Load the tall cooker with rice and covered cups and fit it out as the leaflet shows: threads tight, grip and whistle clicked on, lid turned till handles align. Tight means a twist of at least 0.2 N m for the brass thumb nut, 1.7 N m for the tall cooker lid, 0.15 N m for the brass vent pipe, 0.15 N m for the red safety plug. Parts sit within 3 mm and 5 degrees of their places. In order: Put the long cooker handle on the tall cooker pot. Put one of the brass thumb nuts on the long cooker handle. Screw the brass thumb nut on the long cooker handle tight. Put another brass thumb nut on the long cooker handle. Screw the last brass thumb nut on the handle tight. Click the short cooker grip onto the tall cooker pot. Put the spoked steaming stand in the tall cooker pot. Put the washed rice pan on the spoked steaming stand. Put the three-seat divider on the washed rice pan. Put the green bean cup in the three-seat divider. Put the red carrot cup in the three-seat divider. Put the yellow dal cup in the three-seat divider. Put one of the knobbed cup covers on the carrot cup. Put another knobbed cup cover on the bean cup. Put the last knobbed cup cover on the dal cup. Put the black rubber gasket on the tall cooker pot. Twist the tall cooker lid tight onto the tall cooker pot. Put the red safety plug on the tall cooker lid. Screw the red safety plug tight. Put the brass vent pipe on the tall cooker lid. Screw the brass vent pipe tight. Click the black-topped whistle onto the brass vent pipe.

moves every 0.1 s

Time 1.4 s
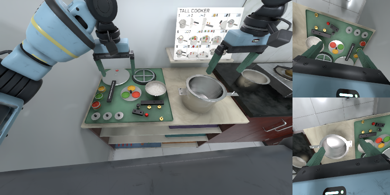C551 R569553325500600500400500492110e615491263 L468562333500600499400499492110e409538295 E495551

hold
R500495500e499494498 L500495500
R500485499501500500500e496483494 L500484499501500500500e502486496
R500475498502500500500e494472490 L500474498502500500500e504477493
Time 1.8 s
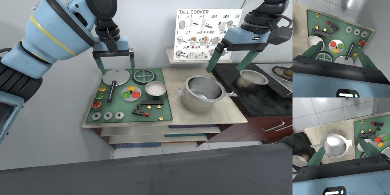C551 R569552326500600500400500492110e614490263 L468561334499600500400499492110e409538295 E495551

R500472498e493469491 L500472498e506475491
R500475499e492471493 L500475499e508477489
R500484501e492476497 L500484501e509482488
R500494503499500500500e492483501 L500496502499500500500e508488488
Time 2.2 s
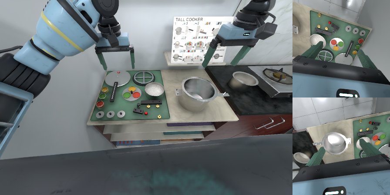C551 R568553336500600501400500492110e610490271 L467561344500600501400500492110e412540301 E495551

R500504503498500500500 L500505502498500500500e505497494
L500508502
L500504501
hold
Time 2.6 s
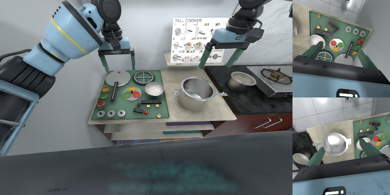C551 R568556338500600499400500492110e609490273 L467565346499600499400499492110e413541301 E495551

hold
B500499499
B503497495
B507493489
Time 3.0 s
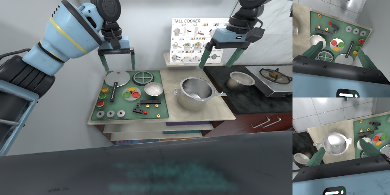C550 R568555338500600500400500492110e609490274 L467565346500600500400500492110e412541301 E495551

B511488483
B514482476
B517478470
B520475465
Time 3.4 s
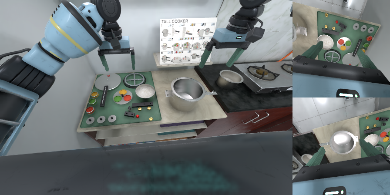C551 R568556338500600500400500492110e607490274 L467565346500600500400500492110e410541299 E495551

B523471460
B525468456
B527465452
B529463449
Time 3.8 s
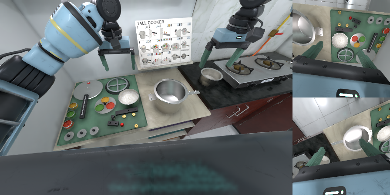C551 R568556338500600500400500492110e606490274 L467565346500600500400500492110e410541298 E495551

B530462447
B530461446
B531460445
B531460445
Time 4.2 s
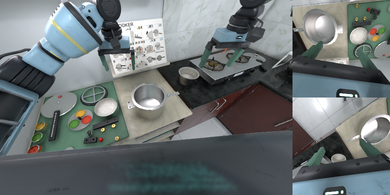C551 R568555338500600500400500492110e606490274 L467565346500600500400499492110e409541298 E495551

B530461446
B529462448
B527465451
B525468455
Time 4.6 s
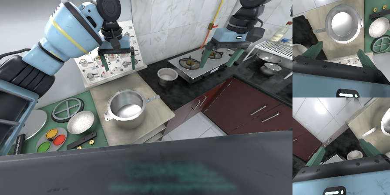C551 R568556338500600500400500492110e606490273 L467565346499600499400499492110e410540298 E495551

B524470459
B521474463
B518478468
B515482474
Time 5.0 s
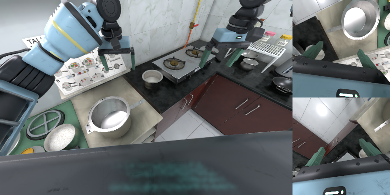C551 R568556338500600499400500492110e607490273 L467565346499600499400499492110e411540299 E495551

B512486480
B508490487
B504495493
hold
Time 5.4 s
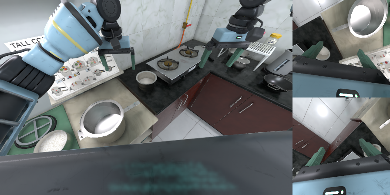C551 R568556338500600499400500492110e608490273 L467565346499600499400499492110e412540301 E495551

hold
hold
hold
hold
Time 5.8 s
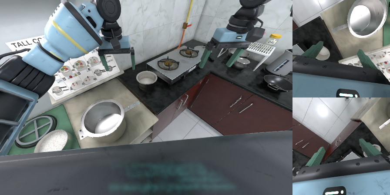C551 R568556338500600500400500492110e609490273 L467565346500600500400499492110e413541301 E495551

E503499
E521494
E551486
E584478
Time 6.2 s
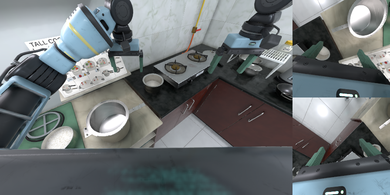C549 R580556328500600500400500504110e613490259 L481565348499600500400499504110e422541310 E502549

E609471
E616469
E604472
E575480
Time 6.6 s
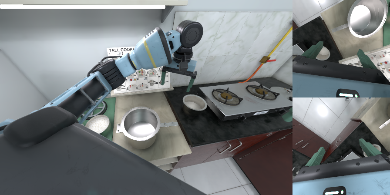C542 R616559278500600500413500549110e614493201 L536568340499600500413499549110e466544333 E529542

hold
hold
hold
hold
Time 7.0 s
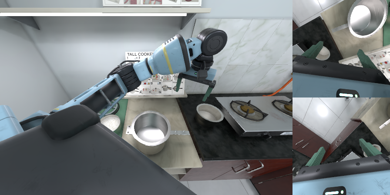C540 R620560265500600500418500557110e611494189 L547569335499600500418499557110e477545335 E534540

hold
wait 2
R507502496503502501460 L500504509505502496460e488498505
R516505492506505502460 L500508519511504490460e475496510
R525509486510508504460 L501508530518507485460e464493513
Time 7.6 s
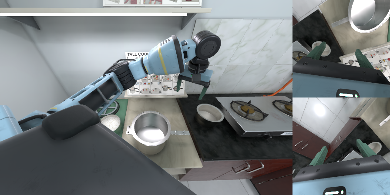C540 R625561263498600506421495561086e613496185 L547571341509599511420501560087e472544337 E534540

R532513482513510505460 L503505537524510482460e459497513
R537519478516513506466 L505498540529513480461e459508511
R538523476519515506500 L506489540532515479500e460515508
R534528476521515507500 L505477535534516481500
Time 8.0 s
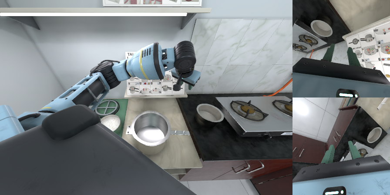C540 R640569253493594532436471571044e618511166 L549569358542579545433493574041e455546342 E534540

R529534479523515509500 L504471528536517483500
R519541486523515510500 L503466519536517486500
R509547495523515510500 L500464512536517489500
R497548505522514510500e487574474 L498461504537517491500
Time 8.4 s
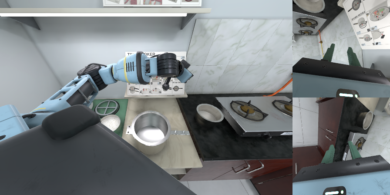C540 R647587249490576564458439567044e618544146 L550554365568539562450463578041e440549343 E534540

R486547514520511510500e485556483 L496462496538517493500
R478542521518509509500e489534491 L494463487539517495500
R472537527516507509500 L492466480540516497500
R468534528513506508500 L491472473540516499500
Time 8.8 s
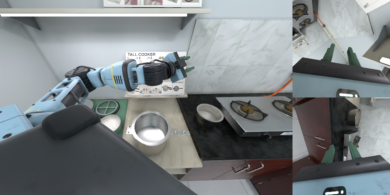C540 R637605259491557582476419553044e614561143 L548539358585499553464426557041e428551341 E534540

R466530530511505507500 L490478467540515501500
R463526532510503506500 L488484462541514503500e473502494
R460523533509502506500 L486491459541514504500e473501492
R458521532508501506500 L485500458540514505500e473503491
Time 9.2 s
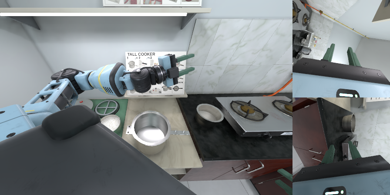C540 R621616272490543590486410542044e611576148 L542533342594479526476404510041e416552338 E534540

R457517532507500505500 L484507457540513506500
R455518531506500504500 L483517458540512508500
R455515530507500504500 L481522459540512509500
R454515528506499504500 L479531463540512511500
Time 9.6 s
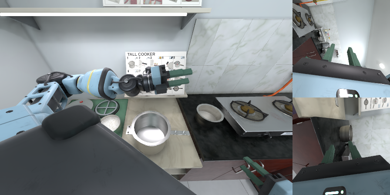C540 R602623285487533594492406532044e605594156 L534541323599484496484411457041e404553333 E534540

R453514527505499503500 L477538467540511512500
R453513526505498503500 L474544472539511513500
R452514524504498503500 L471550477538511515500
R454512521504498502500 L467555484537511517500
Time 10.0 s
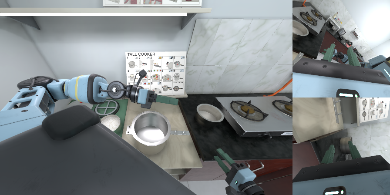C540 R581628296483526595495403525044e591611166 L522561312597512478488446416041e393554326 E534540

R458511517504498501500 L464557490536511518500
R467509513503497501500 L460558497534510520500
R476507509 L456556504531509521500
R488503505501499500500 L453552510527508521500
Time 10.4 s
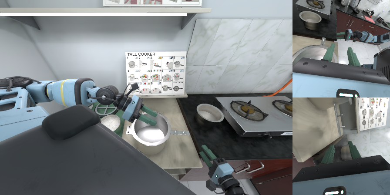C540 R568632301480522596496402521044e581618172 L504585312584550479483488402041e382550318 E534540

R495502501 L451549514525507522500
L448545517523505523500
L445541520521503523500
L442536521518502523500
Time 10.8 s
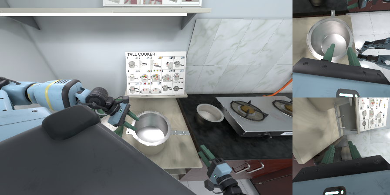C540 R568632301480522596496402521044e580619172 L481604319562578496475514404041e374544308 E534540

L439532521516501523500
L438528520514500523500
L436524519511498523500
L434521517509496522500
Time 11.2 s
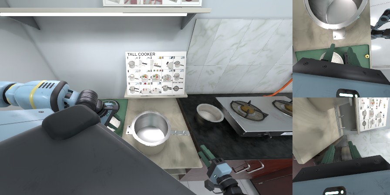C540 R568632301480522596496402521044e581619172 L454615328533594513469523408041e368536299 E534540

L434518513506495520500
L434519507502491517500
L435522502498486514500e495486482
L441529497494483510500
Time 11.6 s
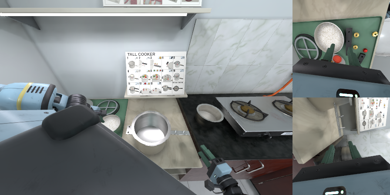C540 R568632302480522596496402521044e581619172 L426624331508598517479518404041e366528290 E534540

L448538493491482506500
L461545492490485504500
L475546493490489502500
L487540495492492501500
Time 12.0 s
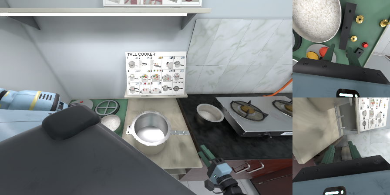C540 R568632301480522596496402521044e581619172 L411643327501600503498503400041e367531294 E534540

L493529497495495501500
L497516498
hold
L500500500500500500500
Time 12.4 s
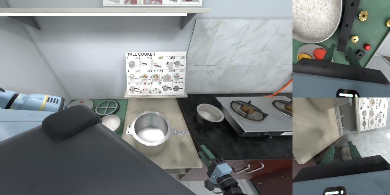C540 R568632301480522596496402521044e581619172 L409649327500600500501500400041e368535298 E534540

hold
hold
hold
hold
L500505500
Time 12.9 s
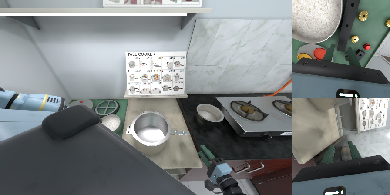C540 R568632301480522596496402521044e581619172 L409649327500600500501500400041e368535298 E534540

L500511499
L499517498500499500500
L498521499
L499519498
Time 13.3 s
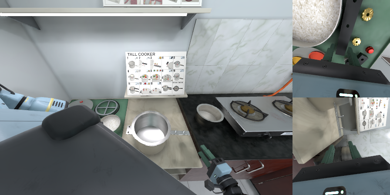C540 R568632301480522596496402521044e581619172 L409656326500600500502500400041e370539301 E534540

L499514499
L499508500
L499504500
L500502499
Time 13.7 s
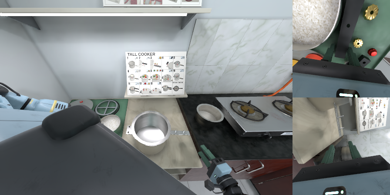C540 R568632301480522596496402521044e581619172 L409660326500600500502500400041e371541303 E534540

hold
hold
L500500501500500500460
hold
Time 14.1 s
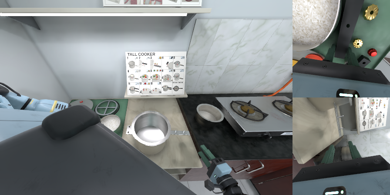C540 R568632301480522596496402521044e581619172 L409660326500600500502500400032e371542303 E534540

hold
hold
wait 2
L500494500
L502487499500501500500
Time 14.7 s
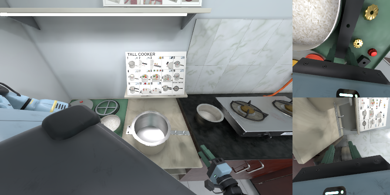C540 R568632301480522596496402521044e581619172 L409659326500600500502500400031e371541303 E534540

L506478496
L511471493500499500500
L517469493500493500500e494489487
L523470494500485499500
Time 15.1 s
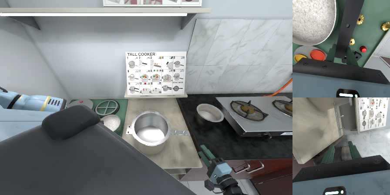C540 R568632302480522596496402521044e581619172 L413648324500600500505500400031e368536299 E534540

L531470496500474499500
L538470498499466499500
L542470502499463499500
L545470504499462499500
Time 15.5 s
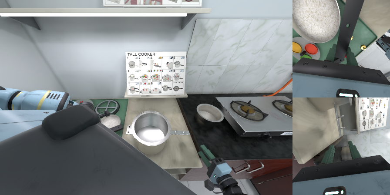C540 R568632302480522596496402521044e581619172 L429635323500600500549500413031e369537299 E534540

L547472506500463500500
L549474507500465500500
L551476508500466499500
L553479508500467499500
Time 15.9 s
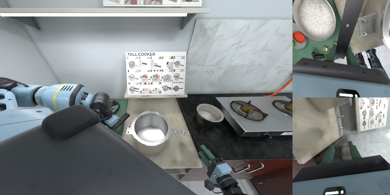C540 R568632302480522596496402521044e581619172 L449624326500600500586500449031e377547312 E534540

L556482507500468499500
L557485506500469499500e548522540
L558488506500470499500
L559490506500471499500
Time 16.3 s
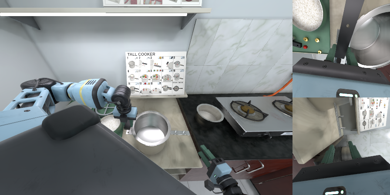C540 R568632301480522596496402521044e581619172 L473617328500600500600500493031e396557328 E534540

L560493505500472499500
L561495505500473499500
L560497506500473499500
L560498506500472499500
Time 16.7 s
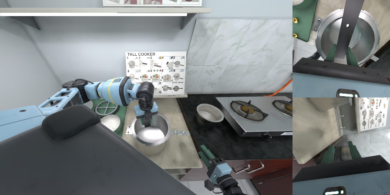C540 R568632301480522596496402521044e580619172 L499615331500600500594500533031e422564338 E534540

L560500506500472500500
L560501506500472500500
L560501506500472499500
L559501506500472499500e557500494
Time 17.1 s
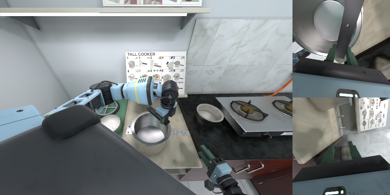C540 R568632301480522596496402521044e580619172 L525615333500600500573500569031e448568339 E534540

L560502506500472500500e558498490
L560502506500472500500
L559503506501472499500
L557503507501473499500
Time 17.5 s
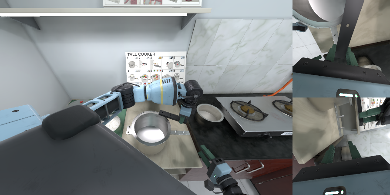C540 R568632302480522596496402521044e581619172 L548616335499600499543501590031e474567333 E534540

L550505506501476500500
L540507505501479500500
L528506504501485499500
L516504503500491499500
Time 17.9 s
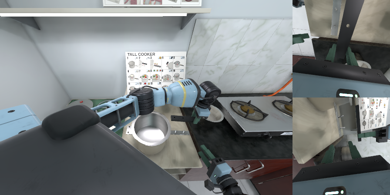C540 R568632302480522596496402521044e580619172 L569618337500600500508500600031e493564322 E534540

L506502502
L501501501500499500500
hold
hold
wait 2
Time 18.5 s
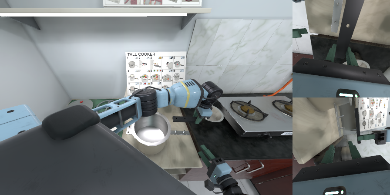C540 R568632302480522596496402521044e581619172 L571619337500600500505500600031e495564320 E534540

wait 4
L499500500
hold
hold
hold
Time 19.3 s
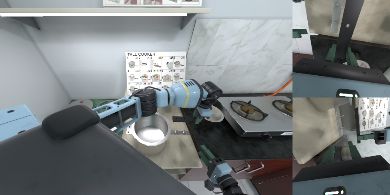C540 R568632302480522596496402521044e581619172 L570619337500600500505500600031e495564321 E534540

L500500495
L501502489
L501509483500499501500e500523492
L500517480e501537484
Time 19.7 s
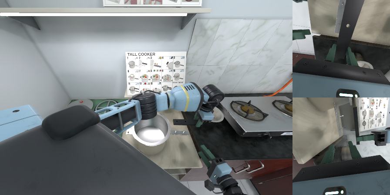C540 R568632301480522596496402521044e581619172 L570622332500600499504501600031e495567319 E534540

L500525483e500533484
L501525490501499500500e500519489
L500523495e500512493
L500516498e500507496
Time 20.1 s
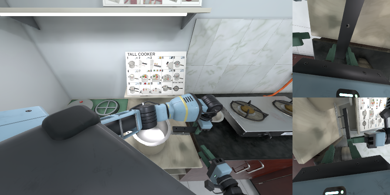C540 R568632301480522596496402521044e580619172 L570632328500600500503500600031e495578314 E534540

L500509500e500503497
L499507500e499502499
L499504501
hold
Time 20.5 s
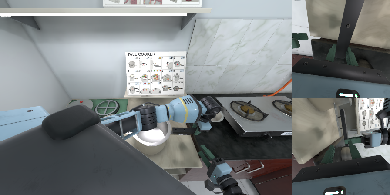C540 R568632302480522596496402521044e581619172 L571634328500600500503500600031e495579314 E534540

hold
hold
L499504500
L499508500
L499511500
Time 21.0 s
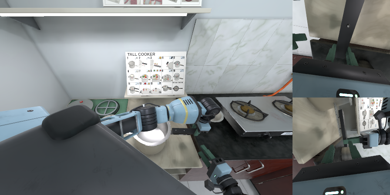C540 R568632301480522596496402521044e581619172 L571636328500600500503500600031e495579313 E534540

L499511500
L499509500
L499505500
L499504501
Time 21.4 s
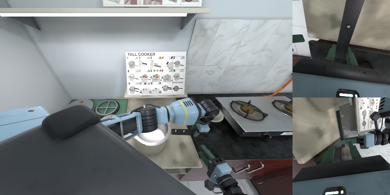C540 R568632302480522596496402521044e581619173 L571639328500600500503500600031e496580312 E534540

hold
hold
L499504500500500500510
L499504500501500500509
L500502500501500499500
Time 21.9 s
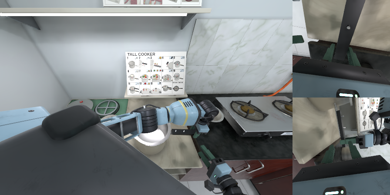C540 R568632301480522596496402521044e581619172 L570640328499600500503500600040e495581312 E534540

hold
L501495500
L501489500
L500478501
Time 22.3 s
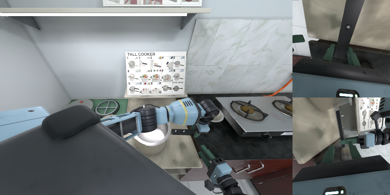C540 R568632301480522596496402521044e581619172 L571638328500600500503500600040e495580313 E534540

L499466500
L500464500e501492504
L500473500e503495500
L500486499e502498499
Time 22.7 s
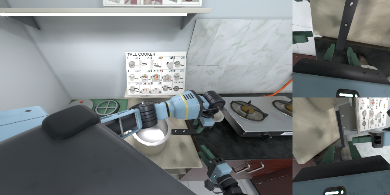C540 R568632302480522596496402521044e581619172 L571624328500600500503500600040e495577315 E534540

L500494500
hold
hold
hold
hold
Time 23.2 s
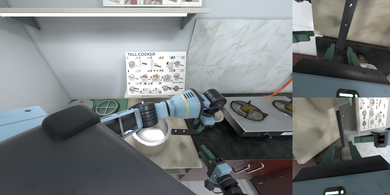C540 R568632302480522596496402521044e581619172 L571623328500600500503500600040e495577315 E534540

L493499500500501500496
L485497500500503500500
L470495501500506500500
L457493500500509500500
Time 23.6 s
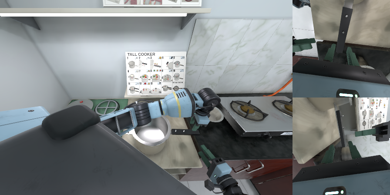C540 R568632302480522596496402521044e581619172 L561621328500600501510499600036e488580319 E534540

L446493500499510500500
L440492499499509500500
L437493499500508501500
L437494498500507501500
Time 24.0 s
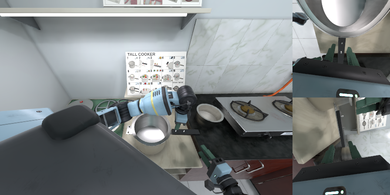C540 R568632302480522596496402521044e581619172 L536618328500600501523499597036e466587327 E534540

L437496498499506501500e440500514
L436497498499505501500e437496511
L436498498e437496505
L436498498500502500500e435490502
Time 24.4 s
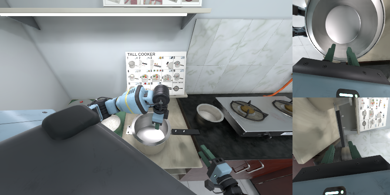C540 R568632301480522596496402521044e581619172 L509617327500600500528499596036e439586331 E534540

L436499497e433485498
L436499496499499501500e432482492
L437501496499498501500e432478485
L438504497499498501500e431470480
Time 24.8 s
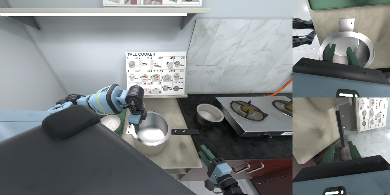C540 R568632302480521596496402521044e581619172 L485617326500600500528499596036e410579328 E534540

L438510496500498501500
L439515495500498500500
L442521495
L445527495500501500500
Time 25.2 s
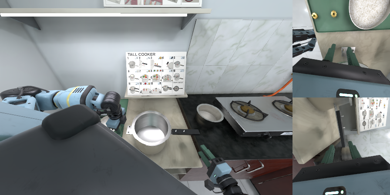C540 R568632302480522596496402521044e581619173 L456625324500600500525500597036e383559317 E534540

L447532493500502501500
L448533492
L448532490500502500500
L448531489
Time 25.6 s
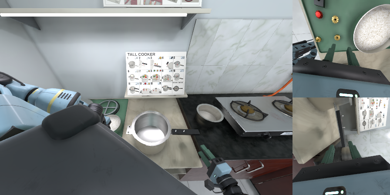C540 R568632302480522596496402521044e581619173 L433639320500600500528500596036e375537309 E534540

L453529489500501500500
L459525491499501500500
L471518493
L482511496
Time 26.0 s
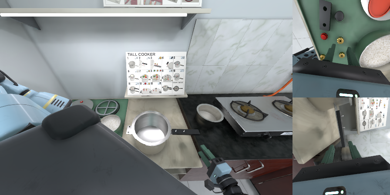C540 R568632302480522596496402521044e581619173 L418648317500600499529501596036e374530307 E534540

L492505498
hold
hold
L500500500
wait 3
L500505500501504500500
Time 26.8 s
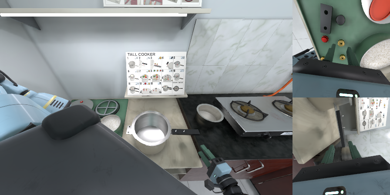C540 R568632302480522596496402521044e581619173 L417649316500600499528501596036e374530307 E534540

L500511500501508500500
L500518500500512500500
L499521500500515500500
L499519500500513500500
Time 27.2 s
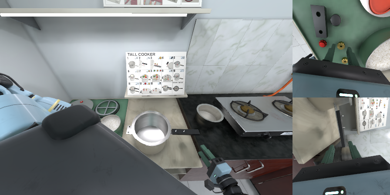C540 R568632302480522596496402521044e581619173 L416656316500600500544500590036e374537308 E534540

L500514499500509500500
L500509500501506500500
L500505500501503500500
L500502500500501500500
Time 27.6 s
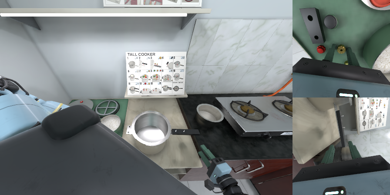C540 R568632302480522596496402521044e581619173 L416660316500600501553499585036e374541309 E534540

hold
hold
L500500500500500500464
hold
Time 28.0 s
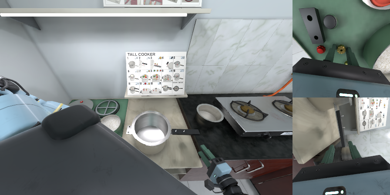C540 R568632302480522596496402521044e581619173 L416660316500600500553500585026e374541309 E534540

hold
hold
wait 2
L504496501
L509491502
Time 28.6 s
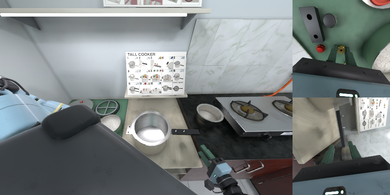C540 R568632302480522596496402521044e581619173 L418659317500600500553500585024e374541309 E534540

L517484504
L525477505500501500500
L533470507
L540465508
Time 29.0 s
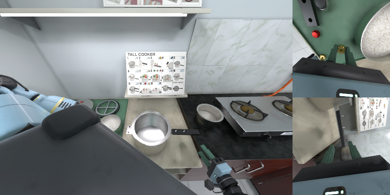C540 R568632302480522596496402521044e581619173 L429648319500600500554500584024e375539309 E534540

L543462508
L542460508
L542460508
L543461507500501500500
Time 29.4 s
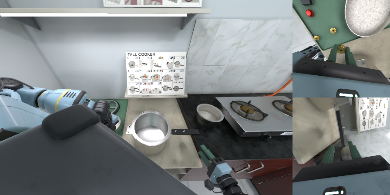C540 R568632302480522596496402521044e581619173 L448631322500600500554500584024e376546311 E534540

L546464506
L549468505e531551524
L552474504
L556480503500501500500
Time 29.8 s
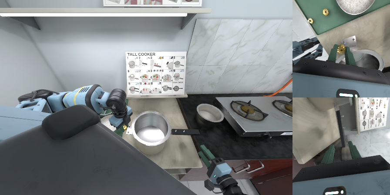C540 R568632302480522596496402521044e581619172 L469618324500600500555500583024e389566320 E534540

L558486502
L559490501500502500500e566527526
L559494501e562505526
L560497503500501499500e560496522
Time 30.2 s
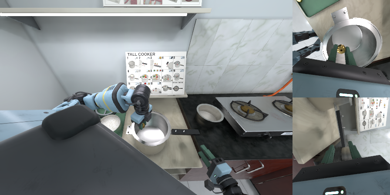C540 R568632302480522596496402521044e581619172 L494614325499600501558500582024e417578332 E534540

L559499503500501499500e557493517
L559501503e558497511
L559502502e558501504
L558504502500498499500
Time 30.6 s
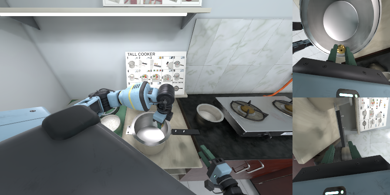C540 R568632301480522596496402521044e580619172 L519615325499600500558500581024e442577336 E534540

L556506502500497499500
L552512503500496499500
L542518504500497499500
L531524504500498499500
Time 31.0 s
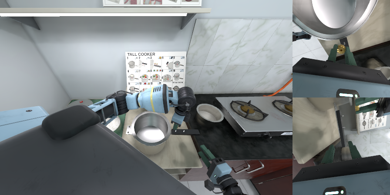C540 R568632302480522596496402521044e580619172 L538619326499600500554500584024e463578333 E534540

L519522504500498499500
L510516503
L504509502
hold
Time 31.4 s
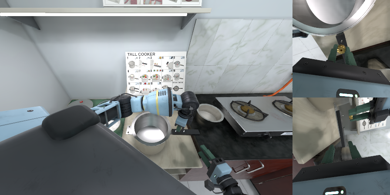C540 R568632301480522596496402521044e581619172 L544626328500600500553500585024e467580331 E534540

hold
L499500500
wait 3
L497501502
L495503503
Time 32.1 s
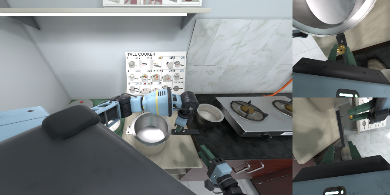C540 R568632301480522596496402521044e581619172 L543626328500600500553500585024e467580331 E534540

L494508503
L495513503
L498514502
L500511501
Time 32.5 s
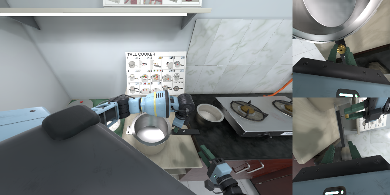C540 R568632301480522596496402521044e581619172 L542631329500600500553500585024e465582330 E534540

L500507500
L500504500
hold
L500501500
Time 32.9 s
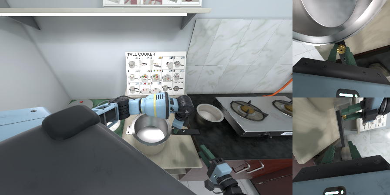C540 R568632301480522596496402521044e581619172 L542633329500600500553500585024e464583330 E534540

hold
hold
L500503500
L500505500500504500500
L500504500500524500500
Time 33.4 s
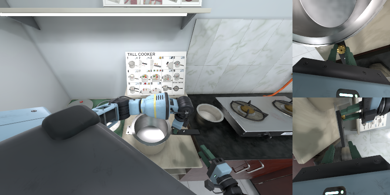C540 R568632302480522596496402521044e581619172 L542634329500600500558500581024e464583330 E534540

L500502500501545500500
L500502500501556501500
L500502500501558500500
L500502500501558500500
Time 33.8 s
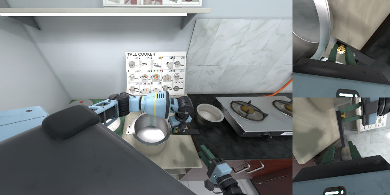C540 R568632302480522596496402521044e581619172 L542634329500600500599500514024e465579332 E534540

L500502500501558500500
L500501500501559500500
L500501500500558500500
L500501500500558501500
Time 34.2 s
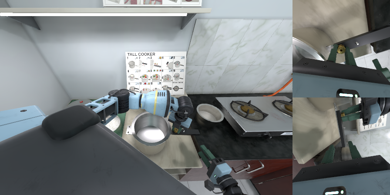C540 R568632301480522596496402521044e581619172 L542634329500600500575500434024e465574334 E534540

L500501500501558500500
L500501500501558500500
L500501500501558500500
L500501500501558501500
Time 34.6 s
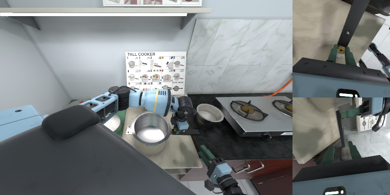C540 R568632301480522596496402521044e581619172 L542634329500600500510500400024e465571335 E534540

L500501500501558500500
L500501500501558500500
L500501500501558500500
L500501500501558500500
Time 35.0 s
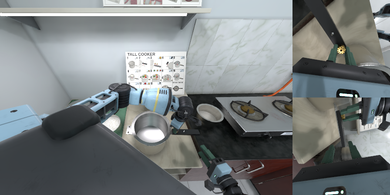C540 R568632302480522596496402521044e581619172 L542634329500600500431500427023e466567336 E534540

L500501500501558500500
L500501500501558500500
L500501500501558500500
L500501500500558500500
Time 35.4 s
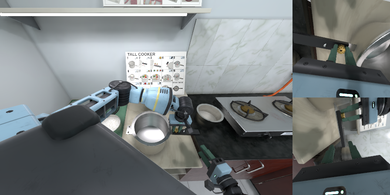C540 R568632301480522596496402521044e581619172 L542634329500600500401500515023e466565336 E534540

L500501500500558500500
L501501500501558500500
L501501500501558500500
L501500500501558500500
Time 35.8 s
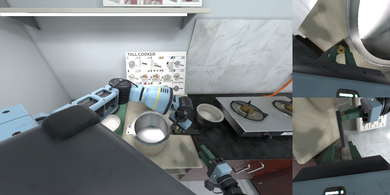C540 R568632301480522596496402521044e581619172 L542634329500600500447500585023e467562337 E534540

L501500500501554500500
L501500500501534500500
L501500500501513500500
hold
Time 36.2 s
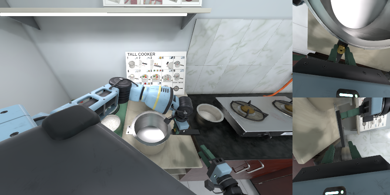C540 R568632301480522596496402521044e581619172 L542634329500600500486500599023e467561337 E534540

hold
L501500500500500500510
hold
hold
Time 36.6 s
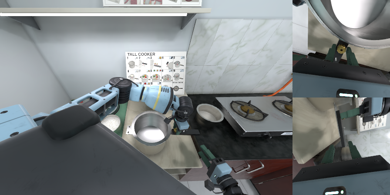C540 R568632301480522596496402521044e581619172 L542634329500600499487501599033e467561337 E534540

hold
L499501500501495500500
L499500500500475500500
L500500500499454500500
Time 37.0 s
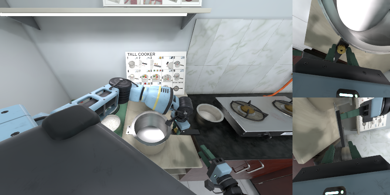C540 R568632301480522596496402521044e581619172 L542634329500600500463500593033e467562337 E534540

L500500500499444500500
L500500500500442500500
L500500500500441500500
L500501500499441500500
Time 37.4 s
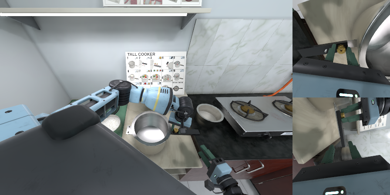C540 R568632301480522596496402521044e581619172 L542635329500600500405500532033e466564337 E534540

L500500500499441499500
L500500500500441500500
L500500500500441500500e500503499
L500500500499442500500
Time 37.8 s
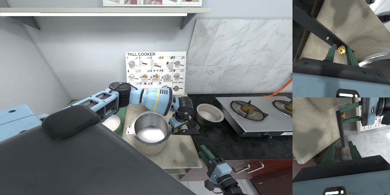C540 R568632302480522596496402521044e581619172 L542635329500600500415500448033e466566336 E534540

L500500500499442499500
L500501500500441499500
L500501500500441500500
L500500500499441500500
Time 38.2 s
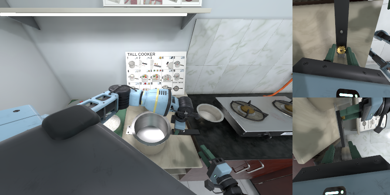C540 R568632302480522596496402521044e581619172 L542635329500600500485500401033e465569335 E534540

L500500500499442500500
L499500500500442500500
L500500500500441500500
L500501500500441500500
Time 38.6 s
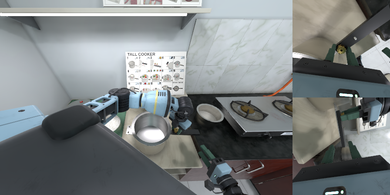C540 R568632302480522596496402521044e581619172 L542635329500600500566500425033e465573334 E534540

L500500500500441499500
L500500500499441500500
L500500500499441500500
L500501500500442500500
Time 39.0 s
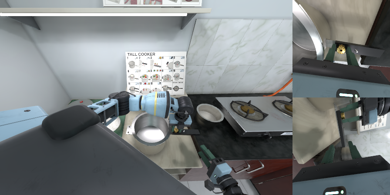C540 R568632302480522596496402521044e581619172 L542635329500600500600500502033e465577333 E534540

L500500500500442500500
L500500500500442500500
L500500500499441500500
L499500500499445500467e499508496
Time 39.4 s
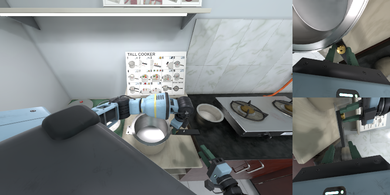C540 R568632302480522596496402521044e581619172 L542635329500600500564500577033e465582330 E534540

L500500500500465500500
L500500500
hold
L500501500500500500500
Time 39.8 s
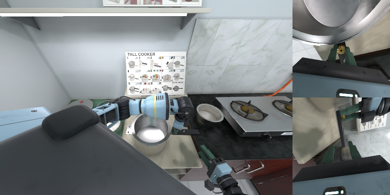C540 R568632302480522596496402521044e581619172 L542635329500600500547500588024e465583330 E534540

hold
L500500500500504500500
L500500500500524500500
L500500500500546500500
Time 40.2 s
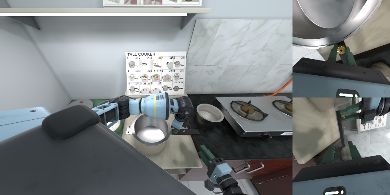C540 R568632302480522596496402521044e581619172 L542635329500600500566500575023e465582330 E534540

L500500500501557500500
L500500500501559500500
L500500500501559500500
L500500500501559500500
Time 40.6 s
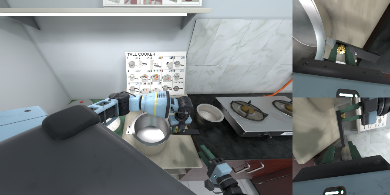C540 R568632301480522596496402521044e581619172 L542635329500600499600500498023e465578332 E534540

L500500500501558500500
L500500500501558500500
L500500500501559499500
L500500500501559499500
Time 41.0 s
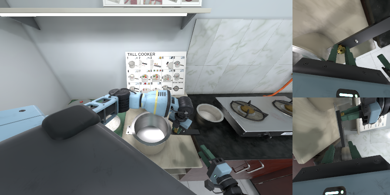C540 R568632302480522596496402521044e581619172 L542635329500600500571500429023e465573334 E534540

L500500500501558500500
L500500500501559500500
L500500500501559500500
L500500500501559500500
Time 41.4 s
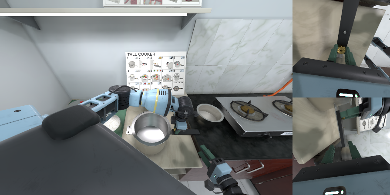C540 R568632302480522596496402521044e581619172 L542635329500600500492500400023e465570335 E534540

L500500500501559500500
L500500500501559500500
L500499500501559500500
L500499500501559500500
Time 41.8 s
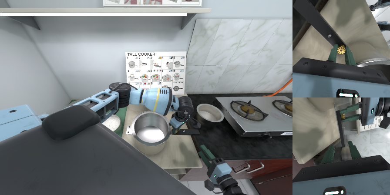C540 R568632301480522596496402521044e581619172 L541635329499600499413499451023e466567336 E534540

L500499500502558499500
L500499500502559499500
L500499500501559499500
L501499500501559500500
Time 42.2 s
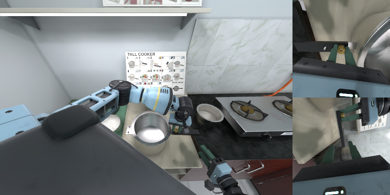C540 R568632302480522596496402521044e581619172 L541635329499600500406500535023e466564336 E534540

L501499500501559500500
L501499500501559499500
L501499500501558499500
L501499500501554500500
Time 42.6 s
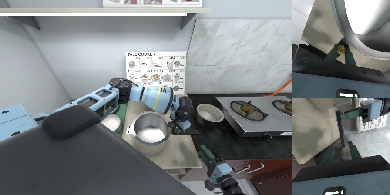C540 R568632302480522596496402521044e581619172 L541635329499600500466500594023e467562337 E534540

L501499500501535500500
hold
hold
hold
L501499500501500499510
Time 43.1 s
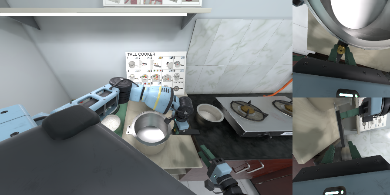C540 R568632301480522596496402521044e581619172 L541635329499600500486500599023e467561337 E534540

hold
hold
hold
L499501500500487500500
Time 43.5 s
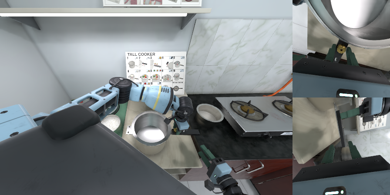C540 R568632302480522596496402521044e581619172 L542635329500600500486500599033e467561337 E534540

L500500500499464500500
L500500500499447500500
L500500500499442500500
L500500500499442500500
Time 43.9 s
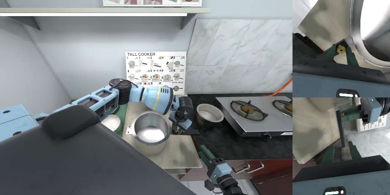C540 R568632302480522596496402521044e581619172 L542635329500600500427500569033e467563337 E534540

L499500500500441500500
L500500500500441500500
L500500500499442500500e499503499
L500501500499441500500
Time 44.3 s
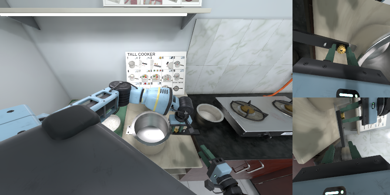C540 R568632302480522596496402521044e581619172 L542635329500600500401500489033e466565336 E534540

L500500500500441500500
L500500500500441500500
L500500500500441499500
L500500500500441499500
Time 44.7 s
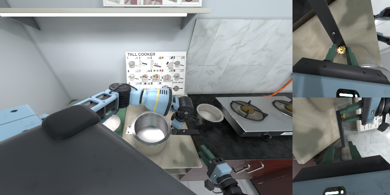C540 R568632302480522596496402521044e581619172 L542635329500600500444500417033e466568336 E534540

L500500500499441500500
L500500500499442500500
L500501500500442500500
L500500500500441500500
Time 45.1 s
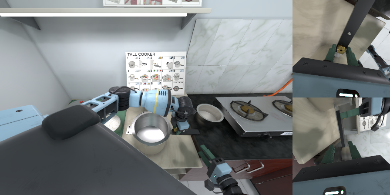C540 R568632302480522596496402521044e581619172 L542635329500600500527500404033e465571335 E534540

L500500500500441499500
L500500500500441500500
L500500500499441500500
L500500500499441500500
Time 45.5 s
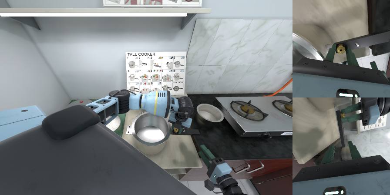C540 R568632302480522596496402521044e581619172 L542635329500600500591500460033e465576333 E534540

L499500501500442500500
L500500500500442500500e499507498
L500500500500442500500
L500500500500441500500
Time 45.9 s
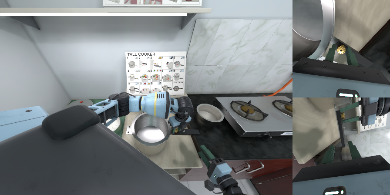C540 R568632301480522596496402521044e581619172 L542635329500600500590500543033e465579332 E534540

L500500500500441500500
L500501500499454500467
L500500500500477499500
hold
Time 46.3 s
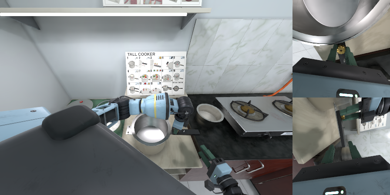C540 R568632301480522596496402521044e580619172 L542635329500600500547500588024e464583330 E534540

L500500500500500500500
L500500500500514500500
L500500500500537500500
L500500500501553500500
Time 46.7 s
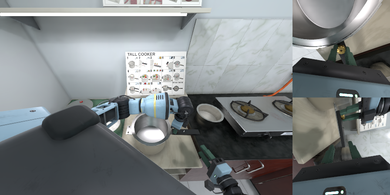C540 R568632301480522596496402521044e581619172 L542635329500600500567500575024e464581331 E534540

L500500500501558500500
L500500500501558500500
L500500499501558500500
L500500499501559500500
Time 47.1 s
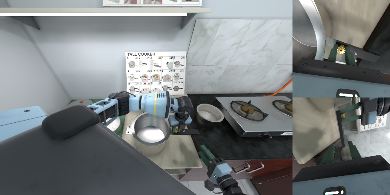C540 R568632301480522596496402521044e580619172 L542635329500600500600500498024e465577333 E534540

L500499499501559500500
L500499500501559500500
L500499500501558500500
L500499500501558500500
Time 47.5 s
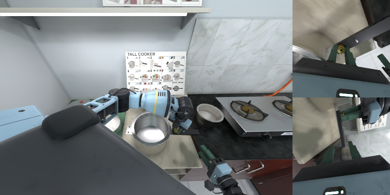C540 R568632301480522596496402521044e580619172 L541635329500600500563500422023e465573334 E534540

L500499500501558500500
L500499500501559500500
L501499500501559500500
L501499500501559500500
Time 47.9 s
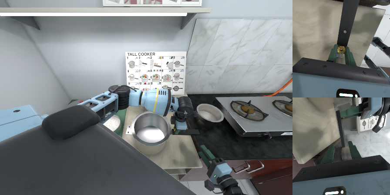C540 R568632301480522596496402521044e580619172 L541635329500600500492500400023e465569335 E534540

L501499500501559500500
L501499499501559500500
L501499499502559500500
L501499499502559500500
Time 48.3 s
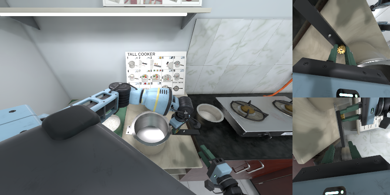C540 R568632301480522596496402521044e581619172 L541635329499600499413499451023e466566336 E534540

L500499499501559499500
L500499500501559499500
L500499500501558500500
L500499500501558500500
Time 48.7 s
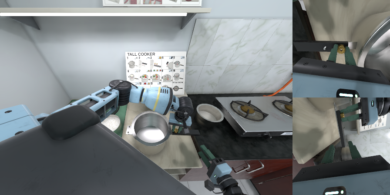C540 R568632301480522596496402521044e580619172 L541635329499600500406500535023e467564336 E534540

L500499500501559500500
L500499500501559500500
L500499500501559500500
L500499500501546500500
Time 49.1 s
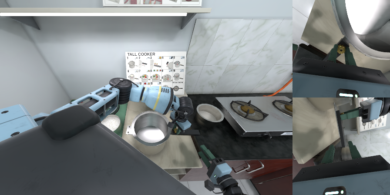C540 R568632301480522596496402521044e580619172 L542635329499600500466500594023e467562337 E534540

L500499500501523500500
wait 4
L500498500
hold
hold
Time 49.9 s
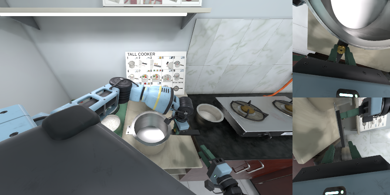C540 R568632301480522596496402521044e580619172 L541635329500600500486500599023e467561337 E534540

L500498500501500500510
hold
hold
L499500500500500500500
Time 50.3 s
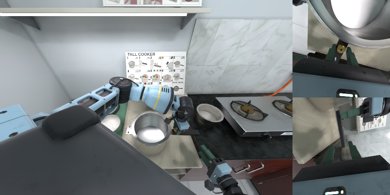C540 R568632301480522596496402521044e581619172 L542634329500600500486500599033e467561337 E534540

L500501500500488500500
L500500500500465500500
L500500500499449500500
L499500500499444499500
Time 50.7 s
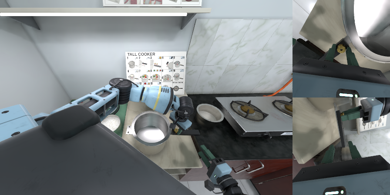C540 R568632301480522596496402521044e581619172 L542634329500600500437500577033e467562337 E534540

L500500500500444499500
L500500500500444500500
L500500500499444500500e500502499
L500500500499443500500
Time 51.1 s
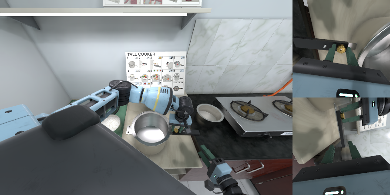C540 R568632302480522596496402521044e581619172 L542634329500600500400500506033e466564337 E534540

L500500500500443500500
L500501500500443500500
L500500500500444499500
L500500500499444499500
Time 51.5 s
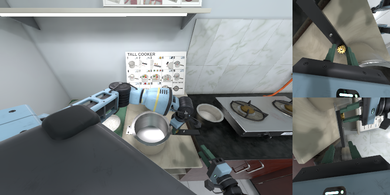C540 R568632302480522596496402521044e581619172 L542634329500600500429500429033e466566336 E534540

L500500500499443500500
L500500501500443500500
L500500500500444500500
L500500500500444499500
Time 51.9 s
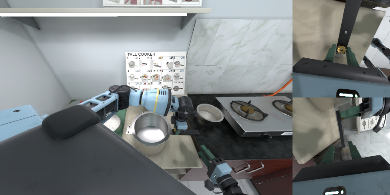C540 R568632302480522596496402521044e581619172 L542634329500600500505500400033e465570335 E534540

L500500500500444500500
L500500500499444500500
L500500500499456500467
L499500500500478500500
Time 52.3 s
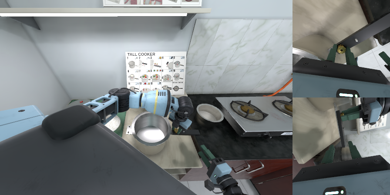C540 R568632302480522596496402521044e581619172 L542634329500600500569500427025e465573334 E534540

hold
hold
L500500500500513500500
L500500500501537500500
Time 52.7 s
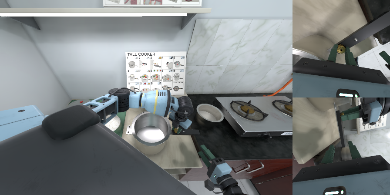C540 R568632302480522596496402521044e581619172 L542634329500600500559500419024e465573334 E534540

L500500500501554500500
L500500500501559500500
L500500500501559500500
L500500500501560501500
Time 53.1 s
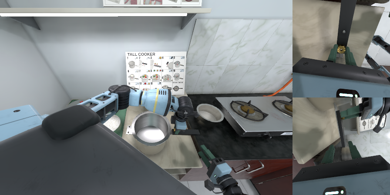C540 R568632302480522596496402521044e581619172 L542635329500600500487500401024e465569335 E534540

L500499500501560500500
L500499500501559500500
L500499500501560500500
L500499500501560500500
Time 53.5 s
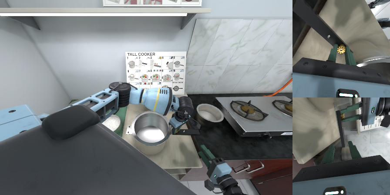C540 R568632302480522596496402521044e581619172 L542635329500600500415500447024e466566336 E534540

L500499500501559500500
L500499500501560500500
L500499500501560500500
L500499500501560500500
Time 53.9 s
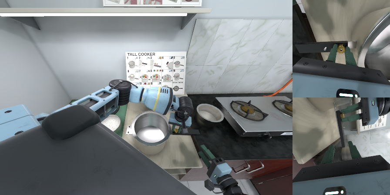C540 R568632302480522596496402521044e581619172 L542635329500600500409500541025e466564337 E534540

L500499500500548500500
L500499500500525500500
hold
hold
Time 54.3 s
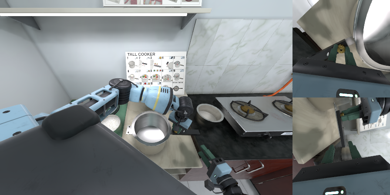C540 R568632302480522596496402521044e581619172 L542634329500600500427500568023e467562337 E534540

L500500500500507500500
L500500500500514500500
L500500500500511500500
hold
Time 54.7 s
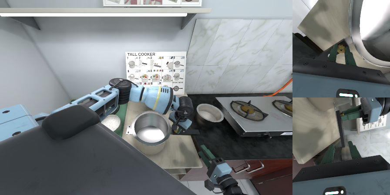C540 R568632302480522596496402521044e581619172 L542634329500600500435500576023e467562337 E534540

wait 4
L500501500
hold
hold
L500501500500502500510
hold
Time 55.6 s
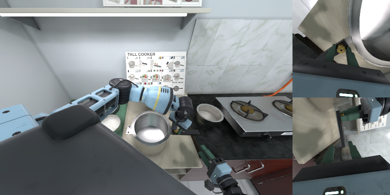C540 R568632302480522596496402521044e581619172 L542635329500600500436500577032e467562337 E534540

hold
hold
L500497500
L500492500
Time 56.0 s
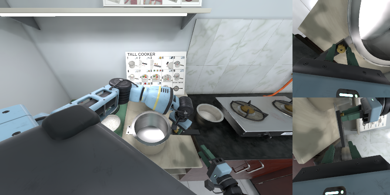C540 R568632302480522596496402521044e581619172 L542634329500600500437500578033e467562337 E534540

L500484500
L500476499
L500475499
L500481500
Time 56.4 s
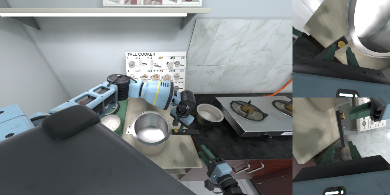C540 R568632302480522596496402521044e581619172 L542625329500600500437500578033e466558338 E534540

L500490500
L500496501
hold
hold
L500500500
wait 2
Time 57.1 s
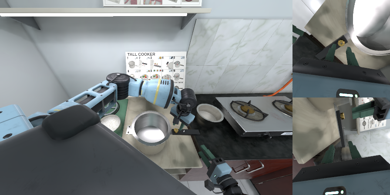C540 R568632302480522596496402521044e581619172 L542623329500600500437500578033e466556338 E534540

L499494500500497500503
L496488500500493500500
L485484499500487500500
L473486498500480500500
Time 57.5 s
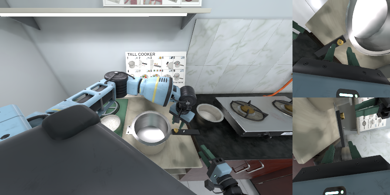C540 R568632302480522596496402521044e581619172 L539619329500600500429500571036e463554339 E534540

L459491498500474500500e461493509
L447497497499471500500e450495507
L441503496499469500500
L440506496499468500500
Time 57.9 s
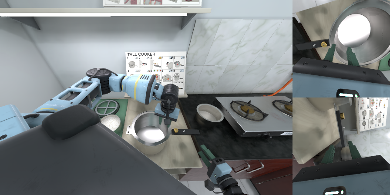C540 R568632302480521596495402521044e581619172 L518617328500600501407500536036e443553342 E534540

L440507496499468501500
L440504496500468500500
L440501496500469500500
L440499497499468500500
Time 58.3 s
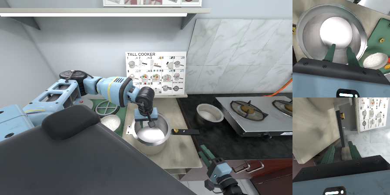C540 R568632302480522596496402521044e581619172 L492618326501600501401501489036e417553338 E534540

L440499498499468501500
L441500497500467501500
L443507495500465500500
L447516494499464500500
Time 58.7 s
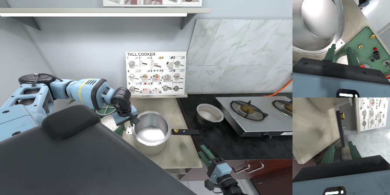C540 R568632302480522596496402521044e581619172 L467619325500600501418501442036e391551325 E534540

L452527493499464500500
L456535491500465500500
L459540489500465500500
L462541488500466500500
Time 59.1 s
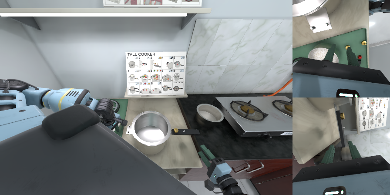C540 R568632302480522596496402521044e581619172 L448633321500600500459500409036e377549312 E534540

L465538489500469500500
L469533490500473500500
L478524493500480500500
L487515496500488500500
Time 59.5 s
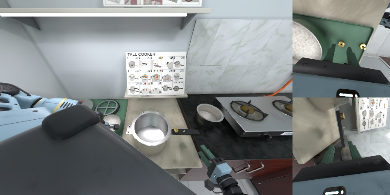C540 R568632302480522596496402521044e581619172 L435647317500600500498500400036e373547307 E534540

L495506499500495500500
L499502500
L500500500
L500500500500500500500
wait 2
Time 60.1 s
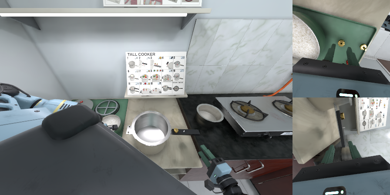C540 R568632302480522596496402521044e581619172 L434649317500600500502500400036e373547307 E534540

hold
L500505500
L500511500
L500518500
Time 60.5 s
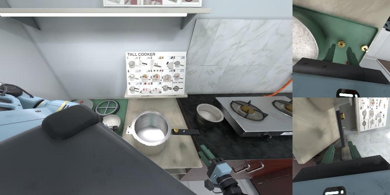C540 R568632302480522596496402521044e581619172 L434652317500600500502500400036e374548308 E534540

L500521500
L500519499
L501514500
L501509500
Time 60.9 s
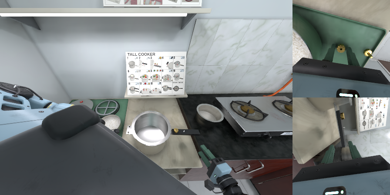C540 R568632302480522596496402521044e581619172 L434659317500600500502500400036e377552311 E534540

L500505500
hold
hold
L500500500500500500464
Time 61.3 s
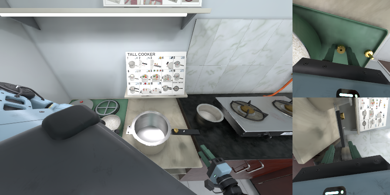C540 R568632302480522596496402521044e581619172 L434660316500600500502500400036e377553312 E534540

hold
hold
hold
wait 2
L503496501500497499500
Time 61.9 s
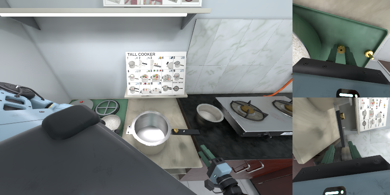C540 R568632302480522596496402521044e581619172 L434660316500600500503500400024e377553312 E534540

L507490502500494499500
L513481503500488500500
L519474505499483500500
L526465507499478500500
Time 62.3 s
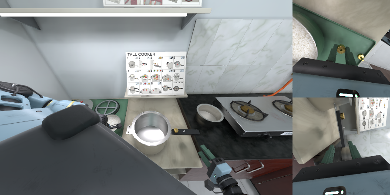C540 R568632302480522596496402521044e581619172 L439653318501600500519500402024e377551312 E534540

L531459508500473500500
L533455507500471500500
L533455507499471500500
L534456506499470500500e517498519
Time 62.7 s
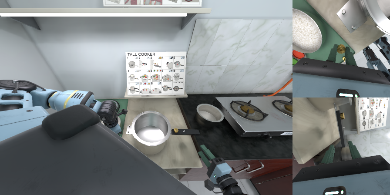C540 R568632302480522596496402521044e581619172 L455632321500600499561499421024e381551316 E534540

L537458505499470500500e524497524
L543462504500468500500e533498530
L548471502500467500500
L552483502499468500500
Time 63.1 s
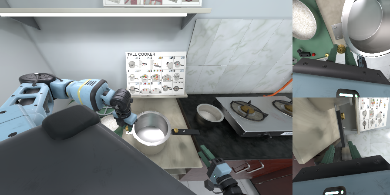C540 R568632302480522596496402521044e581619172 L473617323500600500590500457024e394551328 E534540

L556489502499469499500
L557495502500469499500
L557498502500470499500
L558499502500471499500e559504516
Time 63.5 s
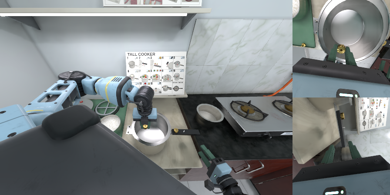C540 R568632302480522596496402521044e581619172 L498615323500600499600500501024e419554339 E534540

L558500503500471499500e558503511
L557500503500471500500e557504506
L557501503499472500500e556506502
L557504504499472499500e554506497
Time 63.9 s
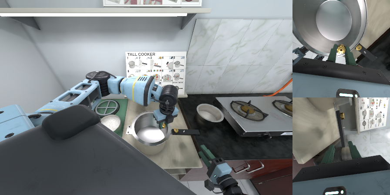C540 R568632301480522596496402521044e580619172 L522616325500600499591501542024e444556342 E534540

L556507504500471499500
L556511504500471499500
L554517504500471499500
L548518505500474499500
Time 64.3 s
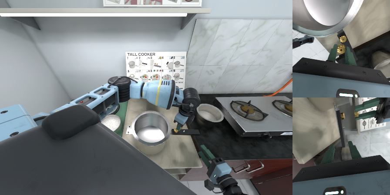C540 R568632302480522596496402521044e581619172 L546621326500600499565500576024e467560337 E534540

L539517504500478500500
L526514503500485500500
L516509503501491499500
L507504503501495499500
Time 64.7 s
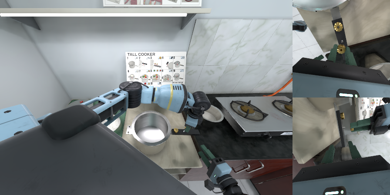C540 R568632302480522596496402521044e581619172 L557626327501600500549500587024e479563332 E534540

hold
hold
L499501500
hold
hold
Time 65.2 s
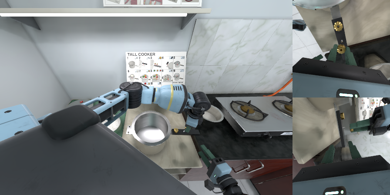C540 R568632302480522596496402521044e581619172 L557627327501600500548500588024e480563331 E534540

hold
L497501502
L494503503
L494508503
L495512502
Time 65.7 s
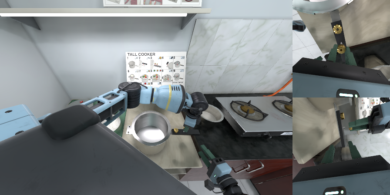C540 R568632302480522596496402521044e581619172 L555628328501600500548500588024e478564332 E534540

L497513501
L499511500
L500507500
L500504500
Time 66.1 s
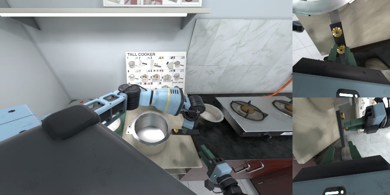C540 R568632302480522596496402521044e581619172 L554633329501600500548500588024e477566332 E534540

hold
hold
hold
L500503500
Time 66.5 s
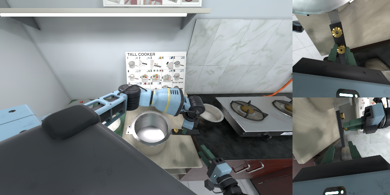C540 R568632302480522596496402521044e581619172 L554633329501600500548500588024e477567331 E534540

L500506500500504500500
L500505500500524500500
L499503500501546500500
L499503500501557500500
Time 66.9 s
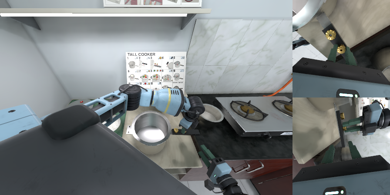C540 R568632302480522596496402521044e581619173 L554634329501600499581500558024e478566331 E534540

L499503500501560500500
L499502500502560500500
L499502500502560499500
L500502500501560499500
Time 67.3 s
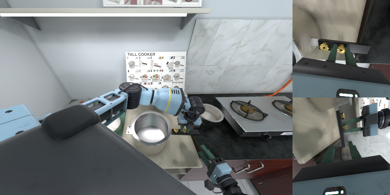C540 R568632302480522596496402521044e581619172 L554634329500600500599500486024e478564332 E534540

L500502500501559499500
L500502500501559499500
L500502500501560499500
L500502500501560499500
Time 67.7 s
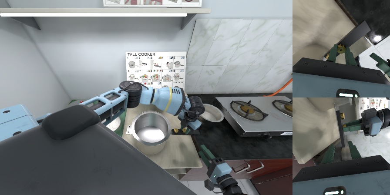C540 R568632302480522596496402521044e581619173 L554634329500600499543499410024e479563332 E534540

L500502500501560500500
L500502500501560500500
L500502500501560500500
L500502500501559500500
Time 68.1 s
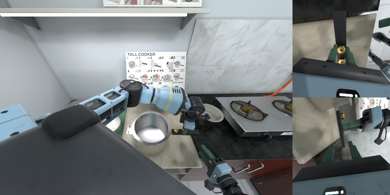C540 R568632302480522596496402521044e581619172 L554634329500600499458499409024e479562332 E534540

L500502500501559499500
L500502500501560499500
L500502500502560499500
L500502500502559499500
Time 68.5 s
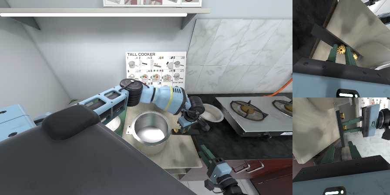C540 R568632302480522596496402521044e581619172 L554634329500600499404500473024e479560332 E534540

L500502500501559500500
L500502500501560500500
L500502500501560499500
L500502500501560499500
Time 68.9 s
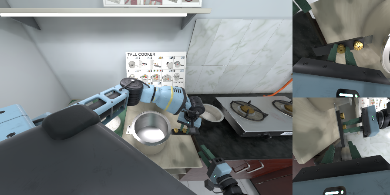C540 R568632302480522596496402521044e581619173 L554634329500600499418500557024e480560332 E534540

L500502500501560499500
L500501500501559500500
L499501500501556500500
L499501500501536500500
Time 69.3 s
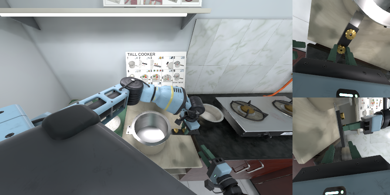C540 R568632302480522596496402521044e581619172 L554634329500600499485501599024e480559332 E534540

hold
hold
hold
L500501500501500500510
L500501500501500500508
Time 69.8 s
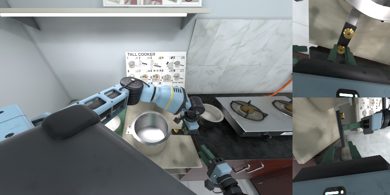C540 R568632302480522596496402521044e581619172 L554635329500600500489500599030e480559332 E534540

L500501499
hold
L500500500500487500500e500497501
L500500500499464500500
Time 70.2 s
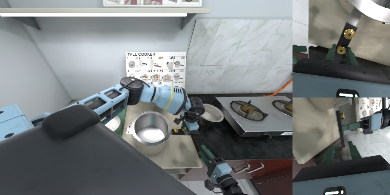C540 R568632302480522596496402521044e581619172 L554635329500600500482500598032e480558332 E534540

L500500500499448500500
L500499501499442500500
L500500500499441500500
L500501500499442500500
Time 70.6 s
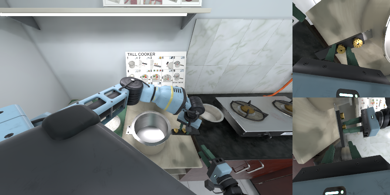C540 R568632302480522596496402521044e581619172 L554634329500600500416500555032e479559332 E534540

L500501500499441500500
L500500500499441500500
L500500500500441500500
L500500500500442500500
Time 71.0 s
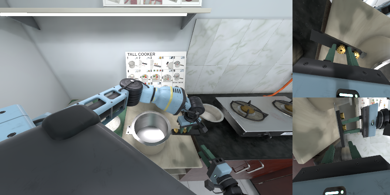C540 R568632301480522596496402521044e581619172 L554635329500600500404500471032e479560332 E534540

L500500500499442500500e500499500
L500500500499441500500
L500500500499441500500
L500501499499442500500
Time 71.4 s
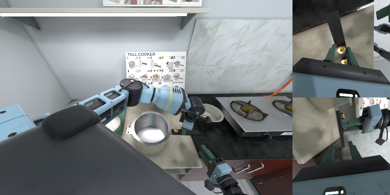C540 R568632302480522596496402521044e581619172 L554635329500600500460500408032e479561332 E534540

L500500500499441500500
L500500500499441500500
L500500500500442500500
L500500500500441500500
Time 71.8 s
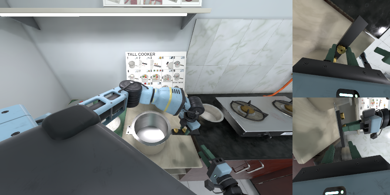C540 R568632302480522596496402521044e581619172 L554635329501600499534499406032e479562332 E534540

L500500500499441500500
L500501500499442500500
L500501500499441500500
L500500500499441500500
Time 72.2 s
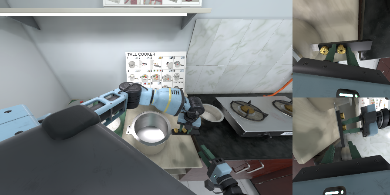C540 R568632302480522596496402521044e581619172 L554635328501600500597499476032e478564332 E534540

L499500500499441500500e500501500
L500500500499441500500
L500499500499442500500
L500500500499442501500
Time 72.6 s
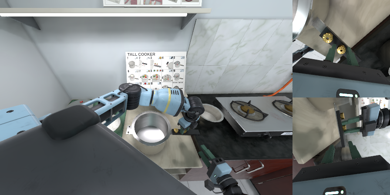C540 R568632302480522596496402521044e581619172 L554635329501600500581499559032e478566332 E534540

L500501500499454500467
L500501500500477500500
hold
hold
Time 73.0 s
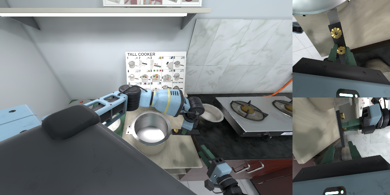C540 R568632302480522596496402521044e581619172 L554635329501600500550500587024e478567331 E534540

L500499500500513500500
L500499500500536500500
L500499500501553500500
L500499500501558500500
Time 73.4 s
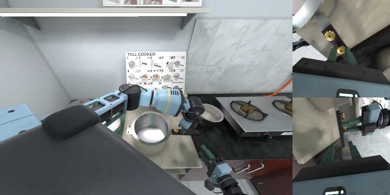C540 R568632302480522596496402521044e581619172 L554635329501600499583500556024e478566331 E534540

L500499500501559500500
L500499500502559500500
L500499500502559499500
L500499500501559499500
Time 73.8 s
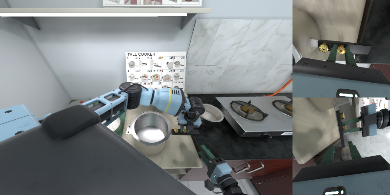C540 R568632302480522596496402521044e581619172 L554635329500600500596500473024e478564332 E534540

L499499500501559500500
L499499500501558500500
L499499500501559500500
L499499500501559500500
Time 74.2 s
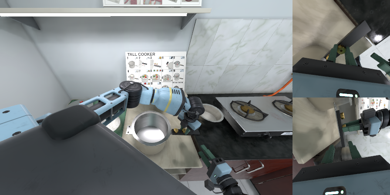C540 R568632302480522596496402521044e581619172 L554635329500600500541499409024e478563332 E534540

L499499500501558500500
L499499500501558500500
L499499500501559500500
L499499500501559500500
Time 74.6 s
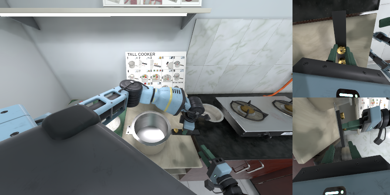C540 R568632302480522596496402521044e581619172 L554635328500600499457499410024e479561332 E534540

L499499500501559500500
L499499500501559500500
L500499500502558499500
L500499500502558499500
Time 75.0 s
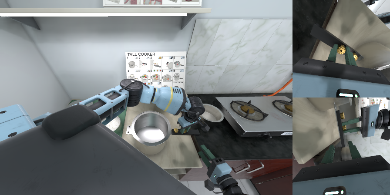C540 R568632302480522596496402521044e581619172 L554635328500600499407499464024e479560332 E534540

L500499500501559499500
L500499500501559500500
L500499500501559500500
L500499500501558500500
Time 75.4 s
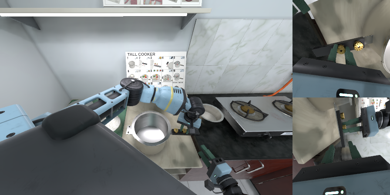C540 R568632302480522596496402521044e581619172 L554635328500600500418500558024e480559332 E534540

L500499500501558500500
L500499500501559500500
L500499500501546500500
L500499500501522500500
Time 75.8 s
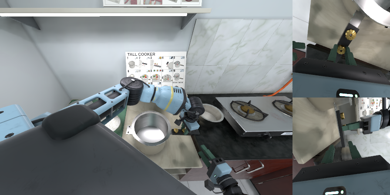C540 R568632302480522596496402521044e581619172 L554635329500600500484500599024e480559332 E534540

L500499500500506500500
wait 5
L500498500
hold
hold
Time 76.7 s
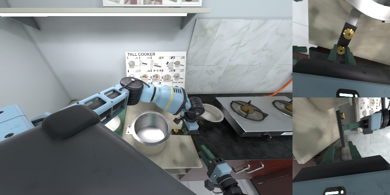C540 R568632302480522596496402521044e581619172 L554635328500600500490500599024e480559332 E534540

L500498500500500500510
L500498500500500500509
hold
hold
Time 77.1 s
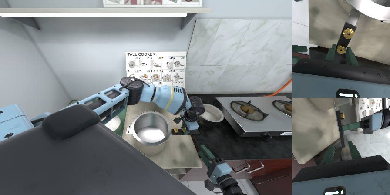C540 R568632302480522596496402521044e581619172 L554635329500600500490500599033e480559332 E534540

L500500500500487500500
L500500500500464500500e500498501
L500500500500447500500
L500500500499442500500
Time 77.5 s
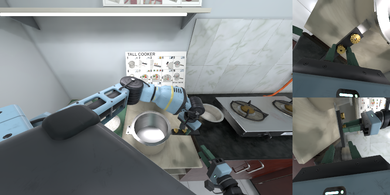C540 R568632301480522596496402521044e580619172 L554634328500600500438500579033e480558332 E534540

L500499500499442500500
L500500500499441500500
L500500500499441500500
L500500500499441500500
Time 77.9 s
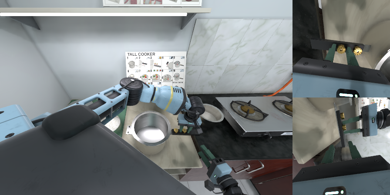C540 R568632301480522596496402521044e580619172 L554634328500600500400500503033e479559332 E534540

L500500500499441500500
L500500500500442500500
L500500500500441500500e500499500
L500500500499441500500
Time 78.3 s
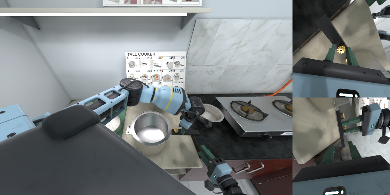C540 R568632301480522596496402521044e581619172 L554634328500600500433500426033e479560332 E534540

L500500500499442500500
L499500500499442500500
L500500500499441500500
L500500500499441500500
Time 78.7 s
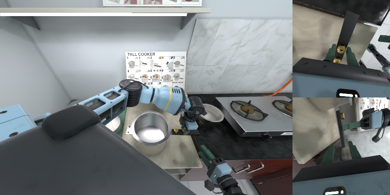C540 R568632301480522596496402521044e581619172 L554634329500600499514499401033e479561332 E534540

L500500500500441500500
L500500500500441500500
L500500500499442500500
L500500500499442500500
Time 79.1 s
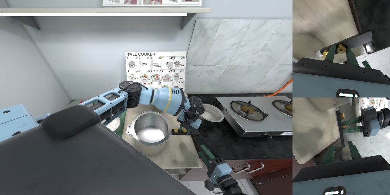C540 R568632301480522596496402521044e581619172 L554634328501600500584499446033e478563332 E534540

L500500500499442500500
L500500500499441500500e500501499
L500500500499441500500
L500499500499441500500
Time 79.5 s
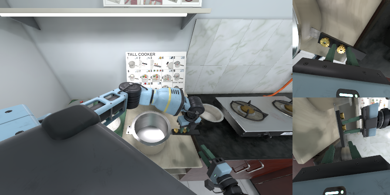C540 R568632302480521596496402521044e581619172 L554634329501600500598499520033e478564332 E534540

L500501500499442501500
L500500501499442501500
L500500500499454500467
L500500500500477500500
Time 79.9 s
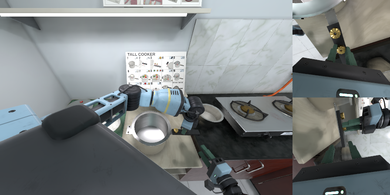C540 R568632302480522596496402521044e581619172 L554635329500600499551500586024e478567331 E534540

hold
hold
L500500500501513500500
L500500500501536500500
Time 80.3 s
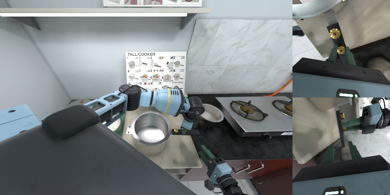C540 R568632302480522596496402521044e581619172 L554635329500600500562500579023e478567331 E534540

L500500500501553500500
L500500499501558500500
L500500499501559499500
L500500499502559499500
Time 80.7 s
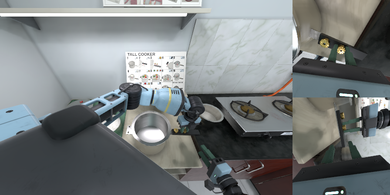C540 R568632302480522596496402521044e581619172 L554635329500600499600500505023e478565331 E534540

L500500499502559499500
L500499499501559499500
L499499500501559499500
L499499500501559499500
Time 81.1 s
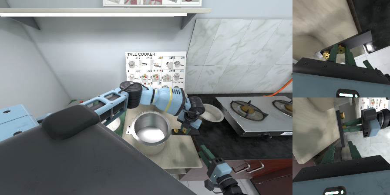C540 R568632302480522596496402521044e581619172 L554635328500600499576500435023e479563332 E534540

L499499500501559499500
L499499500501559499500
L499499500501558499500
L499499501501559499500
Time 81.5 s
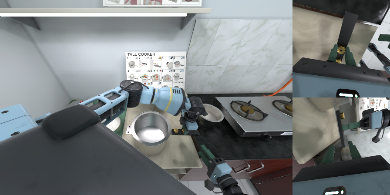C540 R568632302480522596496402521044e581619172 L554635328500600499489499401023e479562332 E534540

L499499501501559500500
L499499501501558500500
L499499501502559499500
L499499501502559499500
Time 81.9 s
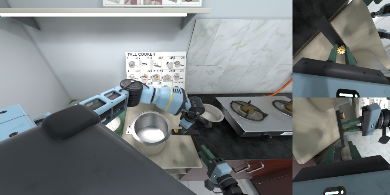C540 R568632302480522596496402521044e581619172 L554635328500600499423499436023e479561332 E534540

L499499502502559499500
L499499502502559499500
L500499502502559499500
L500499501502558499500
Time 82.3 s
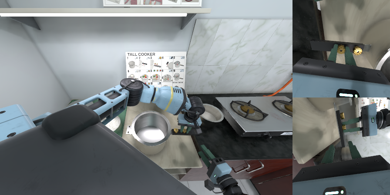C540 R568632302480522596496402521044e581619172 L554635328500600499404500528023e480560332 E534540

L500499501502558499500
L500499501501558499500
L501499501501559499500
L501499501501559499500
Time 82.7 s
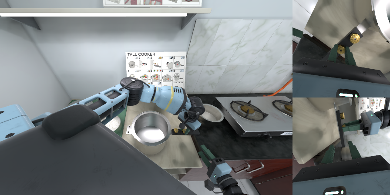C540 R568632302480522596496402521044e581619172 L554635328499600499459501591023e480559332 E534540

L501499501501546499500
L501499501501523499500
hold
hold
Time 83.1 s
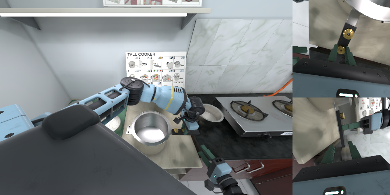C540 R568632302480522596496402521044e581619172 L554635329499600499490501599023e480559332 E534540

L501499500501500499510
hold
hold
hold
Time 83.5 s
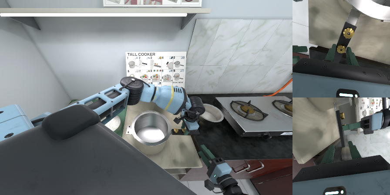C540 R568632302480522596496402521044e581619172 L554635329500600500490500599033e480559332 E534540

L500501500500496500500
L500500500500478500500e500497501
L500500500499458500500
L500500500499449500500
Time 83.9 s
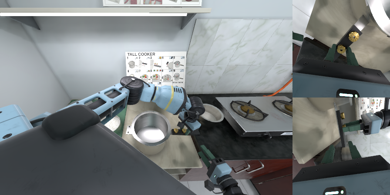C540 R568632301480522596496402521044e581619172 L554635328500600500451500587033e480558332 E534540

L500499500499447500500
L500499500500447500500
L500500500500447500500
L500501500499447500500
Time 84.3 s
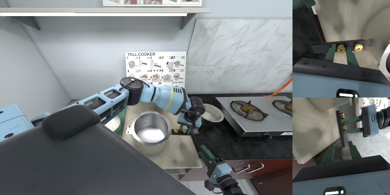C540 R568632301480522596496402521044e581619172 L554634328500600500407500536033e480559332 E534540

L499500500499447500500
L499500500499448500500
L500500500499447500500
L500500500500447500500
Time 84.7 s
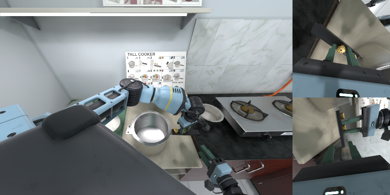C540 R568632301480522596496402521044e581619172 L554634329500600499413500451033e479560332 E534540

L500500500500447500500e500499500
L500500500499447500500
L501500500499447500500
L500500500500447500500
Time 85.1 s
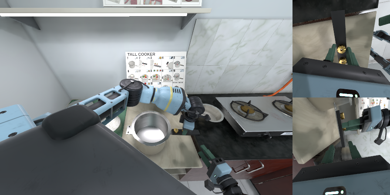C540 R568632302480522596496402521044e581619172 L554635329500600499473499404033e479561332 E534540

L500500500500451500467
L500500500499469500500
L500500500500489500500
L500500500500498500500
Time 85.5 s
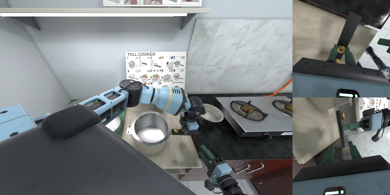C540 R568632302480522596496402521044e581619172 L554634328500600500511500401023e479561332 E534540

L500500500500504500500
L500500500500524500500
L500500500501546500500
L500500500501556500500
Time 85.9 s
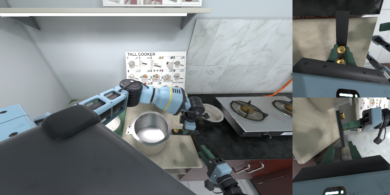C540 R568632301480522596496402521044e581619172 L554635328500600499467499406023e479561332 E534540

L500500500501557500500
L500500500501558499500
L500500500501558499500
L500500500502558499500
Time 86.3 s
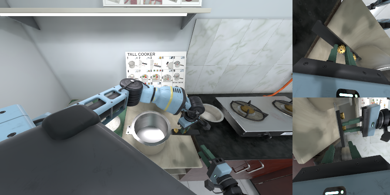C540 R568632301480522596496402521044e581619172 L554635328500600499407499463023e479560332 E534540

L500500500502558499500
L500500500501558499500
L500500500501558499500
L500500500501558499500
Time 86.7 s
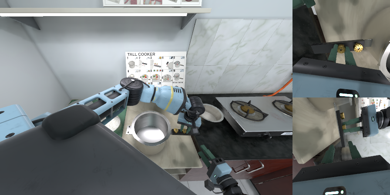C540 R568632302480522596496402521044e581619172 L554635329500600499411500546023e480559332 E534540

L500500500501559499500
L500500500501559499500
L500500500501556500500
L500500500501536500500
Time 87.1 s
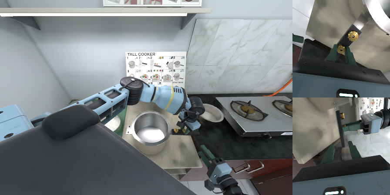C540 R568632302480522596496402521044e581619172 L554635329500600500470500595025e480559332 E534540

L500500500500514500500
hold
hold
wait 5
L500501500500508500500
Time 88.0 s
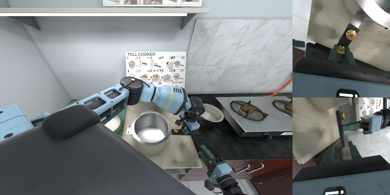C540 R568632302480522596496402521044e581619172 L554635329500600500475500597024e480559332 E534540

L500501500500515500500
L500501500500511500500
hold
hold
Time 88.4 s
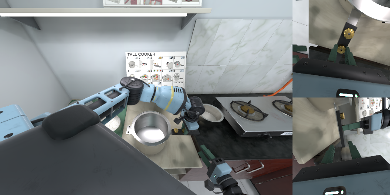C540 R568632302480522596496402521044e581619172 L554635329500600500488500599023e480558332 E534540

L500500500500502500510
hold
hold
hold
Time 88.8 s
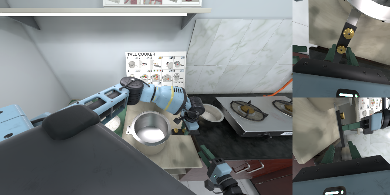C540 R568632301480522596496402521044e581619172 L554635328500600500489500599033e480558332 E534540

hold
L500495500
L500489500
L500480500
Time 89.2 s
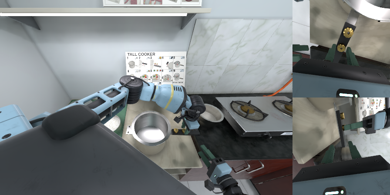C540 R568632302480522596496402521044e581619172 L554631328500600500490500599033e479557333 E534540

L500475500
L500478500
L500485500
L499493500
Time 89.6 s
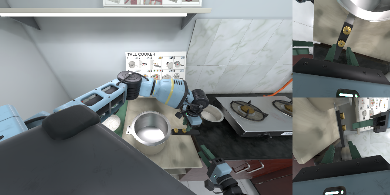C540 R568632302480522596496402521044e581619172 L554623329500600500490500599033e479553334 E534540

hold
L500500500
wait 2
L494498499500499500540e494494503
L485495498500497500540
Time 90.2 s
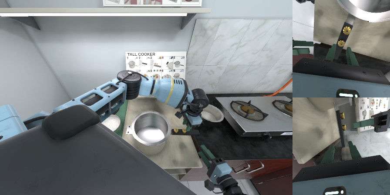C540 R568632301480522596496402521044e581619172 L553623328500600500489500599035e478551334 E534540

L471491497500495500540
L458489495500493500528
L447488493499491501500
L440491492498489502500
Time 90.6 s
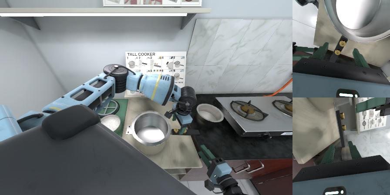C540 R568632302480522596496402521044e581619172 L537618326500600500479500598078e462547340 E534540

L438494491498488502500
L437495491498488502500
L436497490498488503500
L436499490497488503500e442496496
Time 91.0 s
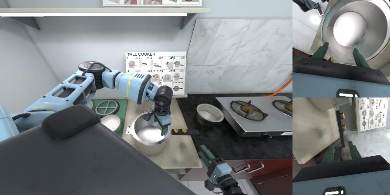C540 R568632302480522596496402521044e581619172 L510616323498600497462502593078e437546343 E534540

L437501490497488503500
L436503491496487503500
L437506491496487504500
L437509491496487503500
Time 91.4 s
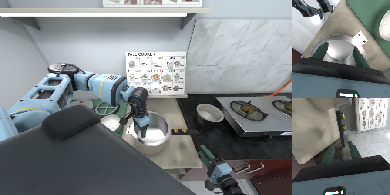C540 R568632302480522596496402521044e581619172 L483617319495600492445504584078e411546337 E534540

L438512491496487503500
L438515491496486503500
L439517492496486503500
L440519493496486502500
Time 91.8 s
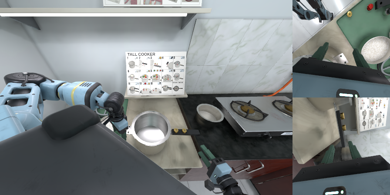C540 R568632302480522596496402521044e581619172 L457623315494599485429507570078e385548321 E534540

L441522493496485502500
L442523493496485502500
L443523494497485501500e468497448
L443523494497485501500
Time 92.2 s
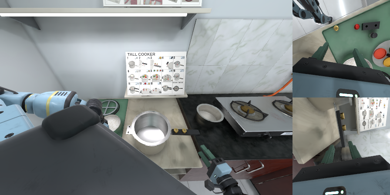C540 R568632301480522596496402521044e581619172 L431633312497597478415509553078e368547299 E534540

L443523494498485501500
L443522493498486501500
L447521494499487500500e489494465
L455518495499488500500e492497472
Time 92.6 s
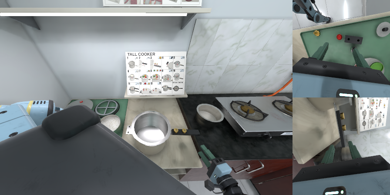C540 R568632302480522596496402521044e581619172 L408642309501597475406510533078e361544281 E534540

L467513497500491500500
L480508498500495500500
L492503500
L498501500
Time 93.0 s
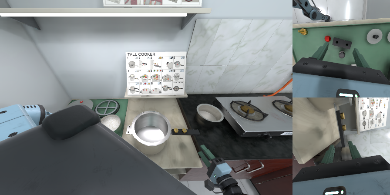C540 R568632302480522596496402521044e581619172 L398646308504597474404511524078e360543276 E534540

L500500500500500501500
hold
hold
hold
hold
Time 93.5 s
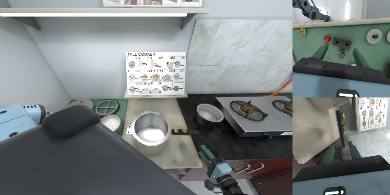C540 R568632302480522596496402521044e581619172 L398646308503597474404510524078e360543276 E534540

L500505499
L500511498
L500517497
L499521496e505499519
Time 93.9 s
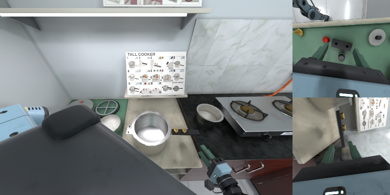C540 R568632302480522596496402521044e581619172 L398652307503597474403510524078e361544279 E534540

L499519496e506497521
L500514497500501499500e505498516
L500509498e503499510
L500505498e502499506
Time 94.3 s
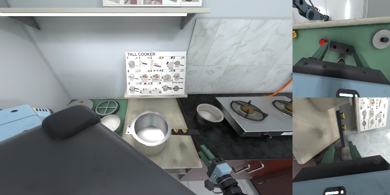C540 R568632302480522596496402521044e581619172 L398657306504597474404510525078e363543286 E534540

Le501498503
hold
hold
L500500500500500500460
L500501500500500500460
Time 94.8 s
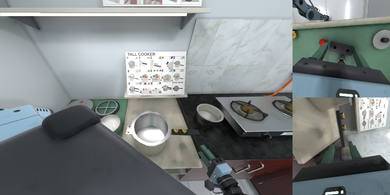C540 R568632301480522596496402521044e581619172 L398657306504597474404510525078e363542287 E534540

L500501500500500500460
L500501500500500500490
L500501500500500500490
L500501500500500500490
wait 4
L500494500500497500500e499495497
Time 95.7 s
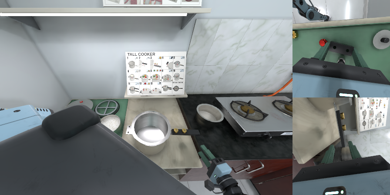C540 R568632301480522596496402521044e581619172 L398657306504597474404510525071e363542287 E534540

L501488500500494500500e498490494
L505481500501489500500e497489488
L513476502500484500500e496491484
L526474507500476500500e497496488
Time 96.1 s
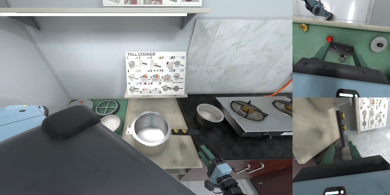C540 R568632301480522596496402521044e581619172 L401648306509597476401510505071e362538282 E534540

L540474513500469500500e499501496
L548475518500465499500e500505503
L550477520500464499500e502508509
L551478521500464499500e504509515
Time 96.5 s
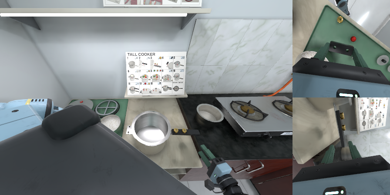C540 R568632302480522596496402521044e581619172 L422638314519597484411510456071e362540283 E534540

L551479520500464499500e506510519
L551478521500464499500
L549479520500465499500
L548480520500465499500
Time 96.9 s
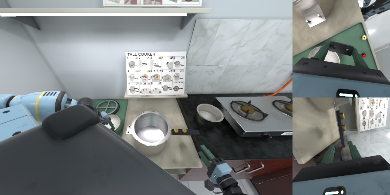C540 R568632302480522596496402521044e581619172 L443629323524597495445510417071e365544293 E534540

L548481520500465499500
L545482520500467499500
L541484518500470499500
L531488513500477499500
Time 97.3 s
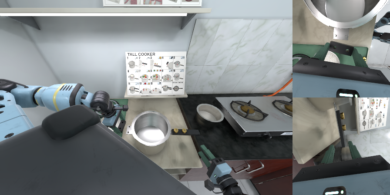C540 R568632302480522596496402521044e580619172 L460623330524597506483510402071e375547309 E534540

L520492508500485499500
L509496504500492499500
hold
hold
hold
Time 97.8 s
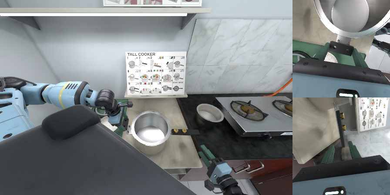C540 R568632302480522596496402521044e581619172 L465620332524597509498510401071e378548314 E534540

hold
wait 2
L504501499
L508504498
L509511498500501500500
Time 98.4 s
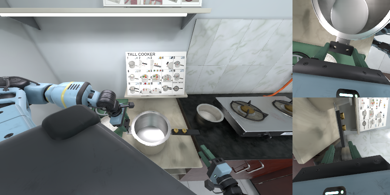C540 R568632302480522596495402521044e581619172 L467622332524597509497510401071e380548315 E534540

L508516498
L505516499
L501513500
L500509500
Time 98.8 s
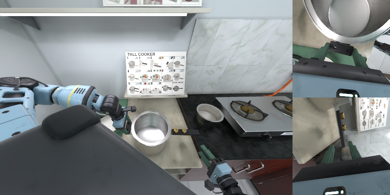C540 R568632302480522596496402521044e581619172 L469628331524597509497510401071e383550318 E534540

L500505500
L500502500
hold
hold
L500503500
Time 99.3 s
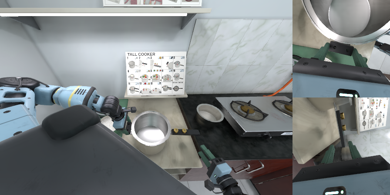C540 R568632302480522596496402521044e581619172 L469629332524597509497510401071e383550319 E534540

L500506500
L500509500
L500509499
L500509499
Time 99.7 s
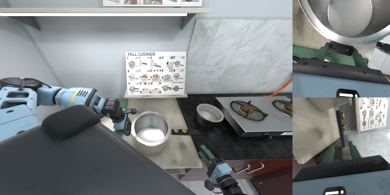C540 R568632302480522596496402521044e581619172 L469632332524597510497511401071e384551319 E534540

L500508499
L500510499
L500510499
L500511499
hold
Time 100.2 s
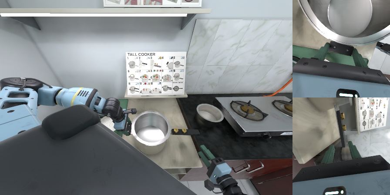C540 R568632302480522596496402521044e581619173 L469633332524597509497510401071e384551320 E534540

hold
L500508499
L500506499
L500503499
L500501499500500500500
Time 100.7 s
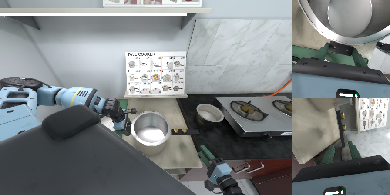C540 R568632301480522596496402521044e581619172 L469632332524597509497510401071e384551319 E534540

L500499499
hold
L500498499
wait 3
L500498500500500500510
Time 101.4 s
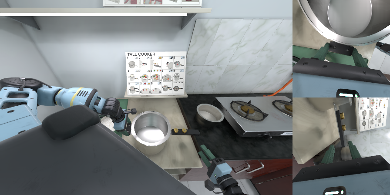C540 R568632301480522596495402521044e581619172 L469632331524597509497510401071e384551319 E534540

hold
L500499499
hold
L500499500
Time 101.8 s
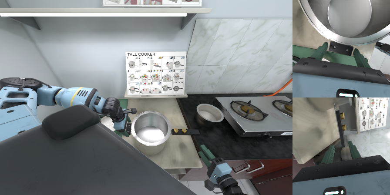C540 R568632302480522596496402521044e581619172 L469632332524597509497510401081e384551319 E534540

L500495500
L499489500
L499482500
L500481500
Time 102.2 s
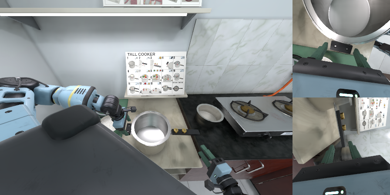C540 R568632302480522596496402521044e581619172 L469627331524597509497510401081e383550318 E534540

L500486500
L500493500
L500497500
hold
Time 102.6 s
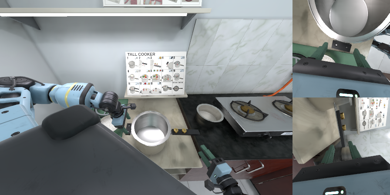C540 R568632302480522596496402521044e581619172 L469623331524597509497510401081e382549317 E534540

hold
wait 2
L496502505500497500460
L489503512500493500460
L479506522500486501460
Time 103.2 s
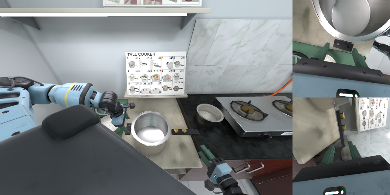C540 R568632302480522596496402521044e581619172 L467624334523597510502510400064e381549316 E534540

L471510530499479501469
L464513538498474502500
L459514542497471503500
L457514543496470504500
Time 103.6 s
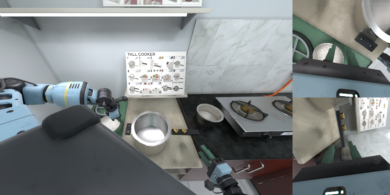C540 R568632302480522596496402521044e581619172 L452629349516598514537508407033e377548313 E534540

L457515543495469504500
L459515542494469504500
L459515542494470503500
L460516542494470502500e512502514
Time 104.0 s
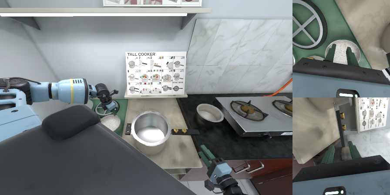C540 R568632302480522596496402521044e581619172 L434635368504599510574504433033e380549315 E534540

L460516541494469501500
L460516543494468501500
L461518542495469500500
L466516539497472500500
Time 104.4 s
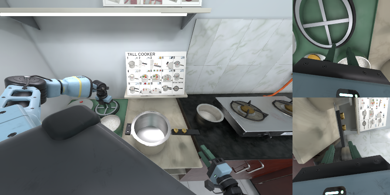C540 R568632301480522596496402521044e580619172 L418642385501600502596500473033e388551323 E534540

L469514534498476500500
L478510524499483500500
L487507514500489500500
L494503506
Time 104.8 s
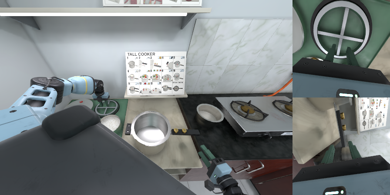C540 R568632301480522596496402521044e580619172 L408647396501600500600499500033e397556329 E534540

L498501502
hold
hold
hold
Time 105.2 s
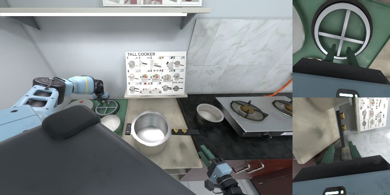C540 R568632301480522596496402521044e580619172 L408647397500600500600500501033e397557329 E534540

hold
hold
L500506500500499500496
L500513500
L500521500
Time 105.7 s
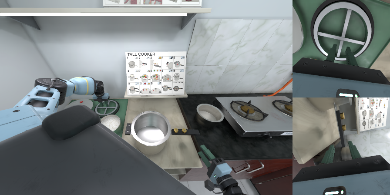C540 R568632301480522596496402521044e581619172 L407649397500600500600500502029e398558329 E534540

L500525501
L500523500
L500516500500499501500
L499510500
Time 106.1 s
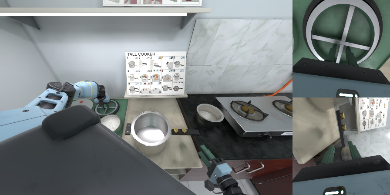C540 R568632301480522596496402521044e580619172 L407658397500600500600500502029e403564331 E534540

L500505500
L500502500
hold
L500501500500500500470
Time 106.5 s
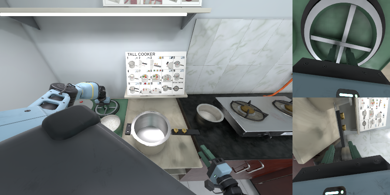C540 R568632301480522596496402521044e580619172 L407660397500600500600500503029e404565331 E534540

hold
L500500500
hold
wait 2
L500494500
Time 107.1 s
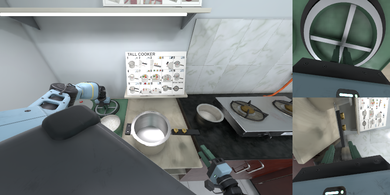C540 R568632301480522596496402521044e580619172 L407660397500600500600500503011e405565331 E534540

L502488499
L506478496500499500500
L511470492500498499500
L516462486500497499500
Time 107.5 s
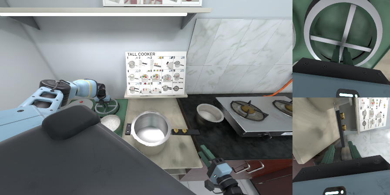C540 R568632301480522596496402521044e581619172 L409654396499600500600501504011e398558329 E534540

L522460480500497500500
L527464473500498500500
L531469467
L533474463499499499500
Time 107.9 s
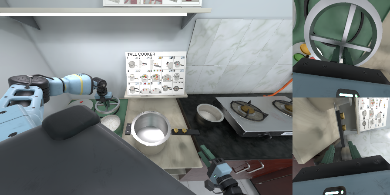C540 R568632301480522596496402521044e581619172 L421637384500600500600500507011e387550322 E534540

L533478461
L533480460500499500500
L533480460500499500500
L534480461
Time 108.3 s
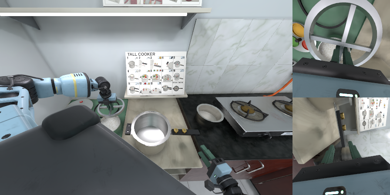C540 R568632301480522596496402521044e581619172 L434628367500600501600500509011e381548317 E534540

L535480463
L538480465
L541480466e510494511
L544482470499502499500e518495517
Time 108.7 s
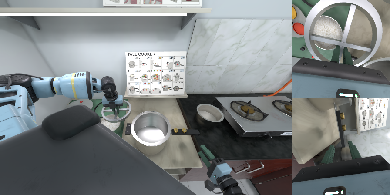C540 R568632301480522596496402521044e581619172 L448621354500600500600500509011e383547318 E534540

L546484473499503499500e523497521
L548489474499504500500e530498525
L550488476500504500500
L550489477500504499500
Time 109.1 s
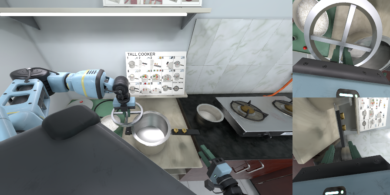C540 R568632302480521596495402521044e581619172 L470614341500600500600500504011e395545329 E534540

L550491477500504499500
L549491477500504500500e547495523
L548491477500503500500e549494520
L543492480500503499500e544496515
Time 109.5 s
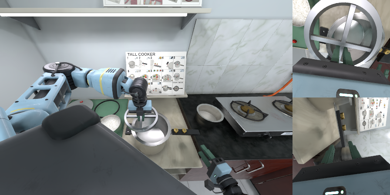C540 R568632302480522596495402521044e581619172 L491610331500600500600500499011e415544338 E534540

L535494484e537498510
L524495489500502500500e526498506
L515496493e516498503
L506498497e507499502
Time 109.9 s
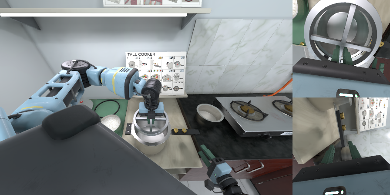C540 R568632302480522596496402521044e581619172 L502609326500600500600500496011e427543341 E534540

L502499499e501500501
Le499500500
hold
hold
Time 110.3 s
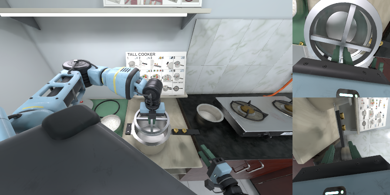C540 R568632302480521596495402521044e581619172 L503608326500600500600500496011e428543342 E534540

hold
hold
L499504500
L499510500
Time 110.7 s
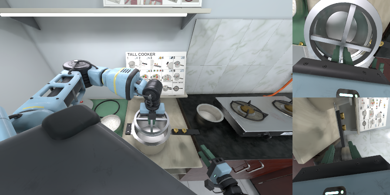C540 R568632302480522596496402521044e581619172 L503610326500600500600500496011e428544342 E534540

L499519500501500501500
L500528500
L500536500
L500542500e505518500
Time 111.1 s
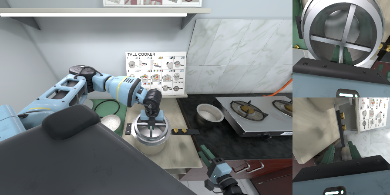C540 R568632302480522596496402521044e581619172 L503621326499600500600501496011e429550342 E534540

L500544500e506518500
L500544500e506520499
L500543500e507521498
L500543500e507521497
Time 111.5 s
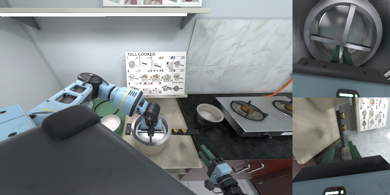C540 R568632302480522596496402521044e581619172 L502643326499600500600501496011e433558341 E534540

L499540500e507520497
L499535500e507518497
L500526500e506513498
L501517500
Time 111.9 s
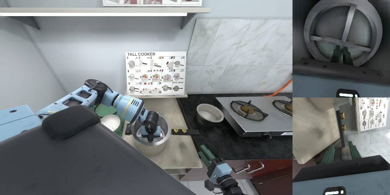C540 R568632301480522596496402521044e580619172 L502657325499600501600501496011e436566340 E534540

L500512500
L499510500
L500506500
L500504500
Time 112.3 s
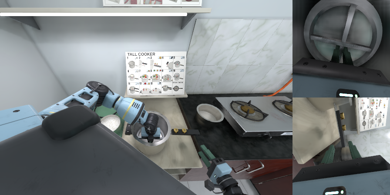C540 R568632301480522596496402521044e581619172 L502660326499600501600501496011e436568339 E534540

hold
L500503500
hold
hold
L500504500500499500510
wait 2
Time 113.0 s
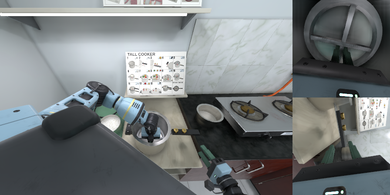C540 R568632301480522596496402521044e581619172 L502660326499600501600501496011e437568339 E534540

L500504500500500500500
hold
hold
L499500500
L499494500
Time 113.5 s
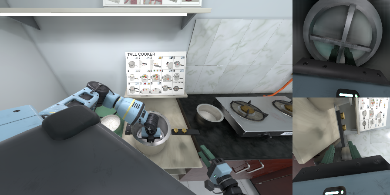C540 R568632301480522596496402521044e580619172 L502660326499600501600501496021e437568339 E534540

L499483500
L500470500
L500459500e492477504
L500452500e491473504
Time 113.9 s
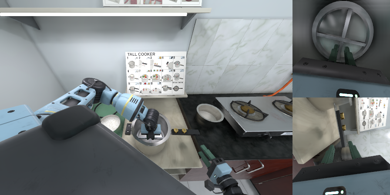C540 R568632301480522596496402521044e581619172 L502649326499600501600501496021e434562340 E534540

L500449500e491473503
L499449499e491475503
L500450500e493477502
L500457500e494480501
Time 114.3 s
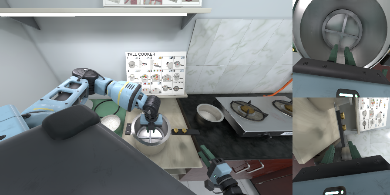C540 R568632301480522596496402521044e581619172 L502627326499600501600501497021e430552342 E534540

L500465500e496483500
L500478500
L500489500
L500495500
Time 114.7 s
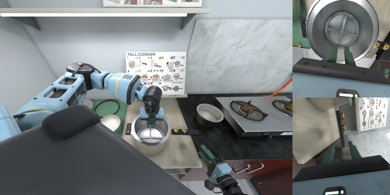C540 R568632302480522596496402521044e581619172 L502616326499600501600501496021e429547342 E534540

hold
hold
hold
hold
L495501502500500500512
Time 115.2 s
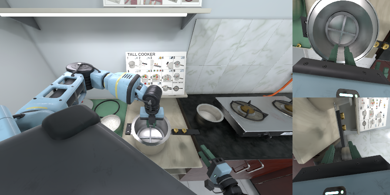C540 R568632302480522596496402521044e581619172 L502616326499600501600501496022e429546342 E534540

L488501505
L477501510
L467501515
L457501519
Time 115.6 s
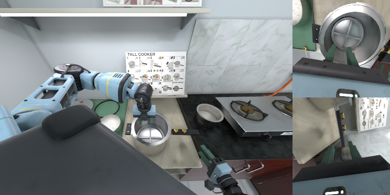C540 R568632302480522596496402521044e581619172 L491616331499600500600501496033e419547339 E534540

L451501521
L449503523
L450506523
L454513521
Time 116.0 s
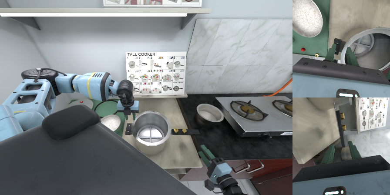C540 R568632302480522596496402521044e581619172 L470618341500600500600500496033e398547330 E534540

L460521519
L466531518500500500500
L470538517
L473538516
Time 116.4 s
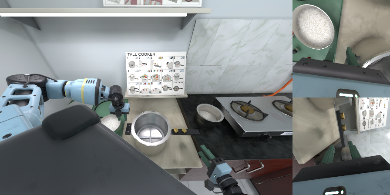C540 R568632302480522596496402521044e581619172 L455632348500600500600500496033e388550323 E534540

L477532513e497502497
L484522509
L491513506
L496507502
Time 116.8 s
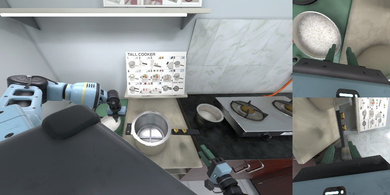C540 R568632302480522596496402521044e581619173 L449641352500600500600500497033e387550323 E534540

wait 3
L500500500
hold
hold
L500504499500500500488
L500509499
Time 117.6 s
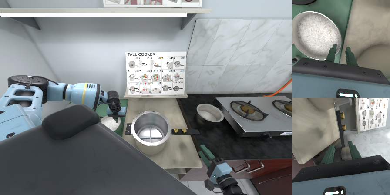C540 R568632302480522596496402521044e581619173 L449642351500600500600500496022e388551323 E534540

L500515499
L499518499
L499517498
L500512499
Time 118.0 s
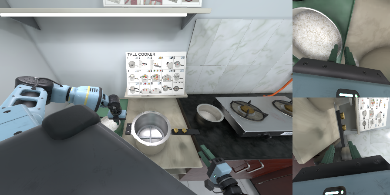C540 R568632302480522596496402521044e581619172 L449649351500600500600500496021e389553324 E534540

L500507499
L500504500
L500502500
hold
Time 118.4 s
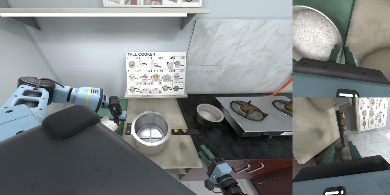C540 R568632302480522596496402521044e581619173 L449651351500600500600500497021e390553325 E534540

hold
L500500500500501500478
hold
hold
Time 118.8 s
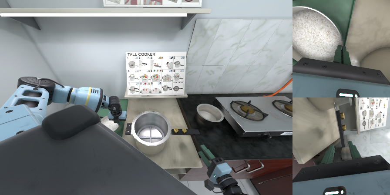C540 R568632302480522596496402521044e581619173 L449651351500600500600500495003e390553325 E534540

L500500500
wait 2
L500497500
L501493499
L502487499
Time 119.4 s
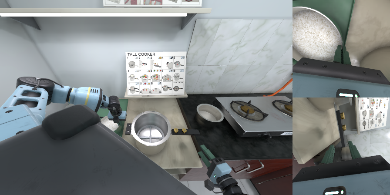C540 R568632302480522596496402521044e581619172 L449650350501600500600499495003e390553324 E534540

L503482498500500501500
L506475497500501502500
L508470496500502502500
L512465495500503502500
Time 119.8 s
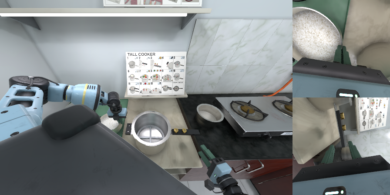C540 R568632302480522596496402521044e581619172 L452641349501600500600499494003e388551322 E534540

L515462493500503502500
L517459493500503501500
L517458493500503501500
L520460493500503501500e509490508
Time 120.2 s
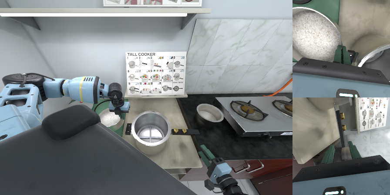C540 R568632302480522596496402521044e581619172 L459624346501600500600499490003e388548323 E534540

L524463492
L529466492
L533470491
L537476490
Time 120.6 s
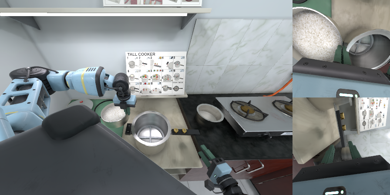C540 R568632302480522596495402521044e581619172 L470610343501600500599499489003e395544328 E534540

L539481490500500501500
L540485489500499501500e538491520
L541489489500498501500e541491519
L543492489500498501500e543493517
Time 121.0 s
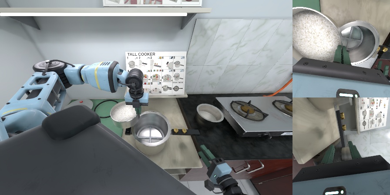C540 R568632301480522596496402521044e581619172 L485604339501600499599499490003e410541336 E534540

L543494489500498501500e545495515
L543494489500498501500e545495512
L542496489500498502500e546496510
L540495489500498501500e544496506
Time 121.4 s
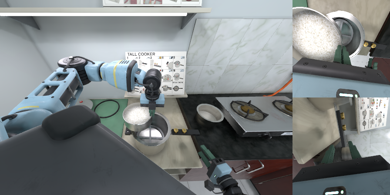C540 R568632301480522596495402521044e580619172 L506602333501600499600499494003e429540341 E534540

L536497490500498501500e540498503
L530499492e534498502
L523501494500499502500e528499501
L515501495e519500500
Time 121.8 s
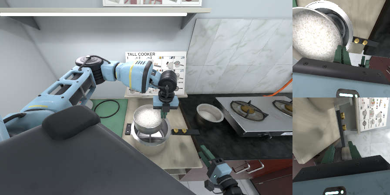C540 R568632301480522595496402521044e580619172 L519603330501600499600499496003e443540342 E534540

L509497497e512498499
Le507499499
L500499500
L500498500
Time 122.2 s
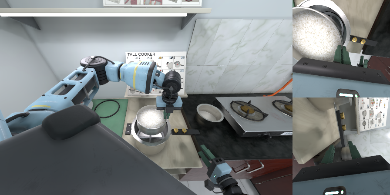C540 R568632302480522596496402521044e581619172 L522603330501600499600499496003e446540342 E534540

hold
L499498500500500503500
L499498500
hold
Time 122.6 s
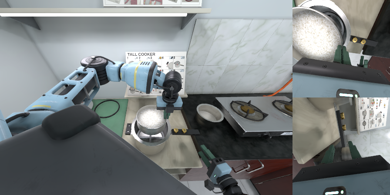C540 R568632302480522596496402521044e581619172 L522603330500600499600500496003e446540342 E534540

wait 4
L499498499
hold
hold
hold
L499502500
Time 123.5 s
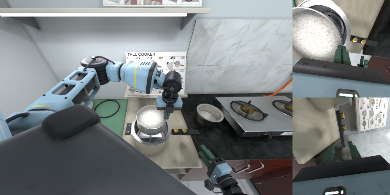C540 R568632302480522596496402521044e581619172 L522603329500600499600500496003e446540342 E534540

L500507501
L500516501
L500523501
L499528500
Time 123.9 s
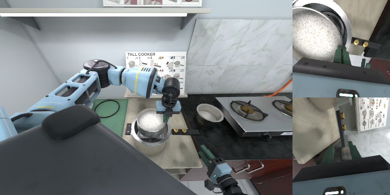C540 R568632302480522596496402521044e581619172 L522612330501600499600499496003e447544342 E534540

L500529500
L500530500e504513500
L499530500e504512500
L499530500e504513499
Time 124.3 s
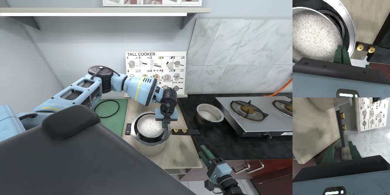C540 R568632301480522596496402521044e580619172 L522625330501600499600499496003e448550342 E534540

L500529500e505514498
L500529499e506514498
L499528499e505513498
L499521500e504510498
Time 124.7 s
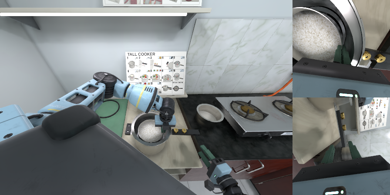C540 R568632301480522596496402521044e580619172 L522637330501600499600499496003e449557341 E534540

L499514500e503506498
L500510500500499500500e500504499
L500506499500499498500e495503500
L500504499500500496500e490503501
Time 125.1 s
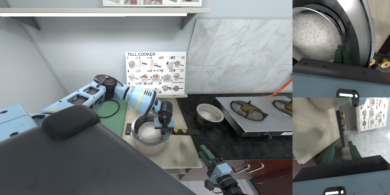C540 R568632301480522596496402521044e581619172 L522643330505600499600495497003e449560341 E534540

L500502500500500494500e486503501
L500502500500500492500
L500503500500500490500
L501505500500501488500
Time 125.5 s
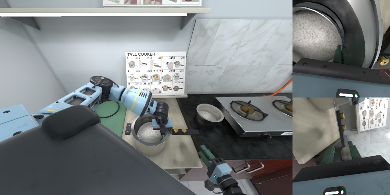C540 R568632301480522596496402521044e580619172 L522644330515599500599485497004e444562341 E534540

L500506500500500487500
L500506500500500487500e477506497
L500506500499500488500e479506497
L500505500499500491500e483506497
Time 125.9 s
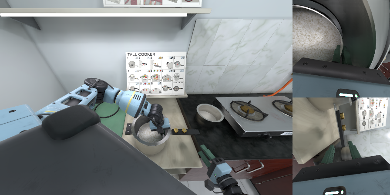C540 R568632302480522596496402521044e581619173 L523646330529596499596471497008e437564340 E534540

L500505499500500493500e487506498
Le490503499
L500502500
hold
hold
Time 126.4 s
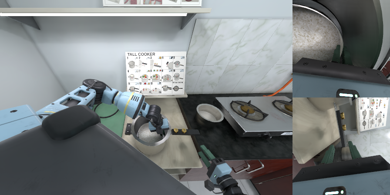C540 R568632301480522596496402521044e580619172 L523646330531595500595469497008e435565340 E534540

L500503499499501496510
L500503499499501496506
hold
L499497500500500498500
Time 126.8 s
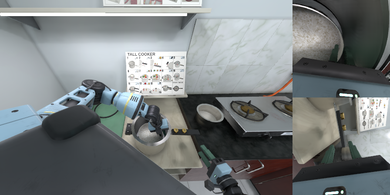C540 R568632301480522596496402521044e581619172 L523647330534594498594466497018e434566340 E534540

L498492500
L496483500500500500500e494488502
L493476500500500502500e494483503
L487467500500500508500e497478504
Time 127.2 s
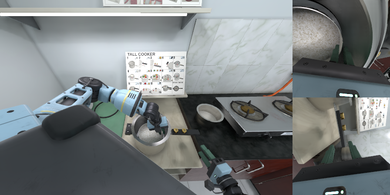C540 R568632301480521596496402521044e581619172 L521640330534594499594466497014e431561340 E534540

L483461500500500514500e502474504
L480455499500500518500e508469505
L479454498500500520500
L482465498500500517500
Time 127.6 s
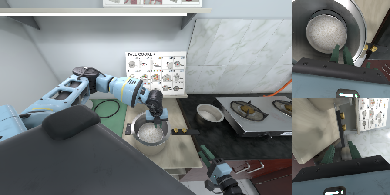C540 R568632301480522596496402521044e581619172 L514625330515599499599485497014e433550342 E534540

L488475500500500511500
L494488500500500506500
hold
L500499500
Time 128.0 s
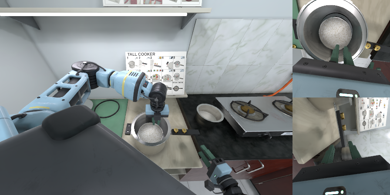C540 R568632301480522596496402521044e580619172 L509616329501600500600499497014e434545342 E534540

hold
hold
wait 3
L501501501
hold
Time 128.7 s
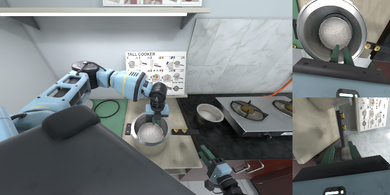C540 R568632301480522596496402521044e580619172 L510616330501600500600499497014e435545342 E534540

hold
hold
L494500501500500500519
L485500502
L470501505
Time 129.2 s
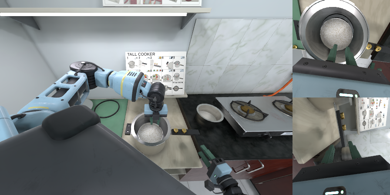C540 R568632301480522596496402521044e580619172 L507616330501600500600499497033e431545342 E534540

L458502507
L447502508e447498486
L441503509500501501500e442497480
L438504510
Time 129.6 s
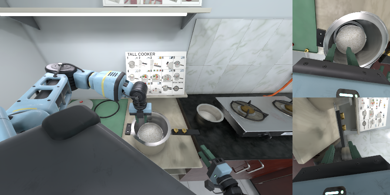C540 R568632301480522596496402521044e581619172 L486617334501600500600499497033e410545336 E534540

L438506509
L439509509
L439511510
L439514510
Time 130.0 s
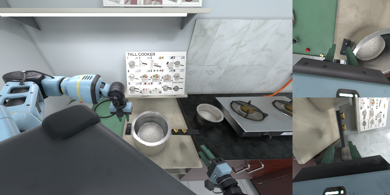C540 R568632302480522596496402521044e581619172 L460620338501600499600499496033e386547322 E534540

L440516509501500501500
L441518509
L442520510
L442521509e479501467
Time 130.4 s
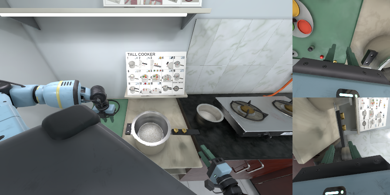C540 R568632302480522596496402521044e581619172 L434628342501600500600499496033e372547305 E534540

L442520509500500501500e482502469
L443519509
L442520509
L441522509
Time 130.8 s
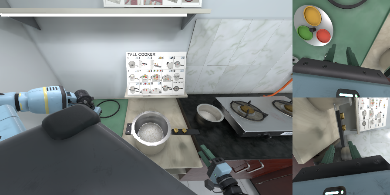C540 R568632302480522596496402521044e581619173 L410637346500600499600500496033e366547294 E534540

L443520509e495500488
L448518508e497502492
L455516507e499502497
L468512505e500501500
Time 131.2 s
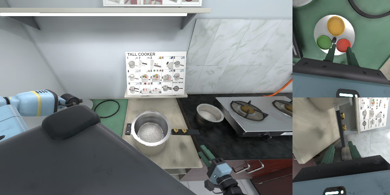C540 R568632301480522596496402521044e581619172 L387645349500600499600500496033e364547290 E534540

L481507504e500501500
L491503502
hold
hold
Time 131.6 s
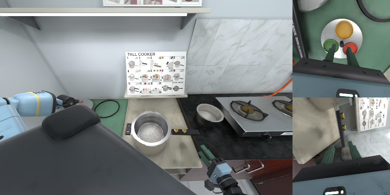C540 R568632302480522596496402521044e581619172 L382647351500600500600500496033e364547290 E534540

hold
hold
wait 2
L500505499500500500496
L501510499
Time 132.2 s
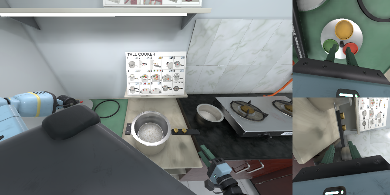C540 R568632302480522596496402521044e581619172 L382647351500600500600500496029e364547291 E534540

L501516500
L502520500
L501518499
L500513500
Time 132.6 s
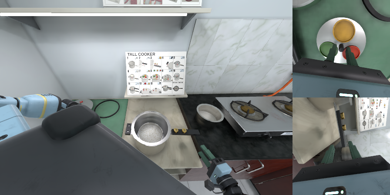C540 R568632301480522596496402521044e581619172 L382655350500600500600500496029e366548295 E534540

L501508500
L501505500
L500502500
hold
hold
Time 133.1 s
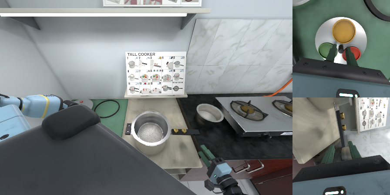C540 R568632302480522596496402521044e580619172 L382657350500600500600500496029e367548297 E534540

L500501500500500500470
hold
hold
hold
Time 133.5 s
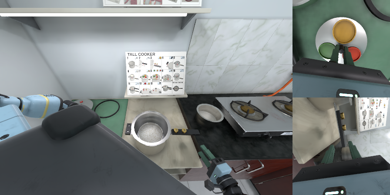C540 R568632302480522596496402521044e581619172 L382657350500600500600500496015e367548297 E534540

hold
hold
L505498499
L512493498
L523485497
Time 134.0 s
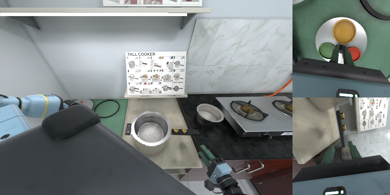C540 R568632301480522596495402521044e581619172 L386655350500600500600500496014e367548296 E534540

L533478495
L543471493500501500500
L549468492
L552467492
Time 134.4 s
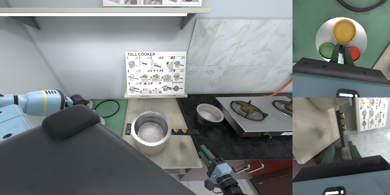C540 R568632302480522596496402521044e581619172 L405643347500600500600500495015e366546294 E534540

L553467492500501500500
L553466492
L553467492
L554468492
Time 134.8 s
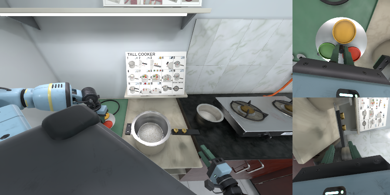C540 R568632302480522596496402521044e581619172 L427628343499600501600501495014e368546299 E534540

L554469491
L555471491500501499500
L556474491
L558479491499501500500
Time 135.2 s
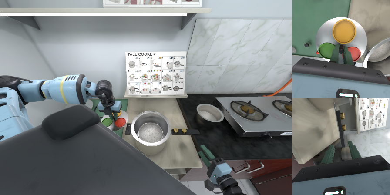C540 R568632302480522596496402521044e581619172 L451616339499600501600501494014e378547313 E534540

L559483491499501500500e543497543
L561487491500501499500
L561490491500501499500
L561496489
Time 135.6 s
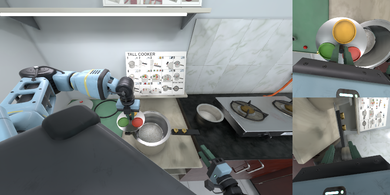C540 R568632301480522596496402521044e580619172 L477611335499600500600501492014e398545330 E534540

L561501490500501499500
L557508491500501499500e557502523
L549515492500501500500e552504516
L535522494500501500500e538509509
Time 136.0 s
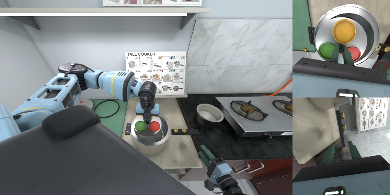C540 R568632302480522596496402521044e580619172 L500616331499600500600501491014e422547341 E534540

L521528497500501499500e523513504
L508533499
L500533500
L498526500
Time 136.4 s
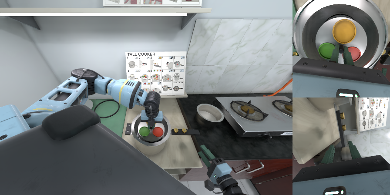C540 R568632301480522596495402521044e581619172 L503630330500600500600500490014e430553341 E534540

L499518500
L499509501
L500503500
hold
hold
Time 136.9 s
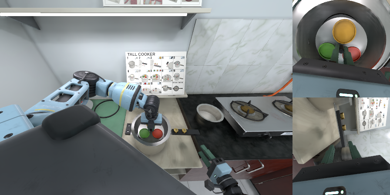C540 R568632301480522596496402521044e581619172 L503633330500600500600500490014e430556341 E534540

hold
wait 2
L499501500499500500500
L499503499498500499500
L500506499497500498500
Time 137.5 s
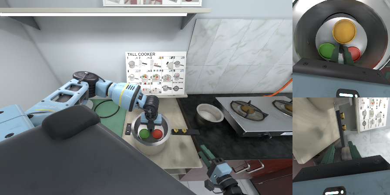C540 R568632301480522596496402521044e581619172 L503634330501600498600499490014e429556341 E534540

L500508499497500498500
L500508499497500499500
L500506500
L499504501500500500500
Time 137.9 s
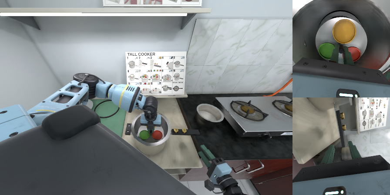C540 R568632301480522596496402521044e581619172 L503637330502600495599497490014e429558341 E534540

L499504501
L499503501501500500500
L499502501502500501500
L500501500
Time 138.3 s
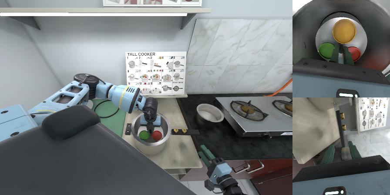C540 R568632301480522596496402521044e581619172 L502639330501600497600498490014e429558341 E534540

L500501500502500501500
L500502500502500501500
L500502500502500501500
L500501500501500501500
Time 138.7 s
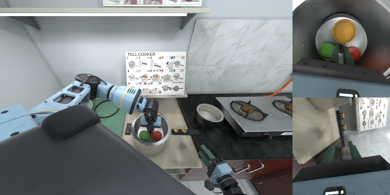C540 R568632302480522596496402521044e581619172 L502640330500600500600500490014e430559341 E534540

L500501500
L500501500500500500500
hold
L500500500500500500500
hold
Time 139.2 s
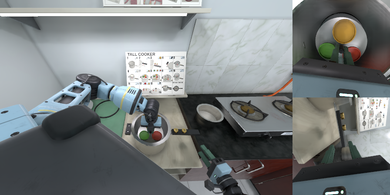C540 R568632301480522596496402521044e581619172 L502640330499600500600501490014e431559341 E534540

L500500500
hold
hold
L500501500500500500511
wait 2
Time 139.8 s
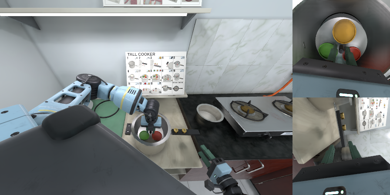C540 R568632302480522596496402521044e581619172 L502640330499600500600501490025e431559341 E534540

hold
L500497500
L500492500
L500480500e497488501
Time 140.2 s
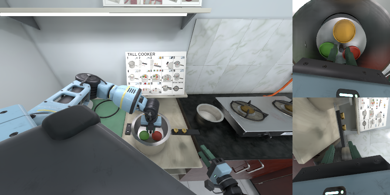C540 R568632301480522596496402521044e581619172 L502637330499600500600501490025e431558341 E534540

L500468500e495482502
L500460500e494479501
L500459499e494481501
L500463500e496483501
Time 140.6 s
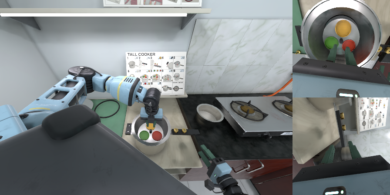C540 R568632302480522596496402521044e581619172 L503621331500600500600500490025e428550341 E534540

L500476500
L500486500
hold
hold
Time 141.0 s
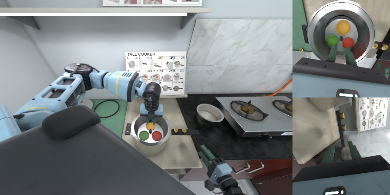C540 R568632301480522596496402521044e580619172 L502615330499600500600501490025e428547341 E534540

hold
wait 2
L494500500500500500540
L486501501500500500540
L472502502500500500536
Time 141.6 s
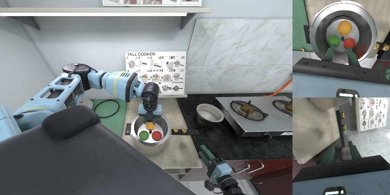C540 R568632301480522596496402521044e580619172 L499616330499600500600501490045e425547341 E534540

L460502502
L449502502
L442504502
L439505502
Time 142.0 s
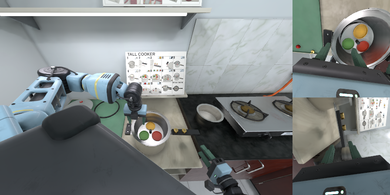C540 R568632301480522596496402521044e581619172 L479617331500600500600500490067e403547333 E534540

L439506502
L440507502
L441508502
L441509502
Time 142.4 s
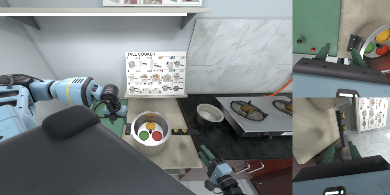C540 R568632301480522596496402521044e581619172 L453620332500600500600500490067e380547316 E534540

L441510503
L440511503e468498450
L440511502
L441511502
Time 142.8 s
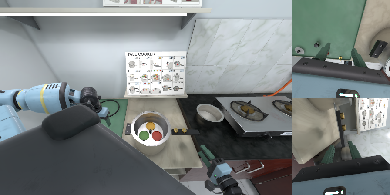C540 R568632301480522596496402521044e581619172 L431624333500600499600500490067e366546294 E534540

L440511502
L441511503e488496463
L441511502e491498467
L441511502e494497472
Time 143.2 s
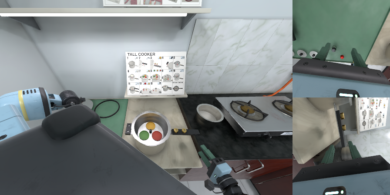C540 R568632302480522596496402521044e581619172 L406629335501600499600499490067e360544278 E534540

L440512502e496497478
L441512503e497499483
L442512503e498501487
L442512502e499503492
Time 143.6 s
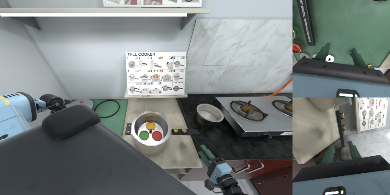C540 R568632302480522596496402521044e581619172 L378634336501600499600499490067e359544271 E534540

L441512501e500505496
L441512502e500507500
L442513502e501509505
L442513503e501513510
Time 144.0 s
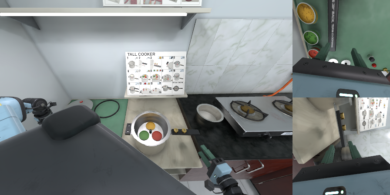C540 R568632301480521596495402521044e581619172 L352640337501600500600499491067e359546270 E534540

L442513502e503514513
L448511502e504515516
L455510501e505516519
L469507502e505513515
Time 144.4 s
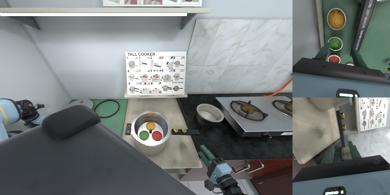C540 R568632302480522596496402521044e581619172 L330645338501600500600499491067e361553277 E534540

L481504501
L491502500
hold
L500500501
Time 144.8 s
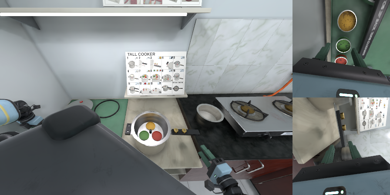C540 R568632301480522596496402521044e580619172 L324646338501600500600499490067e361556280 E534540

hold
hold
hold
hold
L502504499
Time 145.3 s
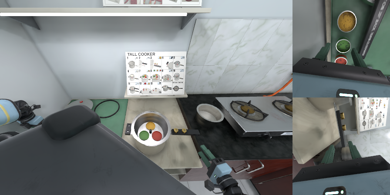C540 R568632301480522596496402521044e580619172 L325646338500600500600500490067e361556280 E534540

L504510498
L505516498
L505519499500500501500
L503516500
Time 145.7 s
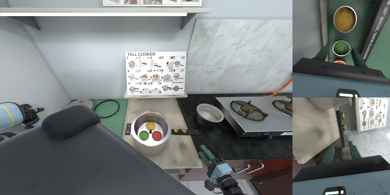C540 R568632301480522596496402521044e580619172 L327653337500600500600500490067e362558281 E534540

L501512500
L500508500
L500505500
L500502500
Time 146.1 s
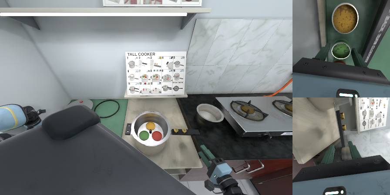C540 R568632301480522596496402521044e580619172 L327656337500600500600500490067e363560282 E534540

hold
L500500500500501500460
L500500500500501500460
L500500500500500500460
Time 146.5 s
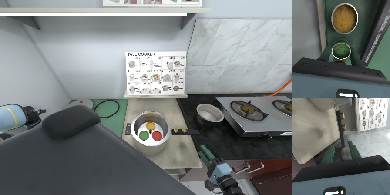C540 R568632301480522596496402521044e580619172 L327656337500600500599500490053e363560282 E534540

L500500500500499500490
L500500500500500500490
L500500500500500500490
hold
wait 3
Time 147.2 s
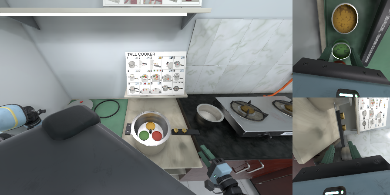C540 R568632301480522596496402521044e580619172 L327656337500600500600500490052e363560282 E534540

L502495500
L506488499
L513477498
L520468497e492476478
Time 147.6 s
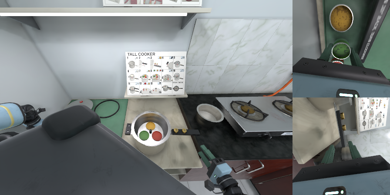C540 R568632301480522596496402521044e581619172 L329651337499600500600501490052e361555279 E534540

L531464497e492475476
L541466498e495475475
L550472498e497479480
L555479497e498484486
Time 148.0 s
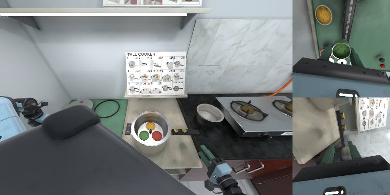C540 R568632301480522596496402521044e581619172 L343638336499600500600501490052e359545269 E534540

L559483498500501499500e499487491
L560485498e500490496
L560487497e501493501
L560487497e501495505
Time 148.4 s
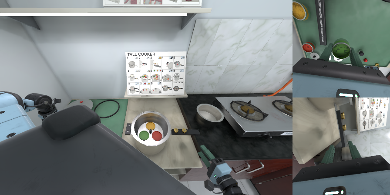C540 R568632301480522596496402521044e580619172 L371630334499600500599501489052e359540267 E534540

L560487497e501498510
L560488498e502501516
L560489498e503503521
L560489497e504505525
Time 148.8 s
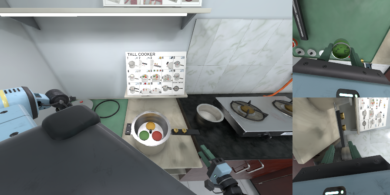C540 R568632301480522596496402521044e581619172 L397625333499600500599501489052e359540273 E534540

L560488498e506506530
L561489498e508507536
L561489498500501499500
L560488498
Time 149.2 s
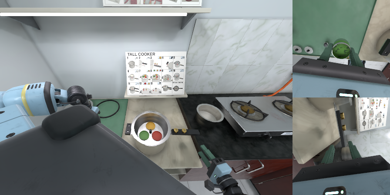C540 R568632302480521596495402521044e580619172 L423620332499600500599501489052e363542288 E534540

L559488497
L560488497
L560488497
L560489497
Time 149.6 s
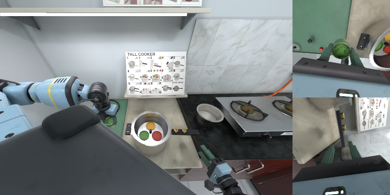C540 R568632301480522596496402521044e580619172 L448615330499600500599501488052e375546310 E534540

L561491497500500499500
L561493497e552503546
L560498496e557502542
L557503496
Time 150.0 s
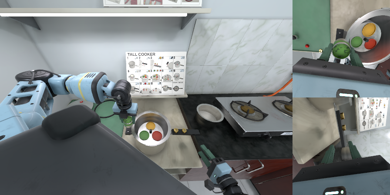C540 R568632302480521596495402521044e581619172 L474612329499600501599501488052e398548330 E534540

L547513495499500499500
L536520495
L523530494500499499500
L514535494
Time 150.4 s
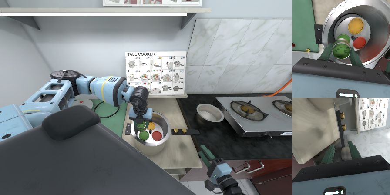C540 R568632301480522596496402521044e580619172 L490620327500600500599500489052e415553338 E534540

L507529495500499500500
L503519496
L501509498
hold
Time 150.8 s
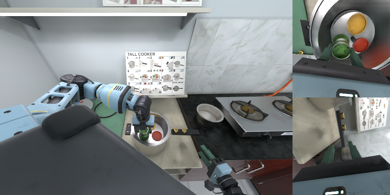C540 R568632301480522596496402521044e580619172 L492629325500600500599500490052e418558338 E534540

hold
hold
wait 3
L501503500
L501507500
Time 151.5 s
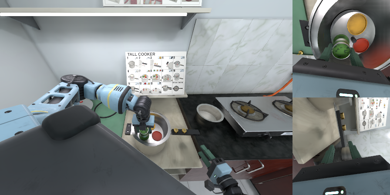C540 R568632301480522596496402521044e580619172 L492630325500600500599500490052e418558338 E534540

L501511499e503501500
L500513500
L500511500
L500510499
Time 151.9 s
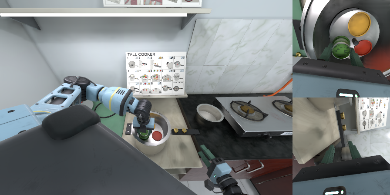C540 R568632302480522596496402521044e581619172 L492636325500600500599500490052e419560338 E534540

L501506500
L500503500
L500501500
hold
hold
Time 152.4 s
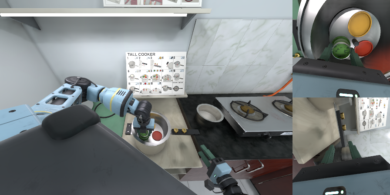C540 R568632302480522596496402521044e581619173 L493637325500600500599500490052e420560338 E534540

L500502500500500500510
hold
hold
hold
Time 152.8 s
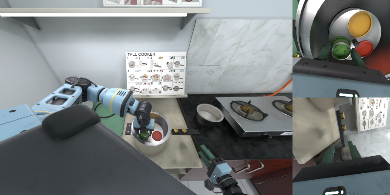C540 R568632302480522596496402521044e581619172 L493637325499600500599501490062e420561338 E534540

L500496500
L500492500
L500483500
L500472500
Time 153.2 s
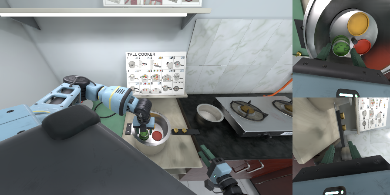C540 R568632302480522596496402521044e581619172 L493632325500600500599500490062e419559338 E534540

L500465500
L500463500
L499468500
L499479500
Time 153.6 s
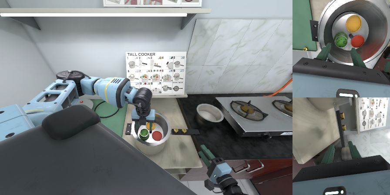C540 R568632302480522596496402521044e581619173 L493618325500600500599500490062e417553339 E534540

L500489500e499492501
hold
L500499500
hold
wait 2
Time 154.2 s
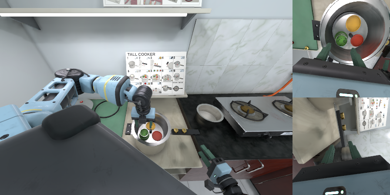C540 R568632302480522596496402521044e581619172 L492616325500600500599500490062e417551339 E534540

L494500500500500499504
L486501500
L472502501500500500500
L460503501
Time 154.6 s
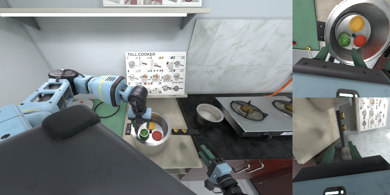C540 R568632302480522596496402521044e581619172 L486616325500600500599500490066e410551336 E534540

L449505501
L443506501
L440507501
L439509500
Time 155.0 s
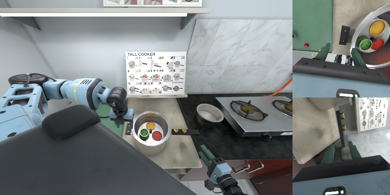C540 R568632302480522596496402521044e581619172 L466618326501600500599499490066e387549322 E534540

L440510500
L440511499501500501500
L440511499e465489445
L441511498e471489445
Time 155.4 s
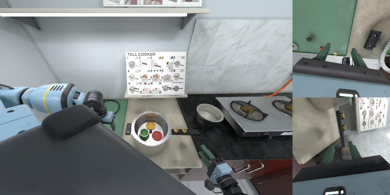C540 R568632302480522596496402521044e581619172 L440623326500600500599500490066e368544300 E534540

L441512497e478489447
L441512497
L441512497
L441511496
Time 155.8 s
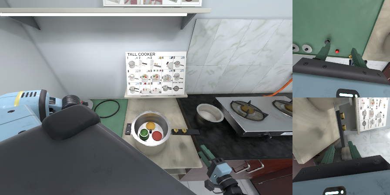C540 R568632301480522596496402521044e581619172 L412628324501600500599499490066e360538278 E534540

L440511495e495490465
L440511496e497494470
L441511496e499496476
L441512495e500497482
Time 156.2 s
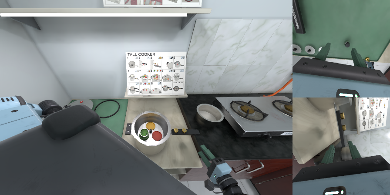C540 R568632301480522596496402521044e581619172 L387633323501600500600499490066e359535265 E534540

L441512496500500501500e499500486
L441512496e499504490
L442513496e499508494
L441513496e499511496
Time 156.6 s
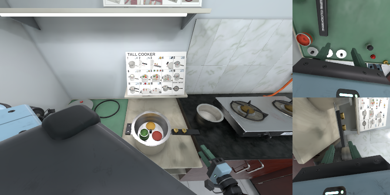C540 R568632302480522596496402521044e581619172 L361639321501600500600499490066e358536260 E534540

L441512496e499514499
L442512496e499518502
L448511496e499519505
L456509496e499518508
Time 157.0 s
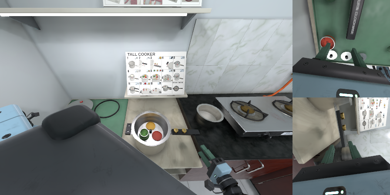C540 R568632302480522596496402521044e581619172 L337644319501600500600499490066e358543261 E534540

L468507498e500514507
L481504499e500510505
L492502499
hold
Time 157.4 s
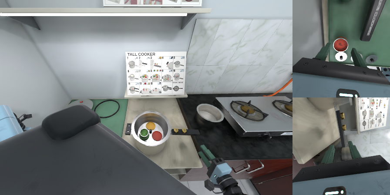C540 R568632301480522596496402521044e581619172 L327646319501600500600499490066e358548262 E534540

hold
hold
hold
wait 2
L499504500
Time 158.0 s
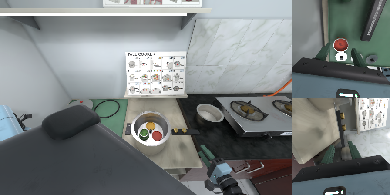C540 R568632302480522596496402521044e581619172 L327646319500600500600500490066e358548262 E534540

L499509500
L499515500499501500500
L500518500
L500517500
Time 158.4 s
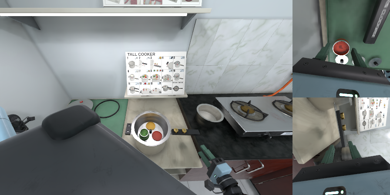C540 R568632301480522596496402521044e581619172 L327653318500600499599500489066e359551265 E534540

L500512500
L500507500
L500504500
L500502500
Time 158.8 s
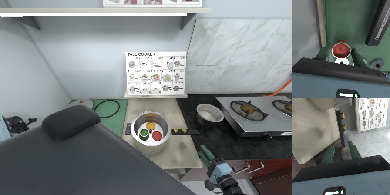C540 R568632302480522596496402521044e581619172 L327655319500600500599500489066e359554266 E534540

hold
hold
L499500500500500500460
L499500500500500500460
L500500500500500500460
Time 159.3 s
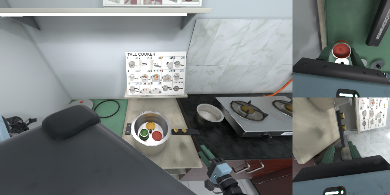C540 R568632302480522596496402521044e581619172 L327656319500600500599500489053e359554267 E534540

L500500500500500500460
L500500500500500500490
L500500500500500500490
L500500500500500500490
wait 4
L505497498
L512492497
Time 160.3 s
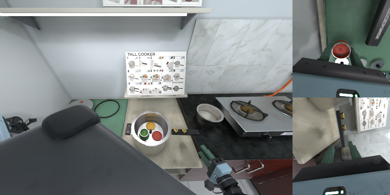C540 R568632301480522596496402521044e581619172 L328655318500600500599500489052e359553266 E534540

L523486494e498481485
L534482492e498476482
L545480493500499500500e499471484
L554479496500498500500e501471488
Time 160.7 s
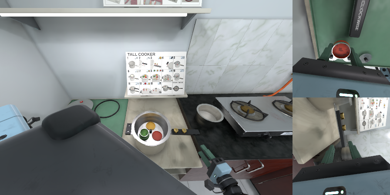C540 R568632302480521596496402521044e581619173 L341648316500600500599500490052e358543260 E534540

L558480499e502475494
L559482503500499499500e502481500
L559483506500499499500e501487505
L559483508500498499500e501492508
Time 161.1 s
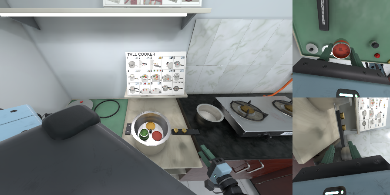C540 R568632302480522596496402521044e581619172 L363641316500600500600500492052e359534259 E534540

L559483509e501497512
L559484509e501501517
L559484510500499500500e500505522
L559484511500498500500e501508527
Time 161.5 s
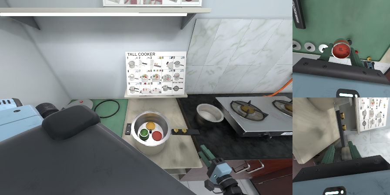C540 R568632302480522596496402521044e581619172 L392633320500600500600500493052e359534266 E534540

L559484511e503511533
L560484510500499499500e505513537
L559483509500499499500e508514541
L559484508499498499500e512515547
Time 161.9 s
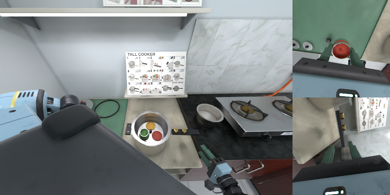C540 R568632302480521596495402521044e581619172 L417626324500600500600500495052e361539281 E534540

L559485508e517515551
L560484507500499500500
L560485504500499500500
L560484503
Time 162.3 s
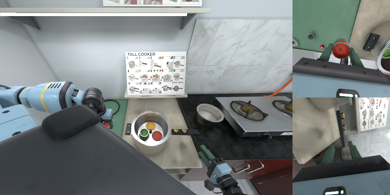C540 R568632302480522596496402521044e581619172 L442619326499600500600501497052e371545304 E534540

L560485501500499499500
L561487499
L561491498500499500500
L561495497500498500500e559505543
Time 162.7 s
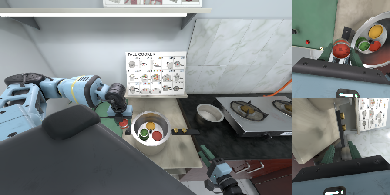C540 R568632302480522596496402521044e581619172 L468614326499600500600501498052e392550326 E534540

L562501497
L562507496500499499500
L559516496
L555522497500499499500
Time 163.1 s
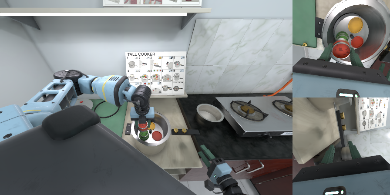C540 R568632301480522596496402521044e580619172 L491615325499600500600501500052e419553339 E534540

L548527498e550515508
L539528499500499499500e540514503
L525523500500499499500e525512500
L512517500e513509500
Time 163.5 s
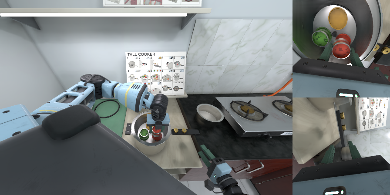C540 R568632302480522596496402521044e580619172 L511628324499600500600501502052e437560341 E534540

L504508501
hold
hold
hold
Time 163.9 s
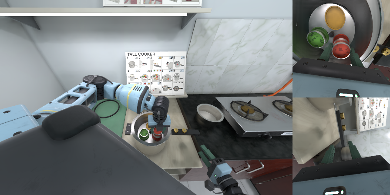C540 R568632301480522596495402521044e580619172 L512629324500600500600500502052e438560341 E534540

L499501500
hold
hold
hold
L500503500
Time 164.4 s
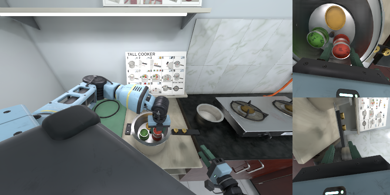C540 R568632301480522596496402521044e580619172 L512630324500600500600500502052e438560341 E534540

L500506501
L500510501
L500513501
L500512500
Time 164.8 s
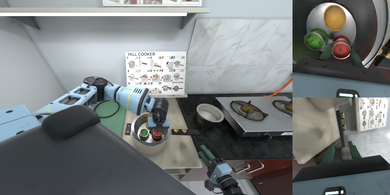C540 R568632301480522596496402521044e580619172 L512634324500600500600500502052e438562341 E534540

L500509500
L500505500
L500503500
hold
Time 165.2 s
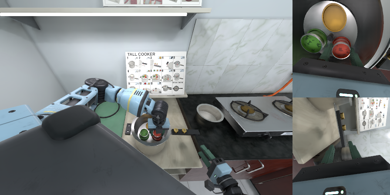C540 R568632301480522596496402521044e580619172 L512636324500600500600500502052e439564340 E534540

hold
L500502500500500500510
hold
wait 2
L500499500
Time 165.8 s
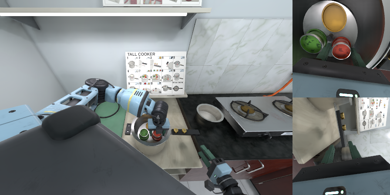C540 R568632301480522596496402521044e580619172 L512637324500600500600500502062e439564340 E534540

L500494500
L500488500
L500478500
L500469500
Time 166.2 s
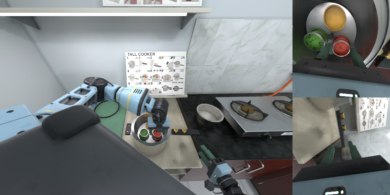C540 R568632301480522596496402521044e580619172 L512632324500600500600500502062e438562341 E534540

L500464500
L500465499
L500474500e499484502
L500484500
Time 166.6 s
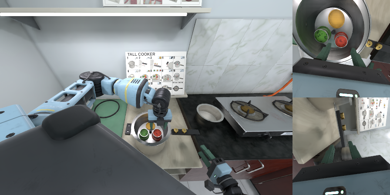C540 R568632301480522596496402521044e580619172 L512618324500600500600500502062e437555342 E534540

L500493500
hold
hold
hold
hold
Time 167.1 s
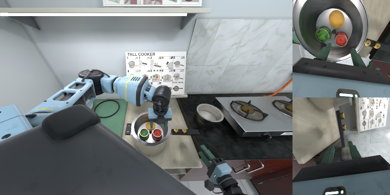C540 R568632301480522596496402521044e581619172 L512616324500600500600500502062e437554342 E534540

L493500501500502500504
L484500502500504500500
L469501505500508500500
L457502507500511500500
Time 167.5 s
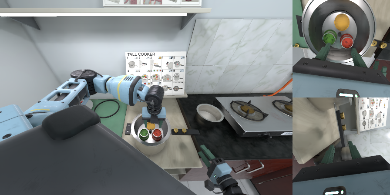C540 R568632301480522596496402521044e580619172 L503616326500600500600500493066e430553341 E534540

L446502509500514500500
L440502510499516500500
L438503510499517501500
L438503509499517501500
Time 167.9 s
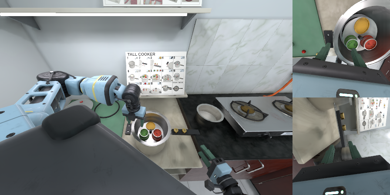C540 R568632301480522596496402521044e581619172 L481617330500600499596500473066e404552334 E534540

L437505509499517501500
L437506510499517501500
L438508510499517502500
L438508510498517502500
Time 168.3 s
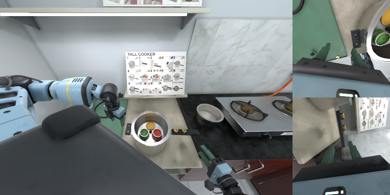C540 R568632301480522596496402521044e581619172 L451620334498600497585500447066e382548317 E534540

L438509510498518502500
L438510511499518502500
L438511510499517502500e478494464
L438511510498517502500e481496466
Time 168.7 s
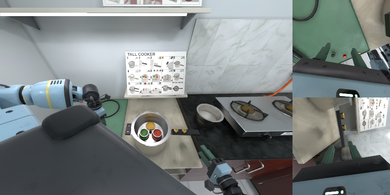C540 R568632301480522596496402521044e580619172 L424624338495600495569500428066e369544300 E534540

L438511510498518502500
L438511510499518503500
L438512510499518503500
L439512510499518503500e494496484
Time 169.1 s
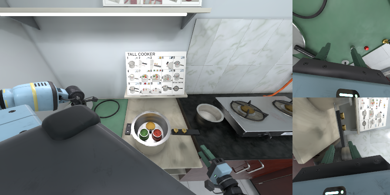C540 R568632301480522596496402521044e580619172 L401629342491599494551499414066e364541290 E534540

L438512510499518503500e495498487
L439512510499518502500e497498491
L438513510500518502500e498499495
L439513511500518503500e500501500
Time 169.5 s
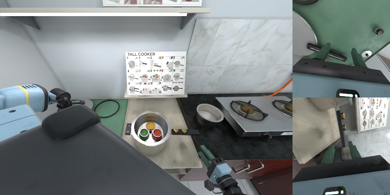C540 R568632302480522596496402521044e581619172 L371635348487599496523499403066e363540286 E534540

L439512511500518503500e501502503
L439514510500519502500e502506506
L440513511500519501500e503509509
L442514511500518501500e505513515
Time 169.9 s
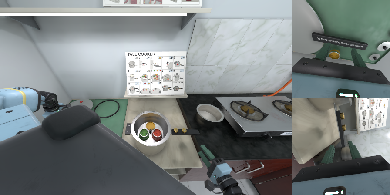C540 R568632302480522596496402521044e580619172 L345641352485599500496499400066e363543288 E534540

L446514510500516501500
L453512508500514501500
L467508506501511501500
L480504505501507501500
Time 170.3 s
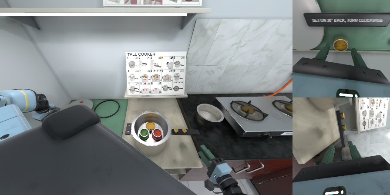C540 R568632302480522596496402521044e581619172 L327645355484599503478500402066e367548297 E534540

L491502503
L498501501500501500500
L500500500
hold
hold
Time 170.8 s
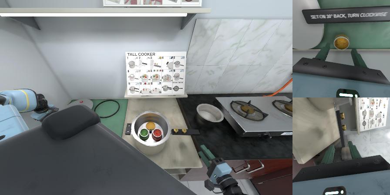C540 R568632302480522596496402521044e581619172 L326645356484599504476500403066e368549299 E534540

hold
hold
L500505500
L501510500
L501516500e510502516
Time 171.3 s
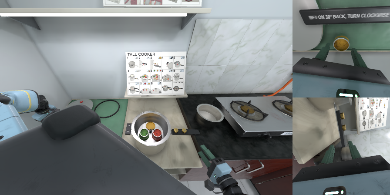C540 R568632302480522596496402521044e581619172 L326648356484599504476500403066e369550300 E534540

L501519500500501500500
L500517500
L500512501
L499508500
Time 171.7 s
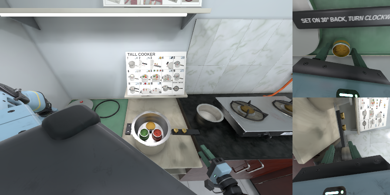C540 R568632302480522596496402521044e581619172 L326655356484599504476500403066e375552309 E534540

L500505500
hold
hold
hold
L500500500500500500460
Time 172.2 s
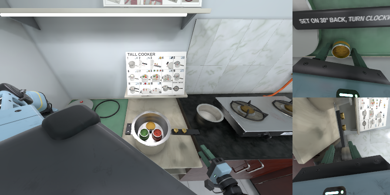C540 R568632302480522596496402521044e581619172 L326655356484599504476500403066e376553310 E534540

L500500500500500500460
L499500500500500501460
L500500500500500500460
L500500500500500500490
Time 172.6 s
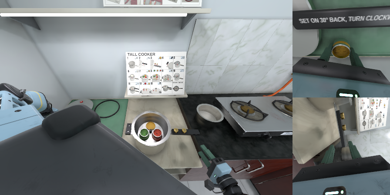C540 R568632302480522596496402521044e581619172 L326655356484599504476500403051e376553310 E534540

L500500500500500500490
L500500500501500500490
hold
L500500500500500500500
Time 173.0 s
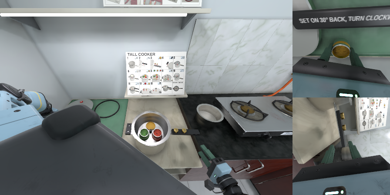C540 R568632302480522596496402521044e581619172 L326655356483599505476500403051e375553310 E534540

hold
hold
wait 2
L503494499
L506488498
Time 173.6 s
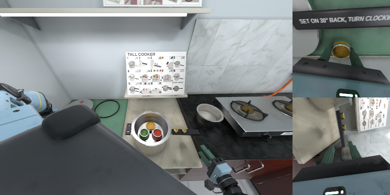C540 R568632302480522596496402521044e581619172 L326655356483599504475500403051e374552308 E534540

Re501500500 L509480497500501500500e482484474
L513474497500502500500e483481475
L519469497500502500500e484477472
L532467497501503500500e486474471
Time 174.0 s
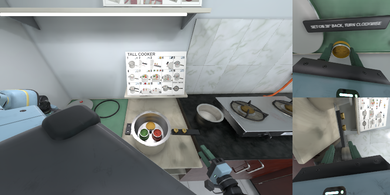C540 R568632301480522596496402521044e581619172 L332645354484599504474500404051e367543296 E534540

L544469496500504500500e490473473
L553474496500504500500e494477480
L558480496500503500500e496484484
L561485495500503500500
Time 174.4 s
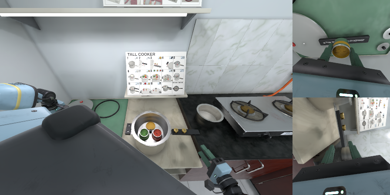C540 R568632302480521596496402521044e581619172 L350634353483598505469500405051e364534287 E534540

L561486494500503499500
L561487494499503499500
L561488495499504499500
L561489494499504499500e502504508
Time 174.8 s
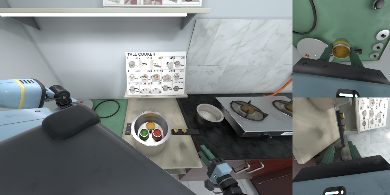C540 R568632302480522596496402521044e581619172 L379627350484598506464500407051e364531287 E534540

L561489494500503499500e503508511
L561489495500503500500e505510517
L561490494500503500500e507513521
L561489495500503499500
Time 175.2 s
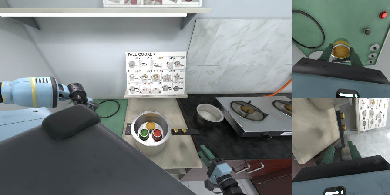C540 R568632302480522596496402521044e581619172 L405623347484598507459500409051e366535293 E534540

L561489495500503499500
L561489494499503500500
L560489494499503500500
L561488494500503500500
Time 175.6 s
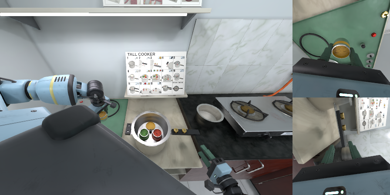C540 R568632301480522596496402521044e581619172 L431618345484599507455500411051e373543307 E534540

L561488493500503500500
L560489493500503499500
L561490494500503499500e545518539
L561491495500504500500
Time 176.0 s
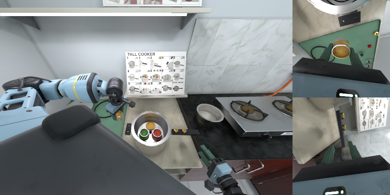C540 R568632301480522596495402521044e581619172 L457613342485599508451500413051e390553324 E534540

L562494496500504500500
L562501495499504500500
L560508497500504500500
L554517500500504499500
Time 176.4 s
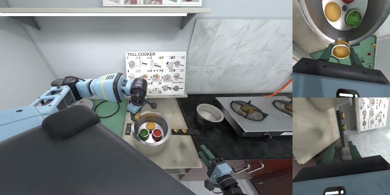C540 R568632301480522596496402521044e581619172 L484613340485598509446499416051e415560337 E534540

L546526502500504499500
L537533505500504499500
L527533506500503500500
L517524505500502499500
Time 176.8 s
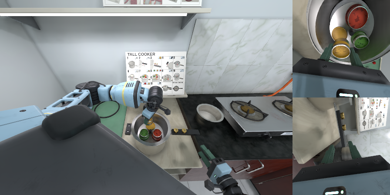C540 R568632301480522596496402521044e581619172 L500625341485598509442499419051e431568339 E534540

L509514503501502499500
L503506501
hold
L500500500
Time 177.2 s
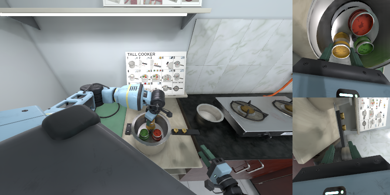C540 R568632301480522596496402521044e581619172 L503629342486599510440500420051e433570338 E534540

hold
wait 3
L500503500
L501507500
L501511500
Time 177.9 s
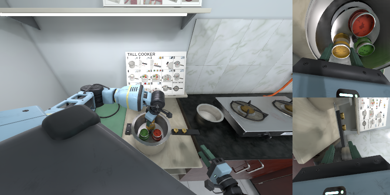C540 R568632301480522596496402521044e581619172 L503631342486599510440500420051e434570338 E534540

L501513500
L500512500
L500509500e501500500
L500506500
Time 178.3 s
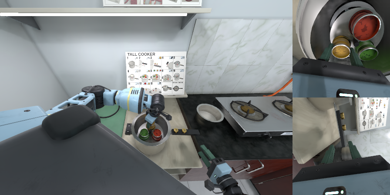C540 R568632302480522596496402521044e581619172 L503636342486599510440500420051e434572338 E534540

L500503500
hold
hold
L500501500500500500511
hold
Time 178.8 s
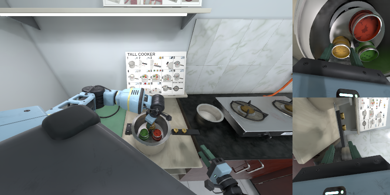C540 R568632302480522596496402521044e581619172 L503636342486599510440500420055e434572338 E534540

hold
hold
L500499500
L500494500
L500488500
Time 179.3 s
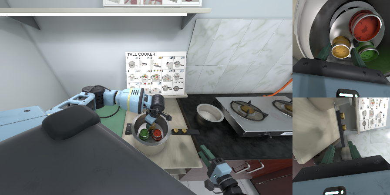C540 R568632301480522596496402521044e581619172 L503636342486599510440500420062e434572338 E534540

L500478500
L500469500
L500464500
L500465500
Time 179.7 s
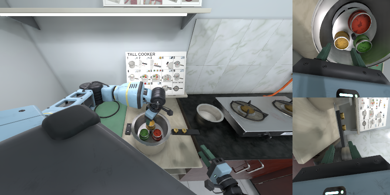C540 R568632302480522596496402521044e581619172 L503624342487599511440501420062e433567339 E534540

L500474500
L499484500
L499493500
hold
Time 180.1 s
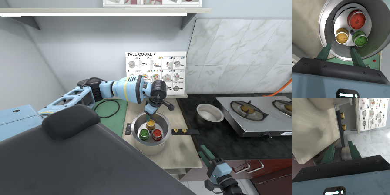C540 R568632302480522596496402521044e581619172 L503616342486599510440500420062e433563340 E534540

hold
L501500500
hold
hold
hold
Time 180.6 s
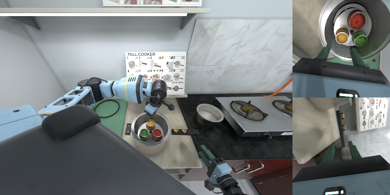C540 R568632302480522596496402521044e581619172 L503616342486599510440500420062e434563340 E534540

L493500499500500500471
L484501497
L470502494500499500500
L457503492
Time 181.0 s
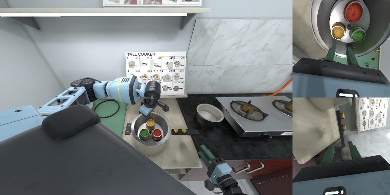C540 R568632301480522596496402521044e581619172 L494616340486599510441500419033e427563339 E534540

L446503490499499499500
L440504488
L438506488499499499500
L439509488499499499500
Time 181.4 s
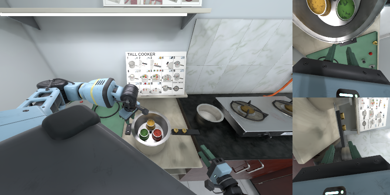C540 R568632301480522596496402521044e581619172 L468618336488599509442500418033e402559331 E534540

L439511487498499499500
L440513487
L440514486499500499500
L441515485498500498500
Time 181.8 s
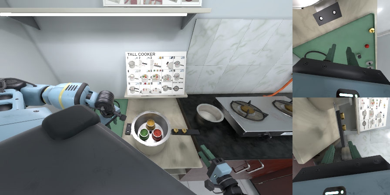C540 R568632301480522596496402521044e581619172 L443624330490599507443500418033e378548313 E534540

L441514484498500498500
L441514484498500498500e472466450
L441514483498501498500e479468451
L442514482499501498500e486469455
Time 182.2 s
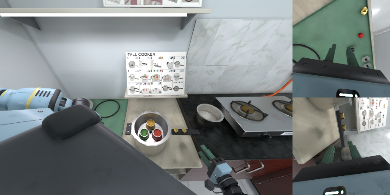C540 R568632301480522596496402521044e581618172 L417630323494600504442499418033e366533292 E534540

L441515481498501498500e492470461
L442514481e496473467
L442514481498500498500e499478474
L442514481498500498500e500482480
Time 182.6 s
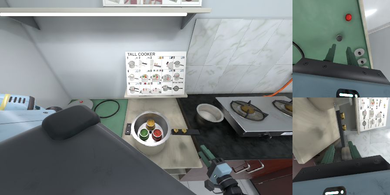C540 R568632302480521596496402521044e581619172 L392636314497600501442500419033e363522278 E534540

L441514481499501498500e501486486
L442515480499501499500e502491492
L442515481499501499500e500497495
L443515482e497505492
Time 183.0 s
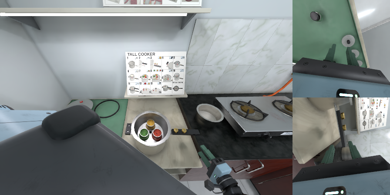C540 R568632302480522596496402521044e581619172 L367643306500600500441500419033e364518274 E534540

L446513483e494512485
L454512484499501500500e493516481
L467508488
L480505493
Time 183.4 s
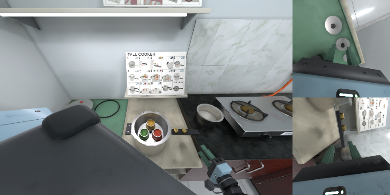C540 R568632302480521596495402521044e581619172 L350647301500600500441500419033e361524267 E534540

L491502497
hold
L500500500
hold
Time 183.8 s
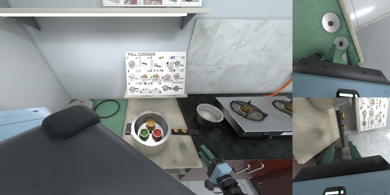C540 R568632302480522596496402521044e581619172 L349648300500600499440499420033e361525265 E534540

hold
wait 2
L500504500500500500495
L500510501
L499516501
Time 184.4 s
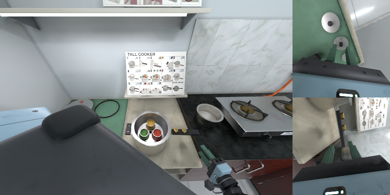C540 R568632302480522596496402521044e581619172 L349650300500600499440499420028e360526267 E534540

L499519501
L499517501
L500512500501500500500
L500507500
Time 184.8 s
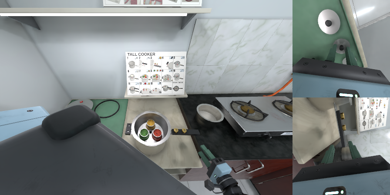C540 R568632302480522596496402521044e581619172 L348657300500600500441500420028e360532270 E534540

L500504500
L500502500
hold
hold
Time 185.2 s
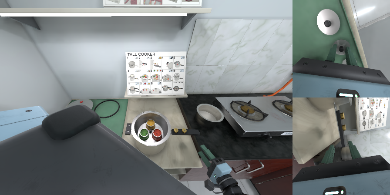C540 R568632302480522596496402521044e581619172 L348658300500600500440500420028e360532270 E534540

L500500500500500500471
hold
hold
hold
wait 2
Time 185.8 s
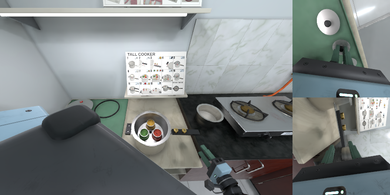C540 R568632302480522596496402521044e581619172 L348658300500600500441500420012e360532271 E534540

L503495502
L507488505
L516481509
L527476513e506477507
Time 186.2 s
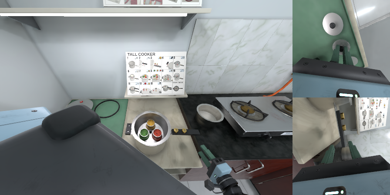C540 R568632302480522596496402521044e581619172 L352653303500600500441500420012e361528272 E534540

L542475516e508475511
L552476516
L557479516
L558481516e504493506
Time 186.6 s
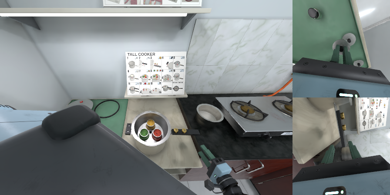C540 R568632302480522596496402521044e581619172 L372643309499600500440500420012e364518277 E534540

L558482515e501501503
L558482515500500499500e499506506
L559482515e499510512
L559483516e500515517
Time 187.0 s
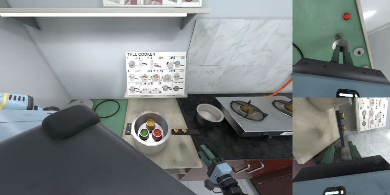C540 R568632302480521596495402521044e581619173 L394636315500600500440500420012e364520280 E534540

L558484516e502520523
L559484516e503524528
L559483515
L559484513
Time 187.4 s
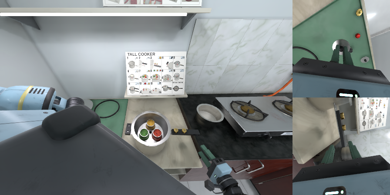C540 R568632301480522596496402521044e581619172 L422628322500600500440500420012e366530291 E534540

L559483511
L560482510
L560482506500500499500
L560483504
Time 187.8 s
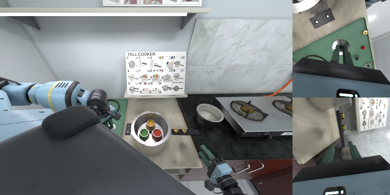C540 R568632301480522596496402521044e581619172 L448620326500600500440500420012e375545310 E534540

L560485501
L562488500e552532544
L563494500e559528540
L563499500e563526534
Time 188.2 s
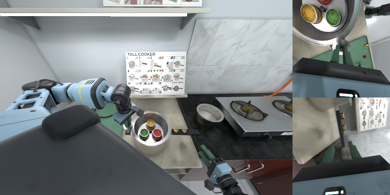C540 R568632302480522596495402521044e581619172 L471615326500600500440500420012e397559328 E534540

L562507499499500500500e563525527
L561511500
L556513500500500499500
L548513500
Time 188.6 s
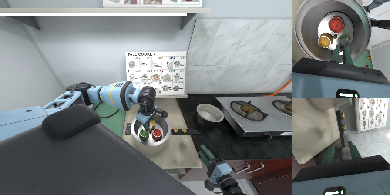C540 R568632302480522596496402521044e581619172 L500619326499600499440499420012e424569337 E534540

L534510500
L520506500
L509502500
hold
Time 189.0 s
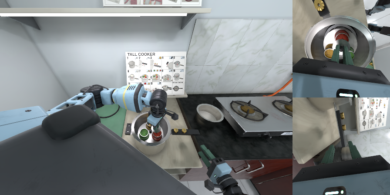C540 R568632302480522596496402521044e581619172 L510622326500600500440500420012e434572338 E534540

hold
hold
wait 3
L502502498
L505505495
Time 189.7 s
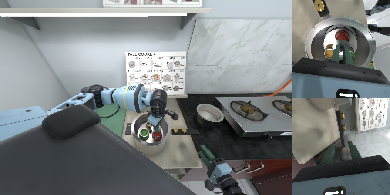C540 R568632302480522596496402521044e581619172 L510622326500600500440500420012e434572338 E534540

L505512495
L504517497
L502516498
L501512499
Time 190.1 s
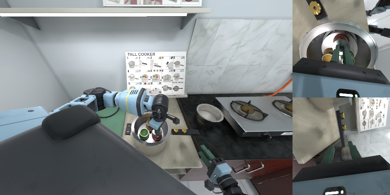C540 R568632302480522596496402521044e581619172 L512628324500600500440500420012e436575337 E534540

L500507500
L500505500
hold
hold
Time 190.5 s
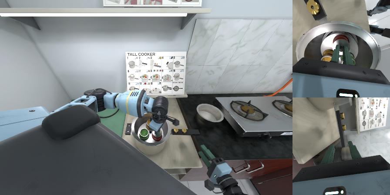C540 R568632302480522596496402521044e581619172 L512630324500600500440500420012e436576337 E534540

hold
L500501500500500500512
hold
hold
hold
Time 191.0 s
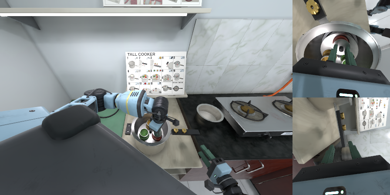C540 R568632302480522596496402521044e581619172 L512631324500600500440500420024e436576337 E534540

L500497501
L500491500
L500481500
L500470500
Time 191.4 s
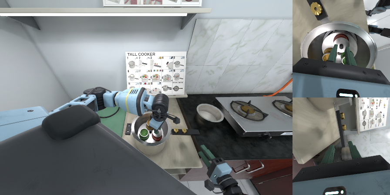C540 R568632302480522596496402521044e581619172 L512625324500600500440500420024e436574337 E534540

L500469500
L500476500
L500487499
L500494500
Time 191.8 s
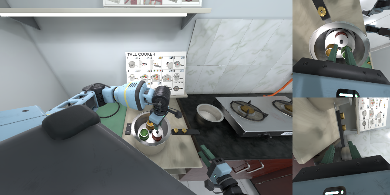C540 R568632302480522596496402521044e581619172 L512616324500600500440500420024e437570339 E534540

hold
hold
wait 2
L494501500500500500510
L486501500
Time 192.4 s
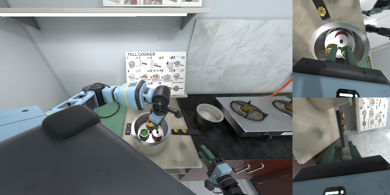C540 R568632302480522596496402521044e581619172 L511616324500600500440500420033e436570339 E534540

L473501500500499500500
L460501500
L449501501
L443501501
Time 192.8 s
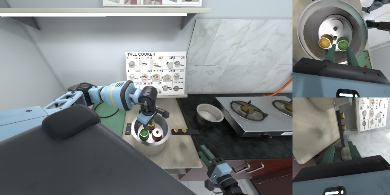C540 R568632302480522596496402521044e581619172 L495616324500600500440500420034e419568336 E534540

L441502501
L441505501
L441509501
L442511502
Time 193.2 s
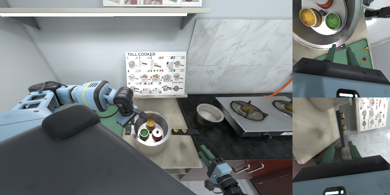C540 R568632302480522596496402521044e581619172 L470618325501600500441500420034e393559326 E534540

L442513501
L443516499
L443517496500500501500
L444517493
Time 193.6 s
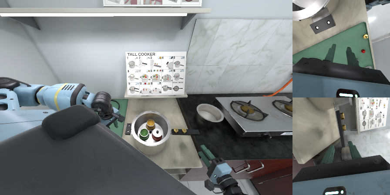C540 R568632302480522596496402521044e581619172 L446625325500600499441500419034e375544309 E534540

L444518490e478468461
L444518488e483469463
L446517486e488470467
L445516483500501501500e493471471
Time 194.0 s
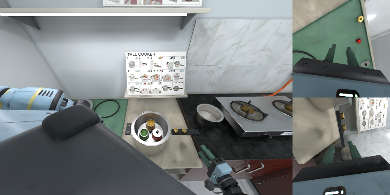C540 R568632302480521596495402521044e581619172 L422633320500600500441500419034e367530293 E534540

L445516482
L446515481
L446515481
L446515481
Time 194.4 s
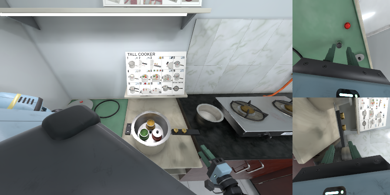C540 R568632301480522596496402521044e581619172 L398639312500600500440500420034e366520284 E534540

L446515481e501489491
L447515481e501494497
L452514483e502497505
L459512485e503499510
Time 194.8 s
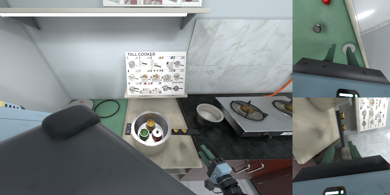C540 R568632302480521596495402521044e581619173 L376646304500600500440500420034e367517284 E534540

L471509490e503501510
L482505494
L492502497
L497500500500501500500
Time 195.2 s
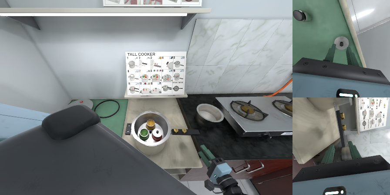C540 R568632302480522596496402521044e581619172 L367648301500600500441500420034e368517287 E534540

hold
hold
L501500500
hold
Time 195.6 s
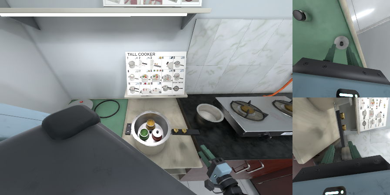C540 R568632302480522596496402521044e581619172 L367648301500600500440500420034e368517287 E534540

hold
hold
L500504500500500500494
L500510500
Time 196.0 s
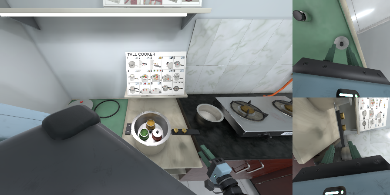C540 R568632302480522596496402521044e581619172 L367649301500600500440500420034e368518287 E534540

L500515499
L499518499
L500516500
L500512500
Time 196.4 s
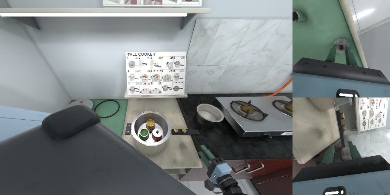C540 R568632302480522596496402521044e581619172 L367655301500600500440500420028e366524288 E534540

L499508500
L499505499500499500500
hold
L500500500
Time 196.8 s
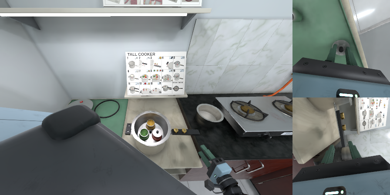C540 R568632302480522596496402521044e581619172 L367658300500600500440500420028e366527289 E534540

L500500500500500500472
hold
hold
hold
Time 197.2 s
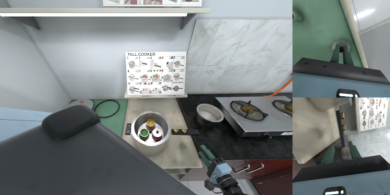C540 R568632302480522596496402521044e581619172 L367658300500600500440500420012e366527289 E534540

hold
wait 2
L505496502
L511492504
L520487507
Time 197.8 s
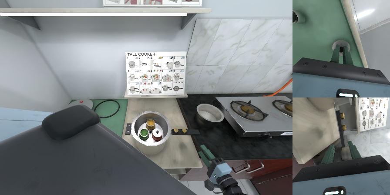C540 R568632302480522596496402521044e581619172 L368657301500600500440500420012e365525287 E534540

L530483510
L540479514
L549478517
L553478518e498503496
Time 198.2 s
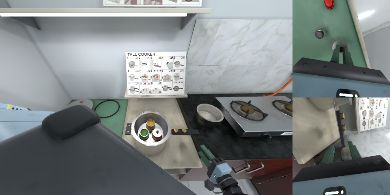C540 R568632302480522596496402521044e581619172 L383649306500600500440500420012e365523283 E534540

L553478519e498508501
L554478519
L555479518500501500500
L555480519
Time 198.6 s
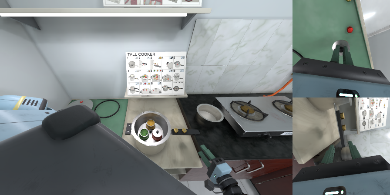C540 R568632302480522596496402521044e581619172 L409638315500600500440500420012e365527286 E534540

L555480519
L555479518
L554478516
L555478514501500499500
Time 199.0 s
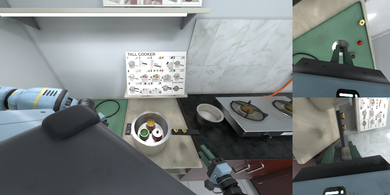C540 R568632302480522596496402521044e581619172 L432629322499600500439499420012e369537299 E534540

L555478511
L556477508
L556477506
L558479504e545525544
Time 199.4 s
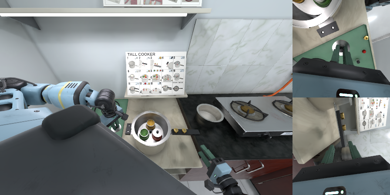C540 R568632302480522596496402521044e581619172 L456619326500600501439500421012e381550316 E534540

L558483503e550521542
L557489503
L555497502
L545508501
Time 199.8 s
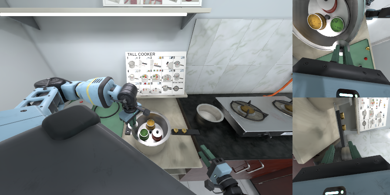C540 R568632301480522596496402521044e580619172 L480614327499600501439500421012e404559332 E534540

L532516500500500499500
L518518499500499499500
L509514499
L503509499
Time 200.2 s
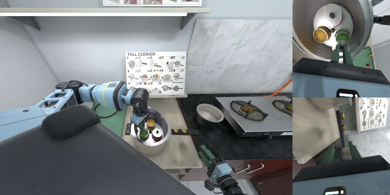C540 R568632301480522596496402521044e581619172 L490620327500600501440500420012e413564335 E534540

hold
hold
hold
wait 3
L503501498
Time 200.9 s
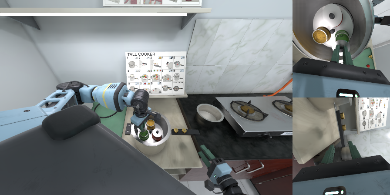C540 R568632301480522596496402521044e581619172 L490622327500600501440501420012e413564335 E534540

L507504495
L507511495
L506517496
L503517498
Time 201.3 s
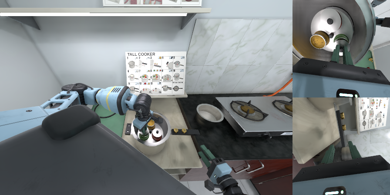C540 R568632301480522596496402521044e581619172 L493627325500600501440500420012e416567335 E534540

L501513499
L500508500
L500505500
hold
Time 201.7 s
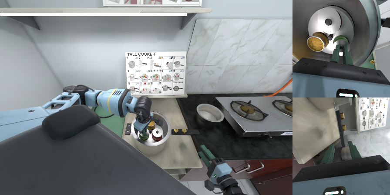C540 R568632301480522596496402521044e581619172 L493630325500600501440501420012e417569335 E534540

hold
hold
L500500500500500500512
hold
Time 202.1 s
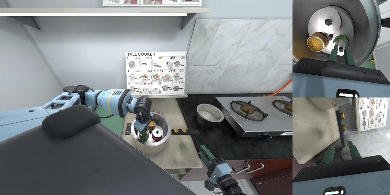C540 R568632301480522596496402521044e581619172 L493630325500600501440501420024e417569335 E534540

hold
hold
L500497500
L500491500
L500481500
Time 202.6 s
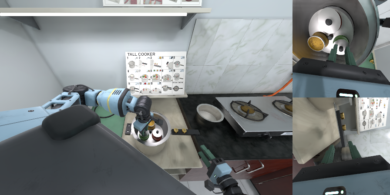C540 R568632301480522596496402521044e581619172 L493629324500600501440501420024e417568335 E534540

L500471500
L500470500
L500477500
L500486500
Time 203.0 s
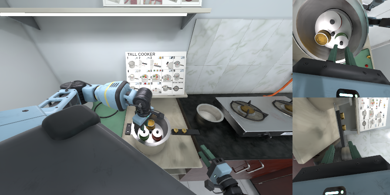C540 R568632301480522596496402521044e581619172 L493617325500600501440501420024e417564336 E534540

L500494500
hold
hold
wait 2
L494501500500500500510
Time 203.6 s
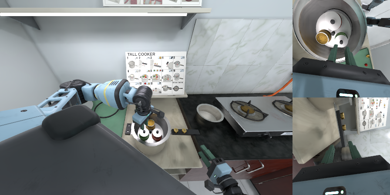C540 R568632301480522596496402521044e581619172 L493616325500600501440501420024e417564337 E534540

L485501501
L471502501500499500500
L459504501
L449506502500498500500
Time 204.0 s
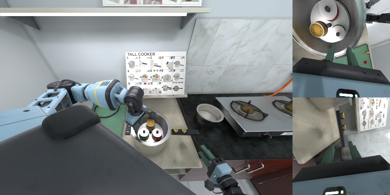C540 R568632301480522596496402521044e581619172 L482617325500600501440501420034e405561332 E534540

L443508503
L441509503500499500500
L440511501500499500500
L440512499
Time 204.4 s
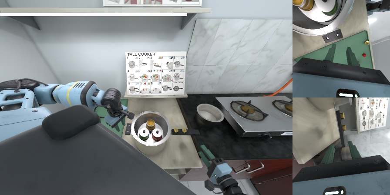C540 R568632301480522596496402521044e581619172 L457621326500600501442501418034e381551317 E534540

L441513497500499501500
L442514495500498501500e472469457
L441514493e476470455
L442513491
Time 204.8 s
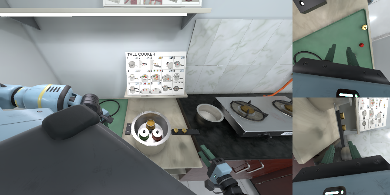C540 R568632302480522596496402521044e581619172 L432627324500600501444500417034e368537298 E534540

L441512488499499500500
L442511487
L442511486500499501500
L442511485500498501500e497480470
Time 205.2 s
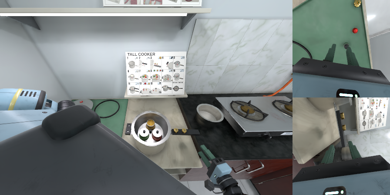C540 R568632301480522596496402521044e581619172 L407632319500600500445500416034e364524282 E534540

L442511485e498484473
L442511486500499500500e500487480
L442512485500499500500e501489485
L442512485e500495488
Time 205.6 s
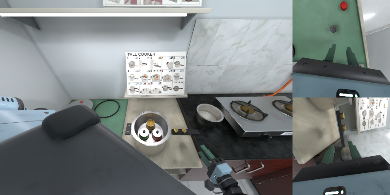C540 R568632302480522596496402521044e581619172 L385636313500600500447500415034e364518273 E534540

L442512486500499501500e498501489
L442512486500498501500e496508487
L442512486e494514484
L442512486500499500500e493520481
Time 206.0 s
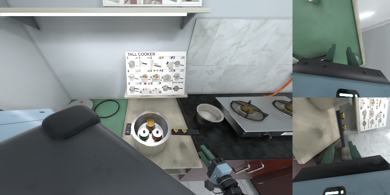C540 R568632301480522596496402521044e581619172 L357642306500600500449500414034e362521266 E534540

L444511486e492524480
L449511486499499501500e494525483
L456509488
L469507491
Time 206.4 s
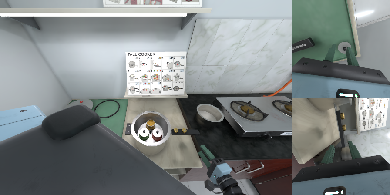C540 R568632302480522596496402521044e581619172 L337646302500600500451500413034e359532259 E534540

L481504495500500500500
L491502498
hold
hold
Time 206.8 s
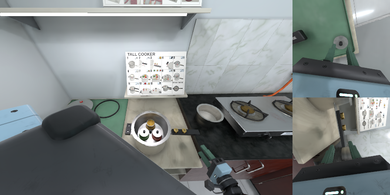C540 R568632301480522596496402521044e581619172 L330648300500600500450500413034e359535258 E534540

hold
hold
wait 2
L500504500500500500494
L500509501
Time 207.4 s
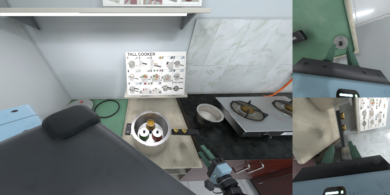C540 R568632301480522596496402521044e581619172 L330648300500600499450500413028e358535258 E534540

L500516501
L500519501
L500517500
L500512500501500500500
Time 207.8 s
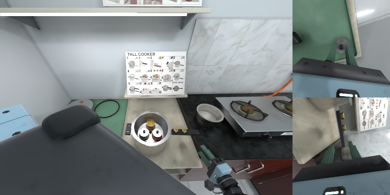C540 R568632301480522596496402521044e581619172 L330655300500600499450500413028e358541260 E534540

L500507500
L500504500
hold
hold
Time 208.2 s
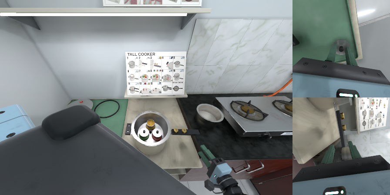C540 R568632301480522596496402521044e581619172 L330658300500600500450500413028e358543261 E534540

L500500500500500500472
hold
hold
hold
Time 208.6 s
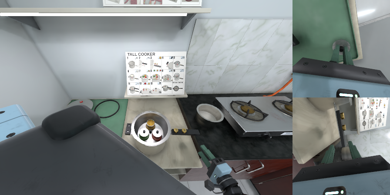C540 R568632301480522596496402521044e581619172 L330658300500600500450500413012e358543261 E534540

hold
hold
L505496501
L511492503
L521487505
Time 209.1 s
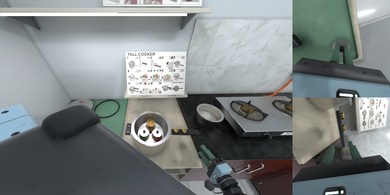C540 R568632301480522596496402521044e581619172 L332656301500600500450500413012e358540261 E534540

L531483508
L543480511
L552479513e507467518
L557480514e508470519
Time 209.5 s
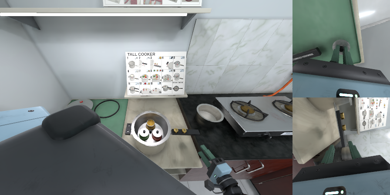C540 R568632301480522596496402521044e581619172 L349648305499600500450500413012e360526267 E534540

L558482514e509476519
L558483514e508482516
L558483514e506489512
L557483515e502496508
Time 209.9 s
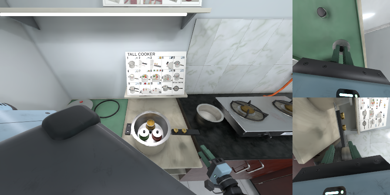C540 R568632301480522596496402521044e581619172 L374640311499600500450500413012e364518274 E534540

L557484514e501503508
L558484514e500507511
L558484514e500512516
L558483515e500516520
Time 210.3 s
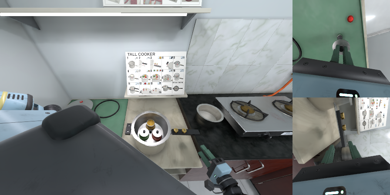C540 R568632302480521596496402521044e581619172 L399633317499600500450500413012e364521279 E534540

L558484514e502521525
L558485514
L559485514500500499500
L558484514
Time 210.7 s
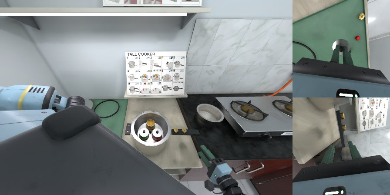C540 R568632301480522596496402521044e580619172 L420627322499600500450500413012e366530291 E534540

L558484514
L558485513
L559485514
L559486514499500499500
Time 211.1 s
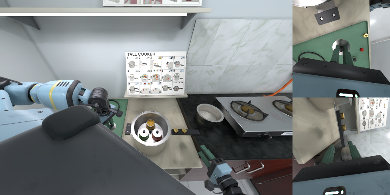C540 R568632301480522596496402521044e580619172 L448619328499600500450500413012e376545311 E534540

L559488515
L559490515e550527541
L559493515e554522537
L559499516e556520532
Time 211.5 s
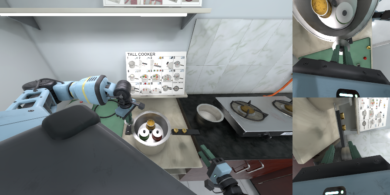C540 R568632302480521596495402521044e581619172 L474615335500600499450499413012e397558329 E534540

L557507516500499500500
L551512516
L542515514
L528514510
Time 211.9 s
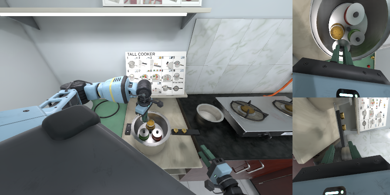C540 R568632301480522596496402521044e580619172 L496619341499600499451499413012e419566337 E534540

L517510507
L507505504
hold
hold
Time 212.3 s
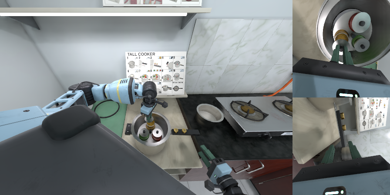C540 R568632301480522596496402521044e580619172 L500622343500600500451500413012e423567337 E534540

hold
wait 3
L504502498
L507505497
L507511497
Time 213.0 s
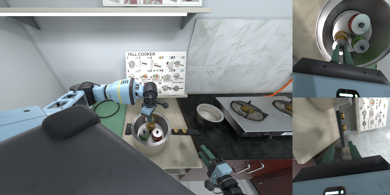C540 R568632301480522596496402521044e581619172 L502623342500600500451500413012e425568338 E534540

L505515498
L502515499
L501512500
L500508500
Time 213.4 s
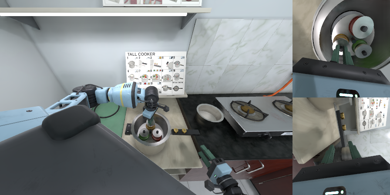C540 R568632301480522596496402521044e581619172 L503629342500600500451499413012e426571337 E534540

L500505500
hold
hold
L500500500500500500512
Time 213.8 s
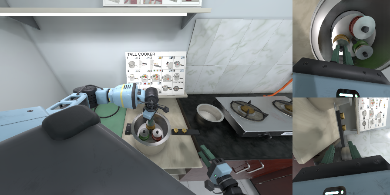C540 R568632301480522596496402521044e581619172 L503630342500600500451500413012e426571337 E534540

hold
hold
L500500500
hold
L500497500
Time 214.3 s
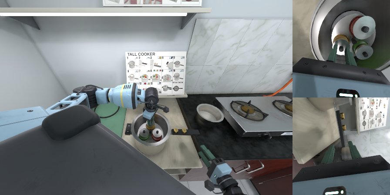C540 R568632301480522596496402521044e581619172 L503630342500600500451500413024e426571337 E534540

L500490500
L500479500
L500470500
L500470500
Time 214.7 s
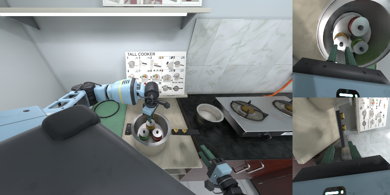C540 R568632301480522596496402521044e581619172 L503620342500600500451500413024e426568338 E534540

L500478500
L500487500
hold
hold
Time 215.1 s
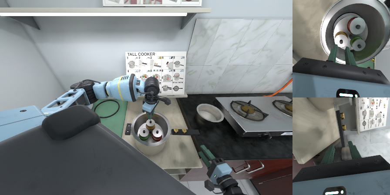C540 R568632301480522596496402521044e581619172 L503616342500600500451500413024e426566338 E534540

hold
hold
L494500502500500500510
L486501505
L472502509
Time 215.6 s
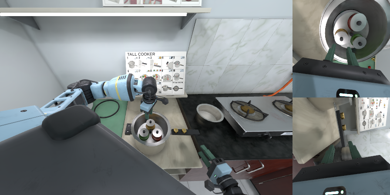C540 R568632301480522596496402521044e580619172 L500616343500600500451500413034e423565338 E534540

L460503512500501500500
L450504516
L444506518
L442509518
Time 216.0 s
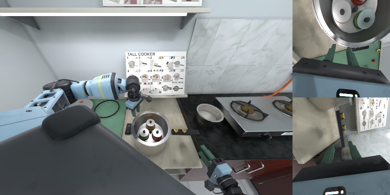C540 R568632301480522596496402521044e581619172 L477618350500600500450500413034e405561332 E534540

L442513518
L443516518
L444517518
L444518518
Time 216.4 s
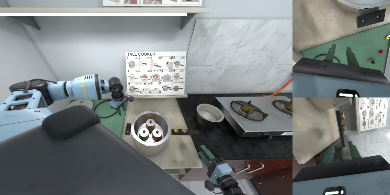C540 R568632301480522596496402521044e581619172 L453625358500600499450499413034e388556322 E534540

L444518518
L444519519
L445520519
L445521518
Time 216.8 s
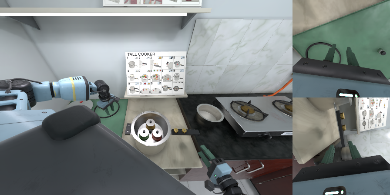C540 R568632301480522596496402521044e581619172 L429633366500600499450499413034e380550315 E534540

L445521519501500500500
L446521519
L447521519
L451519517
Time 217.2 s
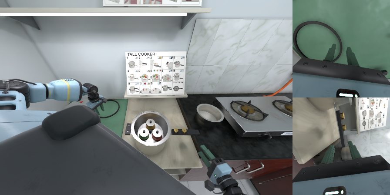C540 R568632301480522596496402521044e581619172 L409641373501600500450500413034e378550313 E534540

L459517515
L471513511
L482508506
L491503503
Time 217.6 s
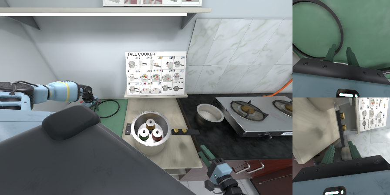C540 R568632301480522596496402521044e581619172 L394647378501600500450500413034e379552314 E534540

hold
hold
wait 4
L500506500500500500492
L500512500
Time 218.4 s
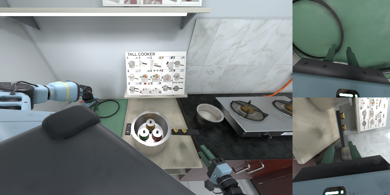C540 R568632301480522596496402521044e580619172 L394648379501600500450500413031e379553314 E534540

L499520499
L499525499500500501500
L499523499e509510508
L499516500
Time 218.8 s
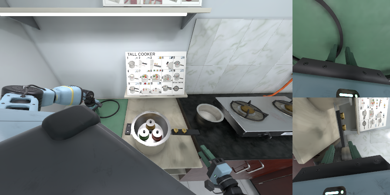C540 R568632301480522596496402521044e581619172 L394658378500600499450499413026e383557317 E534540

L500508501
L500507499
hold
hold
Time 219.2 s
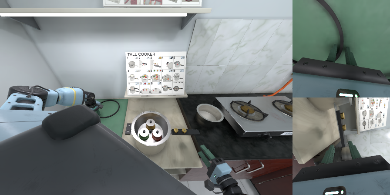C540 R568632302480522596496402521044e581619172 L394660379500600500450500413026e384559318 E534540

L499500500500500500474
hold
hold
hold
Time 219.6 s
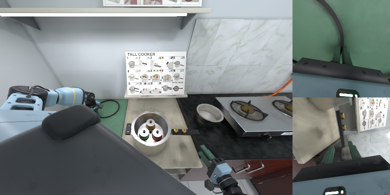C540 R568632302480522596496402521044e581619172 L394660379500600500450500413007e384559318 E534540

L500500500
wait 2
L503497497500499500500
L506493492
L511487486500499500500
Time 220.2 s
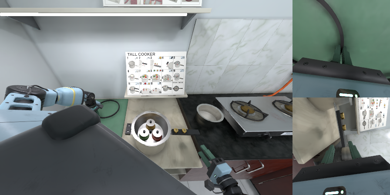C540 R568632301480522596496402521044e581619172 L395659377500600500451500413007e383557317 E534540

L515481479500498500500
L521475472500497499500
L525471467500497499500
L527470465500497500500
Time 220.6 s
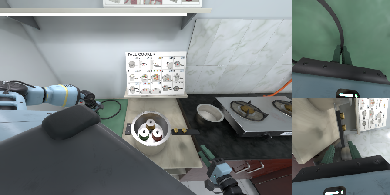C540 R568632302480522596496402521044e581619172 L402651368500600500454500411007e376548310 E534540

L529470464500497500500
L529470464499497499500
L529470464499497499500
L528470463500497499500
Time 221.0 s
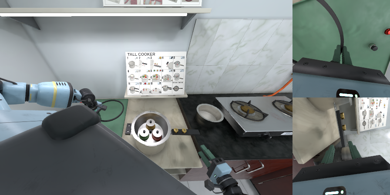C540 R568632302480522596496402521044e581619172 L415636350500600500458500409007e371539303 E534540

L528470463500497500500
L529470464499497500500
L530471465499497499500
L533475470e500503499
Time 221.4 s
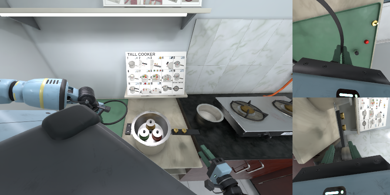C540 R568632302480522596496402521044e581619172 L426625336500600500462500407007e369534299 E534540

L539480476500501500500
L546487483500503500500
L551492489500504499500
L554497492499505499500
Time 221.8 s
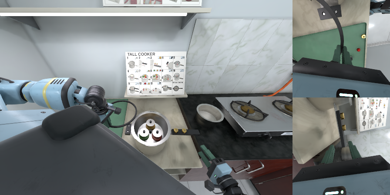C540 R568632301480522596496402521044e580619172 L446617326500600500460500408007e374542308 E534540

L554500492500505500500
L554500487500505500500
L553500482500504499500e548535535
L550499477e551529531
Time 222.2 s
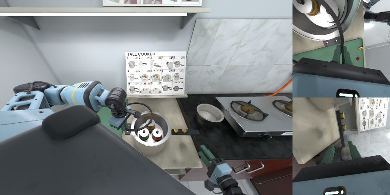C540 R568632301480522596496402521044e580619172 L469617321500600500453500412007e392559325 E534540

L546498473500502500500
L539498473500502500500
L531497477500502499500
L521497483
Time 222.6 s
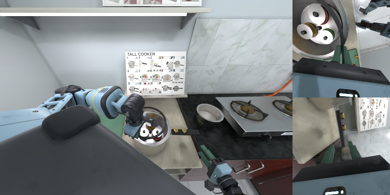C540 R568632301480522596496402521044e580619172 L486615310500600500451500413007e413569334 E534540

L513498489
hold
hold
L500500500
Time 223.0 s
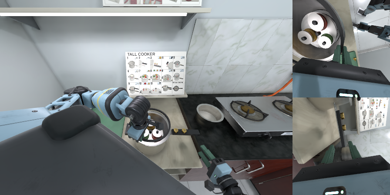C540 R568632301480522596496402521044e580619172 L489615307500600500451500413007e418571335 E534540

hold
hold
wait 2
L501503500500500501500
L501506500
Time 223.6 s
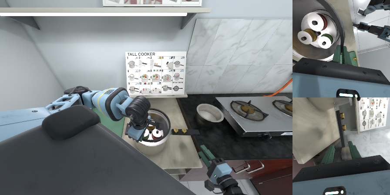C540 R568632301480522596496402521044e581619172 L489615307500600500451500413007e418571335 E534540

L501510500500500501500
L501512500
L501512499
L500509500
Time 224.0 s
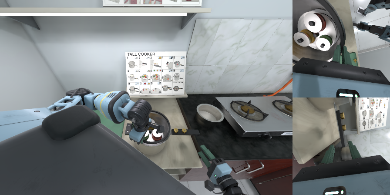C540 R568632301480522596496402521044e581619172 L490620307499600500451499413007e419573334 E534540

L500506500
L500503500500500500500
hold
hold
L500501500500500500511
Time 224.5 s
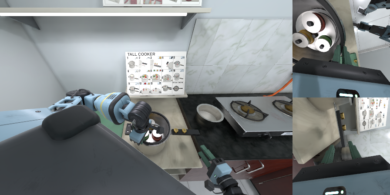C540 R568632301480522596496402521044e581619172 L490622307499600500451499413007e418574334 E534540

hold
hold
hold
L500499499
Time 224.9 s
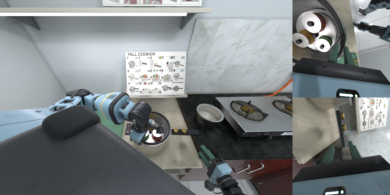C540 R568632301480522596496402521044e580619172 L490622307499600500451499413018e418574334 E534540

L500496499
L500489500
L500483500
L500482500
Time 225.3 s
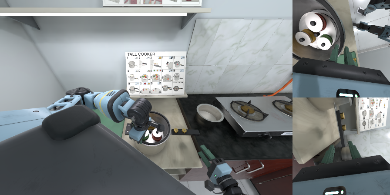C540 R568632301480522596496402521044e581619172 L490617307499600500451499413018e419572335 E534540

L500486500
L500492500
hold
hold
L500500500
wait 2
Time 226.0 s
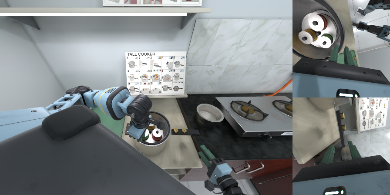C540 R568632301480522596496402521044e580619172 L490614307499600500451499413018e420571335 E534540

R499501503 L496501503500496500525
R498502507 L491503507500490500500
R497502513 L483505514500480500500
R496503517 L474507519500471500500
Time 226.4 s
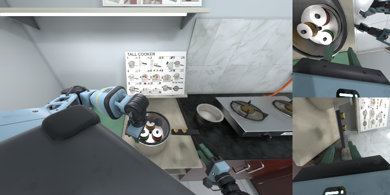C540 R568632303480522596496402521044e580620175 L487614309499600499460499408042e414570334 E534540

R495504522 L467508522500463500500
R494505525 L461509522500458500500
R494505527 L458509521500457500500
R494506527 L457508519500457500500
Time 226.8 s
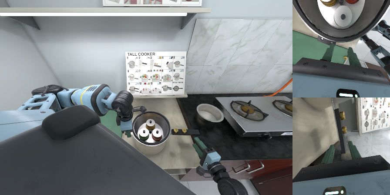C540 R565635315480521596496402521044e577622185 L470618319499600499523499403043e394563325 E534540

R494506527 L456508518500457500500
R494505526 L456508517500457500500
R495504523 L456508517499457500500
R496504519 L456508517499457500500
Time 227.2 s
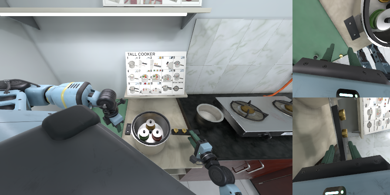C540 R563637326480521596496402521044e575622197 L452622327500600498577499437043e378549313 E534540

R498503514 L456508516499456500500
R498502509 L456508516500457501500e484475476
L456508516500457500500
L456508516499456500500
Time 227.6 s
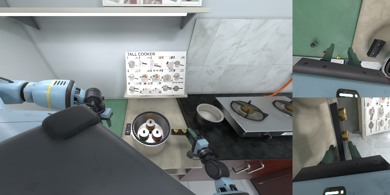C540 R562638330480522596496402521044e574622201 L433625334501600497600499497043e371537303 E534540

L455508515499457500500
L457508516499457500500
L457508516499457499500
L457509516500457499500
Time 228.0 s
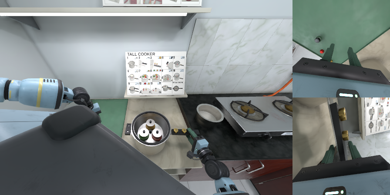C540 R562638330480522596496402521044e574622201 L414629340503600496581500559043e368530297 E534540

L456509516500457499500
L457509516499457499500e497500494
L457509517500456499500e497503496
L458509517500456499500
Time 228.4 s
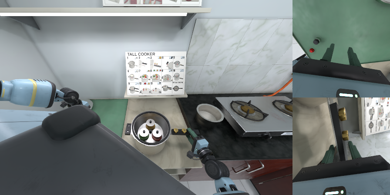C540 R562638330480522596496402521044e575622201 L396633348506600499529499596043e367529294 E534540

L457509517500456499500
R500501500 L457510516500457499500
L457510516500457500500
L457510516500456500500
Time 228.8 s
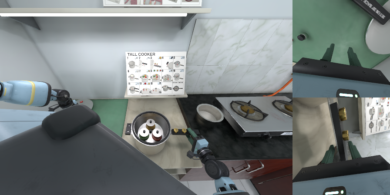C540 R562638330480522596496402521044e575622201 L377638355506600503464500593043e368532296 E534540

L457510516500456499500
L457510517501456499500
L456510516501456500500
L457510516501457500500
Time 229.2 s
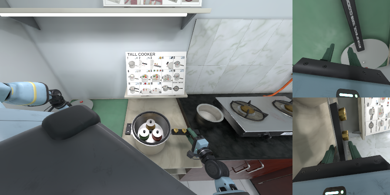C540 R562638330480522596496402521044e575622201 L359642363504600507414500551043e370537301 E534540

L461509514500461500500
L467508512500467500500
L477506508500476500500
L485504505500485501500
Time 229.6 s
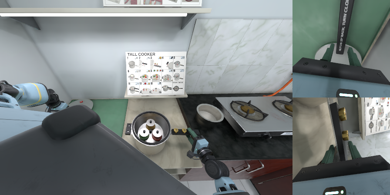C540 R562638330480522596496402521044e575622201 L345645368501600507400500504043e373546307 E534540

hold
L498500501501499500500
L500499500501500500500
hold
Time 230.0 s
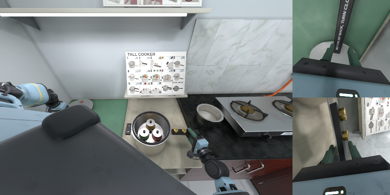C540 R562638330480522596496402521044e575622201 L343645368499600508400500498043e374547308 E534540

L500500500
hold
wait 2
R501500500 L502505499
R502500499500500500460 L504511497
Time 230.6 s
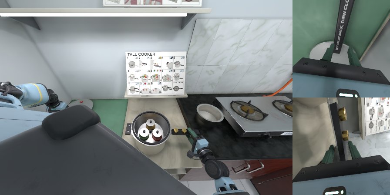C540 R562638330480522596496402521044e575622201 L343646368499600508400499498043e374547308 E534540

R501500500500500500460 L507518495
R500500500500500500460 L507522495499499500500
R500500500500500500470 L505524497
L502522500500500500500
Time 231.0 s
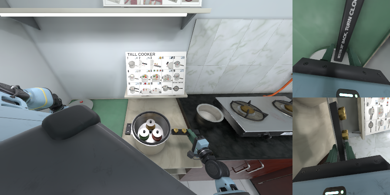C540 R563638330480521596496402520025e576621201 L345655367499600507400500497043e376552310 E534540

L500516503
L500510504
L500505504
L500503504
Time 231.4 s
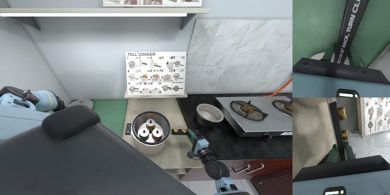C540 R563638330480520596496402520025e576621201 L346659368500600508400500498043e378557312 E534540

L500502503
hold
L500502502501500499460
L500501502501500499460
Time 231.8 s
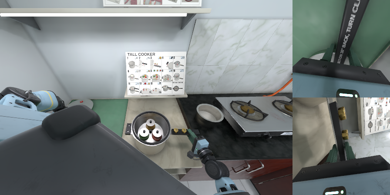C540 R563638330480520596496402520024e576621201 L345660368500600507400500498042e378558312 E534540

L500501503501500500460
L500501503501500500468
hold
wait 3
L500498503
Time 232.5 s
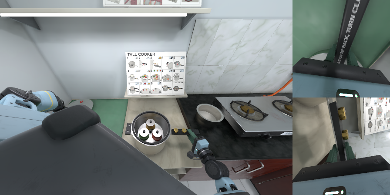C540 R563638330480520596496402519024e576621201 L345660368500600507400500498031e378558312 E534540

L500494503
L500486503
L499478503
L499474503
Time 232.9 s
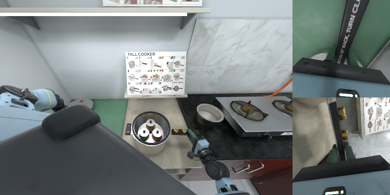C540 R563638330480520596496402519024e576621200 L346656368500600505400500498031e377555311 E534540

L499474503
L499480501
L499485501
L499491500
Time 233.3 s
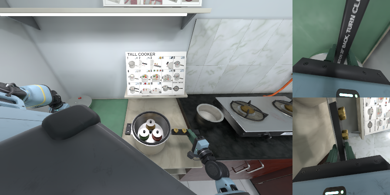C540 R563638330480519596497402519024e577621201 L346649368500600506400500498031e375549309 E534540

hold
hold
L499498501503500501500
hold
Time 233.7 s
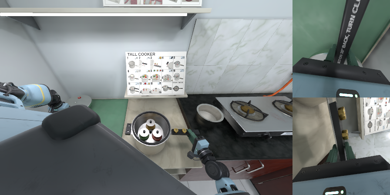C540 R563638330480520596497402519024e577621201 L346648368500600507400500498031e374548308 E534540

hold
hold
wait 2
L499497501503500500500
hold
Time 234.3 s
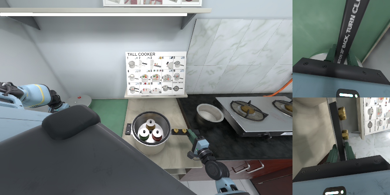C540 R563638330480520596497402519024e576621201 L346648368500600508400500498031e374548308 E534540

hold
L500498500
hold
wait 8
L501495499
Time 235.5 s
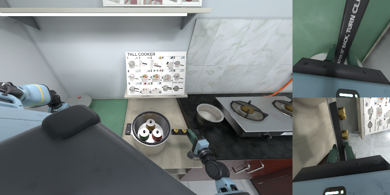C540 R563638330480520596496402519024e576621201 L346648368500600508400500498031e374547308 E534540

L504492498
L507489496502501500500
L511486495502503500500
L516482493502507500500
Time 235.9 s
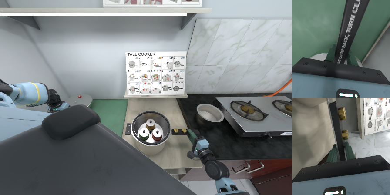C540 R563638330480520596496402519024e576621201 L349643366500600508400499501031e372542305 E534540

L521478492502512500500
L527476492502518500500
L530476493502523500500e493480485
L532478493502526500500
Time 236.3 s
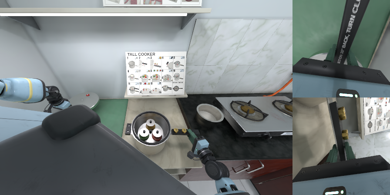C540 R563638330480520596496402519024e576621201 L361634362502600508405499531031e369532299 E534540

L532479494502527500500
L531479494501527499500
L531480495501528499500
L530480495502528499500
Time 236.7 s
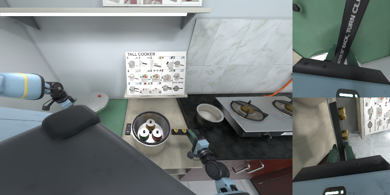C540 R563638330480520596496402519024e576621200 L374626359504600506426499568031e368526294 E534540

L531481495502528499500e497495492
L530481495502528499500
L530481495501528499500
L530481494501528499500
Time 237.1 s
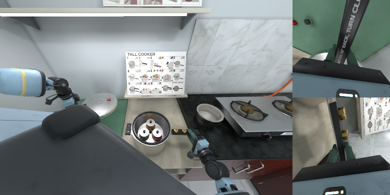C540 R563638330480519596497402519024e576621201 L387619357506600504462499592031e368523292 E534540

L531481494501528499500
L532482494501528499500
L532482494500527499500e499505501
L533483494500526498500e500507503
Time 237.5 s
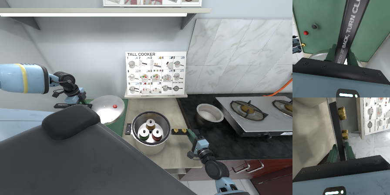C540 R563638330480519596497402519024e576621201 L398613355505600501499499600031e368522291 E534540

L534483494500526498500
L535484493500526498500
L536484494500526498500
L537485493500525498500
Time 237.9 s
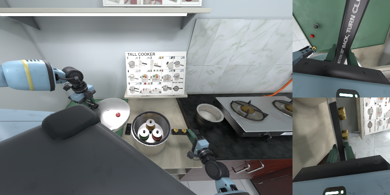C540 R563638330480519596497402519024e576621201 L415606352506600499543498590031e368524293 E534540

L537486493499525499500
L537487493499525499500
L538488493499524498500
L539489493499524499500
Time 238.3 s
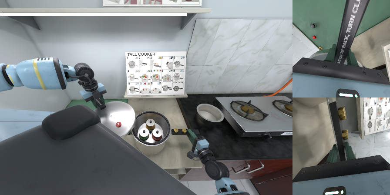C540 R563638330480519596497402519024e576621201 L431601349504600498574498567031e370530300 E534540

L540489493498524499500
L540491493498523499500
L540492494499523499500
L540493494499524499500
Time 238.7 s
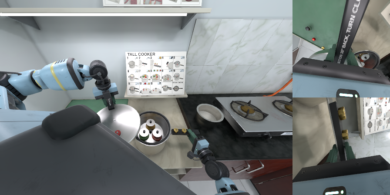C540 R563638330480519596497402519024e576621201 L448598347502600497593499536031e377543312 E534540

L540494494498523499500e530537530
L541496494498523500500e534533530
L541498495498523500500e539529529
L541499495498523500500e541526526
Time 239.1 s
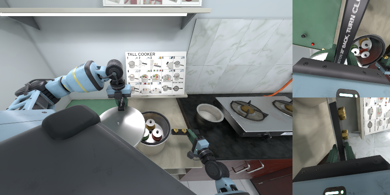C540 R563638330480519596497402519024e576621201 L465597345500600496600500500031e391558324 E534540

L541500495498523500500e541518523
L541501495498523500500e540507522
L540503496498523500500e538500520
L540504496498523501500e538496518
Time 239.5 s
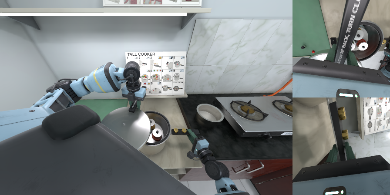C540 R563638330480519596497402519024e576621201 L483599343498600496594500465031e408562333 E534540

L540505497499523501500e538493516
L540507497499523501500e538494514
L539509498498522501500e539500511
L539509498498522501500e541505508
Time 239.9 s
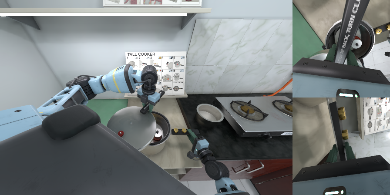C540 R563638330480519596497402519024e576621201 L500603342496600497576501435031e424561339 E534540

L539511497499521501500e541506505
L537512496499519501500e538506503
L533511496499517501500e535505501
L526510496499513502500e529504499
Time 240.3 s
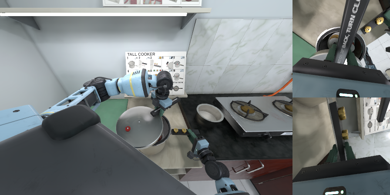C540 R562638330480519596497402519024e576621201 L515609341495600499554501416031e440564340 E534540

L520508497499510502500e523503499
L513506497499506501500e516502499
L507503498499503501500e510502499
L503499499e506499499
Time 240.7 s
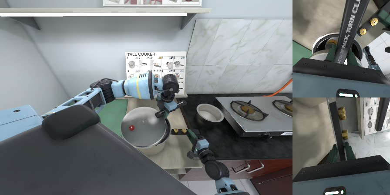C540 R563638330480519596497402519024e576621201 L521611340495600499547501412031e447565340 E534540

L500499499498501503500e505499500
L499498499497500503500
hold
hold
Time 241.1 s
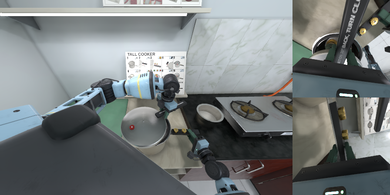C540 R563638330480519596497402519024e576621201 L521612340494600497547500412031e447565340 E534540

L499498499499500502500
hold
hold
L499498499498500502500
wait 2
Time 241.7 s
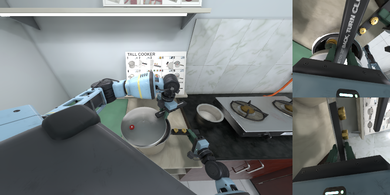C540 R563638330480519596497402519024e576621201 L521612340494600496547500412031e448565340 E534540

hold
hold
hold
L499497499
hold
hold
L499498499
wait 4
L502498501
L505498502
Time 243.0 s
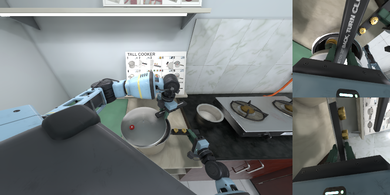C540 R563638330480519596497402519024e576621201 L521612340494600496547500412031e448565340 E534540

L510499505
L515500508
L518502509
L518505509500500502500
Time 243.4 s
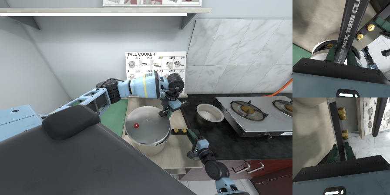C540 R563638330480519596497402519024e576621201 L526612343493600496547499412031e454565339 E534540

L513508507
L508509504
L503510501
L500511500
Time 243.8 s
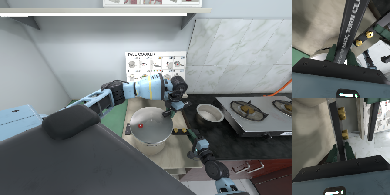C540 R563638330480519596497402519024e576621201 L532618346493600497547500412031e459566338 E534540

L499510500
L499509500
L499507499
L499507499
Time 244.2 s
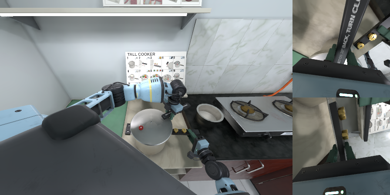C540 R563638330480519596497402519024e576621201 L532623346493600497547500412031e459569337 E534540

L499507499
L499507499
L500505499
L500504500
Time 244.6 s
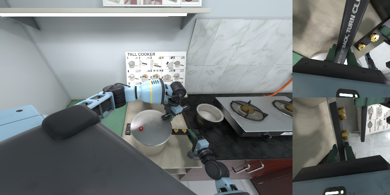C540 R563638330480520596497402519024e576621201 L532625346492600496547500411031e460570337 E534540

L500505500
hold
hold
L500505498500502500500
L502505495500504500500
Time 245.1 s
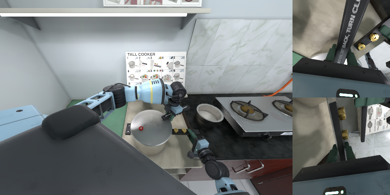C540 R563638330480519596497402519024e576621201 L532625345492600496545500411031e460570337 E534540

L504505491500508500500
L505505488500511500500
L505505486500512500500
L505505485500513500500
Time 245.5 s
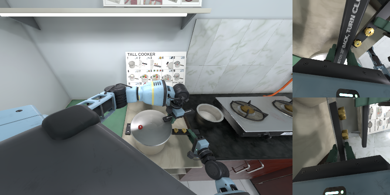C540 R563638330480519596497402519024e576621201 L534625342492600497533500406031e461570336 E534540

L504505484500514500500
L504505483500514500500
L503505483500514500500
L502505482500514500500
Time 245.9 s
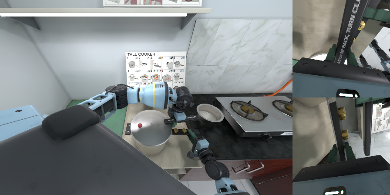C540 R563638330480519596497402519024e576621201 L535625335491600499513500401031e463570336 E534540

L502505482500514500500
L501505483500514500500
L500505486500511500500
L500505488499509500500
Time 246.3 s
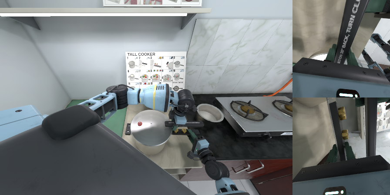C540 R563638330480519596497402519024e576621201 L535625330491600500498500400031e463570336 E534540

L500505490499508500500
L500505490499507500500
L500505490499507500500
L499505489499508500500
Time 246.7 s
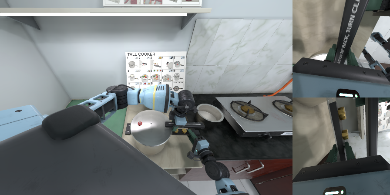C540 R563638329481519596497402519024e576621200 L535625329491600500495500400032e463570336 E534540

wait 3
L500503492499505501500
L500501494499503501500
L500500496499501501500
R499501502497499499521 L500501498500499499513
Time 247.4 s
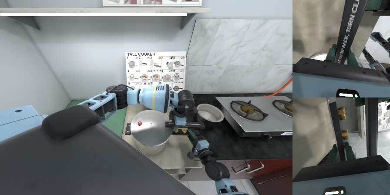C540 R563638329481519596497402519024e575621200 L535625329492600500495500400034e463570336 E534540

L500500499
R500501502
R501502500498499499500
R501501499
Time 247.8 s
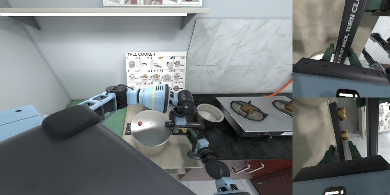C540 R563638330480522595496402521045e575621201 L536625329493600500495500400045e463570336 E534540

R502499492 L501495499
R504497484 L502487499
R506496474500500500500 L502475500
R508493466 L499467500
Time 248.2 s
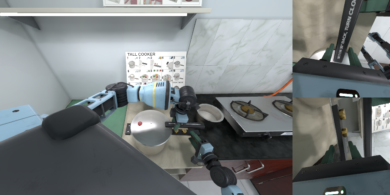C540 R564636322480522595496402522045e576622195 L536617329493600500495500400045e463567336 E534540

R508492462 L491466500
R508492464 L484471500e485481508
R506494472 L483480501e484479508
R504495480 L487486501e488484505
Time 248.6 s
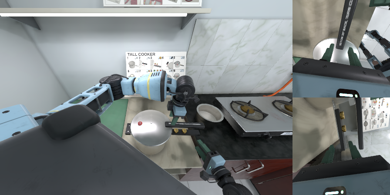C540 R567633308480522595495402522045e579621180 L530606329493600501495500400045e459559340 E534540

R502498490 L493493501500500500500
R501499497 L498498500
hold
hold
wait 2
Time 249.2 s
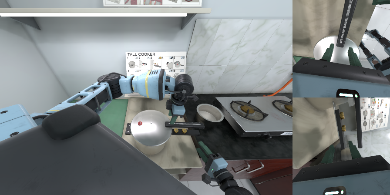C540 R568633306479522595495402521045e580620177 L529605329493600501495500400045e457558340 E534540

hold
L501501501
hold
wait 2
L494501500500498500491
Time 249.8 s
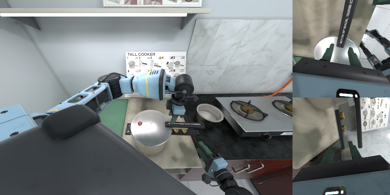C540 R568633306479522595495402521045e580620177 L530605329493600501495500400045e457558340 E534540

L485502499500496500500
L471504497500493500500
L458506496500490500500
L448508495500487500500
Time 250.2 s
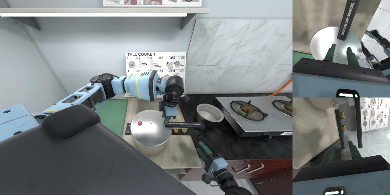C540 R568633306479522595496402521045e580620177 L518607328493600500505500400036e446559341 E534540

L442508494500485499500
L439507494500485499500
L439507494500485500500
L439509493500485500500
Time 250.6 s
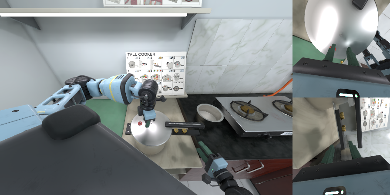C540 R568633306479522595495402521045e580620177 L493610326494600499527501404036e420560338 E534540

L440512494500484499500
L442517496500484499500
L444521497500483499500
L446526497500482499500
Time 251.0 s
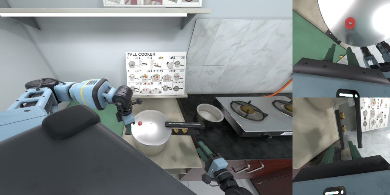C540 R568633306479522595495402521045e580620177 L468617324497600498550500413036e393556326 E534540

L447530497501482499500
L449533494501482499500
L450534491501481499500
L451533486501481499500
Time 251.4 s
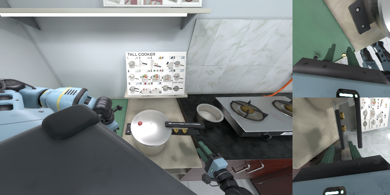C540 R568633306479522595495402521045e580620177 L445631321499600499572500430036e376547310 E534540

L452532481501481499500
L453529475501481499500e485480473
L453526471501481500500e486481474
L459520471501483500500e490484478
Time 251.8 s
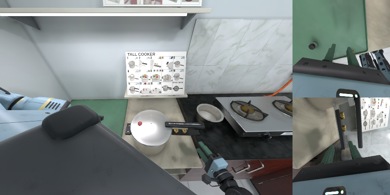C540 R568633306479522595495402522045e580620177 L425644311500600500589500454036e368538299 E534540

L465516472500486500500
L475511479500490500500
L485506487500494500500
L493503494500497500500
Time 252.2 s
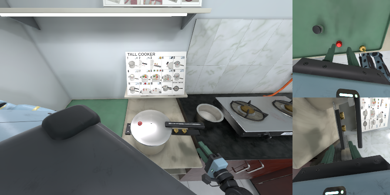C540 R568633306479522595495402521045e580620177 L413648302500600501595500468036e366533293 E534540

hold
hold
hold
hold
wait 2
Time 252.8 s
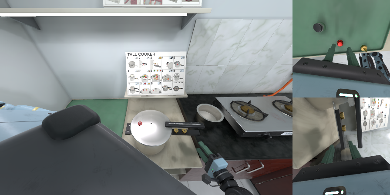C540 R568633306479522595495402521045e580620177 L413649302500600501595501469036e366533293 E534540

L499505500
L498511500
L497518500
L497521500499500500500
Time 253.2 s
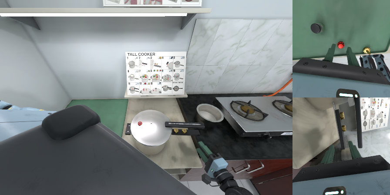C540 R568633306479522595495402521045e580620177 L412654302500600500595501469036e367536296 E534540

L498519500
L499514500
L500508500
L500504500
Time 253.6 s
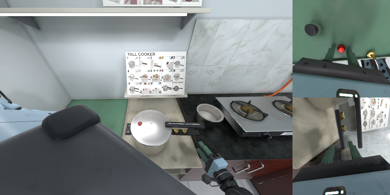C540 R568633306479522595495402521045e580620177 L411660302500600500595500469036e368540299 E534540

L500502500
hold
hold
L500500500500500499464
hold
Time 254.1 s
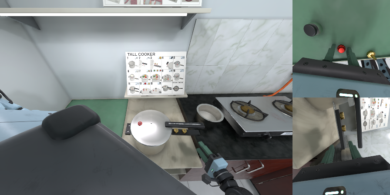C540 R568633306479522595495402521045e580620177 L411660302500600500595500469032e369541300 E534540

hold
hold
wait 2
L504497503500498500500
L509492506500495500500
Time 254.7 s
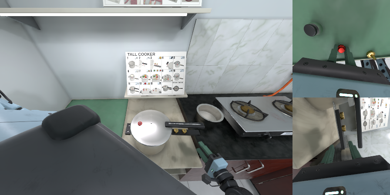C540 R568633306479522595495402521045e580620177 L412660302501600500595499470022e369541300 E534540

L517486510500491500500
L524481514500487500500
L532474520500483500500
L538470523500479500500
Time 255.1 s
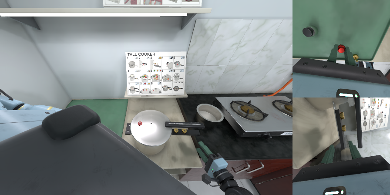C540 R568633306479522595495402521045e580620177 L422651308500600500599500489022e369541300 E534540

L541468525500478500500
L542467525500477500500
L542466523500477500500
L542465521500477500500
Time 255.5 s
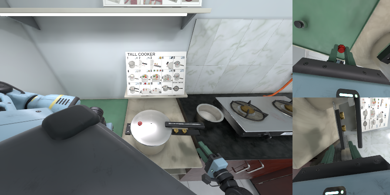C540 R568633306479522595495402521045e580620177 L440637318500600500597500522022e373545307 E534540

L543464517500478500500
L544463514500478500500
L545464511500477500500
L547466509500477499500e535507533
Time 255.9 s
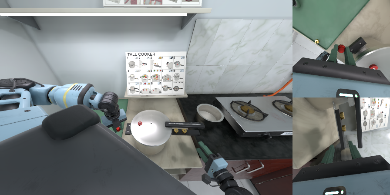C540 R568633306479522595495402521045e580620177 L458621325499600501585500553022e384551319 E534540

L550471508500477499500
L552476509499478500500
L549483507499481500500
L543487506500484500500
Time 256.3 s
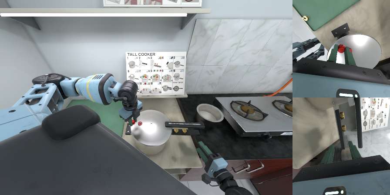C540 R568633306479522595496402522045e580620177 L480611328499600500564501577022e403554333 E534540

L530491504500489499500
L518495503500493499500
L508498502
L502499501500499500500
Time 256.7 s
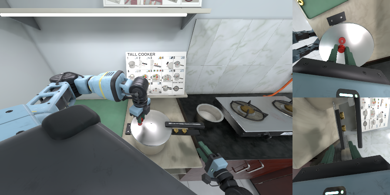C540 R568633306479522595495402521045e580620177 L489608330499600500554500584022e413555337 E534540

hold
hold
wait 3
L497502501
L494505503
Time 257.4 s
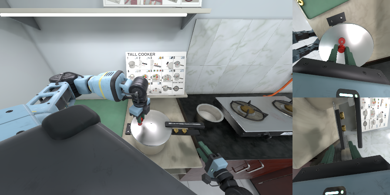C540 R568633306479522595495402521045e580620177 L489609330499600500554501584022e412555337 E534540

L494512504
L496517503
L498516501
L500511500e500501500
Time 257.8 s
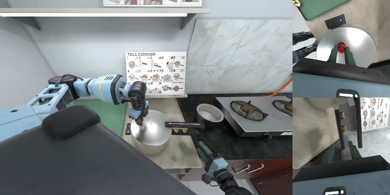C540 R568633306479522595495402521045e580620177 L487615331499600500554501584022e410557336 E534540

L500508500
L500505500
L500503500
hold
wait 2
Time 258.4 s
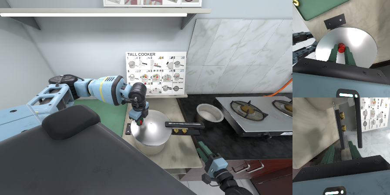C540 R568633306479522595495402521045e580620177 L487616331499600500554500584022e411557336 E534540

L500502500500504500500
L500502500500524500500
L500502500500546500500
L500502500500557500500
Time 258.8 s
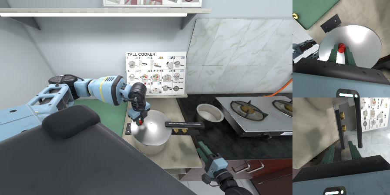C540 R568633306479522595495402521045e580620177 L487616331499600500579501562022e410557336 E534540

L500502500500559500500e500496501
L500502500500559500500
L500502500501559500500
L501502500501559500500
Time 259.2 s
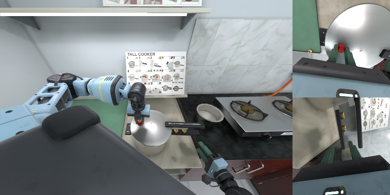C540 R567633306479522595495402522045e580620177 L487616331500600500600500491022e410555336 E534540

L501502500500559501500e501496501
L501502500500559500500
L501502500501560500500
L501502500501559500500
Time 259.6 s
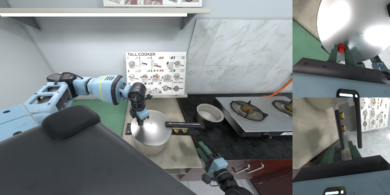C540 R568633306479522595495402521045e580620177 L487616331500600500548500412022e410554336 E534540

L501502500500559500500e502497501
L501502499500559500500
L501502499501559500500
L501502499501559500500
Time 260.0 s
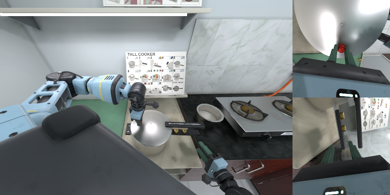C540 R568633306479522595495402522045e580620177 L487616331500600499475499403022e410553336 E534540

L501502499500560501500e503496501
L501502499500560501500
L501502499500560500500
L501502498500559500500
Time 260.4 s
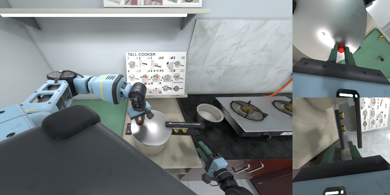C540 R568633307479522595495402521045e580620177 L487617332499600499406499466022e411552337 E534540

L501502498500559500500
L501502498500560500500e502496502
L501502498500560500500
L500502498501559500500
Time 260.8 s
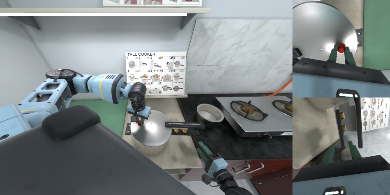C540 R567633306479522595495402522045e580620177 L487616331499600499413500550022e411551337 E534540

L500501499501559500500
L500501499500559501500
L500501499500555501500e503496501
L500501499500535501500
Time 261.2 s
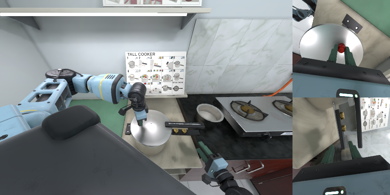C540 R568632306479522595495402521045e580620177 L487616331500600500479500598022e411550337 E534540

L500501499500514501500
hold
hold
L500501499500500500511
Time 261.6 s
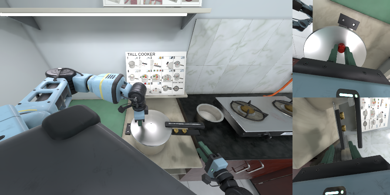C540 R568633306479522595495402521045e580620177 L487616331499600499491500600022e411550337 E534540

hold
hold
hold
L500500500501496500500
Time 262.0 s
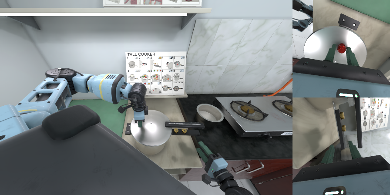C540 R568633306479522595495402521045e580620177 L487617331499600499492500600033e411550337 E534540

L500500500500476500500
L500500500500454500500
L500501500500444500500
L500501500500442500500e500501500
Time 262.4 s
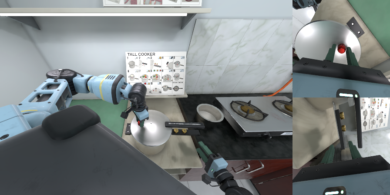C540 R568633306479522595495402521045e580620177 L487617331499600500440499580033e411551337 E534540

L500500500499441500500
L500500500500441499500
L500500500500441499500
L500500500500441500500e499500500
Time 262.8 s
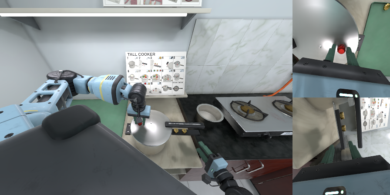C540 R568633306479522595495402521045e580620177 L487617331499600500400499506033e411552336 E534540

L500500500499441500500
L500500500500442499500
L500500500500442499500
L500500500500441500500e500501500
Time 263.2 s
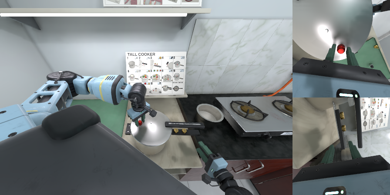C540 R568633306479522595495402521045e580620177 L487617331500600500431500427033e411553336 E534540

L500500500500441500500
L500500500500441500500
L500501500500442499500
L500501500500442499500e499501500
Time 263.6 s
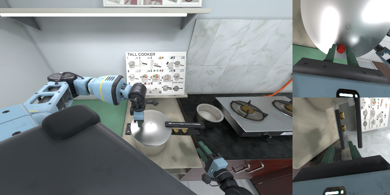C540 R568633306479522595495402521045e580620177 L487617331500600500511500401033e410554336 E534540

L500500500499441500500
L500500500499441500500
L500499500500441500500
L500500500500442500500e500501500
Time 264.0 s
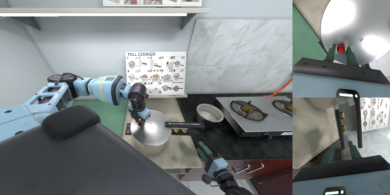C540 R568633306479522595495402521045e580620177 L487617331499600500583500445033e410555336 E534540

L500500500500442500500
L500500500500441500500
L500500500500441500500
L500500500500441499500e500502499
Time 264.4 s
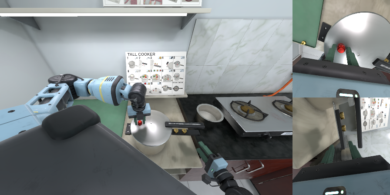C540 R568633306479522595495402521045e580620177 L487617331499600500596501528033e410556336 E534540

L500501500500441500500
L500500500500445500467
L500501500500466500500
hold
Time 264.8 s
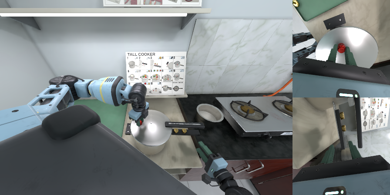C540 R568633306479522595495402521045e580620177 L487617331499600500553500585023e410558336 E534540

L499500500500498500500
L499500500500504500500
L499500500500524500500e500495501
L500500500500546500500
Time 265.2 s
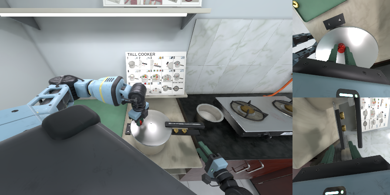C540 R568633306479522595495402521045e580620177 L487617331499600500563500577022e410557336 E534540

L500500500500557501500
L500500500501558500500
L500500500500559500500
L500500500500559500500e500495500
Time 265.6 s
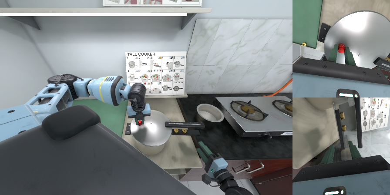C540 R568632306479522595495402521045e580620177 L487617331499600500600501503022e410556336 E534540

L500500500501558500500
L501500500501558500500
L501500500500559500500
L501500500500559500500e501496501
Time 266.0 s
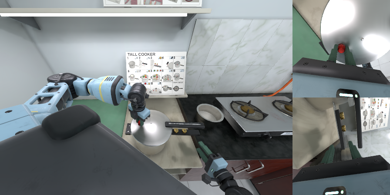C540 R568633306479522595495402521045e580620177 L487617331500600500567500426022e410555336 E534540

L501500500500559500500
L501500500500559500500
L501500499501559500500
L502500499501559500500e502496501
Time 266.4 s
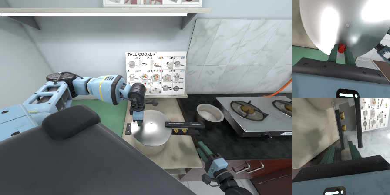C540 R568633306479522595495402522045e580620177 L487617331500600499486499401022e410554336 E534540

L502500499500559501500
L502500499500559501500
L501500499500559500500
L501500498500559500500e500496501
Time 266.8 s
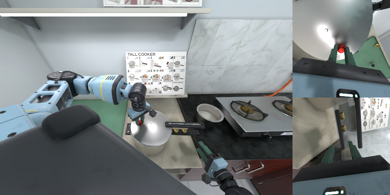C540 R568633306479522595495402521045e580620177 L487617331499600499422499437022e411553336 E534540

L501500498500559500500
L501500498500559500500
L501500498500559500500
L501500498500559500500
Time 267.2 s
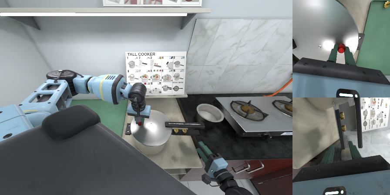C540 R568633306479522595495402522045e580620177 L487617331499600500402499519022e411552336 E534540

L500499498500559500500e501496500
L500499498500559500500
L500499498500559501500
L500499499500555501500
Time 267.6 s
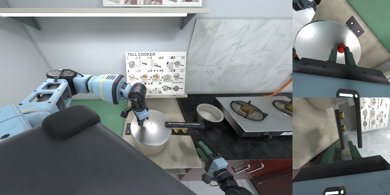C540 R568633306479522595495402521045e580620177 L487617331499600500461500592022e411551337 E534540

L500499499500535500500
L500499499501513500500
Le501496501
hold
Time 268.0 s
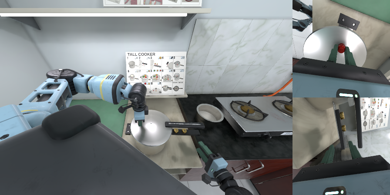C540 R568633306479522595495402521045e580620177 L487617331499600500492500600022e411550337 E534540

hold
L500499499500500500511
hold
hold
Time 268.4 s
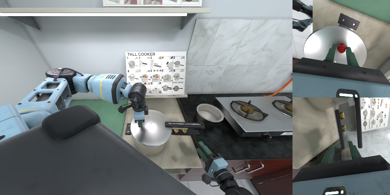C540 R568633306479522595495402521045e580620177 L487617331499600499492500600033e411550337 E534540

hold
L500501501500495500500
L500500500500475500500
L500500500500454500500
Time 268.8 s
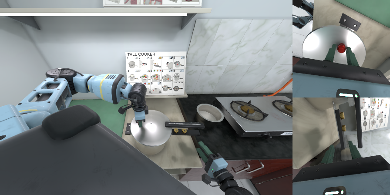C540 R568633306479522595495402521045e580620177 L487617331499600500477500597033e411550337 E534540

L500500500500444500500
L499500500500442500500e500501500
L500500500500441500500
L500500500500441499500
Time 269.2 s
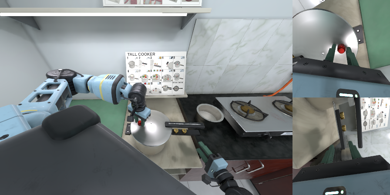C540 R567633306479522595495402522045e580620177 L487617331499600500412499547033e411551337 E534540

L500500500500441499500
L500500500500441500500e499499500
L500500500500441500500
L500500500500441499500
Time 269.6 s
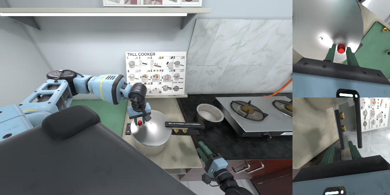C540 R568632306479522595495402521045e580620177 L487617331499600500407499463033e411552337 E534540

L500501500499441499500
L500500500500442499500
L500500500500441500500e500500500
L500500500500441500500
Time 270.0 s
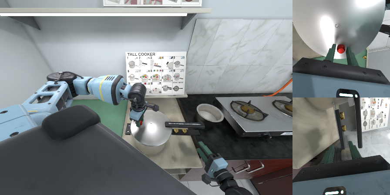C540 R568633306479522595495402521045e580620177 L487617331500600500469500405033e411553336 E534540

L500500500500442500500
L500500500500441499500
L500500500500442499500
L500500500500442500500e500500500
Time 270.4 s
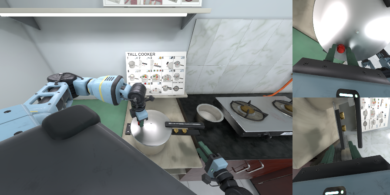C540 R568633306479522595495402521045e580620177 L487617331500600500552500415033e410555336 E534540

L500500500499441500500
L501499501500441499500
L500501500500441500500
L500500500500441500500e501501501
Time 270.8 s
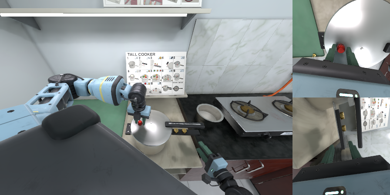C540 R568633306479522595495402521045e580620177 L487617331499600500599501485033e411556336 E534540

L500500500500442500500
L500500500500441499500
L500500500500441499500
L499500500500445500467e500501500
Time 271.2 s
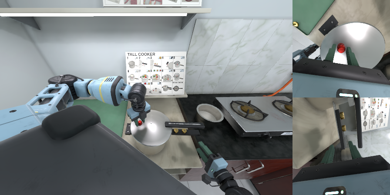C540 R568633306479522595495402521045e580620177 L487617331500600500575500566033e410557336 E534540

L500500500500466500500
L500500500500488500500
hold
L500500500499504500500
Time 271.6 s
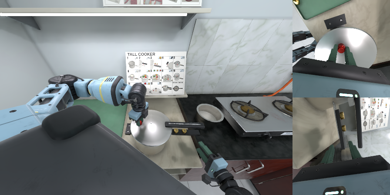C540 R568633306479522595495402521045e580620177 L487617331499600501552500586023e410557336 E534540

L500500500500524500500
L500500500500546500500
L500500500500557500500
L500500500500558500500e500495501
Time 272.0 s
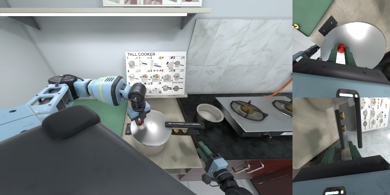C540 R568633306479522595495402521045e580620177 L487617331500600500590500544022e410557336 E534540

L500500500501558501500
L500500500501559500500
L501500500500559500500
L501500500500559501500e501495501
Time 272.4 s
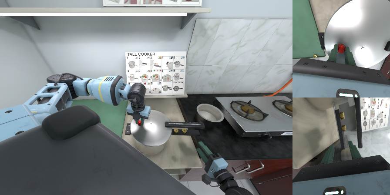C540 R567632306479522595495402521045e580620177 L487617331500600500592500461022e410555336 E534540

L501500500500559500500
L501500500500558500500
L501500499501559500500
L501500499501559500500
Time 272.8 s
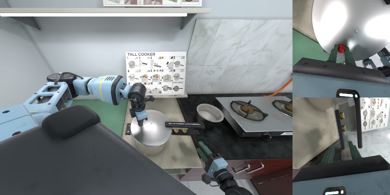C540 R568633306479522595495402521045e580620177 L487617331500600500529500404022e410554336 E534540

L501500499500559501500e502496501
L501500499500558501500
L501500499500559500500
L501499499500559500500
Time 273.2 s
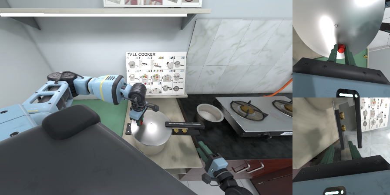C540 R568633307479522595495402521045e580620177 L487617331499600499446499416022e411553336 E534540

L501499499501559500500e501496502
L501499499500559500500
L501499499500559500500
L501499499500559500500
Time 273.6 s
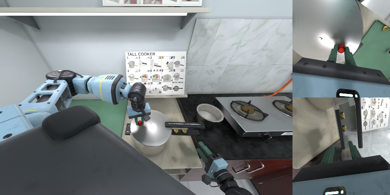C540 R567632306479522595495402522045e580620177 L486617331499600499401499487022e411552336 E534540

L501499499500559500500e501495500
L501499499501559500500
L501499499501559500500
L500499499500559500500
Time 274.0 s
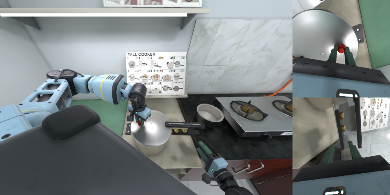C540 R568633307479522595495402521045e580620177 L487617331499600500419500559022e411551337 E534540

L500499499500559501500
L500499499501555501500e502495501
L500499499500534500500
L500499499500513500500
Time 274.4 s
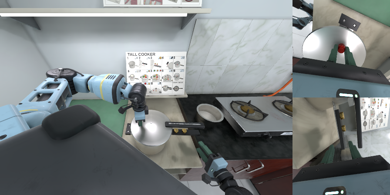C540 R568633306479522595495402521045e580620177 L487617331499600499490500599022e411550337 E534540

hold
hold
L500499499500499500511
hold
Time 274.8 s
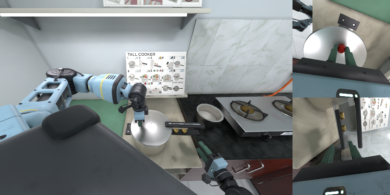C540 R568633306479522595495402521045e580620177 L487617331499600500492500600030e411550337 E534540

hold
hold
L500500501500497500500
L500500500500479500500
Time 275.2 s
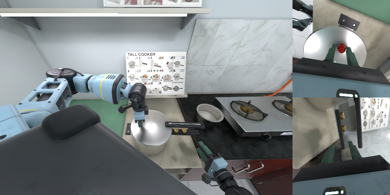C540 R568633306479522595495402521045e580620177 L487617331499600500490500599033e411550337 E534540

L500500500500458500500
L500500500500449500500
L500500500500447500500
L500500500500447500500e500500501
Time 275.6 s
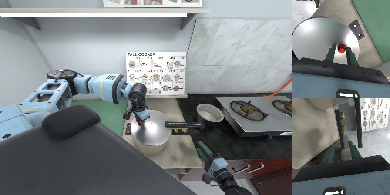C540 R568633306479522595495402521045e580620177 L487617331499600500429499570033e411552337 E534540

L500500500500447500500
L500500500500447499500
L500500500500447499500
L500501500500447500500e500499500
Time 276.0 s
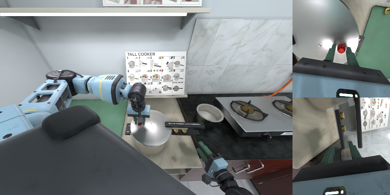C540 R567632306479522595495402521045e580620177 L487617331499600500400499510033e411552336 E534540

L500500500500447500500
L501499500500448499500
L500500500500447499500
L500500500500447500500
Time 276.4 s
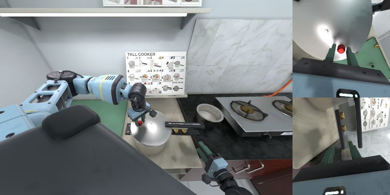C540 R568633306479522595495402521045e580620177 L487617331500600500430500429033e411553336 E534540

L499501500499447500500
L500500500500447499500e499501499
L500500500500451500467
L500499500500469500500
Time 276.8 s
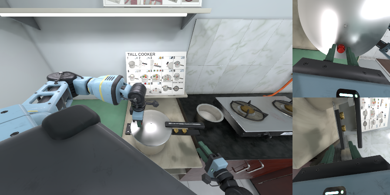C540 R568633306479522595495402521045e580620177 L487617331500600500499500400032e411554336 E534540

L500501500
hold
L500500499500504500500
L500500499500524500500
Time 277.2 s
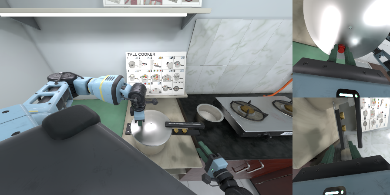C540 R568633306479522595495402521045e580620177 L487617331499600500507500400022e411554336 E534540

L500500499500546500500
L500500499500557500500e501495501
L500500499500559500500
L500500499500559500500
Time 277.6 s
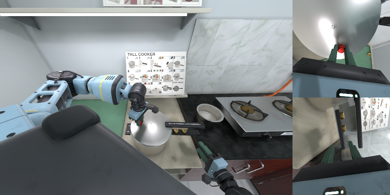C540 R568633306479522595495402522045e580620177 L487617331500600500436499423022e411553336 E534540

L500500499500559501500
L500500500500559501500
L500500500500559500500e501495501
L500500500500559500500
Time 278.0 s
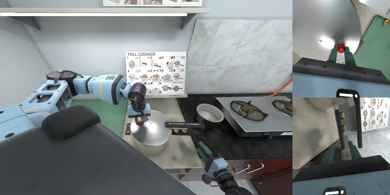C540 R568633306479522595495402521045e580620177 L487617331499600499400499499022e411552336 E534540

L501500500501559501500
L501500500501559501500
L501500500500560500500
L501500500500560500500e501495500
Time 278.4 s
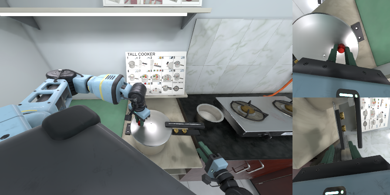C540 R568632306479522595495402521045e580620177 L487617331499600500434500575024e411551337 E534540

L501500499500556500500
L501500499501536500500
L500500499500514500500
hold
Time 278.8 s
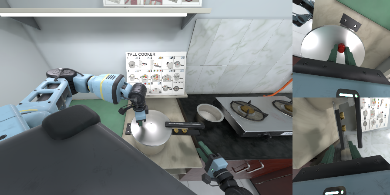C540 R568633306479522595496402521045e580620177 L487617331499600500481500598022e411550337 E534540

L500500499500501500500
L500500499500501500511
hold
hold
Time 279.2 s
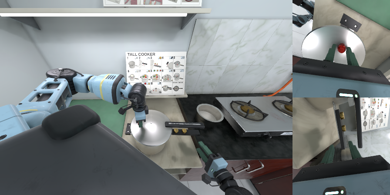C540 R568633306479522595495402521045e580620177 L487617331499600500482500598033e411550337 E534540

hold
L500499501
L500496501
L500491500
L500484499
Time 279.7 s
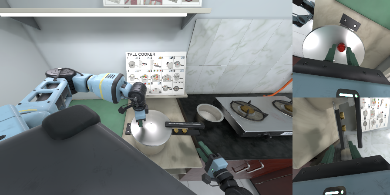C540 R568633306479522595495402521045e580620177 L487615331499600500482500598033e411549337 E534540

L500479500
L500482500
L500488500
L500494500
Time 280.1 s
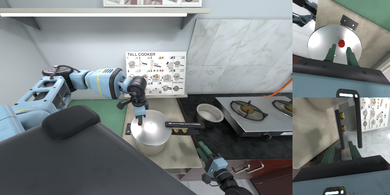C540 R568633306479522595495402521045e580620177 L487608331499600500482500598033e411547337 E534540

hold
hold
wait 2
L496502499500496500503
L492503497500490500500
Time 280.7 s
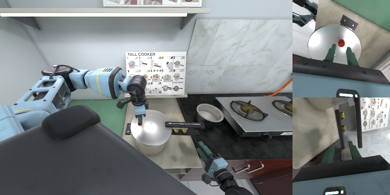C540 R568633306479522595495402521045e580620177 L486608331499600500480500598036e410547337 E534540

L484506494500480500500
L477509492500471500500
L471512490499463500500
L467513489499458500500
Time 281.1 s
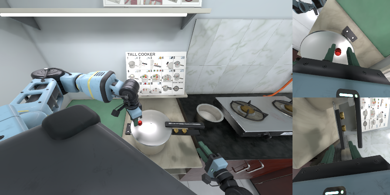C540 R568633306479522595495402521045e580620177 L477611328499600500443500582036e401549332 E534540

L466515488500455500500
L467516488500455500500
L470519488500455499500
L471522489500455499500
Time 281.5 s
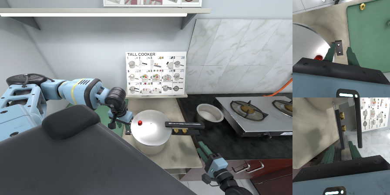C540 R568633306479522595495402521045e580620177 L463618323500600499404500529036e388550323 E534540

L474524489500455500500
L476526490500455500500
L477527489500455499500
L477527489500454499500
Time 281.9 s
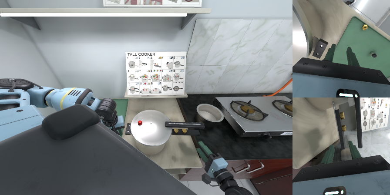C540 R568633306479522595495402521045e580620177 L454628319500600500404500471036e379550315 E534540

L477526487499455500500
L477526486499455500500
L477525484500455500500
L478523483500456499500
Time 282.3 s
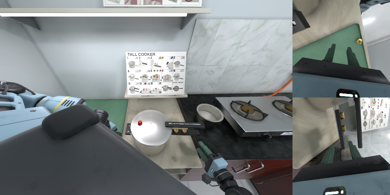C540 R568633306479522595495402521045e580620177 L443641312500600499450499413036e375548310 E534540

L480520482500460499500
Re501500500 L483516484500466500500e493500491
L488511488500476500500
L494506494500485500500
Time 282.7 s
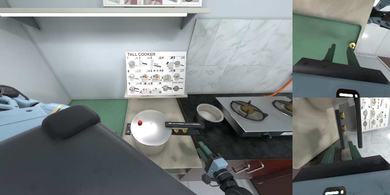C540 R568633306479522595495402521045e580620177 L435647305500600500498500400036e372548306 E534540

L496503496500493500500
L499501499500498500500
hold
hold
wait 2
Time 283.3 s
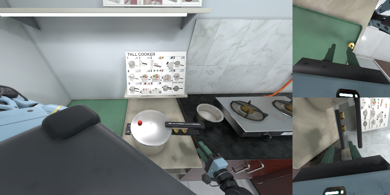C540 R568633306479522595495402521045e580620177 L434648304500600500504500400036e372548305 E534540

hold
L496501497500501500500
L491504494500503500500
L487507489500505500500
L486510485500505500500
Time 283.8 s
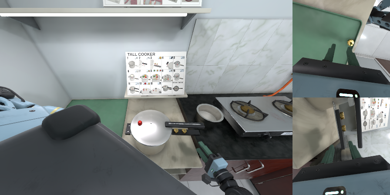C540 R568633306479522595495402521045e580620177 L432649303500600500501500400036e371547303 E534540

L493513482500503500500
L502514483
L512514488500499500500
L516512493500497500500
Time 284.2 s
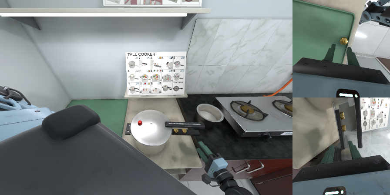C540 R568633306479522595495402521045e580620177 L431655295500600500498500400036e374550308 E534540

L513511497500496500500
L508509499500496500500
L503507499500497500500
L501505500500498500500
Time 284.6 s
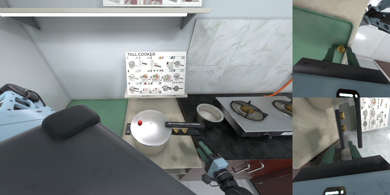C540 R568633306479522595495402521045e580620177 L435659294500600500503500400036e378555313 E534540

hold
hold
L500500500500500500464
hold
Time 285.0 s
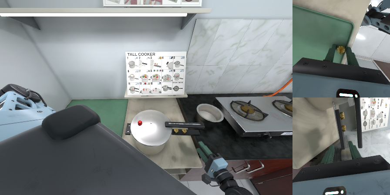C540 R568633306479522595495402521045e580620177 L435660294500600500504500400028e379556313 E534540

hold
hold
hold
hold
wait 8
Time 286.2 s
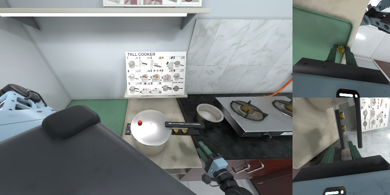C540 R568633306479522595495402521045e580620177 L435660294500600499503499400027e379556313 E534540

hold
hold
hold
hold
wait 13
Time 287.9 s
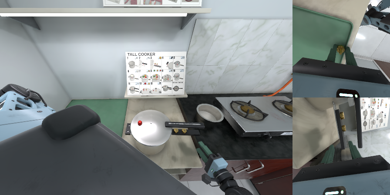C540 R568633306479522595495402521045e580620177 L435660294500600499504500400027e379556313 E534540

hold
hold
hold
hold
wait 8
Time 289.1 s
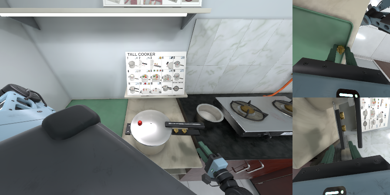C540 R568633306479522595495402521045e580620177 L435660294500600500504500400027e379556313 E534540

hold
hold
hold
hold
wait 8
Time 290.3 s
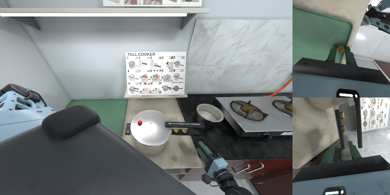C540 R568633306479522595495402521045e580620177 L435660294500600500504500400027e379556313 E534540

hold
hold
hold
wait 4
L498495503501497500500
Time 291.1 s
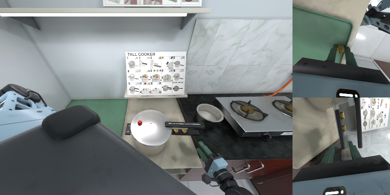C540 R568633306479522595495402521045e580620177 L435660294500600500504500400026e379556313 E534540

L497491507501494500500
L497486518500490500500
L499484528500486500500
L504481534501481500500
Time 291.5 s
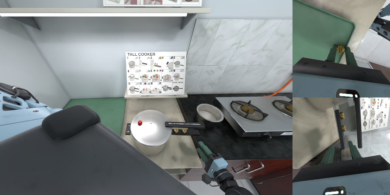C540 R568633306479522595495402521045e580620177 L434655301500600496519497402028e376551310 E534540

L510477534502477500500
L519470545506471499500
L525465556509464500500
L498507505500504500500 B500500500
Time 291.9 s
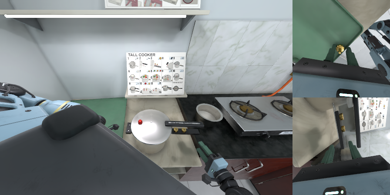C540 R568632307479521596495402520045e580620180 L441643304500599488549489413032e375550312 E534540

L487523505503517498497
hold
hold
hold
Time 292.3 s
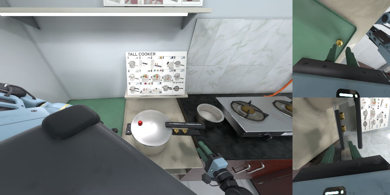C540 R568633306479522595495402521045e581620177 L437649302499599490536491407029e375550309 E534540

L501500498
hold
hold
hold
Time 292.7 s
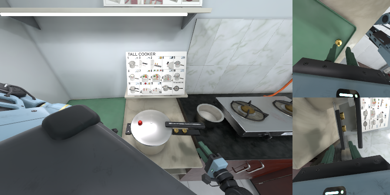C540 R568633306479522595495402522045e580620177 L437650302499600490536491407029e375550309 E534540

hold
hold
hold
L499502501500494500506
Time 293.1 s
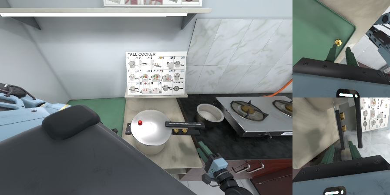C540 R568633306479522595495402521045e580620177 L437650302499600490537491407029e375550309 E534540

L499503503500486500500
L499506504502477500500
L500510505504470501500
L499513503505466501500
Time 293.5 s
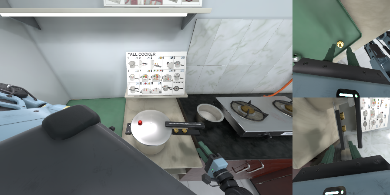C540 R568633306479522595495402521045e580620177 L436653304501600495568495427035e375550309 E534540

L500513502505466502500
L500511500504471502500
L500509500503477502500
L499508500502482501500
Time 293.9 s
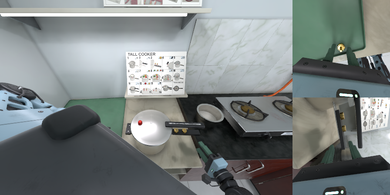C540 R568633306479522595495402521045e580620177 L436658304499600500591501459035e377553312 E534540

L499507499501485500500
L499506499500490500500
L500503499500494500465
hold
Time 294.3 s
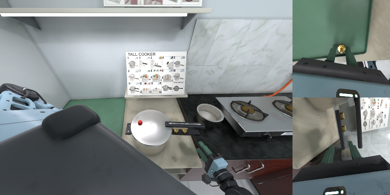C540 R568633306479522595495402521045e580620177 L436660304499600501596501471028e378555313 E534540

hold
L500500500
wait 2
L503496502500498500500
L506491506500495500500
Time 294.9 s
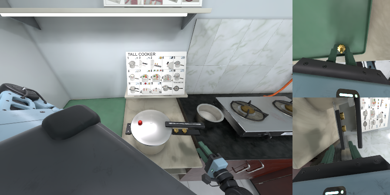C540 R568633306479522595495402521045e580620177 L437659304499600501596501474023e379555313 E534540

L511483511500491500500
L516475516500487500500
L522467521499483500500
L527461525499480500500
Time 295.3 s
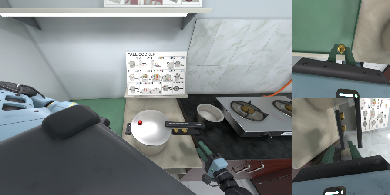C540 R568633306479522595495402521045e580620177 L445647312499600500600501495023e379553314 E534540

L529457526499479500500
L529456523500478500500
L530454519500478500500e514494516
L532454515499478500500
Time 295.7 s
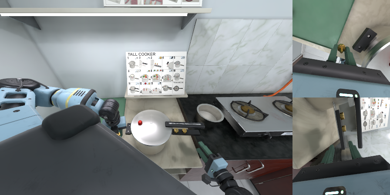C540 R568633306479522595495402521045e580620177 L457628321499600499596501527023e383551318 E534540

L536455511499477500500
L540460507499477499500
L547467507500478499500
L552475507500478500500
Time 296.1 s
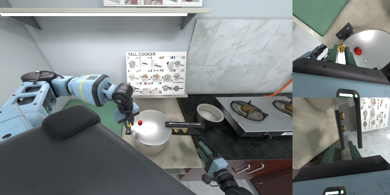C540 R568633306479522595495402521045e580620177 L473613324500600499584501554023e397549329 E534540

L556485507499478500500e555497529
L556493508499478499500e556498524
L552498508500481499500e551501518
L544502506500484499500e543504512
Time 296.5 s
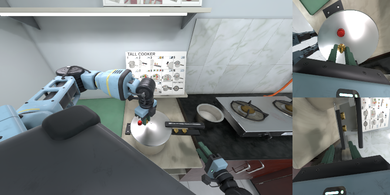C540 R567633306479522595496402522045e580620177 L498609327499600498561502579023e420549340 E534540

L531501505500488499500
L518502503500493500500
L508501501500497500500
hold
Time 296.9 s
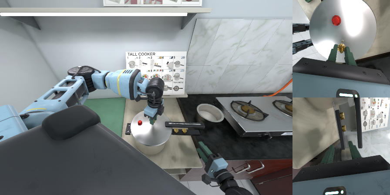C540 R567632306479522595495402521045e580620177 L506609328500600498553502585023e429550342 E534540

hold
hold
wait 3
L497501503
L494503505
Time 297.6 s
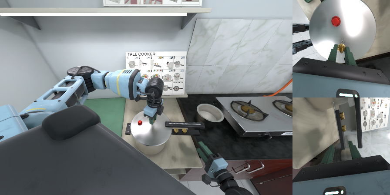C540 R567632306479522595495402521045e580620177 L505610329500600498553502585023e429550342 E534540

L494508505
L497512503
L499513502
L500511500
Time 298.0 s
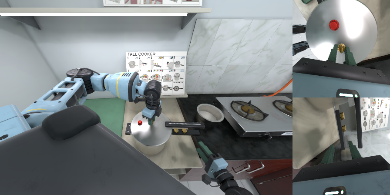C540 R567632306479522595495402521045e580620177 L503614330500600498553502584023e427552341 E534540

L500507500
L499505500
hold
hold
hold
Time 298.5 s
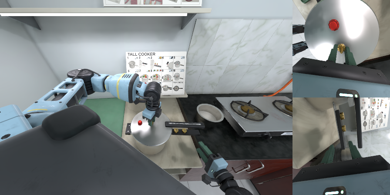C540 R567632306479522595495402521045e580620177 L504616330500600498554502584023e427553341 E534540

L499502501501504500500
L499502501501524500500
L499502501501546500500e500496500
L499502501502557500500
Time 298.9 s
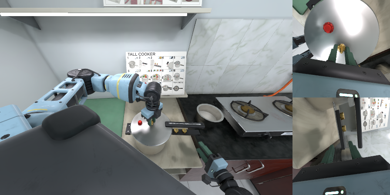C540 R568633306479522595495402521045e580620177 L503616330499600498579502562023e428552341 E534540

L500502502502559499500
L500502502502560499500
L501502502502560499500e500496501
L501502503502560499500
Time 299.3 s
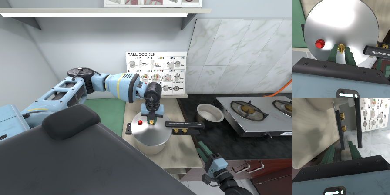C540 R568633306479522595495402521045e580620177 L503616330499600499598501479023e428551342 E534540

L502502503502559499500
L502502502502560499500
L503501502502560499500e499495500
L503501502502560499500
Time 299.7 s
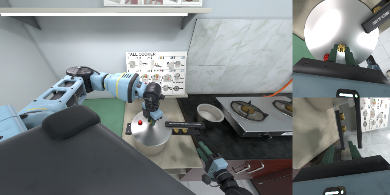C540 R568632306479522595495402521045e580620177 L503616330500600500547500412023e428550341 E534540

L504501501502560499500
L504501501502560498500
L504501500502560498500e500496500
L504501500502560499500e501495500
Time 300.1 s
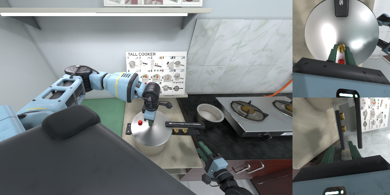C540 R568633306479522595495402521045e581620177 L503616331501600500463501407023e427548341 E534540

L504501499502560499500e501497500
L504501499502560499500e500498500
L504501498501560498500e500498500
L504501498501560498500
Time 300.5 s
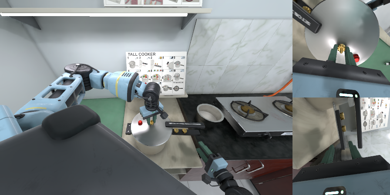C540 R568633306479522595495402521045e581620177 L503616331501600500409501459023e427547341 E534540

L503501497501561498500
L502501497501561499500
L502501497501560499500
L501501497500560499500e501497501
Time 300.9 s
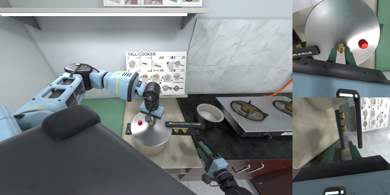C540 R568633306479522595495402522045e580620177 L503616331502600499416502554023e427547341 E534540

L501501497500560500500
L500501498501560500500
L500501498501556500500
L500501498501536500500
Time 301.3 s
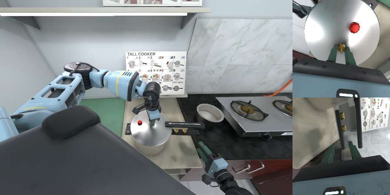C540 R567632306479522595495402521045e580620177 L503616330501600498486502599023e428546341 E534540

L500501499500513500500
hold
hold
L500501499500500500510
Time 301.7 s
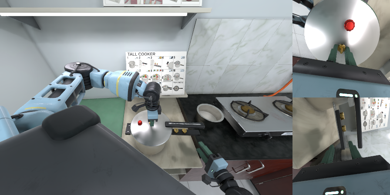C540 R567632306479522595495402521045e580620177 L503616330501600498497502600023e428546341 E534540

L499501499500500500509
L500500500
hold
L500499500500496500500
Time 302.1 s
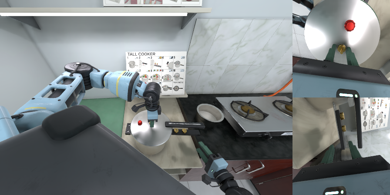C540 R567632306479522595495402521045e580620177 L503616330501600498497502600032e428546341 E534540

L500500500499476500500e500497499
L500500500499454500500
L501500500499444500500
L500501500498442500500
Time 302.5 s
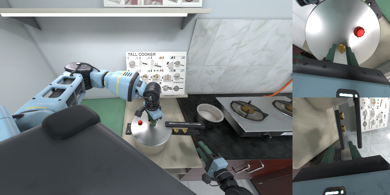C540 R568633306479522595495402521045e580620177 L504616331502600498445503583032e428546342 E534540

L500500500498441500500e498501500
L500500500499441500500
L500500500499441500500
L500500500498441500500e499501500
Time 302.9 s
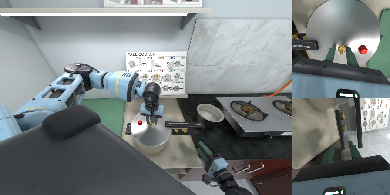C540 R568633306479522595495402521045e580620177 L504616330503600499402503522032e427547341 E534540

L500500501498442500500
L500500501499441500500
L500500500499441500500
L500500500499442500500e501501500
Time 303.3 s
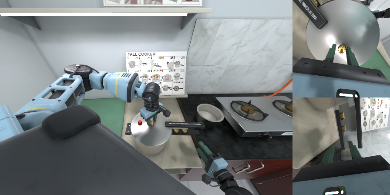C540 R568632306479522595495402521045e580620177 L504616331503600500427502431032e427548341 E534540

L500500500499441500500
L500500500499441500500
L499501500498442500500e501502500
L499500501498441500500
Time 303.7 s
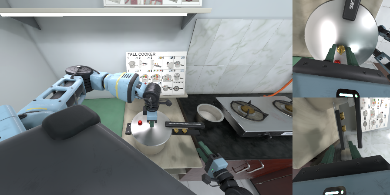C540 R568633306479522595495402521045e580620177 L504616331502600501506501400032e427549341 E534540

L500500500499441500500
L500501499499441500500
L500500500499441500500e502501500
L499500500499442500500
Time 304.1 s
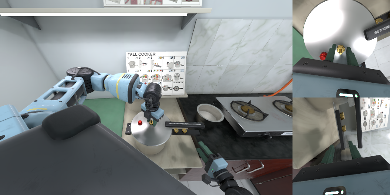C540 R568633306479522595495402521045e580620177 L503616331500600501580500441032e428550341 E534540

L500500500498442500500
L500500500498441500500
L500500500499441500500e501501500
L500500500499441500500
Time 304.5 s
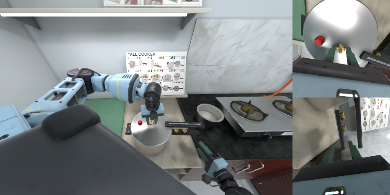C540 R568633306479522595495402521045e580620177 L503616331500600499597500523032e428552341 E534540

L500500499498441500500
L500500500498446500467
L500500500499466501500
L500500500500487501500
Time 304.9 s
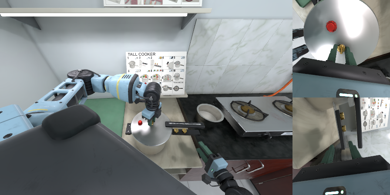C540 R568633306479522595495402521045e580620177 L503616331500600498560501580025e427553341 E534540

L500500500500498500500
L500500500500504500500
L500500500500524500500e501495501
L500500500501546500500
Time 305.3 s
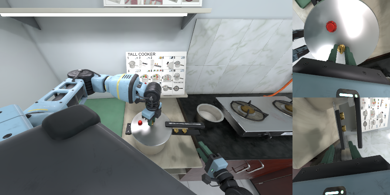C540 R568633306479522595495402521045e580620177 L503616330500600498568502574023e427553341 E534540

L500500501502557500500
L501500501502559499500
L501500501502559499500e500495500
L501500501502558499500
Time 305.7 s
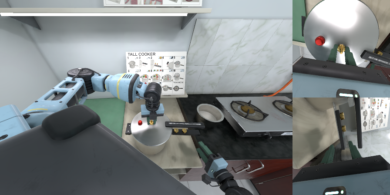C540 R568632306479522595495402521045e580620177 L503616331499600499600501498023e428551341 E534540

L501500501501559499500
L502500501501559499500
L502500501502559499500e500495501
L502500501502559499500
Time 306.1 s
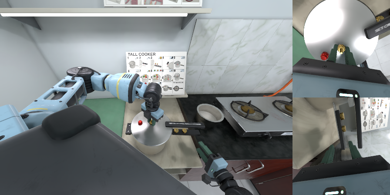C540 R568633306479522595495402521045e580620177 L503616331500600500571500430023e428550341 E534540

L502500501502559499500
L503500501502559499500
L503500500502559499500e500496500
L503500500502559499500
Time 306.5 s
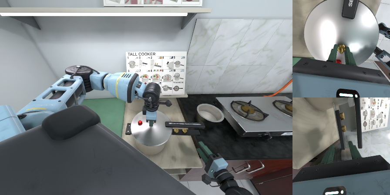C540 R568632306479522595495402521045e580620177 L503616331501600500481500402023e427549341 E534540

L503499500502559499500
L503499500502559498500
L503499499501559498500e499496500
L503499499501558498500
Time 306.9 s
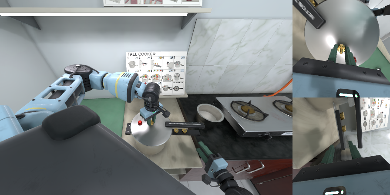C540 R567632306479522595495402521045e580620177 L503616331501600499413501451023e427548341 E534540

L503499499501559498500
L503499499501559498500e500497500
L502499499501559498500
L502499498501559498500
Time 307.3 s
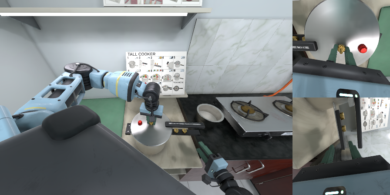C540 R567632306479522595495402521045e580620177 L503616331501600498406502535023e427546341 E534540

L502499498501559498500
L501499498501558499500e501496500
L501499499501559499500
L501499499501555500500
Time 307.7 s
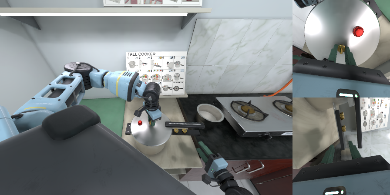C540 R568632306479522595495402521045e580620177 L503616331501600498467503594023e427546341 E534540

L501499499501535500500
hold
hold
hold
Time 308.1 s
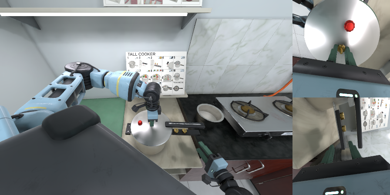C540 R568632306479522595495402521045e580620177 L503616330500600498497502600023e428546341 E534540

L501499499500500499510
hold
L500500500500500500500
hold
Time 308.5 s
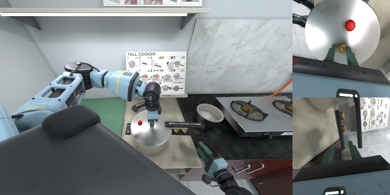C540 R568632306479522595495402521045e580620177 L504616330501600498497502600033e428546342 E534540

L500500500500487500500
L500500500499464500500e499499500
L500500500499447500500
L500500500499442500500
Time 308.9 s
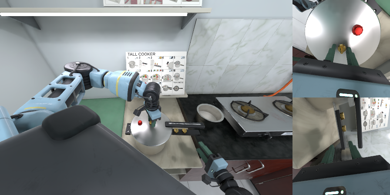C540 R567633306479522595495402522045e580620177 L503616330502600497464503593033e427546341 E534540

L500500500498441500500
L500500500498441500500e499500500
L500500501499442500500
L500500500499442500500
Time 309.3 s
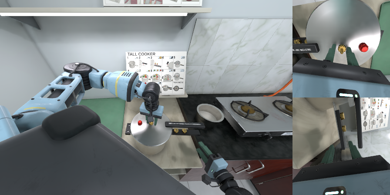C540 R567632306479522595495402522045e580620177 L504616330503600498405503532033e427546341 E534540

L500500500498441500500
L500500500498441500500e500500500
L500500501499442500500
L500500500499441500500
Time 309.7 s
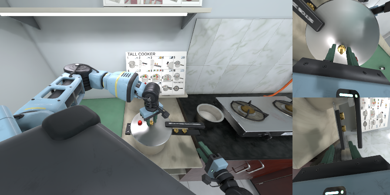C540 R567632306479522595495402521045e580620177 L503616330503600500420502440033e427547341 E534540

L500500500499441500500
L499500500498441500500e501501500
L500500500499442500500
L500500501499442500500
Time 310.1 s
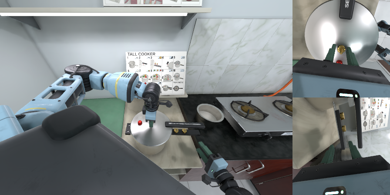C540 R567632306479522595495402521045e580620177 L503616330502600501495501400033e427548341 E534540

L500500500499442500500
L499500500499441500500e501501500
L500500500498441500500
L500500500498441500500
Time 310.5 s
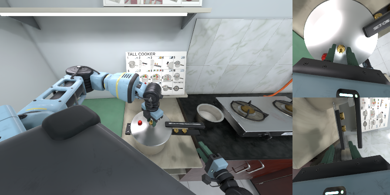C540 R567632306479522595495402521045e580620177 L503616331500600501573500432033e427550341 E534540

L500500499499441500500
L500500500499442500500e501501500
L500500500499442500500
L500500500498441500500
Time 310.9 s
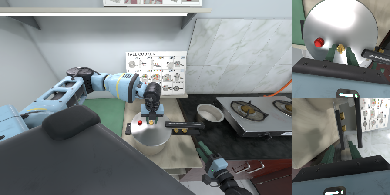C540 R567632306479522595495402521045e580620177 L503616331500600500599500512033e427551341 E534540

L500500499498442500500
L500500500499442501500e500501499
L500500500499455501467
L500500500499477500500
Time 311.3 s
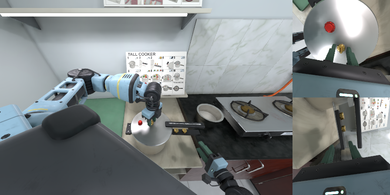C540 R568632306479522595495402521045e581620177 L504616331500600499566501576033e428552341 E534540

hold
hold
hold
hold
L500500500501513500500
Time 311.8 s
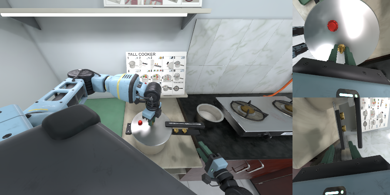C540 R568633306479522595495402521045e580620177 L504616331500600498557502582022e427553341 E534540

L500500500501536500500
L500500501501553500500e501496501
L500500501502558499500
L500500501502559499500
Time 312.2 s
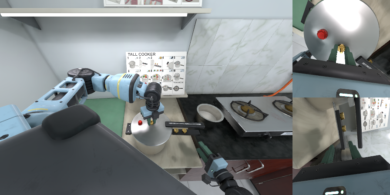C540 R568633306479522595495402521045e580620177 L503616331499600498596501529022e428552341 E534540

L501500501502558499500e500495501
L501500502502558499500
L502500502502559499500
L502500502502559499500
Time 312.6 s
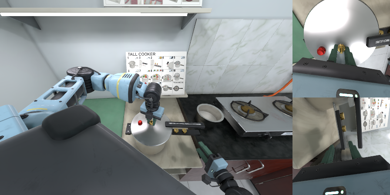C540 R567632306479522595495402521045e580620177 L503616330499600499590501456022e428550341 E534540

L502500501502559499500e499495500
L503500501502559498500
L503500501502559498500
L503499501502559499500
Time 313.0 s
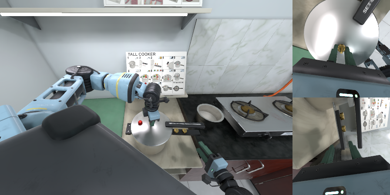C540 R568632306479522595495402521045e580620177 L503616331500600500513500401022e427549341 E534540

L503499500502559499500e499496500
L503499500502559499500
L503499500502559498500
L503499499501559498500e499496500
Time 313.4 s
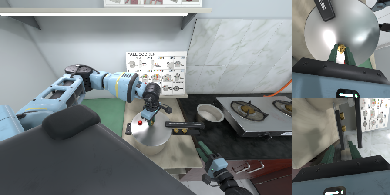C540 R568633306479522595495402521045e580620177 L503616331501600500433501426022e427548341 E534540

L503499499502559498500
L503499499502559498500
L503499498501559499500
L503499498501559499500e501496500
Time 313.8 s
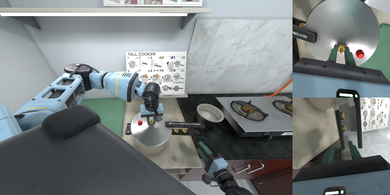C540 R568633306479522595495402521045e580620177 L503616331502600499400502504022e427547341 E534540

L502499498501559498500
L502499498501559499500
L501499498501558499500
L501499498501558499500e501496501
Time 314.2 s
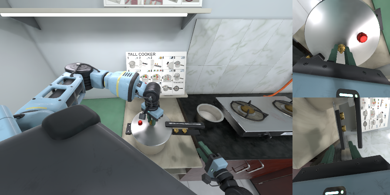C540 R568633306479522595495402521045e580620177 L504617331501600498438502578022e428547341 E534540

L501499498501559499500
L501499499501546500500
L500499499501523500500
hold
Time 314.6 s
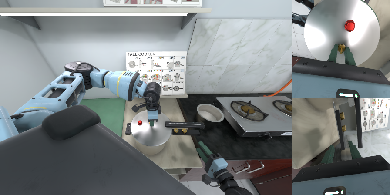C540 R568632306479522595495402521045e580620177 L503616330501600498496502600022e428546341 E534540

hold
L500499499500500500511
hold
hold
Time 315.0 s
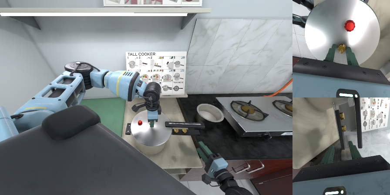C540 R568632306479522595495402521045e580620177 L503616330501600498497502600033e428546342 E534540

hold
L500500500500496500500
L500500500499478500500
L500500500499459500500
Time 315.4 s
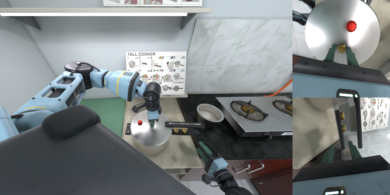C540 R568633306479522595495402521045e580620177 L503616330501600498492502600033e428546341 E534540

L500500501499449500500e498500500
L500500500499447500500
L500500500499447500500
L501500500499447500500
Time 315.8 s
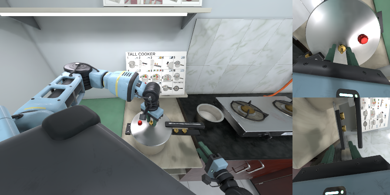C540 R567632306479522595495402522045e580620177 L503616330502600498420503560033e427546341 E534540

L500500500499447500500e499500499
L500500500499447500500
L500500501499447500500
L500502500498447500500e500502501
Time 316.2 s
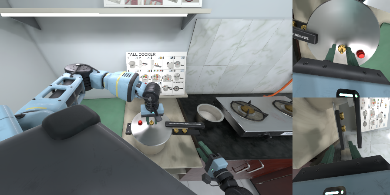C540 R568633306479522595495402521045e580620177 L504617331502600499401502486033e427548341 E534540

L500500500499447500500
L500499500499447500500
L500498501499447500500
L499500500499447500500e500501500
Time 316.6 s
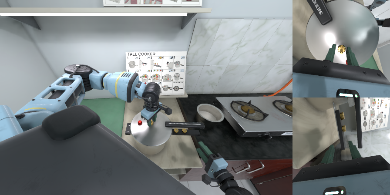C540 R567632306479522595495402521045e580620177 L503616331502600500440501420033e427548341 E534540

L500501500499448500500
L501500500499451500467
L500500500499469500500
L500500500500488500500
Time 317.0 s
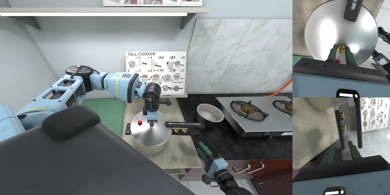C540 R567632306479522595495402521045e580620177 L503616330501600501501501400023e427549341 E534540

hold
L499500500500504500500
L500500500501524500500e499496500
L500500500501545500500
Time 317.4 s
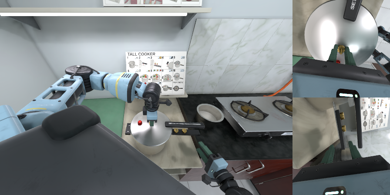C540 R567632306479522595495402521045e580620177 L503616330502600500489501401022e427549341 E534540

L500500500502556500500
L500500501502557499500
L500500501502557499500e498495500
L500500501502557499500
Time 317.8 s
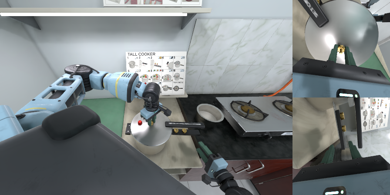C540 R567632306479522595495402521045e580620177 L503616330502600499419501441022e427548341 E534540

L501500502502558499500
L501500502502558499500
L502500502502557498500e500496500
L502500502502557498500
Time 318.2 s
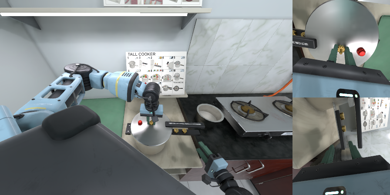C540 R568632306479522595495402521045e580620177 L503616330501600497402502521022e427547342 E534540

L502500502502559498500
L502500499502560499500
L501500499501559499500
L501500499501555499500e502496500
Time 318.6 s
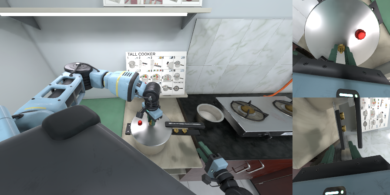C540 R567632306479522595495402521045e580620177 L503616331501600498452503588023e427546341 E534540

L501500499501535499500
hold
L500500499500504500500
hold
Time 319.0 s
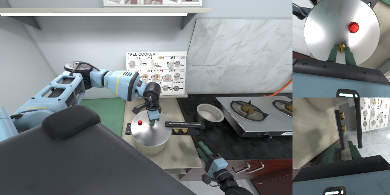C540 R568633306479522595495402521045e580620177 L503616331501600498480502598023e428545341 E534540

hold
L500500499499500500510
L500500499499500500509
hold
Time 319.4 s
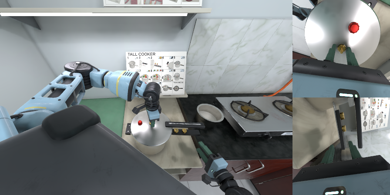C540 R568633306479522595495402521045e580620177 L503616330501600497481503598032e428545341 E534540

hold
L500499500
L500494500
L500487500
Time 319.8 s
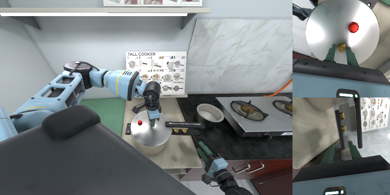C540 R568633306479522595495402521045e580620177 L503614330501600497481503598032e428545341 E534540

L500477500
L500471500
L500474500
L500483500
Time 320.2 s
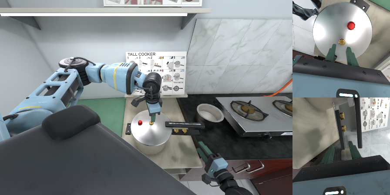C540 R568633306479522595495402521045e580620177 L504604330501600497481503598032e427541341 E534540

L500492500
hold
hold
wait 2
L494502500500499500508
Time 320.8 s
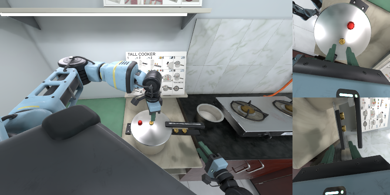C540 R568633306479522595495402521045e580620177 L503603330501600497481503598032e426540341 E534540

L487505499500497500500
L474510498500493500500
L463514497500490500500
L452518497500487500500
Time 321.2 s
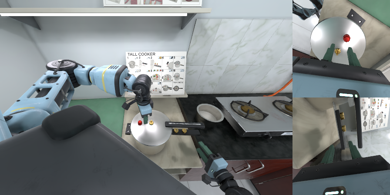C540 R568633306479522595495402521045e580620177 L491607330502600498469503595040e416542339 E534540

L447520497501485500500e448507478
L444521496501485501500e447506473
L444521496500485501500
L444522496500485500500
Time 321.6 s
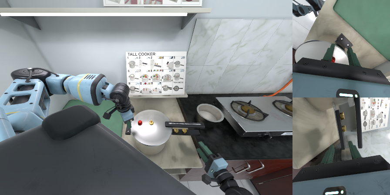C540 R567632306479522595495402521045e580620177 L467616328502600499449502586040e393546327 E534540

L444522496500484501500
L445522495500484501500
L445523495501484501500
L445523496501485501500
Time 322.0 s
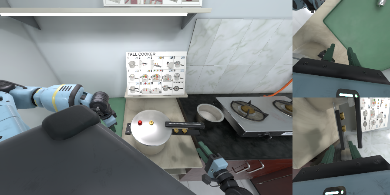C540 R568632306479522595495402521045e580620177 L446625326501600500432501573040e374547308 E534540

L444523496500485501500
L444524496500485501500e477498454
L445524495500484501500
L446524496500484500500
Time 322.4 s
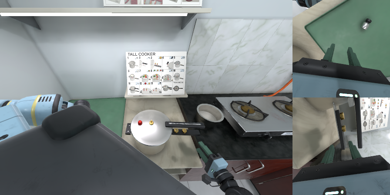C540 R568632306479522595495402521045e580620177 L420636324500600500415501553040e363546289 E534540

L446524496500485501500
L451521496501486501500e493496473
L459518496501488500500e495499478
L471513497500492500500
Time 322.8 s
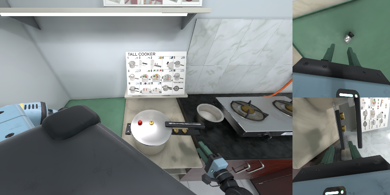C540 R568632306479522595495402521045e580620177 L400645323500600500407500536040e360544277 E534540

L482508498500495501500
L492503500e500496501
L497501500500499500500
hold
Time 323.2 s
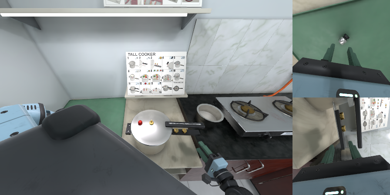C540 R568633306479522595495402521045e580620177 L397647323500600500405500533040e360543276 E534540

hold
hold
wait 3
L498498498502503498505
L496497496505507495500e498489486
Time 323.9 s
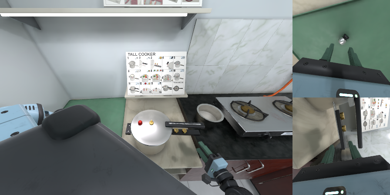C540 R568633306479522595495402522045e580620177 L396646322502600502407501536045e360542275 E534540

L496497494509512492500e499480484
L497497495511515490500e501475490
L498498498510513491500e504473502
L498500500509509494500e507472518
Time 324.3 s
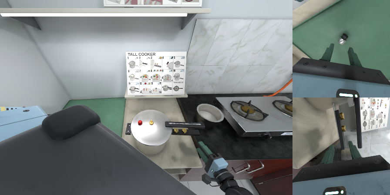C540 R568633306479522595495402521045e580620177 L395645320516598515415506553045e360532271 E534540

L500501500507508495500e511473529
L501500499507508495500
L500503499510510494500
L500504499513513492500
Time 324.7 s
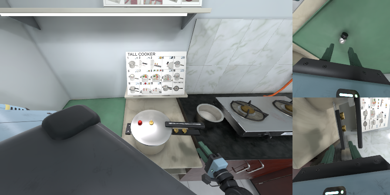C540 R568633306479522595495402521045e580620177 L395646320527593525424505565045e364524281 E534540

L500508498513513493500
L500512500512510494500
L501516501508506496500
L502521500
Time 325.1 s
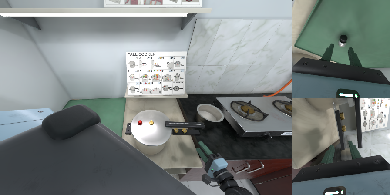C540 R568633306479522595495402521045e580620177 L395652320537586533433500574045e362530280 E534540

L502520501
L501515502500500500500
L500510501
L500506500500500500460
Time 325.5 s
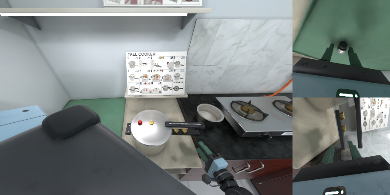C540 R568633306479522595495402521045e580620177 L396658320538586533433500575045e361538279 E534540

L499503500500500500460
L500501500500500500460
L500501500500500501473
hold
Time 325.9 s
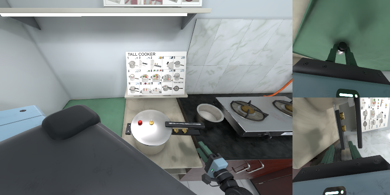C540 R568633306479522595495402521045e580620177 L395658321537587534433500575026e361539279 E534540

hold
hold
L500497499
L500493499499499501500
L499491500495497506500
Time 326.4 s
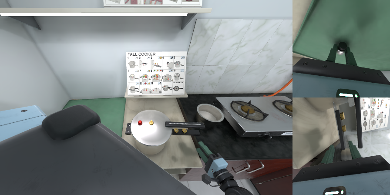C540 R568633306479522595495402522045e580620177 L395657320536587533433500574026e361537278 E534540

L500492500490496510500e504487509
L500493500486494514500e509483525
L499495500483492516500e513484535
L500497500482492517500e514489536
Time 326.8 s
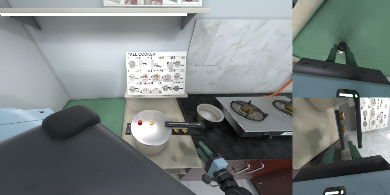C540 R568632306480522595495402521045e580620177 L395654320516597518427500568026e364531286 E534540

L501499499481492516500
L500499499480492516500
L500498499480492515500
L500498499480492514500
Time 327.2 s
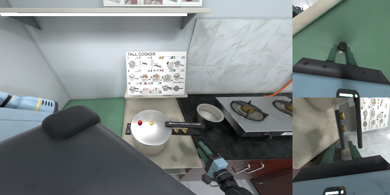C540 R568633306479522595495402521045e580620177 L395653319492599490419500559026e368533298 E534540

L500499499479492514500
L500500499479492513500
L500500499478492513500
L500500499478492512500
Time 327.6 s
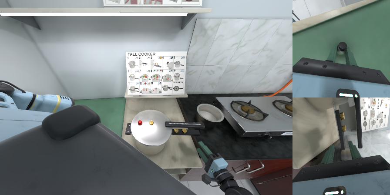C540 R568633306479522595495402521045e580620177 L395653319476588458413500549026e373545307 E534540

L501501500478493511500
L500501500478493511500
L500502499478493510500
L501504499480493508500
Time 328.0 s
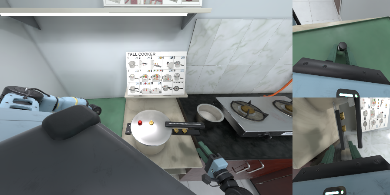C540 R568633306479522595495402522045e580620177 L395653319470565430408500539026e382560316 E534540

L501506499483494507500
L500508499490497505500
L499509499496499502500
L499507500
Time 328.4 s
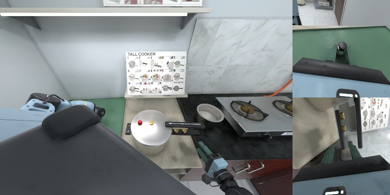C540 R568633306479522595495402522045e580620177 L395656319471550418406500534026e389570319 E534540

L499505500
L500503500
hold
hold
L500502500
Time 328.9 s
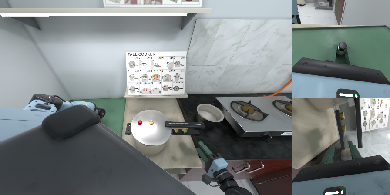C540 R568633306479522595495402521045e580620177 L395657319471550418406500534026e390571320 E534540

L500503500500500499510
L500503500500500499509e502498502
L500502500
L500502500501500500500
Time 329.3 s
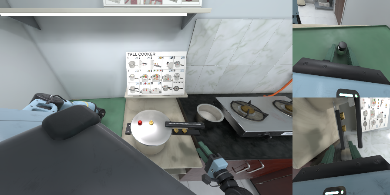C540 R567633306479522595495402521045e580620177 L395658319471549418406500533035e391570320 E534540

L500502500502500500506
L500500501506501498500
L500499501512501496500
L500497501519500493500
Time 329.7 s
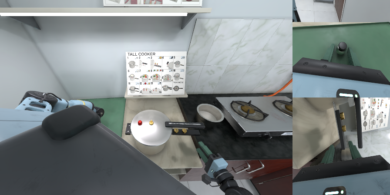C540 R567633306479522595495402521045e580620177 L395658319472560425406500534041e387566319 E534540

L500495502524500491500
L500494502526500491500
L501494502527500491500
L501494502527499490500
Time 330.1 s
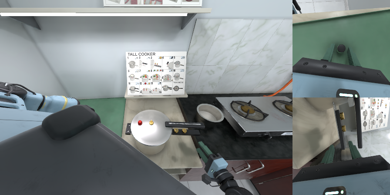C540 R568632306479522595495402521045e580620177 L395655320482587454406499534041e375549310 E534540

L500493502527500490500
L500494502527500490500
L501494502526500490500
L501495501521500492500e492478479
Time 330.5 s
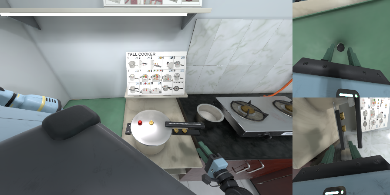C540 R568632306479522595495402521045e580620177 L395653320496599490406499534041e369533299 E534540

L501496500515500494500
hold
L500500500502500499500
hold
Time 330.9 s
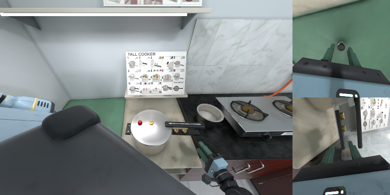C540 R568633306479522595495402521045e580620177 L396652320500600500406500534041e368530295 E534540

hold
L500500500
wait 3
L500505500
L500511500
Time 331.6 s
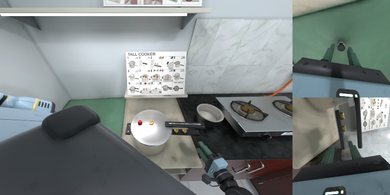C540 R568633306479522595495402521045e580620177 L396654321500600500406500534041e368531295 E534540

L500514499
L500514499
L500510500
L500506500
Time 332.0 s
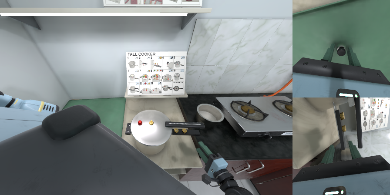C540 R568633306479522595495402521045e580620177 L396659320500600500406500534041e368535298 E534540

hold
hold
hold
L500500500500500499460
hold
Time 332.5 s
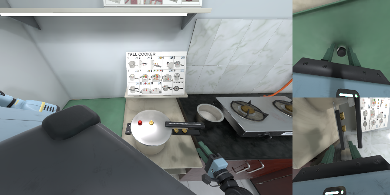C540 R568633306479522595495402521045e580620177 L396659320500600500406500534038e369535299 E534540

L499500500
hold
hold
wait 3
L505497500
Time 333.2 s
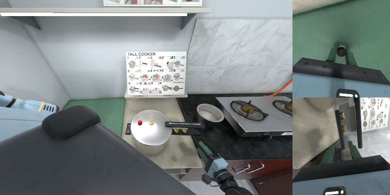C540 R568633306479522595495402521045e580620177 L395659320500600500406500534026e369535299 E534540

L511493501
L520486503
L529480504
L538475504
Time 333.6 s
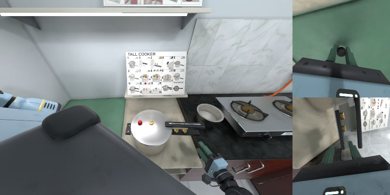C540 R568632306479522595495402521045e580620177 L404654321500600500406500534026e368534298 E534540

L545471505
L548469506
L549469506
L549469506500499500500
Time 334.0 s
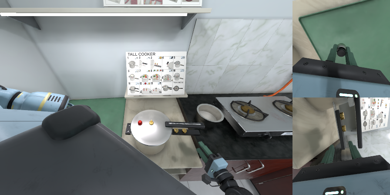C540 R568633306479522595495402521045e580620177 L423641323500600500406500534026e369536300 E534540

L550469506
L550470506
L550470505
L550470505
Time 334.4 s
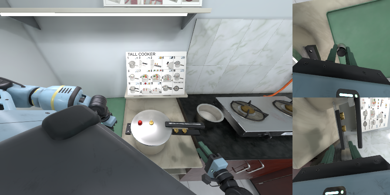C540 R568633306479522595495402521045e580620177 L445627326500600500406500533026e375545309 E534540

L550471505
L550471506e536524535
L551471506e542519536
L551472506
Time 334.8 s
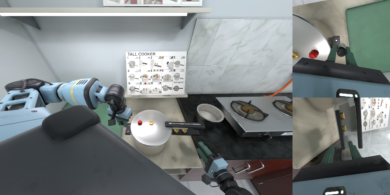C540 R567633306479522595495402522045e580620177 L463616328500600500406500533026e390555324 E534540

L553474505
L554480505499500500500
L554482506
L549485506
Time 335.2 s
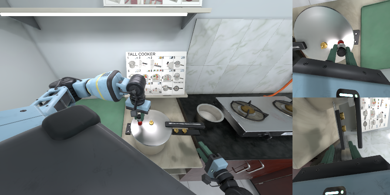C540 R567633306480522595495402522045e580620177 L489605331499600500406499533026e413561336 E534540

L542488505
L529493503
L518496502
L508498501
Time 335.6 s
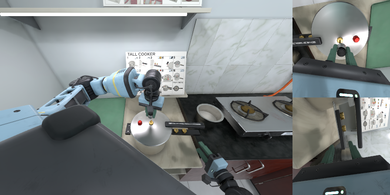C540 R567632306479522595496402521045e580620177 L503602332499600500406499534026e428561340 E534540

hold
hold
hold
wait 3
L500502498
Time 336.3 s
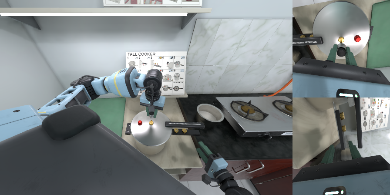C540 R567632306479522595495402521045e580620177 L503602332499600500406499534026e428561340 E534540

L500505496
L500511496
L500515498
L500514499
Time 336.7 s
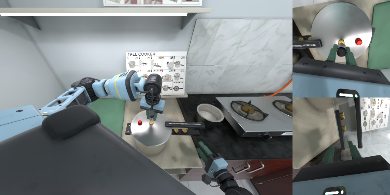C540 R567632306479522595495402521045e580620177 L503607331499600500406499534026e428563339 E534540

L500510500
L500506500
L500504500
hold
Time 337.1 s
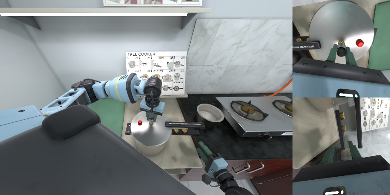C540 R567632306479522595495402521045e580620177 L503609331499600500406500534026e428565339 E534540

hold
hold
L500503500
L500506500
L500509500
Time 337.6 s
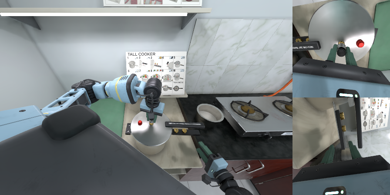C540 R567632306479522595495402521045e580620177 L503611331499600500406499534026e427565339 E534540

L500509500
L500509500
L500508500
L500510500
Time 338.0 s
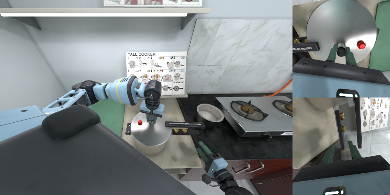C540 R568632306479522595495402521045e580620177 L503613331500600500406500534026e427566339 E534540

L500511500
hold
hold
L500508500
L500506500
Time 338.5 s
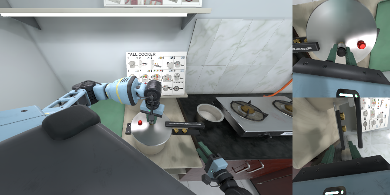C540 R568633306479522595496402522045e580620177 L504613331500600500406499534026e427566339 E534540

L500503500
L500500500
L500499500
L500498500
hold
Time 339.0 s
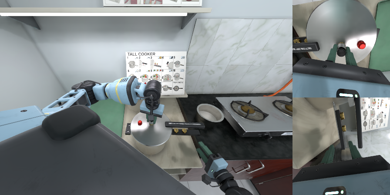C540 R567632306479522595495402521045e580620177 L503613331500600500406499534026e427566338 E534540

hold
hold
hold
L500498500500500500514
hold
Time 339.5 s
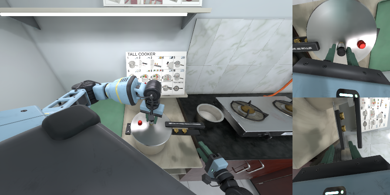C540 R568632306479522595495402521045e580620177 L503613331500600501406500534039e427566339 E534540

hold
hold
L500498500
L500493499
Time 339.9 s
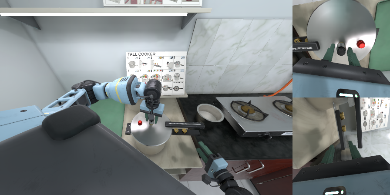C540 R567632306479522595495402521045e580620177 L503612331500600500406499534040e427566339 E534540

L500483499
L499471500
L499461500e503478505
L500454500e503466506
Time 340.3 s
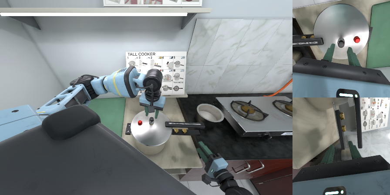C540 R568632306479522595495402521045e580620177 L503598331500600501406500534040e428560340 E534540

L500453499e503459506
L500456499e502463504
L500467500e502472502
L500477500e501480500
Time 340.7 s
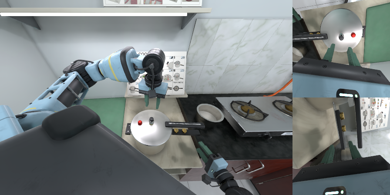C540 R567632306479522595495402521045e580620177 L503581331500600501406499533040e429545342 E534540

L500489500e500489500
hold
L500500500
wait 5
L501500501
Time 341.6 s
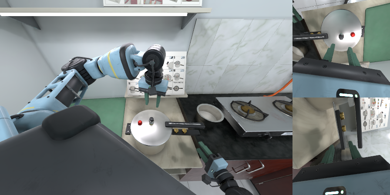C540 R567632306479522595495402521045e580620177 L503579331499600500406499533040e429542342 E534540

hold
hold
hold
hold
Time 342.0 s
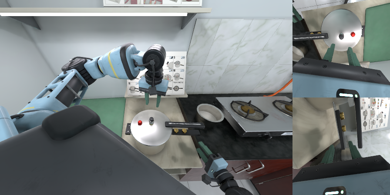C540 R567632306479522595495402521045e580620177 L503579331499600500406499533040e429542342 E534540

hold
hold
hold
hold
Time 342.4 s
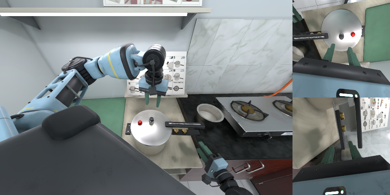C540 R567632306479522595495402521045e580620177 L503579331499600500406499533040e429542342 E534540

done
